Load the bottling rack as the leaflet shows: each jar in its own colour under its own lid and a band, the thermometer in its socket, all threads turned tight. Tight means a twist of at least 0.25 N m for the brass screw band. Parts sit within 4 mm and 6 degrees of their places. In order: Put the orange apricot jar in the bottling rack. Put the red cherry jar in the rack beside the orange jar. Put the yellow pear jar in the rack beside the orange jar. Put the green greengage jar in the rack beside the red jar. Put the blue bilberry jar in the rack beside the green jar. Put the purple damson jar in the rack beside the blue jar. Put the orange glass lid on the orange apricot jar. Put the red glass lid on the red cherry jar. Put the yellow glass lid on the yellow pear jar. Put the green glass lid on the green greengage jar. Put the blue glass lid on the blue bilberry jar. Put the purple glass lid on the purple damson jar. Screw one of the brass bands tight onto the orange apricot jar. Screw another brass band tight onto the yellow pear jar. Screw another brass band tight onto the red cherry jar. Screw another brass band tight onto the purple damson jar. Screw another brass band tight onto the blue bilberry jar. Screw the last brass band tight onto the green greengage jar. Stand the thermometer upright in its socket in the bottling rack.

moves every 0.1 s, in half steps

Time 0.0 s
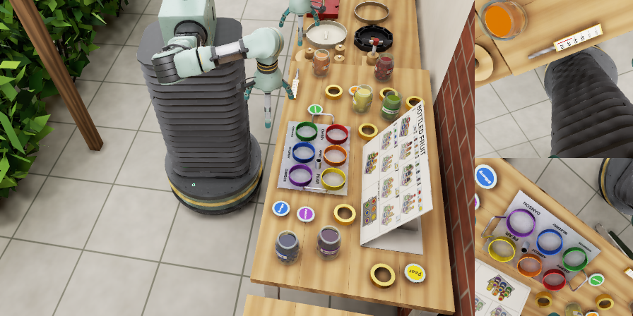C551 R504739492500600500507500600142t500418647i571541647m429541647e435693490 L540754610500600500493500400142t500582647i571459647m429459647e526703678

R497500503 L497502503
R497494503 L497496503
R497480503e502480501 L497482503e498480499
R499462502e502462501 L499462502e498462499
R499448502e502446501 L499446502e498446499
R497446503e502444501 L497446503e500444500
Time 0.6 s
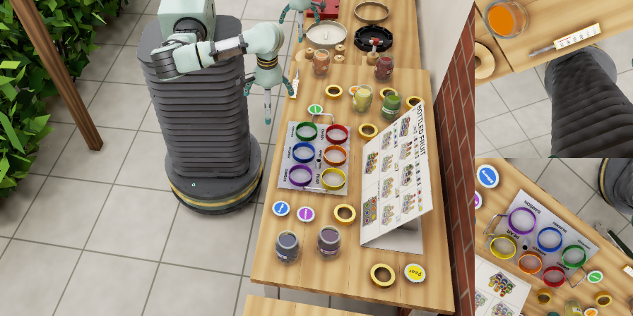C551 R504734492500600500507500600142t500418647i571541647m429541647e435688491 L540749610500600500493500400142t500582647i571459647m429459647e526698678

R497456503e501452498 L497456503e502452501
R497472503e500470497 L497474503
hold
hold
hold
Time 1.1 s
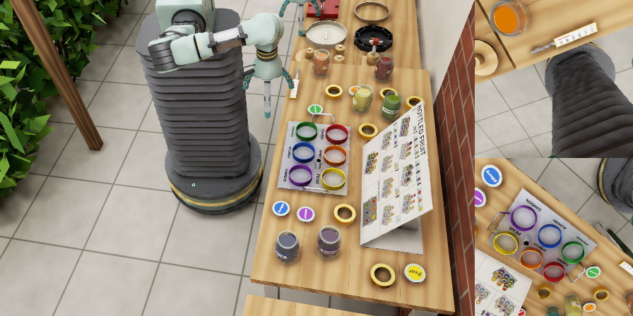C551 R504728492500600500507500600142t500418647i571541647m429541647e435682490 L540743610500600500493500400142t500582647i571459647m429459647e526692678

hold
hold
hold
L508516506498498499500t500492500i493504500m507504500
L521532513498496499500t500488500i489506500m511506500
L540560524498494499500t500489500i490506500m510506500
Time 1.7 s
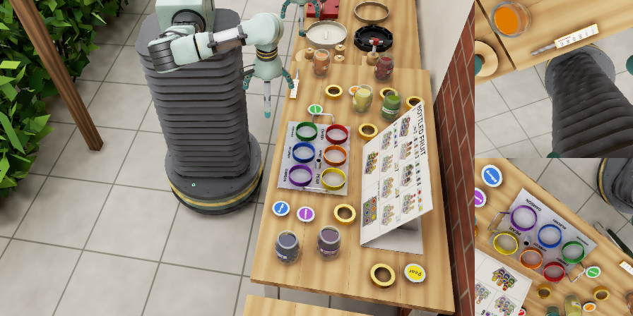C551 R504728492500600500507500600142t500418647i571541647m429541647e435682490 L541745611500600500494500400133t500575647i564463647m436463647e526693679

L558582531500490500500t500491500i491505500m509505500
L568602537500488500500t500494500i490506500m510506500
L574614540500486500500t500495500i490506500m510506500
L574616540500486500500t500495500i491505500m509505500
L570612539501486498500t500493500i490506500m510506500
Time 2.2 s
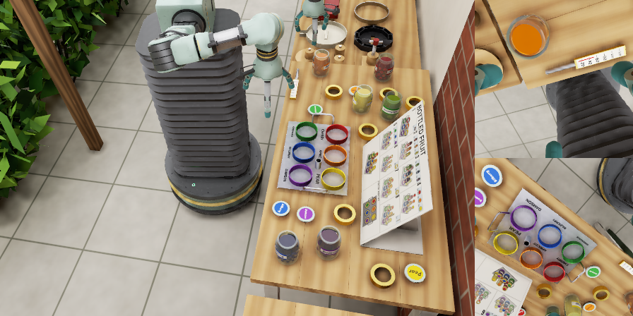C551 R504728492500600500507500600142t500418647i571541647m429541647e435682490 L555765617499600500503500400103t500563647i550471647m450471647e530706683

L561600534500486497500t500492500i491505500m509505500
L548586527500486497500t500492500i496502500m504502500
L533568520498490499500t500492500i497502500m503502500
L519552511498492499500t500492500
L508532506t500497499i489506498m511506498
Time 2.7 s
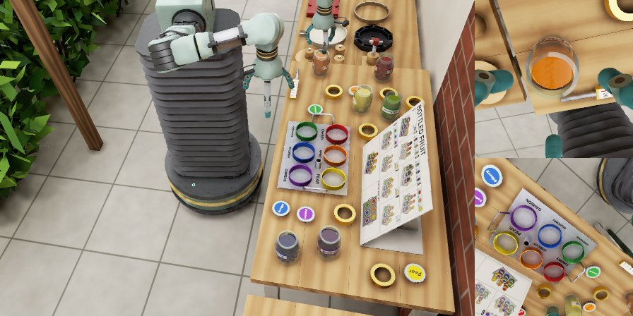C551 R504728492500600500507500600142t500418647i571541647m429541647e435682490 L565782622500600500511500401083t500551647i542476647m458476647e532718685

Lt500499500i499500500m501500500
Lt500498500
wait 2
L499500502
hold
L499508502
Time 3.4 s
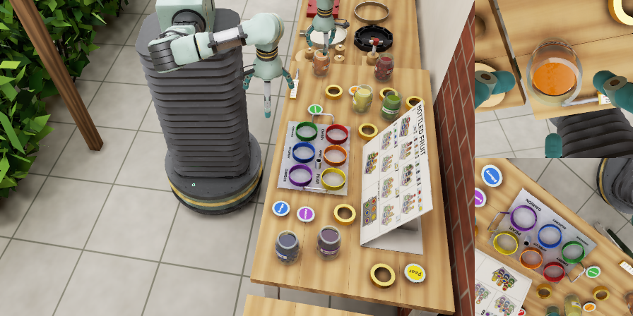C551 R504728492500600500507500600142t500418647i571541647m429541647e435682490 L565784623500600500512500401079t500548647i541476647m459476647e532719685

L500520500
L503538500
L503550500
L502552501
L499546502
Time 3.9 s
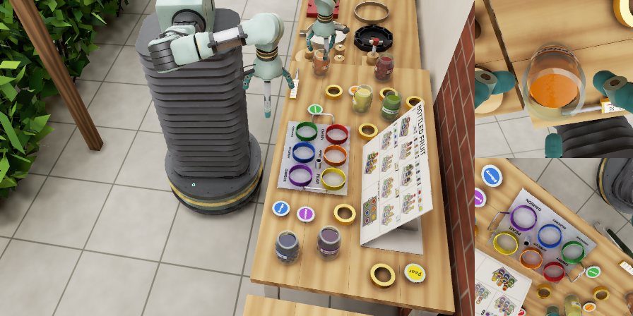C551 R504728492500600500507500600142t500418647i571541647m429541647e435682490 L566791622500600500512500401079t500548647i541476647m459476647e533723684

L499532502
hold
hold
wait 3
L497502503
L496502505
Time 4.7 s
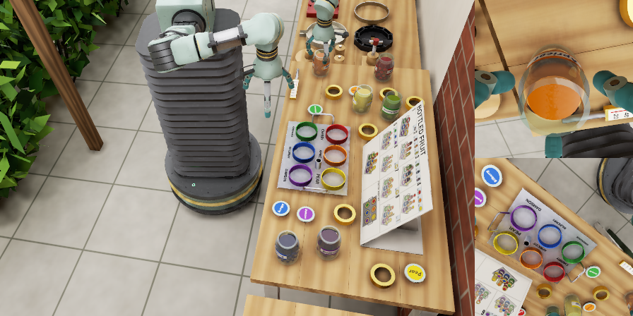C551 R504728492500600500507500600142t500418647i571541647m429541647e435682490 L566795622500600500512500401079t500548647i541476647m459476647e533726684

hold
hold
hold
L499502502t500496500i496502500m504502500
Lt500488500i490506500m510506500
Lt500488500i490506500m510506500
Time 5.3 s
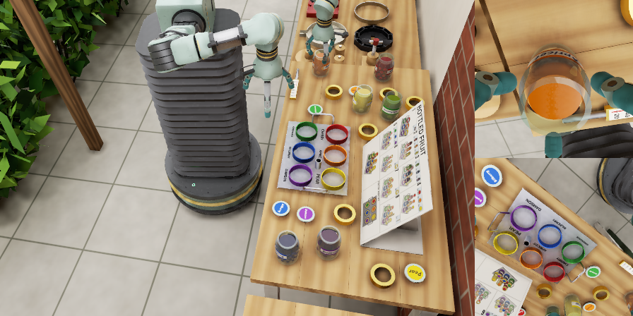C551 R504728492500600500507500600142t500418647i571541647m429541647e435682490 L566795623500600500512500401071t500543647i537478647m463478647e533726684

Lt500496499i495503499m505503499
Lt500488497i485509495m515509495
L497498503t500477492i473516488m527516488
L497484503t500471488i466520482m533519482e501494498
L493466505e499484507
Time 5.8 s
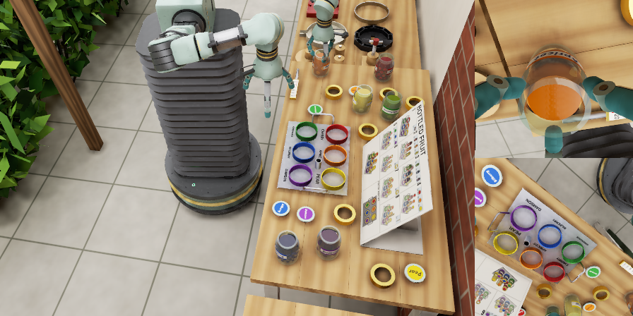C551 R504728492500600500507500600142t500418647i571541647m429541647e435682490 L566796623500600500512500401055t500536646i531482646m470482646e533726684

L484438507t500474490i468519484m530518484
L470420514i469519484
L456406520t500475491m529519485
L449406525
L448418527
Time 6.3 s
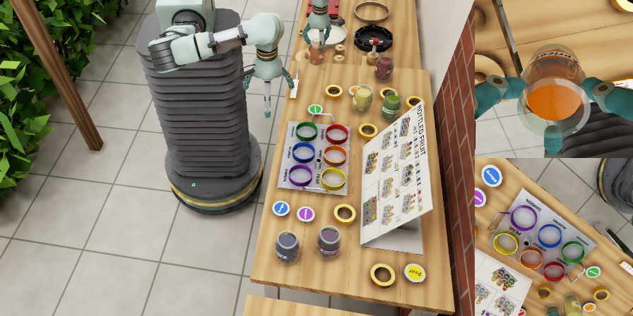C551 R504728492500600500507500600142t500418647i571541647m429541647e435682490 L561782625501600499512499401055t500536646i531482646m470482646e531717690

L451434524502500501500
L459462517
L470486514
L482502508t500476491i470518485
hold
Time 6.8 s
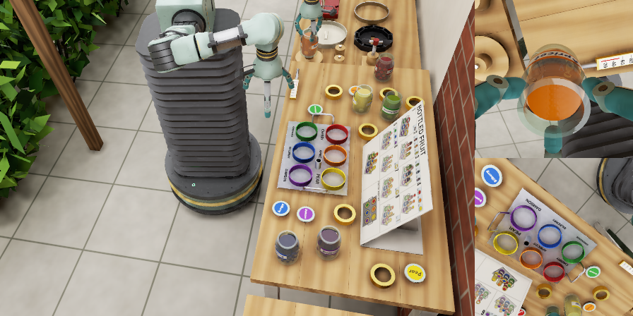C551 R504728492500600500507500600142t500418647i571541647m429541647e435682490 L552773629500600500512500401055t500536646i531482646m470482646e530711695

hold
hold
hold
B502498498
B506491492
B513481483
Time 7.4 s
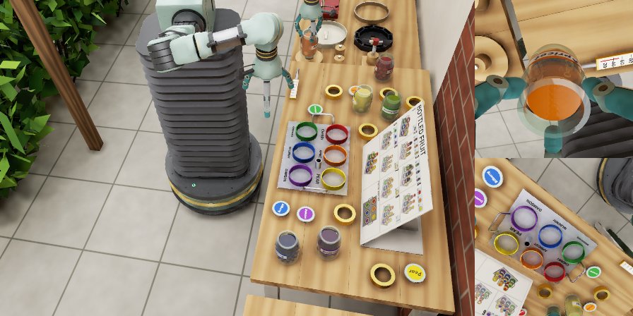C551 R503727491500600500508500600142t500418647i571541647m429541647e434682489 L553773627500600500511500401055t500536646i531482646m470482646e531711693

B520471474
B527462465
B531454458
B535448453
B537444450
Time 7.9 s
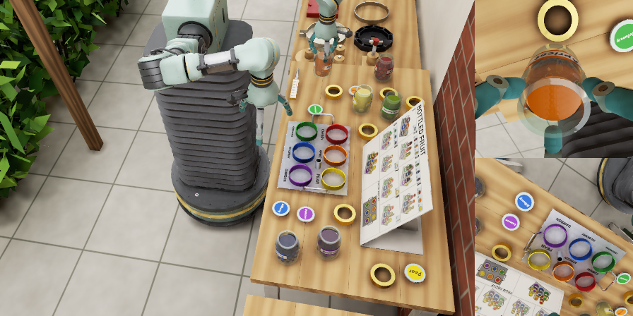C551 R498728461500600500520500598142t500418647i571541647m429541647e429682468 L564773590500600500499500400055t500536646i531482646m470482646e551712659

B538442448
B538441448
R496502502 B537443449
B535448453
B531455458
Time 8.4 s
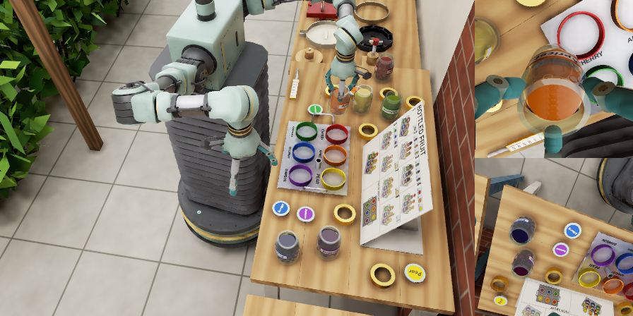C551 R483728420500600501537499593142t500418647i571541647m429541647e416682440 L571773535500600500481500402055t500536646i531482646m470482646e570711605

B526462466
B520471474
Li470519484m528519485 B513481483
B506491491
hold
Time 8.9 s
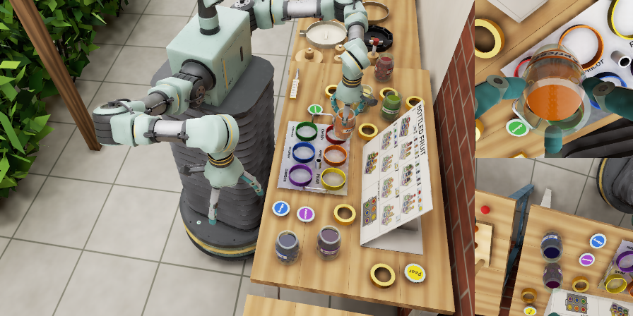C551 R473728402500600501545499589142t500418647i571541647m429541647e408682427 L571773509500600500473500404055t500536646i531482646m470482646e576711580

hold
hold
hold
hold
hold
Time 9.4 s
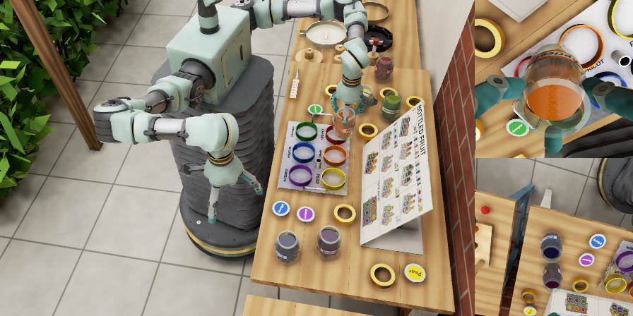C551 R473728402500600501545500589142t500418647i571541647m429541647e409682427 L571773510500600500473500404055t500536646i531482646m470482646e576711580

hold
hold
hold
hold
L492504491
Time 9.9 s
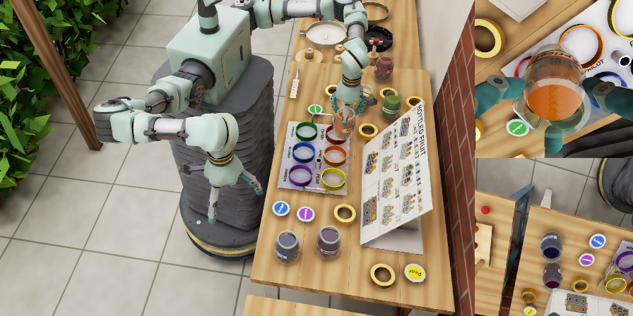C551 R473728402500600500545500589142t500418647i571541647m429541647e409682427 L571773510500600500473500404055t500536646i531482646m470482646e576711580

L486512480500498500500
L474524459500494500500
L469536447500492500500
L466542445500490500500
L469544453498490499500
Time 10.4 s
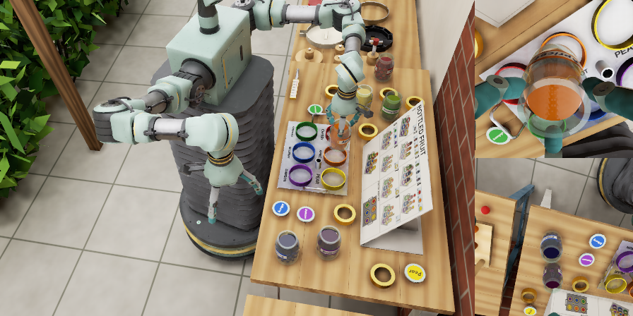C551 R473728402500600500545500589142t500418647i571541647m429541647e409682427 L566779500500600501477501403055t500536646i531482646m470482646e574715571

L479538469498492499500
L487532481
L495520493
L496510499499498502500
hold
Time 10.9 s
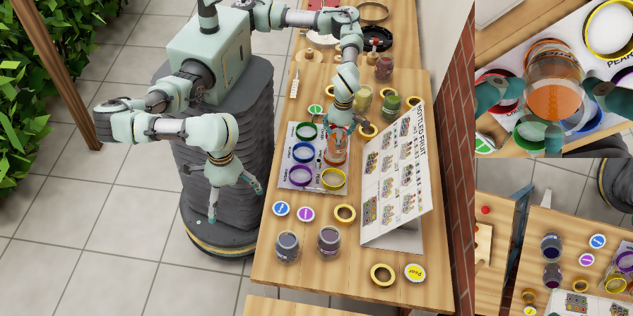C551 R473728402500600500545500589142t500418647i571541647m429541647e409682427 L564785497500600500481500402055t500536646i531482646m470482646e573720566

hold
hold
L501506511m528520485
L503516515
L504528517
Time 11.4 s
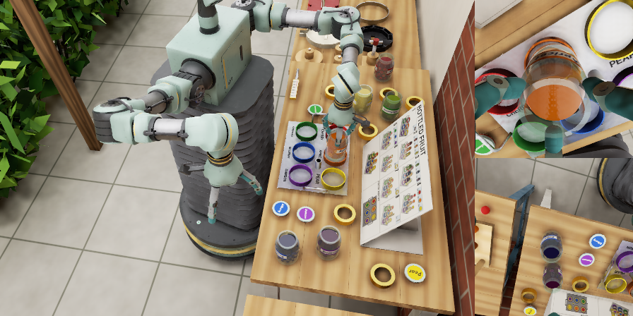C551 R473728402500600500545500589142t500418647i571541647m429541647e409682427 L564787498500600500481500402055t500536646i531482646m470483646e573721567

L501536511
L499536507
L499532504
L499520502
L500510503
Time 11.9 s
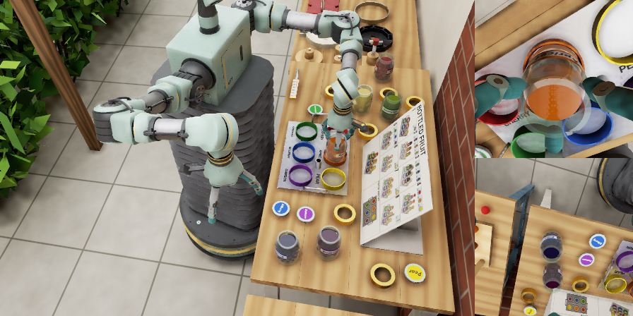C551 R473728402500600500545500589142t500418647i571541647m429541647e409682427 L564794499500600500481500402055t500536646i530482646m470483646e574726568

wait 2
L499502504t500487496i484510494m515510494
L497500503t500499500i500500501m501500500
Lt500501500i501499500m499499500
Lt500502500i502499500m498499500
Lt500503500i502499500m497499500
L500496503t500508500i507496500m492496500
L500478503500498500500t500508500i508495500m492495500
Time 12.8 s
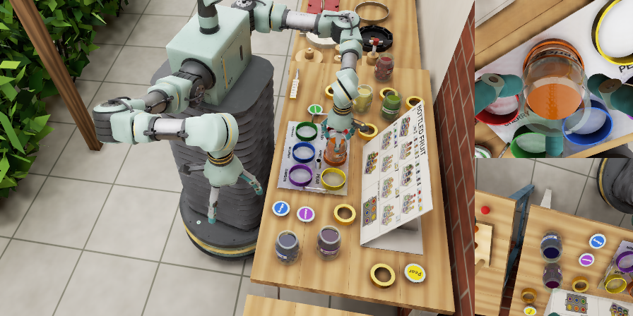C551 R473728402500600500545500589142t500418647i571541647m429541647e409682427 L564793499500600500481500402069t500544646i536479646m464479646e574726568

L503454508500494500500t500505500
L517426530500488500500i503498500
L533412560500482500500
L554420594500478500500
L570442621500476500500m499500501
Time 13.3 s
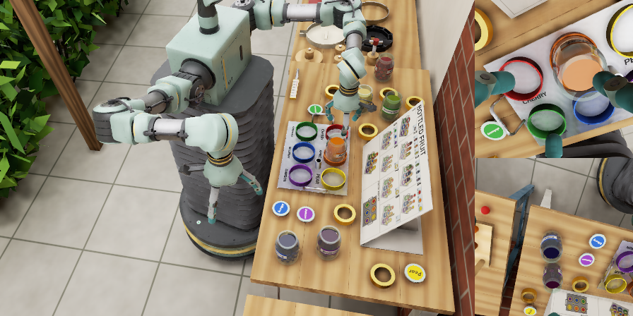C551 R473728402500600501545500589142t500418647i571541647m429541647e409682427 L570778509500600500491500400078t500547646i541476646m460477646e576716576

L582468635500474500500e519484635
L584488642500474500500
L584500642500474500500
L585508644500476500500
L586512642501476498500
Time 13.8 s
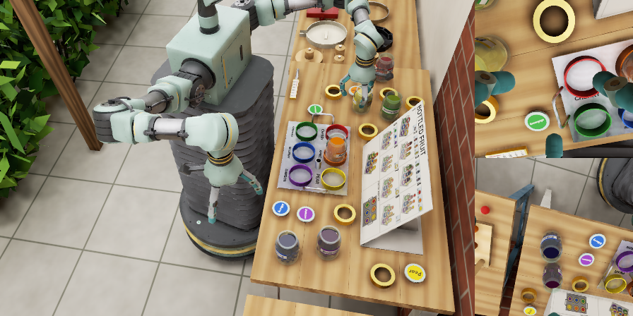C551 R473728403500600500545500589142t500418647i571541647m429541647e409682427 L588776538500600499510499400079t500547646i541476646m459477647e578715605

L585514644503476500500
L584514642503474500500
L584512642500474500500
L584512642500474500500
L585512644500474500500
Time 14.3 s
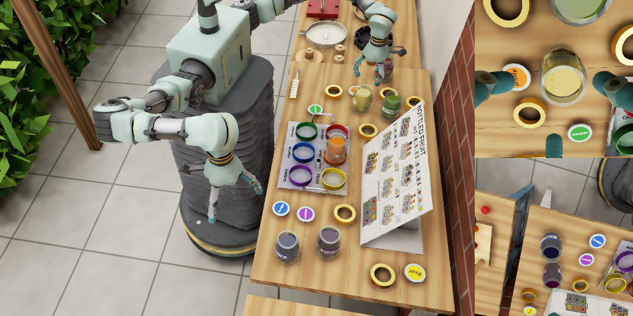C551 R473728403500600500545500589142t500418647i571541647m429541647e409682427 L606778567500600500528500404079t500547646i541476646m459477647e574716628

L585514644501474498500
L585516641501474498500
L583518640501476498500
L580520634500476500500
L572522622500476500500
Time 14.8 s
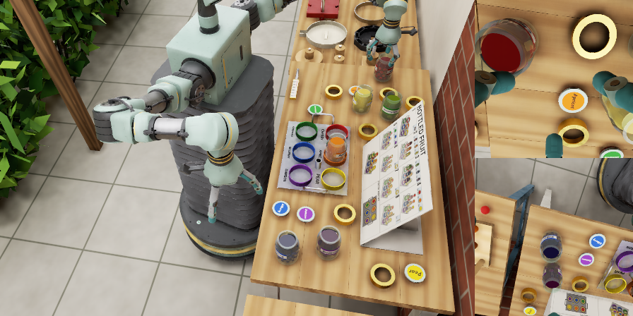C551 R473728403500600500545500589142t500418647i571541647m429541647e409682427 L624782597499600499545500411079t500547646i541476646m459477647e569719640

L559524603501476498500
L543528576501480498500
L528530550501486498500
L515522526
hold
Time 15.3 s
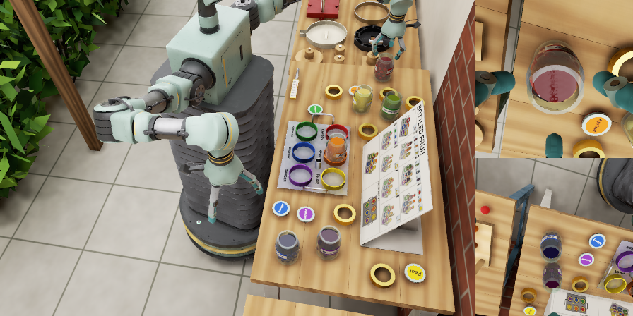C551 R473728403500600500545500589142t500418647i571541647m429541647e409682427 L632787610500600500555500416079t500547646i541476646m459477647e569722640

hold
L499500502
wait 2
L496510499
L493522496
L493534496
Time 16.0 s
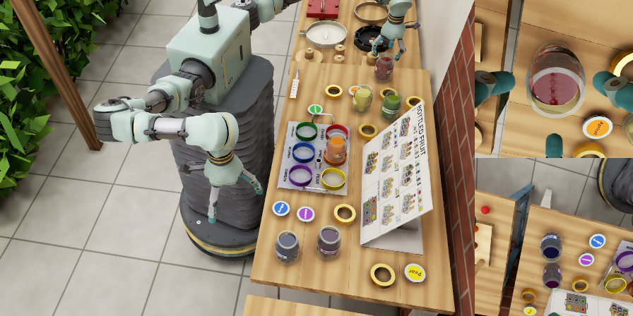C551 R473728403500600500545500589142t500418647i571541647m429541647e409682427 L631789609500600500555500417079t500547646i541476646m459477647e569722640

L494540498
L497538500
L497532500
L499520502
hold
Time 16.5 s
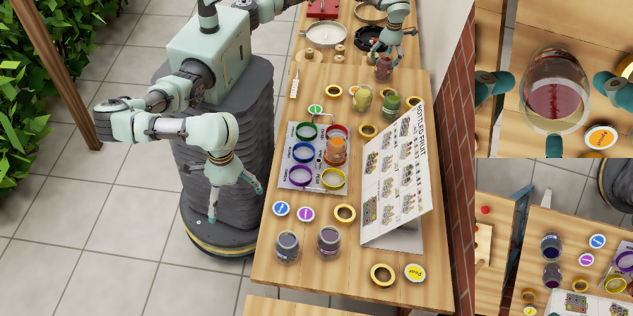C551 R473728403500600500545500589142t500418647i571541647m429541647e409682427 L631795609500600500555500417079t500547646i541476646m459477647e569726640

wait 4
L497502500
hold
hold
L497502500
hold
hold
hold
Lt500492501i493504501m508504500
L499502502t500488501i490506501m511506500
Lt500489500i490506500m511506499
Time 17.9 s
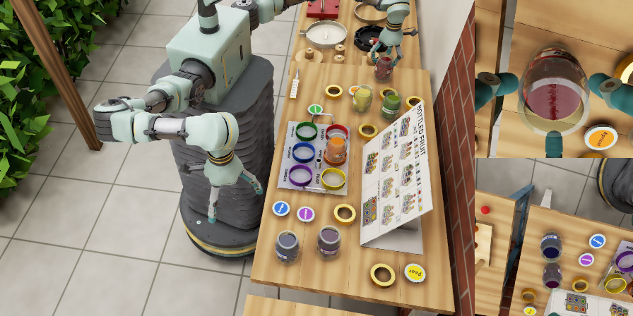C551 R473728403500600500545500589142t500418647i571541647m429541647e409682427 L631795609500600500555500416066t500540647i536479647m464479647e569726640

Lt500493498i490506497m510506497
Lt500483494i480512492m520512492
L497496500t500474490i469518484m531518485
L497478500t500472489i467520483m533518483
L497454497t500472489i467520483m533519483
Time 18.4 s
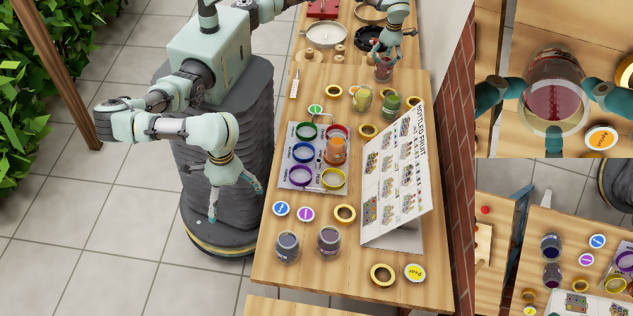C551 R473728403500600500545500589142t500418647i571541647m429541647e409682427 L631795609500600500555500417055t500536646i531482646m470482646e569726640

L491422489t500473489i467519483m532519483
L483396480t500474490i468518484m530518484
L469388463m530518485
L459394446500502500500
L446414430t500475491i469518485m529518485
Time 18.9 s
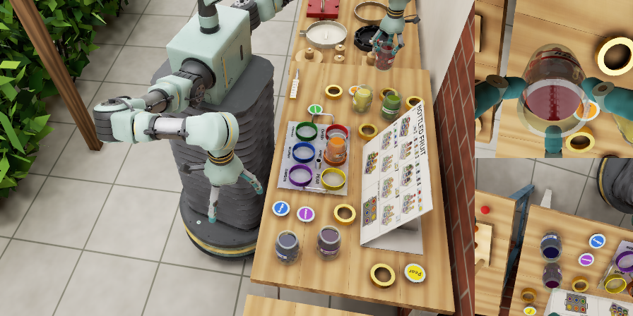C551 R473728403500600500545500589142t500418647i571541647m429541647e409682427 L627776604500600500555500416055t500536646i531482646m470482646e568717642

L438430418
L432448410
L429460405
L426474402
L424482401
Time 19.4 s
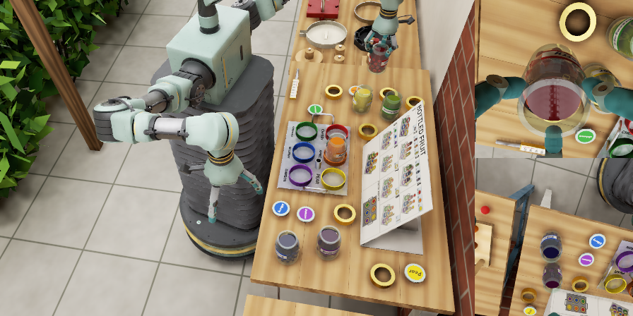C551 R473728403500600500545500589142t500418647i571541647m429541647e409682427 L614766585500600500554500416055t500536646i531482646m470482646e568711639

L423490400
L423492400500502500500
L423494400
L425494399
L425494399
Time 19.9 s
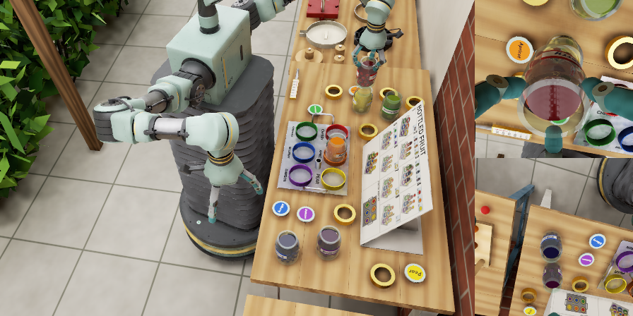C551 R473728403500600500545500589142t500418647i571541647m429541647e409682427 L598764564501600501554500416055t500536646i531482646m470482646e572710629

L424496401
L424498401499502502500t500476491i470517486m528518486
L424504401
L426512402
L426524405
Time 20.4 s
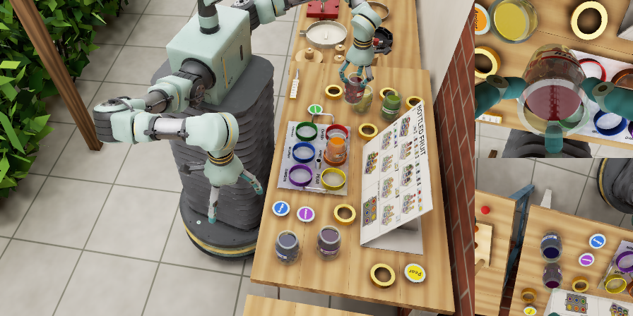C551 R473728403500600500545500589142t500418647i571541647m429541647e409682427 L584764545500600501553500415055t500536646i531482646m470483646e577710612

L429542411t500475491i469518485m529518485
L435558419
L450574436
L465580454
L480572475498502499500
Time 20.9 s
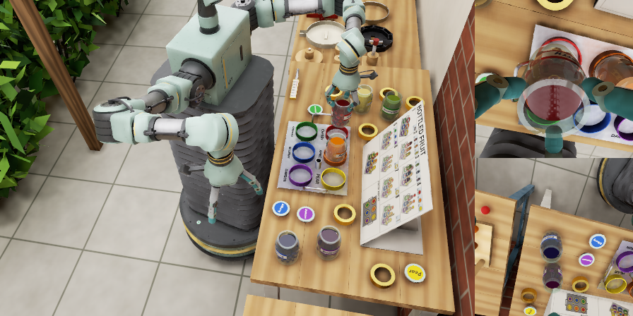C551 R473728402500600500545500589142t500418647i571541647m429541647e409682427 L571777526500600501553501415055t500536646i531482646m470483646e579719596

L489558491
L494534498
hold
hold
hold
Lt500476491i470518486m528518486
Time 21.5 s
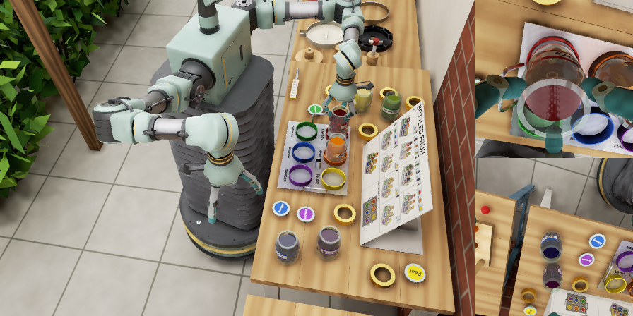C551 R473728403500600500545500589142t500418647i571541647m429541647e409682427 L570785525500600500552500415055t500536646i531482646m470483646e579724594

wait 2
L499508504
L500520506
L500532506
L502536504
L500534503
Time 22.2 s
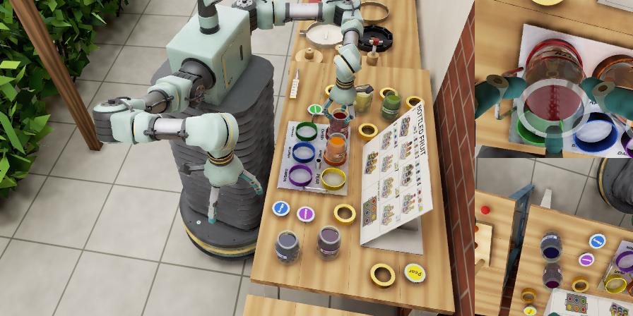C551 R473728403500600500545500589142t500418647i571541647m429541647e409682427 L570790525500600500552500415055t500536646i531482646m470483646e579727594

L499530502
L499520502
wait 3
L497502503t500487497i484509495m515510495
L497500503t500499500i499500500m501500500
Lt500501500i501499500m499499500
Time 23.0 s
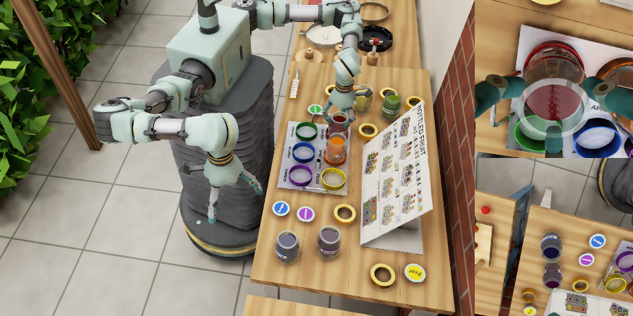C551 R473728403500600500545500589142t500418647i571541647m429541647e409682427 L570793525501600500552500415059t500538646i533481646m468482646e579729594

Lt500502500i502499500m498499500
Lt500503500i502499500m497499500
L500496503t500508500i507496500m492496500
L500478503500504500500t500510500i507496500m492495500
L505456510500508500500t500506500
L522436532500516500500i503498500
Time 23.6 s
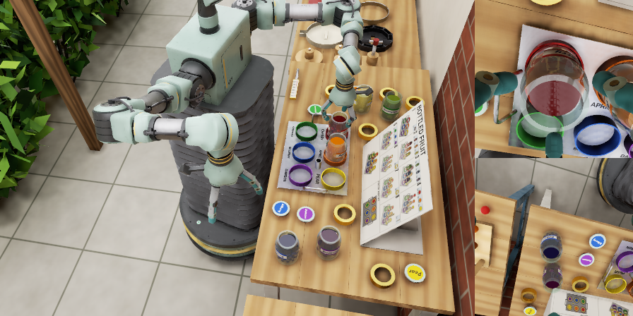C551 R473728403500600500545500589142t500418647i571541647m429541647e409682427 L570790525500600500551500414077t500548646i539477646m460477646e579727595

L547426562500524500500
L573442594500532500500
L591468615500536500500
L598496626500536500500
L599512624500536500500
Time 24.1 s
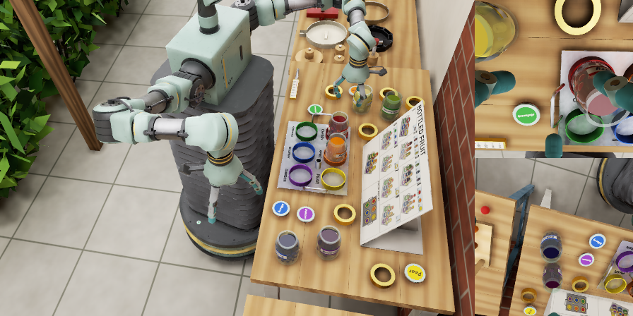C551 R473728403500600500545500589142t500418647i571541647m429541647e409682427 L582780540500600500534500406079t500548646i541477646m459477646e577718613

L587522611500536500500
L574528595500534500500
L552532568500526500500
L533532544500518500500
L516524521501510498500
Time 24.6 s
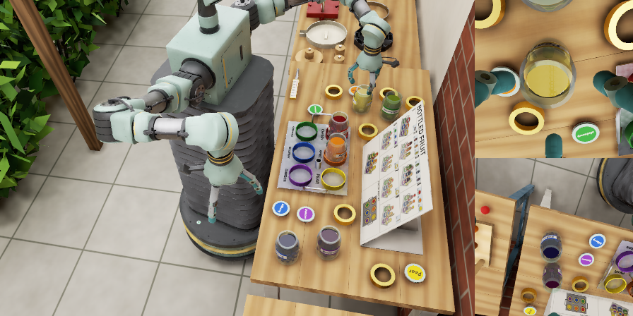C551 R473728403500600500545500589142t500418647i571541647m429541647e409682427 L599785561500600499510499400079t500548646i541477646m459477646e574719627

L505514510
hold
L499502502
L499500502500500500500
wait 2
L497512500
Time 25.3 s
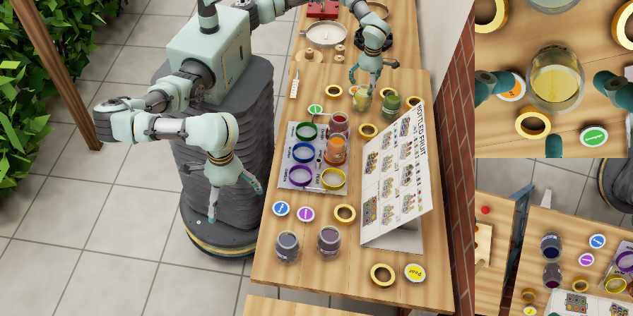C551 R473728403500600500545500589142t500418647i571541647m429541647e409682427 L600787562500600500508500400079t500548646i541477646m459477646e574720627

L496522499
L496536499
L497540500
L497538500
L499530502
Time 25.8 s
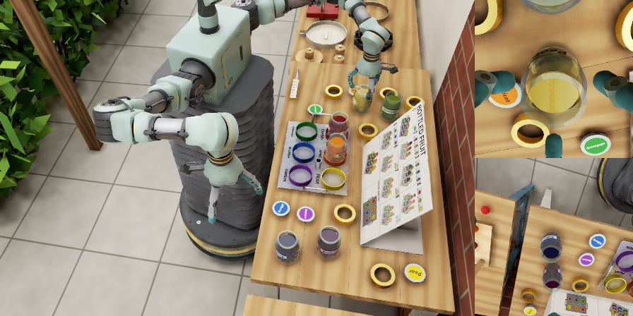C551 R473728403500600500545500589142t500418647i571541647m429541647e409682427 L600793562500600500508500400079t500548646i541477646m459477646e575723627

L497520500
L499510502
hold
hold
L499502502t500496500i496502500m504502500
Lt500488500i490506500m510506500
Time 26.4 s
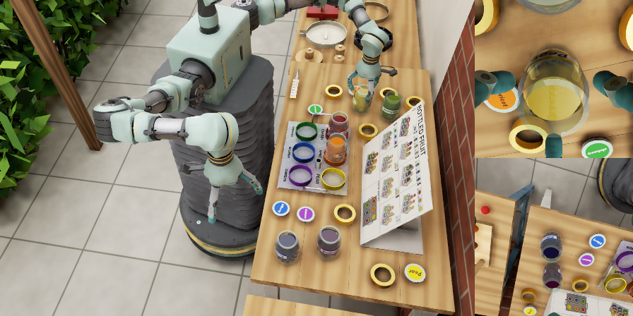C551 R473728403500600500545500589142t500418647i571541647m429541647e409682427 L600795562500600500508500400077t500547646i540477646m460477646e575725627

Lt500488500i490506500m510506500
Lt500497500i496503500m504502500
Lt500488497i484509495m516509496
L499498502t500478492i472516488m528516488
L497478500t500471489i464520481m535521481
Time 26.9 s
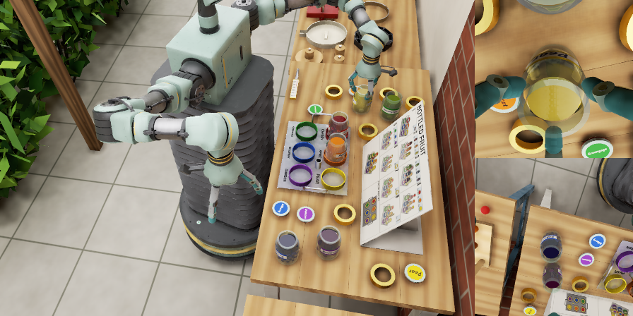C551 R473728403500600500545500589142t500418647i571541647m429541647e409682427 L600796562500600500508500400056t500536646i531482646m469482646e575725627

L497454497t500473489i466519482m534520482
L493418489t500475491i468518484m532518484
L487392478t500477491i471517485m530516485
L478384458t500478492i472516487m529516487
L471390441t500479493i473516488m528515488
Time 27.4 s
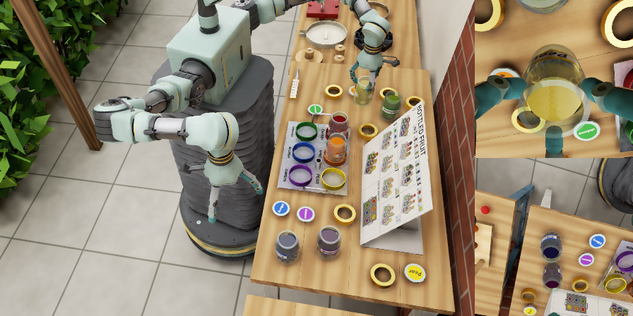C551 R473728403500600500545500589142t500418647i571541647m429541647e409682427 L598780559500600500508500400055t500535646i530482646m469483646e575716625

L463406423t500480493i474515488m527515488
L458420411
L451436400i475515488m527514488
L448448395
L446460391
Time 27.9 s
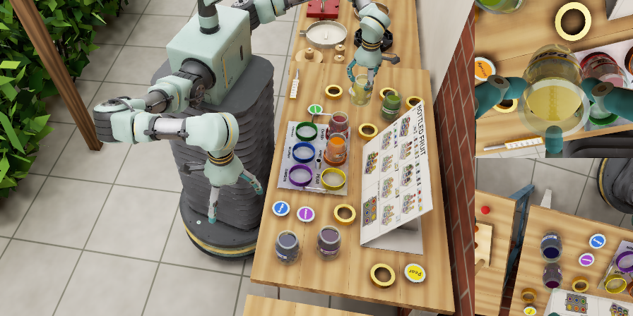C551 R473728403500600500545500589142t500418647i571541647m429541647e409682427 L590764540500600500508500400055t500535646i530483646m469482646e576707609

L446468388500498500500
L446474388
L447478386
L446478385
L444480387
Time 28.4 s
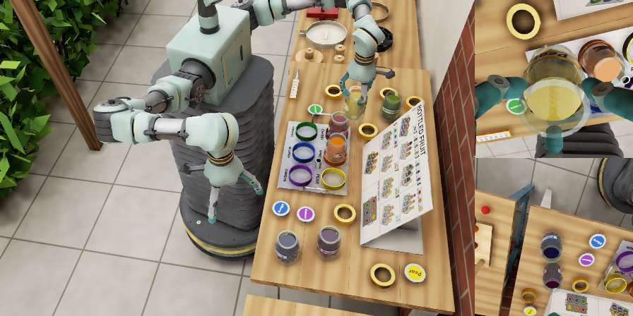C551 R473728403500600500545500589142t500418647i571541647m429541647e409682427 L579758516500600501509501400055t500535646i530483646m469482646e575703586

L444482387
L444486387
L444496387
L446508388e456516389
L449528393
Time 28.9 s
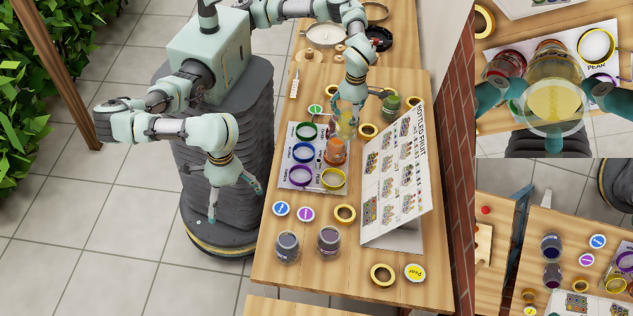C551 R473728402500600500545500589142t500418647i571541647m429541647e409682427 L568757491500600501509501400055t500535646i530483646m469482646e567702561

L453548402
L458574417
L466592435
L475602455497498500500
L485598471
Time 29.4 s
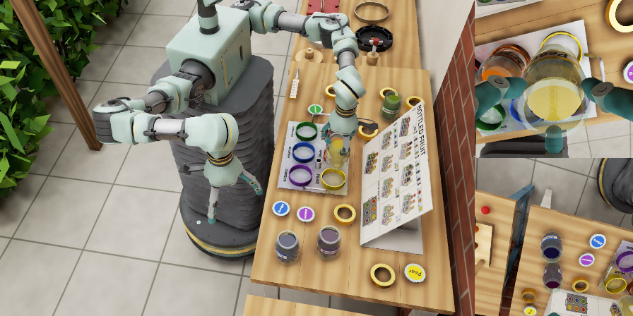C551 R473728402500600500545500589142t500418647i571541647m429541647e409682427 L560772474500600501509501400055t500535646i530483646m469482646e560713544

L492582485
L495562496
L497536500
hold
hold
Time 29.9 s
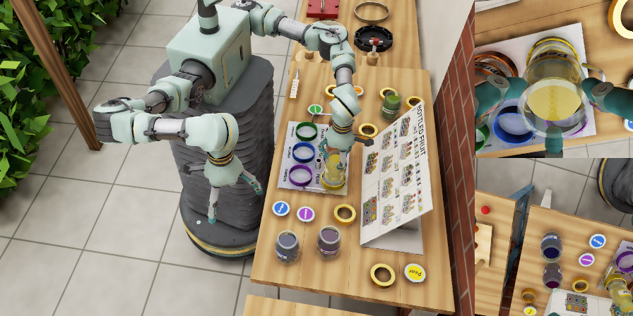C551 R473728402500600500545500589142t500418647i571541647m429541647e409682427 L559785472500600500509500400055t500535646i530483646m469482646e559722542

hold
hold
hold
hold
L500496506
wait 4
L497508503
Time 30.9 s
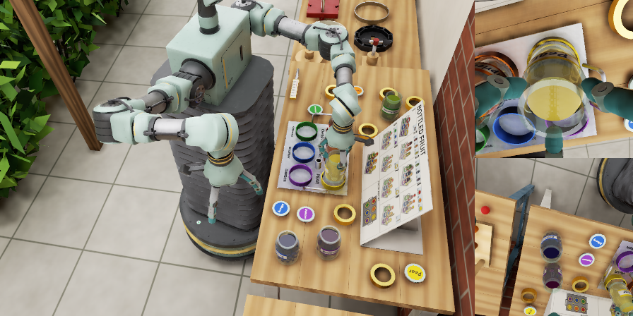C551 R473728402500600500545500589142t500418647i571541647m429541647e409682427 L559785472500600500509500400055t500535646i530483646m469482646e560722542

L497520503
L499532504
L499536504
L499534504
L497530503
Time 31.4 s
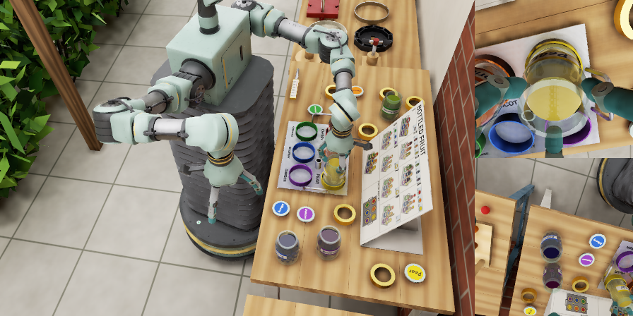C551 R473728402500600500545500589142t500418647i571541647m429541647e409682427 L559791472500600500509500400055t500535646i530483646m469482646e560726542

hold
L497508503
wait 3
L500502503t500485496i480511493m521510492
L500500503t500495499i493504498m507504498
Lt500501500i501500500m499500500
Lt500502500i502499500m498499500
Lt500503500i502499500m498499500
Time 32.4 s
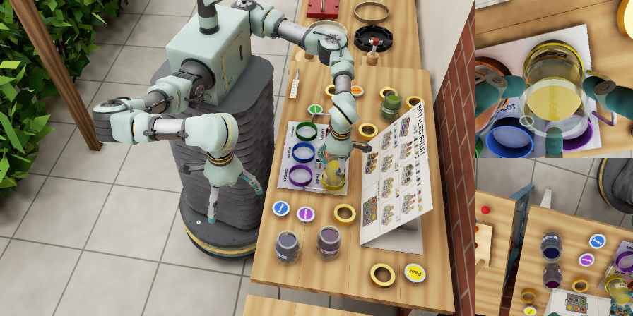C551 R473728402500600500545500589142t500418647i571541647m429541647e409682427 L559793472500600500509500400060t500538646i533482646m467481646e560727542

L500496503t500504500i503498500m497498500
L500478506500496500500t500509500i508495500m492495500
L504458511500488500500
L525438535500476500500
L552430563500464500500
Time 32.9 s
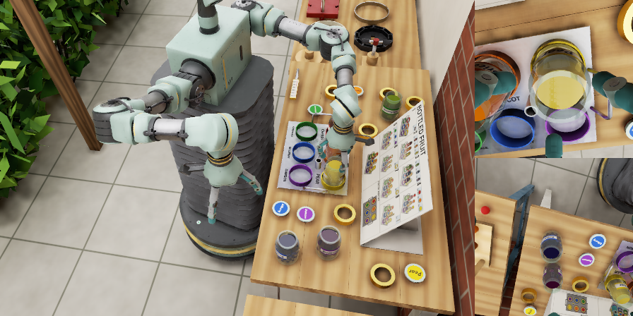C551 R473728402500600501545500589142t500418647i571541647m429541647e409682427 L561786474500600500518500402078t500547646i540477646m459477646e561723544

L578440593500456500500
L593458613500452500500e560478609
L602480624500450500500e559498616
L604494628500450500500e552504618
L605502627500450500500
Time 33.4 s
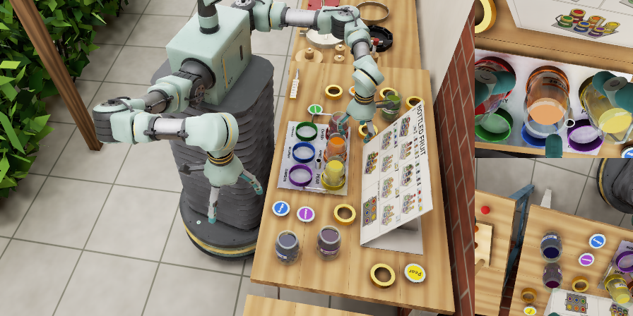C551 R473728403500600500545500589142t500418647i571541647m429541647e409682427 L581779498500600499550499414078t500547646i541477646m459476646e573719566

L605506627500450500500
L605508627502450501500
L605508627502450501500
L604510628500452500500
L605510627501452498500
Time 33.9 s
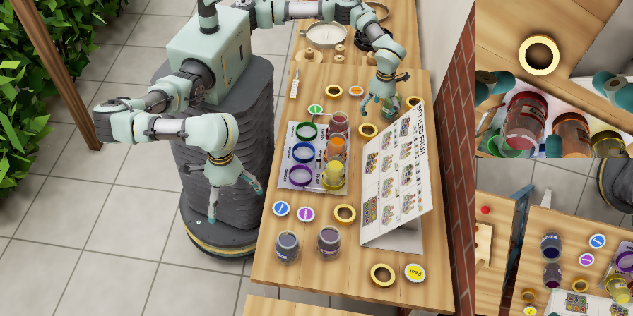C551 R473728403500600500545500589142t500418647i571541647m429541647e409682427 L601780521500600500576500435078t500547646i541477646m459476646e578720588

L603512625501452498500
L600514620500450500500
L586518608500450500500
L574522592500454500500
L553526567501464498500
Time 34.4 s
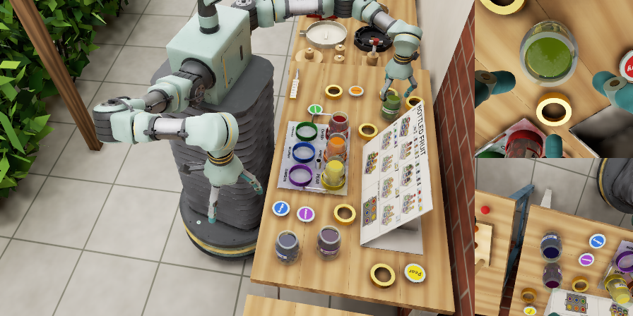C551 R473728403500600500545500589142t500418647i571541647m429541647e409682427 L622784547500600500595500468078t500547646i541477646m459476646e579722601

L536528544501474498500
L519520524
L507512511
hold
hold
hold
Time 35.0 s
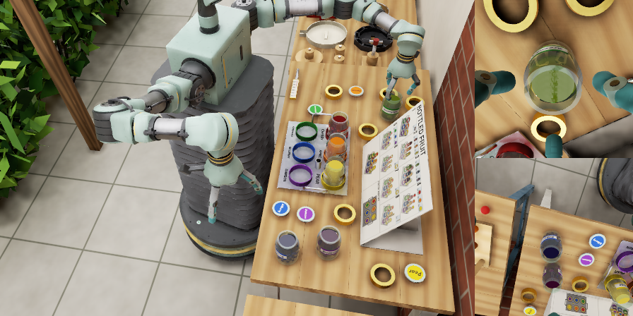C551 R473728403500600500545500589142t500418647i571541647m429541647e409682427 L626787551500600500597500476078t500547646i541477646m459476646e579724603

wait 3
L497502500
hold
hold
L497510500
L496522502
L496534502
L496540502
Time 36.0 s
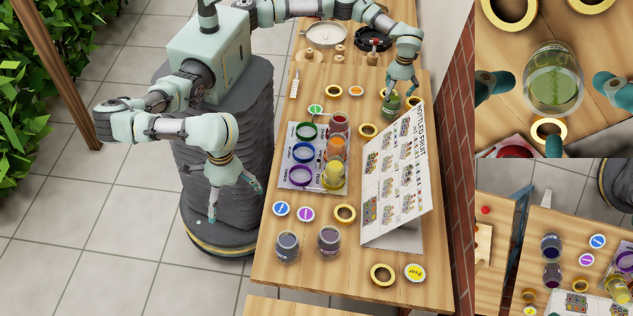C551 R473728403500600500545500589142t500418647i571541647m429541647e409682427 L625790551500600500597500476078t500547646i541477646m459476646e579726603

L497538503
L497532503
L499518502
L499510502
hold
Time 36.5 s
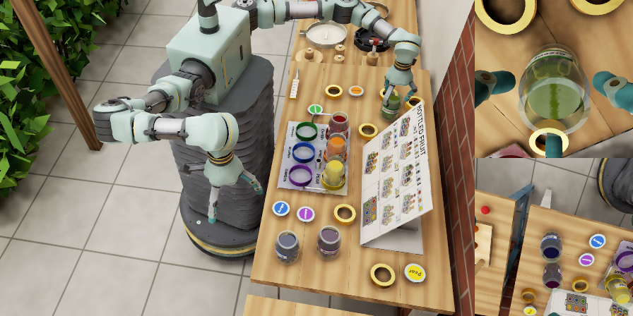C551 R473728403500600500545500589142t500418647i571541647m429541647e409682427 L625795551500600500597500476078t500547646i541477646m459476646e579729603

hold
hold
Lt500496500i496502500m504502500
L499502502t500488500i490506500m510506500
Li490506500m510506500
Lt500498500i496502500m504502500
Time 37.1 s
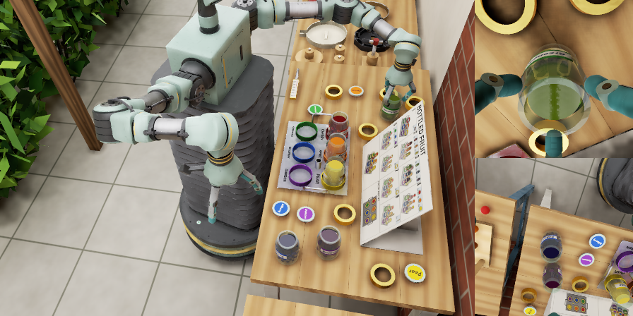C551 R473728403500600500545500589142t500418647i571541647m429541647e409682427 L625795551500600500597500476061t500538646i533481646m466481646e579729603

Lt500490497i486508496m514508496
L496498502t500478493i473516489m526515489
L496480502t500471489i465520482m534519483
L493458499500498500500m532518483
L480428496i467519483
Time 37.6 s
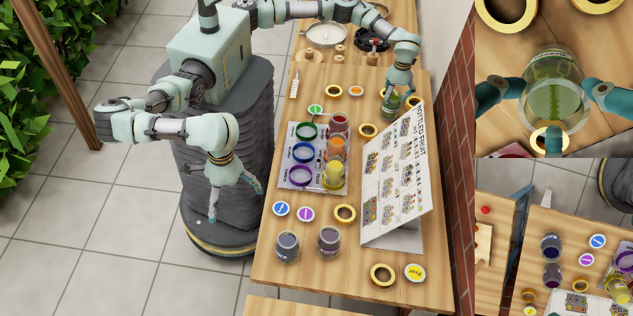C551 R473728403500600500545500589142t500418647i571541647m429541647e409682427 L625794551500600501597500476055t500536646i531482646m470483646e579728603

L461410493t500475490i469518484m530517485
L437402488500498500500t500476491m529517486
L419408484500496500500i470518485m528517486e494460532
L405422479t500477491e495466525
L398436478i470517485e495472522
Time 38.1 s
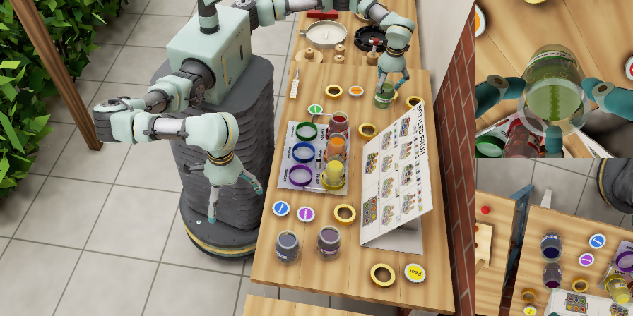C551 R473728403500600500545500589142t500418647i571541647m429541647e409682427 L615777548500600500597500478055t500535646i531482646m470483646e578719609

L393446477499498502500
L389450476499498502500
L386456476499496502500
L386460476
L386464476
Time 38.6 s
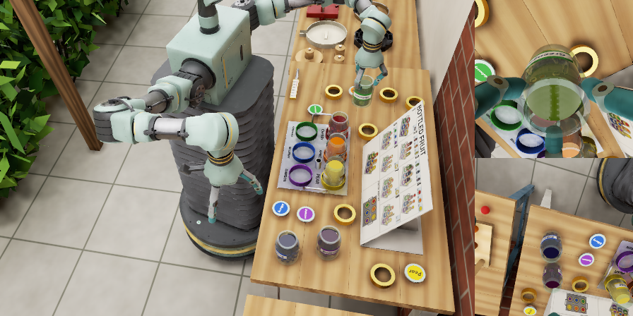C551 R473728403500600500545500589142t500418647i571541647m429541647e409682427 L592766543501600500598499480055t500535646i530482646m470483646e577714611

L385466475502498501500
L385468475502496501500
L383472474
L382482475
L382496475499498502500
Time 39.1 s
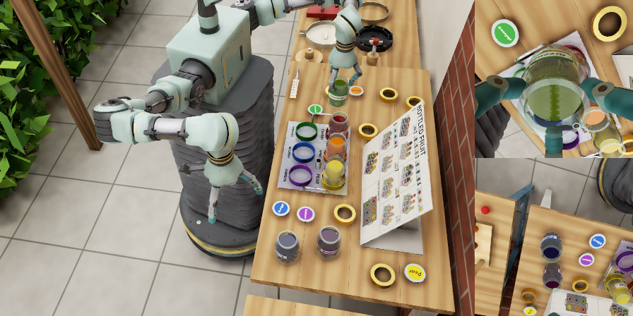C551 R473728403500600500545500589142t500418647i571541647m429541647e409682427 L566760537501600501598500482055t500535646i530482646m470483646e578712604

L386518476
L395540478499496502500
L411566481
L428586486
L450596491500498500500
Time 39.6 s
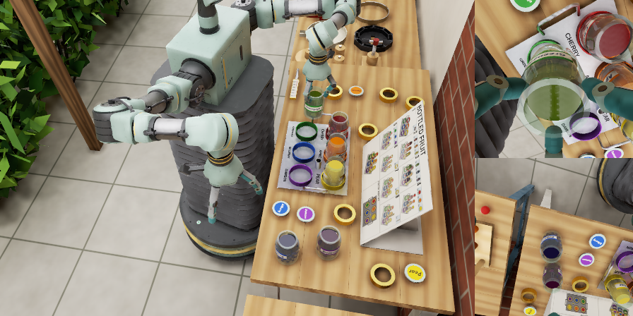C551 R473728403500600500545500589142t500418647i571541647m429541647e409682427 L545769532500600500599500484055t500535646i530482646m470483646e579720592

L469594497
L484576500500498500500
L493556502
L496532502
hold
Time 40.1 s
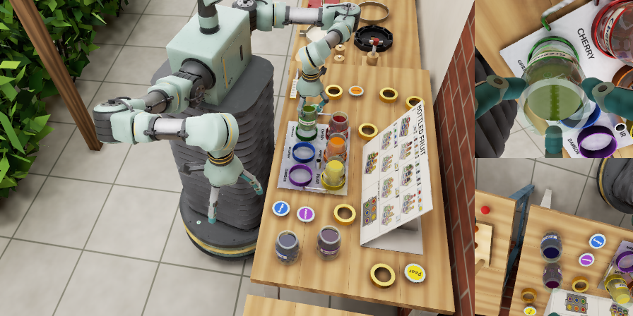C551 R473728403500600500545500589142t500418647i571541647m429541647e409682427 L541784531500600500599500485055t500535646i530482646m470483646e578731589

hold
hold
L499508504
L499520504
L499532504
L500536503
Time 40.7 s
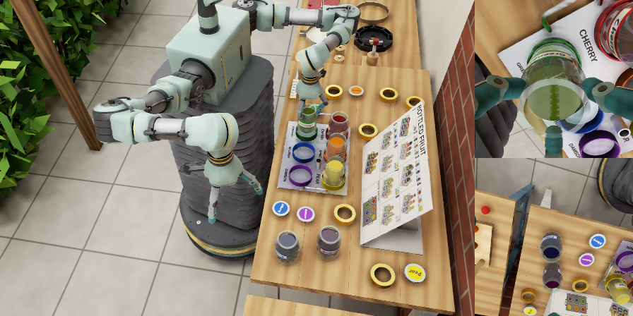C551 R473728403500600500545500589142t500418647i571541647m429541647e409682427 L541788531500600500599500485055t500535646i530482646m470483646e578734590

L499536502
L499530502
L497520503
Li471518485m529516486
hold
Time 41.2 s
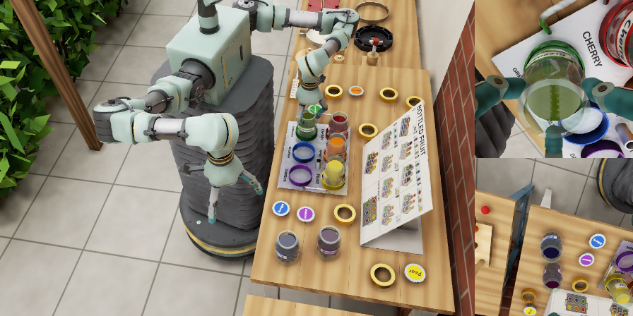C551 R473728403500600500545500589142t500418647i571541647m429541647e409682427 L541793531500600500599500485055t500535646i531482646m470482645e578737590

hold
Lt500488497i484510495m515509495
Lt500499500i499500500m500501500
Lt500501500i501499500m499499500
Lt500502500i502499500m498499500
Lt500503500i503498500m498499500
L500498503t500508500i507496500m493496500
L500482503t500509500i508496500m492495500
L503462505
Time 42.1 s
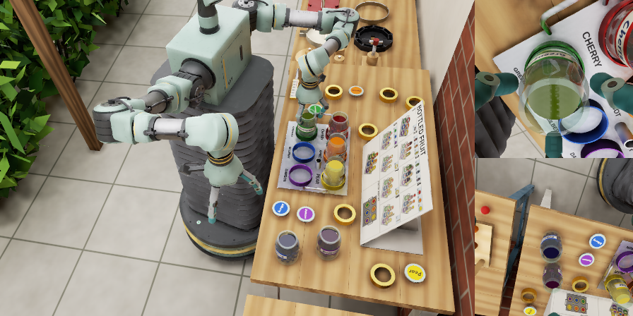C551 R473728403500600500545500589142t500418647i571541647m429541647e409682427 L541792531500600500599500485075t500546646i539477646m461478646e578737590

L516436524
L532422546t500501501m498499501
L555420574
L571428592
L582442607
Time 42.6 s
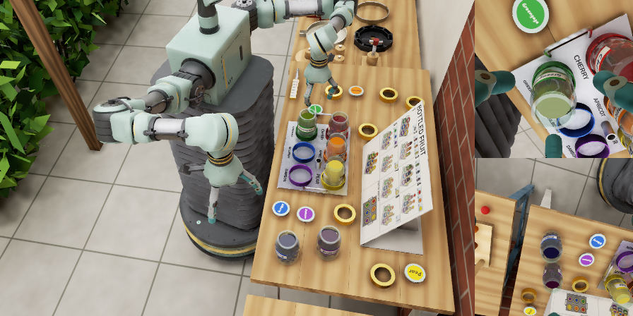C551 R473728403500600500545500589142t500418647i571541647m429541647e409682427 L551777543500600500599500485079t500548647i541477646m458476647e579726604

L585452612
L587462617
L587466617
L589470618
L589470618
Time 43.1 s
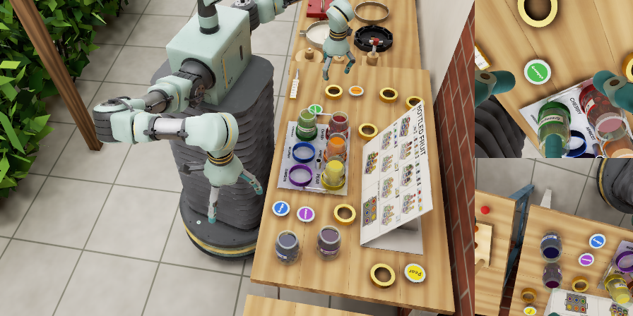C551 R473728403500600500545500589142t500418647i571541647m429541647e409682427 L570768567500600500599500485079t500548647i541477646m458476647e571719634

L589472618
L590474616
L587478614
L584482608
L573488596
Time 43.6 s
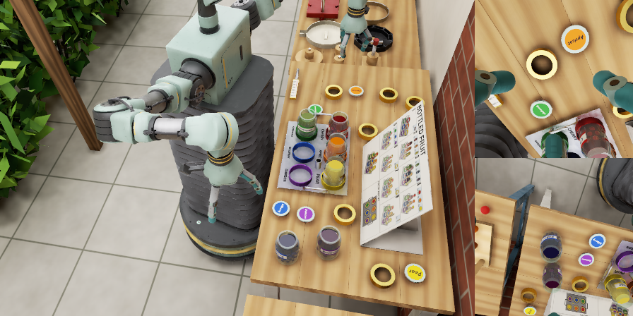C551 R473728403500600500545500589142t500418647i571541647m429541647e409682427 L588763591500600500599500485079t500548647i541477646m459476647e560716653

L562496582
L545508562
L530514542
L515514523
L505508510
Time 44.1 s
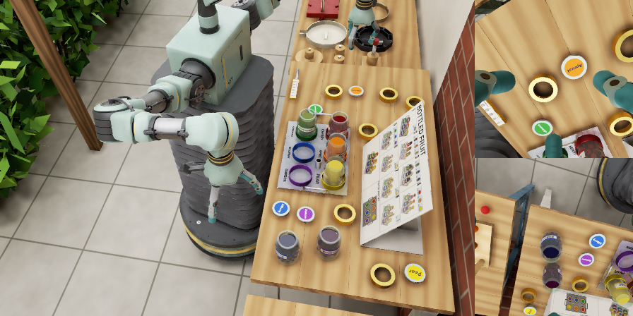C551 R473728403500600500545500589142t500418647i571541647m429541647e409682427 L596764601500600500599500485079t500548647i541477646m459476647e557717658

hold
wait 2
R497502500
R493504499500498500500
R487508497501496498500
R481512494503494497500
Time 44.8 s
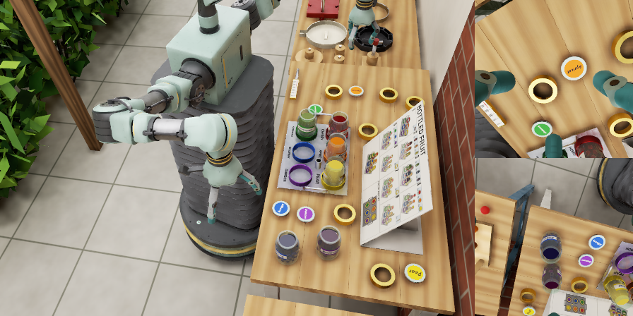C551 R472728402500600501544499590142t500418647i571541647m429541647e408683427 L596764601500600500599500485079t500548647i541477646m459476647e556717658

R475516492503494497500
R472522489504490495500
R468526488504488495500
R465532489505484494500
R465538489505482494500
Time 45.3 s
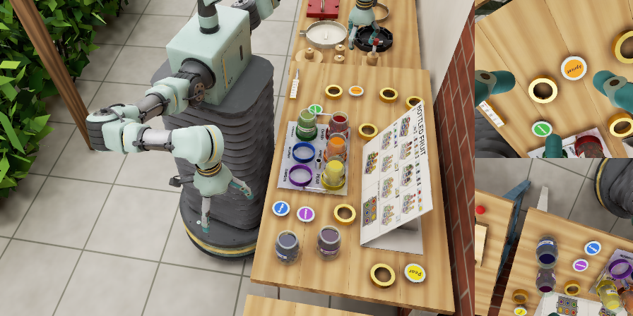C551 R467733400504600504536495593142t500418647i571541647m429541647e403689427 L596764601500600500599500485079t500548647i541477646m459476647e557717658

R467546490506478492500
R470552492506474492500
R473558495508470491500
R479564497508466491500
R487568500509462489500e479564490
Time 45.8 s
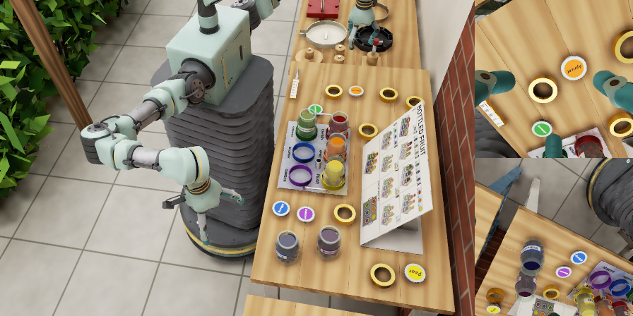C551 R461745398509599511516488598142t500418647i571541647m429541647e396699425 L596764601500600500599500485079t500548647i541477646m459476647e557717658

R496572505508458488500e489570485
R508572509507454485500e497576482
R520572514506450487500e506572481
R530570518505446485500e515568479
R540568521503442487500e526566475
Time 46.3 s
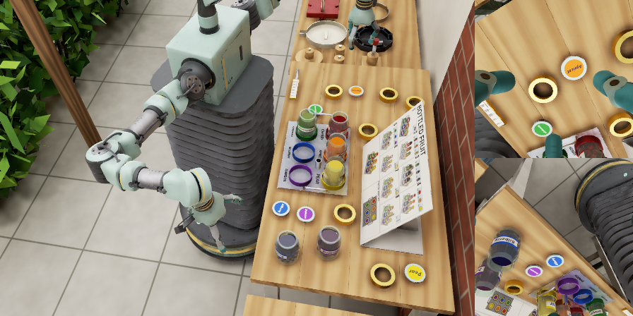C551 R465759401513597520480483596142t500418647i571541647m429541647e395714422 L596764601500600500599500485079t500548647i541477646m459476647e557717658

R550562524502438486500e535562475
R559554527499436486500e543554474
R565546529497434485500
R566540530496432486500e556540474
R569530530493432486500
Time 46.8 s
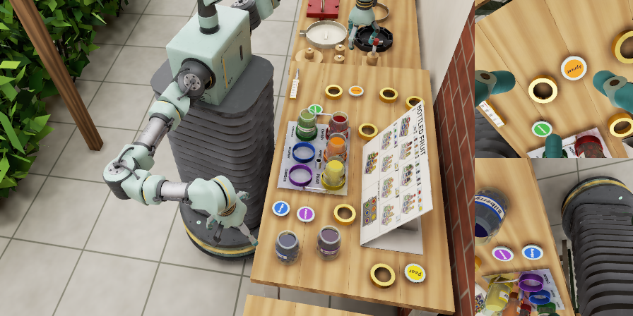C551 R478770406512596525436488576142t500418647i571541647m429541647e405725417 L596764601500600500599500485079t500548647i541477646m459476647e557717658

R569522530489432488500
R569514530488432490500
R566508527487434491500e571516479
R563500525485436493500e561466484 Le500502497
R558494521482438493500e554448486 Le500502497
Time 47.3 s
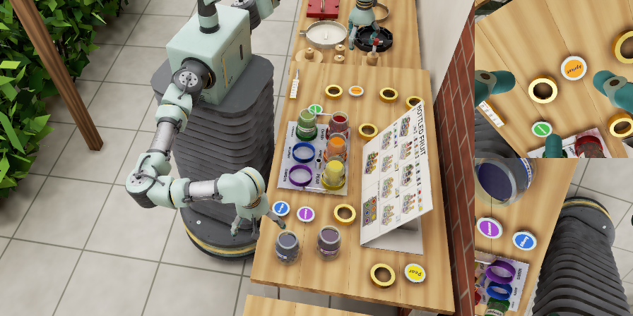C551 R491772412507597522408498539142t500418647i571541647m429541647e419730412 L596764601500600500599500485079t500548647i541477646m459476647e556717658

R553488519481440494500e553444490
R549486516480440496500e557456491
R545478512480444499500e552454495
R535482509482452500500e545464496
R528482508483458501500e538466498
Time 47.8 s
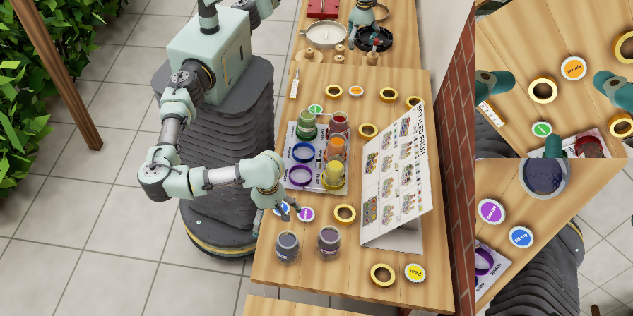C551 R501769414502599510400502500142t500418647i571541647m429541647e429721411 L596765601500600500599500485079t500548647i541477646m459476647e556717658

R523482504484464500500e531466500
R519482503486470501500
R514486502489476501500
R510488501490480502500
R506492500493486502500
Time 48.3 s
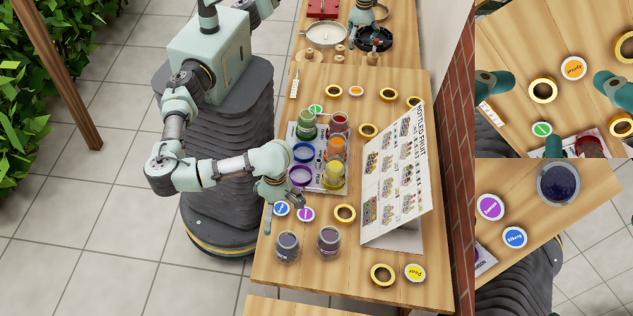C551 R505765414500600502402500480142t500418647i571541647m429541647e434716411 L596764601500600500599500485079t500548647i541477646m459476647e556717658

R503494500494490500500
hold
hold
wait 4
R496502502
hold
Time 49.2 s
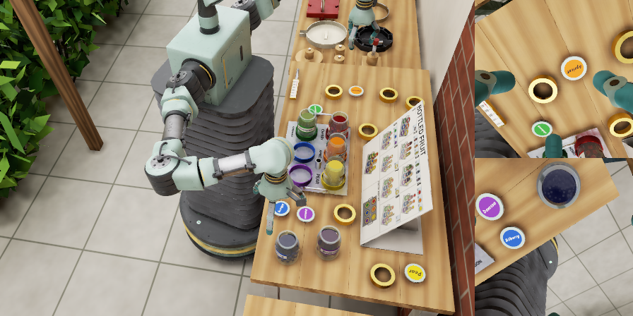C551 R505764414500600500403500477142t500418647i571541647m429541647e435715411 L596764601500600500599500485079t500548647i541477646m459476647e556717658

hold
hold
R505516491500504500500t500502500i499499500m501499500
R511534481500508500500t500510500i492495500m508495500e514502499
R523562464502518501500t500512500i490494500m510494500
R530580452500528500500t500510500i491495500m509495500
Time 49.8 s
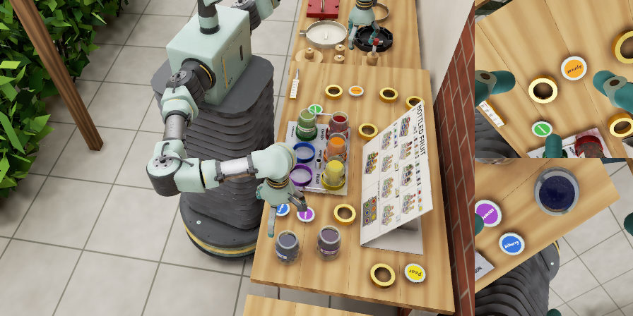C551 R507769411500600500402500481130t500427647i563536647m437536647e437715411 L596764601500600500599500485079t500548647i541477646m459476647e556717658

R530590452500534500500t500507499i491495499m509495499
R528586458498536499500t500506500i491495500m509495500
R519570472500528497500t500505500i491495500m510495500
R511554483498520499500t500506500i490494500m510494500
R504532493t500507500i490494500m510494500
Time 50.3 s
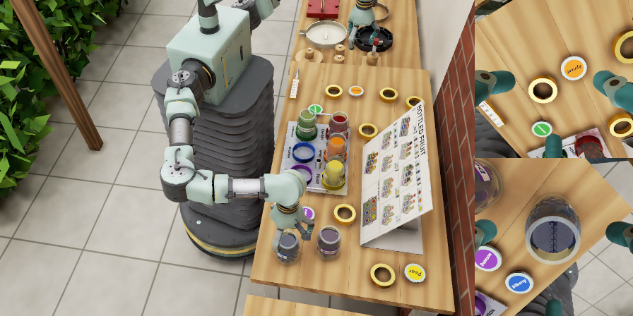C551 R512784403499600501400499502106t500436647i552530647m449530647e443722410 L596764601500600500599500485079t500548647i541477646m459476647e556717658

R500516497498506499500t500508500i491495500m508495500
Rt500508500i496498500m504498500
Rt500508500i497499500m503498500
Rt500499500m501499500
Rt500504500i488493498m512493498
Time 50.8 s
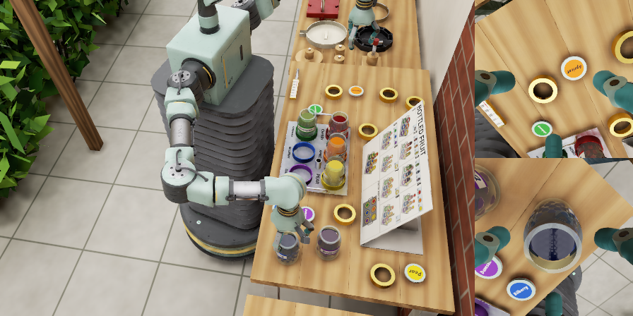C551 R512787403500600500400500505083t500448647i542524647m458524647e443723410 L596764601500600500599500485079t500548647i541477646m459476647e556717658

Rt500504500i499499500m501500500
hold
R499506502t500503500
R499516502
R500530503
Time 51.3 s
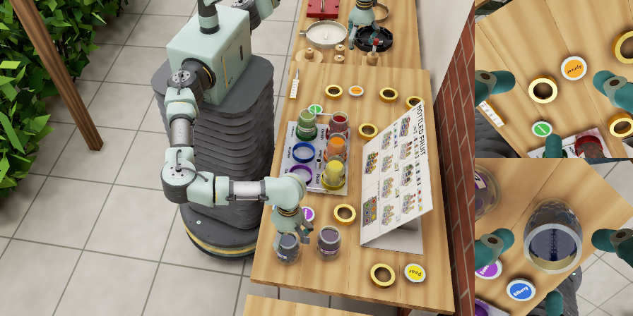C551 R513788403500600500400500505078t500452647i540523647m460524647e443723410 L596764601500600500599500485079t500548647i541477646m459476647e556717658

R497540503
R499540502
R499534502
R499524502
hold
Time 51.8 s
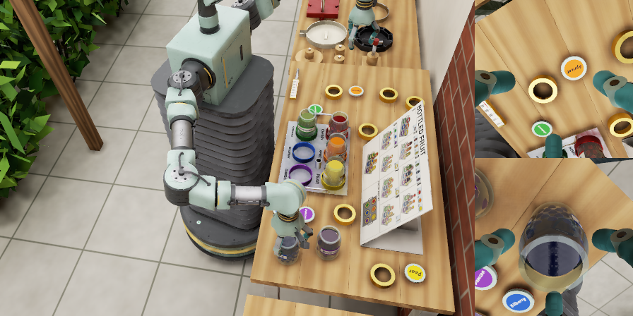C551 R513795403500600500400500505078t500453647i540523647m459524647e443726410 L596764601500600500599500485079t500548647i541477646m459476647e556717658

hold
hold
Rt500501500i499500500m501499500
Rt500509500i492495500m508495500
R497504500t500512500i490494500m510494500
Rt500505500i497498500m503498500
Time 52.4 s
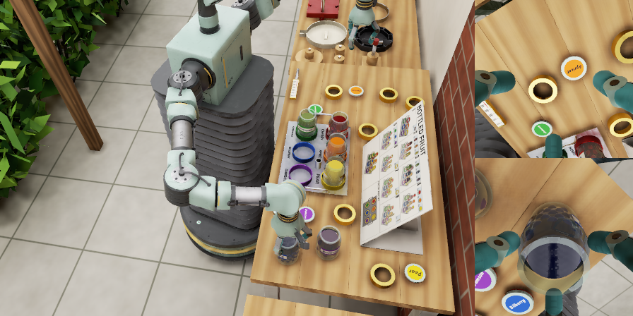C551 R513795403500600500400500505069t500457647i537521647m463521647e443727410 L596764601500600500599500485079t500548647i541477646m459476647e556717658

Rt500509498i489494497m511494497
R499500502t500518494i477487491m523487491
R499496502t500529489i466480483m534480483
R499476504t500529488i466480481m535480481
R502454513i466481482m534480482
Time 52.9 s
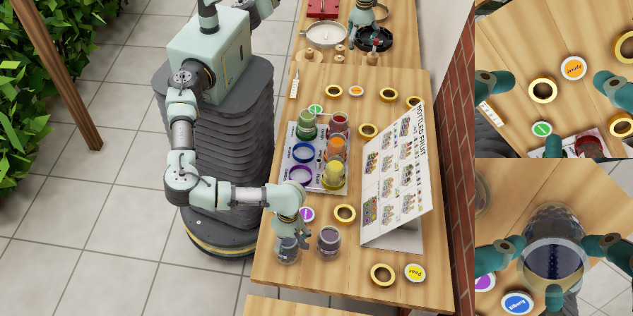C551 R512796403500600500400500505055t500464646i531517646m469518646e443727410 L596764601500600500599500485079t500548647i541477646m459476647e556717658

R509434539t500527489i467481483m532481483
R514424570t500526490i468482484m531481484
R521432599
R526444614
R527462623502498501500
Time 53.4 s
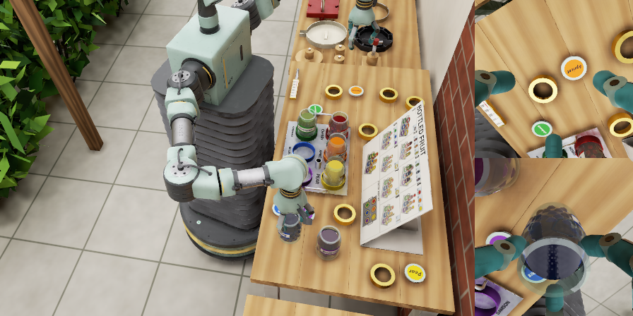C551 R516782417500600500400500505055t500464646i531518646m470518646e446721410 L596764601500600500599500485079t500548647i541477646m459476647e556717658

R527472626t500525491i469482485m530481485
R526480627
R526482627t500524491
R526486627i470483485
R526486627t500523492i471483486m529483486
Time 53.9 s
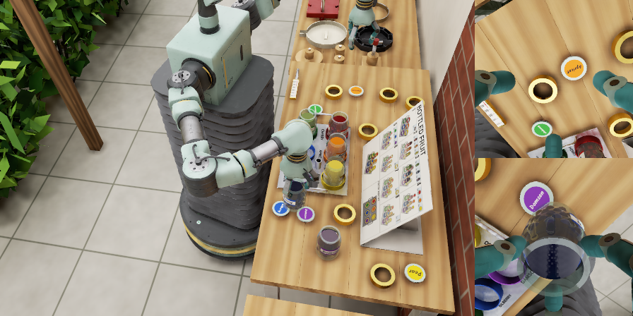C551 R521778441500600500400500504055t500465646i530517646m469517646e459720413 L596764601500600500599500485079t500548647i541477646m459476647e556717658

R527488628
R528488627
R528488627i472484487m528483487
R527488626
R526492627
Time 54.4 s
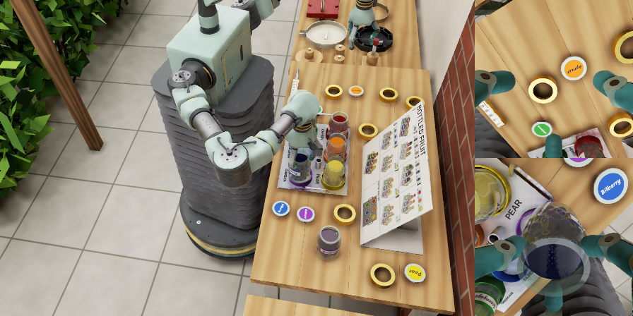C551 R528776470500600500400500504055t500465646i530517646m469517646e479720420 L596764601500600500599500485079t500548647i541477646m459476647e556717658

R526496627
R526504627
R525512624t500522492m528484487
R524526613
R520538596
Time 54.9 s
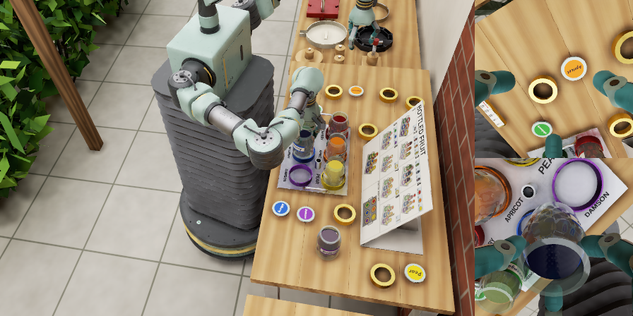C551 R534777496500600500400500504055t500465646i530517646m469518646e501722434 L597764601500600500599500485079t500548647i541477646m459476647e556717658

R512546566
R506544539
R500530516
hold
hold
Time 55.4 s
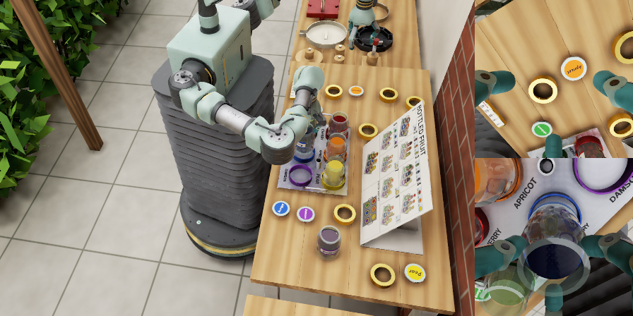C551 R536785505500600500400500505055t500465646i530517646m469518646e507728441 L597764601500600500599500485079t500548647i541477646m459476647e556717658

hold
R497498500
hold
R497504497
R495514496
R497526495
R498534496
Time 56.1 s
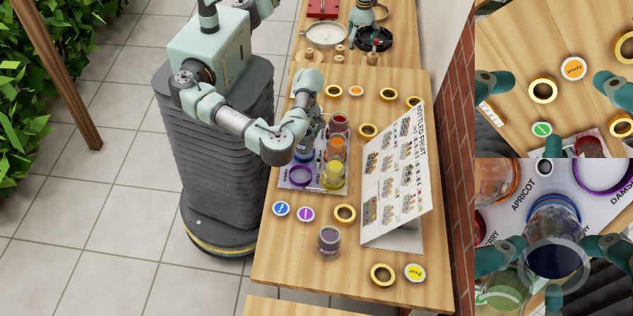C551 R536788505500600500400500504055t500465646i530517646m469518646e507729441 L597764601500600500599500485079t500548647i541477646m459476647e556717658

R498536499
R498532499
R496524499
R497514500
hold
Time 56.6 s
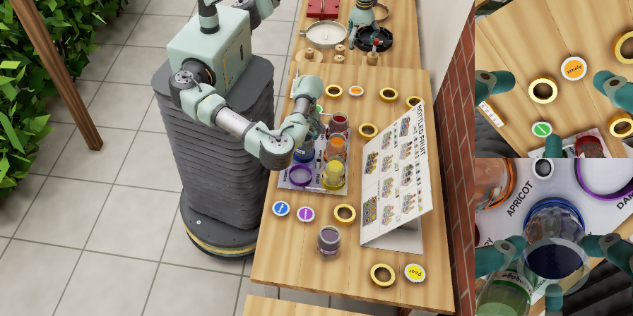C551 R536794504500600500400500505055t500465646i530517646m469518646e507733440 L596764601500600500599500485079t500548647i541477646m459476647e556717658

hold
R497502500t500517495i478487491m522487491
Rt500506499i492496498m508495498
Rt500499500i501500500m499500500
Rt500498500i502501500m498501500
R498500499t500497500i502501500m497501500
R498496499t500496500i503502500m497502500
R498478499t500491500i508505500m492505500
R498456493
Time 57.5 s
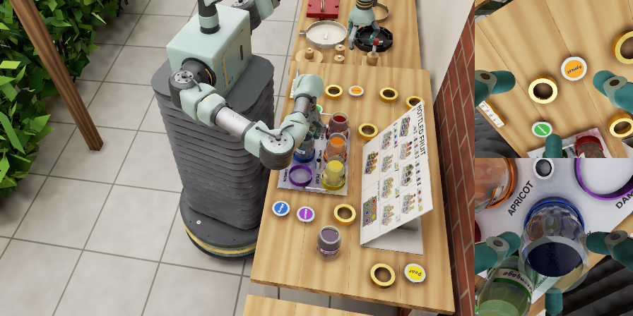C551 R536792504500600500400500504071t500456646i537521646m463522646e507733440 L597765601500600500599500485079t500548647i541477646m459476647e556717658

R500430469
R502414439
R506422397
R508444367
R511472346t500500501
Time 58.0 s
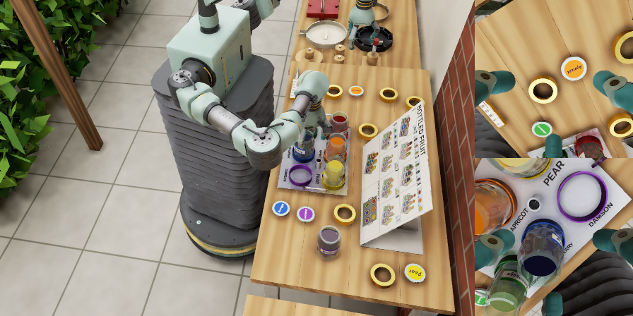C551 R537777487500600501400500504078t500453646i541523646m459524646e498721432 L596764602500600500599500485079t500548647i541477646m459476647e556717658

R511490339
R511504339
R511512339
R511516339
R511516339
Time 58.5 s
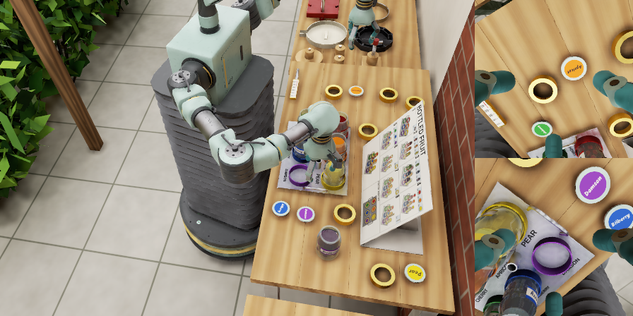C551 R541778453499600501400499504078t500453647i541523646m459524646e480719420 L596764601500600500599500485079t500548647i541477646m459476647e556717658

R513516340
R513518340
R513520343
R511524349
R508526365
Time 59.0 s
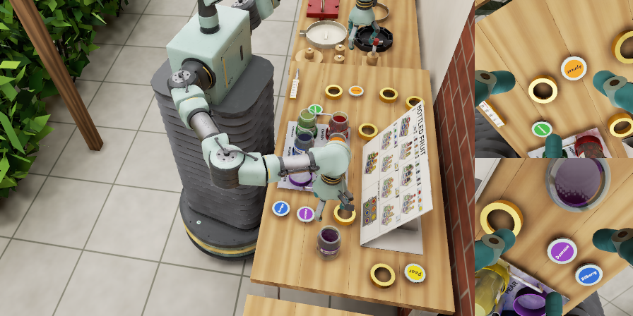C551 R544782420499600501400499505078t500453647i541523646m459524646e474719417 L596764601500600500599500485079t500548647i541477646m459476647e556717658

R507528387
R506530419
R503530447
R502522473
R499512489
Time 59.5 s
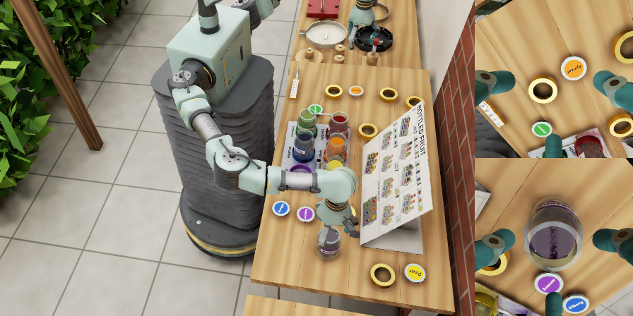C551 R545787406499600501400499504078t500453647i541523646m459524646e476722418 L596764601500600500599500485079t500548647i541477646m459476647e556717658

hold
hold
hold
R497510503498500499500
R499522504
R499534504
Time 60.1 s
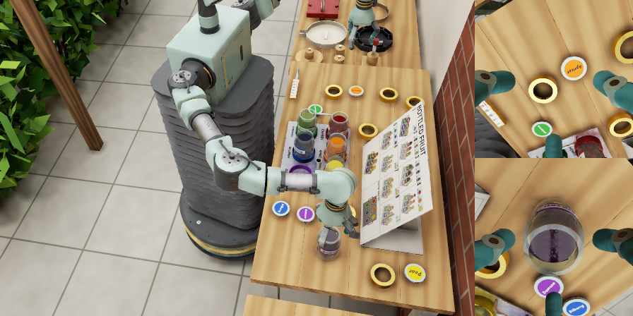C551 R545789406500600500400500504078t500453647i541523646m459524646e476723418 L596764601500600500599500485079t500548647i541477646m459476647e556717658

R499540502
R499538502
R499532502
hold
hold
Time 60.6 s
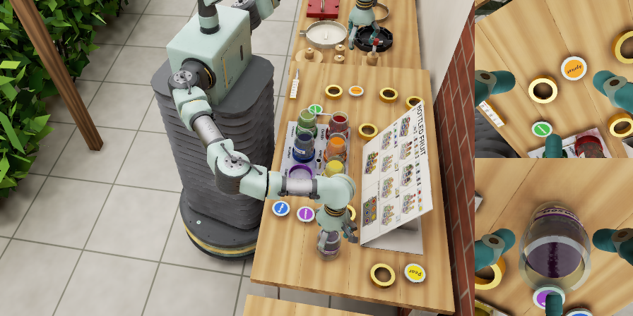C551 R545795406500600500400500504078t500453647i541523646m459524646e476727418 L596764601500600500599500485079t500548647i541477646m459476647e556717658

R497504500
hold
R497502500
hold
Rt500509500i493496501m507496501
R497502500t500512500i490494501m510494501
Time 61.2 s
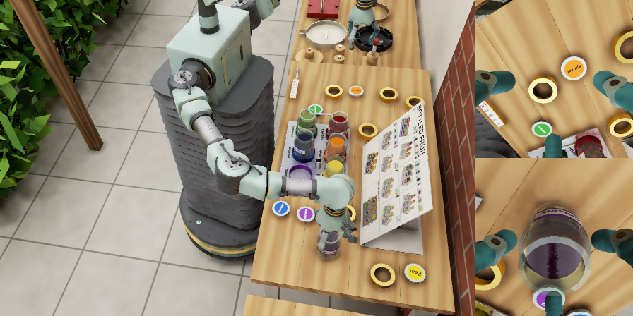C551 R545796406500600500400500504071t500457647i538522647m462522647e476727418 L596764601500600500599500485079t500548647i541477646m459476647e556717658

Rt500511499i490494500m510494500
R497504500t500508498i490495498m510494498
R499502502t500518494i479488492m521488492
Rt500527489i468481484m531482484
R498490506
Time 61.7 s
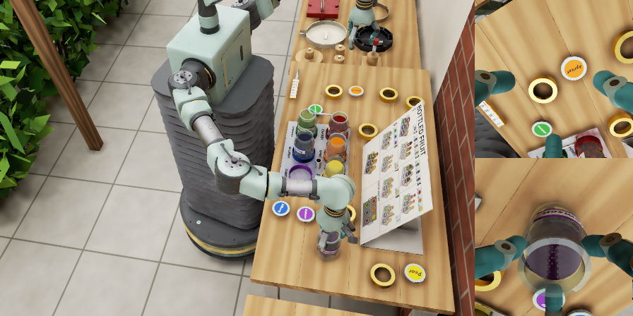C551 R545796406500600500400500505054t500465646i531518646m470517646e476727418 L596764601500600500599500485079t500548647i541477646m459476647e556717658

R495474512t500525491i470482486m529483486
R492458530t500523492i472483487m527484487
R488446558t500522492m526484488
R483442585i473484488m526485489
R478446602t500521493i474484488m525485489
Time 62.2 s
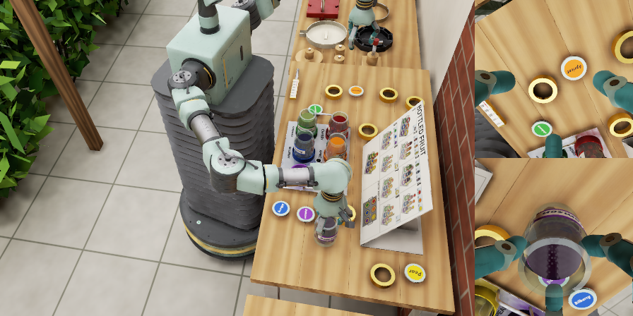C551 R544789414500600500400500504054t500465646i531518646m470518646e473723417 L596764601500600500599500485079t500548647i541477646m459476647e556717658

R476450608
R475458610i474484489
R476460611500498500500t500520493m524485489
R475464613i475485489m524486490
R476464614
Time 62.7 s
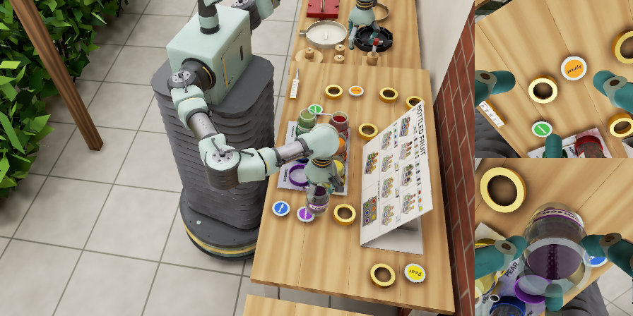C551 R539780437501600499400501504055t500465646i531518646m470518646e471719416 L596764601500600500599500485079t500548647i541477646m459476647e556717658

R475468613
R476472614
R473478614
R475488615502498501500
R475500615
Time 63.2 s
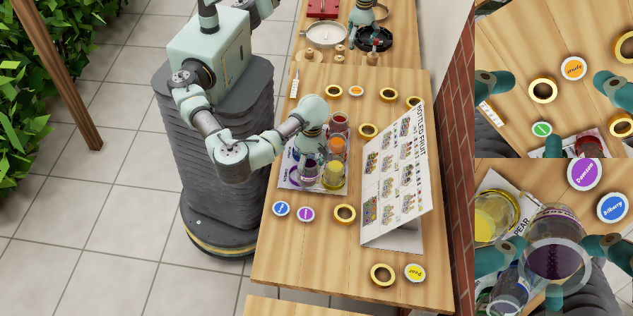C551 R534775463500600499400500503055t500465646i531518646m470518646e477717419 L596764601500600500599500485079t500548647i541477646m459476647e556717658

R477520604
R481542584
R486552556
R491552532
R495538515
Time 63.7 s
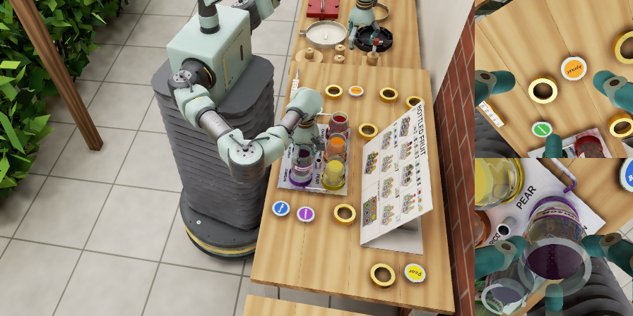C551 R531782477500600499400500503055t500465646i531518646m470518646e486722423 L597764601500600500599500485079t500548647i541477646m459476647e556717658

hold
R496506502
hold
hold
hold
R497510500
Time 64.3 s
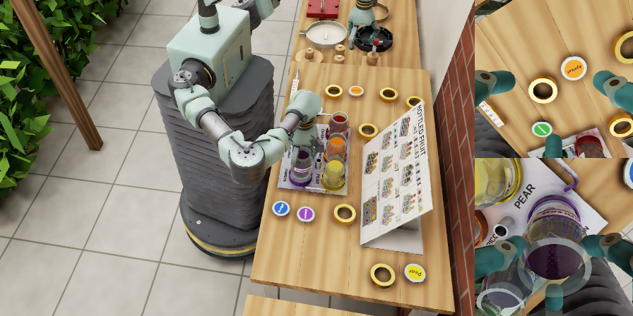C551 R531785478500600500400500503055t500465646i531518646m470518646e486724423 L596764601500600500599500485079t500548647i541477646m459476647e556717658

R496520502
R496532502
R496534502
R497534500
R497530500
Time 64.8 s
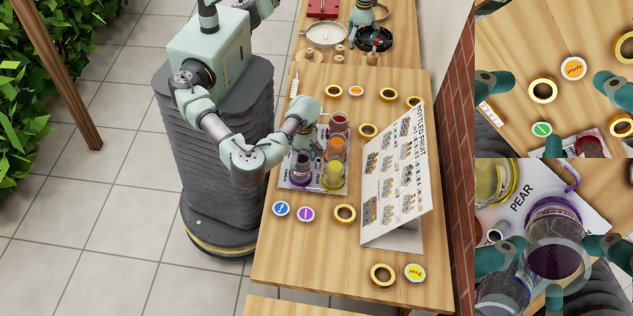C551 R530791478500600500400500503055t500465646i531518646m470518646e486728423 L597764601500600500599500485079t500548647i541477646m459476647e556717658

R497520500i475484489m524485490
hold
hold
hold
R497502500t500510497i487491496m512492496 L500518494
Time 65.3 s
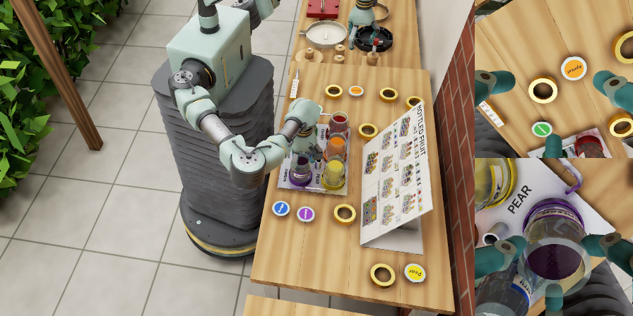C551 R530794478500600500400500503055t500465646i531518646m470518646e486730423 L596764601500600500599500485079t500548647i541477646m459476647e556717658

Rt500501500i499500500m501500500 L500536487
Rt500499500i501501500m499501500 L501568474
R498500499t500498500i502501500m498501500 L501592464499498502500
Rt500497500i503502500m497502500 L504616456
R498496499t500492500i506504500m493504500 L505628451
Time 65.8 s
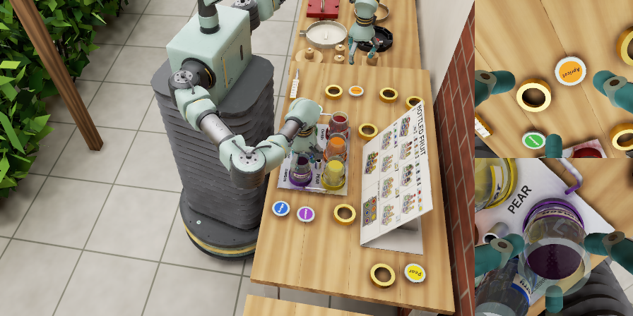C551 R530794478500600500400500503062t500461646i534520646m467520646e486730423 L597781595499600500599501486079t500548647i541477646m458476647e559722655

R497480497t500491500i507504500m492505500 L506630453
R494460492 L504624456
R482438466 L503610463
R468424433 L501592472
R454422400 L500570482
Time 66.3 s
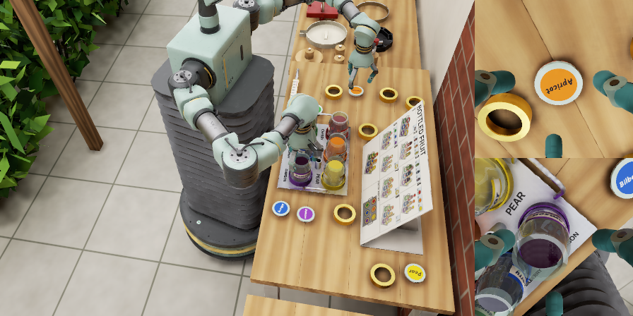C551 R527783471500600500400500503078t500453646i540523646m460524646e482724421 L599805587499600500599501486079t500548647i541477646m458476647e565732647

R444428381 L499550489
R439438369500498500500 L498530493
R437446365
R437452362
R434456362
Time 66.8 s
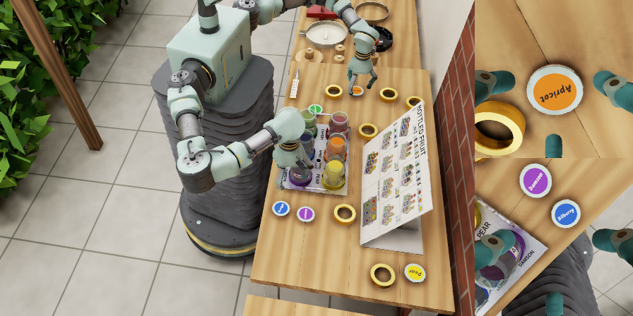C551 R515770443500600500400500502078t500453646i541523646m460524646e455715412 L599810586499600500599500486079t500548647i541477646m458476647e565736646

R435458363
R439462369
R445472382
R452484399
R464498425
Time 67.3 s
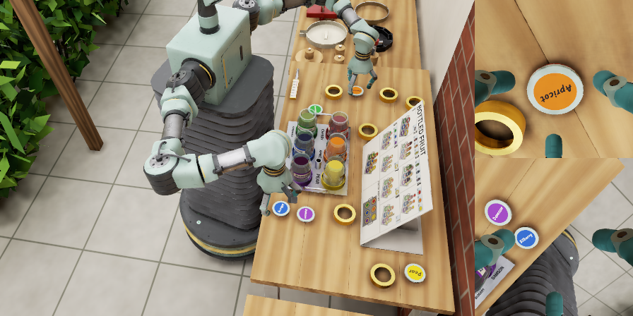C551 R504764418500600500400500502078t500453646i541523646m460524646e435714411 L599810586500600500599500486079t500548647i541477646m458476647e565736646

R475508447
R487510473
hold
hold
hold
L500516500
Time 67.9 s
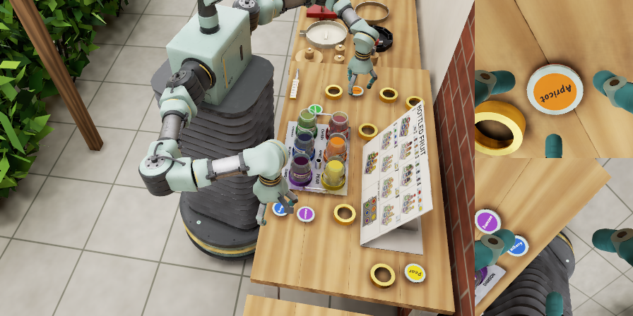C551 R501765412500600500400500502078t500453646i541523646m460524646e431715411 L599810586499600500599500486079t500548647i541477646m458476647e565736646

L498528499500500497500
L498538499
L497536500
L497526500
hold
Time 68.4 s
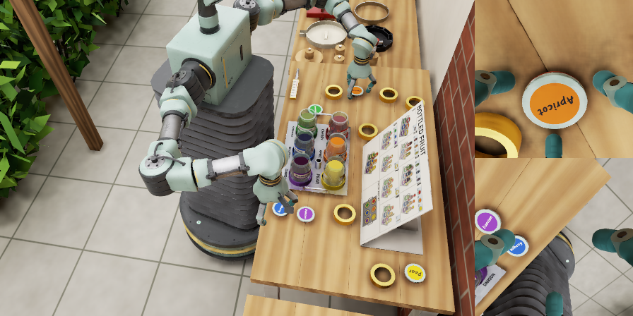C551 R502765412500600500400500502078t500453646i541523646m460524646e432715411 L599816586500600500599499486079t500548647i541477646m458476647e565739645

hold
hold
Lt500496500i496502501m503502500
L499502502t500488500i490506501m510506500
Lt500488500i490506501m510506500
Lt500498499i498501499m502501499
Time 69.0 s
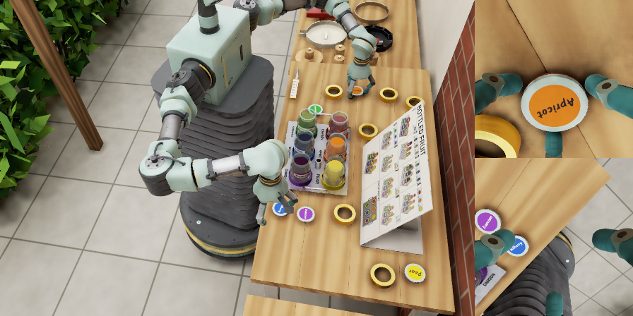C551 R502765412500600500400500502078t500453646i541523646m460524646e432715411 L599816585501600500599499486062t500538647i534481647m466480647e565739645

Lt500491498i489506497m511506497
L499498502t500481494i477513491m522513492
L498480499t500472490i467519484m533519485
L497458495t500472489i466519482m534520483
L490428478t500475490i470517485m531518485
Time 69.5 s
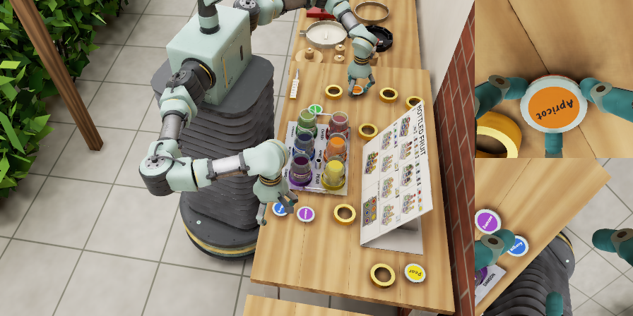C551 R502765412500600500400500502078t500453646i541523646m460524646e432715411 L599815585501600500599499486054t500534646i530483646m469482646e565738645

L481408458t500478492i473515488m527516488
L469402429t500480493i475514489m525515490
L461408407t500482494i477513491m523514491
L455424390t500483494i478512491m522513491
L451436382m522513492
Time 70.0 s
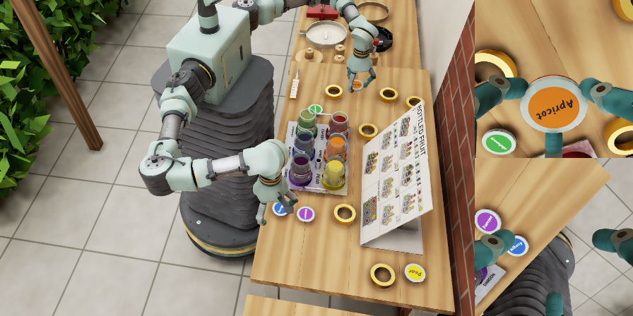C551 R502765413500600500400500502078t500453646i541523646m460524646e432715411 L594797573501600500599499486054t500534646i530483646m469482646e570731637

L449448378t500484495i479512492m521512492
L448454374
L448458374i479511492
L446462372
L446464372
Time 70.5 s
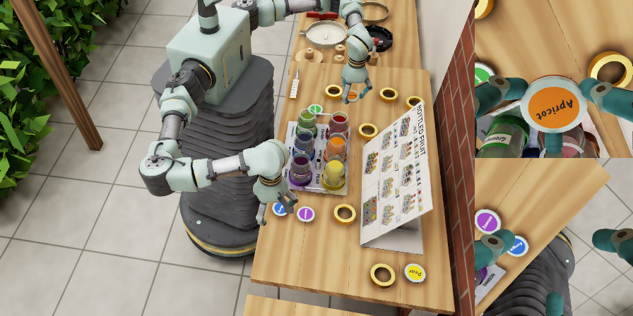C551 R502765412500600500400500502078t500453646i541523646m460524646e432715411 L583785544501600500599499486054t500534646i530483646m469482646e578727614

L447464371
L447466371
L447470371
L446478372
L446488375
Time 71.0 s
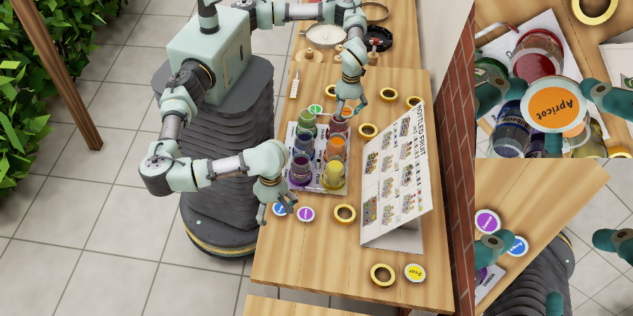C551 R501765412500600500400500502078t500453646i541523646m460524646e432715411 L572778517501600500599499486054t500534646i530483646m469482646e578723586

L453508389t500485495i480511492
L462524409
L474536441
L485538469
L493528489
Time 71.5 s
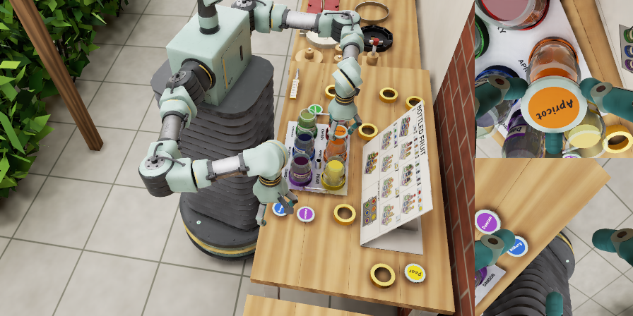C551 R501765412500600500400500502078t500453646i541523646m460524646e432715411 L564782498501600500599500486054t500534646i530483646m469482646e574725568

hold
hold
hold
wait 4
L500500506
hold
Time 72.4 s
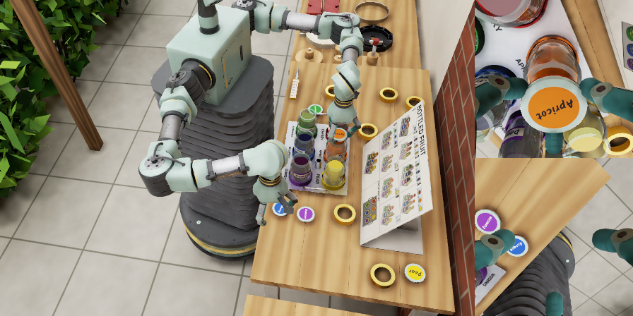C551 R501765412500600500400500502078t500453646i541523646m460524646e431715411 L564784498501600500599499486054t500534646i530483646m469482646e574727568

hold
hold
hold
L499508502
L497516503
L497524503
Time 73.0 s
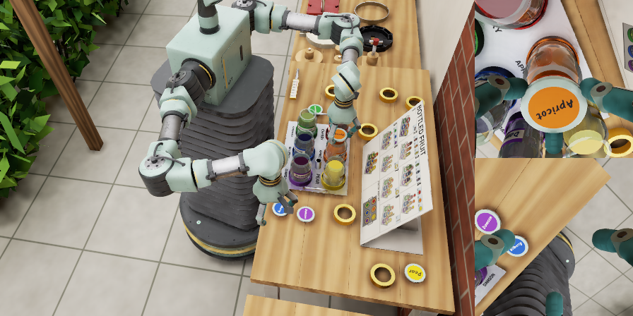C551 R501765412500600500400500502078t500453646i541523646m460524646e431715411 L564786498501600500599499486054t500534646i530483646m469482646e574727568

L497526503
L499524502
L499522502t500484495i479511492m522511492
L499516502
hold
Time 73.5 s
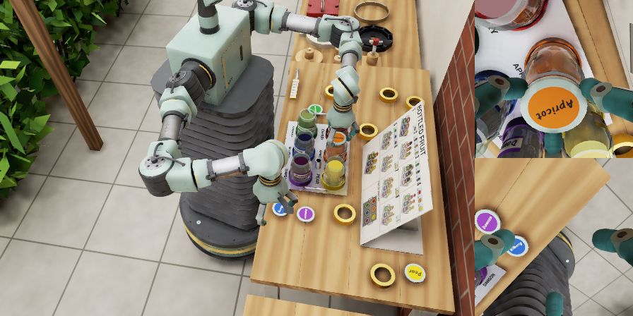C551 R501765412500600500400500502078t500453646i541523646m460524646e431715411 L564790498501600500599499486054t500534646i530483646m469482646e574731568

hold
R499500502 Lt500488497i485508495m516509495
L500502503t500496499i495503499m506503499
Lt500501500i501500500m499500500
Lt500502500i501499500m498499500
L497500503t500503500i502499500m498499500
L497496503t500504500i503498500m497498500
L499480504t500509500i509495500m492496500
L501462511i508496500m494497500
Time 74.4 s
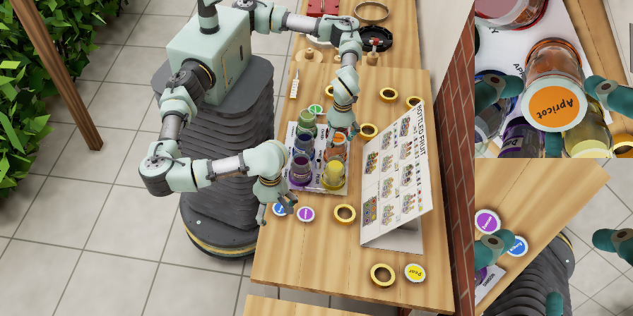C551 R501765412500600500400500502078t500453646i541523646m460524646e431715411 L564789498501600500599499486066t500541646i535480646m464479646e574730568

L505446544t500506500
L509442582i502499500
L514450620
L518464642
L518476652
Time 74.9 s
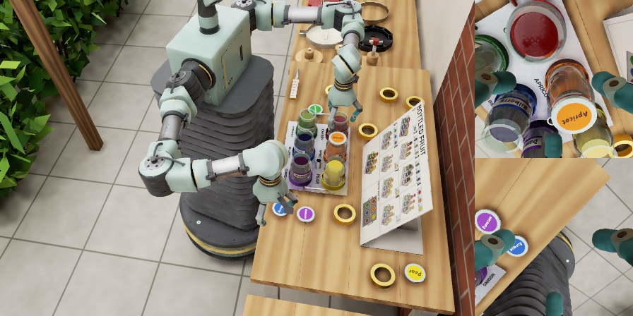C551 R501765412500600500400500502078t500453646i541523646m460524646e431715411 L566778515501600499599499486076t500546646i540477646m460477646e578723584

L518484655
L518490655
L518492655
L519494656
L519494656
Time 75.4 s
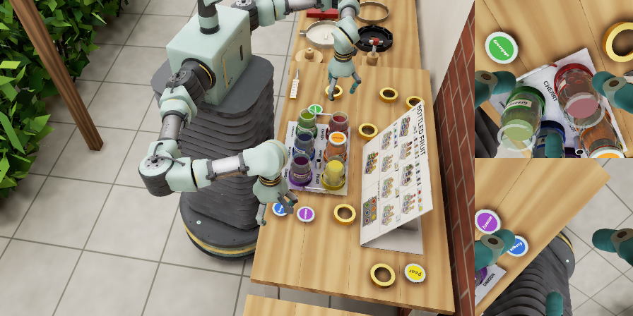C551 R501765412500600500400500502078t500453646i541523646m460524646e431715411 L571775547501600499599499486076t500546646i540477646m460477646e577721617

L519496656
L518498655
L516500651
L516504645
L514508628
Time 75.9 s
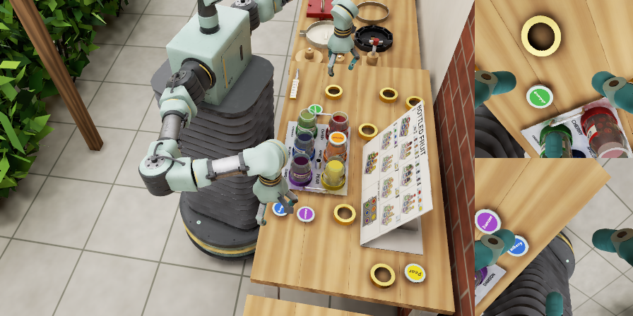C551 R501765412500600500400500502078t500453646i541523646m460524646e431715411 L575775579501600499599499486076t500546646i540477646m460477646e564721648

L513512608
L507518577
L505522552
L502518528
hold
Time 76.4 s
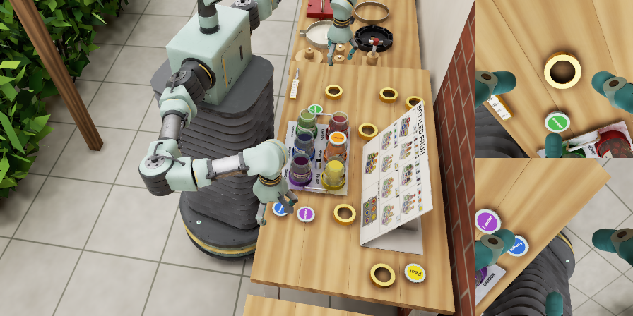C551 R501765412500600500400500502078t500453646i541523646m460524646e432715411 L577778595500600499599499486076t500546646i540477646m460477646e554723662

hold
hold
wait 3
L497502497
hold
hold
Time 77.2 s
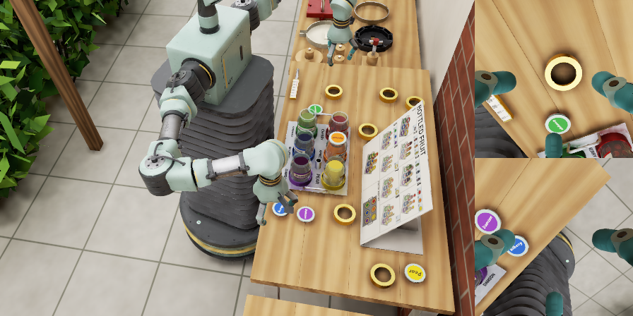C551 R501765412500600500400500502078t500453646i541523646m460524646e432715411 L577778595501600500599499486076t500546646i540477646m460477646e554723662

hold
hold
B499501496
B497503485
B493506468
B490509451
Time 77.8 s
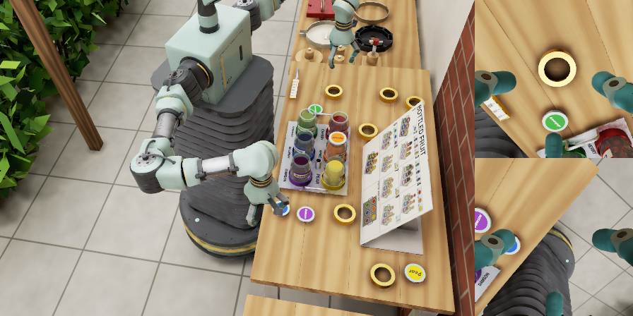C551 R492765412500600500400500508078t500453646i541523646m460524646e425715414 L578778590500600500598499480076t500546646i540477646m460477646e557723659

B487512439
B486513431
B485514427
B486514428
B487513435
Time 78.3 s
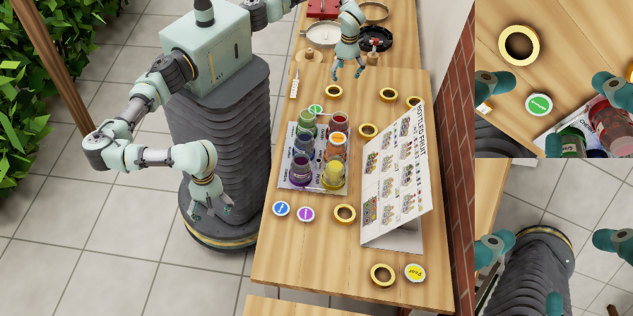C551 R454765416500600500405500532078t500453646i541523646m460524646e390715434 L580778568501600500590499457076t500546646i540477646m460477646e576723641

B489510446
B492507460
B496504477
B498503488
B497504484
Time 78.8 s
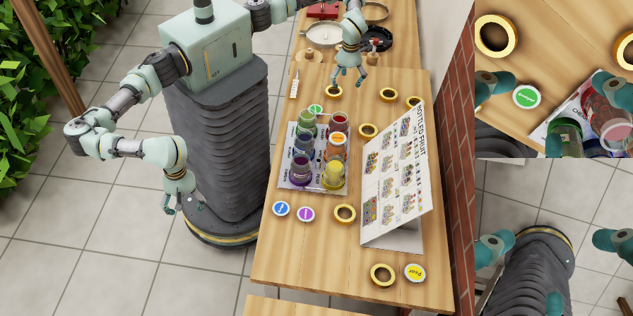C551 R439765421500600500409500541078t500453646i541523646m459524646e374715447 L579778559500600500585499448076t500546646i540477646m460477646e585723629

B495507468
B493510451
B491513439
B489515431
B489516427
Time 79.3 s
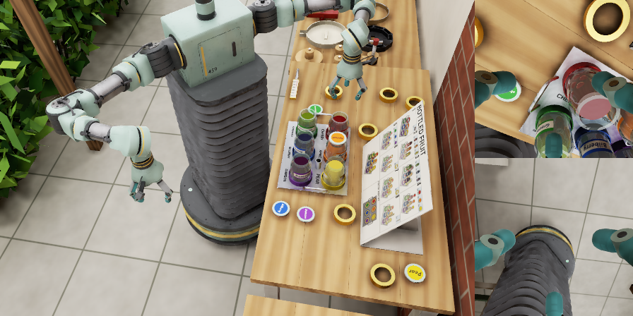C551 R411765434500600500419500558078t500453646i541523646m460524646e356715469 L577778541500600499573499432076t500546646i540477646m460477646e595723612

B490516429
B491514436
B492511448
B494508463
B497504480
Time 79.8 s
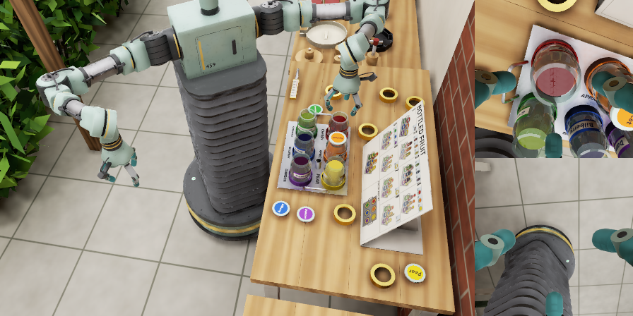C551 R390765449500600500430500572078t500453646i541523646m459524646e339715498 L572778526500600499560499420076t500546646i540477646m460477646e603723589

hold
hold
hold
hold
hold
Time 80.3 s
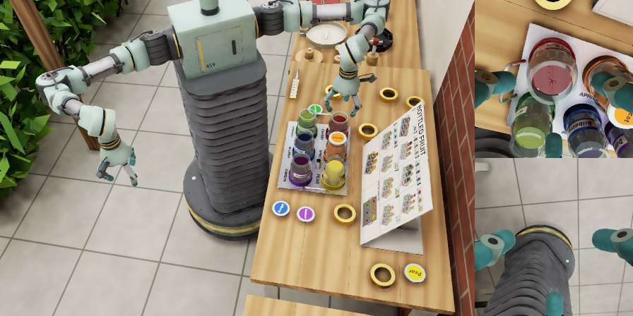C551 R388765450500600500431500573078t500453646i541523646m459524646e339715499 L571778525500600499559499419076t500546646i540477646m460477646e603723588

hold
hold
L499480502500496500500
L502456501502490501500
L504416501502480501500
L508386499500472500500
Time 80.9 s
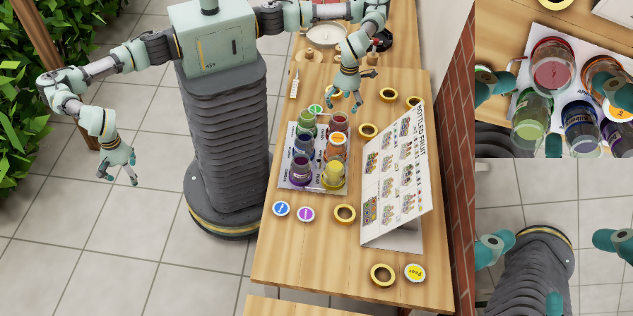C551 R388765450500600500431500573078t500453646i541523646m459524646e339715499 L572772525500600500563500422076t500546646i540477646m460477646e603721587

L514362499500466500500
L523352498500462500500
L534350497502462501500
L546352495501462498500
L563362491501462498500e480410493
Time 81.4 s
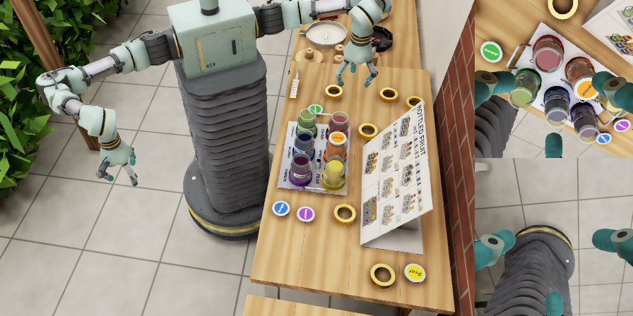C551 R388765450500600500431500573078t500453646i541523646m459524646e339715499 L576745524500600500579500439077t500546646i540477646m460477646e601709585

L580372489501460498500e472396502
L603390488500460500500e468396507
L621408485500460500500e467408495
L638434484498460499500
L649462480500460497500
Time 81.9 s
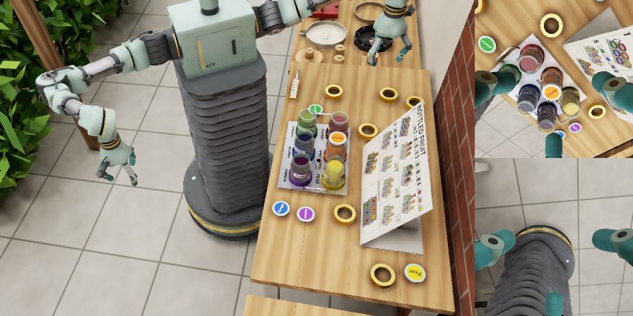C551 R388765450500600500431500573078t500453646i541523646m459524646e339715499 L599719520499600500594501467077t500546646i540477646m460477646e595690584

L649502480500460497500
L644538479503462497500
L628580483501462498500
L610610486500462497500
L586636489500460497500
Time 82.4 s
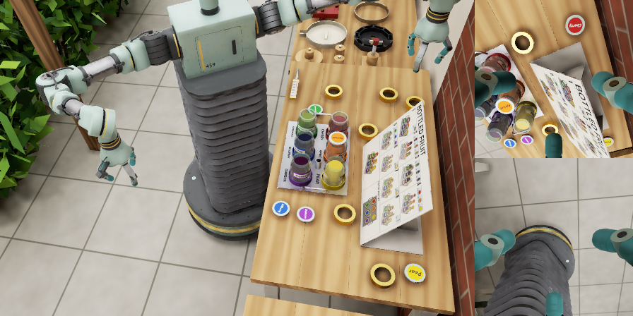C551 R388765450500600500431500573078t500453646i541523646m459524646e339715499 L627726516499600500600501495077t500546646i540477646m460477646e594692573

L567650492500460497500
L552656495500460497500
L541658495498462499500
L531658498498462499500
L525658498498462499500
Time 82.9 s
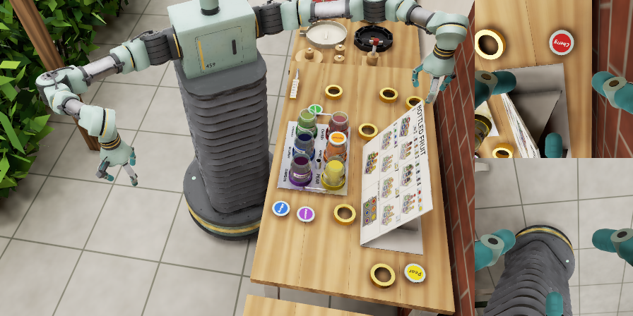C551 R389765450500600500431500573078t500453646i541523646m459524646e339715499 L639758514499600500597500523077t500546646i540477646m460477646e599710571

L518658500498460499500
L516658500498460499500
L510656501498460499500
L507650501498460499500
L504634501500462500500
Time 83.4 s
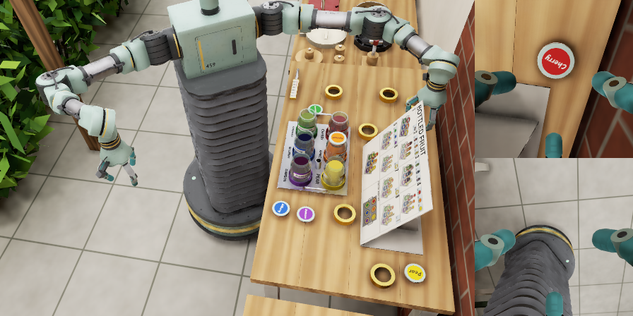C551 R389765450500600500431500573078t500453646i541523646m459524646e339715499 L642787514500600500588500548077t500546646i540477646m460477646e601726570

L502616501500464500500
L502588501500470500500
L499564502498480499500
L500536503498488499500
hold
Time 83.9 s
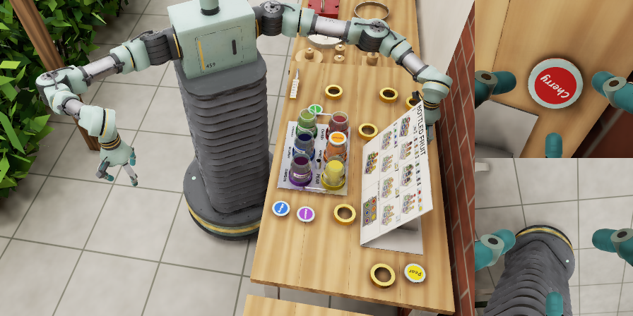C551 R389765450500600500431500573078t500453646i541523646m459524646e339715499 L642809514500600501575500566077t500546646i540477646m460477646e600736568

L499506502
hold
hold
hold
L500514506
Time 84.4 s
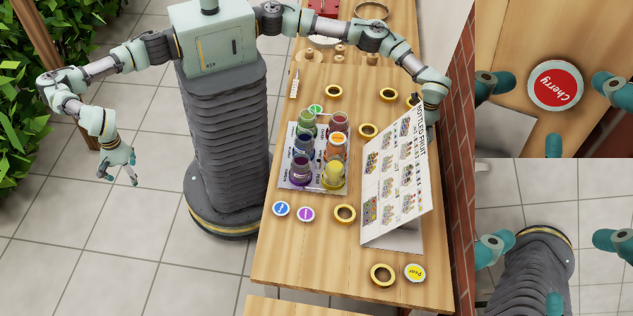C551 R389765450500600500431500573078t500453646i541523646m459524646e339715499 L642809514500600500574500567077t500546646i540477646m460477646e599736568

L499528510
L499538510
L499536507
L500526503
hold
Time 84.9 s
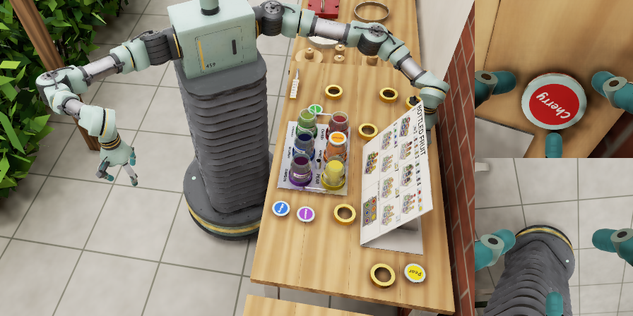C551 R389765450500600500431500573078t500453646i541523646m459524646e339715499 L643816515500600500574500567077t500546646i540477646m460477646e599739567

hold
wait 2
Lt500492500i493504500m507504500
L499502502t500488500i490506500m510506500
Lt500498500i499501500m501501500
Lt500492499i489506498m511506498
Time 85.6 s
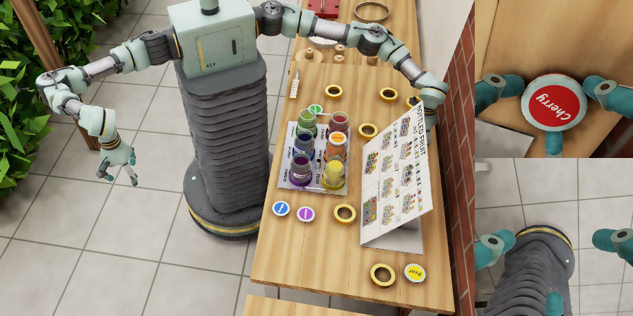C551 R389765450500600500431500573078t500453646i541523646m459524646e339715499 L643816515500600500574500567063t500539646i534480646m466481646e599740567

Lt500481494i477513491m523514491
L499496502t500470489i465520482m535520482
L499476502t500472489i466519482m534520482
L499450502t500474489i468519483m532518483
L497412503t500475491i469518485m531517485
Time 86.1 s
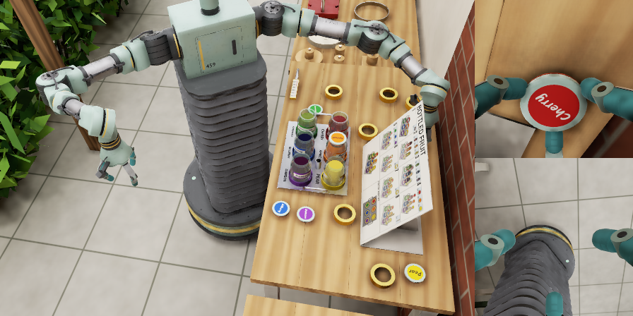C551 R389765450500600500431500573078t500453646i541523646m459524646e339715499 L643811515500600500574500567053t500535645i530483645m470483645e599738568

L497382503t500476491i471517486m530516486
L496360505t500477492i471517487m529516487
L493350502t500478492i472517487m528516487
L489348504
L487346502
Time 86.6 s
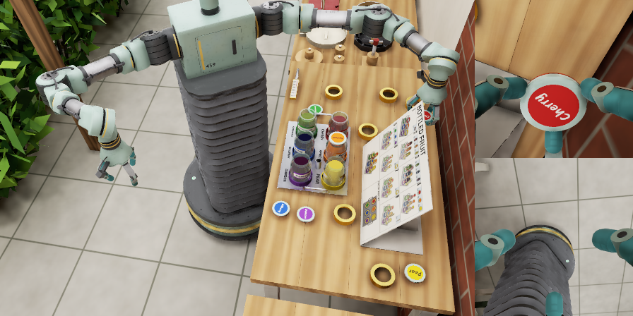C551 R389765450500600500431500573078t500453646i541523646m459524646e339715499 L641782515500600500574500567054t500535646i530483645m470483645e601725573

L483348504t500479493i472516488m527516488
L479348506
L469350505
L459354507500498500500i473516488m527515488
L443362509
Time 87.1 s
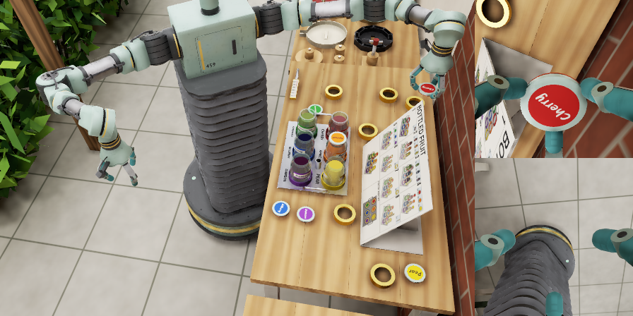C551 R389765450500600500431500573078t500453646i541523646m459524646e339715499 L636750516500600500574500567054t500535646i530483646m470483646e600710574

L423380513
L396428517
L378484519t500480493i474515489m526514489
L371542521
L374576521
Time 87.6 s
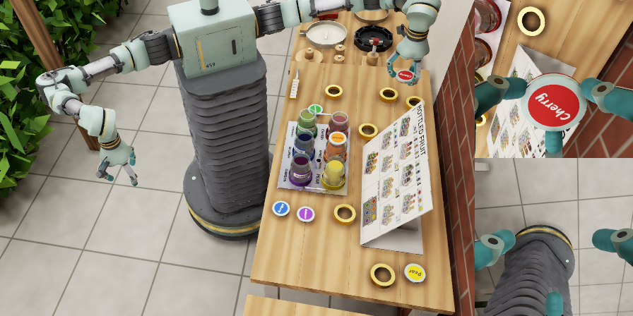C551 R388765450500600500431500573078t500453646i541523646m459524646e339715499 L614742519501600500574499567054t500535646i530483646m470483646e600706583

L378596519
L379602518500498503500
L381604519
L381604519
L384604519
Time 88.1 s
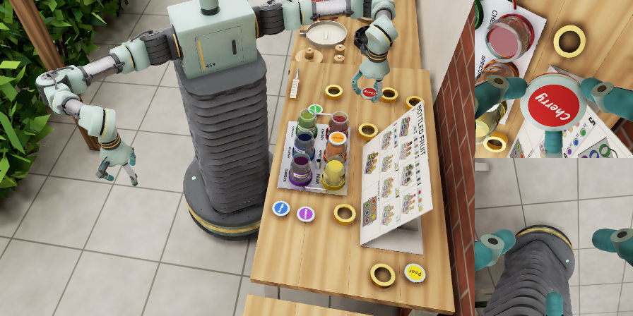C551 R389765450500600500431500573078t500453646i541523646m459524646e339715499 L589762522501600500573499568054t500535646i530483646m470483646e603717589

L388604517
L399600516
L413590515
L438574511
L459556507
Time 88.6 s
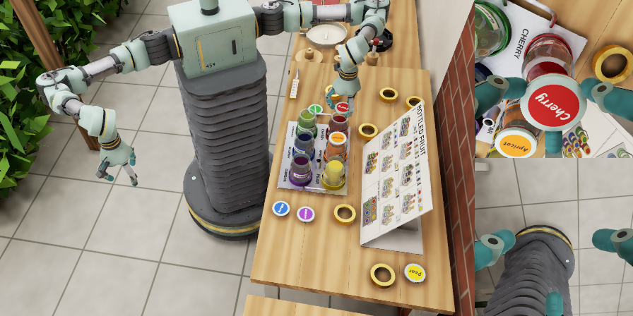C551 R388765450500600500431500573078t500453646i541523646m459524646e339715499 L571781525501600500573499568054t500535646i530483646m470483646e603725587

L479536503
hold
hold
hold
hold
L504508501
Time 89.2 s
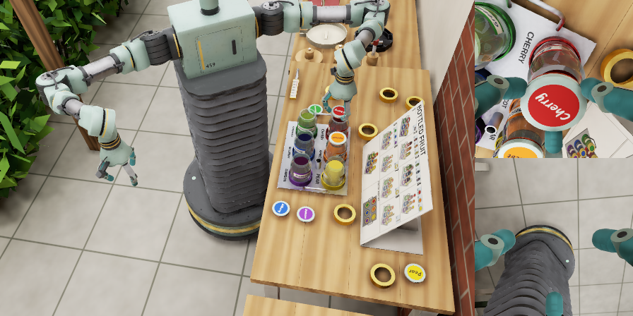C551 R388765450500600500431500573078t500453646i541523646m459524646e339715499 L569784525500600500573500568054t500535646i530483646m470483646e603726587

L506514500
L506522500
L503524500
L502524501
L499524502
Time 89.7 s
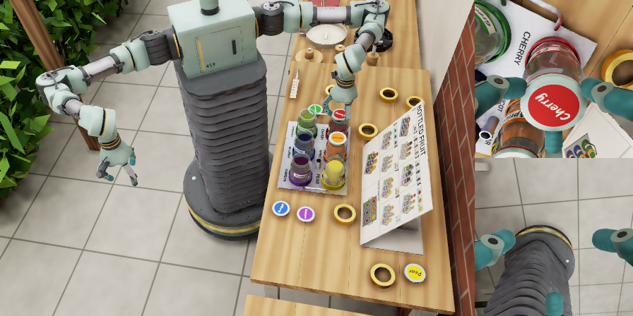C551 R388765450500600500431500573078t500453646i541523646m459524646e339715499 L570788525500600500573500568054t500535646i530483646m470483646e603728587

hold
L499510502
hold
hold
R490500515 Lt500490497i486508496m514507496
R480496530 L500500503t500499500i499500500m501500500
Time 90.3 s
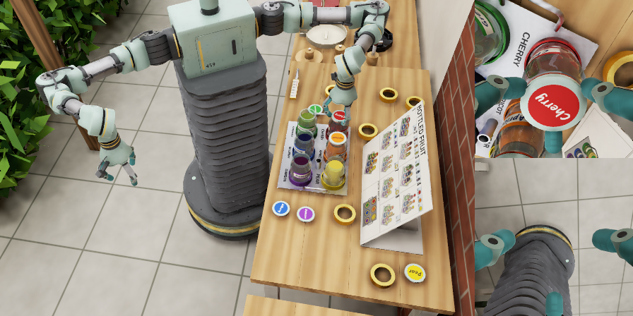C551 R388765451500600500431500573078t500453646i541523646m459524646e338715499 L570790525500600500573500568055t500535646i531482646m470482646e603728587

R460492556 Lt500501500i501499500m499499500
R448490576 L500500503t500502500i502499500m498499500
R436490593 Lt500504500i503499500m497499500
R434492596 L499496502t500508500i507496500m493496500
R439498590 L500482500t500508500i507496500m492496500
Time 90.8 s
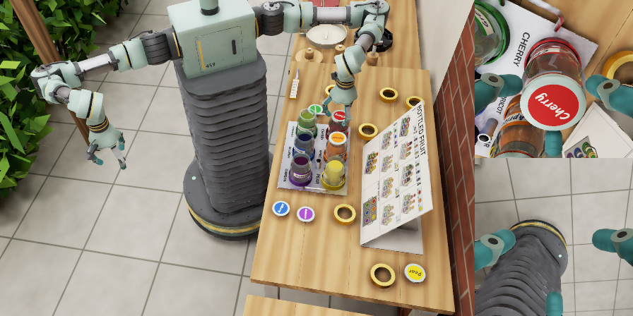C551 R378763465500600499431501573078t500453646i541523646m459524646e328719514 L570789525500600500573500568064t500541646i535480646m466480646e603728587

R448504576e473526550 L504462498e501480498
R463512555e476530553 L522436490e500470497
R476516537 L542414478t500501501
R486516520 L564404468
L572404462
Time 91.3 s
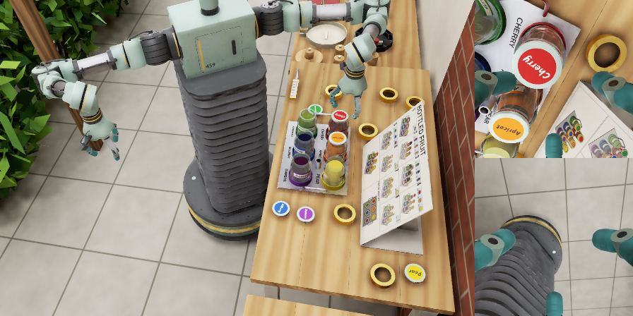C551 R370765477500600499431500573078t500453646i541523646m459524646e323726525 L577774521500600500573500568077t500546647i540477646m460477646e603723586

R497504503 L574418463m500500501
R500502503 L567436465
L552466476
L536490483
L521504491
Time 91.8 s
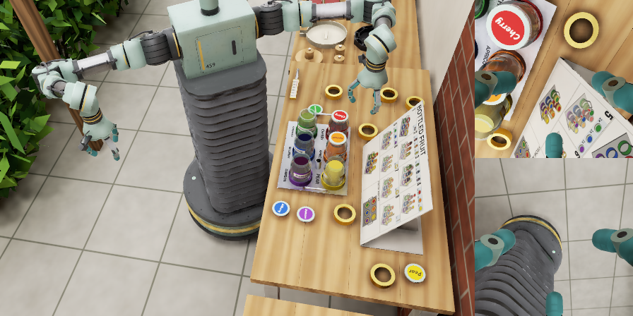C551 R370765477500600500431500573078t500453646i541523646m459524646e323726525 L589764515500600500573500568077t500546647i540477646m460477647e602718582

hold
hold
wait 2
B500499501
B500497505
B501494511
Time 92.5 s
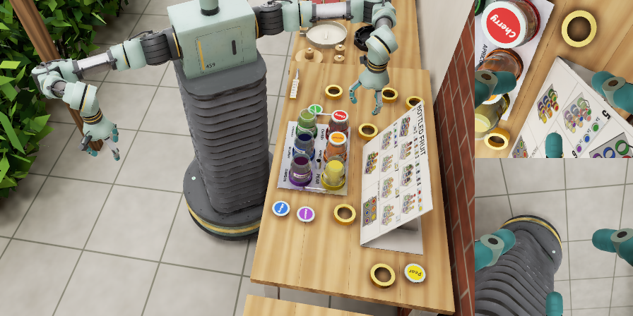C551 R370765476500600500431500572078t500453646i541523646m459524646e322726525 L590764515500600500573500568077t500546647i540477646m460477647e602718583

B501490518
B502487525
B502483531
B503480537
B503477543
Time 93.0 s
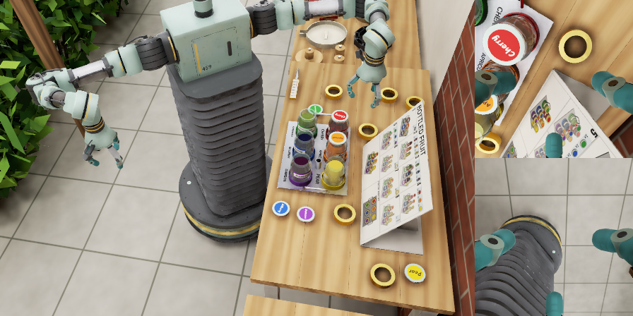C551 R374765466500600500425500566078t500453646i541523646m459524646e322726509 L589764524500600500566500575077t500546647i540477646m460477647e595718593

B504474549
B504471554
B505468559
B506466564
B506463568
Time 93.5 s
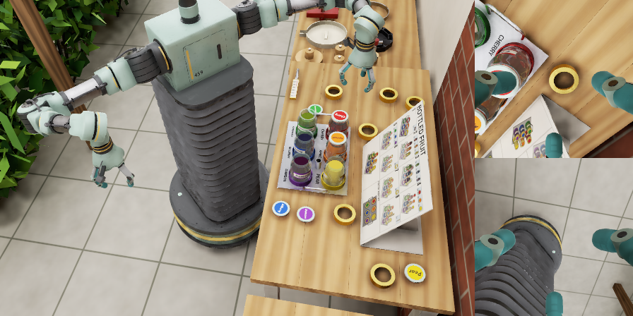C551 R385765444500600500413500550078t500453646i541523646m459524646e326726477 L585764544500600500550500586077t500546647i540477646m460477647e577718612

L499502502 B507461572
B507459576
B508458580
B508456583
B508454586
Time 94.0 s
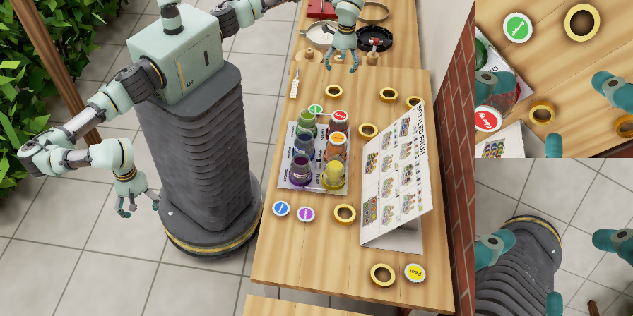C551 R407765419500600500403500525078t500453646i541523646m459524646e342726435 L573764569500600500525500597077t500546647i540477646m460477647e547718632

B508453588
B509453590
B510452591
B510451591
B509451591
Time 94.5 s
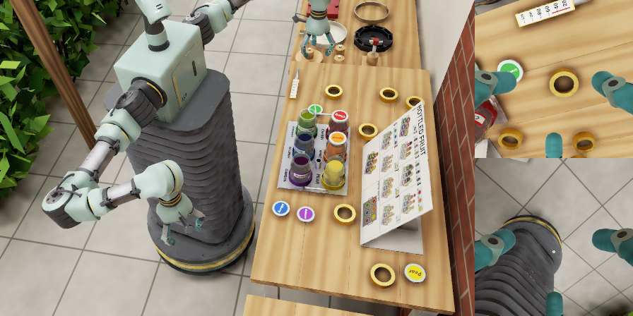C551 R441765398500600500400500493078t500453646i541523646m459524646e373726393 L551764592500600500494500600077t500546647i540477646m460477647e507718645

B509451592
B509451592
B509452590
B509453588
B509454586
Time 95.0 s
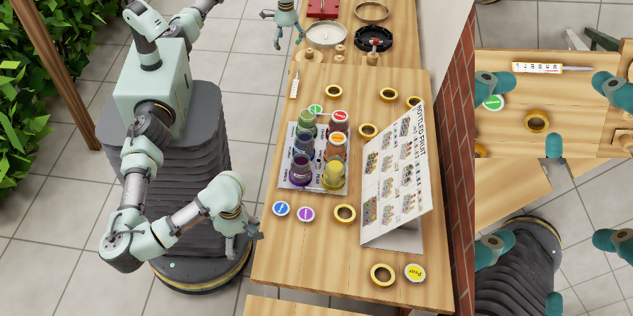C551 R479765389500600500408500462078t500453646i541523646m459524646e417726362 L523764608500600500463500593077t500546647i540477646m460477647e464718644

B508455584
B508457582
B507458579
B507460575
B506462570
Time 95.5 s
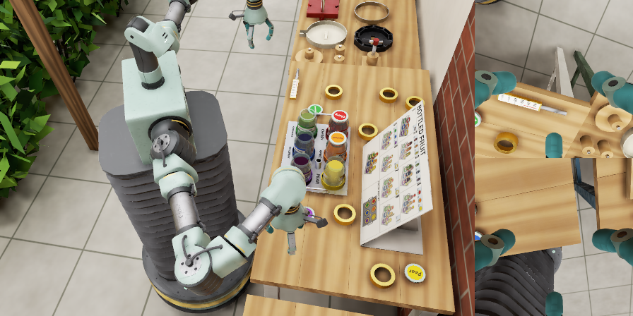C551 R514765392500600500422500437078t500453646i541523646m459524646e462726348 L494764614500600500438500578077t500546647i540477646m460477647e427718632

B506465566
B505467561
R497500500500500500500 B505470556
B504473551
B504476546
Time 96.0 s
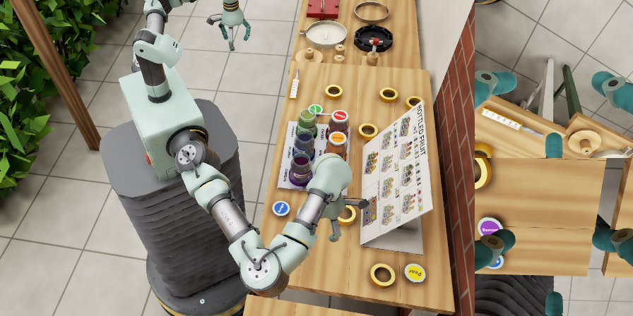C551 R539765400500600500437500422078t500453646i541523646m459524646e497726347 L473764613500600500423500563077t500546647i540477646m460477647e404718616

B503478540
B503482534
B502485528
B501489521
B501492515
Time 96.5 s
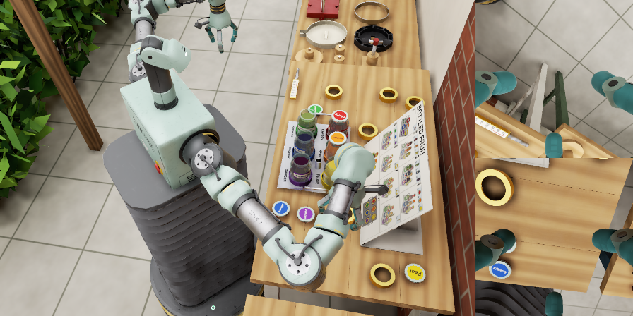C551 R552765406500600500446500416078t500453646i541523646m459524646e516726349 L462764611500600500416500554077t500546647i540477646m460477647e392718606

B501496508
hold
R499502502
hold
hold
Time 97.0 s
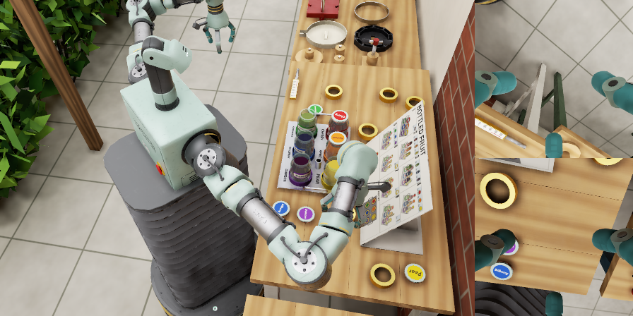C551 R553765408500600500448500415078t500453646i541523646m459524646e519726350 L460764611500600500415500553077t500546647i540477646m460477647e391718605

hold
R492510482500502500500
R483518462500506500500
R473536427500514500500
R472552400500520500500
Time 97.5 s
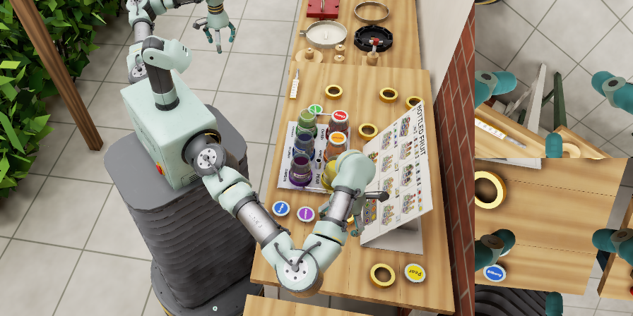C551 R552767403500600500445500416078t500453646i541523646m459524646e514728346 L460764611500600500415500553077t500546647i540477646m460477647e391718605

R491570384500524500500
R521582386500526500500e424542466
R562586409500528500500
R599586437500528500500
R625578467498526499500
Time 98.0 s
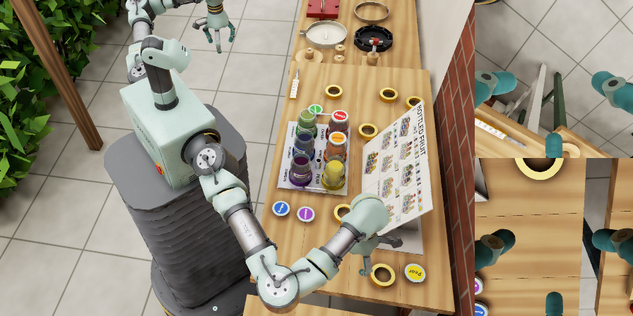C551 R561785381499600501429500430078t500453646i541523646m459524646e502735341 L460764611500600500415500553077t500546647i540477646m460477647e391718605

R638570489498526499500
R645562506498526499500
R646558514500528497500
R645558518500528497500
R638558518500528497500e618472606
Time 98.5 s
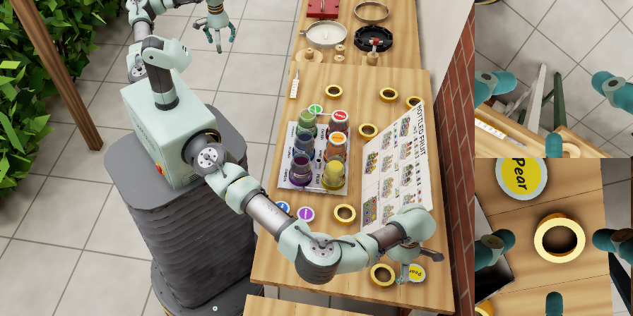C551 R590798382498600500417499445078t500453646i541523646m459524646e525726354 L460764611500600500415500553077t500546647i540477646m460477647e391718605

R622558517500528497500e603496607
R602554516500526497500
R572548514500520497500
R546540511500514497500
R523528507
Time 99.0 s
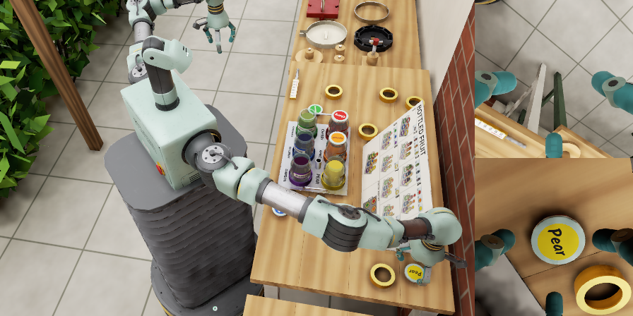C551 R608808384499600500409499458078t500453646i541523646m459524646e542727374 L460764611500600500415500553077t500546647i540477646m460477647e391718605

hold
hold
hold
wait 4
R498498499
hold
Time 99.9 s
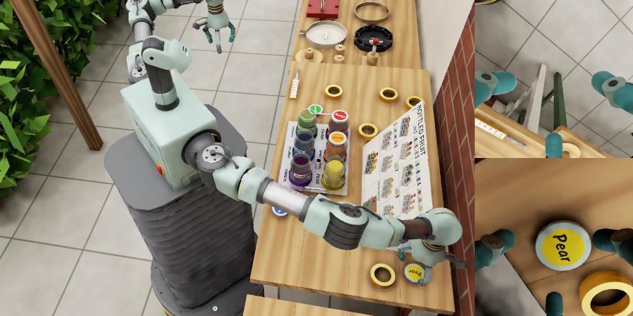C551 R609809385500600500409500459078t500453646i541523646m459524646e543728375 L460764611500600500415500553077t500546647i540477646m460477647e391718605

hold
hold
R494504492
R490508487
R489522485
R492534491
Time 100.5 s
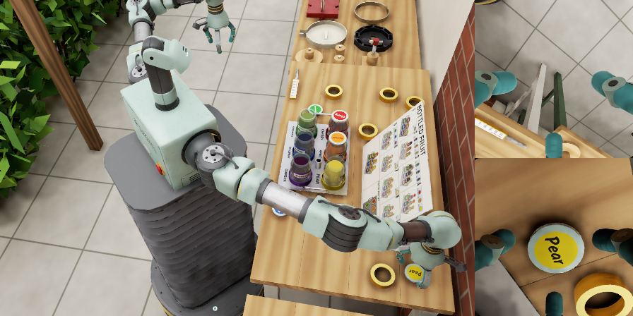C551 R608811383500600500409500459078t500453646i541523646m459524646e542729374 L460764611500600500415500553077t500546647i540477646m460477647e391718605

R495540496
R497534500
R498522499
hold
hold
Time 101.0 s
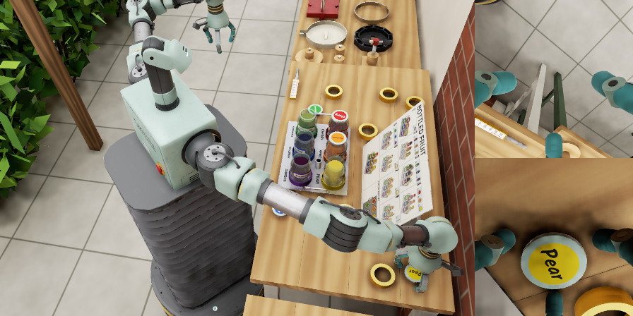C551 R608816382500600500409500459078t500453646i541523646m459524646e543731375 L460764611500600500415500553077t500546647i540477646m460477647e391718605

hold
R499502502t500504500i496498500m503498500
Rt500512500i490494500m510494500
Ri490494500
R498502499t500502500i496498500m504497500
Rt500512497i484491495m515491496
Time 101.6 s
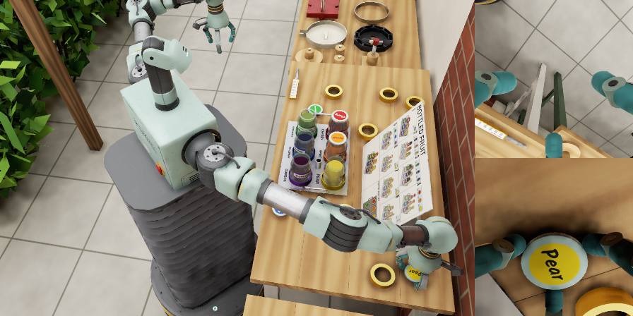C551 R608816382499600500409500459059t500462646i532519646m467519646e543732375 L460764611500600500415500553077t500546647i540477646m460477647e391718605

R498496499t500522493i472484488m528484489
R496478499t500529488i465480481m535480481
R489456501t500527489i467481482m533481482
R459432502t500524491i469483485m530483485
R429420503t500522492i471484487m528484487
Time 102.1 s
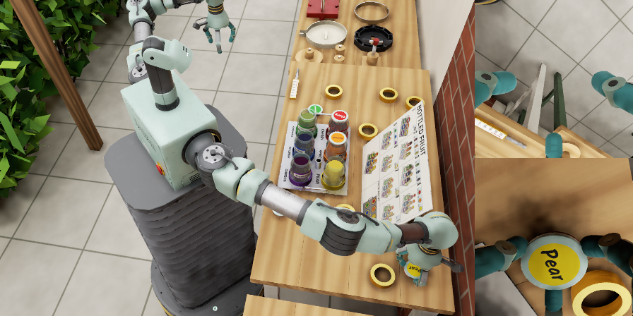C551 R605809383500600500409500459053t500466646i530517646m470517646e541728372 L460764611500600500415500553077t500546647i540477646m460477647e391718605

R394424504t500521493i473484488m527485488
R373438504t500520493i474485488m526486488
R359456508500498500500t500519493i475485489m525486489
R353466511t500519494
R356472527
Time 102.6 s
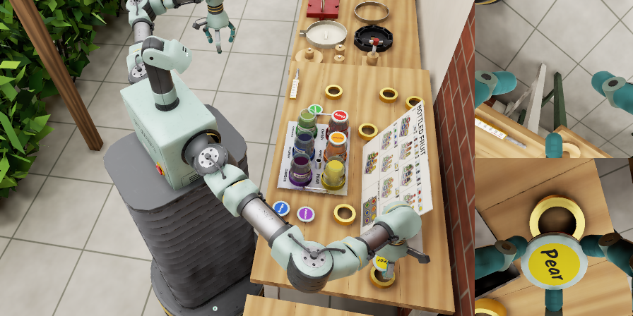C551 R581798384501600500409501458054t500465646i531517646m470517646e520728350 L460764610500600500415500553077t500546647i540477646m460477647e391718605

R363472543i475486489m524487490
R379470573t500519494e459522478
R398470597i475487490
R427470622t500518494
R451472634500498503500
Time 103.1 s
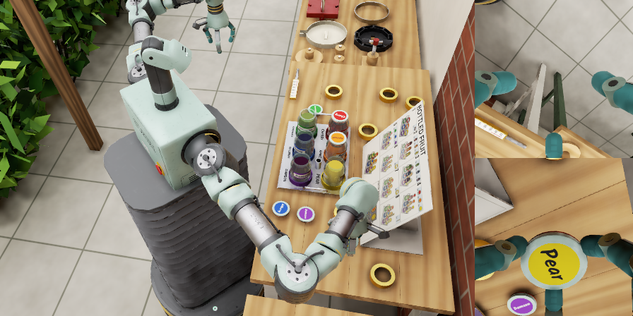C551 R556791402501600500409501458054t500465646i530517646m470517646e512732345 L460764611500600500415500553077t500546647i540477646m460477647e391718605

R474474644i476487490m523488491
R489476646
R499476646
R504476646
R507478648
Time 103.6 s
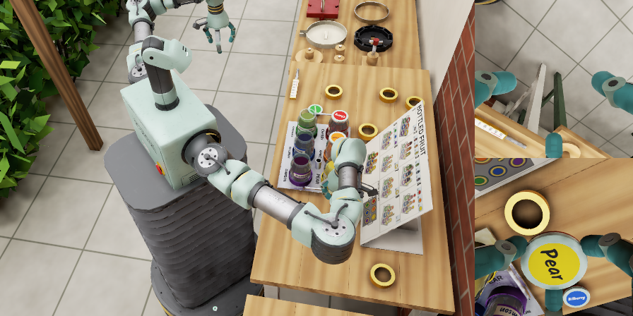C551 R555785432500600499410500457054t500465646i530517646m470517646e534720363 L460764611500600500415500553077t500546647i540477646m460477647e391718605

R509480647503498500500
R509482647e576460633
R510484643
R507492630
R506498613
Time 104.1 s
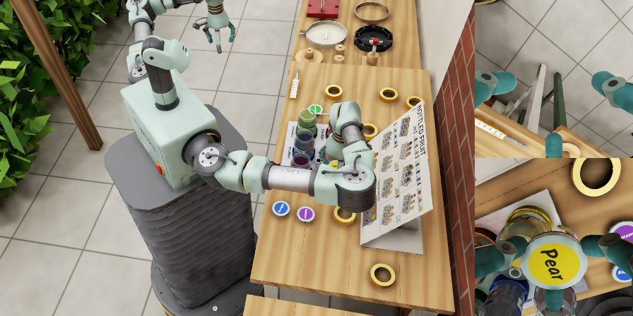C551 R557782462500600500410500457054t500465646i530517646m470517646e550713391 L460764611500600500415500553077t500546647i540477646m460477647e391718605

R502508584
R502514557
R501514530
hold
hold
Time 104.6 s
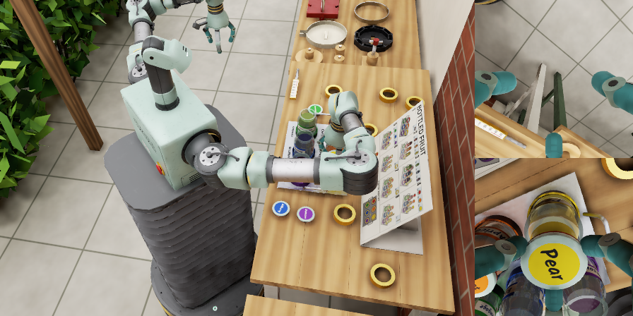C551 R558784472500600500410500456054t500465646i530517646m470517646e554713403 L460764611500600500415500553077t500546647i540477646m460477647e391718605

hold
hold
hold
R498502496
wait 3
R498502499
hold
hold
R503508497
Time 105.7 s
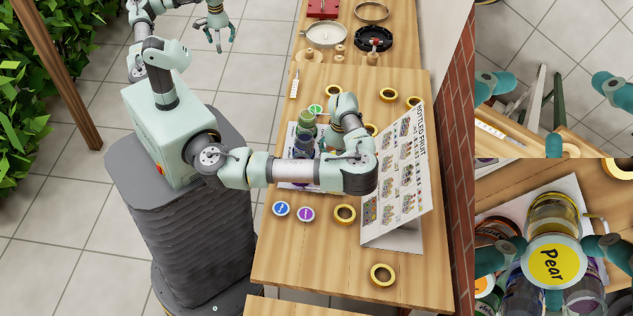C551 R558784472500600500410500456054t500465646i530517646m470517646e553713403 L460764611500600500415500553077t500546647i540477646m460477647e391718605

R505514497
R505522497i476488490
R501524498
R498524499
R498522499
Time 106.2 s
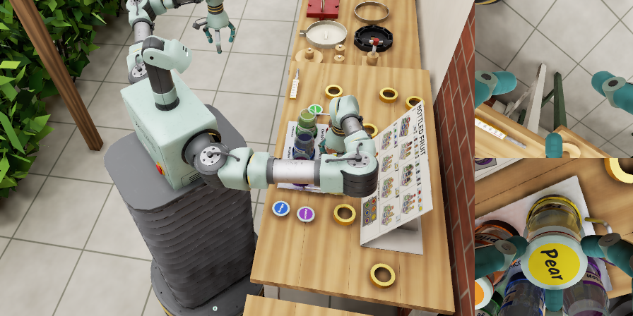C551 R559788472500600500410500457054t500465646i530517646m470518646e554715403 L460764611500600500415500553077t500546647i540477646m460477647e391718605

hold
R498508499500498500500
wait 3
R498502499t500509497i487494496m512494496
R498500499t500501500i499500500m501500500
Rt500499500i501501500m499501500
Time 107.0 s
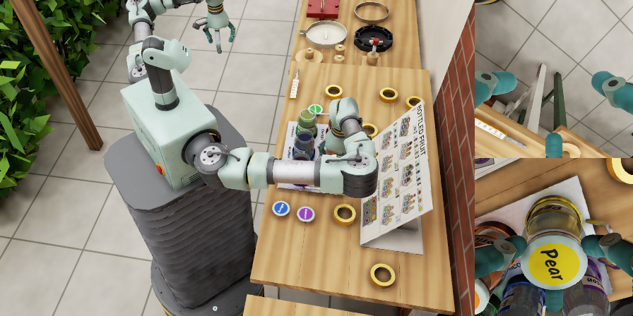C551 R559790472500600500410500456057t500464646i532518646m468519646e554716403 L460764611500600500415500553077t500546647i540477646m460477647e391718605

Rt500497500i502501500m498501500
Rt500496500i503501500m497501500
R500498497t500492500i507504500m493504500
R501480496t500492500i507504500m493504500
R503460490
R513434464
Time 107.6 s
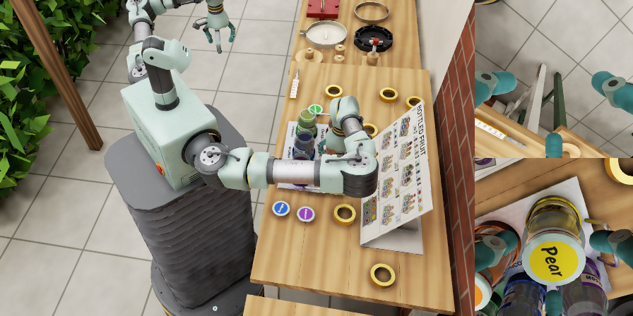C551 R559787472500600500410500456074t500455646i539522646m461522646e554715402 L460764611500600500415500553077t500546647i540477646m460477647e391718605

R524420431
R536412402
R543412385
R546418379t500500501
R546424379
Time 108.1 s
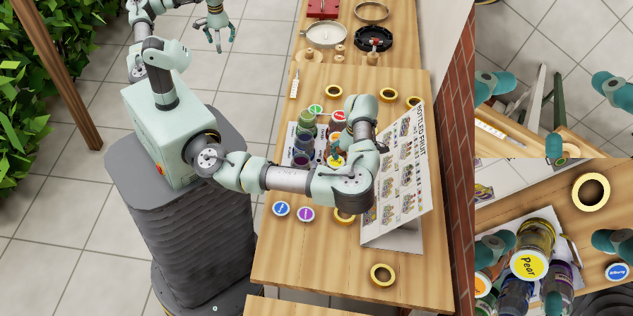C551 R566769453500600501410501456076t500454646i540523646m460523646e546708385 L460764611500600500415500553077t500546647i540477646m460477647e391718605

R542438389
R535454404
R527478428
R517496449
R511506472
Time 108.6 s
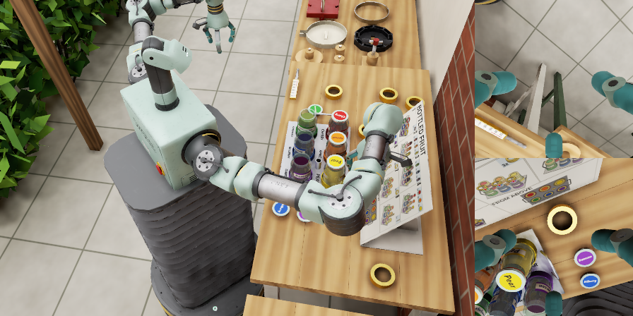C551 R573760435500600501410500456076t500454647i540523646m460523646e539708373 L460764611500600500415500553077t500546647i540477646m460477647e391718605

hold
hold
hold
hold
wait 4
B500500496
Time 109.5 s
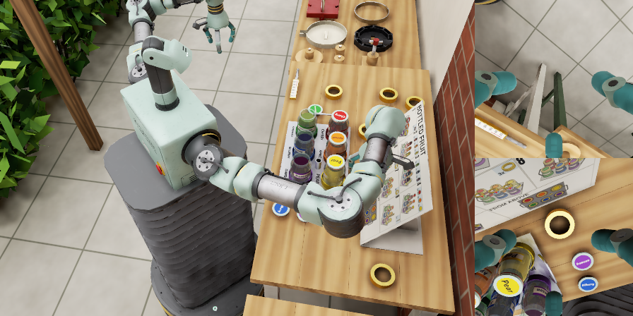C551 R574761433500600500410500456076t500454647i540523646m460523646e539708372 L460764611500600500415500553077t500546647i540477646m460477647e391718605

B501500482
B501500463
B502500447
B502499438
B502499437
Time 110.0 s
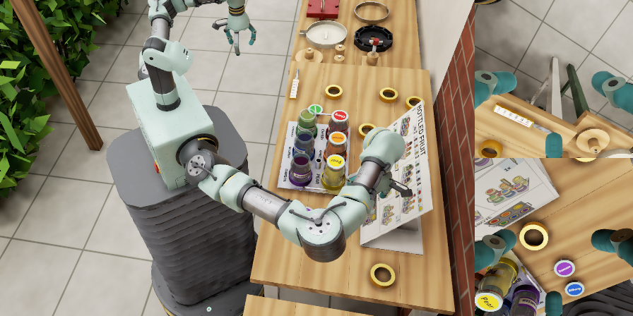C551 R569761410500600500404500470076t500454647i540523646m460523646e526708359 L483764604500600500425500566077t500546647i540477646m460477647e411718609

B502499444
B502500458
B501500477
B501500486
B503499478
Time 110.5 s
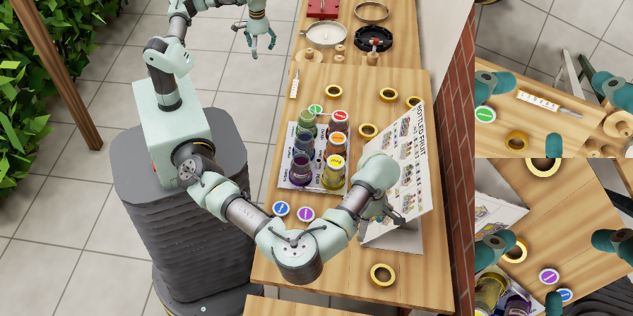C551 R562761395500600500402500481076t500454647i540523646m460523646e512708347 L499764597500600500432500574077t500546647i540477646m460477647e431718610

B505498460
B507497445
B509497437
B509497437
B508498445
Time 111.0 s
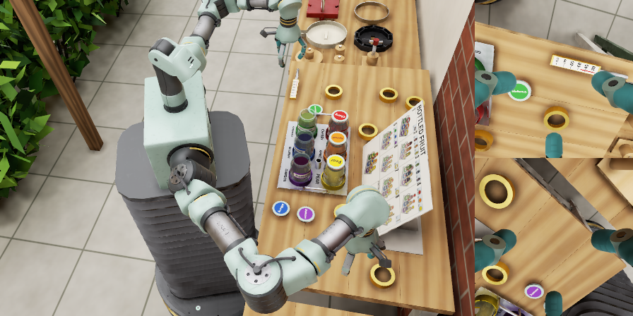C551 R552761372500600500400500499076t500454647i540523646m460523646e493708333 L526764582500600500447500585077t500546647i540477646m460477647e461718607

B506498460
B503499479
hold
hold
hold
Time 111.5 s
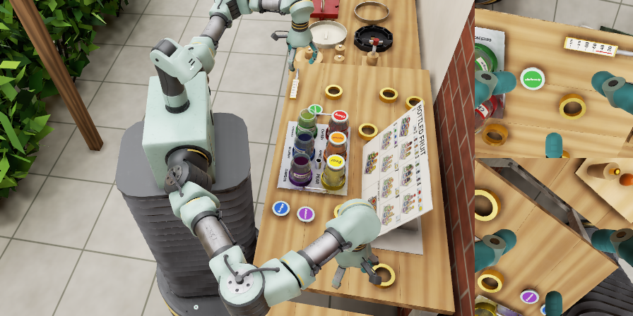C551 R546761364500600500400500506076t500454647i540523646m460523646e485708329 L535764575500600500453500588077t500546647i540477646m460477647e473718604

hold
hold
hold
hold
L504518495500504500500
L513536488500510500500
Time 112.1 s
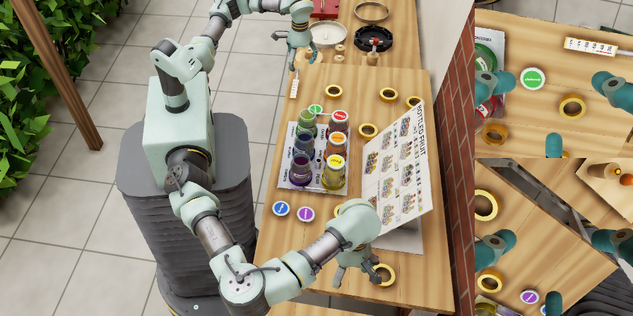C551 R546761364500600500400500506076t500454647i540523646m460523646e485708329 L536764575500600500453500588077t500546647i540477646m460477647e473718604

L528568477500520500500
L539592467500528500500
L548614462500536500500
L551624459500538497500
L551628459500540497500
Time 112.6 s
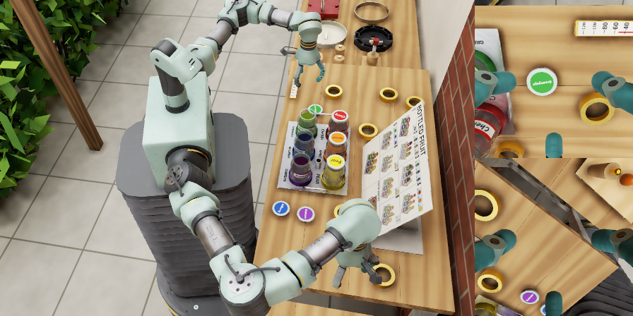C551 R546761364500600500400500506076t500454647i540523646m460523646e485708329 L544783568499600500472500596077t500546647i540477646m460477647e482725600

L547624461500540497500
L540612466500538500500
L532594475500536500500
L523572483498530499500
L512552489500522497500
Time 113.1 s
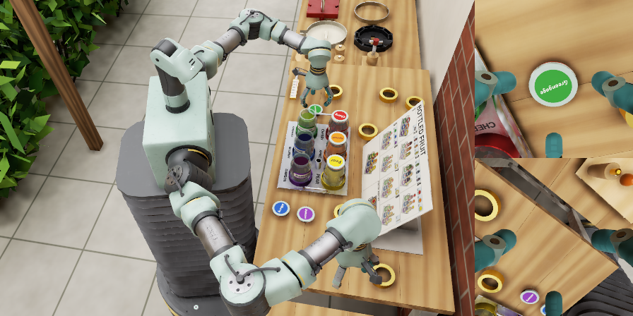C551 R546761363500600500400500506076t500454647i540523646m460523646e485708329 L553805562499600500499500600077t500546647i540477646m460477647e492735594

L504532495
L500516497
hold
hold
hold
L496514502
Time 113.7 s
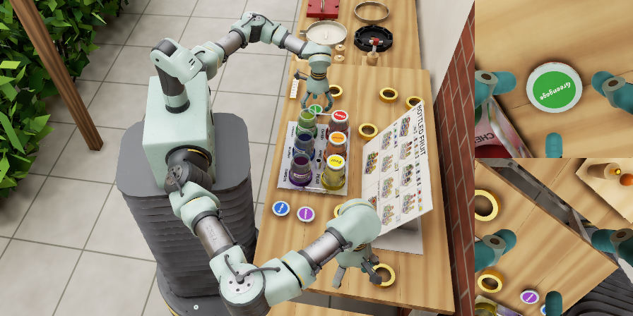C551 R546761363500600500400500506076t500454647i540523646m460523646e485708329 L553809561500600500504500600077t500546647i540477646m460477647e493737594

L496528502
L495540503
L496538502
L497526500
hold
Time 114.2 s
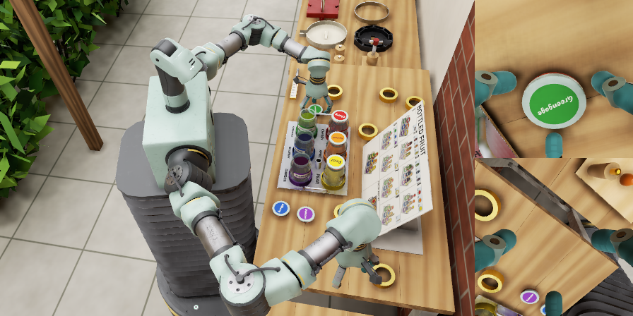C551 R546761364500600500400500506076t500454647i540523646m460523646e485708329 L553816561500600500504500600077t500546647i540477646m460477647e493740593

hold
hold
Lt500496500i496502501m504502500
L497504500t500488500i490506501m511506500
Lt500492499i491505499m509505498
Lt500498500i498501500m502501500
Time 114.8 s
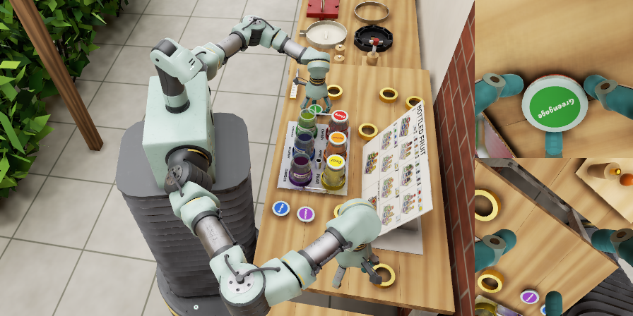C551 R546761364500600500400500506076t500454647i540523646m460523646e485708329 L553816561500600500504500600063t500539647i534480647m466480647e493740593

L500500500t500497499i497502499m503502499
L500496500t500485496i483509495m517510495
L498482499t500474491i470517486m530518486
L498462499t500470488i465520481m535521481
L495432496t500473490i469518484m533519483e500460506
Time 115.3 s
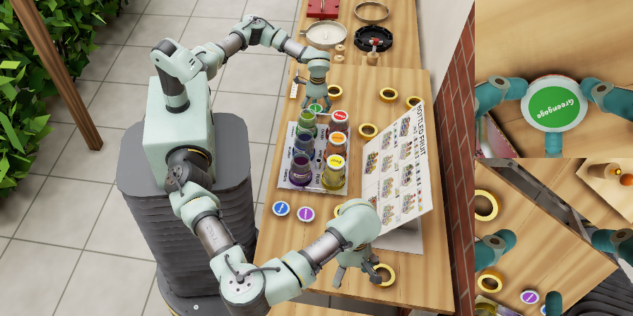C551 R546761364500600500400500506076t500454647i540523646m460523646e485708329 L553814561500600500504500600054t500535646i529483646m469482646e493739593

L494406492500502500500t500476491i472516486m530518485e499446507
L490388481t500479492i474515488m527516487
L483382467t500480493i476514489m525516489
L475388447t500481494i477513491m524515490
L467402427500502500500t500482494i478512491m524514490
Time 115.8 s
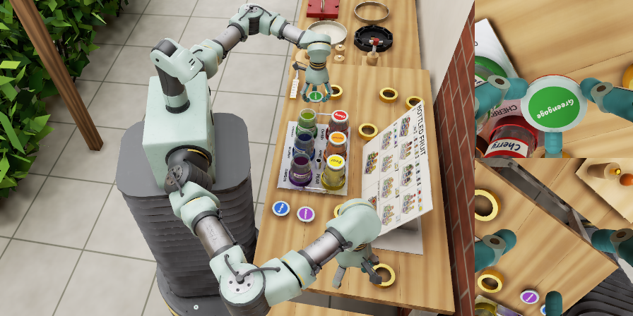C551 R546761364500600500400500506076t500454647i540523646m460523646e485708329 L551792556501600500504500600054t500535646i530483646m469482646e492728595

L459428410m523514490
L454452400t500483494m523514491
L456476404499502502500i479512491m522513491
L461492417i479512492
L471510438499502502500
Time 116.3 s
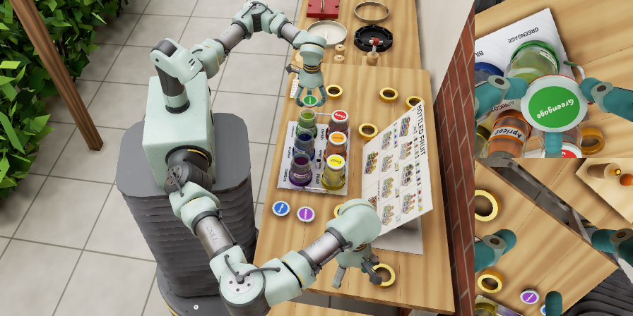C551 R546761363500600500400500506076t500454647i540523646m460523646e485708329 L543781537501600500506500600054t500535646i530483646m469482646e497724591

L481518460m523514491
L490518481
hold
hold
hold
L500508497
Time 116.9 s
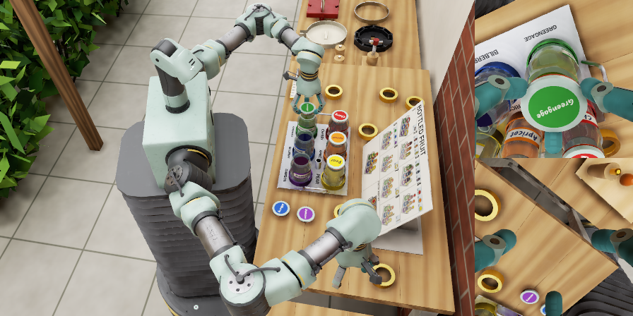C551 R546761364500600500400500506076t500454647i540523646m460523646e485708329 L540784532500600500506500600054t500535646i530483646m469482646e500726589

L502514494
L502522494
L503524497
L500526500
L500524500
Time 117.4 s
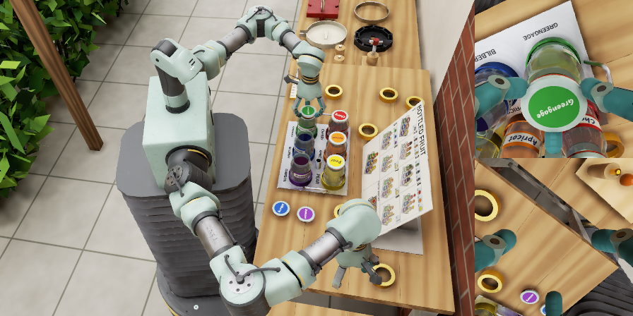C551 R546761363500600500400500506076t500454647i540523646m460523646e485708329 L541788531500600500506500600054t500535646i530483646m469482646e501728588

Lt500483495i479511492m522514491
L497510500
hold
L497502500
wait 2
Lt500492498i489505497m511507497
L497500500t500499500i499500500m501500500
Lt500501500i501499500m499499500
Lt500502500i502499500m498499500
L499500502t500503500i503499500m497499500
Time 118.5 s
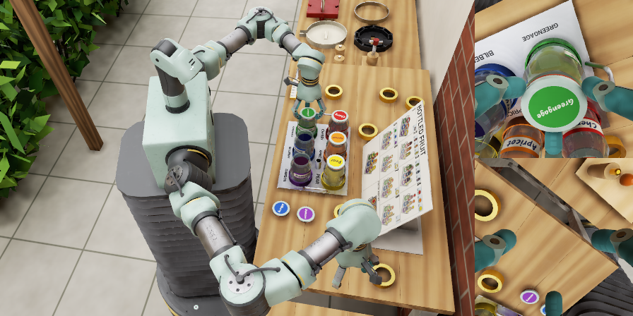C551 R546761363500600500400500506076t500454647i540523646m460523646e485708329 L541789531500600500506500600059t500537646i532482646m467481646e501729588

L497496500t500508500i507496500m494496500
L497478497500504500500t500508500i508496500m493496500
L493460486500512500500i506496500m495497500
L481448452500522500500t500503500
L468450412500532500500
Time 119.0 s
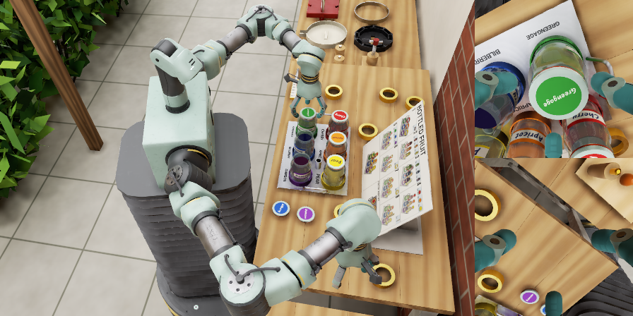C551 R546761364500600500400500506076t500454647i540523646m460523646e485708329 L541785530500600500510500600075t500545646i539477646m461477646e502726587

L455464374500540500500e570470428
L448478355500544500500e581480411
L443492348500546500500
L440500346500546500500
L440508346500546500500
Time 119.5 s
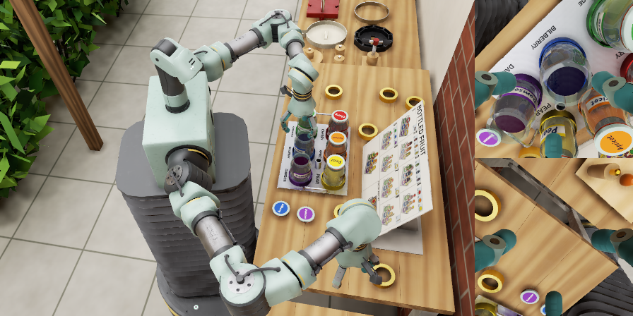C551 R546761363500600500400500506076t500454647i540523646m460523646e485708329 L530779500500600500541500591076t500546646i540477646m460477646e518722569

L441510344500544500500
L443514346499544502500
L441520347499544502500
L443534351497546500500
L445550358498546499500
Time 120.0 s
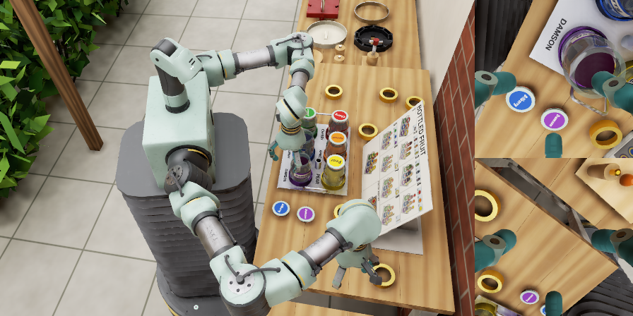C551 R546761363500600500400500506076t500454647i540523646m460523646e485708329 L519782467500600501568500573076t500546646i540477646m460477646e531724536

L452574372498546499500
L458596393500544500500
L468606423497544500500
L479604451497542500500
L488586477497534500500
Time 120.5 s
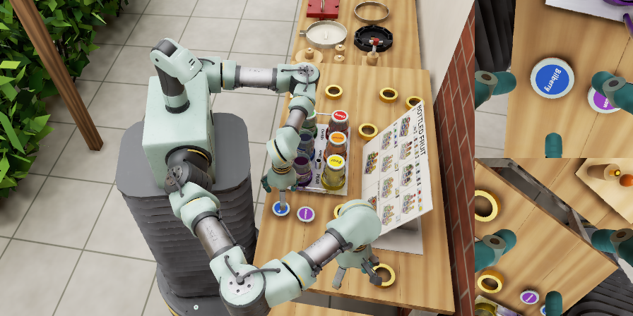C551 R546761363500600500400500506076t500454647i540523646m460523646e485708329 L511801446500600500588500547076t500546646i540477646m460477646e532735512

L495566490498524499500
L498540499
hold
L499506502
hold
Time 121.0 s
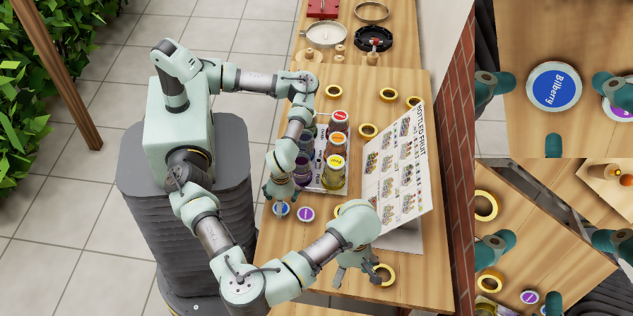C551 R546761363500600500400500506076t500454647i540523646m460523646e485708329 L510809444500600500593500537076t500546646i540477646m460477646e532740510

hold
hold
hold
L497500503
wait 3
L499516504
L499530504
L498540506
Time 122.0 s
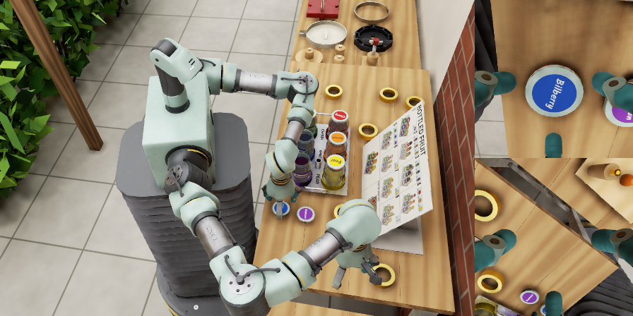C551 R546761363500600500400500506076t500454647i540523646m460523646e485708329 L510812445500600500593500537076t500546646i540477646m460477646e532741510

L497536503
L497526503
hold
hold
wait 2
L499502502t500492500i493504500m507504500
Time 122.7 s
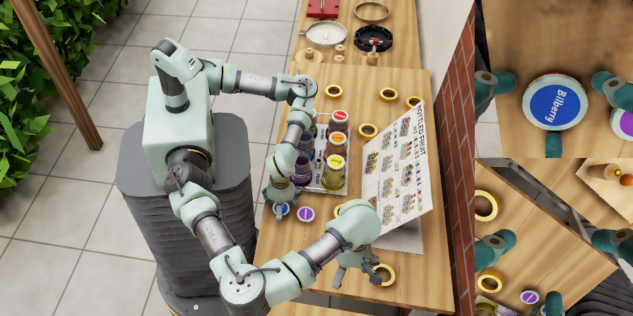C551 R546761363500600500400500506076t500454647i540523646m460523646e485708329 L510816445500600500593500537076t500546646i540477646m460477646e531745511

Lt500488500i490506500m510506500
L499504502t500497500i496502500m504503500
Lt500488497i484509496m516509496
L499502502t500499500i499501500m502501500
L499496502t500487497i486508496m514508496
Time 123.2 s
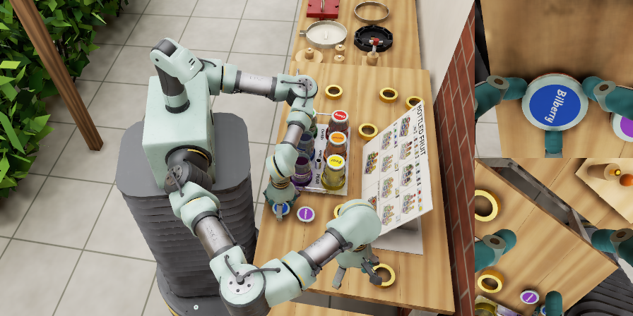C551 R546761363500600500400500506076t500454647i540523646m460523646e485708329 L510816445500600500593500537056t500537646i530482646m469482646e531745511

L497480503t500477492i474515488m527516488
L499458504t500470488i466520481m534521481
L502424513t500473490i469519484m531519484
L507396522t500476491i472517486m529518485
L515384544t500477492i474516488m527516487
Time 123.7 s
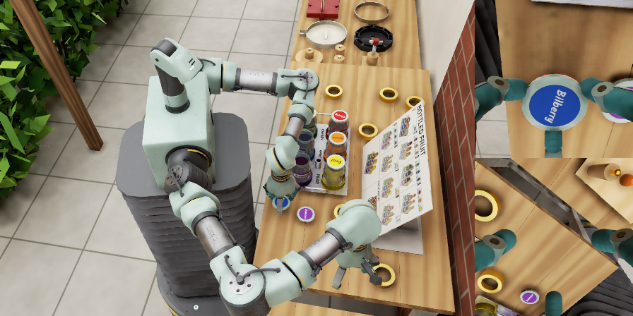C551 R546761363500600500400500506076t500454647i540523646m460523646e485708329 L511805446500600500593500538054t500535646i529482645m470482646e532737512

L524384565t500479492i476515489m526516488
L532398588t500479493m525515489
L539414605t500480493i477515490m524515489
L546434618
L549450624
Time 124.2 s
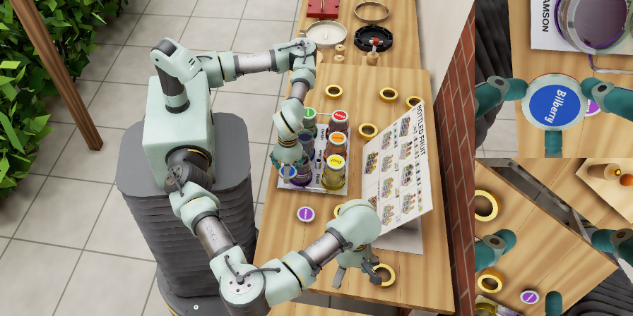C551 R546761363500600500400500506076t500454647i540523646m460523646e485708329 L518785464500600499593500537054t500535646i529482646m470482646e532721533

L553464629
L551474631i478514490
L553484632
L550492629
L546504616
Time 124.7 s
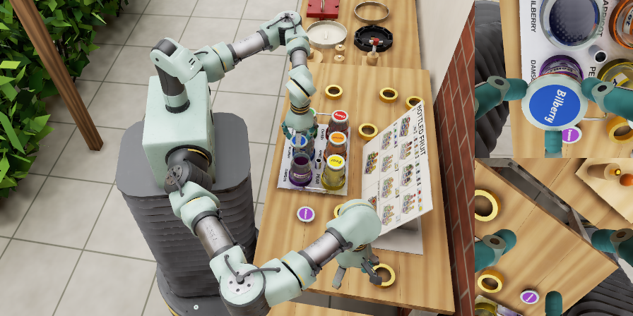C551 R546761363500600500400500506076t500454647i540523646m460523646e485708329 L529779491500600499593500537054t500535646i529482646m470482646e522716561

L537516598
L524526568
L515532541
L506524518
hold
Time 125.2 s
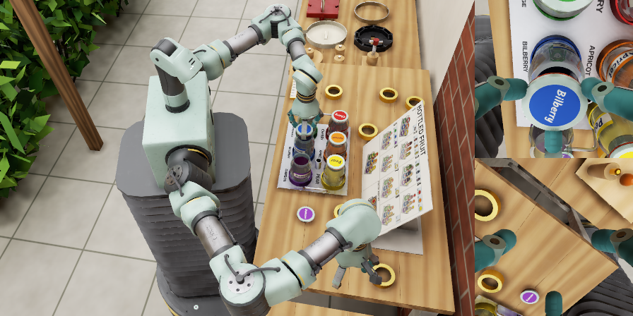C551 R546761363500600500400500506076t500454647i540523646m460523646e485708329 L535783505500600499593500537054t500535646i529482646m470482646e515718572

hold
hold
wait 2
L500508500
L500516497
L501522496
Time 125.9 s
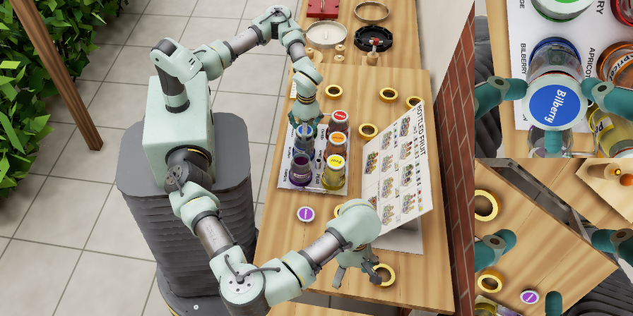C551 R546761363500600500400500506076t500454647i540523646m460523646e485708329 L535785505500600500593500537054t500535646i529482646m470482646e515719572

L500524497
L500524500
L499524502
hold
L497510500
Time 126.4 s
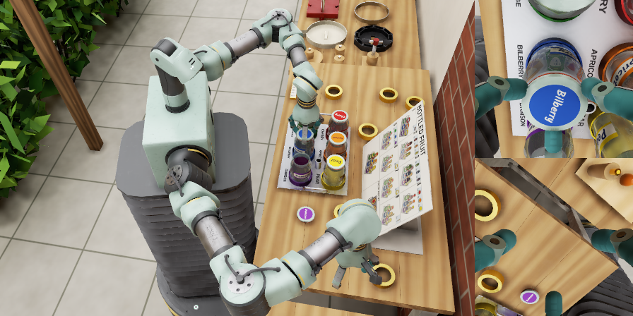C551 R546761363500600500400500506076t500454647i540523646m460523646e485708329 L536789504500600500593500537054t500535646i529482646m470482646e516722571

hold
L497502500
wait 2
Lt500490497i488508496m512508496
L499500502t500501500i499500500m501500500
Lt500501500i501499500m499499500
L499500502t500502500i502499500m498499500
Lt500503500i503499500m497498500
L497496500t500508500i507496500m493496500
L497480497i508496500m493496500
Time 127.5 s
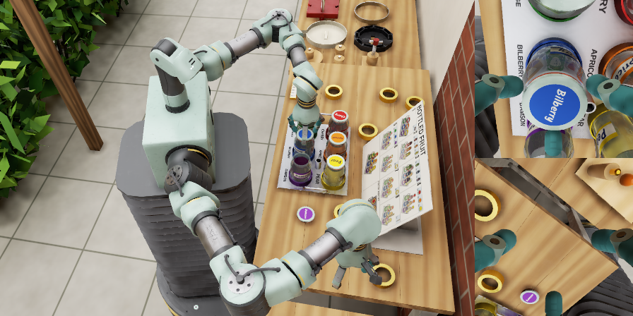C551 R546761363500600500400500506076t500454647i540523646m460523646e485708329 L536789504500600500593500538068t500543646i535479646m464479646e516722571

L498460487500498500500m494497500
L495452448500496500500
L491456406500492500500
L487476365500490500500t500501501i501500501
L487492346500488500500
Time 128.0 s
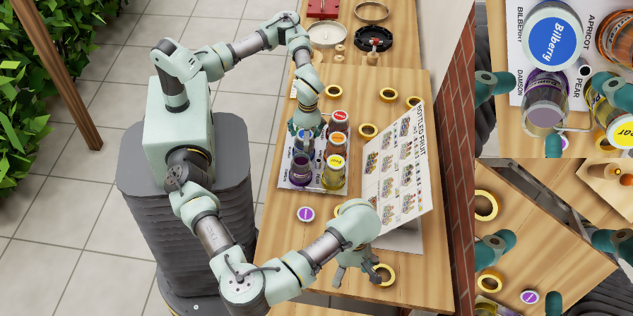C551 R546761363500600500400500506076t500454647i540523646m460523646e485708329 L535781489500600500591500542077t500546647i540477646m460477646e522717561

L486510338500488500500
L486522338500488500500
L485536339500488500500
L485548345498488499500
L486570359497488500500
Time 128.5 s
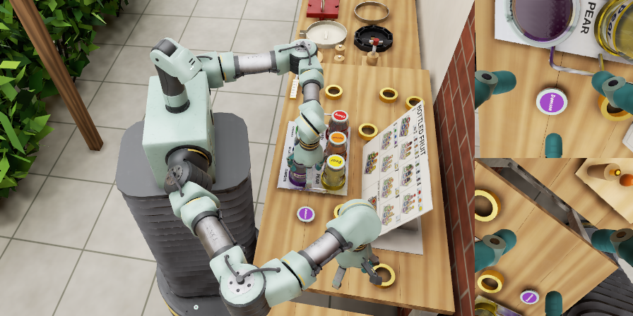C551 R546761363500600500400500506076t500454647i540523646m460523646e485708329 L532787455500600501587500550077t500546647i540477647m460477646e533722527

L489588377498488499500
L490600410498488499500
L492598438498488499500
L495584469498490499500
L496564486
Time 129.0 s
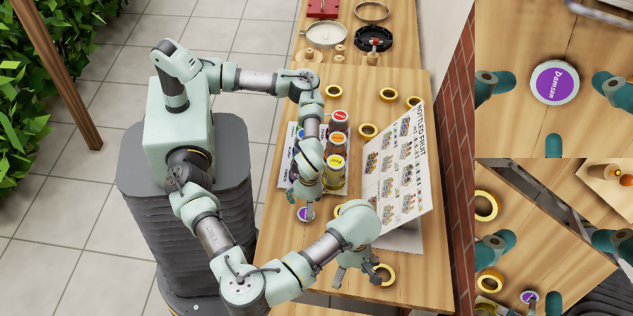C551 R546761363500600500400500506076t500454647i540523646m460523646e485708329 L531806438500600501582500557077t500546647i540477647m460477646e532736508

L500540497498496499500
hold
L499506502
hold
hold
L497514503
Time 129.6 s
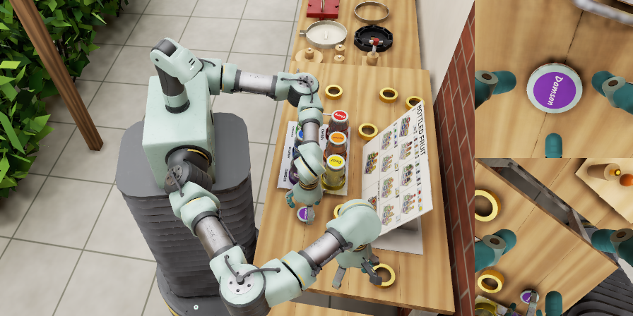C551 R546761363500600500400500506076t500454647i540523646m460523646e485708329 L531809438500600500582500558077t500546647i540477647m460477646e531740507

L497528503
L497540503
L497538503
L499526502
hold
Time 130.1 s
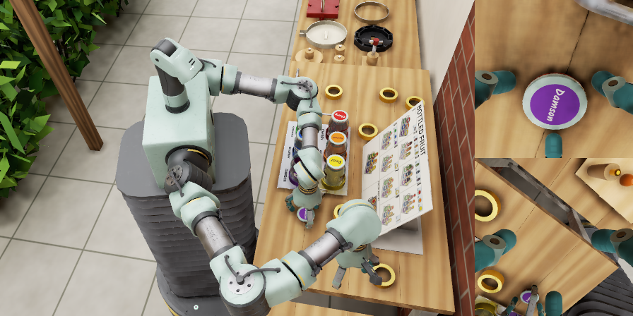C551 R546761363500600500400500506076t500454647i540523646m460523646e485708329 L531816438500600500582500558077t500546647i540477647m460477646e531744507

hold
hold
Lt500496500i496502500m503502501
L499504502t500488500i489506500m510506501
Lm510506500
Lt500492498i490506498m510506498
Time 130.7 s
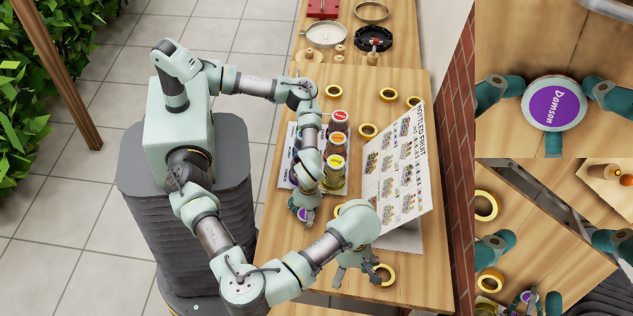C551 R546761363500600500400500506076t500454647i540523646m460523646e485708329 L531816438500600500582500558058t500536647i532482647m467481647e531745507

L497500503t500498500i497501500m501501500
L497496503t500492498i491505498m509506498
L497480503500498500500t500484496i483510494m518510494
L497458503500494500500t500477492i475515488m527515488
L497428510500488500500t500481493i478513490m523514490
L497402521500480500500t500484495i482511493m519512493
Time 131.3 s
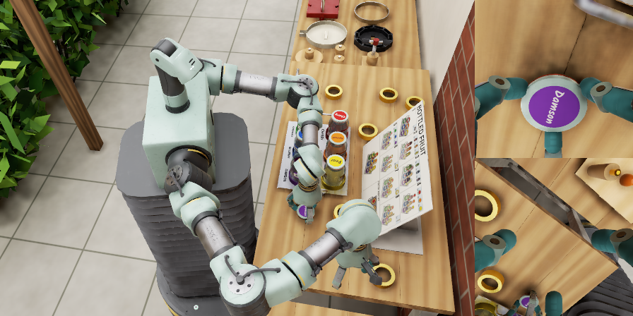C551 R546761363500600500400500506076t500454647i540523646m460523646e485708329 L531810439500600500580500560054t500535646i530483646m469482646e531741508

L498386543500476500500t500486496i484510494m517511494
L498386564500474500500t500487496i485509495m516510495
L497400590500474500500i486509495m515510495
L496418610500474500500t500488496
L495438622500472500500m514509495
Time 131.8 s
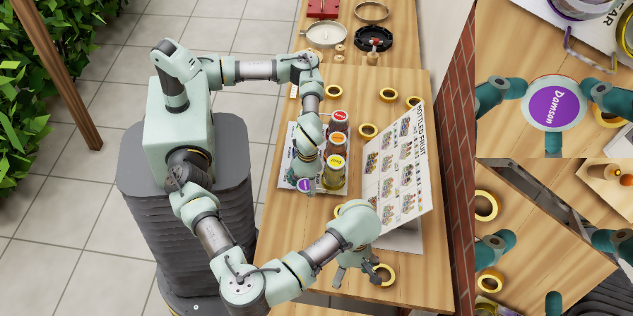C551 R546761363500600500400500506076t500454647i540523646m460523646e485708329 L531788452500600500568500573055t500535647i530483646m469482647e533727522

L496454625500472500500
L495472617500474500500t500487497i485509495m516510495
L495486601502476501500t500486496i484510494m517511494
L494502574502480501500t500485496
L497512550502486501500t500486496
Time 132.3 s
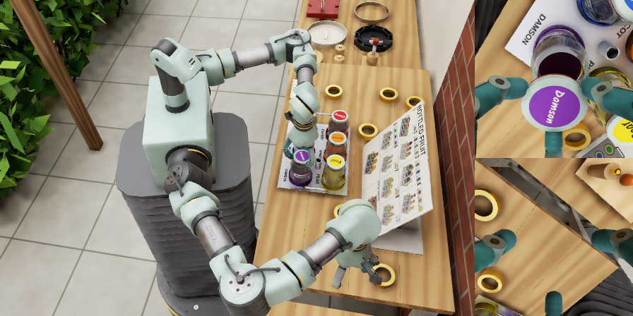C551 R546761363500600500400500506076t500454647i540523646m460523646e485708329 L530782475500600500553500585055t500535647i530483646m469482647e529724545

L496514526m516510494
hold
Lt500487496i485509495
L499502502
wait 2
L498508499
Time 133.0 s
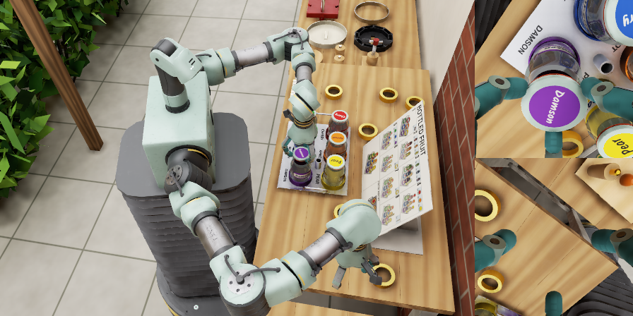C551 R546761363500600500400500506076t500454647i540523646m460523646e485708329 L530784478500600500550500586055t500535646i530483646m469482646e528725548

L498516499
L498522499
L498524499
L498524499
L497522500
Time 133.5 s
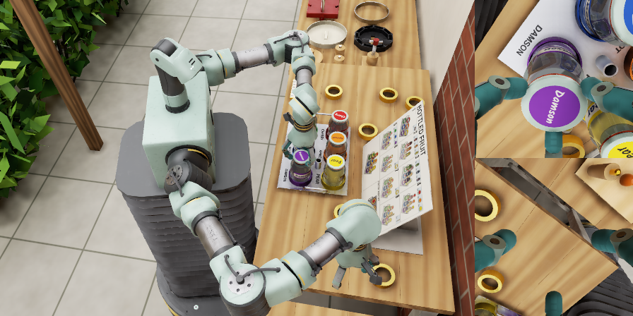C551 R546761363500600500400500506076t500454647i540523646m460523646e485708329 L530788478500600500550500586055t500535646i530483646m469482646e528728547

L497516500
hold
hold
hold
R501510517500486500500t500496500i503502501m496502501 L499500502t500490497i488507496m512508496
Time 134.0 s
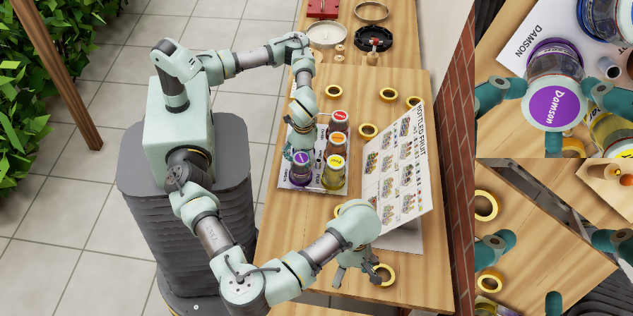C551 R546761363500600500400500506076t500454647i540523646m460523646e485708329 L530789478500600500550500586055t500535646i530483646m469482646e528729547

R506520536500468500500t500495500i504503501m496503501 Lt500496499i496503499m504503499
R514538567500432500500 Lt500501500i501500500m499500500
R519552592498400499500m498501500 Lt500502500i502499500m498499500
R523564612498376499500 L499500502t500503500i503498500m498498500
R525570624500366500500 L497496503t500504500i503498500m497498500
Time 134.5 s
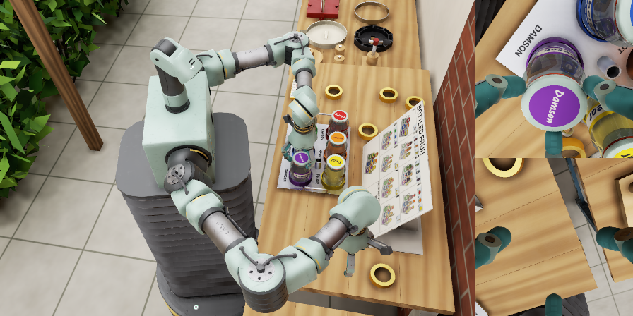C551 R550770379500600499414500449086t500449647i544525647m456525647e494708334 L530789478500600500550500586061t500538647i533481647m466480647e528729547

R526572627500362500500 L498480506t500509500i508495500m493496500
R526574630503362500500 L497464516t500507500i507496500
R527574628501362498500 L501450548
R527574628501362498500e591512591 L503446586
R527574628501360498500 L505448623
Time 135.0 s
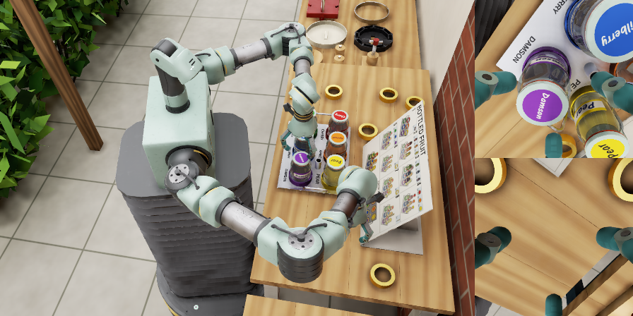C551 R556785406500600500498500400086t500449647i544525647m456525647e514710349 L531781486500600500550500586076t500546647i540477647m460477647e526724554

R526576630501360498500 L504454643
R525576624501360498500 L506458650
R523576615500362500500 L505462651
R520572596500364500500 L505464651
R516564580500372500500 L505466651
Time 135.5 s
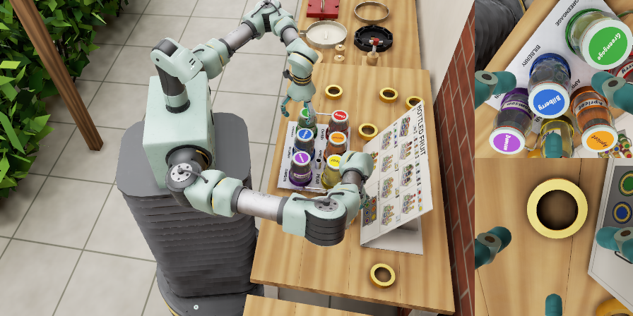C551 R561801430499600499583500445086t500449647i544525647m456525647e529715372 L532772518500600500551500586076t500546647i540477647m460477647e508717580

R510552556501396498500 L505468651
R506542536501426498500 L506468650
R501526517503460500500 L506468650
R500514506 L506470650
L505472649
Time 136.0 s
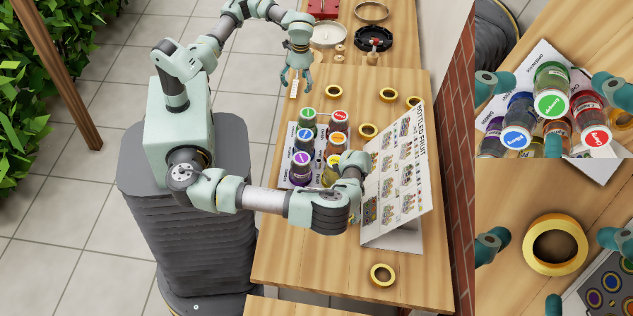C551 R563808437500600500599500484086t500449647i544525647m456525647e533719380 L534765550500600499550501586076t500546647i540477647m460477647e486714598

L504476643
L504484627
L503492608
L503504579
L500512552
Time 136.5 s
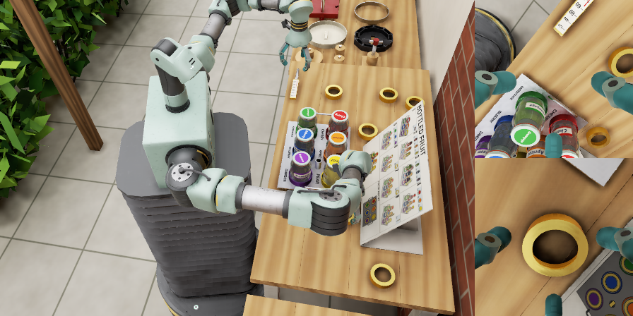C551 R563808437500600500599500484086t500449647i544525647m456525647e533719380 L535763574500600499550501586076t500546647i540477647m460477647e473714604

L499512528
L498508512
hold
hold
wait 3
L500500494
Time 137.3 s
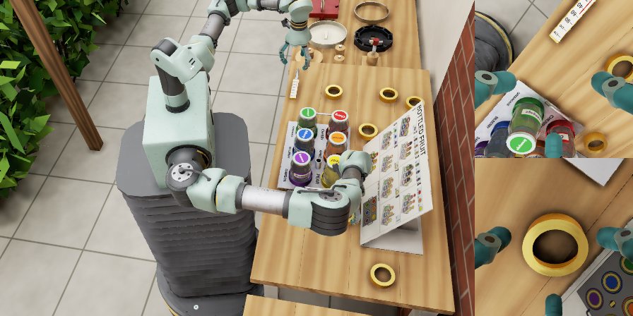C551 R563808437500600500599500484086t500449647i544525647m456525647e533719380 L535764576500600500550500586076t500546647i540477647m460477647e471715604

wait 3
R498500499
hold
hold
R498510499
R498522499
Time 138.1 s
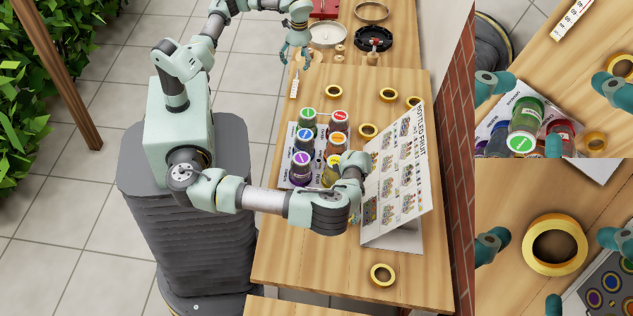C551 R563808436500600500599500484086t500449647i544525647m456525647e533719380 L535764576500600500550500586076t500546647i540477647m460477647e472715604

R498534499
R498538499
R498534499
R498530499
hold
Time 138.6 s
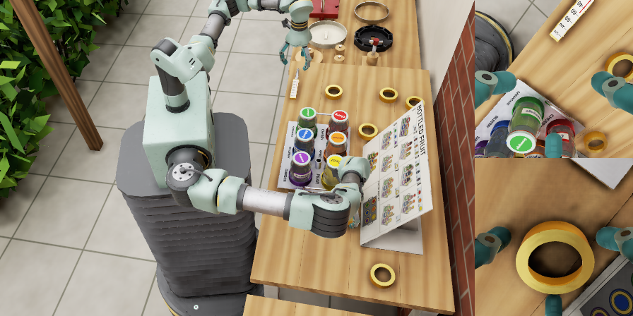C551 R563815437500600500599501484086t500449647i544525647m456525647e534724381 L535764576500600500550500586076t500546647i540477647m460477647e472715604

R498510499
hold
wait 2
R498502499t500504500i497498500m504498500
R498504499t500512500i490494500m510494500
Rm510494500
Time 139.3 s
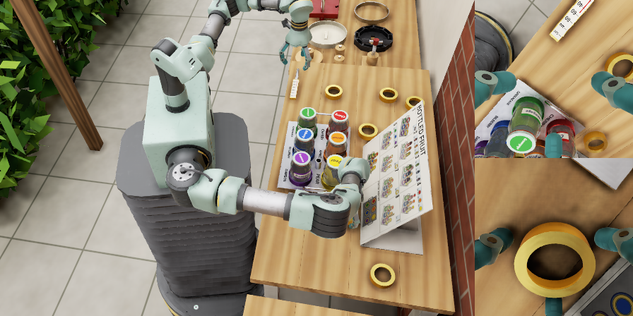C551 R563816436500600500599500484078t500454647i541524647m459523647e534725381 L535764576500600500550500586076t500546647i540477647m460477647e472715604

Rt500503499i496497499m504498499
R498500499t500512497i484491496m516491496
R498496499t500524493i471483489m529483489
R497480500500496500500t500531489i463479482m537479482
R497458500500494500500m536480483
R498426506500486500500t500528490i466480484m534481484
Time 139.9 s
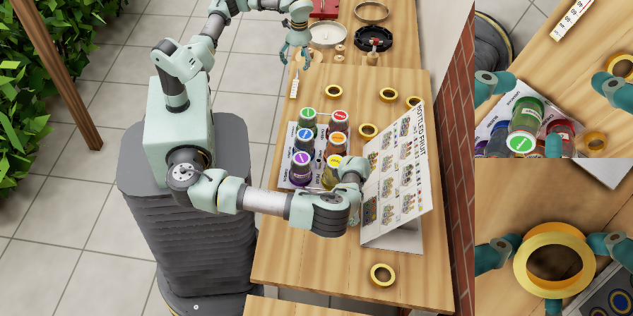C551 R563813437499600500599501485064t500461646i535521646m465520646e534723381 L535764576500600500550500586076t500546647i540477647m460477647e472715604

R498398514498480499500t500525491i468481485m532481486
R500380531500474500500t500524492i469481486m531482487
R498376548500472500500i470482487m530482487
R499386572500472500500t500523493m530483488
R499402594500472500500
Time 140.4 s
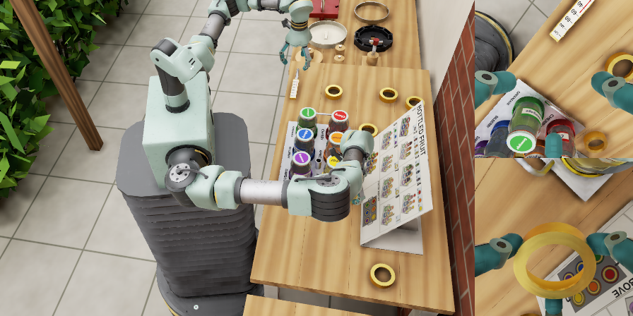C551 R563790444500600500600500502064t500461646i535521646m465520646e533708385 L535764576500600500550500586076t500546647i540477647m460477647e472715604

R499428615500472500500
R499450628500474500500
R499472636500474500500i471482488m529483488
R500486639500472500500
R500496639500472500500
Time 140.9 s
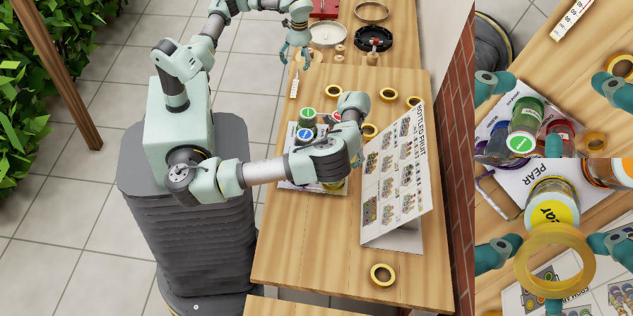C551 R563779470500600500598501522064t500461646i535521646m465520646e535702408 L535764576500600500550500586076t500546647i540477647m460477647e472715604

R499502633500472500500
R498508619501474498500
R498514601501474498500 L497500497
R499520572501480498500
R499522547501486498500
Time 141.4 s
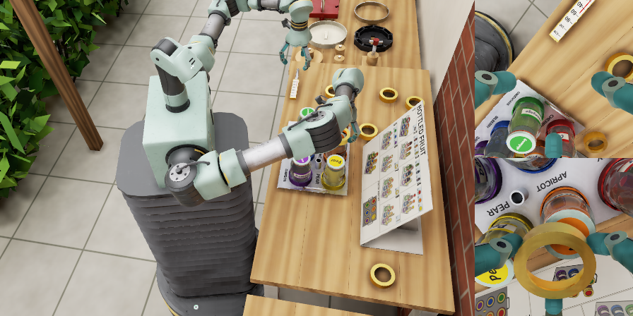C551 R563780495499600500592501540064t500461646i535521646m465520646e534707433 L535764576500600500550500586076t500546647i540477647m460477647e472715604

R499518523
R499510510501496498500
hold
hold
hold
R498508496
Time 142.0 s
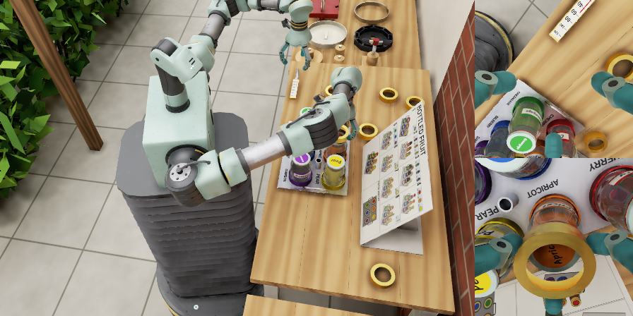C551 R564783498500600500590500543064t500461646i535521646m465520646e533709436 L535764576500600500550500586076t500546647i540477647m460477647e472715604

R497516495
R497524495
R498526496
R500526497
R498524499
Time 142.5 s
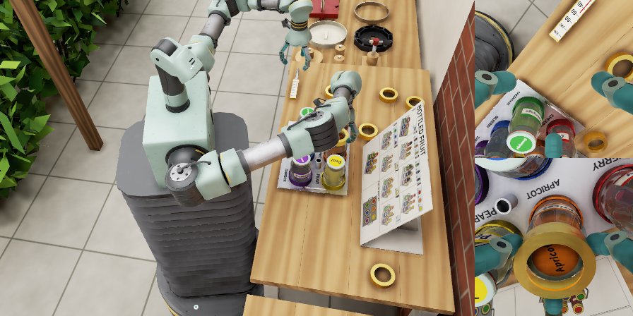C551 R564787498500600500590500543064t500461646i535521646m465520646e534712436 L535764576500600500550500586076t500546647i540477647m460477647e472715604

hold
R497510497500504500500
R497506497500520500500
R497508497500544500500
R497508497500580500500t500522493i472481488
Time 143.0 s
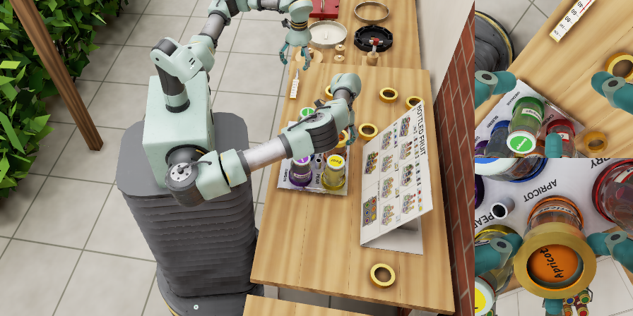C551 R564789498500600500594500535064t500461646i535521646m465520646e534713436 L535764576500600500550500586076t500546647i540477647m460477647e472715604

R497510497500612500500
R497510497500634500500
R497510497500642500500t500523493i471481487
R495510496500644500500
R497510495500644500500i469481487
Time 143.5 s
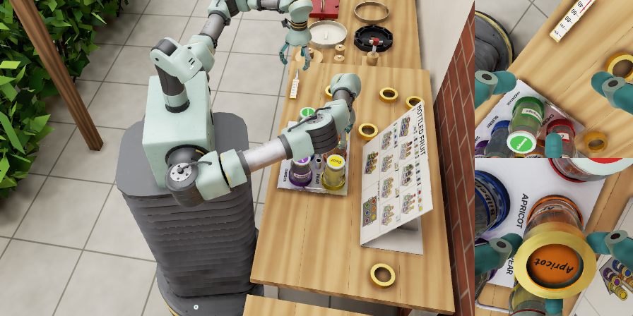C551 R564789498500600500586500449064t500461646i536520646m466520646e534714436 L535764576500600500550500586076t500546647i540477647m460477647e472715604

R497510495500646500500
R498510496500646500500
R498510496499646502500t500524492m529482488
R497510495499644502500
R497510495499644502500t500525492i468481486
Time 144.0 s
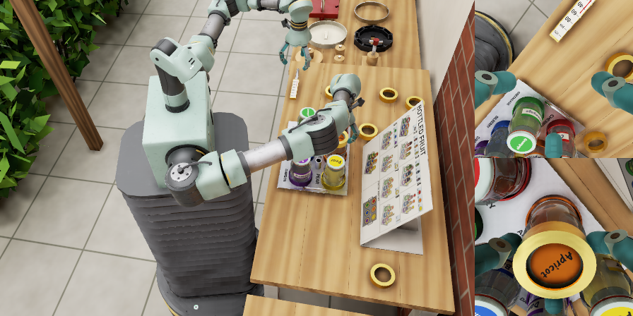C551 R564789498500600500499500400064t500460646i536519646m466519646e534714436 L535764576500600500550500586076t500546647i540477647m460477647e472715604

R497510495500644500500t500527491i467481485m530482487
R497510495500646500500i466481485m531481486
R497510495500646500500
R497510495499646502500
R497510495500644503500
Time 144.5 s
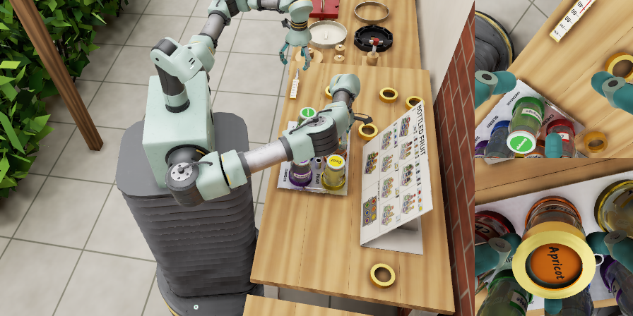C551 R564789498501600500414501450064t500460646i535520646m466519646e534715435 L535764576500600500550500586076t500546647i540477647m460477647e472715604

R495510496500644503500
R495510496502644501500
R495510496500646500500
R497510495499646502500e501520498
R495510496500646503500 Le501494498
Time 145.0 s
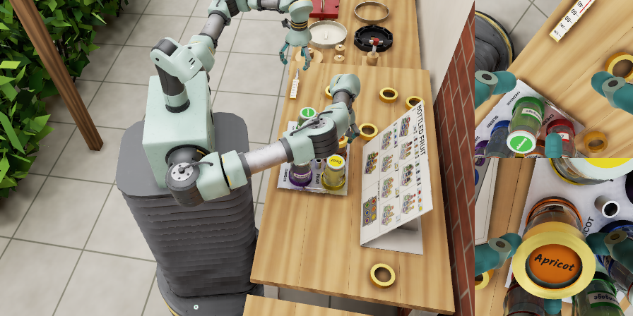C551 R564789498501600500413501549064t500460646i535520646m465519646e535717435 L535764576500600500550500586076t500546647i540477647m460477647e472715604

R495510496502646501500
R494510495502644501500i468479485m532482486
R494510495502644501500
R495510496502644501500
R495510496502642501500
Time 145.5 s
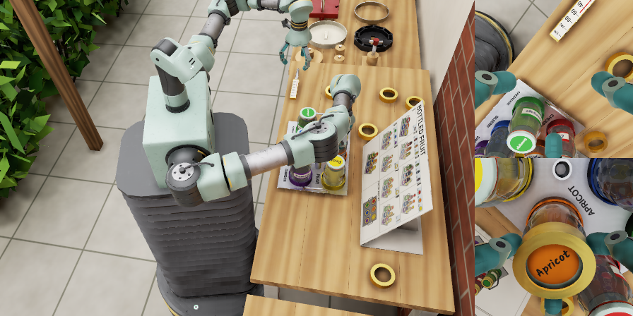C551 R564790498500600500497500600064t500460646i535520646m465519646e535720434 L535764576500600500550500586076t500546647i540477647m460477647e471714604

R495510496502620501500
R495510496500590500500
R495510496500554500500
hold
hold
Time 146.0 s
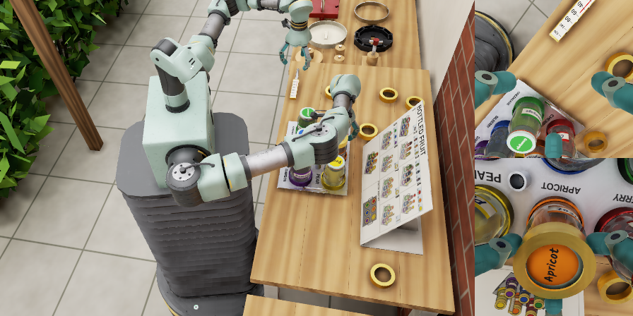C551 R564790498500600500555500583064t500461646i535520646m466520646e535722434 L535764576500600500550500586076t500546647i540477647m460477647e471714604

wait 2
R497506497t500514497i483489495m517490495
R497504497t500501500i499500500m501500500
R498502499t500498500i501500500m499501500
R498502499500496500500t500497500i502501500m498501500
R498500499500480500500t500496500i502501500m498501500
R497500497500456500500t500494500i505503500m495503500
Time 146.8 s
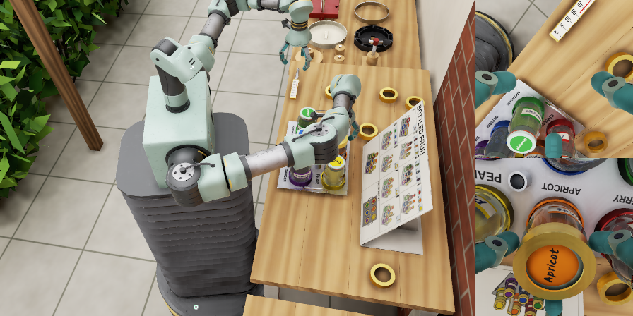C551 R564790498500600500551500586071t500456646i538522646m463522646e535722434 L535764576500600500550500586076t500546647i540477647m460477647e471714604

R498500499500418500500m495503500
R497500497500386500500
R498500499500366500500
R498500499500358500500t500499501
R498500499500356500500i500500501
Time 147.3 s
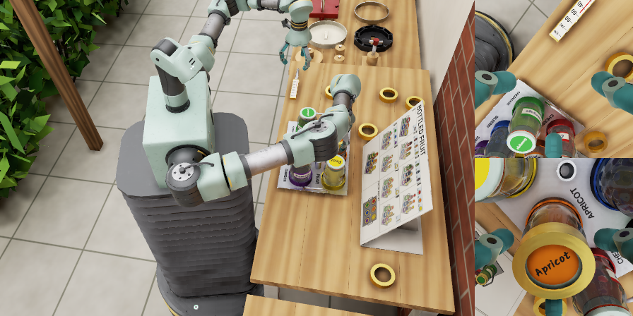C551 R564790498500600500470500595081t500452646i542524646m458524646e535719435 L535764576500600500550500586076t500546647i540477647m460477647e471714604

R497500497500354500500m500500501
R498500496500354500500
R497500497500354500500
R498500499500356500500
R498500499500356500500
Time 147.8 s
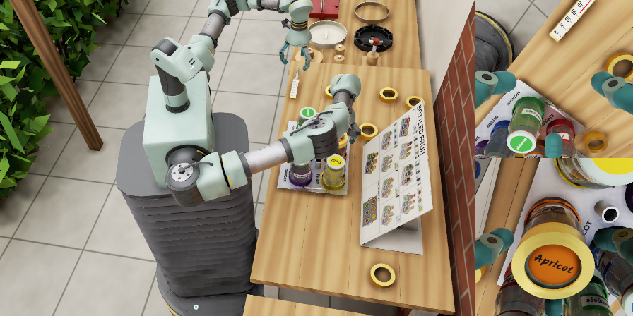C551 R564790498500600500402500521081t500451647i542524647m458524647e535717436 L535764576500600500550500586076t500546647i540477647m460477647e471714604

R498500499500354500500
R497500497500354500500
R497500497500354500500
R497500497501354498500
R498500499500354500500
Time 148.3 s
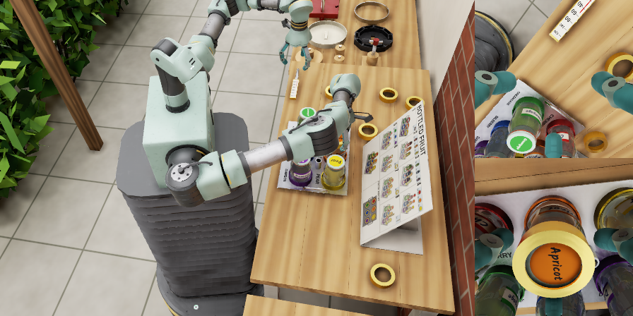C551 R564789498500600500434500425081t500451647i542524647m458524647e534715436 L535764576500600500550500586076t500546647i540477647m460477647e471714604

R497500497500356500500
R498500499500356500500
R498500499500356500500
R500500497500354500500
R498500496500358500500
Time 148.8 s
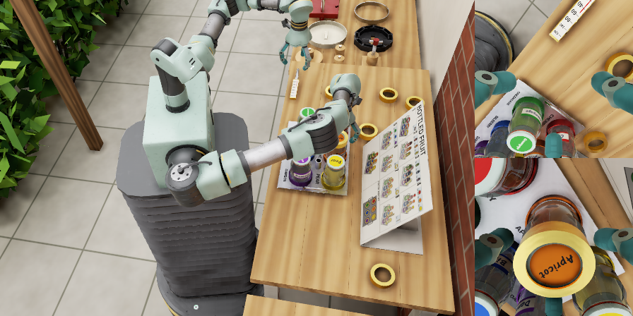C551 R564789498500600500532500405081t500451647i542524647m458524647e534714437 L535764576500600500550500586076t500546647i540477647m460477647e471714604

R498500496500380500500
R497500497500410500500
R498500499500448500500
hold
R498502499500492500500
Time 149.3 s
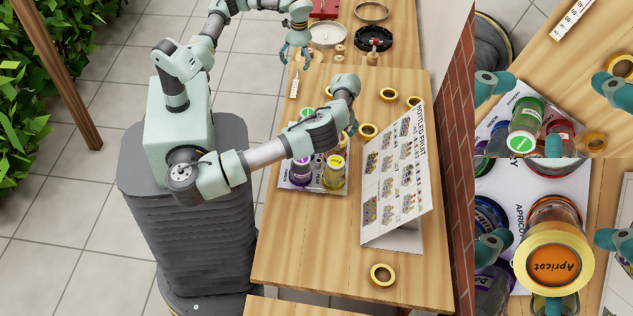C551 R564789498500600500574500433081t500451647i542524647m458524647e534713437 L535764576500600500550500586076t500546647i540477647m460477647e471714604

R497502497
hold
hold
Rt500508500i493496500m507496500
Rt500504499i496497499m504497499
Rt500513497i483490496m517490496
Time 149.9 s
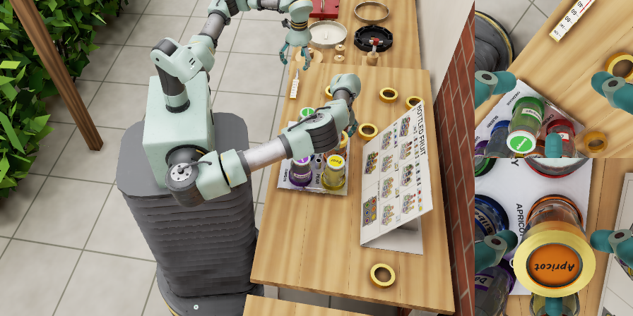C551 R564789498500600500575500433071t500456647i538522647m462522647e534713437 L535764576500600500550500586076t500546647i540477647m460477647e471714604

Rt500505500i496497500m505497500
Rt500501500i498499500m502499500
Rt500513498i483491496m517491496
Rt500524493i469483488m531483488
Rt500530490i463479482m537479482
Rm536479482
Rt500527490i465480483m534480483
R497502497500512500500t500526491i467481485m533480485
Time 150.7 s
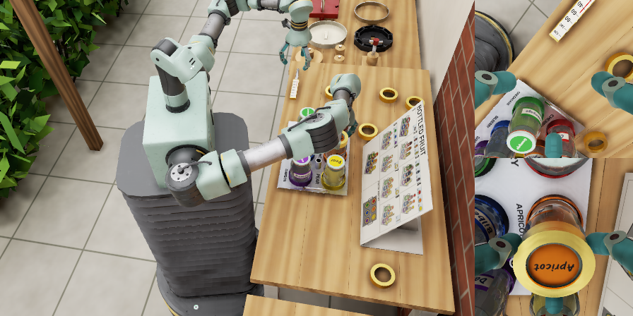C551 R564789498500600500575500433064t500460646i535520646m466520646e534714437 L535764576500600500550500586076t500546647i540477647m460477647e471714604

R498504499500530500500t500525492i468482486m532481486
R498508499500564500500t500524492m531481486
R498510499500602500500
R497512497500632500500
R497512497500648500500
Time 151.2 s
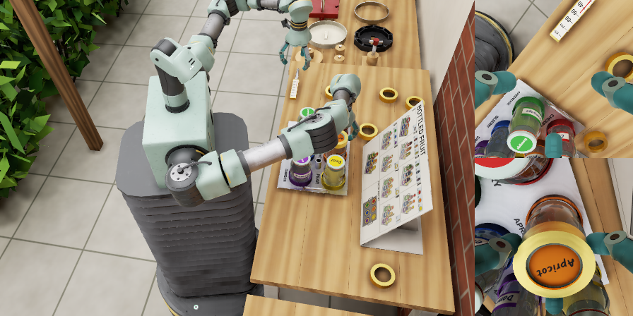C551 R564790498500600500534500406064t500460646i535520646m466520646e534714437 L535764576500600500550500586076t500546647i540477647m460477647e471714604

R498512496500652500500
R498512496500652500500e504520493
R498512496500652500500e504520493
R497512497500652500500
R497512497500652500500
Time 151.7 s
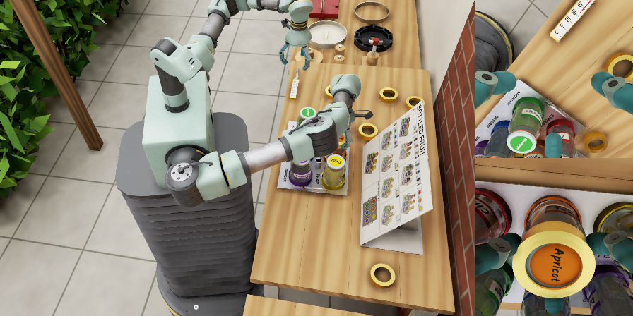C551 R564790498500600500432500427064t500460646i535520646m466520646e534716436 L535764576500600500550500586076t500546647i540477647m460477647e471714604

R497512497500652500500t500526492i467482486m532480486
R498514496500652500500
R498520496500652500500
R498524496500654500500
R497530497500654500500
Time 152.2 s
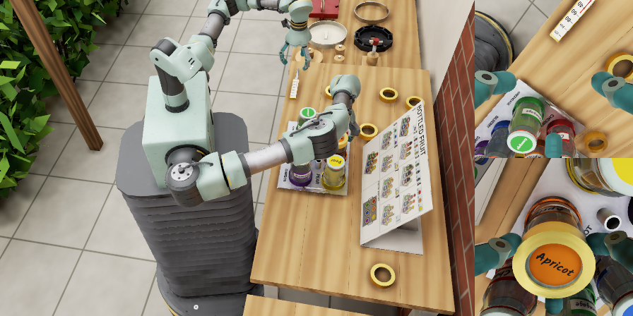C551 R564790498500600500401500516064t500460646i534520646m466520646e535718435 L535764576500600500550500586076t500546647i540477647m460477647e472714604

R497536497499652502500i468482486m532481486
R498540496499652502500
R498542496500652503500
R498544496500652503500t500526491i467481486m533481485
R498544496500638503500
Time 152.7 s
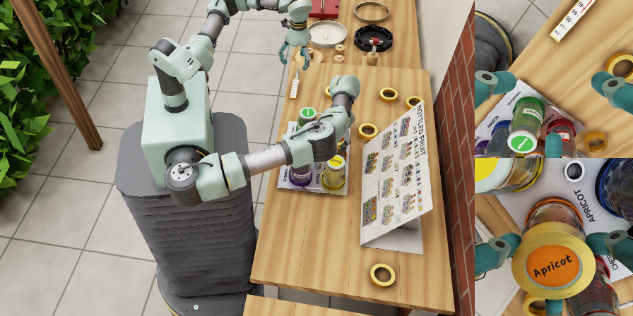C551 R564791498501600500480500598064t500460646i535519645m466520645e535721435 L535764576500600500550500586076t500546647i540477647m460477647e472714604

R498544496499610502500t500528490i465481485m534480484
R495544496499576502500t500529491
hold
hold
R501502498500496500500
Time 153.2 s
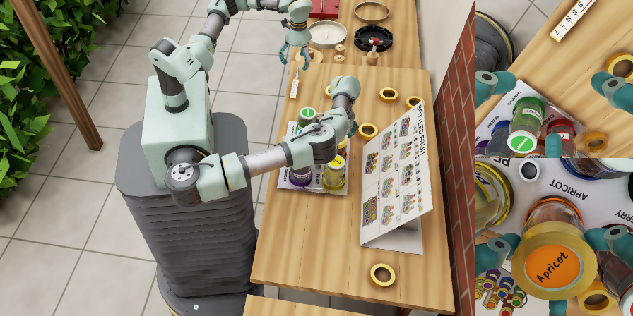C551 R564792498501600501531499595063t500460645i538516645m470523644e535723435 L535764576500600500550500586076t500546647i540477647m460477647e472714604

hold
hold
hold
hold
R495504496t500523493i471486490m525484490
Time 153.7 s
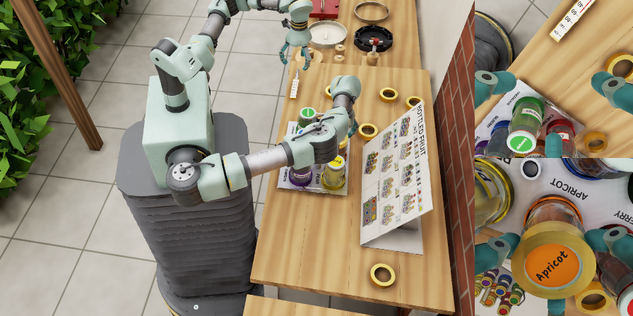C551 R565791499501600501529499596064t500459646i537517645m468521645e535722435 L535764576500600500550500586076t500546647i540477647m460477647e471714604

R494502495499500502500t500508498i490495498m509494498
Rt500499500i501500500m500500501
R494502495t500497500i502501500m499500500
R495500496t500497500i503501500m498501500
R495496496t500496500i503501500m498501500
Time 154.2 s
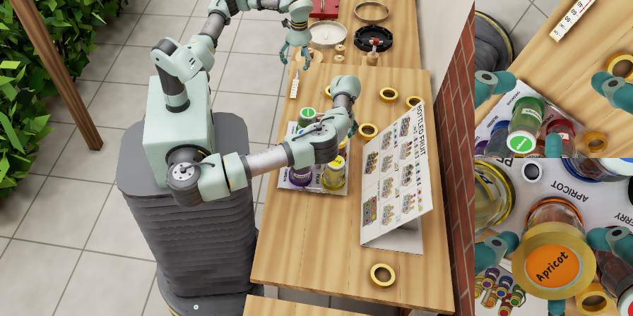C551 R564791498500600500529500596070t500456646i539518646m466523645e535722435 L535764576500600500550500586076t500546647i540477647m460477647e471714604

R498478496500490500500t500493501i506505501m491503501
R498456490500476500500i504506501m489503501
R494430464500452500500m491502501
R490420431500428500500i501503500m497500500
R486434390500410500500t500499500
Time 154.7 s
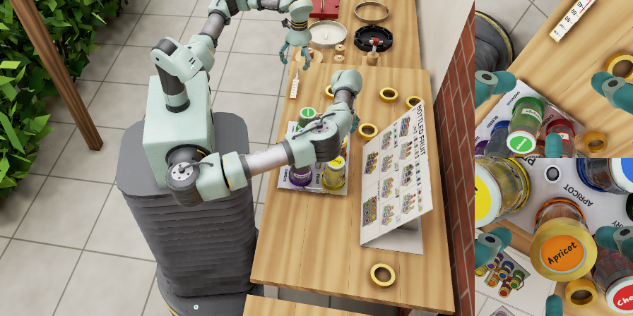C551 R563781494500600500506500600086t500450647i544524646m455526647e536714429 L535764576500600500550500586076t500546647i540477647m460477647e471714604

R483462359500402500500
R482492343500400500500i500501500
R480512338499398502500
R480526338499398502500
R479534340499398502500
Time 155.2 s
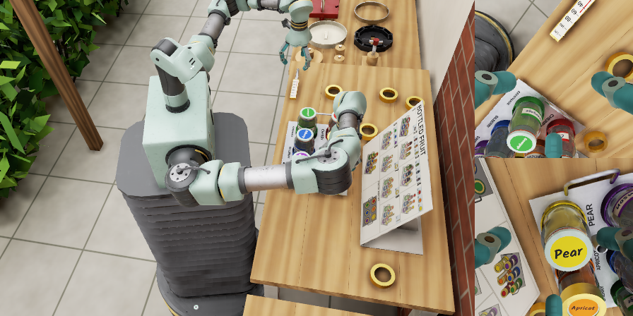C551 R560778463501600500438500579086t500449647i544525646m456526646e536707398 L535764576500600500550500586076t500546647i540477647m460477647e471714604

R479536340500398500500
R480536341500398500500
R479536340500398500500
R480536341499398502500
R480538341499398502500
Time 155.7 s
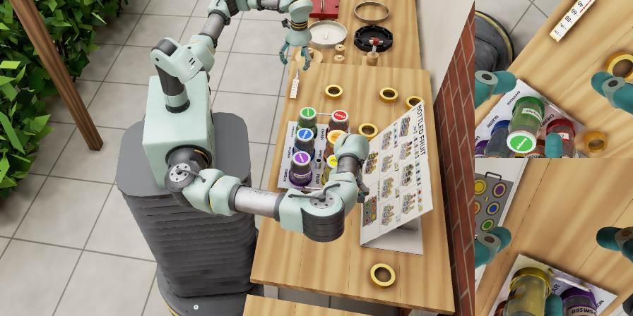C551 R557786430500600501401500517086t500449647i544525646m456526646e526708368 L535764576500600500550500586076t500546647i540477647m460477647e471714604

R486538341498398499500
R493540342498398499500
R505540344498396499500
R525544350499396502500
R550544361500396500500
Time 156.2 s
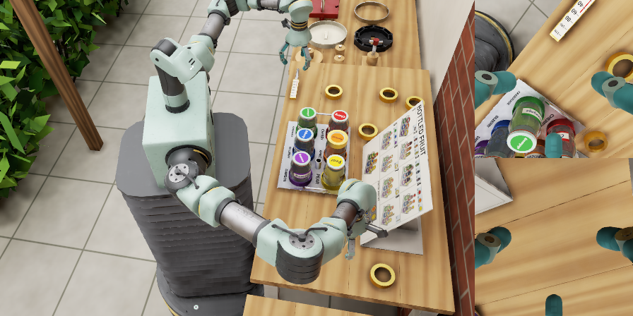C551 R557794397500600500416500446086t500449647i544525646m456526646e512711348 L535764575500600500550500586076t500546647i540477647m460477647e471714604

R587546392500398500500
R612544427498398499500
R618544461498398499500
R605542479498404499500
R574542490500422497500
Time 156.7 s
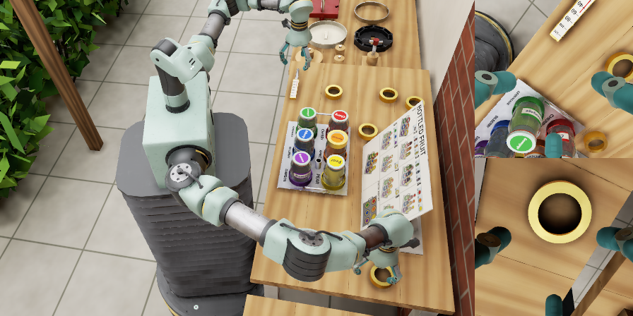C551 R577803381499600500474500404086t500449647i544525646m456526646e519718354 L535764575500600500550500586076t500546647i540477647m460477647e471714604

R546538495500446497500
R520528498500470497500
R508514499
hold
hold
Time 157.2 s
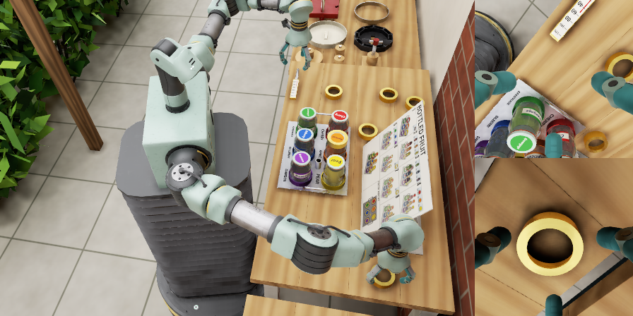C551 R584808380500600500498500400086t500449647i544525646m456526646e523722359 L535764575500600500550500586076t500546647i540477647m460477647e471714604

hold
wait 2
R495510503
R493520505
R493532505
R496536505
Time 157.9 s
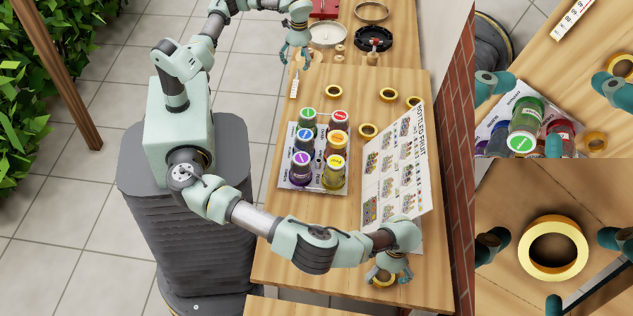C551 R583811381500600500498500400086t500449647i544525646m456526646e523723359 L535764575500600500550500586076t500546647i540477647m460477647e471714604

R497536500
R497530500
R498518499
hold
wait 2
R497502500t500508500i493496500m507496500
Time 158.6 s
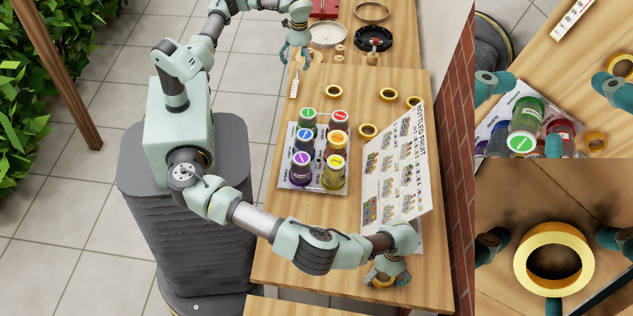C551 R583816381500600500498500400086t500449647i544525646m456526646e523727360 L535764575500600500550500586076t500546647i540477647m460477647e471714604

R497504500t500512500i489494500m511494500
Rt500512500i490494500m510494500
Rt500504499i495497499
Rt500512497i483490496m517490496
R497498497500498500500t500524492i470483488m530483488
R491482498500492500500t500530489i464479482m536479482
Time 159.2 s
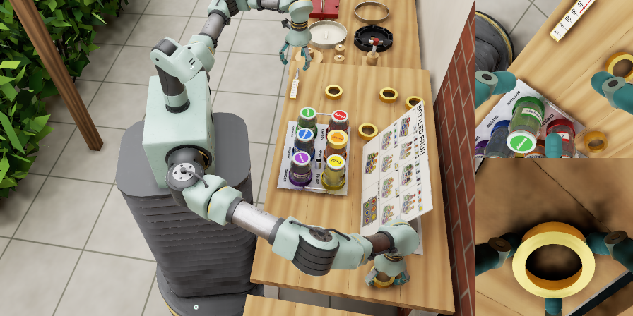C551 R583816381500600500498500400065t500460646i535520646m465520646e523727360 L535764575500600500550500586076t500546647i540477647m460477647e471714604

R477464496500484500500i465480483m535480483
R444450492500468500500t500527490i466480484m534481484e467450456
R408446487500454500500t500526491i467481485m533481485e442450429
R378450483500442500500e416454410
R364456484500438500500m532482486e406472407
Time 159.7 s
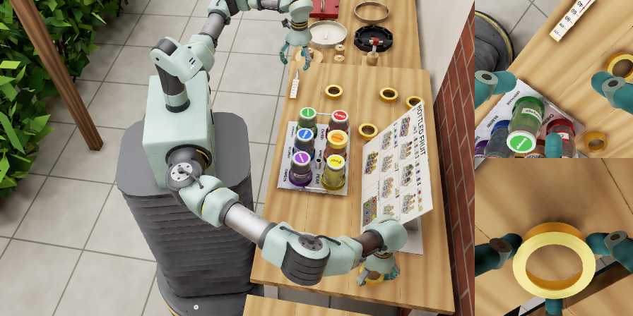C551 R571807380500600500522499402064t500461646i535520646m465520646e515718349 L535764575500600500550500586076t500546647i540477647m460477647e471714604

R361458497502436501500e406486417
R367456518502434501500e420488434
R389452555500434503500t500525492i468481486
R419450591499434502500
R454452621499434502500
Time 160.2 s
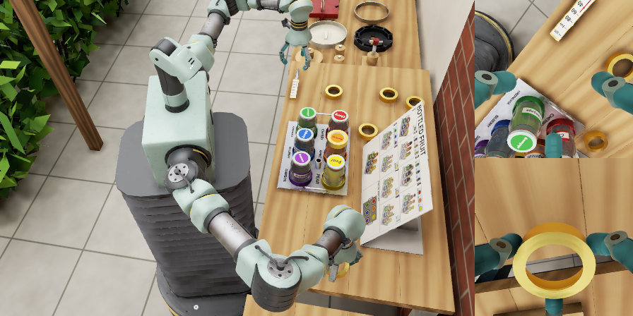C551 R546797385500600500564500423064t500461646i535520646m465520646e501714337 L535764575500600500550500586076t500546647i540477647m460477647e472714604

R482456635499434502500m531482486
R504460640502434501500
R517464641502436501500
R524466641502436501500
R527466641500436500500
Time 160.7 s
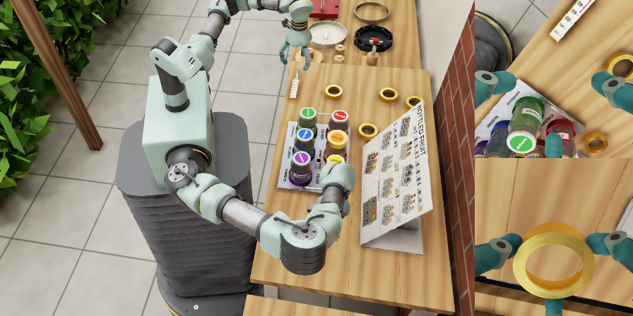C551 R546788414500600500592500461064t500461646i535520646m465520646e517707354 L535764575500600500550500586076t500546647i540477647m460477647e472714604

R529466641500434500500
R529466641500434500500
R529468641503434500500
R528470640503434500500
R528476640501434498500
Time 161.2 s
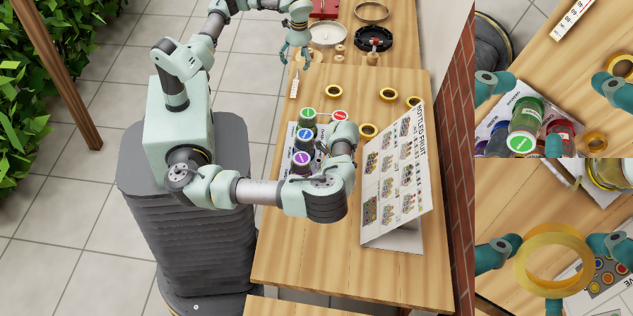C551 R552781444500600500600500508064t500461646i535520646m465520646e530701381 L535764576500600500550500586076t500546647i540477647m460477647e471714604

R528482637501436498500
R525494624501436498500
R522506606501440498500
R516520574500452500500
R508528546500466500500
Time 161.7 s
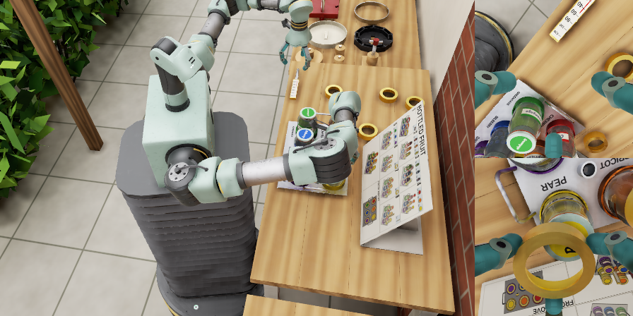C551 R558780469500600499586500551064t500461646i535520646m465520646e535702406 L535764576500600500550500586076t500546647i540477647m460477647e471714604

R503524521
R500514506501492498500
hold
hold
hold
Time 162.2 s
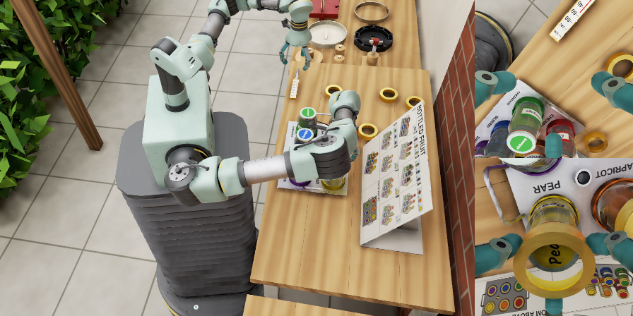C551 R558783472500600500582500557064t500461646i535520646m465520646e536704409 L535764576500600500550500586076t500546647i540477647m460477647e471714604

R497508497
R498516496
R498524496
R498526496
R497526497
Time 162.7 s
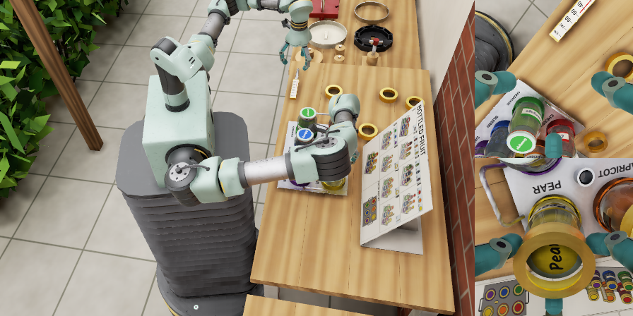C551 R558786472500600500582500557064t500461646i535520646m465520646e536706409 L535764576500600500550500586076t500546647i540477647m460477647e471714604

R497526497
hold
R498510499500504500500
R498506499500520500500i469480486
R498508499500544500500
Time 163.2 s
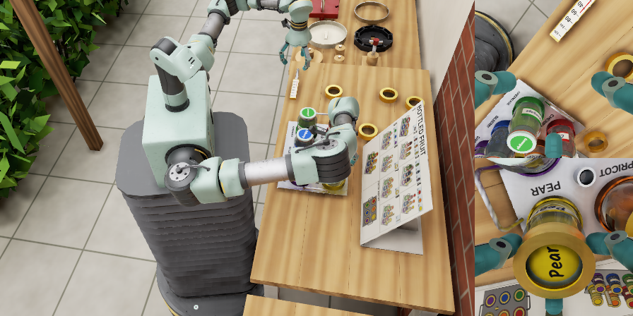C551 R558789472500600500585500553064t500461646i535520646m466520646e537708409 L535764576500600500550500586076t500546647i540477647m460477647e471714604

R498510499500582500500
R498512499500614500500
R498512499500638500500
R498512499500646500500
R498512499500648500500i467481485m532482486
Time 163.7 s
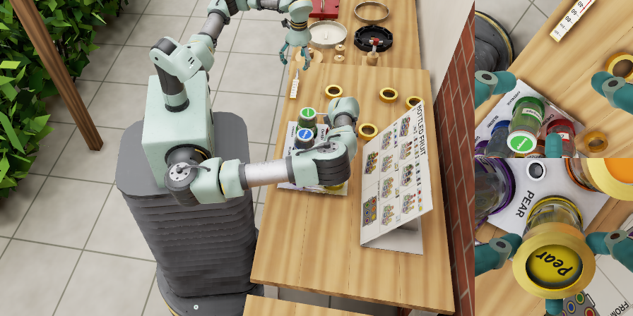C551 R558789472500600500596500471064t500461646i535520646m466520646e537709408 L535764576500600500550500586076t500546647i540477647m460477647e471714604

R498512499500648500500
R497512497500648500500
R497512497500648500500
R497512497500648500500
R497512497502648501500
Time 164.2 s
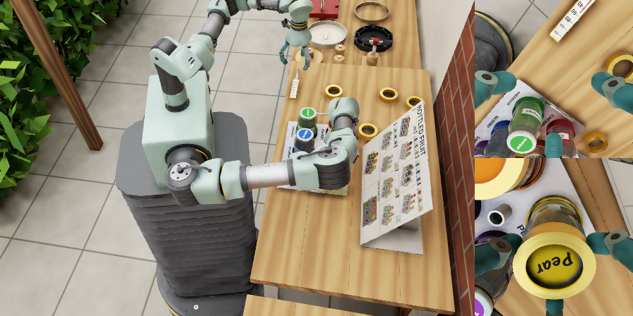C551 R558789472500600500522500402064t500461646i535520646m466521646e538712407 L535764576500600500550500586076t500546647i540477647m460477647e471714604

R497512497502648501500
R497512497502648501500
R497512497499648502500
R497512497499648502500
R497512497500648500500
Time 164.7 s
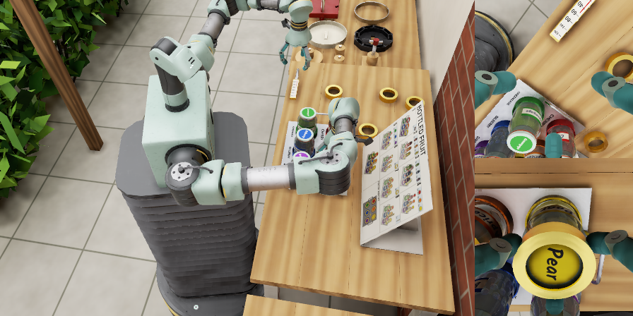C551 R558789472500600500433500426064t500461646i535520646m466521646e538716406 L535764576500600500550500586076t500546647i540477647m460477647e471714604

R497512497500648500500
R497512497502648501500m530481486
R497512497502650501500
R497512497502650501500
R497512497500648500500
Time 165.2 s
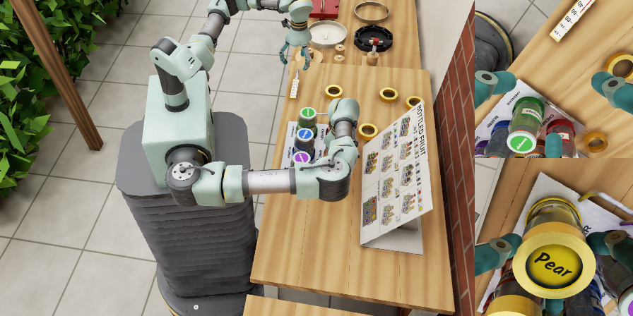C551 R558789472500600500406500533064t500461646i535520646m466520646e538721405 L535764576500600500550500586076t500546647i540477647m460477647e471714604

R497512497500648500500
R497512497500648500500m531481486
R497512497502648501500
R497512497502648501500
R497512497500648500500
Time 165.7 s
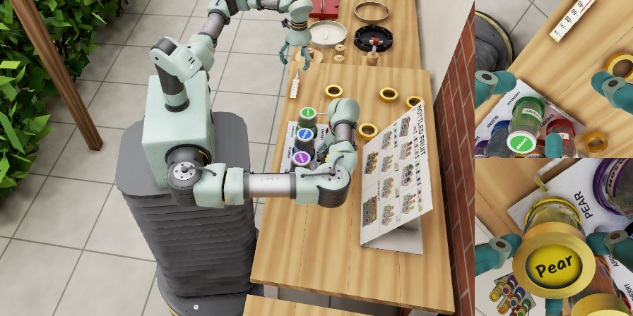C551 R558790472500600500482500598064t500460646i535520646m466520646e538727404 L535764576500600500550500586076t500546647i540477647m460477647e471714604

R497512497500644500500
R497512497500622500500t500526491i466481484m532480485
R497512497500592500500
R497510497500556500500
hold
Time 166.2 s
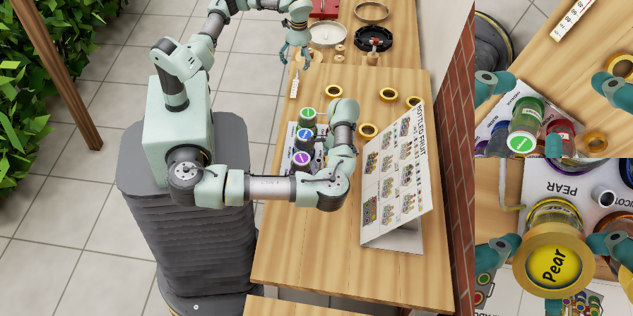C551 R558790472500600500550500587064t500460646i535520646m466520646e538733404 L535764576500600500550500586076t500546647i540477647m460477647e471714604

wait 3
R498508499t500514497i482489495m518489495
R498504499t500499500i499500500m501500500
R498502499t500499500i501501500m499501500
R498502499500498500500t500498500i502501500m498501500
R498502499500480500500t500497500i502502500m497502500
R498500499500458500500t500494500i505503500m495503500
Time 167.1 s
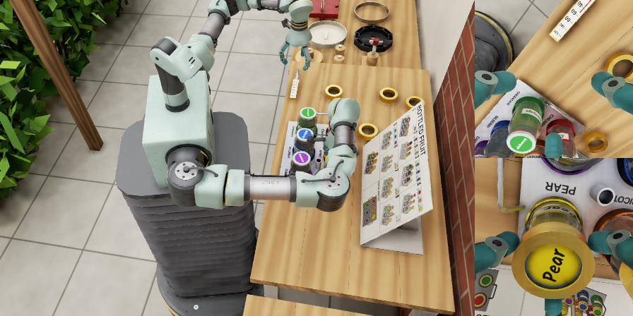C551 R558790472500600500551500586070t500457646i537521646m463521646e538733405 L535764576500600500550500586076t500546647i540477647m460477647e471714604

R498500499500420500500t500494500
R498498499500390500500t500497501i504502501
R497500497500370500500m498501501
R497500497500362500500
R497500497500360500500
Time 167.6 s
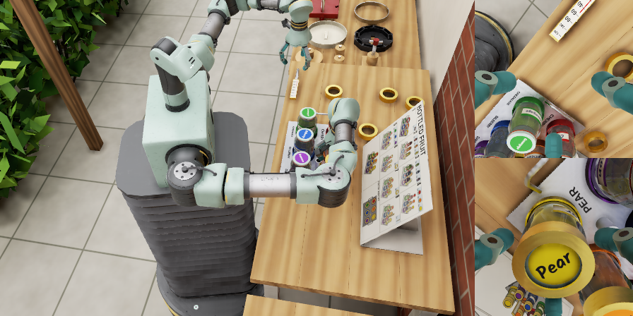C551 R558790472500600500489500599081t500452647i542524647m458524646e539727405 L535764576500600500550500586076t500546647i540477647m460477647e471714604

R498500499500360500500
R498500499500360500500
R498500499500360500500
R498500499500360500500
R498500499500360500500
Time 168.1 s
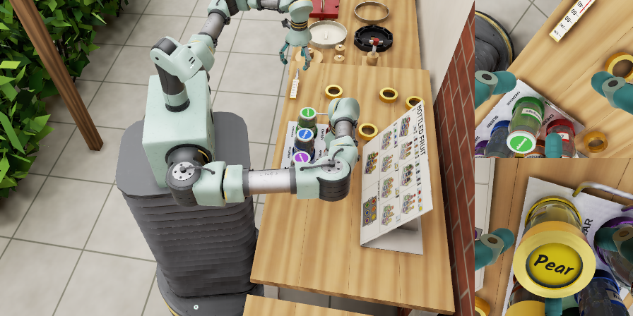C551 R558789472500600500406500534081t500452647i542524647m458524647e538721405 L535764576500600500550500586076t500546647i540477647m460477647e471714604

R498500499500360500500
R497500497500360500500
R497502497500360500500
R497502497502360501500
R498500499502360501500
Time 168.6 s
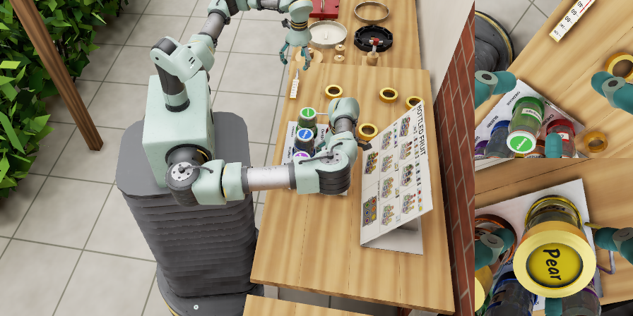C551 R558789472500600500422500438081t500452647i542524647m458524647e538716406 L535764576500600500550500586076t500546647i540477647m460477647e471714604

R498500499500360500500
R498500499501360498500
R500500497501358498500
R497500497500358500500
R497500497500364500500
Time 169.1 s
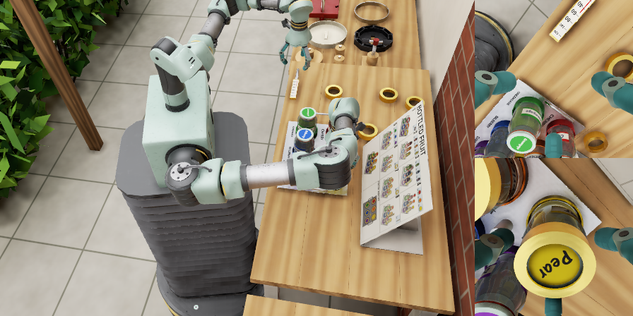C551 R558789472500600500512500401081t500452647i542524647m458524647e538712407 L535764576500600500550500586076t500546647i540477647m460477647e471714604

R498500499500386500500
R498502499500414500500
R498502499500448500500
hold
hold
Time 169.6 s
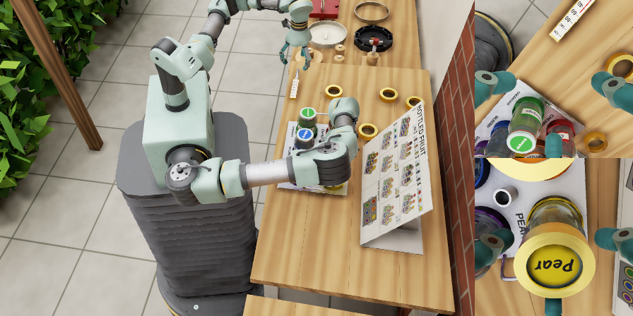C551 R558789472500600500566500424081t500452647i542524647m458524647e537710408 L535764576500600500550500586076t500546647i540477647m460477647e471714604

hold
hold
Rt500508500i493496500m507496500
Rt500503499i496498499m504498499
Rt500513498i484491497m517491497
Rt500505500i496498500m505498500
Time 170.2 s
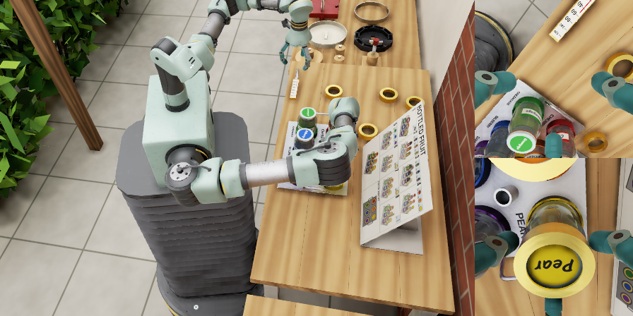C551 R558789472500600500566500425068t500458646i536521646m463521646e537710408 L535764576500600500550500586076t500546647i540477647m460477647e471714604

Rt500504501i501500501m499501501
Rt500509498i487493497m513493497
Rt500521494i472484490m528484490
Rt500529488i462479481m538478481
Rt500527490i465480483m536480483
Rt500525491i467482485m533482485
R498502496500510500500t500523492i469483487m532483487
R498504496500530500500t500522493i470484488m531483488
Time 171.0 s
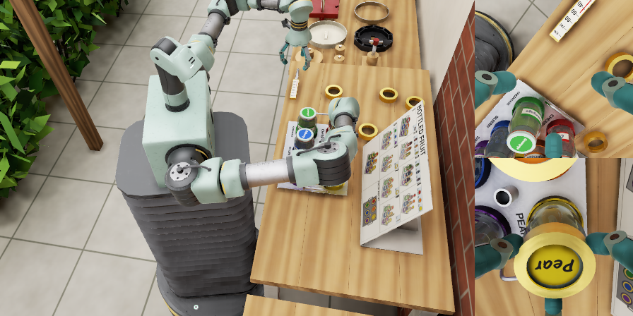C551 R558789472500600500565500424064t500462646i535520646m464520646e537710408 L535764576500600500550500586076t500546647i540477647m460477647e471714604

R498508496500562500500t500521493m530484488
R498510499500600500500i471485488
R498512499500628500500i471485489m529484489e504530495
R497512497500642500500e504530495
R497512497500646500500
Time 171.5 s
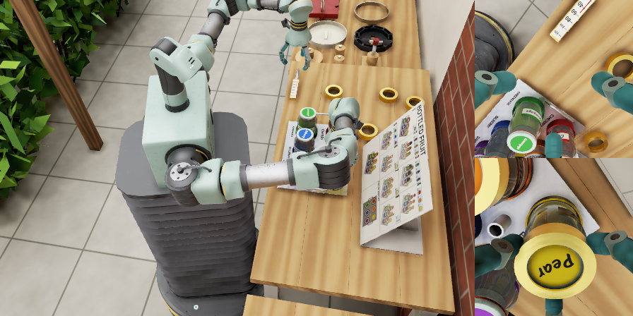C551 R559790472500600500503500400064t500462646i535520646m465521646e538713407 L535764576500600500550500586076t500546647i540477647m460477647e471714604

R497512497500648500500
R496512499502648501500m530483488
R496512499502648501500
R496512499502648501500i469485488
R496512499500648500500 L498502499
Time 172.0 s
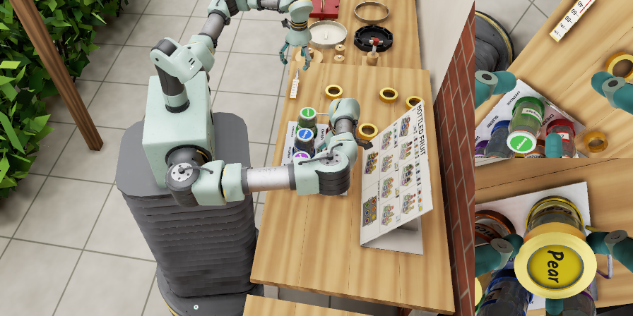C551 R559790472500600500414500449064t500462646i535520646m465521646e538717406 L535764576500600500550500586076t500546647i540477647m460477647e471714604

R496514499500646500500
R496520499500646500500
R496526499500646500500
R496530499502648501500
R496536499502648501500t500523493i469483488m530482488
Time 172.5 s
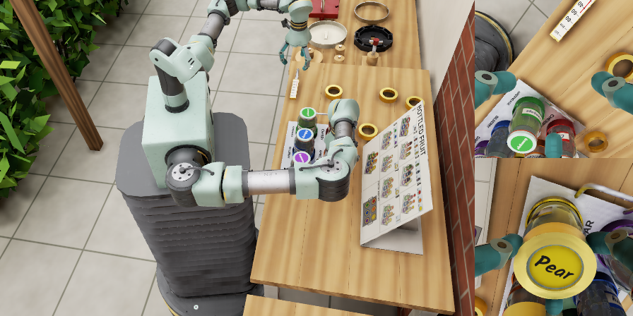C551 R559790472501600500413500550064t500461646i535519646m465520646e538722405 L535764575500600500550500586076t500546647i540477647m460477647e471714604

R496540499502648501500
R497542500499646502500t500525492i467483487m532482487
R497544500499646502500
R498544499500632503500t500526491i466483486m532481486
R497544497500608503500t500527491i464483486m533481486e497558500
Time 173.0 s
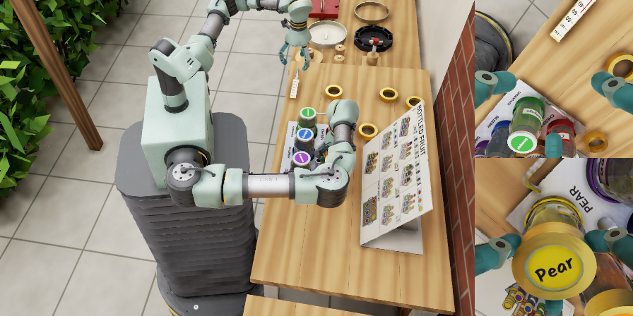C551 R559791472501600500499500600063t500460646i536517645m466519645e538729405 L535764575500600500550500586076t500546647i540477647m460477647e472714604

R497544497500574503500t500529490i463483484m534480485
R497542497499540502500
R495542496
R500502500500496500500
hold
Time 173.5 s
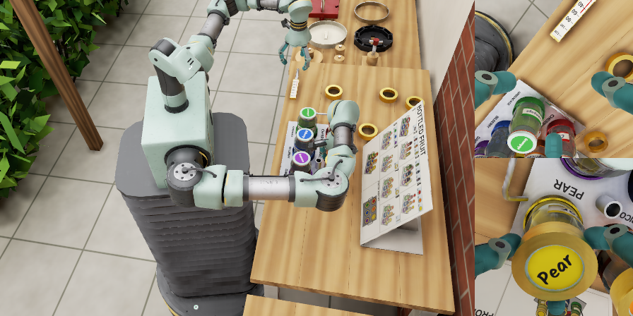C551 R559791472501600501530499595063t500460645i538515645m468521644e538732405 L535764576500600500550500586076t500546647i540477647m460477647e472714604

hold
hold
Ri462483484m534480484
Rt500522494i470486490m527484490
R495504496t500508498i489495498m510494498 L498502499
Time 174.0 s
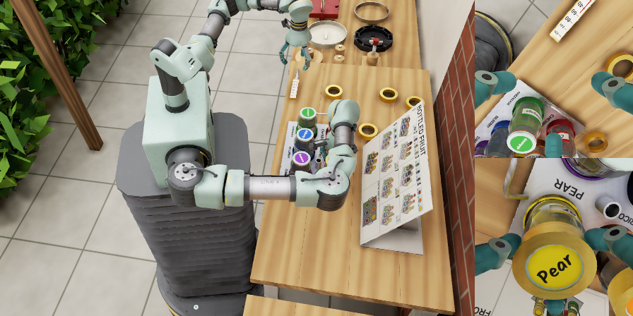C551 R559791472501600501528499596064t500460645i537516645m467520645e538732405 L535764576500600500550500586076t500546647i540477647m460477647e471714604

R494502495499500502500t500499500i501500500m499500500
Rt500498500i501501500m498501500
Rt500497500i502501500m498501500
R494500498t500496500i503502500m498501500
R497496497t500492501i506506501m492504501
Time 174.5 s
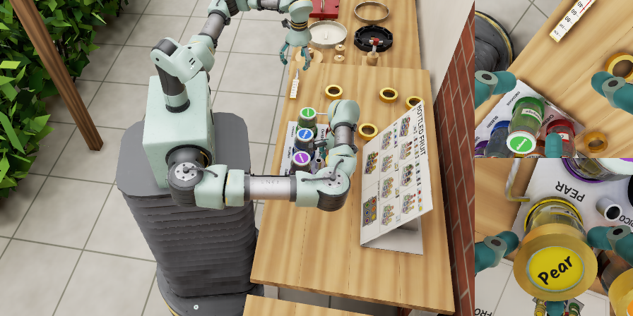C551 R558791472500600500528500596073t500456646i541518645m463523645e538732404 L535764576500600500550500586076t500546647i540477647m460477647e471714604

R497480497i504506501m490504501
R497458492i502505501m493503501
R495430466t500498500i500503500m497501500
R491412434
R486412399m501499500
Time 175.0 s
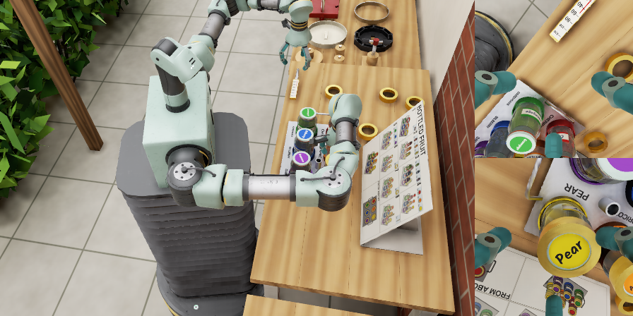C551 R558779466501600500528500596086t500449646i544525646m455526646e538725400 L535764576500600500550500586076t500546647i540477647m460477647e471714604

R483420375
R482434358
R480442351
R480450348
R478456347
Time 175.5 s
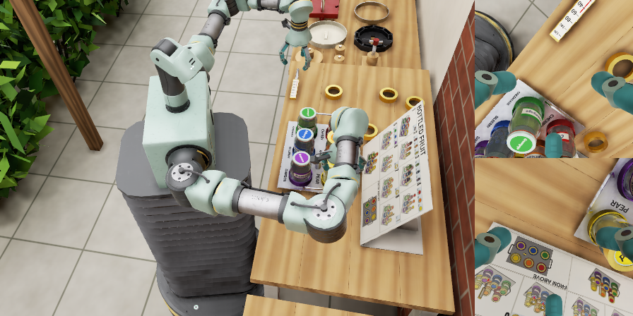C551 R554765436501600501528499596085t500449646i544525646m456525646e530715373 L535764576500600500550500586076t500546647i540477647m460477647e471714604

R479458346
R479460346
R481460347
R481460347
R481460347
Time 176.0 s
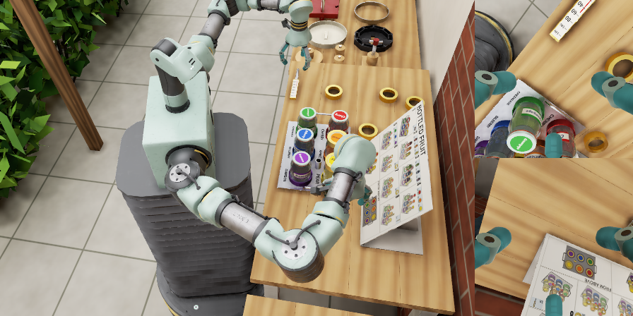C551 R551757407501600501528499596085t500449646i544525646m456525646e513710349 L535764576500600500550500586076t500546647i540477647m460477647e471714604

R479462346
R480464348
R480468354
R483476369
R484486389
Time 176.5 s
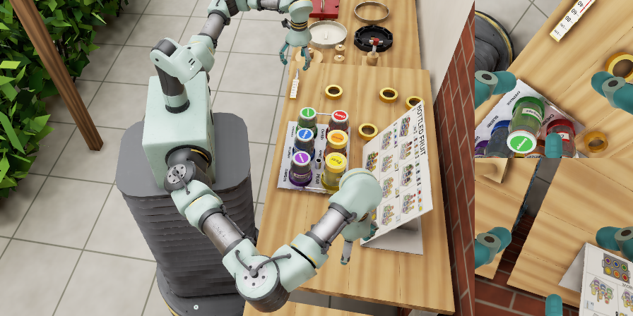C551 R547750374500600501528499596085t500449646i544525646m456525646e494708333 L535764575500600500550500586076t500546647i540477647m460477647e471714604

R489500417
R491510443
R495512469
R496508486
hold
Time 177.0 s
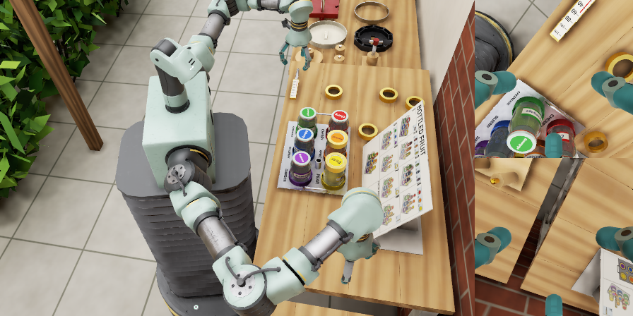C551 R546751364500600500528499596085t500449646i544525646m456525646e487710330 L535764575500600500550500586076t500546647i540477647m460477647e471714604

hold
hold
hold
hold
R497502503 L497502503
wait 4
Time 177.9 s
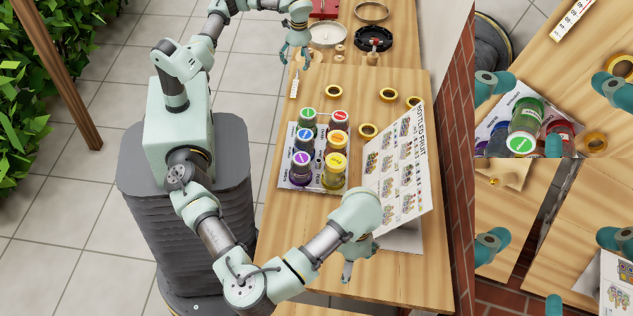C551 R546751364500600500528500596085t500449646i544525646m456525646e487710330 L535764576500600500550500586076t500546647i540477647m460477647e471714604

B499501498
B498506493
R497500500 B495512485
B492519476
B489526468
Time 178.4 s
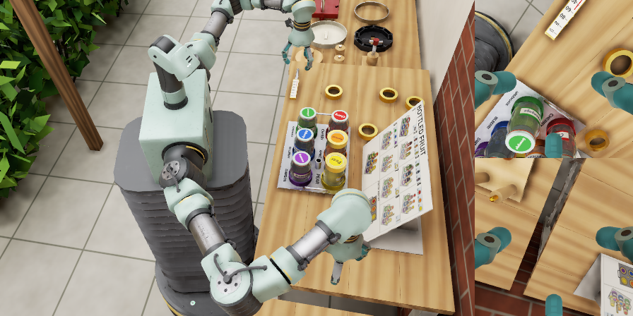C551 R539751364500600500532500595085t500449646i544525646m456525646e480710332 L538764576500600500555500584076t500546647i540477647m460477647e475714607

B487533460
B485539452
B483544445
B481550439
B479555433
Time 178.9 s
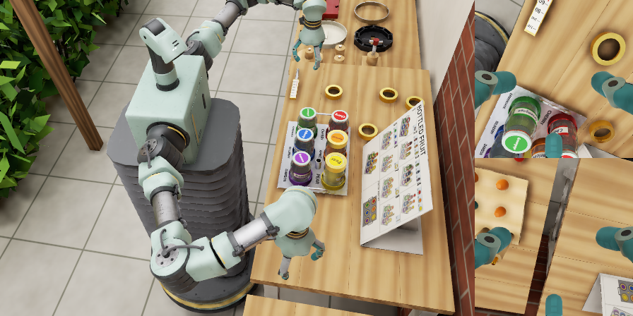C551 R513751367500600500547499588085t500449646i544525646m456525646e448710346 L547764576500600500567500574076t500546647i540477647m460477647e491714618

B478559427
B477563422
B477567418
B476569415
B475571413
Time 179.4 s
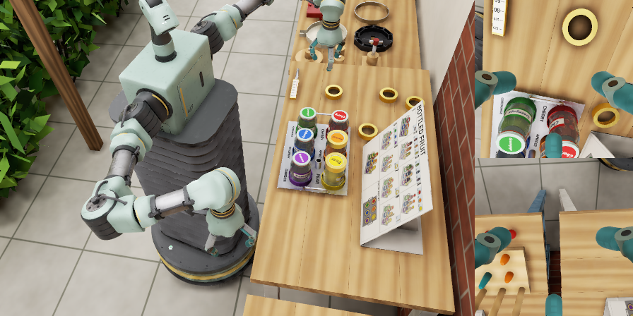C551 R468751384500600500572500570085t500449646i544525646m456525646e405710379 L564764573500600500587500550076t500546647i540477647m460477647e520714629

B475572412
B475573411
B475573411
B475572412
B475570414
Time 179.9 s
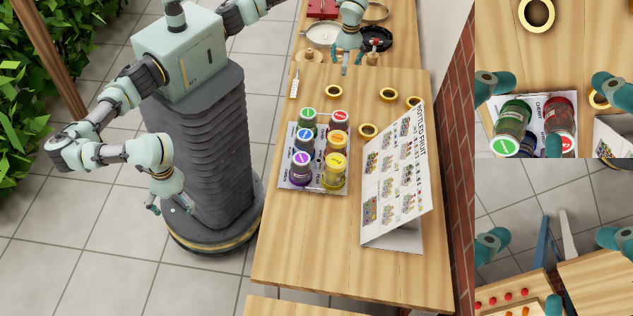C551 R431751415500600500590500544085t500449646i544525646m456525646e368710429 L580764565500600500598500521076t500546647i540477647m460477647e555714631

B476568417
B477565420
B478561424
B479557429
B480553435
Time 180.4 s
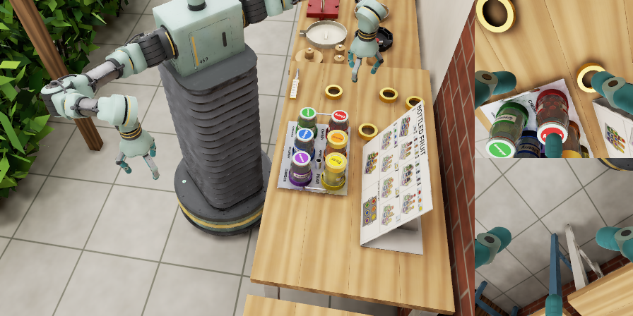C551 R407751449500600500598500518085t500449646i544525646m456525646e350710481 L591764554500600500600500494076t500546647i540477647m460477647e585714624

B482548441
B484542448
B486536456
B488530463
B490523471
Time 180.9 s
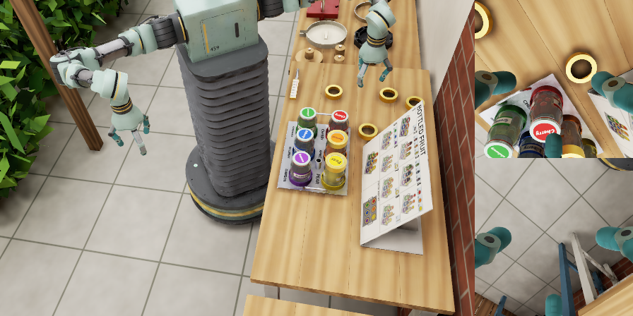C551 R397750473500600500600500502085t500449646i544525646m456525646e347710516 L596764546500600500597500477076t500546647i540477647m460477647e603714616

B493516479
B496509488
hold
hold
hold
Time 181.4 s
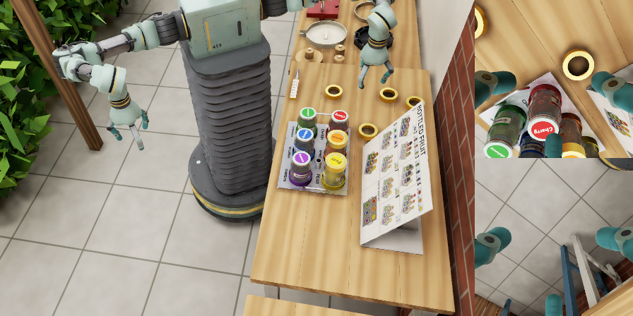C551 R396751477500600500600500499085t500449646i544525646m456525646e346710525 L596764544500600500597500474076t500546647i540477647m460477647e607714613

hold
hold
hold
hold
L513510506500492500500t500503500i502499500m498499500
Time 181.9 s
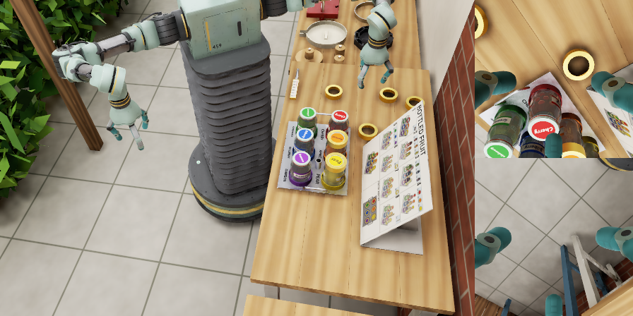C551 R396751477500600500600500499085t500449646i544525646m456525646e346710524 L596764544500600500597500474077t500546647i540477647m460477647e607714613

L531522510500482500500t500505500i504498500m496498500
L561542518500464500500i504498500
L583558523500446500500
L604570529500434500500
L613576534500428500500
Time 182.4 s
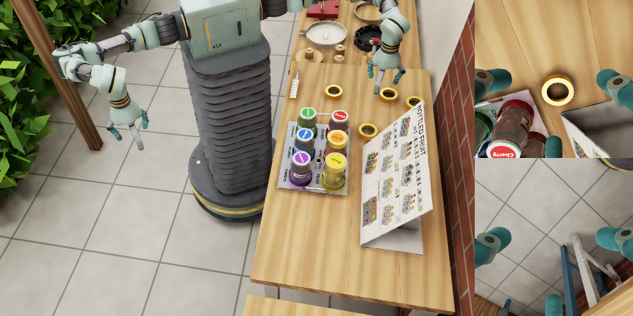C551 R396751477500600500600500499085t500449646i544525646m456525646e346710524 L611774548499600500600501507085t500551647i544475647m456475647e607719617

L619580533498426499500
L619582533498424499500
L619582533500424497500
L618582535500424497500
L612582532500426497500
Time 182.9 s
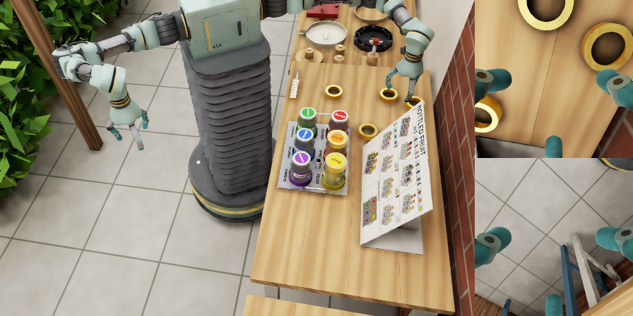C551 R396751477500600500600500499085t500449646i544525646m456525646e346710524 L636791555500600500582500558085t500551647i544475647m456475647e608725619

L604580529498426499500
L590574524498428499500
L574566521498430499500
L551554514500444497500
L531542510501460498500
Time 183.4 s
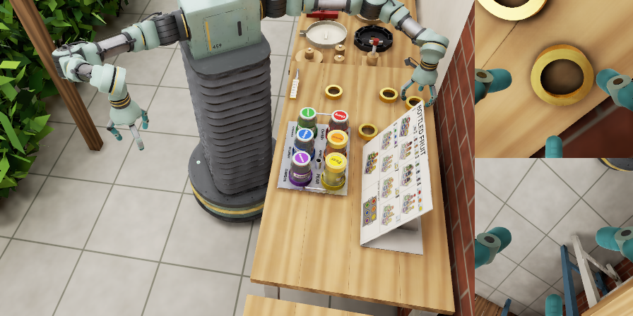C551 R396751477500600500600500499085t500449646i544525646m456525646e346710524 L653805559500600500545500589085t500551647i544475647m456475647e607732611

L515526505
L505514504500492500500
hold
hold
L499500502
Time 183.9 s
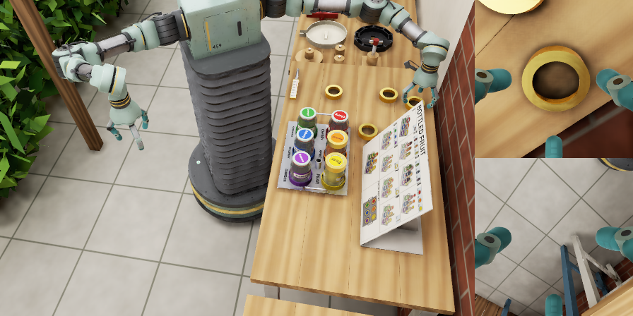C551 R396751477500600500600500499085t500449646i544525646m456525646e346710524 L654808560500600500539500592085t500551647i544475647m456475647e607733609

hold
L496504505
L492508512
L491520516
L493532515
L496540507
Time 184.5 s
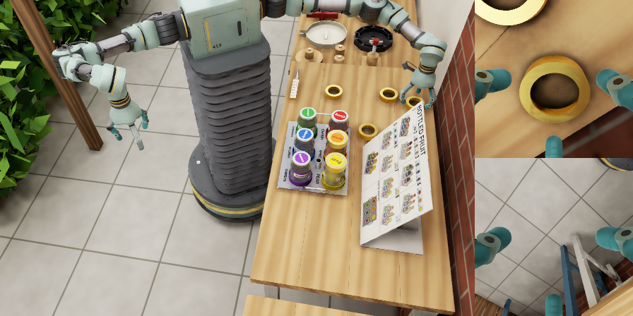C551 R396751477500600500600500499085t500449646i544525646m456525646e346710524 L653811562500600500539500592085t500551647i544475647m456475647e607734611

L499540504
L499528502
L499516502
hold
hold
hold
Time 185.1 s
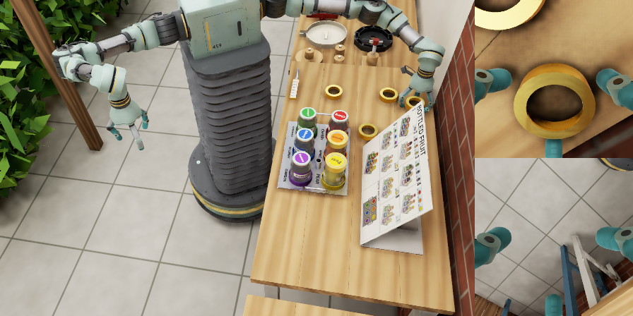C551 R396751477500600500600500499085t500449646i544525646m456525646e346710524 L653816562500600500539500592085t500551647i544475647m456475647e607737610

L499502502t500491500i493504500m507504500
L499504502t500488500i489506500m510506500
Lt500489500m510506500
Lt500493498i490506498m510506498
Lt500483495i478512493m522513493
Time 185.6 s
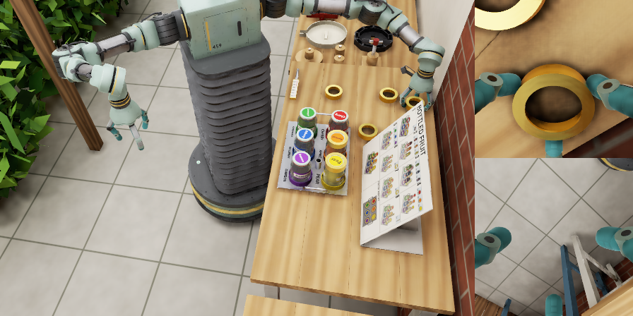C551 R396751477500600500600500499085t500449646i544525646m456525646e346710524 L653816562500600500539500592066t500541646i536480646m464480646e607737610

L499496502t500472490i466519484m534520484
L491480498t500471490i464520483m537521483
L480462493498498499500m536520483e506472518
L450444481t500473491i466520485m535519484
L419434468500496500500t500474491i467519485m534519485
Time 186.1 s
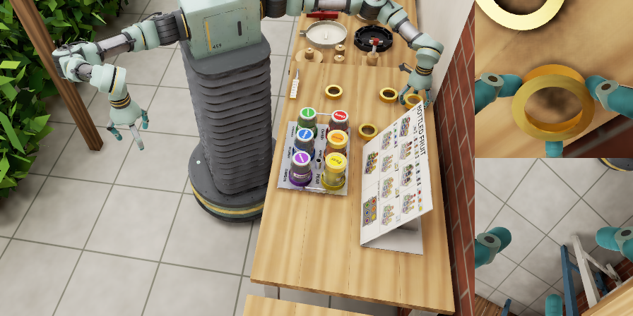C551 R396751477500600500600500499085t500449646i544525646m456525646e346710524 L649810560500600500539500592064t500539646i535480646m465480646e607733613

L392430457500496500500t500475492i468518486m533518486
L378432451500494500500m532518486
L374436447500494500500t500476492
L373438449i469518487
L372440446500494503500
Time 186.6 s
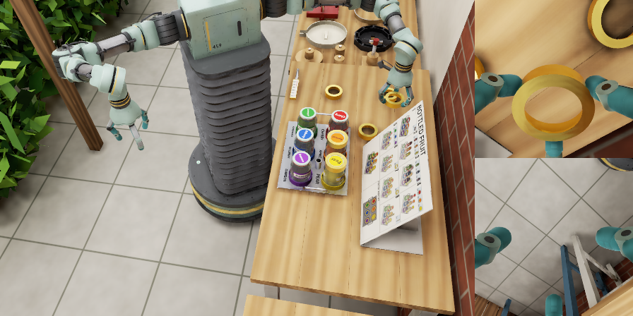C551 R396751477500600500600500499085t500449646i544525646m456525646e346710524 L626797550501600500535500594064t500539646i535480646m465480646e608728617

L371442448
L371444448500494503500
L370442446500496500500e494476445
L370444446500494500500e492472433
L370448446
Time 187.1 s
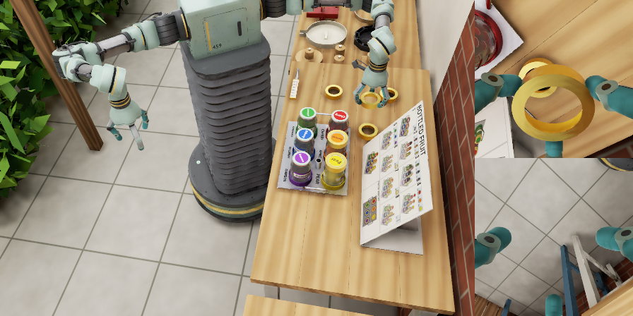C551 R396751477500600500600500499085t500449646i544525646m456525646e346710524 L597783537501600500531500595064t500539646i535480646m465480646e607724608

L370454446499494502500
L371464448
L381484454500494503500
L398506460
L430526474502496501500
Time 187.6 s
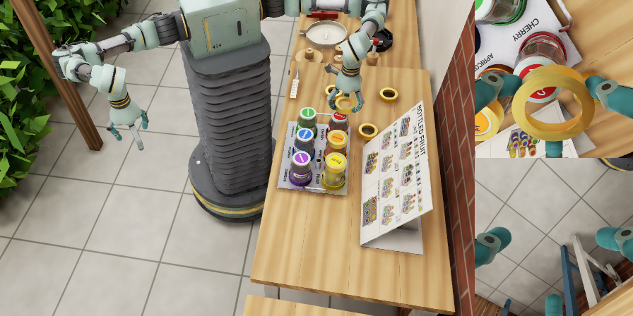C551 R395751477500600500600500499085t500449646i544525646m456525646e346710524 L572779527500600500528500596064t500539646i535480646m465480646e603721591

L459536483
L484528494
hold
L499506502
hold
L500502503
hold
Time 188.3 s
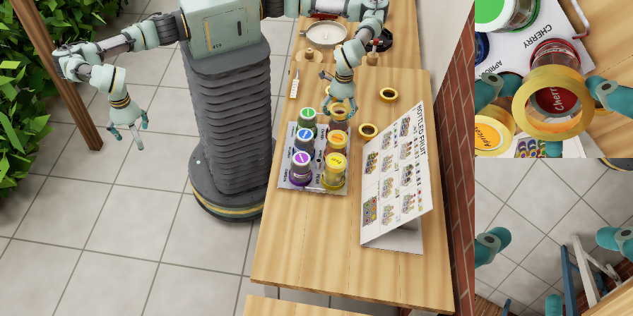C551 R395751477500600500600500499085t500449646i544525646m456525646e346710525 L569783525500600500527500596064t500539646i535480646m465480646e602724587

hold
L504508501i468517487
L510514501
L510522501
L507526501
L502528501
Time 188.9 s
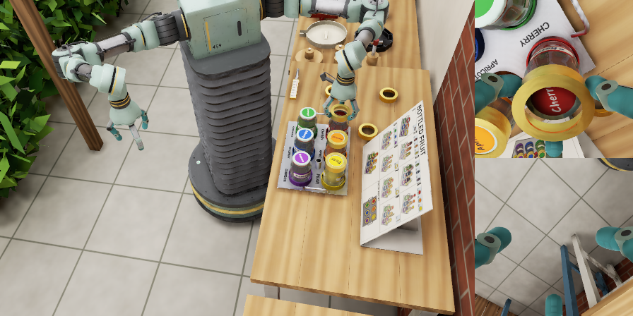C551 R395751477500600500600500499085t500449646i544525646m456525646e346710525 L570786525500600500527500596064t500539646i535480646m465480646e602725587

L500526500
L499520502
L499512502498502499500
L500506503498520499500
L500508503500544500500
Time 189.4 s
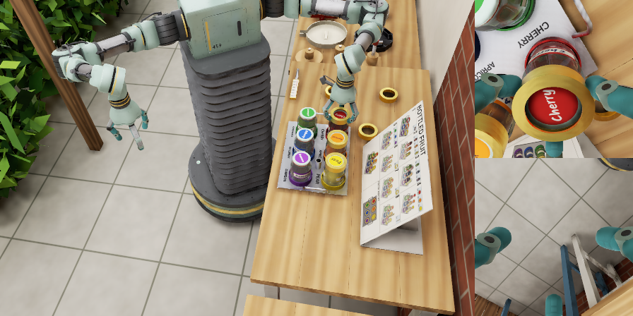C551 R395751477500600500600500499085t500449646i544525646m456525646e346710524 L570789525500600500529500596064t500539646i534480646m465480646e602727587

L500510503500584500500
L500510503500616500500e498482499
L500512503500638500500e498476499
L499512502500646500500
L499512502500648500500
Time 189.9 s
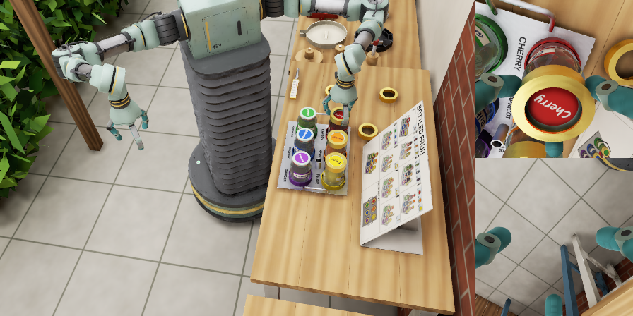C551 R395751477500600500600500499085t500449646i544525646m456525646e346710524 L570789525500600500582500557064t500539646i534480646m465480646e602723587

L499510502501650498500
L500512503501650498500
L500510503501650498500m533517486
L500510503500648500500
L500510503500648500500e495478493
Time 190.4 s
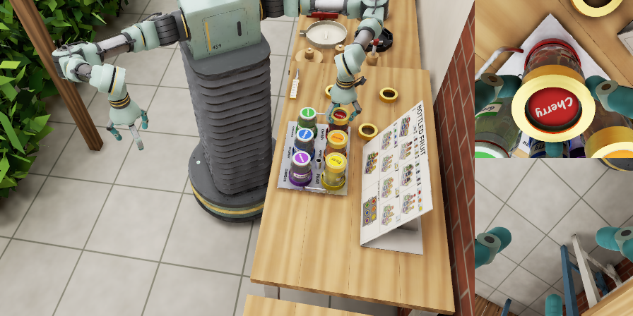C551 R395751477500600500600500499085t500449646i544525646m456525646e346710524 L570789525500600500584500446064t500539646i535480646m465480646e601719587

L499512504500648500500
L499510504500650500500
L499512504500650500500
L499510504501650498500
L500510506501648498500
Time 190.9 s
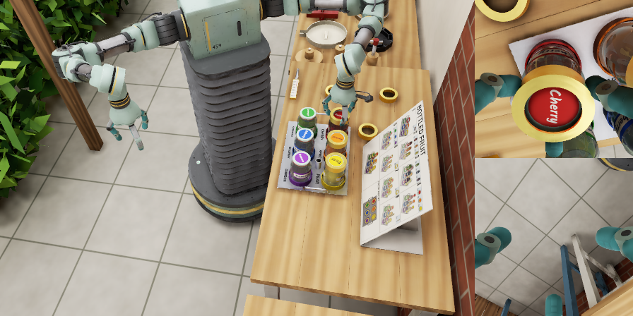C551 R395751477500600500600500499085t500449646i544525646m456525646e346710524 L570789525500600500494500400064t500539646i535480646m465480646e601715586

L500512506501648498500
L502512504500648500500
L502510504500648500500
L502510504500648500500e495482496
L502512504501650498500e492478491
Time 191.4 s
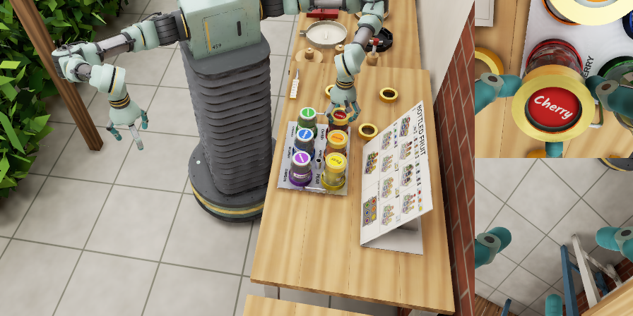C551 R395751477500600500600500499085t500449646i544525646m456525646e346710524 L570790525500600500410500457064t500539646i535480646m465480646e600712585

L502510504501650498500
L502512504500650500500
L502510504500648500500
L502512504500648500500
L502510504501648498500
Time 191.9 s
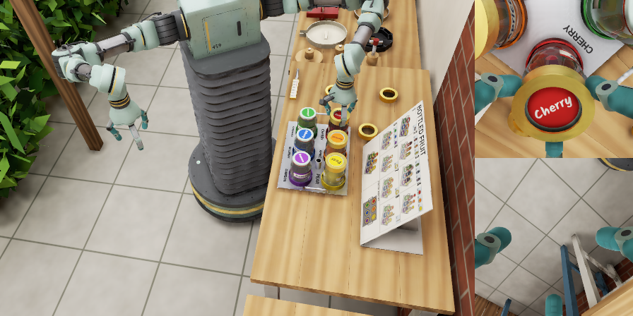C551 R395751477500600500600500499085t500449646i544525646m456525646e346710524 L570790525500600500419500558064t500539646i535480646m465480646e599708585

L503512503501644498500
L503510503500622500500
L503510503500594500500i469518487m533516486
L503510503500556500500
hold
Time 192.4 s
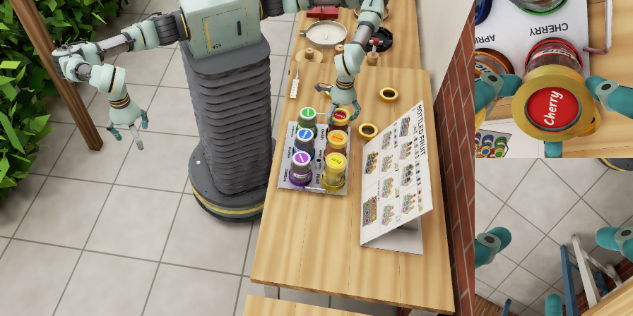C551 R395751477500600500600500499085t500449646i544525646m456525646e346710524 L570790525500600500483500599064t500539646i535480646m465480646e598706584

hold
L500510503
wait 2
L500506503t500487497i483509495m518509495
L499504502t500501500i500500501m501500500
L499502502t500502500i501499500m499499500
L499502502500498500500t500502500i502499500m498499500
L499502502500482500500t500503500i502499500m498498500
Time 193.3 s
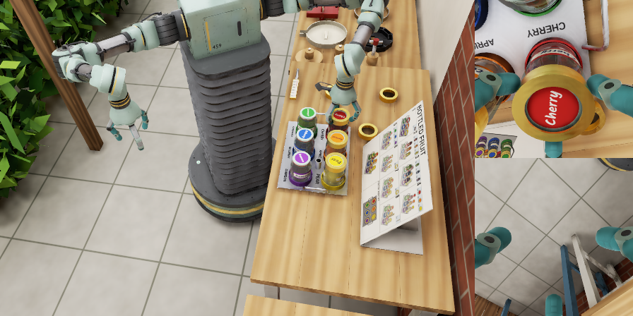C551 R396751477500600500600500499085t500449646i544525646m456525646e346710524 L570790525500600500489500599069t500542646i537479646m463478646e598706584

L499500502500458500500t500506500i505497500m495497500
L499500502500422500500t500506500
L500500503500390500500e502504501
L500500503500370500500t500502501
L500500503500364500500m499500501
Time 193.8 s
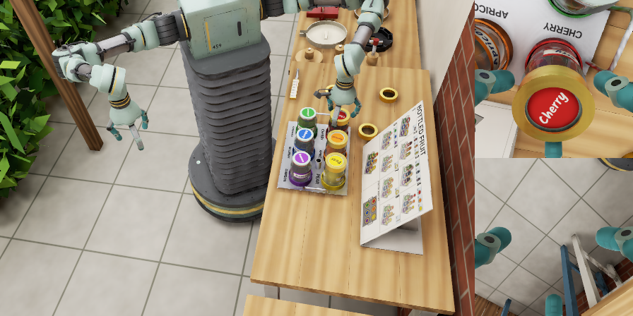C551 R395751477500600500600500499085t500449646i544525646m456525646e346710525 L570790525500600500438500578080t500548646i542477646m459476646e599707584

L500500503500362500500
L500502503500360500500
L502502501500360500500
L500502500498360499500
L499500502498360499500
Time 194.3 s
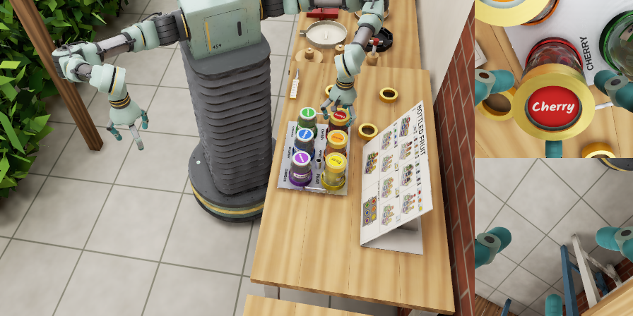C551 R395751477500600500600500499085t500449646i544525646m456525646e346710525 L570790525500600500401500490081t500549647i542477646m458476647e600710585

L499500502500360500500e503510503
L500500503500360500500
L500500503500360500500
L500500503500362500500
L500502503500362500500
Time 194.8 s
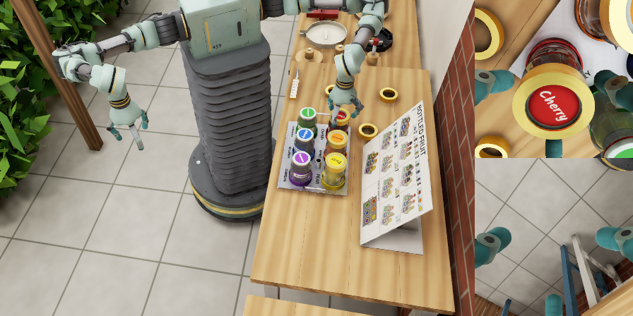C551 R395751477500600500600500499085t500449646i544525646m456525646e346710525 L570789525500600501456500410081t500549647i542477646m458476647e600713586

L500502503498362499500
L499502502498360499500
L499500502500360500500
L499500502500360500500e503512503
L500500503500360500500
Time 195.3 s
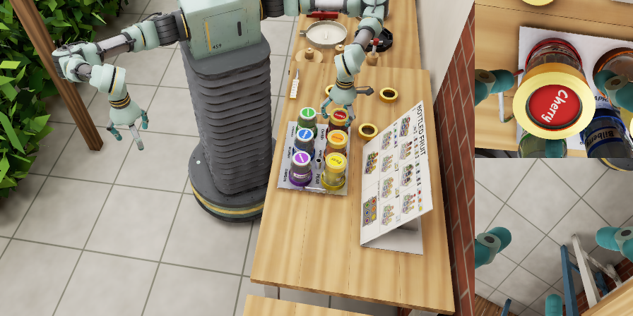C551 R395751477500600500600500499085t500449646i544525646m456525646e346710525 L570789525500600500544500410081t500549647i542477646m458476647e601718586

L500502503500364500500
L500502503500386500500
L500502500500414500500
L499500502500450500500
hold
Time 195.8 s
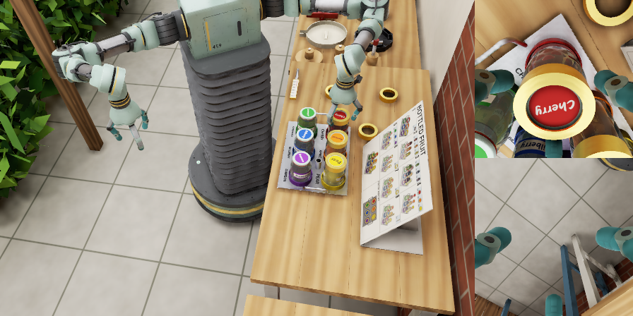C551 R395751477500600500600500499085t500449646i544525646m456525646e346710525 L570789525500600500597500475081t500549647i542477646m458476647e601720587

hold
L500502503
hold
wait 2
Lt500496500i496502501m504502500
Lt500489500i491505501m510506500
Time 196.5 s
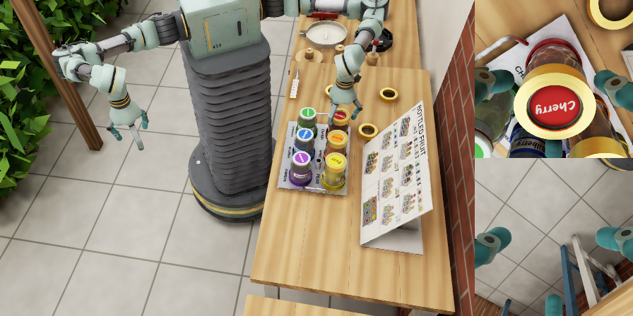C551 R395751477500600500600500499085t500449646i544525646m456525646e346710525 L570789525500600500598500478080t500548647i542477646m459476647e602720587

Lt500492499i490505499m510506498
Lt500498500i498501500m502501500
Lt500493498i492504498m508504498
Lt500481495i478512493m522513493
Lt500471490i466520484m535520484
Lt500469489i463521482m537522482
Li464521482m536521482
Lt500471490i465521483m535521483
L499500502500502500500i466520484m534520484
L499502502500520500500t500472490
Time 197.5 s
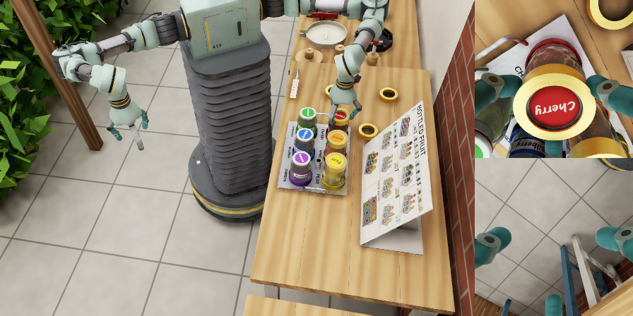C551 R396751477500600500600500499085t500449646i544525646m456525646e346710525 L570790525500600500597500478064t500540646i534480646m466480646e602720587

L499506502500544500500
L500508503500582500500t500473491i467520485m533519485
L500512503500612500500
L500512503500634500500e497478497
L500512503500644500500
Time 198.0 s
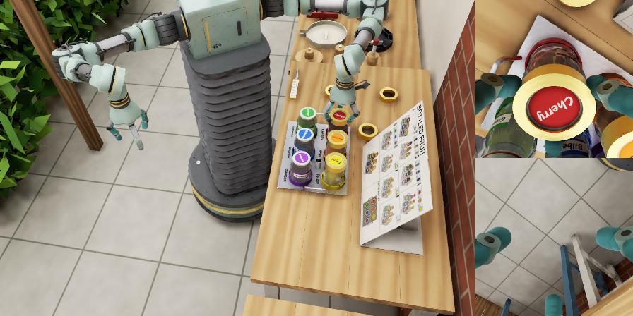C551 R395751477500600500600500499085t500449646i544525646m456525646e346710525 L570790525500600500570500428064t500540646i534480646m466480646e601718586

L500510503500646500500
L500510503500648500500
L500512503500646500500
L500512503500648500500
L500512503500646500500
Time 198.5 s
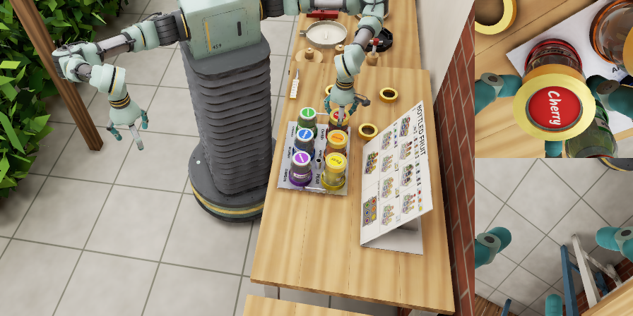C551 R395751477500600500600500499085t500449646i544525646m456525646e346710524 L570790525500600500472500404064t500540646i535480646m466480646e600714586

L500512503500646500500
L500516503500646500500
L500522503500648500500e493488489
L500528503500648500500
L502532504501646498500i468521485
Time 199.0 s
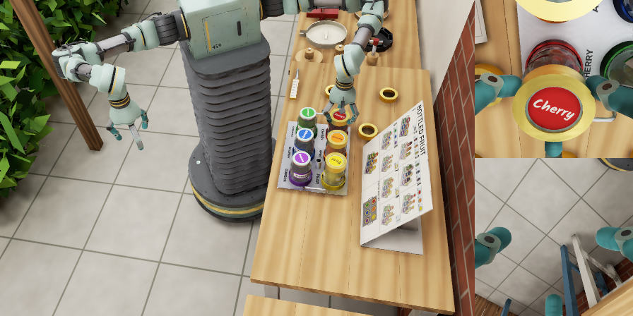C551 R395751477500600500600500499085t500449646i544525646m456525646e346710524 L570790525500600499403500477064t500539646i534480646m465480646e600711585

L502536504501646498500i467520485
L502540504503646500500
L503542505503648500500t500472490i466520484m535520484
L503544505503642500500
L503544505503620500500t500471490i466522484m538520484
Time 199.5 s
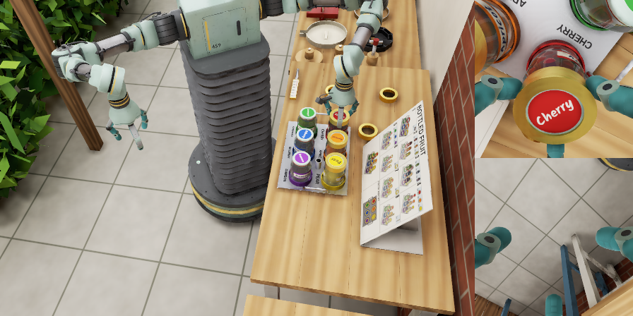C551 R395751477501600500600499499085t500449646i544525646m456525646e346710524 L569791524500600499432501573064t500540645i532479645m463481645e599708584

L503544505503592500500
L505542507503556500500
hold
hold
L503504500500498500500
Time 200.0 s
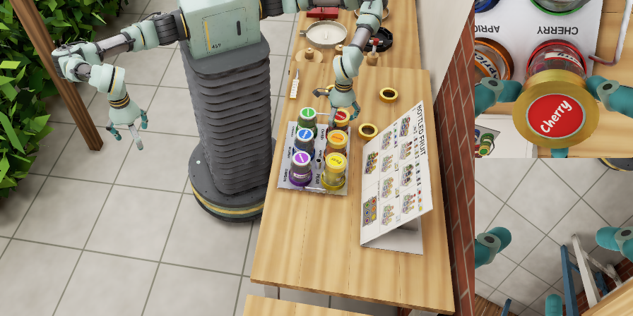C551 R395751477501600500600499499085t500449646i544525646m456525646e346710524 L569792524501600499467501594064t500540645i530478644m461485645e598708583

hold
hold
hold
hold
L502506504502502501500t500475493i473517489m532514489
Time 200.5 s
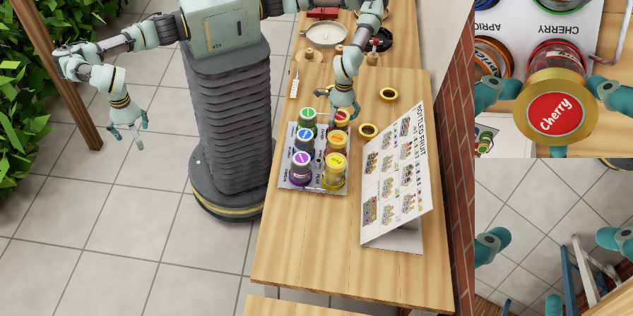C551 R395751477500600500600500499085t500449646i544525646m456525646e346710524 L569792524501600499465501594064t500540645i532479645m462484645e598707583

L503504508t500490498i489507497m513506497
L503502508t500501500i500500501m499500500
L502502507502500501500t500502500i501499500m498499500
Lt500503500i502499500m497499500
L502498504502498501500t500504500i502498500m497499500
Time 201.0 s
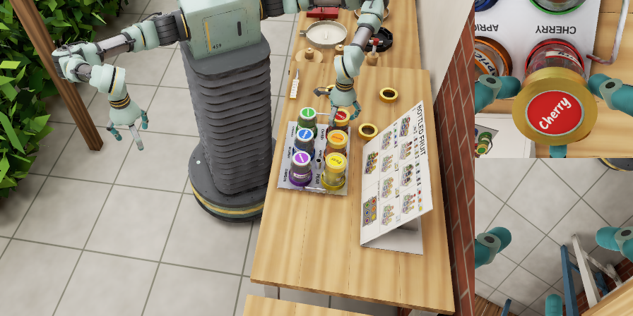C551 R395751477500600500600500499085t500449646i544525646m456525646e346710525 L570792525500600500466500594070t500543646i535478645m460482645e598707584

R500502503 L502478504500488500500t500507500i508496500m495495500
L506452502500474500500t500506501i510496501m496494501
L516416503497446500500t500505501m498494501
L530386505500422500500i503500501
L544364506500402500500
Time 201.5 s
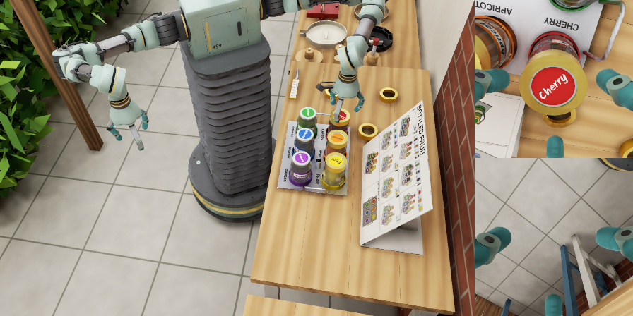C551 R395751477500600500600500499085t500449646i544525646m456525646e346710525 L572780525500600499443500582086t500551647i545474646m456476646e599702588

L553354509500394500500m500499500
L558350510500392500500
L560350509500390500500
L559350508500390500500
L559350508500390500500
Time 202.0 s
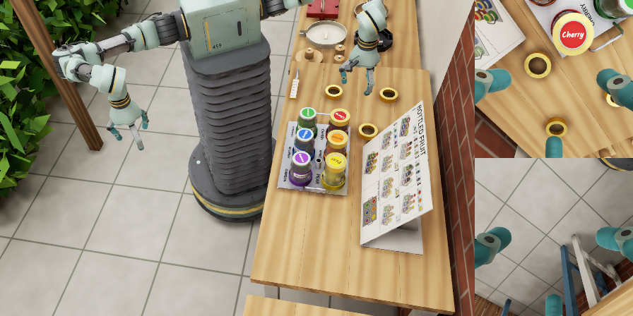C551 R395751477500600500600500499085t500449646i544525646m456525646e346710525 L584749526500600499402500518086t500551647i544475647m456475646e597690596

L559350508500390500500
L560360509500390500500e467442495
L560416509501390498500
L556484508501392498500
L539568507501392498500
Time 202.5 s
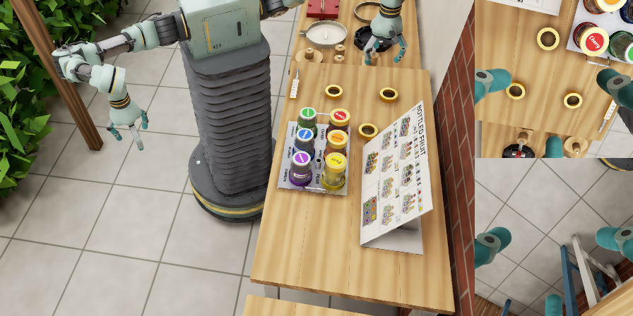C551 R395751477500600500600500499085t500449646i544525646m456525646e346710524 L597725528500600499419500441086t500551647i544475647m456475646e593681597

L523622504500392500500
L507654504500390500500
L500664503500390500500
L497664503500388500500
L497666503498388499500
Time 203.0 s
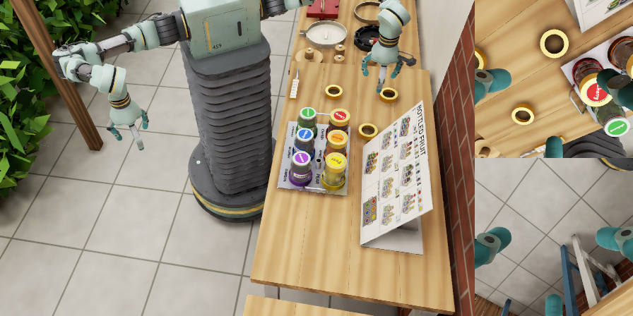C551 R396751477500600500600500499085t500449646i544525646m456525646e346710524 L599754528500600501485501401086t500551647i544475647m456475646e601699598

L500664503497388500500
L500664503497390500500
L500662503497390500500
L497658503500390500500
L497642503500390500500
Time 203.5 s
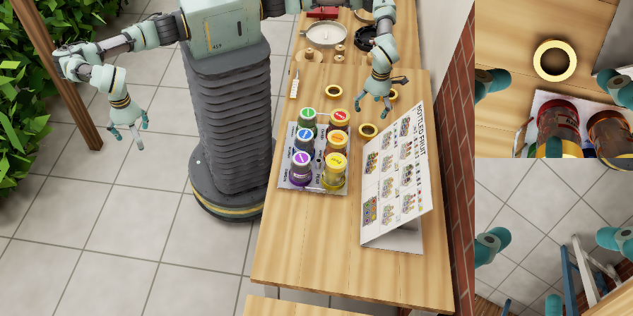C551 R396751477500600500600500499085t500449646i544525646m456525646e346710525 L599788528500600501560500420086t500551647i544475647m456475646e604717597

L499622502500396500500e500560484
L499592502497416500500e499546489
L499566502497442500500e499530492
L500540503498468499500
hold
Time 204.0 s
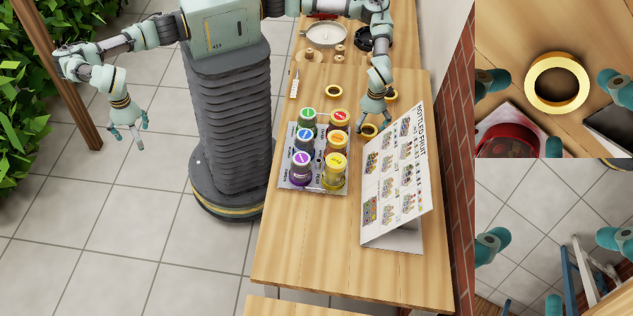C551 R396751477500600500600500499085t500449646i544525646m456525646e346710525 L599807528500600501593500465086t500551647i544475647m456475646e604727595

hold
hold
hold
L502510501499500502500
L503520500
L504532501497500500500
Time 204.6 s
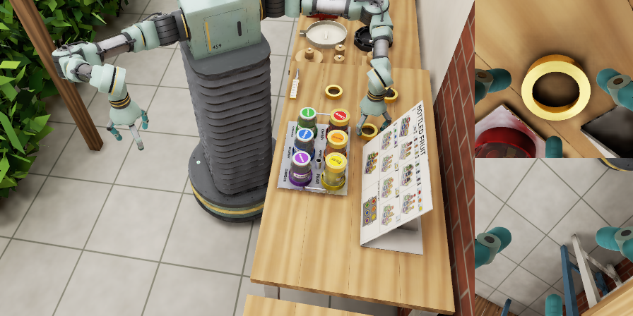C551 R395751477500600500600500499085t500449646i544525646m456525646e346710525 L600810528500600500594500466086t500551647i544475647m456475646e604728594

L503536500
L502534501
L500528500
L499518502
L499510502
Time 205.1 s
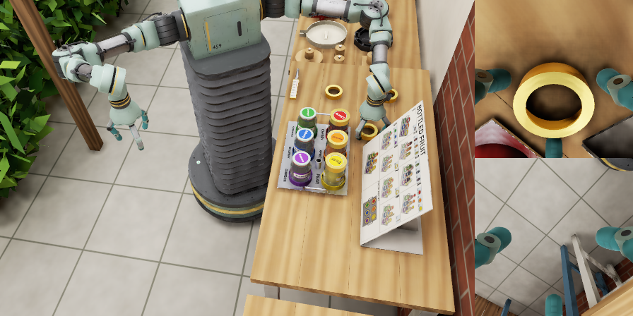C551 R396751477500600500600500499085t500449646i544525646m456525646e346710525 L600816528500600500594500466086t500551647i544475647m456475646e604731593

hold
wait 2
Lt500492500i493504500m507504500
L499504502t500488500i490506500m511506500
Lt500488500i490506500
Lt500493498i491505498m509505498
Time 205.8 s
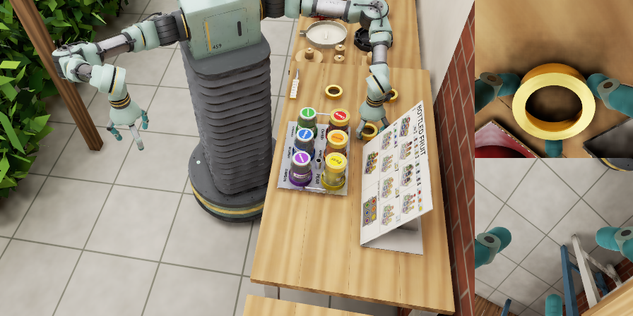C551 R396751477500600500600500499085t500449646i544525646m456525646e346710525 L600816528500600499594500466067t500541646i536480647m464479646e604731593

L500500503t500483495i479512493m521512493
L500496503t500473491i466519485m534520485
L499478502500494500500t500471490i464521483m536521483
L497456500500486500500i465520483
L494422498500470500500i466519484m535520484
L488392492500456500500i467519485m534520485
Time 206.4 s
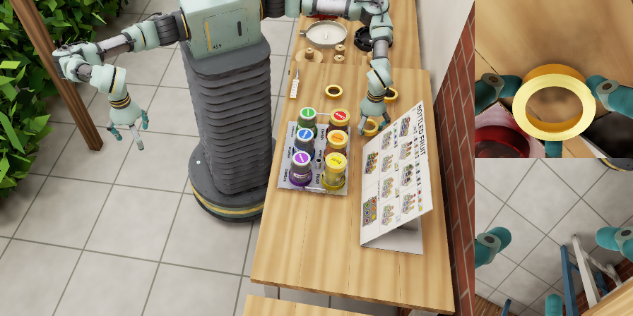C551 R396751477500600500600500499085t500449646i544525646m456525646e346710525 L600808528500600499597500476064t500540646i534480646m465480646e604729594

L477372483500446500500t500473491m533520485
L462368473500442500500
L443378462502440501500t500474491i468519485
L427390450502440501500
L410412436502440501500e467454422
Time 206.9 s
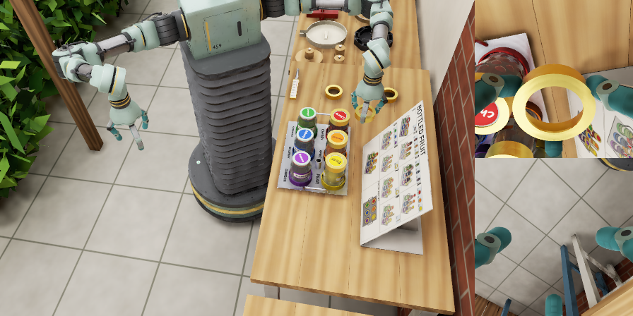C551 R396751477500600500600500499085t500449646i544525646m456525646e346710525 L590782520500600500598500518064t500540646i534480646m465480646e603718591

L399434427500438500500e459462410
L389458421500438500500
L383476418500438500500
L380490416500440500500
L380498416499440502500
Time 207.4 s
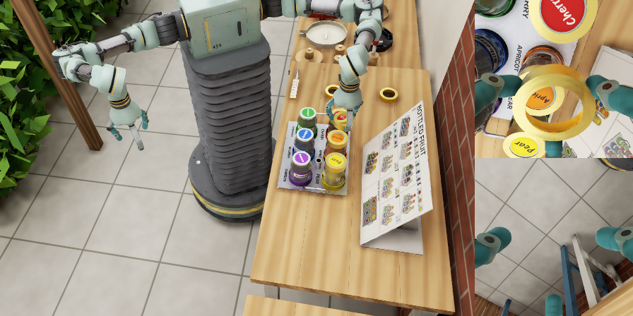C551 R395751477500600500600500499085t500449646i544525646m456525646e346710525 L569774505501600500583499555064t500540646i534480646m465480646e593713571

L380504416499440502500
L381506417499438502500
L383512416500438500500
L386516418498440499500
L398526429498442499500
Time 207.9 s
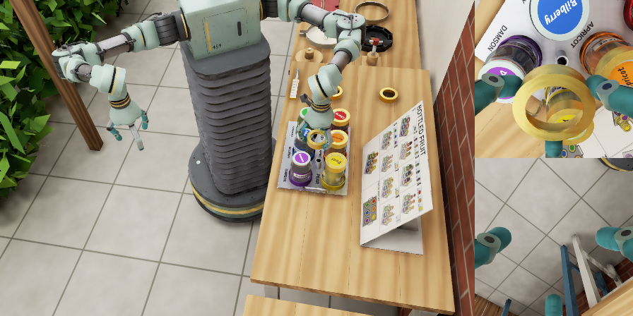C551 R395751477500600500600500499085t500449646i544525646m456525646e346710525 L542776485501600501548499588064t500540646i534480646m465480646e575716549

L416532441497444500500
L443538462499454502500
L465538476499468502500
L485528490
hold
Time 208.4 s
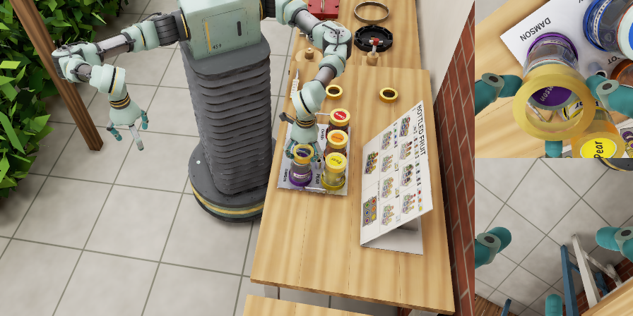C551 R395751477500600500600500499085t500449646i544525646m456525646e346710525 L531783477500600501523499597064t500540646i534480646m465480646e563722540

L500504503497498500500
Lm532521485
hold
L500502503500500500500
L499506502
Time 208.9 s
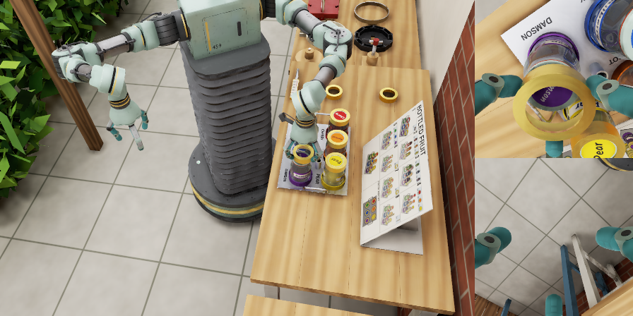C551 R395751477500600500600500499085t500449646i544525646m456525646e346710525 L531783477500600500522500597064t500540646i534480646m465480646e563722540

L496512502
L495520503
L495524503
L497528503
L500526503
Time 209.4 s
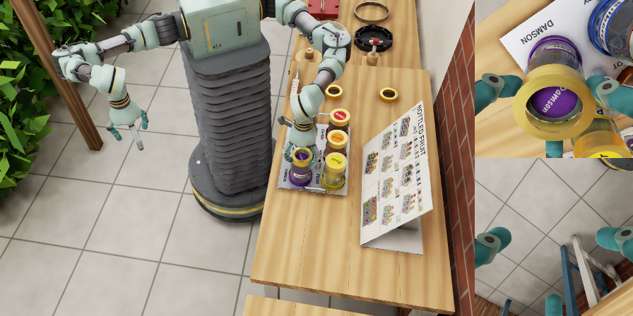C551 R395751477500600500600500499085t500449646i544525646m456525646e346710525 L530787477500600500522500597064t500540646i534480646m465480646e562725540

L500522503
hold
L500508503500510500500
L500506503500530500500t500473491i468519485m534521485
L502508501500564500500
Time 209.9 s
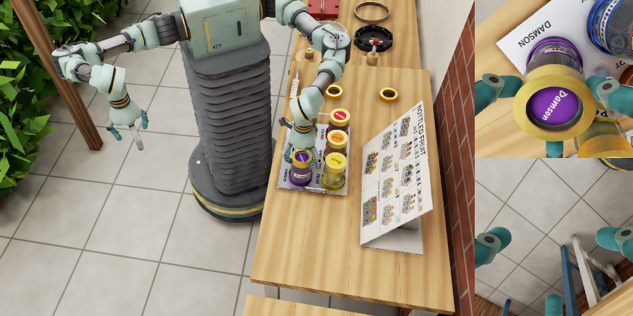C551 R395751477500600500600500499085t500449646i544525646m456525646e346710525 L530789477501600500531500595064t500540646i534480646m465481646e562726540

L502510501500600500500
L502512501500628500500
L502512501500642500500
L502512501500648500500
L502512501500648500500
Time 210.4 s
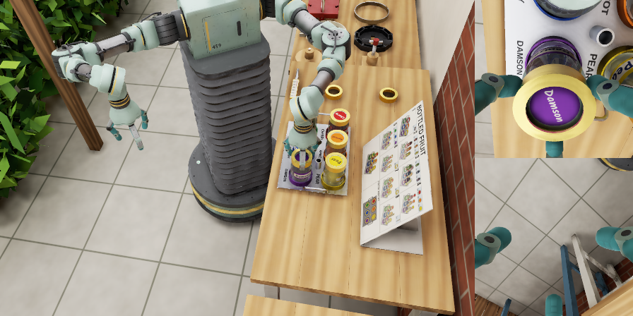C551 R395751477500600500600500499085t500449646i544525646m456525646e346710525 L530789478501600500594500533064t500540646i534480646m465480646e562723540

L502512501500648500500
L502512501500648500500
L502512501502650501500
L502512501500650500500
L502512501500648500500m533520485
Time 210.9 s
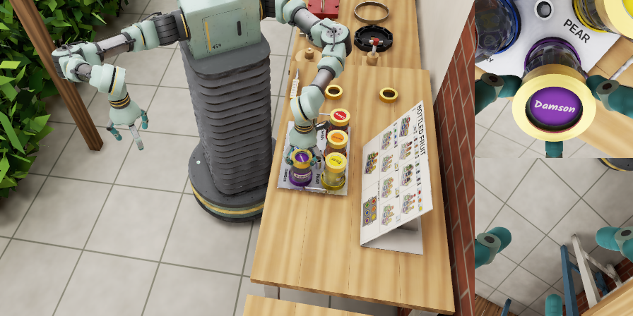C551 R395751477500600500600500499085t500449646i544525646m456525646e346710524 L530789478500600499575500434064t500540646i534480646m465480646e562720540

L502512501500648500500
L500512500501648498500
L500512500501648498500
L499512502500648500500i469520486m532521485
L500512503500648500500
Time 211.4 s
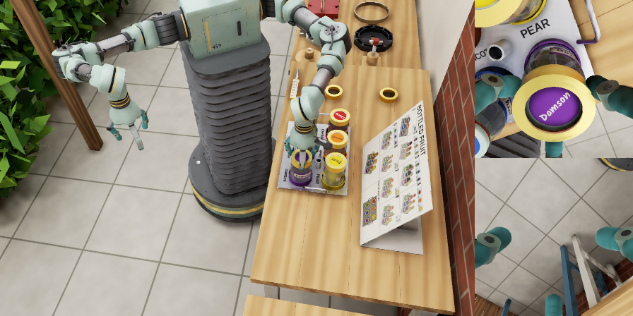C551 R395751477500600500600500499085t500449646i544525646m456525646e346710524 L530789477499600500479500402064t500540646i534480646m465480646e561717540

L500512503500648500500
L499512502500650500500
L499512502500650500500
L499512502500648500500
L499512502498648499500
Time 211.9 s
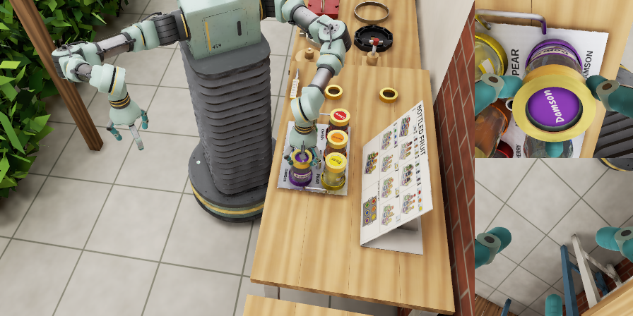C551 R395751477500600500600500499085t500449646i544525646m456525646e346710524 L530790477499600500404500471064t500540646i534480646m465480646e560715539

L499512502500648500500
L500512503500650500500
L500512503500648500500
L500512503500648500500
L500512503498648499500i469521485m534521484
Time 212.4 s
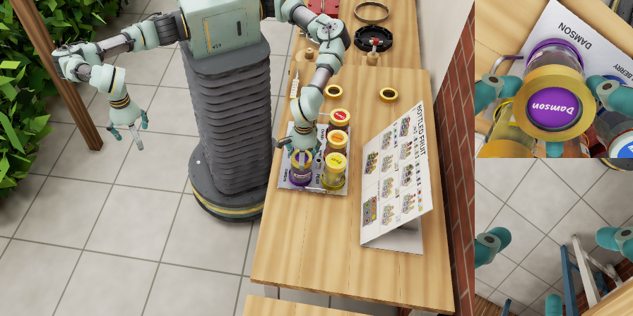C551 R395751477500600500600500499085t500449646i544525646m456525646e346710525 L530790477500600501428500569064t500540646i534480646m465480646e559714539

L500510503500634500500
L500510503500608500500
L500510503500574500500
hold
L500510503
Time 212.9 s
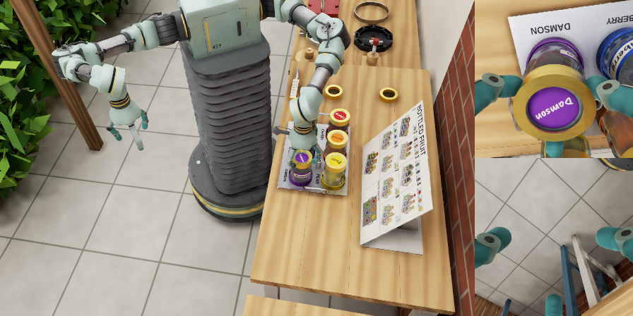C551 R395751477500600500600500499085t500449646i544525646m456525646e346710525 L530790477501600500481500598064t500540646i534481646m465480646e559713539

hold
L500510503500502500500
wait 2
L500508503t500478494i475516490m527516490
L500504503t500493499i491506498m510506498
L500502503t500501500i501500500m499500500
L500502503499498502500t500502500i502499500m498499500
L500502503499480502500t500503500i502499500m498499500
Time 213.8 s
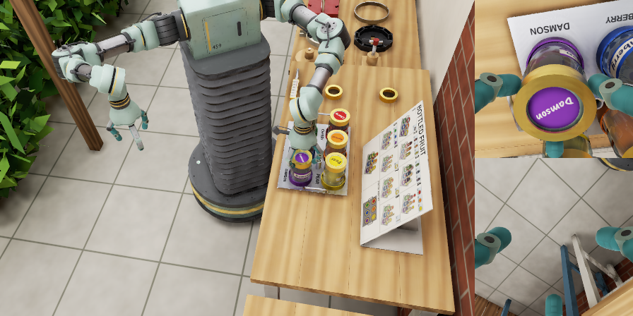C551 R395751477500600500600500499085t500449646i544525646m456525646e346710525 L530790477501600500482500598069t500543646i536479646m462479646e558713539

L500502503499458502500t500503500i503498500m497498500
L500500503500422500500t500506500i506497500m495497500
L500500503500390500500t500504500
L502500501500370500500m498498501
L502500501500362500500i501499501
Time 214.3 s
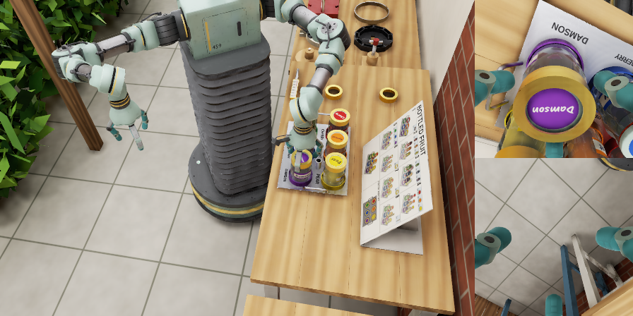C551 R395751477500600500600500499085t500449646i544525646m456525646e346710525 L530790477500600501425500567080t500548646i542477646m458476646e559713539

L502500501500360500500
L500500503500360500500
L500500503500360500500
L502500504499360502500
L502500504500360500500
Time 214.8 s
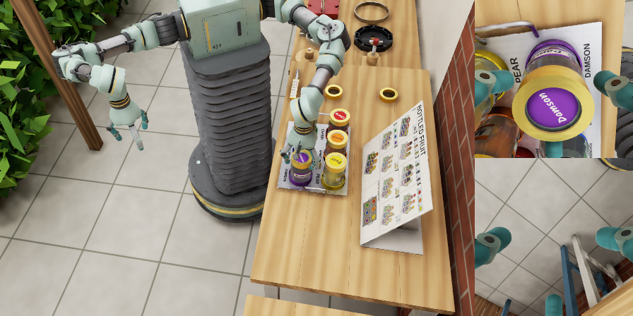C551 R395751477500600500600500499085t500449646i544525646m456525646e346710525 L530790477500600501404500472081t500548646i542476647m458476647e559715539

L500502503500360500500
L500502503500360500500
L500502503498360499500
L500500503498360499500
L500500503500360500500
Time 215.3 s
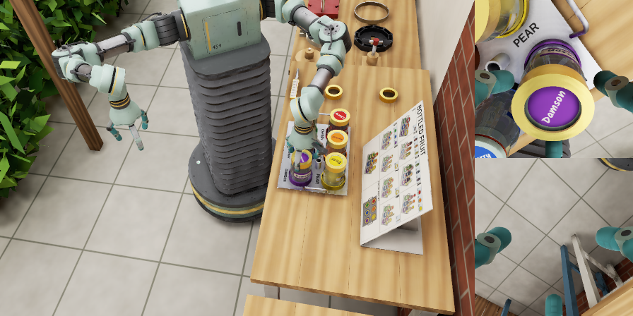C551 R395751477500600500600500499085t500449646i544525646m456525646e346710525 L530790477500600500464500407081t500548646i542476647m458476647e560716539

L500500503500360500500
L500500503500360500500
L502500501500360500500
L500500503500360500500e504520501
L500502503500360500500
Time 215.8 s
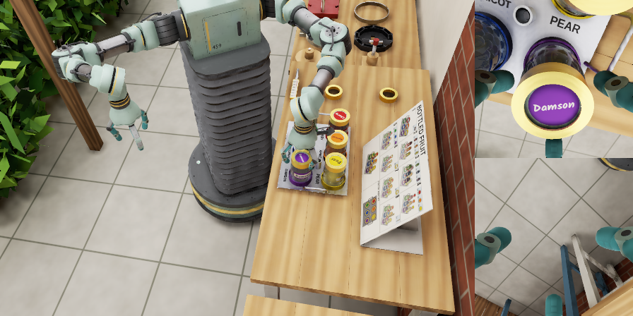C551 R395751477500600500600500499085t500449646i544525646m456525646e346710525 L530789477500600500568500426081t500548646i542476647m458476647e561718540

L500500503500364500500
L500500503500384500500
L500500503500412500500
L500502503500448500500
hold
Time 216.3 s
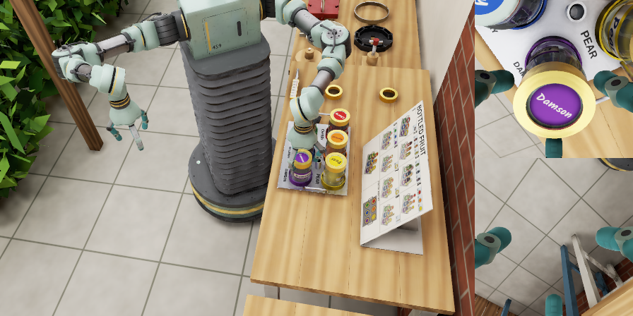C551 R395751477500600500600500499085t500449646i544525646m456525646e346710525 L530789477500600500599500486081t500548646i542476647m458476647e561721540

hold
hold
hold
Lt500492501i493504500m507504500
L502500501t500496500i495503499m504502499
Lt500487498i483510496m517510496
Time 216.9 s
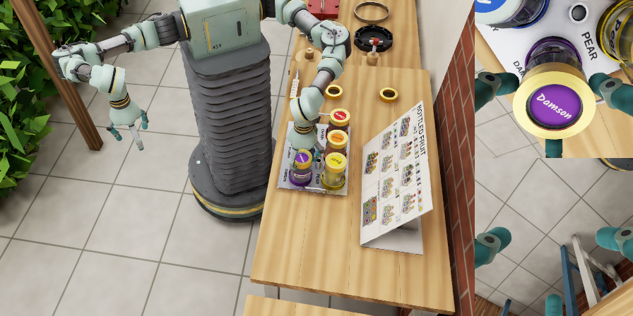C551 R395751477500600500600500499085t500449646i544525646m456525646e346710525 L530789477500600500599500487070t500543646i537479647m463478646e561721540

Lt500495500i495503500m505503500
Lt500499500i499501500m501500500
Lt500488498i484509496m515508497
Lt500476493i470517488m529517489
Lt500469489i462522481m536521482
Li463521482
L500500503t500472490i464520483m534519484
L500502503500512500500t500474491i466519485m532519485
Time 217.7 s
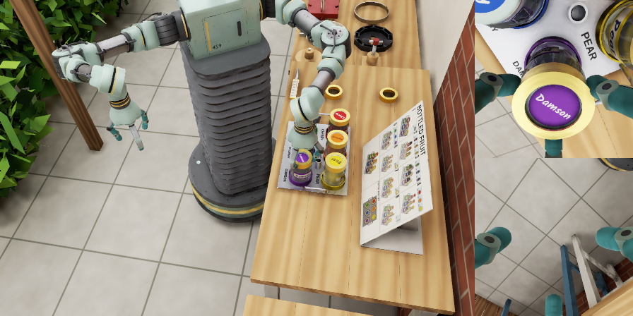C551 R395751477500600500600500499085t500449646i544525646m456525646e346710525 L530790477500600500599500487064t500540646i535480646m466480646e561721540

L500504503500530500500m532518486
L500508503500564500500t500475492i467519486m531518486
L500510503500600500500
L500512503500628500500m531517486
L500512503500642500500
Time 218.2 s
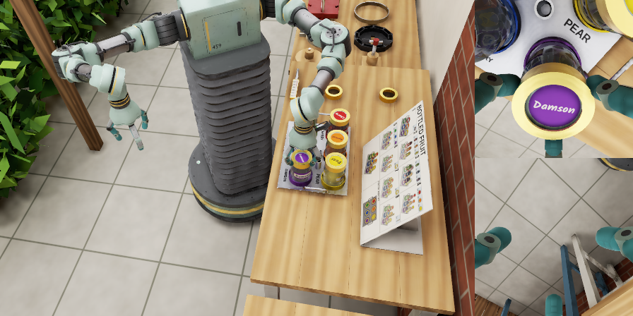C551 R395751477500600500600500499085t500449646i544525646m456525646e346710525 L530790477500600500575500434064t500540646i536480646m467480646e561720540

L500512503500646500500
L500512503500646500500
L502512501500648500500
L502512501500648500500t500476493i468518487m530518487
L502512501500648500500
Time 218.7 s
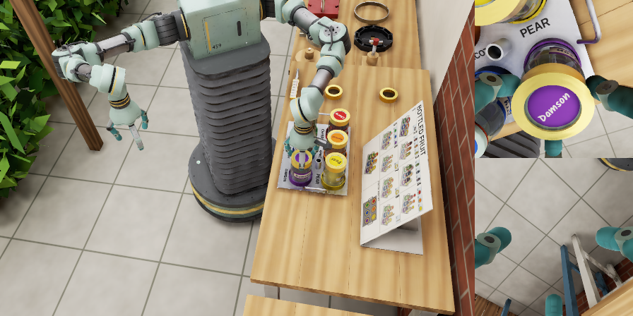C551 R395751477500600500600500499085t500449646i544525646m456525646e346710524 L530790477500600500480500402064t500539646i535479646m466480646e560718539

L502512501500648500500
L502514501500648500500
L502520501500648500500
L502524501500648500500t500477493i469520487m531517487
L502530501500648500500
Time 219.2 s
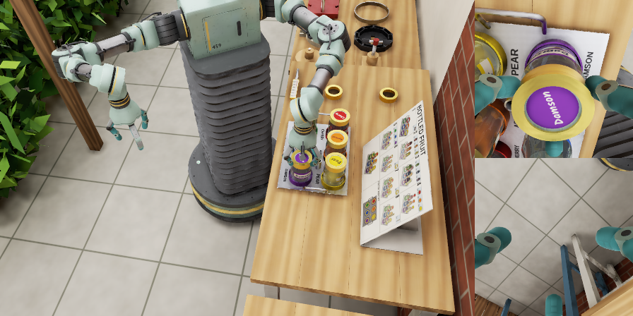C551 R395751477500600500600500499085t500449646i544525646m456525646e346710524 L530790478500600500405500470064t500539646i534478646m465480646e560716539

L502534501500648500500i470519488m530517488
L500540500500648500500
L502542501501648498500t500477492i470519487m531518487
L502544501501648498500t500476492i470520487m533518487
L502544501503634500500t500475492i469521486m535518486
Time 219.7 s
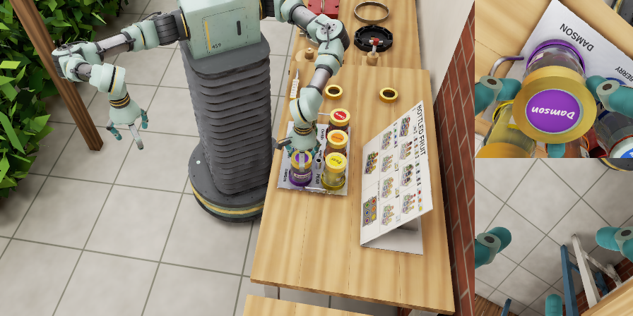C551 R395751478500600500600500499085t500449646i544525646m456525646e346710524 L530791477500600500427501568064t500540645i532478645m463482645e559715539

L500544503503608500500t500472491i468522485m537518484
L502544504503574500500i468522485m538518484
L502544504500542500500
Lm540516484
L503504500500500500500
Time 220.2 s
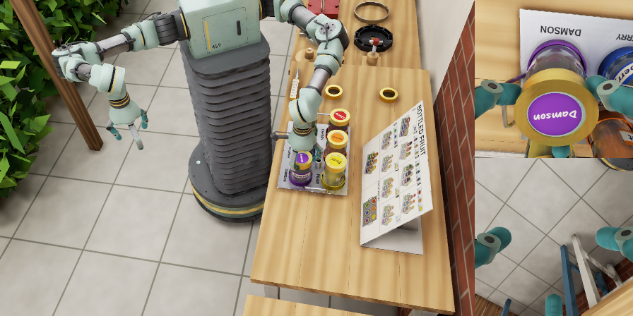C551 R395751478501600500600499499085t500449646i544525646m456525646e346710524 L530792477501600499460501592064t500540645i528476643m460486645e558715538

hold
hold
hold
hold
L502506504499500502500t500473491i472520487m535516486
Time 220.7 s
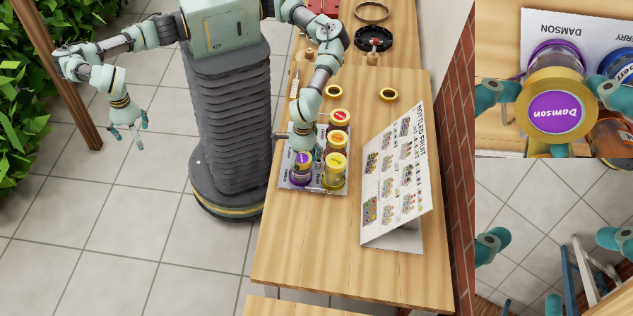C551 R395751477500600500600500499085t500449646i544525646m456525646e346710524 L530791477501600500458500591064t500541646i530478644m461485645e558714539

L500504506t500488497i486509496m517507496
L500502506t500501500i500500501m500500501
Lt500502500i501499500m499499500
L500502506t500503500i502499500m498499500
L502498504t500503500i503499500m498499500
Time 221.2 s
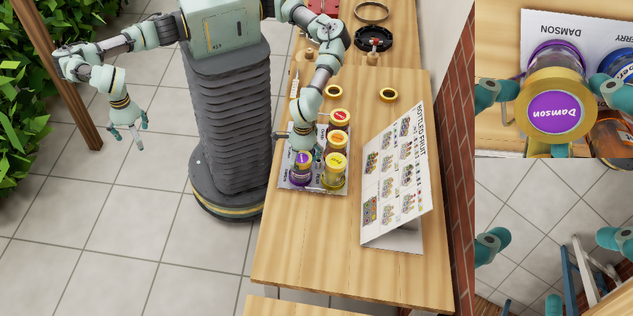C551 R395751477500600500600500499085t500449646i544525646m456525646e346710525 L530791477500600499458501591070t500544646i532476645m458483646e559714539

L502484504t500508501i510497501m495494501
L502464504t500506501i512498502m496493501
L500442503i509499501m498493500
L500430503t500502500m500496500
L500434503t500501500
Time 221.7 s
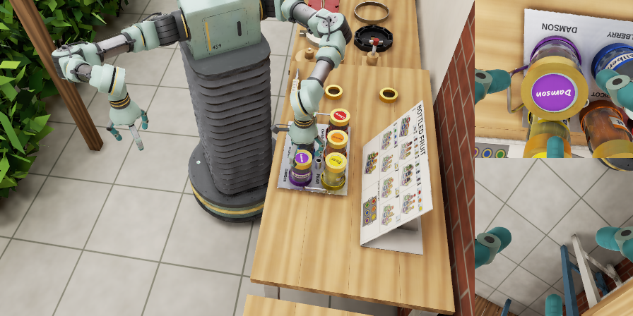C551 R395751477500600500600500499085t500449646i544525646m456525646e346710525 L530781477500600499458500591086t500550647i544474646m455476646e559709540

L500448503
L500470503
hold
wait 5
L503502503
hold
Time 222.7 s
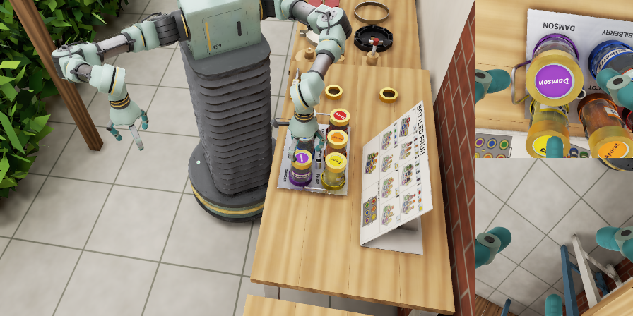C551 R395751477500600500600500499085t500449646i544525646m456525646e346710525 L530776477500600500458500591086t500551647i544474646m455475646e559705541

hold
hold
hold
L500500503 B500500505
B500499518
B500497536
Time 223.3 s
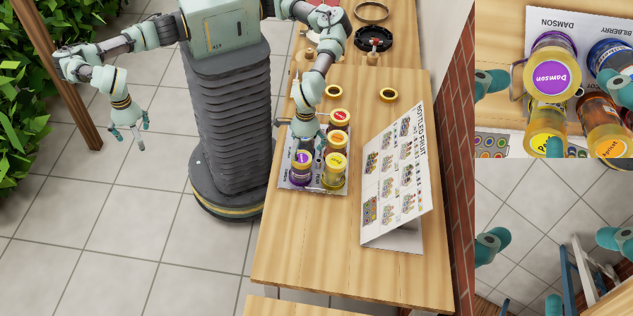C551 R398751476501600500600499501085t500449646i544525646m456525646e348710522 L532776479500600500456500590086t500551647i544474646m455475646e560705543

B500496553
B500495562
B500495563
B500496556
B500497542
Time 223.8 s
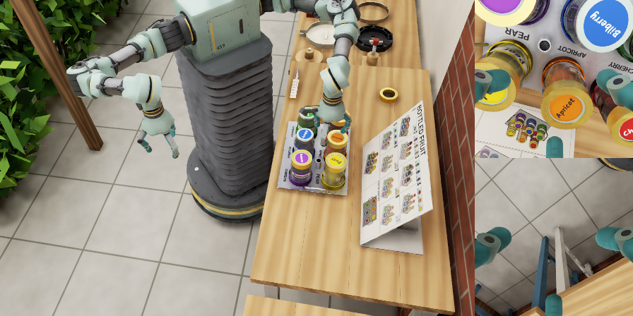C551 R424751465500600500598500521085t500449646i544525646m456525646e366710501 L556776494500600500439500580086t500551647i544474646m455475646e569704563

B499498523
B500499514
B501500522
B502500540
B503500555
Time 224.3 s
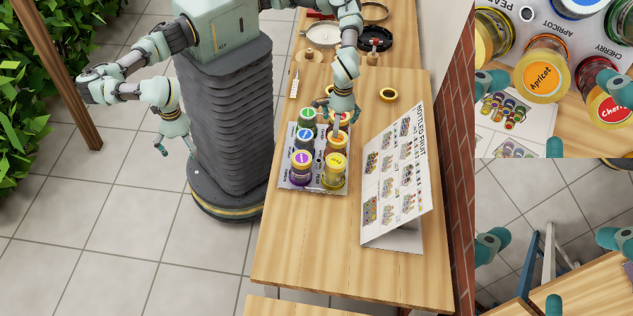C551 R434751462501600500596499528085t500449646i544525646m456525646e376710492 L563776502500600500433501575086t500551647i544474646m455475646e573704573

B504499563
B504499562
B503499554
B502500539
B500500520
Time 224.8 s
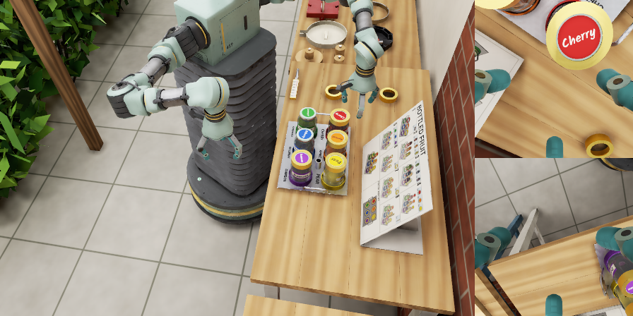C551 R468751459500600500588500548085t500449646i544525646m456525646e402710477 L585776525500600500419500559086t500551647i544474646m455475646e579704594

hold
hold
hold
hold
hold
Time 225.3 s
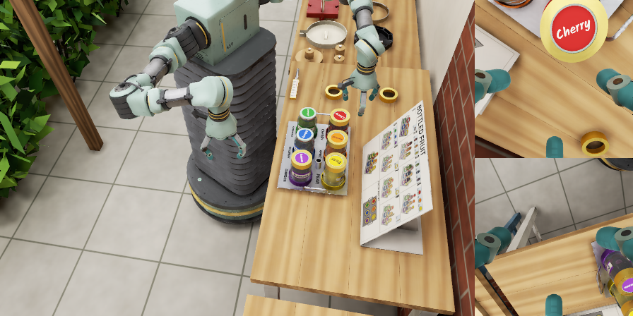C551 R469751459500600500587500549085t500449646i544525646m456525646e403710476 L586776526500600500419500558086t500551647i544474646m455475646e579704596

hold
hold
L505504510500486500500
L514510520500468500500
L527518533500436500500
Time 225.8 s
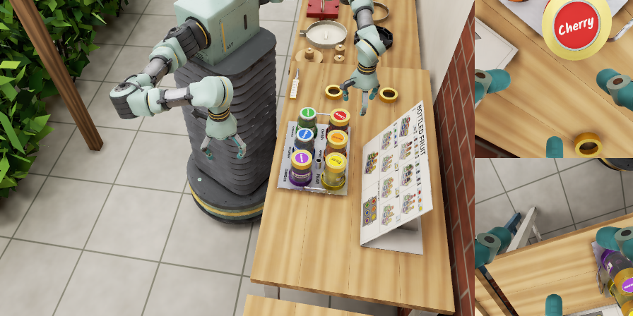C551 R469751459500600500587500549085t500449646i544525646m456525646e403710476 L587777528500600500413500549086t500551647i544474646m455475646e579705596

L538524545500406500500
L550530558500382500500
L558536571500372500500
L564540576500368500500
L566540580500366500500
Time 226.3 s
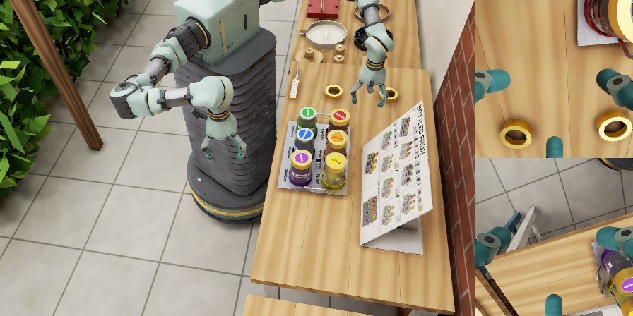C551 R469751459500600500587500549085t500449646i544525646m456525646e403710476 L598783540500600500406500467086t500551647i544474646m455475646e586708607

L566540580500366500500
L566540580500366500500
L564542579500366500500
L566542577498366499500
L566542577498366499500
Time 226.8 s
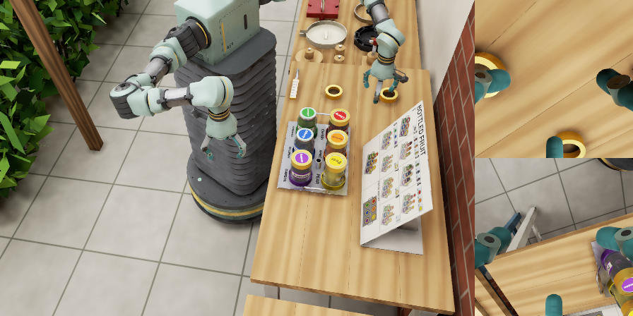C551 R469751459500600500587500549085t500449646i544525646m456525646e403710476 L612792557500600500474500403086t500551647i544474646m455475646e591715620

L566544577500368500500
L564544576500368500500
L560546572500368500500
L555542565500366500500
L547540559500366500500
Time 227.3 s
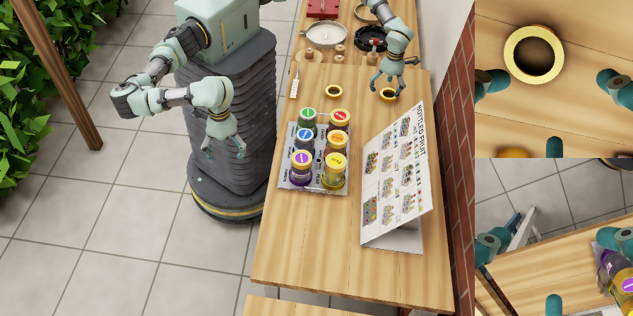C551 R469751459500600500587500549085t500449646i544525646m456525646e403710476 L625801571499600500565500424086t500551647i544474646m455475646e594722631

L538538548500368500500
L528534537501376498500
L520530525501402498500
L513524516501430498500
L505518510500462500500
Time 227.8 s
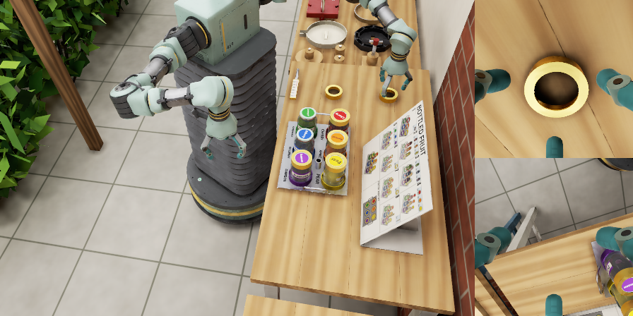C551 R469751459500600500587500549085t500449646i544525646m456525646e403710476 L630807578500600500599500485086t500551647i544474646m455475646e595728634

hold
hold
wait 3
L498510496
L497520492
L497532492
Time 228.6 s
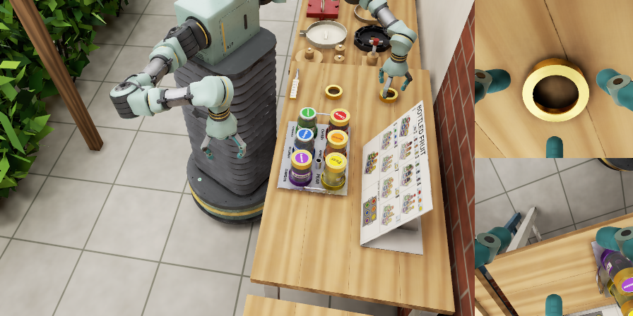C551 R469751459500600500587500549085t500449646i544525646m456525646e403710476 L631809577500600500600500492086t500551647i544474646m455475646e594729634

L497538497
L497536500
L499530502
L499518502
hold
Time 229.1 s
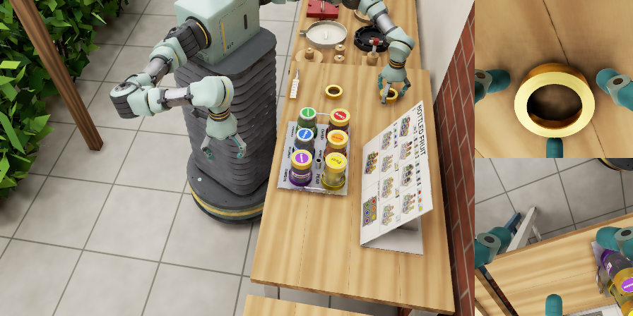C551 R469751459500600500587500549085t500449646i544525646m456525646e403710476 L630815577500600500600500492086t500551647i544474646m455475646e594733632

hold
hold
L499502502t500496500i496503500m504502500
L499504502t500488500i490507500m511505500
Lt500488500i490507500m511505500
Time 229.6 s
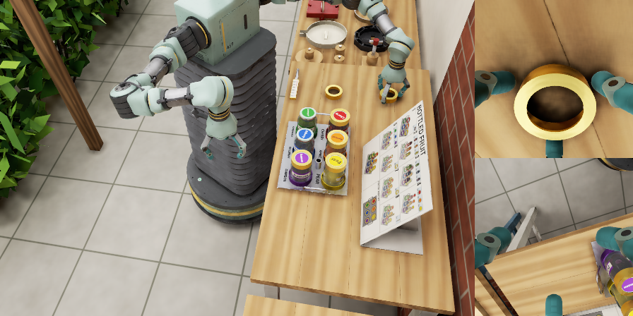C551 R469751459500600500587500549085t500449646i544525646m456525646e403710476 L630816577500600500600500492072t500543647i538478646m461478646e594734632

Lt500497500i495503500m505502500
L499500502t500488497i484509496m516509496
L499496502t500477493i471516489m529517489
L499478502500496500500t500470489i464520483m536521483
L496456499500488500500
L485424490500478500500t500473490i466519484m534520484
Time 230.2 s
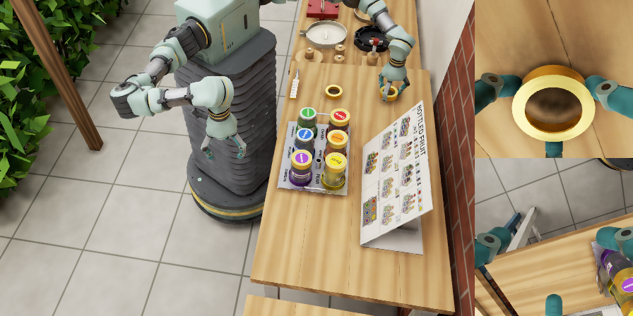C551 R469751459500600500587500549085t500449646i544525646m456525646e403710476 L630812577500600500600500496064t500539646i534480646m465480646e594732633

L469400478500468500500t500475491i468519485m533519485
L444392460500460500500t500476492i469518486m532518486
L423398445500456500500i469518487
L407416431500456500500
L397434423500456500500t500477493m531518487
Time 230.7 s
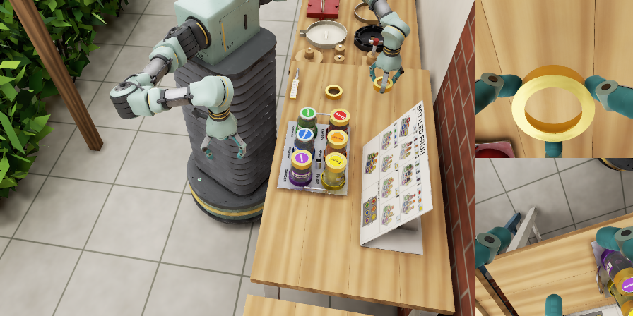C551 R469751459500600500587500549085t500449646i544525646m456525646e403710476 L619793568500600500598500521064t500539646i535480646m465480646e594720632

L390450419500456500500
L386462415500454500500e485472435
L384468414499454502500i470517487
L383472413499454502500
L381474414499454502500
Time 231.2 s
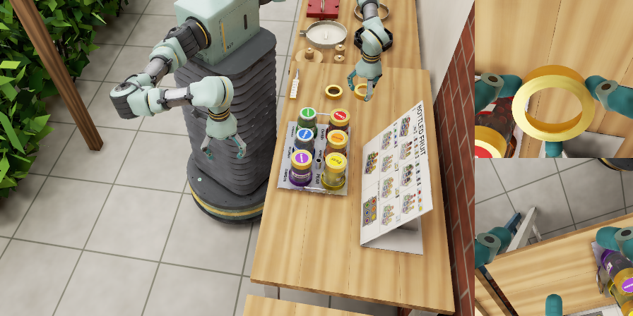C551 R469751459500600500587500549085t500449646i544525646m456525646e403710476 L593783548500600500584500555064t500539646i535480646m465480646e591715619

L383474416500456500500
L383476416500456500500
L384476414500456500500
L384476414499454502500
L384476414499454502500
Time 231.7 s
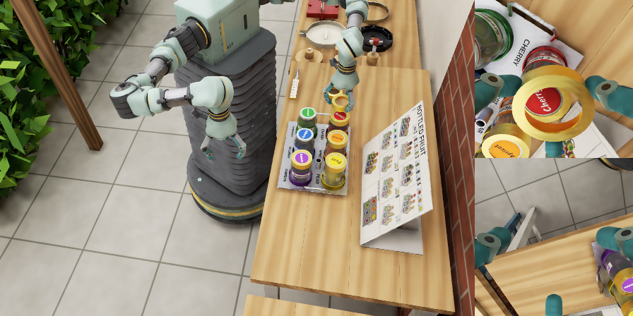C551 R469751459500600500587500549085t500449646i544525646m456525646e403710476 L571778531500600500564500576064t500539646i535480646m465480646e583713600

L383478416499454502500
L381482414499456502500
L383492416499456502500
L387502417500456500500
L402518427500456500500
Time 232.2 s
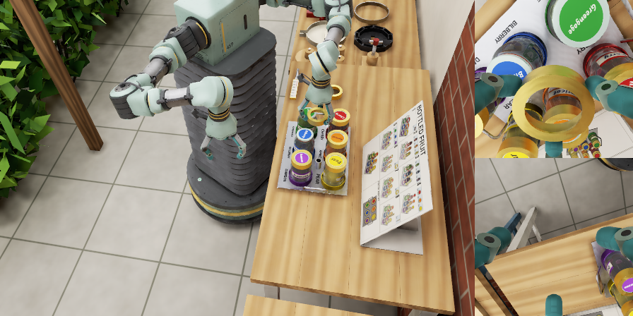C551 R469751459500600500587500549085t500449646i544525646m456525646e403710476 L545775511500600501533500594064t500539646i535480646m465480646e569713580

L419532441500458500500
L446542462497466500500
L469542481497476500500
L487530494
hold
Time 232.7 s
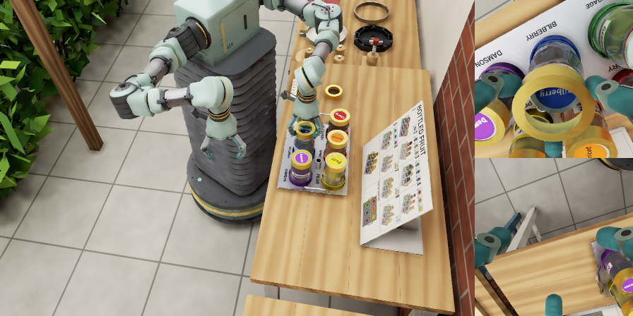C551 R469751459500600500587500549085t500449646i544525646m456525646e403710476 L535782504500600500514500599064t500539646i535480646m465480646e559719570

L499506502
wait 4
L502500504
hold
hold
L502506507
L503514508
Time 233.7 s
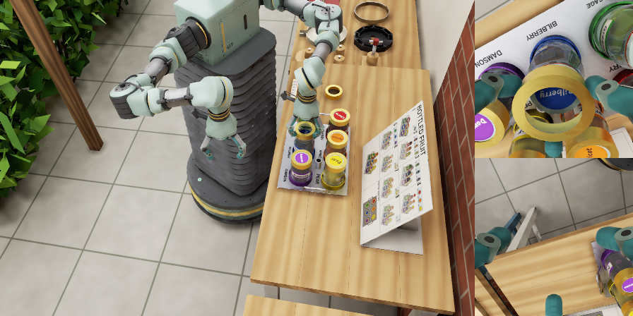C551 R469751459500600500587500549085t500449646i544525646m456525646e403710476 L536783504500600500514500599064t500539646i535480646m465480646e559720570

L503524508
L503526505
L502528504
L500524503
L500518503
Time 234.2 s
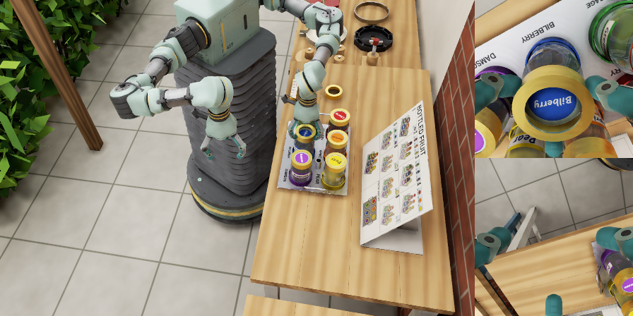C551 R469751459500600500587500549085t500449646i544525646m456525646e403710476 L536788505500600500514500599064t500539646i535480646m465480646e560723571

L500510503500502500500
L499506504500520500500
L500506503500544500500
L500508503500582500500t500478493m531516487
L500510503500614500500
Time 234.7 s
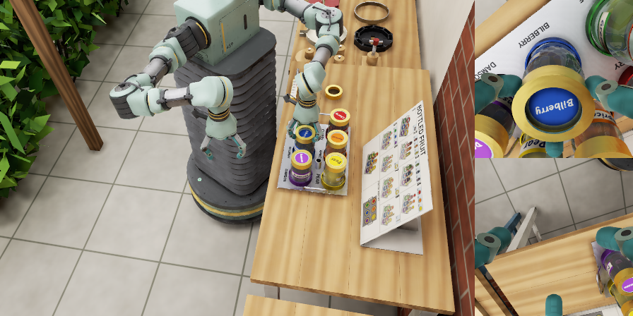C551 R469751459500600500587500549085t500449646i544525646m456525646e403710476 L536789505500600500534500594064t500539646i535480646m464480646e560723571

L500510503500636500500
L499510504501646498500
L497510503501648498500t500477493i469518487m532516487
L497510503501648498500
L497510503500648500500
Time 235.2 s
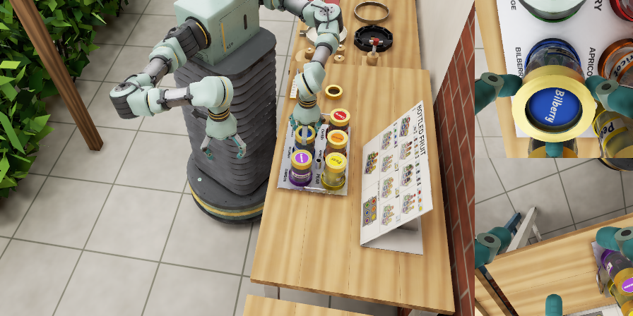C551 R469751459500600500587500549085t500449646i544525646m456525646e403710476 L536789505500600500595500532064t500539646i535481646m465480646e559719570

L499510504500648500500
L499510504500648500500
L499510504501648498500
L499510504501648498500
L499510504500648500500
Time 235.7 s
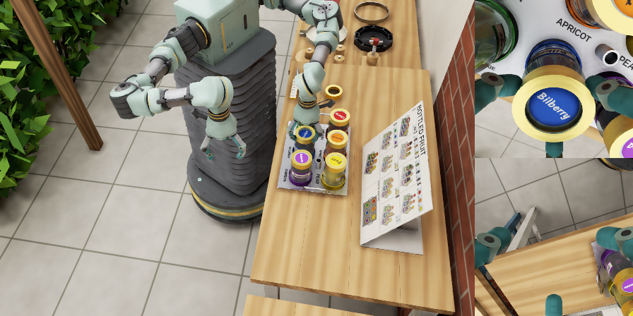C551 R469751459500600500587500549085t500449646i544525646m456525646e403710476 L536789504500600500567500426064t500539646i535481646m465480646e558716570

L499510504500648500500
L498510506500648500500
L498510506501648498500
L498510506501648498500
L499510504500648500500
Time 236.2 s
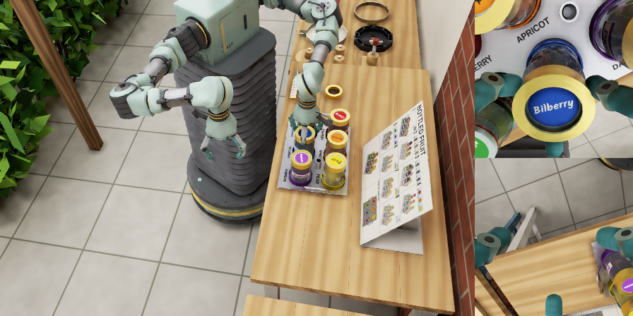C551 R469751459500600500587500549085t500449646i544525646m456525646e403710476 L536789504500600500468500405064t500539646i535481646m465480646e557714569

L500510506500648500500
L500510506500646500500
L500510506500646500500
L500510503500648500500
L500510503500648500500
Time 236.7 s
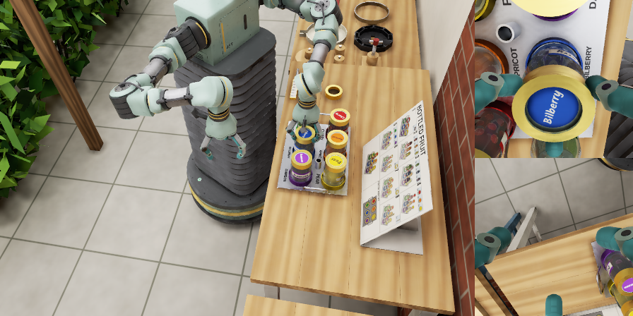C551 R469751459500600500587500549085t500449646i544525646m456525646e403710476 L536790505500600500402500481064t500539646i535481646m465480646e557713569

L500510503500648500500
L502510504500648500500
L502510504500648500500
L502510504500644500500i469516487m532515487
L500510503500620500500
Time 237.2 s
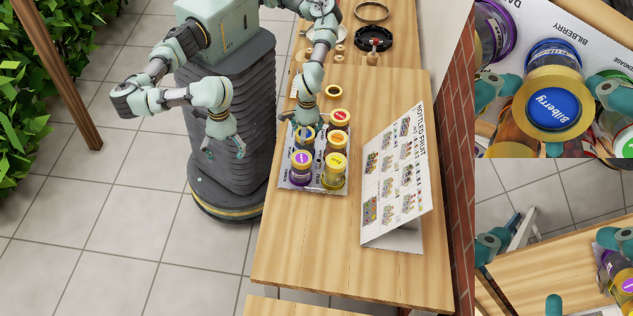C551 R469751459500600500587500549085t500449646i544525646m456525646e403710476 L536790505500600500435500576064t500539646i535481646m465480646e556712569

L500510503500592500500
L500510503500554500500
L502508501500528500500
hold
hold
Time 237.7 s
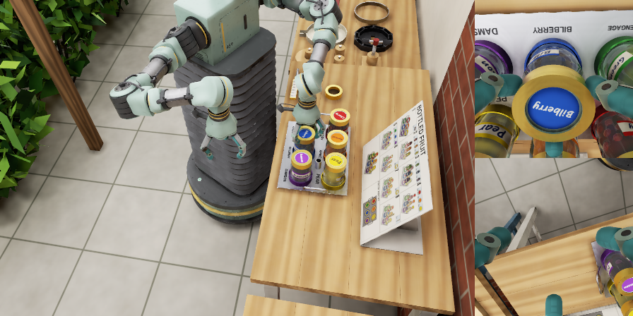C551 R469751459500600500587500549085t500449646i544525646m456525646e403710476 L536790505500600500472500596064t500539646i535481646m465480646e556711569

hold
L500506503t500482495i476513491m525512491
L500502503t500494499i491505498m509504498
Lt500501500i501500500m499500500
L500500503500496500500t500502500i502499500m499499500
L500500503500480500500t500503500i502499500m498498500
L499500504500456500500t500503500i503498500m497498500
L499500504500422500500t500507500i505496500m495497500
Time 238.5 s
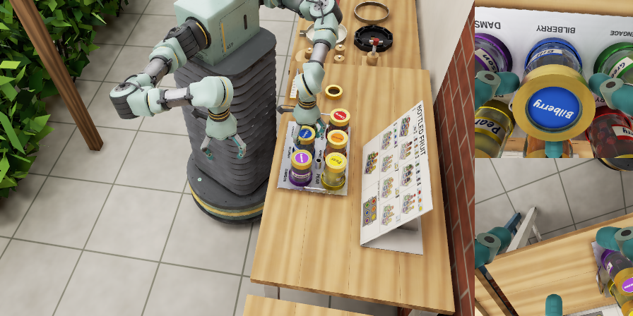C551 R469751459500600500587500549085t500449646i544525646m456525646e403710476 L536790505500600500458500591073t500544646i539479646m461478646e556711569

L499500504500390500500t500505500
L500500503500370500500i503498501
L500500503500362500500m499499501
L500500503500360500500e504512501
L500500503500358500500
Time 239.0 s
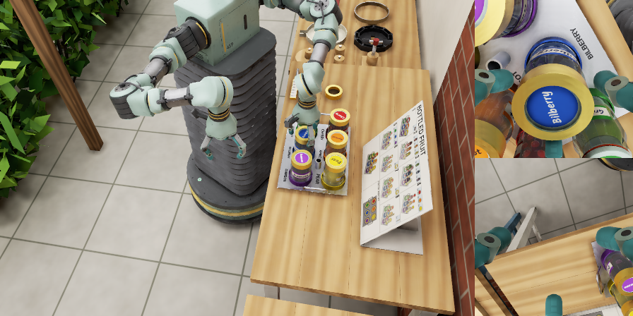C551 R469751459500600500587500549085t500449646i544525646m456525646e403710476 L536790505500600500405500530082t500548646i543476647m458475647e556712569

L500500503500358500500
L500500503498358499500
L500500503498360499500
L500500503498360499500
L500502503500360500500
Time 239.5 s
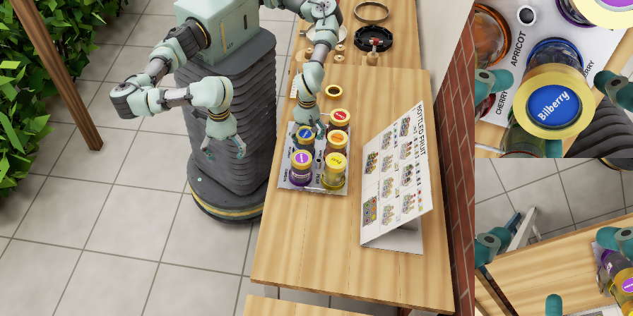C551 R469751459500600500587500549085t500449646i544525646m456525646e403710476 L536789505500600500431500427081t500548646i543476647m458475647e557713569

L499500504500358500500
L499502504500358500500
L500500503500358500500
L499502502500360500500
L500500503500360500500
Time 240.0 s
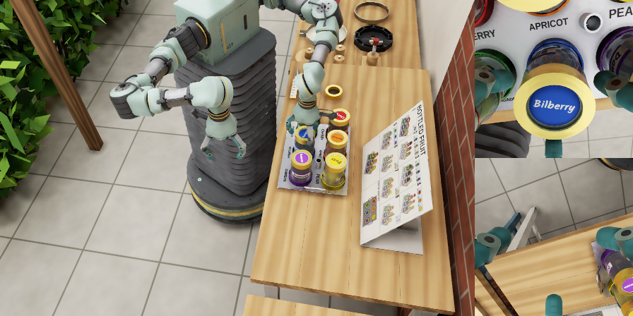C551 R469751459500600500587500549085t500449646i544525646m456525646e403710476 L536789505500600501527501404081t500548646i543476647m458475647e558715570

L499500504500360500500
L500500503498358499500
L500500503498358499500
L500500503500362500500
L500500503500384500500
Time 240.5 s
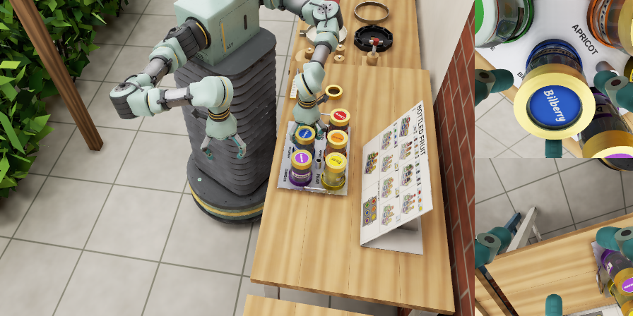C551 R469751459500600500587500549085t500449646i544525646m456525646e403710476 L536789505500600500596500471081t500548646i543476647m458475647e558716570

L500502503500412500500
L500502503500450500500
L500502503500476500500
hold
hold
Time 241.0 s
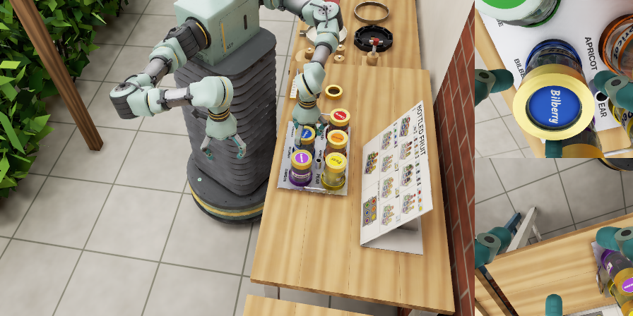C551 R469751459500600500587500549085t500449646i544525646m456525646e403710476 L536789505500600501600500502081t500548646i543476647m458475647e559718570

hold
Lt500496501i496502500m503502500
Lt500489501i490505500m510506500
Lt500492499i490505498m510506498
Lt500498500i498501500m502501500
Lt500494499i494503499m506504499
Lt500482496i480512494m521512494
Lt500471490i467519485m534520485
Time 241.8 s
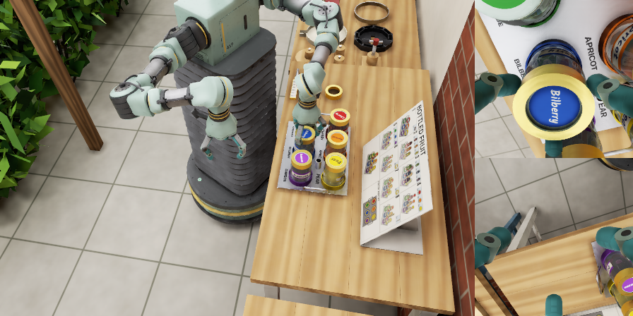C551 R469751459500600500587500549085t500449646i544525646m456525646e403710476 L536789505500600501600500502066t500541647i535480646m465479647e558718570

Lt500468488i464521482m537522482
Lt500470489i466520483m535520483
Lt500473490i468520485m533519485
L499498504500504500500t500474491i469519486m531519486
L499502504500520500500t500475492i470519487m531518487
L499504504500544500500i471519488m530518487
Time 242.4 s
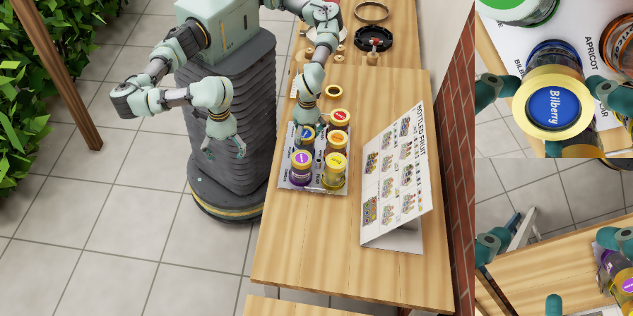C551 R469751459500600500587500549085t500449646i544525646m456525646e403710476 L536790505500600501600500499064t500539646i534479646m465480646e559718570

L500508503500582500500t500476492
L500510503500616500500m529517488
L500510503500638500500i472518488
L500510503500646500500
L500510503500648500500
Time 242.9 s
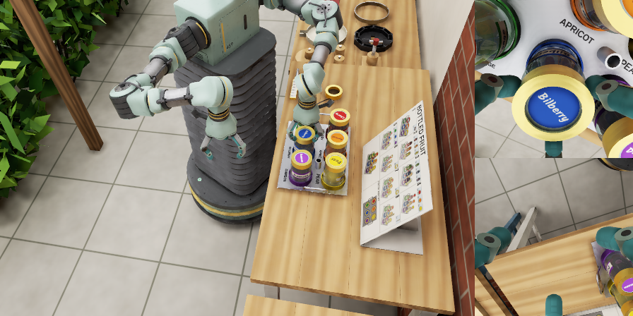C551 R469751459500600500587500549085t500449646i544525646m456525646e403710476 L536790505500600500570500429064t500539646i534479646m465480646e558716569

L499510504500648500500
L499510504500648500500
L499510504500648500500
L500510503500648500500
L502510504500648500500t500475492i472519488m530517487
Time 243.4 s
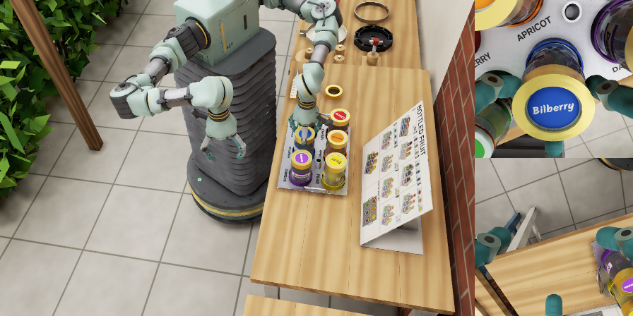C551 R469751459500600500587500549085t500449646i544525646m456525646e403710476 L536790505500600500472500404064t500540646i534479646m465480646e557714569

L502516504500648500500
L502520504500648500500
L502526504500648500500
L502530504501648498500
L502536504501648498500i470518487m531518487
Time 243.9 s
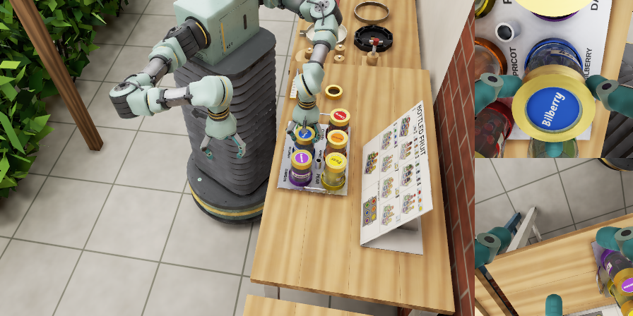C551 R469751460500600500587500549085t500449646i544525646m456525646e403710476 L536791505500600499403500478064t500540646i534480646m465480646e557713569

L502540504501650498500t500473491i469518487
L502542504501650498500t500472491i468519486m533519486
L502542504503644500500t500471490i467520485m535519485
L502542504503622500500t500470490i466521485
L502542504503592500500m536519485
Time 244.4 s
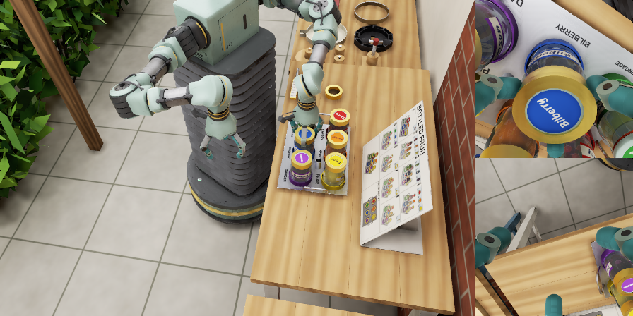C551 R468751460500600500587500549085t500449646i544525646m456525646e403710476 L536791504500600499431501572064t500540646i532479645m464482645e556713569

L502542504501556498500
hold
hold
L502502501500500500500
hold
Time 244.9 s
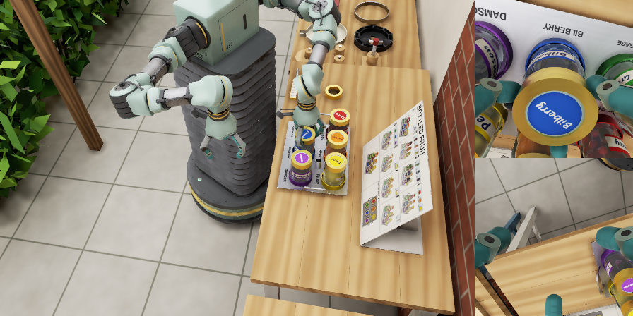C551 R468751460500600500587500549085t500449646i544525646m456525646e403710476 L536792504501600499449501586064t500540646i530477644m463484645e556712569

hold
hold
L500506503
Lt500473492i471519488m532515488
L500504503502500501500t500489498i487508497m514507497
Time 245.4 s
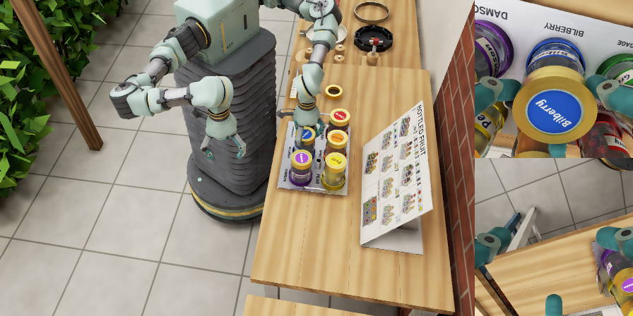C551 R469751459500600500587500549085t500449646i544525646m456525646e403710476 L536791504501600499449502586064t500540646i532478645m463484645e556712569

L500504506t500501500i500500501m500500501
R500502503 L501502508t500502500i501499500m499499500
L501502508502498501500t500503500i502499500m498498500
Lt500503500i503499500m497498500
L499498504t500508500i509497500m493495500
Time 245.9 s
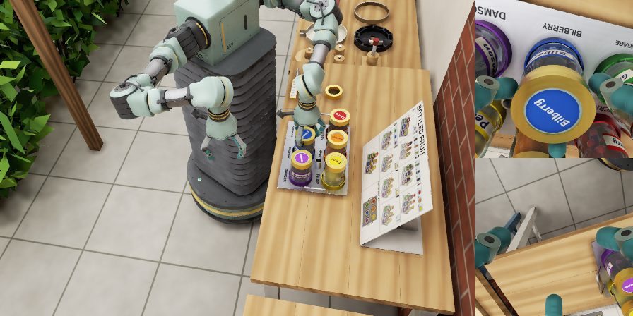C551 R469751459500600500587500549085t500449646i544525646m456525646e403710476 L536791505500600500448500586071t500544646i535475646m461482646e556712569

L499486504502490501500i511498501m495494501
L499466504500474500500i508499501
L505436515500442500500i503500500m499497500
L514412530500408500500i500501500m500498500
L530414563500382500500
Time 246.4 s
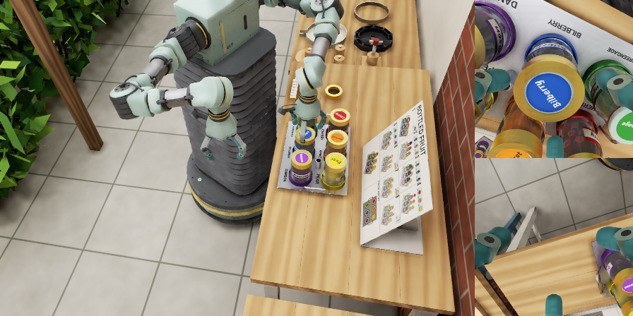C551 R469751459500600500587500549085t500449646i544525646m456525646e403710476 L537785506500600500433500574086t500551646i544474646m456476647e557706572

L546432594500370500500
L558468620500364500500
L561496631500364500500
L562522634500362500500
L562536634502362501500
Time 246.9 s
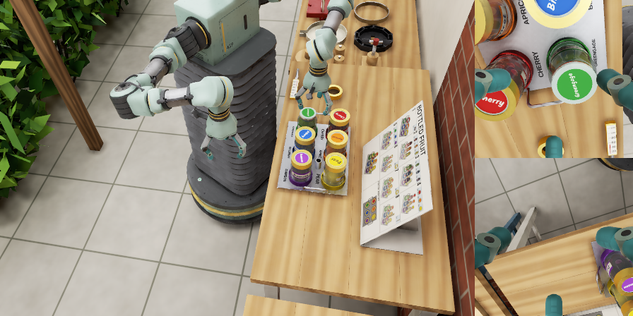C551 R469751459500600500587500549085t500449646i544525646m456525646e403710476 L548775529500600499402500480086t500551646i544474646m456475647e574697592

L561544631502362501500
L561548631502362501500
L561550629500362500500
L560552630500362500500
L560554627500362500500
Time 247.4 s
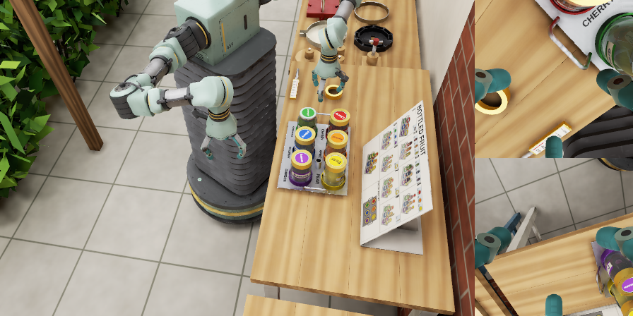C551 R469751459500600500587500549085t500449646i544525646m456525646e403710476 L561785556500600500464500407086t500551646i544474646m456475647e588703617

L558558626500362500500
L556566619500362500500
L553570611500362500500
L543574592502366501500
L531572571502370501500
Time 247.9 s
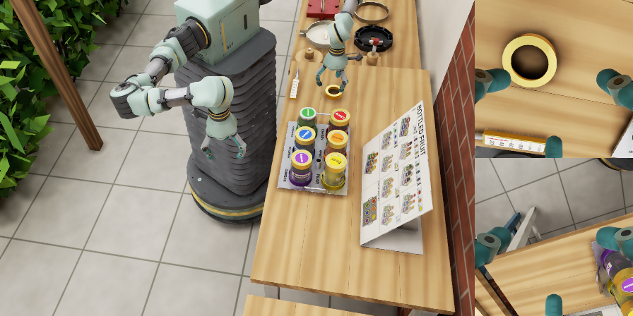C551 R469751459500600500587500549085t500449646i544525646m456525646e403710476 L573798580500600500559500419086t500551646i544474646m456475647e594716643

L519564545501392498500
L512552526501422498500
L505536512501454498500
Le500508497
hold
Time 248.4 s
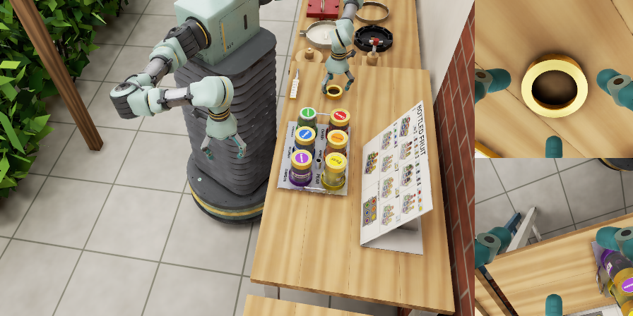C551 R469751459500600500587500549085t500449646i544525646m456525646e403710476 L575808586500600501593500462086t500551646i544474646m456475647e595725649

hold
hold
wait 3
L497502500
hold
hold
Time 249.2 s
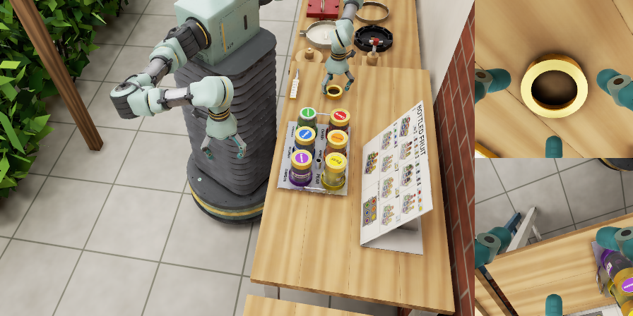C551 R469751459500600500587500549085t500449646i544525646m456525646e403710476 L575808586500600501593500463086t500551646i544474646m456475647e595724648

hold
L499512502497500500500
L500522503
L500532503
L502536504
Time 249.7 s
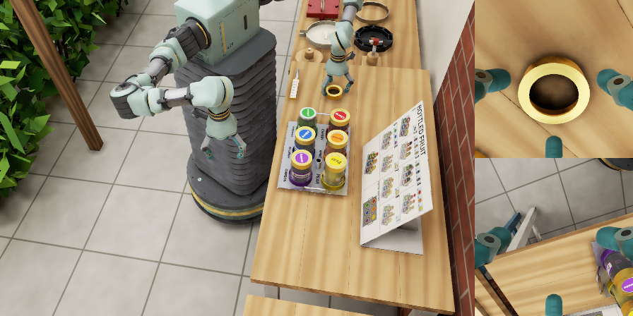C551 R469751459500600500587500549085t500449646i544525646m456525646e403710476 L575811586500600500593500463086t500551646i544474646m456475647e595726648

L500536503
L499528502
L499518502
hold
hold
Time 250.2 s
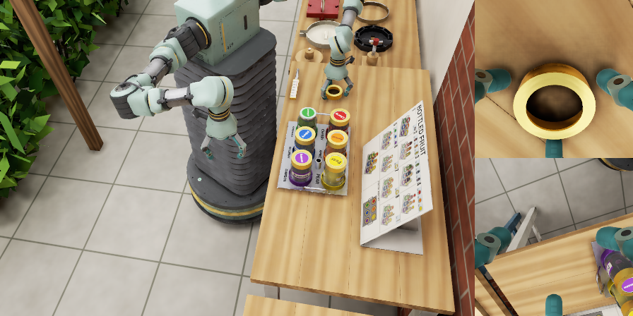C551 R469751459500600500587500549085t500449646i544525646m456525646e403710476 L575816586500600500593500463086t500551646i544474646m456475647e595729648

hold
L499504502t500496500i496502500m504502500
Lt500488500i489506500m510506500
Lt500488500m510506500
Lt500497500i496503500m505503500
Lt500488497i484510495m517510495
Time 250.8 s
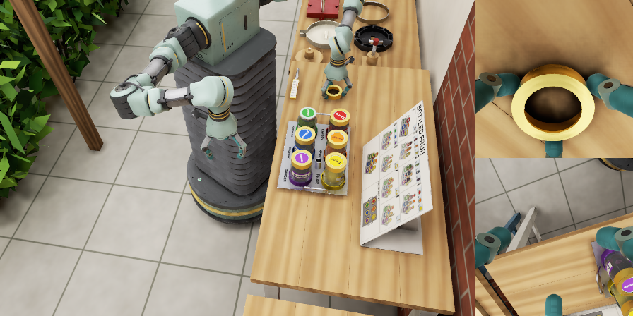C551 R469751459500600500587500549085t500449646i544525646m456525646e403710476 L575816586500600500593500463068t500542647i536479647m463479647e595730648

L500496500t500476492i471517488m530517488
L497480495500492500500t500469489i463520483m536521482
L489460485499480502500i465519484
L473438461499458502500t500471490m535521483
L457424434500440500500t500472490
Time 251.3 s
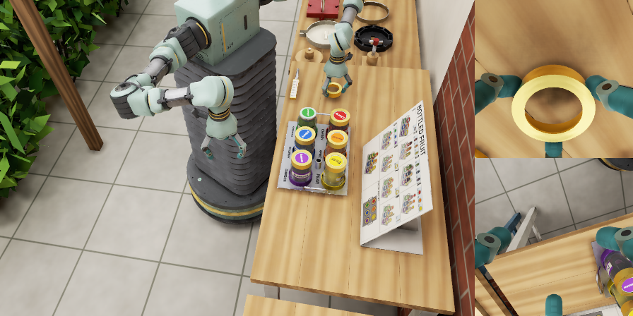C551 R469751459500600500587500549085t500449646i544525646m456525646e403710476 L574811584500600499596500472064t500539646i534480646m465480646e595727646

L442418411500426500500m534521484e497470402
L434416399500418500500
L431418396500416500500t500473491i467519485m534520484
L429420395500414500500
L429424392500416500500
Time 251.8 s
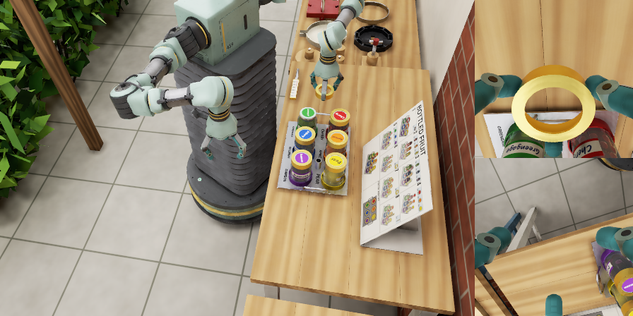C551 R469751459500600500587500549085t500449646i544525646m456525646e403710476 L560791561501600500594500534064t500540646i534480646m465480646e593722624

L428426391500414500500
L427432388499414502500
L426442389499414502500
L431464396499418502500
L439488411500422500500
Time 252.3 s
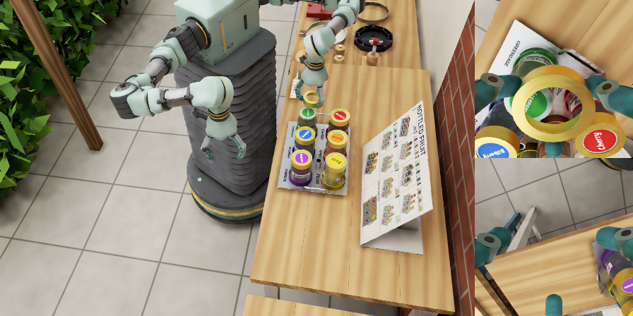C551 R469751459500600500587500549085t500449646i544525646m456525646e403710476 L545779537500600500557500582064t500540646i534480646m465480646e583718599

L458514438500438500500
L476528466498456499500
L491526489498476499500
Lm533521485
L499506502
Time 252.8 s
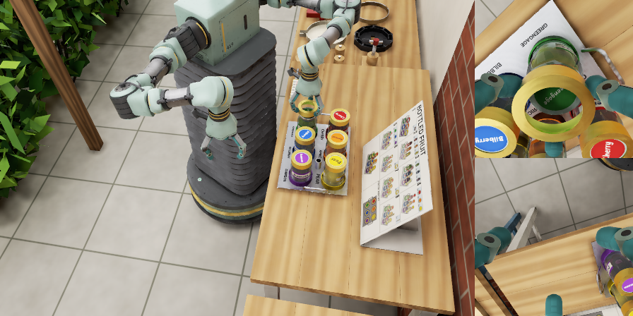C551 R469751459500600500587500549085t500449646i544525646m456525646e403710476 L541783531501600500534499594064t500540646i534480646m465480646e578722590

hold
L499502502499500502500
hold
hold
L505508504
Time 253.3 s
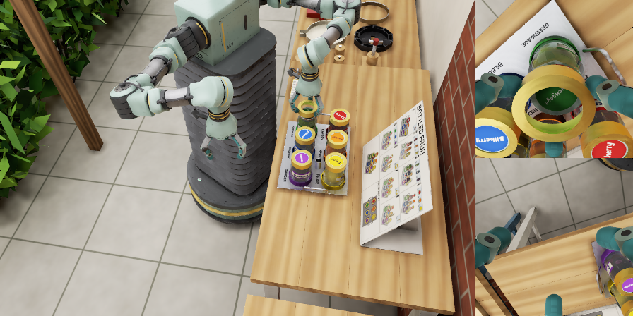C551 R469751459500600500587500549085t500449646i544525646m456525646e403710476 L541783531500600500534500594064t500540646i534480646m465480646e578723590

L506516505
L506524505
L505526504
L500528503
L500524503
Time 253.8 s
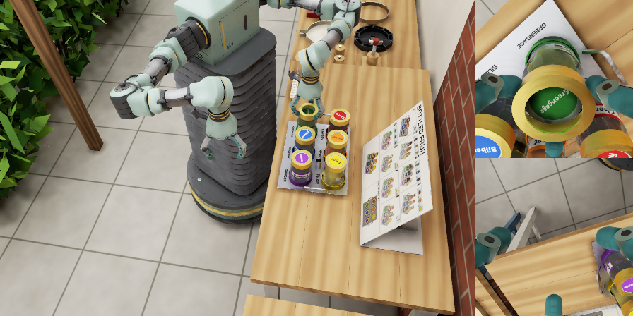C551 R469751459500600500587500549085t500449646i544525646m456525646e403710476 L542788531500600500534500594064t500540646i534480646m465480646e579726590

L500518503
L500510503500504500500
L500506503498520499500
L500508503498544499500
L500510503500582500500
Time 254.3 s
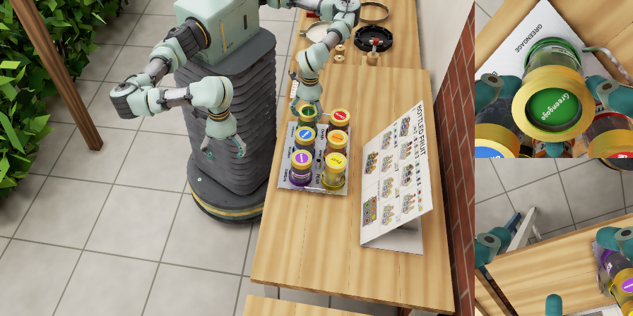C551 R469751459500600500587500549085t500449646i544525646m456525646e403710476 L541789531501600500542500591064t500540646i534480646m465480646e579726590

L500512503500616500500
L500512503500638500500
L500512503500648500500
L500510503500650500500
L500510503500650500500
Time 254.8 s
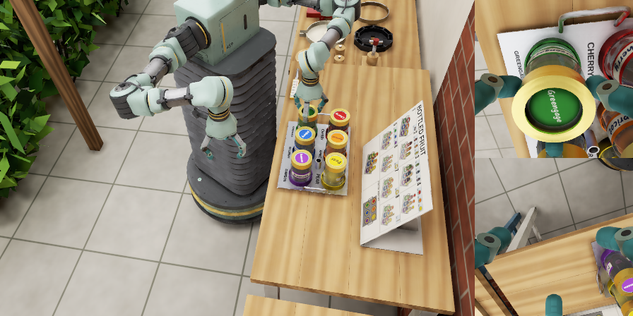C551 R469751459500600500587500549085t500449646i544525646m456525646e403710476 L542789531500600499599500510064t500540646i534480645m465480646e578720590

L500510503500648500500
L500512503500648500500
L500512503500650500500
L499512504500650500500
L499510504501650498500
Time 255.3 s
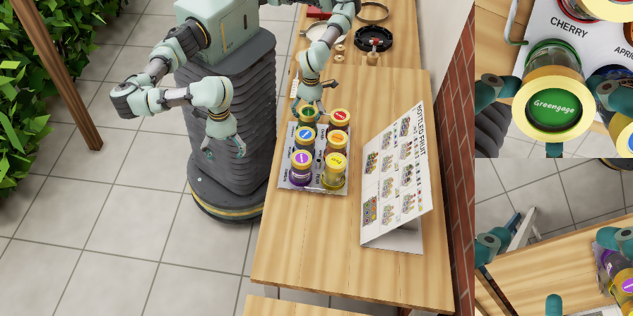C551 R469751459500600500587500549085t500449646i544525646m456525646e403710476 L542789531500600499557499418064t500540646i534480645m465480646e577715590

L499512504501650498500
L499512504503650500500i468520486m534520484
L499510504503648500500
L499510504501648498500
L499510504500648500500
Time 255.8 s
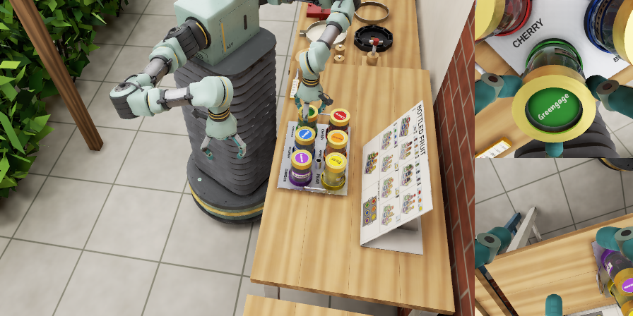C551 R469751459500600500587500549085t500449646i544525646m456525646e403710476 L542790531500600500456500410064t500540646i534480645m465480646e576710589

L499512504500650500500
L499512504501650498500
L499512504501650498500
L499510504501650498500
L502510504501650498500
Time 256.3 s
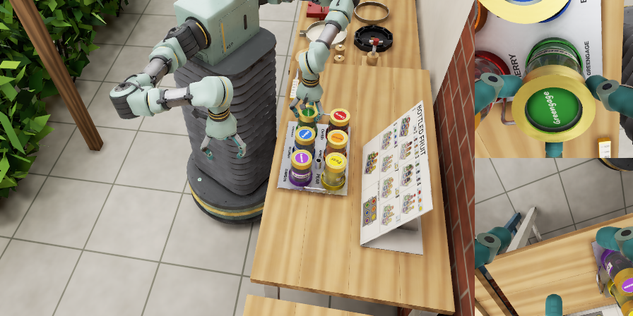C551 R469751459500600500587500549085t500449646i544525646m456525646e403710476 L541790531500600500400500496064t500540646i534480646m465480646e574706588

L502512504500648500500
L502512504500648500500
L500510503500648500500
L500510503501650498500
L500510503500646497500
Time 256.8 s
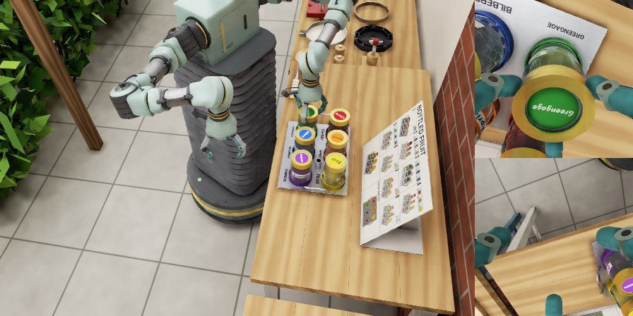C551 R469751459500600500587500549085t500449646i544525646m456525646e403710476 L541790531500600501448500585064t500540646i534480646m465480646e573704587

L500510503498624499500
L500510503500594500500
L500510503500556500500t500472490m533522484
hold
hold
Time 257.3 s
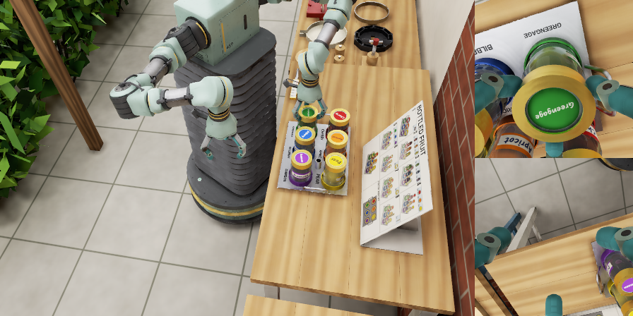C551 R469751459500600500587500549085t500449646i544525646m456525646e403710476 L541790531501600500498500600064t500540646i534480645m465481646e572703587

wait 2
L500508503t500485497i482511495m518512495
L499504502t500500501i499500500m501500500
Lt500501500i501499500m499499500
L499502502500498500500t500502500i502499500m498499500
L500502503500482500500t500503499i503499500m498499500
L500500503500458500500t500506500i506497500m495497500
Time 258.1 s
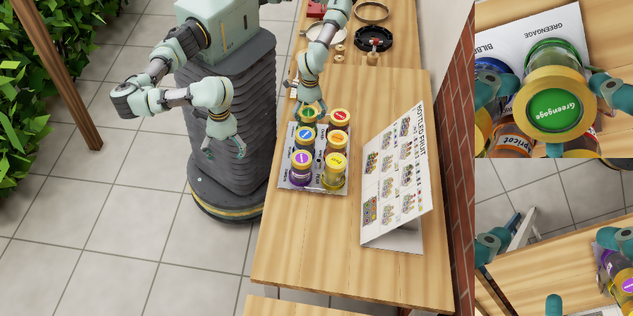C551 R469751459500600500587500549085t500449646i544525646m456525646e403710476 L541790531501600501493499600071t500544646i537479646m462479646e572703586

L500500503498422499500
L500500503498392499500i504498501
L500500503497372500500i502499501
L499500502499364502500
L500500503499360502500
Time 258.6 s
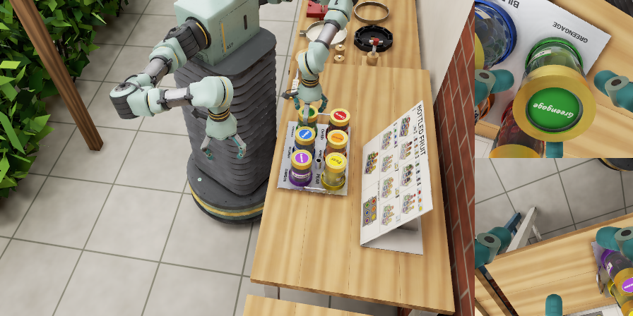C551 R469751459500600500587500549085t500449646i544525646m456525646e403710476 L541790531500600501423500564081t500548646i542476647m458476646e573704587

L500502503500360500500
L500502503500360500500
L499500502500362500500
L500500503500362500500
L500500503500362500500
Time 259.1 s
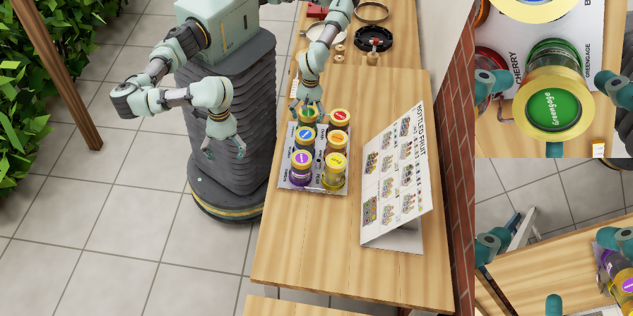C551 R469751459500600500587500549085t500449646i544525646m456525646e403710476 L541790531500600501405500469081t500548646i542476647m458476646e574706587

L499500504500360500500
L499500504500360500500
L500500503500360500500
L500502503500362500500
L499500502500362500500
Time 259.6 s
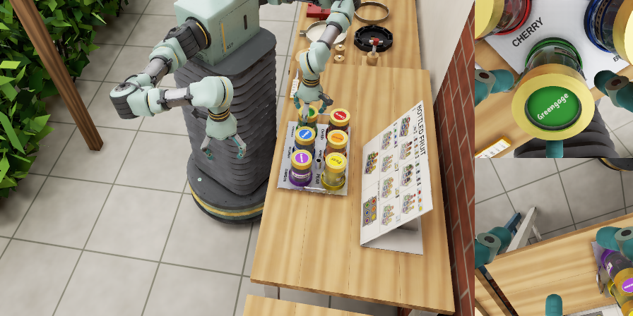C551 R469751459500600500587500549085t500449646i544525646m456525646e403710476 L541790531499600501466500406081t500548646i542476647m458476646e575709588

L500502503498362499500
L499500504498360499500
L499500504500360500500
L499500504500360500500
L499500502500366500500
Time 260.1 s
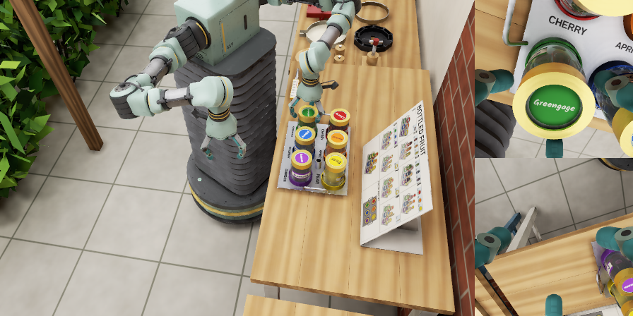C551 R469751459500600500587500549085t500449646i544525646m456525646e403710476 L541789531499600500569500428081t500548646i542476647m458476646e577713589

L500502503500386500500
L499502502500414500500
L500502503500450500500
L499500502500476500500
hold
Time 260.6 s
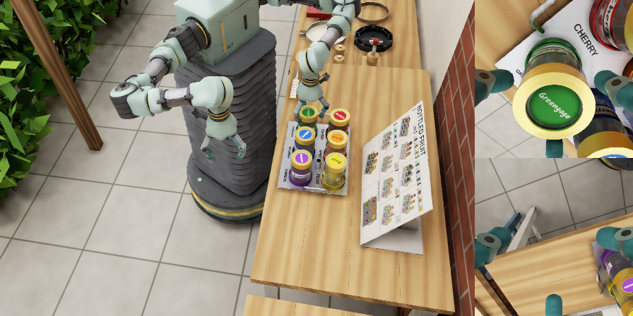C551 R469751459500600500587500549085t500449646i544525646m456525646e403710476 L541789531500600500595500469081t500548646i542476647m458476646e577716590

hold
hold
Lt500496501i496502500m504502501
Lt500492501i494503500m506503501
Lt500492499i490505498m511505499
Lt500497500i498501500m502501500
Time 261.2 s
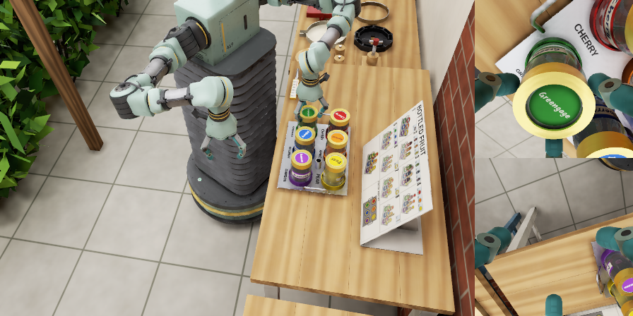C551 R469751459500600500587500549085t500449646i544525646m456525646e403710476 L541789531500600500595500469068t500542647i536479646m464479646e577716589

Lt500498500i499501500m502501500
Lt500486497i485509496m515509496
Lt500475493i470517489m529517489
Lt500468488i463521482m536521482
Li465521483
Lt500471489i466520484m534520483
L500500503500504500500t500472490i467519485m533520484
L500504503500520500500t500473491i468519486m532520485
L500506503498544499500t500474491i469519486
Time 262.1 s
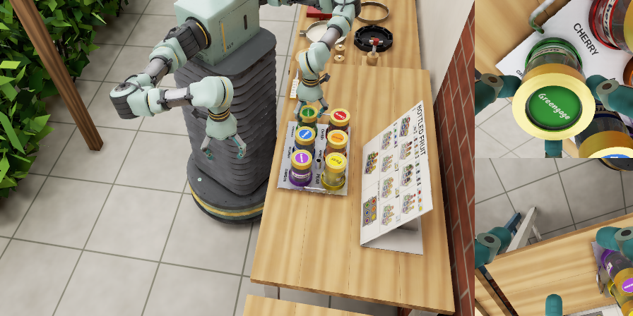C551 R469751459500600500587500549085t500449646i544525646m456525646e403710476 L541790531500600500593500464064t500540646i534479646m466480646e577716589

L500510503498582499500m531519486
L500512503500614500500
L500512503500636500500i470519487
L500512503500644500500
L500512503500646500500
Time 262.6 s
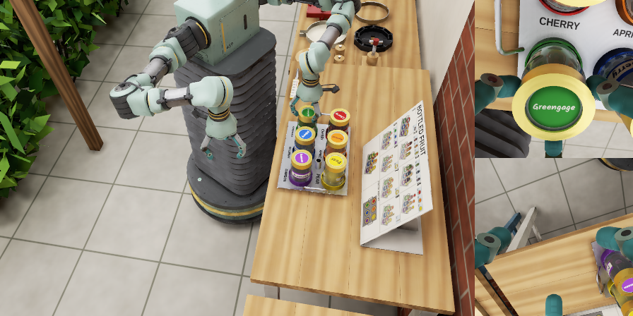C551 R469751459500600500587500549085t500449646i544525646m456525646e403710476 L541790531499600500545500411064t500540646i534480646m466480646e576713589

L500512503500646500500
L500512503500646500500
L500512503500646500500
L500512503500648500500
L500512503500648500500
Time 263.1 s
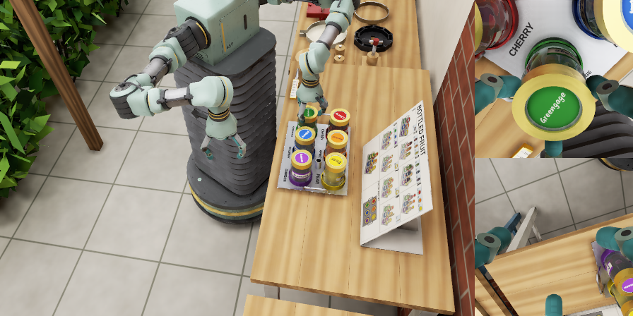C551 R469751459500600500587500549085t500449646i544525646m456525646e403710476 L541790531499600501445500417064t500540646i534479646m466480646e575709588

L500516503500648500500
L500522503500646500500
L500528503500646500500
L500532503500646500500i470521487m532520486
L500538503502648501500t500474491i469520486m533519485
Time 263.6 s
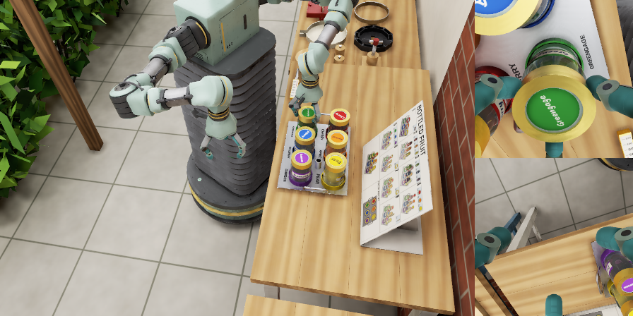C551 R469751460500600500587500549085t500449646i544525646m456525646e403710476 L541791531501600500401501517064t500540645i533479645m465480646e573706587

L500542503502648501500t500472491i468520486m535519485
L500542503502648501500i467521485m536520484
L499542504500642500500t500471490
L500542506501620498500i468521485
L500544506503592500500
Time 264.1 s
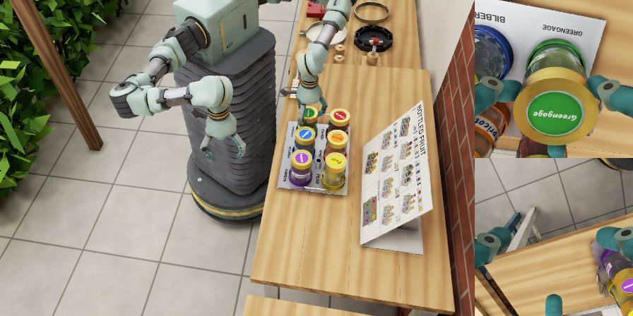C551 R469751460500600500587500549085t500449646i544525646m456525646e403710476 L541792530501600499459501591064t500540645i530478644m463482645e572704586

L502542507503556500500
hold
L502502501500500500500
hold
hold
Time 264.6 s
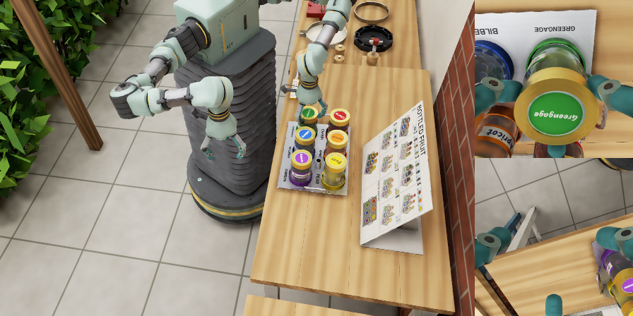C551 R469751459500600500587500549085t500449646i544525646m456525646e403710476 L541791530501600500471500596064t500541645i530479644m463482645e571703586

hold
hold
Rt500501500i499500500m501499500 Lt500471491i470519487m536518485
Rt500505500i495498500m504497500 L502504504t500486497i485510496m518510496
R502504504 L502504507500500503500t500501500i500500501m500500501
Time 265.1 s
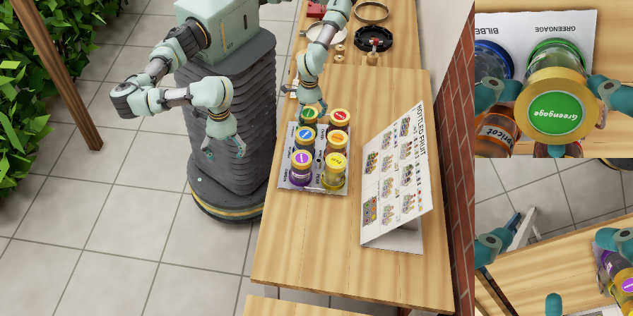C551 R469751459500600500587500549080t500452646i541524646m458524646e403710476 L541791530501600500471501596065t500541646i531479644m463482646e572703586

R509510521499492502500t500505500i496497500m504498500 Lt500502500i501500500m499499500
R519518542499482502500t500501500i499499500m502500500 L502504507t500502500i502499500m498499500
R536530578499464502500t500509499i489494499m511494499 L500502506t500503500i502499500m497499500
R549542605500448500500t500502500i498499500m503499500 L500496506t500508500i509496501m494496500
R560554627500436500500t500509499i490494498m510494498 L500478506500498500500t500507500i511496501m495495500
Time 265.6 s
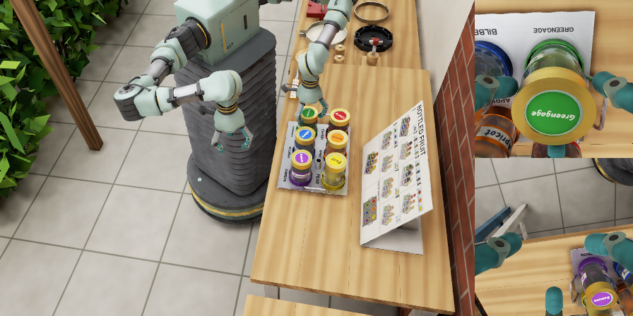C551 R475756472500600499575501566065t500459646i534520646m466520646e405711475 L541791531500600500471500596078t500548646i538475645m458479646e572703587

R565558637501430498500t500498501i503502501m497501501 L502454507500492500500i509498501
R566560641501428498500 L513418519500484500500t500501501
R566560641501426498500m495503501 L527394536500478500500
R566558641500426500500t500498500e618512485 L550390564500472500500m500499501
R567558644500426500500e636510492 L570404591500470500500
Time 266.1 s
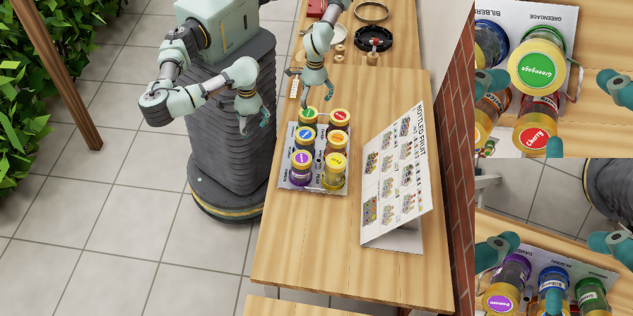C551 R489768500500600499531501595069t500457647i537521647m463521647e423714471 L547773537500600500458500591086t500551647i544474646m455475647e574693595

R568558642503428500500e645514500 L587428611500468500500
R568560642503426500500 L595450623502468501500
R566560641503428500500 L599468627502468501500
R566560641501426498500 L600480630502470501500
R566560641501428498500 L601488631500470500500
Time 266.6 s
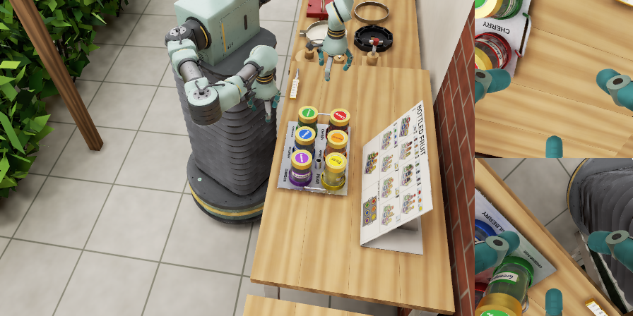C551 R503781530500600500479500598070t500457647i537522647m463522647e456718474 L567763563499600499439500579086t500551647i544474646m456475647e583686625

R566560641501426498500 L601492631501468498500
R565560640500428500500 L601494631501468498500
R565560640500426500500 L600492630501468498500
R563560638501428498500 L600492630501468498500e498532635
R563560638501428498500 L601494628501468498500e493542628
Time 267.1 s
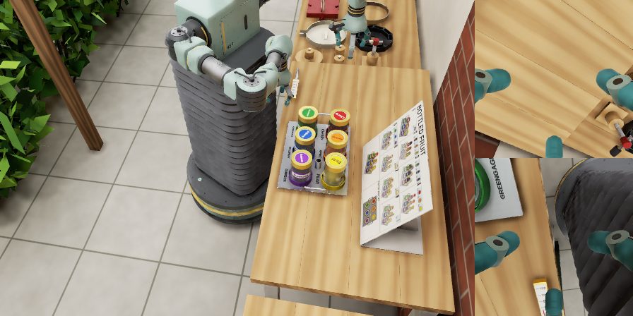C551 R517793559499600500432500573070t500457647i537522647m463522647e490725492 L588762590500600499422500563086t500551647i544474646m456475647e586690657

R563562635501428498500 L599496627501468498500e492554617
R560564630501426498500 L596500622503468500500e487552605
R553562614501428498500 L585504610501470498500e485548585
R544558596501432498500 L573510594501472498500e487546568
R531550569501446498500 L552518568501478498500e492542546
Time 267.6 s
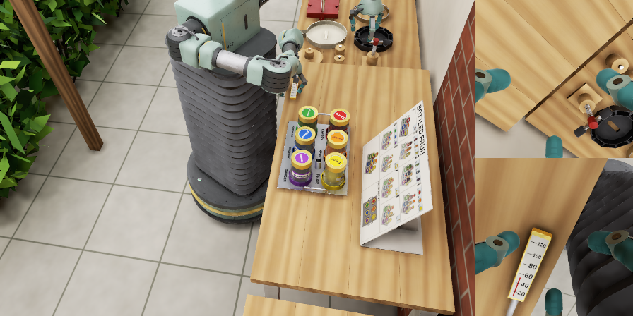C551 R529806584499600500404499530070t500457647i537522647m463522647e510731516 L607762613500600499410500545086t500551647i544474646m456475647e583701679

R518542544501462498500 L535520546501484498500e496528526
R509528521501480498500 L517518523503490500500
R502514507
L499502502
L497500500
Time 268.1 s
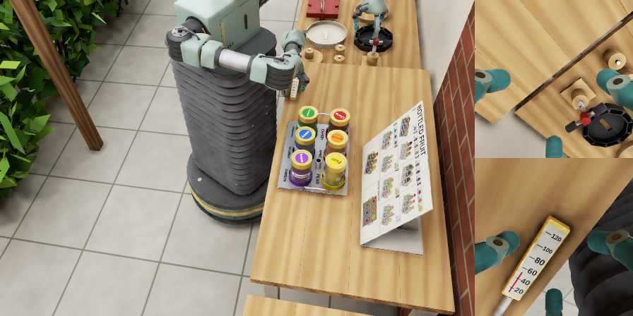C551 R531810588500600500401500517070t500457647i537522647m463522647e514734522 L611765618500600500408500539086t500551647i544474646m456475647e583705682

R497502500
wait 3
R497502497 L497498497
hold
hold
L496500499
hold
hold
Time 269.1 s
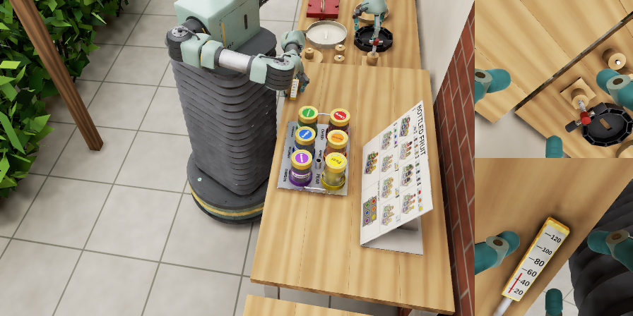C551 R531810588500600500402500517070t500457647i537522647m463522647e513734522 L611764618500600500408500539086t500551647i544474646m456475647e583704682

R497510500500502500500
R496520502500504500500
R496530502500506500500
R496534502
R497532500498504499500
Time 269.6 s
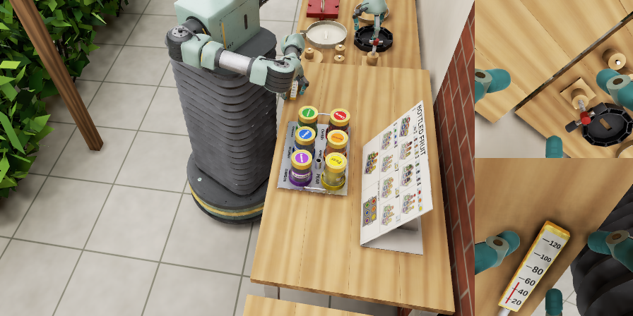C551 R531814588499600500402499520070t500457647i537522647m463522647e513737523 L611764618500600500408500539086t500551647i544474646m456475647e583704682

R498528499
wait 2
R497506500
hold
Ri501500500
hold
Rt500509500i493496500m507496500
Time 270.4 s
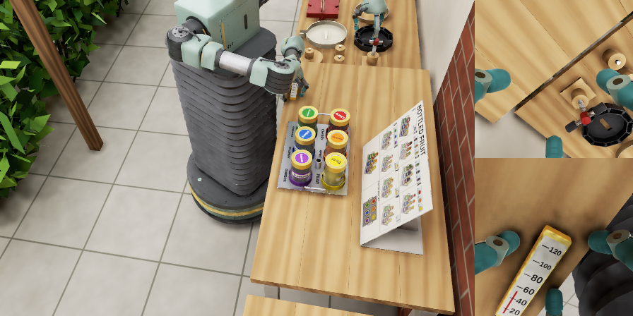C551 R531817588500600500402500521070t500457647i537522647m463522646e513739523 L611764618500600500408500539086t500551647i544474646m456475647e583704682

Rt500512500i490494500m510494500
Rt500513500
Rt500513500i489494500m510494500
Rt500513500i489494500m510494500
Rt500513499i490494500m510494500
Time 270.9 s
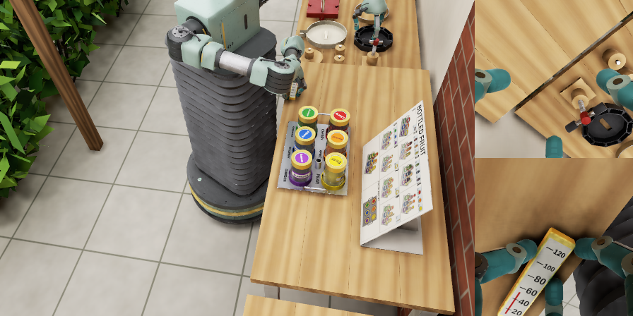C551 R531817588500600499402501521038t500475648i524515647m477514647e513739523 L611764618500600500408500539086t500551647i544474646m456475647e583704682

Rt500507500i489494500m510494500
Rt500500499i489493500m498500500
R494508500502500501500t500514494i487491493m512492493
Rt500526487i477485484m523485484
Rt500534481i470481476m531480477
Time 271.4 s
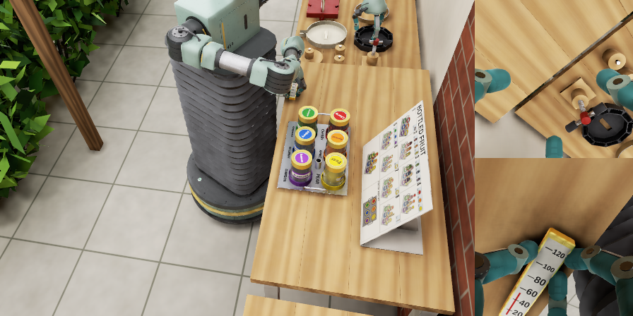C551 R531817588500600500402500521021t500476647i509512643m491512642e513739523 L611764618500600500408500539086t500551647i544474646m456475647e583704682

Rt500533481i479481482m522480482
Rt500531483i489480489m512479489
Ri490479489m510478489
R494496500505498504500t500531483i491479489
R490482499511498512500t500532482i491478488m509477488
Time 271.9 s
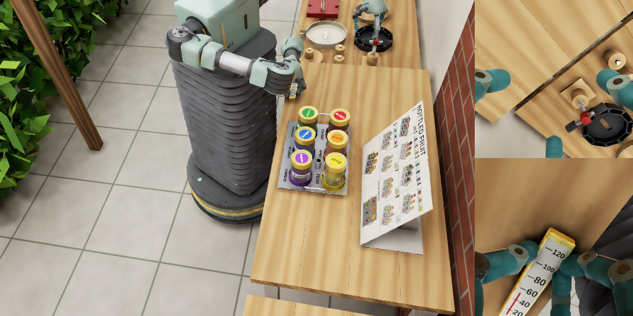C551 R531817588500600501402499521018t500476647i506512641m495512641e513739523 L611764618500600500408500539086t500551647i544474646m456475647e583704682

R487456491524502521500i492478489m508477489
R484428476539510528500
R481404460554522535500i494477490m507476489
R479388448568534540500
R477382441574546542500t500533481i495477490m505475489
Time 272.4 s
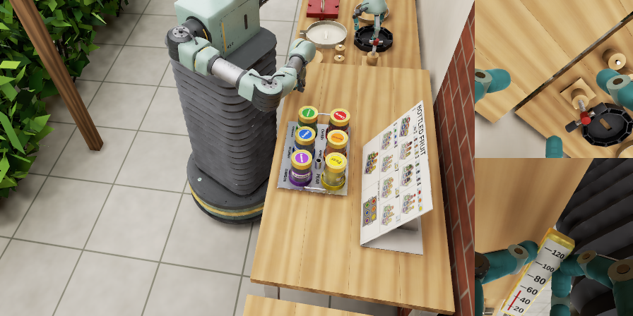C551 R527799582480592535409469528017t500476647i506511641m494511641e503740506 L611764618500600500408500539086t500551647i544474646m456475647e583704682

R477384438577554545500i496477491
R475394437573560547500i497477491m504475490
R474404438573564550500m503474490
R474414438569566551500i499476492m502474490
R475422437568566553500
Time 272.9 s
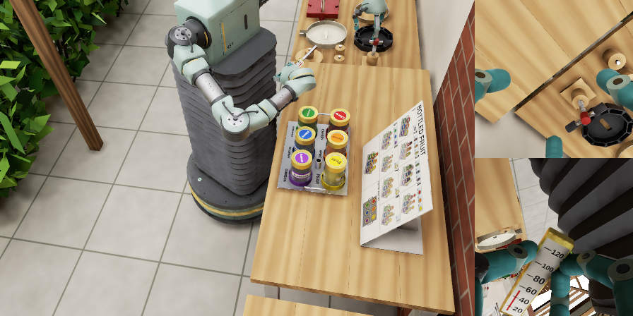C551 R523777571483552583442426534017t500475647i507511642m494511642e476754487 L611764618500600500408500539086t500551647i544474646m456475647e583705682

R480430438567564554500t500534480i500475492m501475491
R485436437567564557500t500532483i482483484m518483484
R492442438566564559500
R501444438564564557500
R509448434564564557500
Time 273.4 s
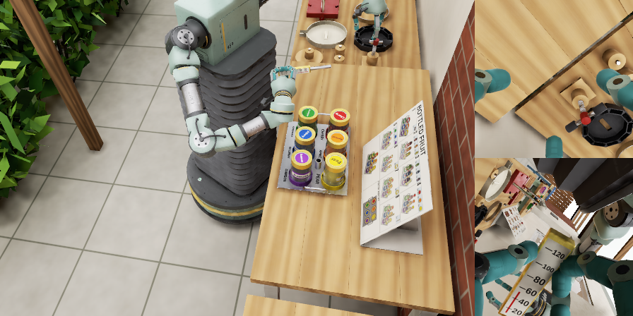C551 R522763559511511599486402513017t500476647i506512641m494512641e449769482 L611764617500600500408500539086t500551647i544474646m456475647e583704682

R519450429565564556500
R525454421567566554500
R531456411566566552500
R533458402566568549500
R537460392568568547500
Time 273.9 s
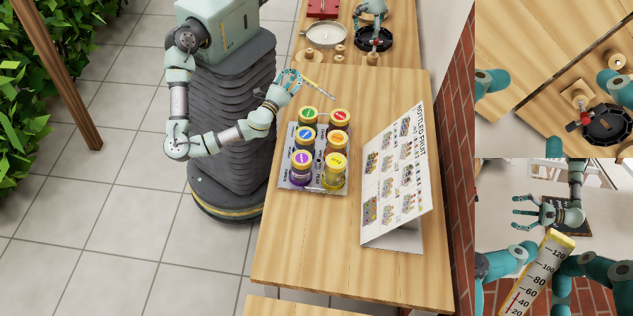C551 R530751539562480576521411459017t500476647i506512641m494512641e426774483 L611764617500600500408500539086t500551647i544474646m456475647e583704682

R536464384567570544500
R533470375567570542500
R527480370567572539500
R519490367567572536500
R517506370567568536500
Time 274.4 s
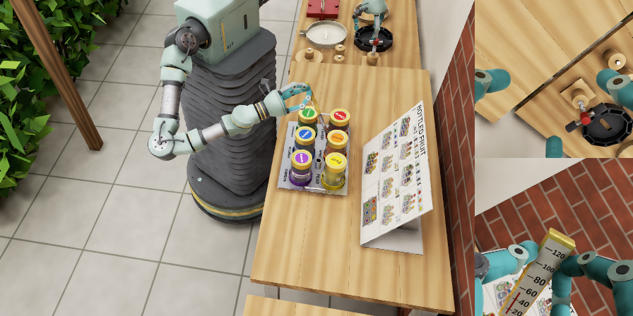C551 R537746511595479523510449415017t500476647i506512641m495512641e414771483 L611764617500600500408500539086t500551647i544474646m456475647e583704682

R519524377569562536500
R523540396568552534500
R529552420563540530500e536514501
R530552444553526524500e540524505
R527544462541516517500e536528510
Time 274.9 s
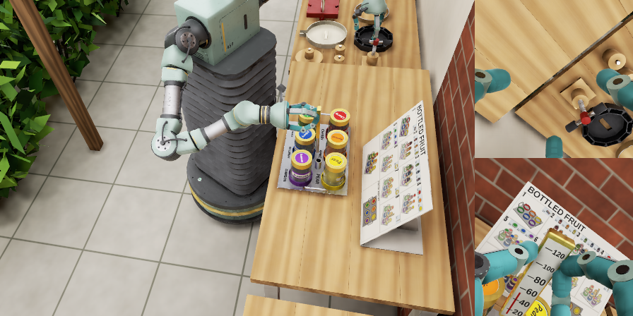C551 R543755491599500487487492401017t500476647i506512641m495512641e417771483 L611764617500600500408500539086t500551647i544474646m456475647e583704682

R518532479528510511500e526520506
R511516491
hold
hold
hold
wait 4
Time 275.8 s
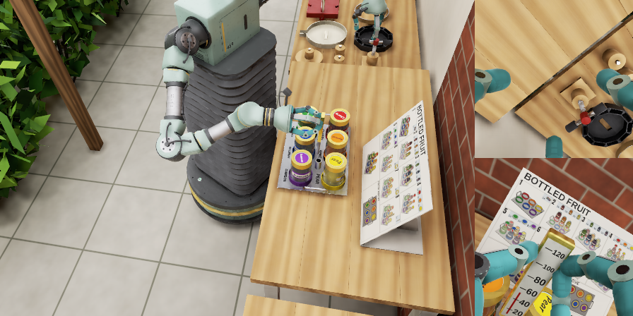C551 R545758489599505484484500401017t500476647i506512641m495512641e421774484 L611764617500600500408500539086t500551647i544474646m456475647e583704682

R497500503
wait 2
R499500502
hold
R500502500
R500510494500498497500
R502520488501496496500
R500530487501496496500
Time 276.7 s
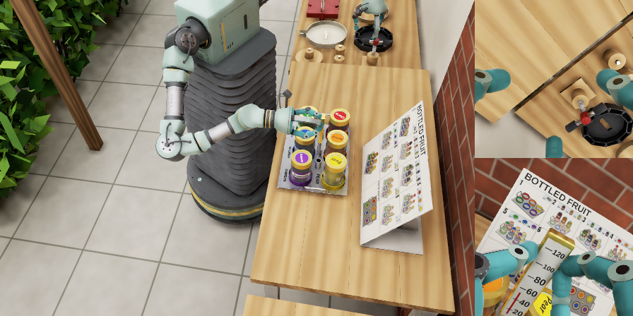C551 R545760488599503485485500401017t500476647i506512641m495512641e420775484 L611764617500600500408500539086t500551647i544474646m456475647e583704682

R498536490501496496500
R497540497
R497542500500498497500
R497542500
R497542500
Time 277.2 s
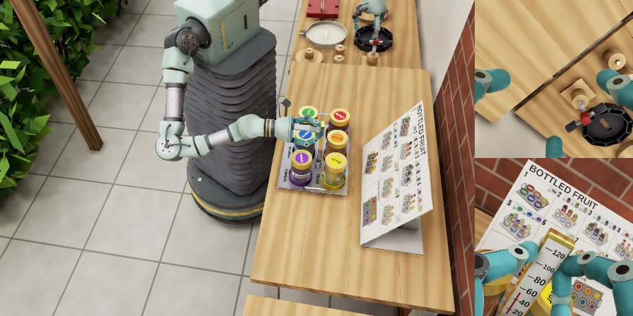C551 R545768487599502487487501401017t500476647i506512641m495512641e418779488 L611764617500600500408500539086t500551647i544474646m456475647e583704682

R497542500
R499542502
R499540502
R497534500
R497522500
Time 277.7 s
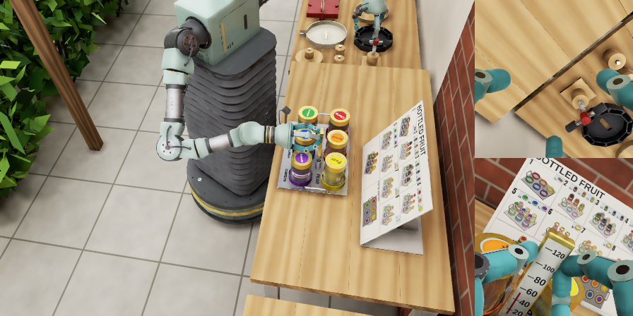C551 R545776487599502487487501401017t500476647i506512641m495512641e417784492 L611764617500600500408500539086t500551647i544474646m456475647e583704682

hold
R499504502
hold
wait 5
Rt500517493i491491493m509491493
Rt500499500i499500500m501500500
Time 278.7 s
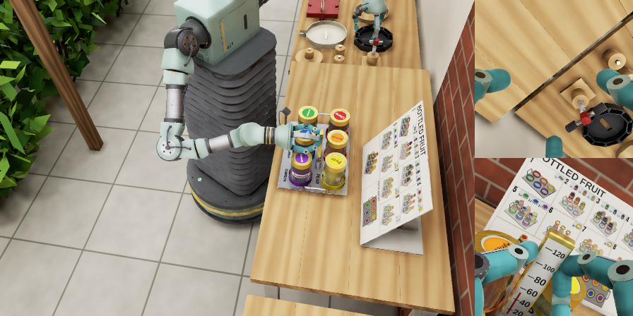C551 R545776487599502487487501401018t500476647i506512641m495512641e417785492 L611764617500600500408500539086t500551647i544474646m456475647e583704682

Rt500498500i501501500m499501500
Rt500497500i502501500m498501500
R497498500t500497500i503501500m497501500
R497496500t500493500i511504502m489504502
R498492499t500489500i519506504m481506504
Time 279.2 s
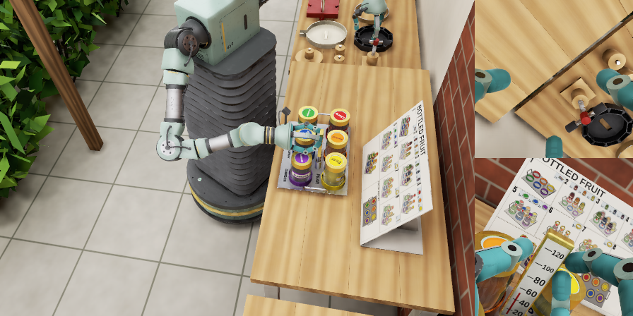C551 R545776487599502487487501401032t500468647i513515643m487515643e417785492 L611764617500600500408500539086t500551647i544474646m456475647e583704682

R498492499t500493500i519505504m481505504
R498490499t500497499i514503502m486503502
R498490499i508501501m492501501
R497490497m495500501
R494492498
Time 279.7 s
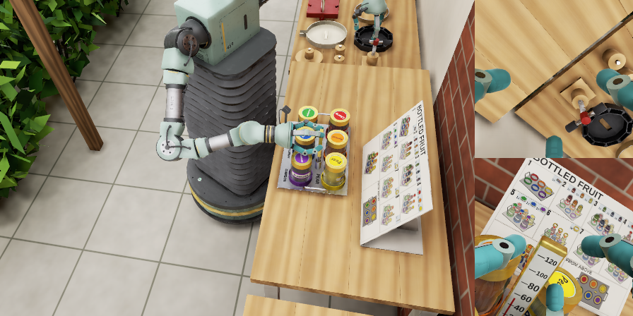C551 R545774486599502487487501401056t500463646i531519646m470519646e417784491 L611764617500600500408500539086t500551647i544474646m456475647e583704682

R482490500
R468484504
R448472508i501500500e451472490
R434462509
R426452510
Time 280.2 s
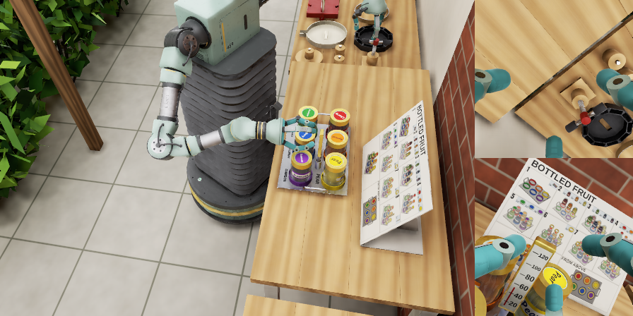C551 R537769487599502487487501401058t500463646i532519646m469518647e411780490 L611764617500600500408500539086t500551647i544474646m456475647e583704682

R427446511e433460495
R433444511e439460498
R438448511
R449456507
R461468506
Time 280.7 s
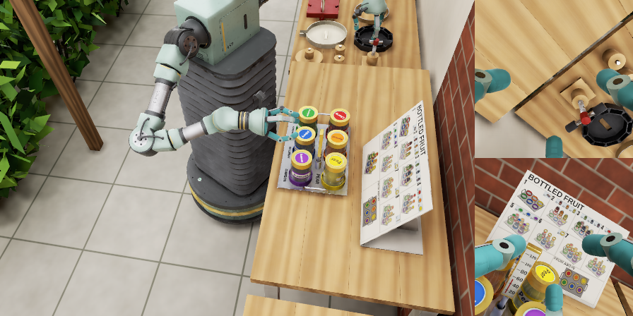C551 R524758489599502487487501401058t500463646i532519646m469518647e398771489 L611764617500600500408500539086t500551647i544474646m456475647e583704682

R478480505
hold
hold
hold
hold
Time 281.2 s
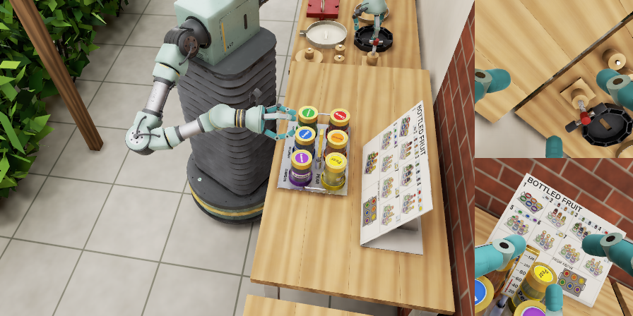C551 R522756489599502487487501401058t500463646i532519646m469518647e395769488 L611764617500600500408500539086t500551647i544474646m456475647e583704682

hold
hold
hold
hold
hold
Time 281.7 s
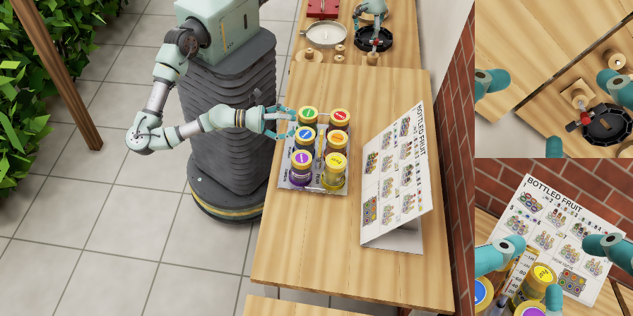C551 R522756489599502487487501401058t500463646i532519646m469518647e395769489 L611764617500600500408500539086t500551647i544474646m456475647e583704682

done
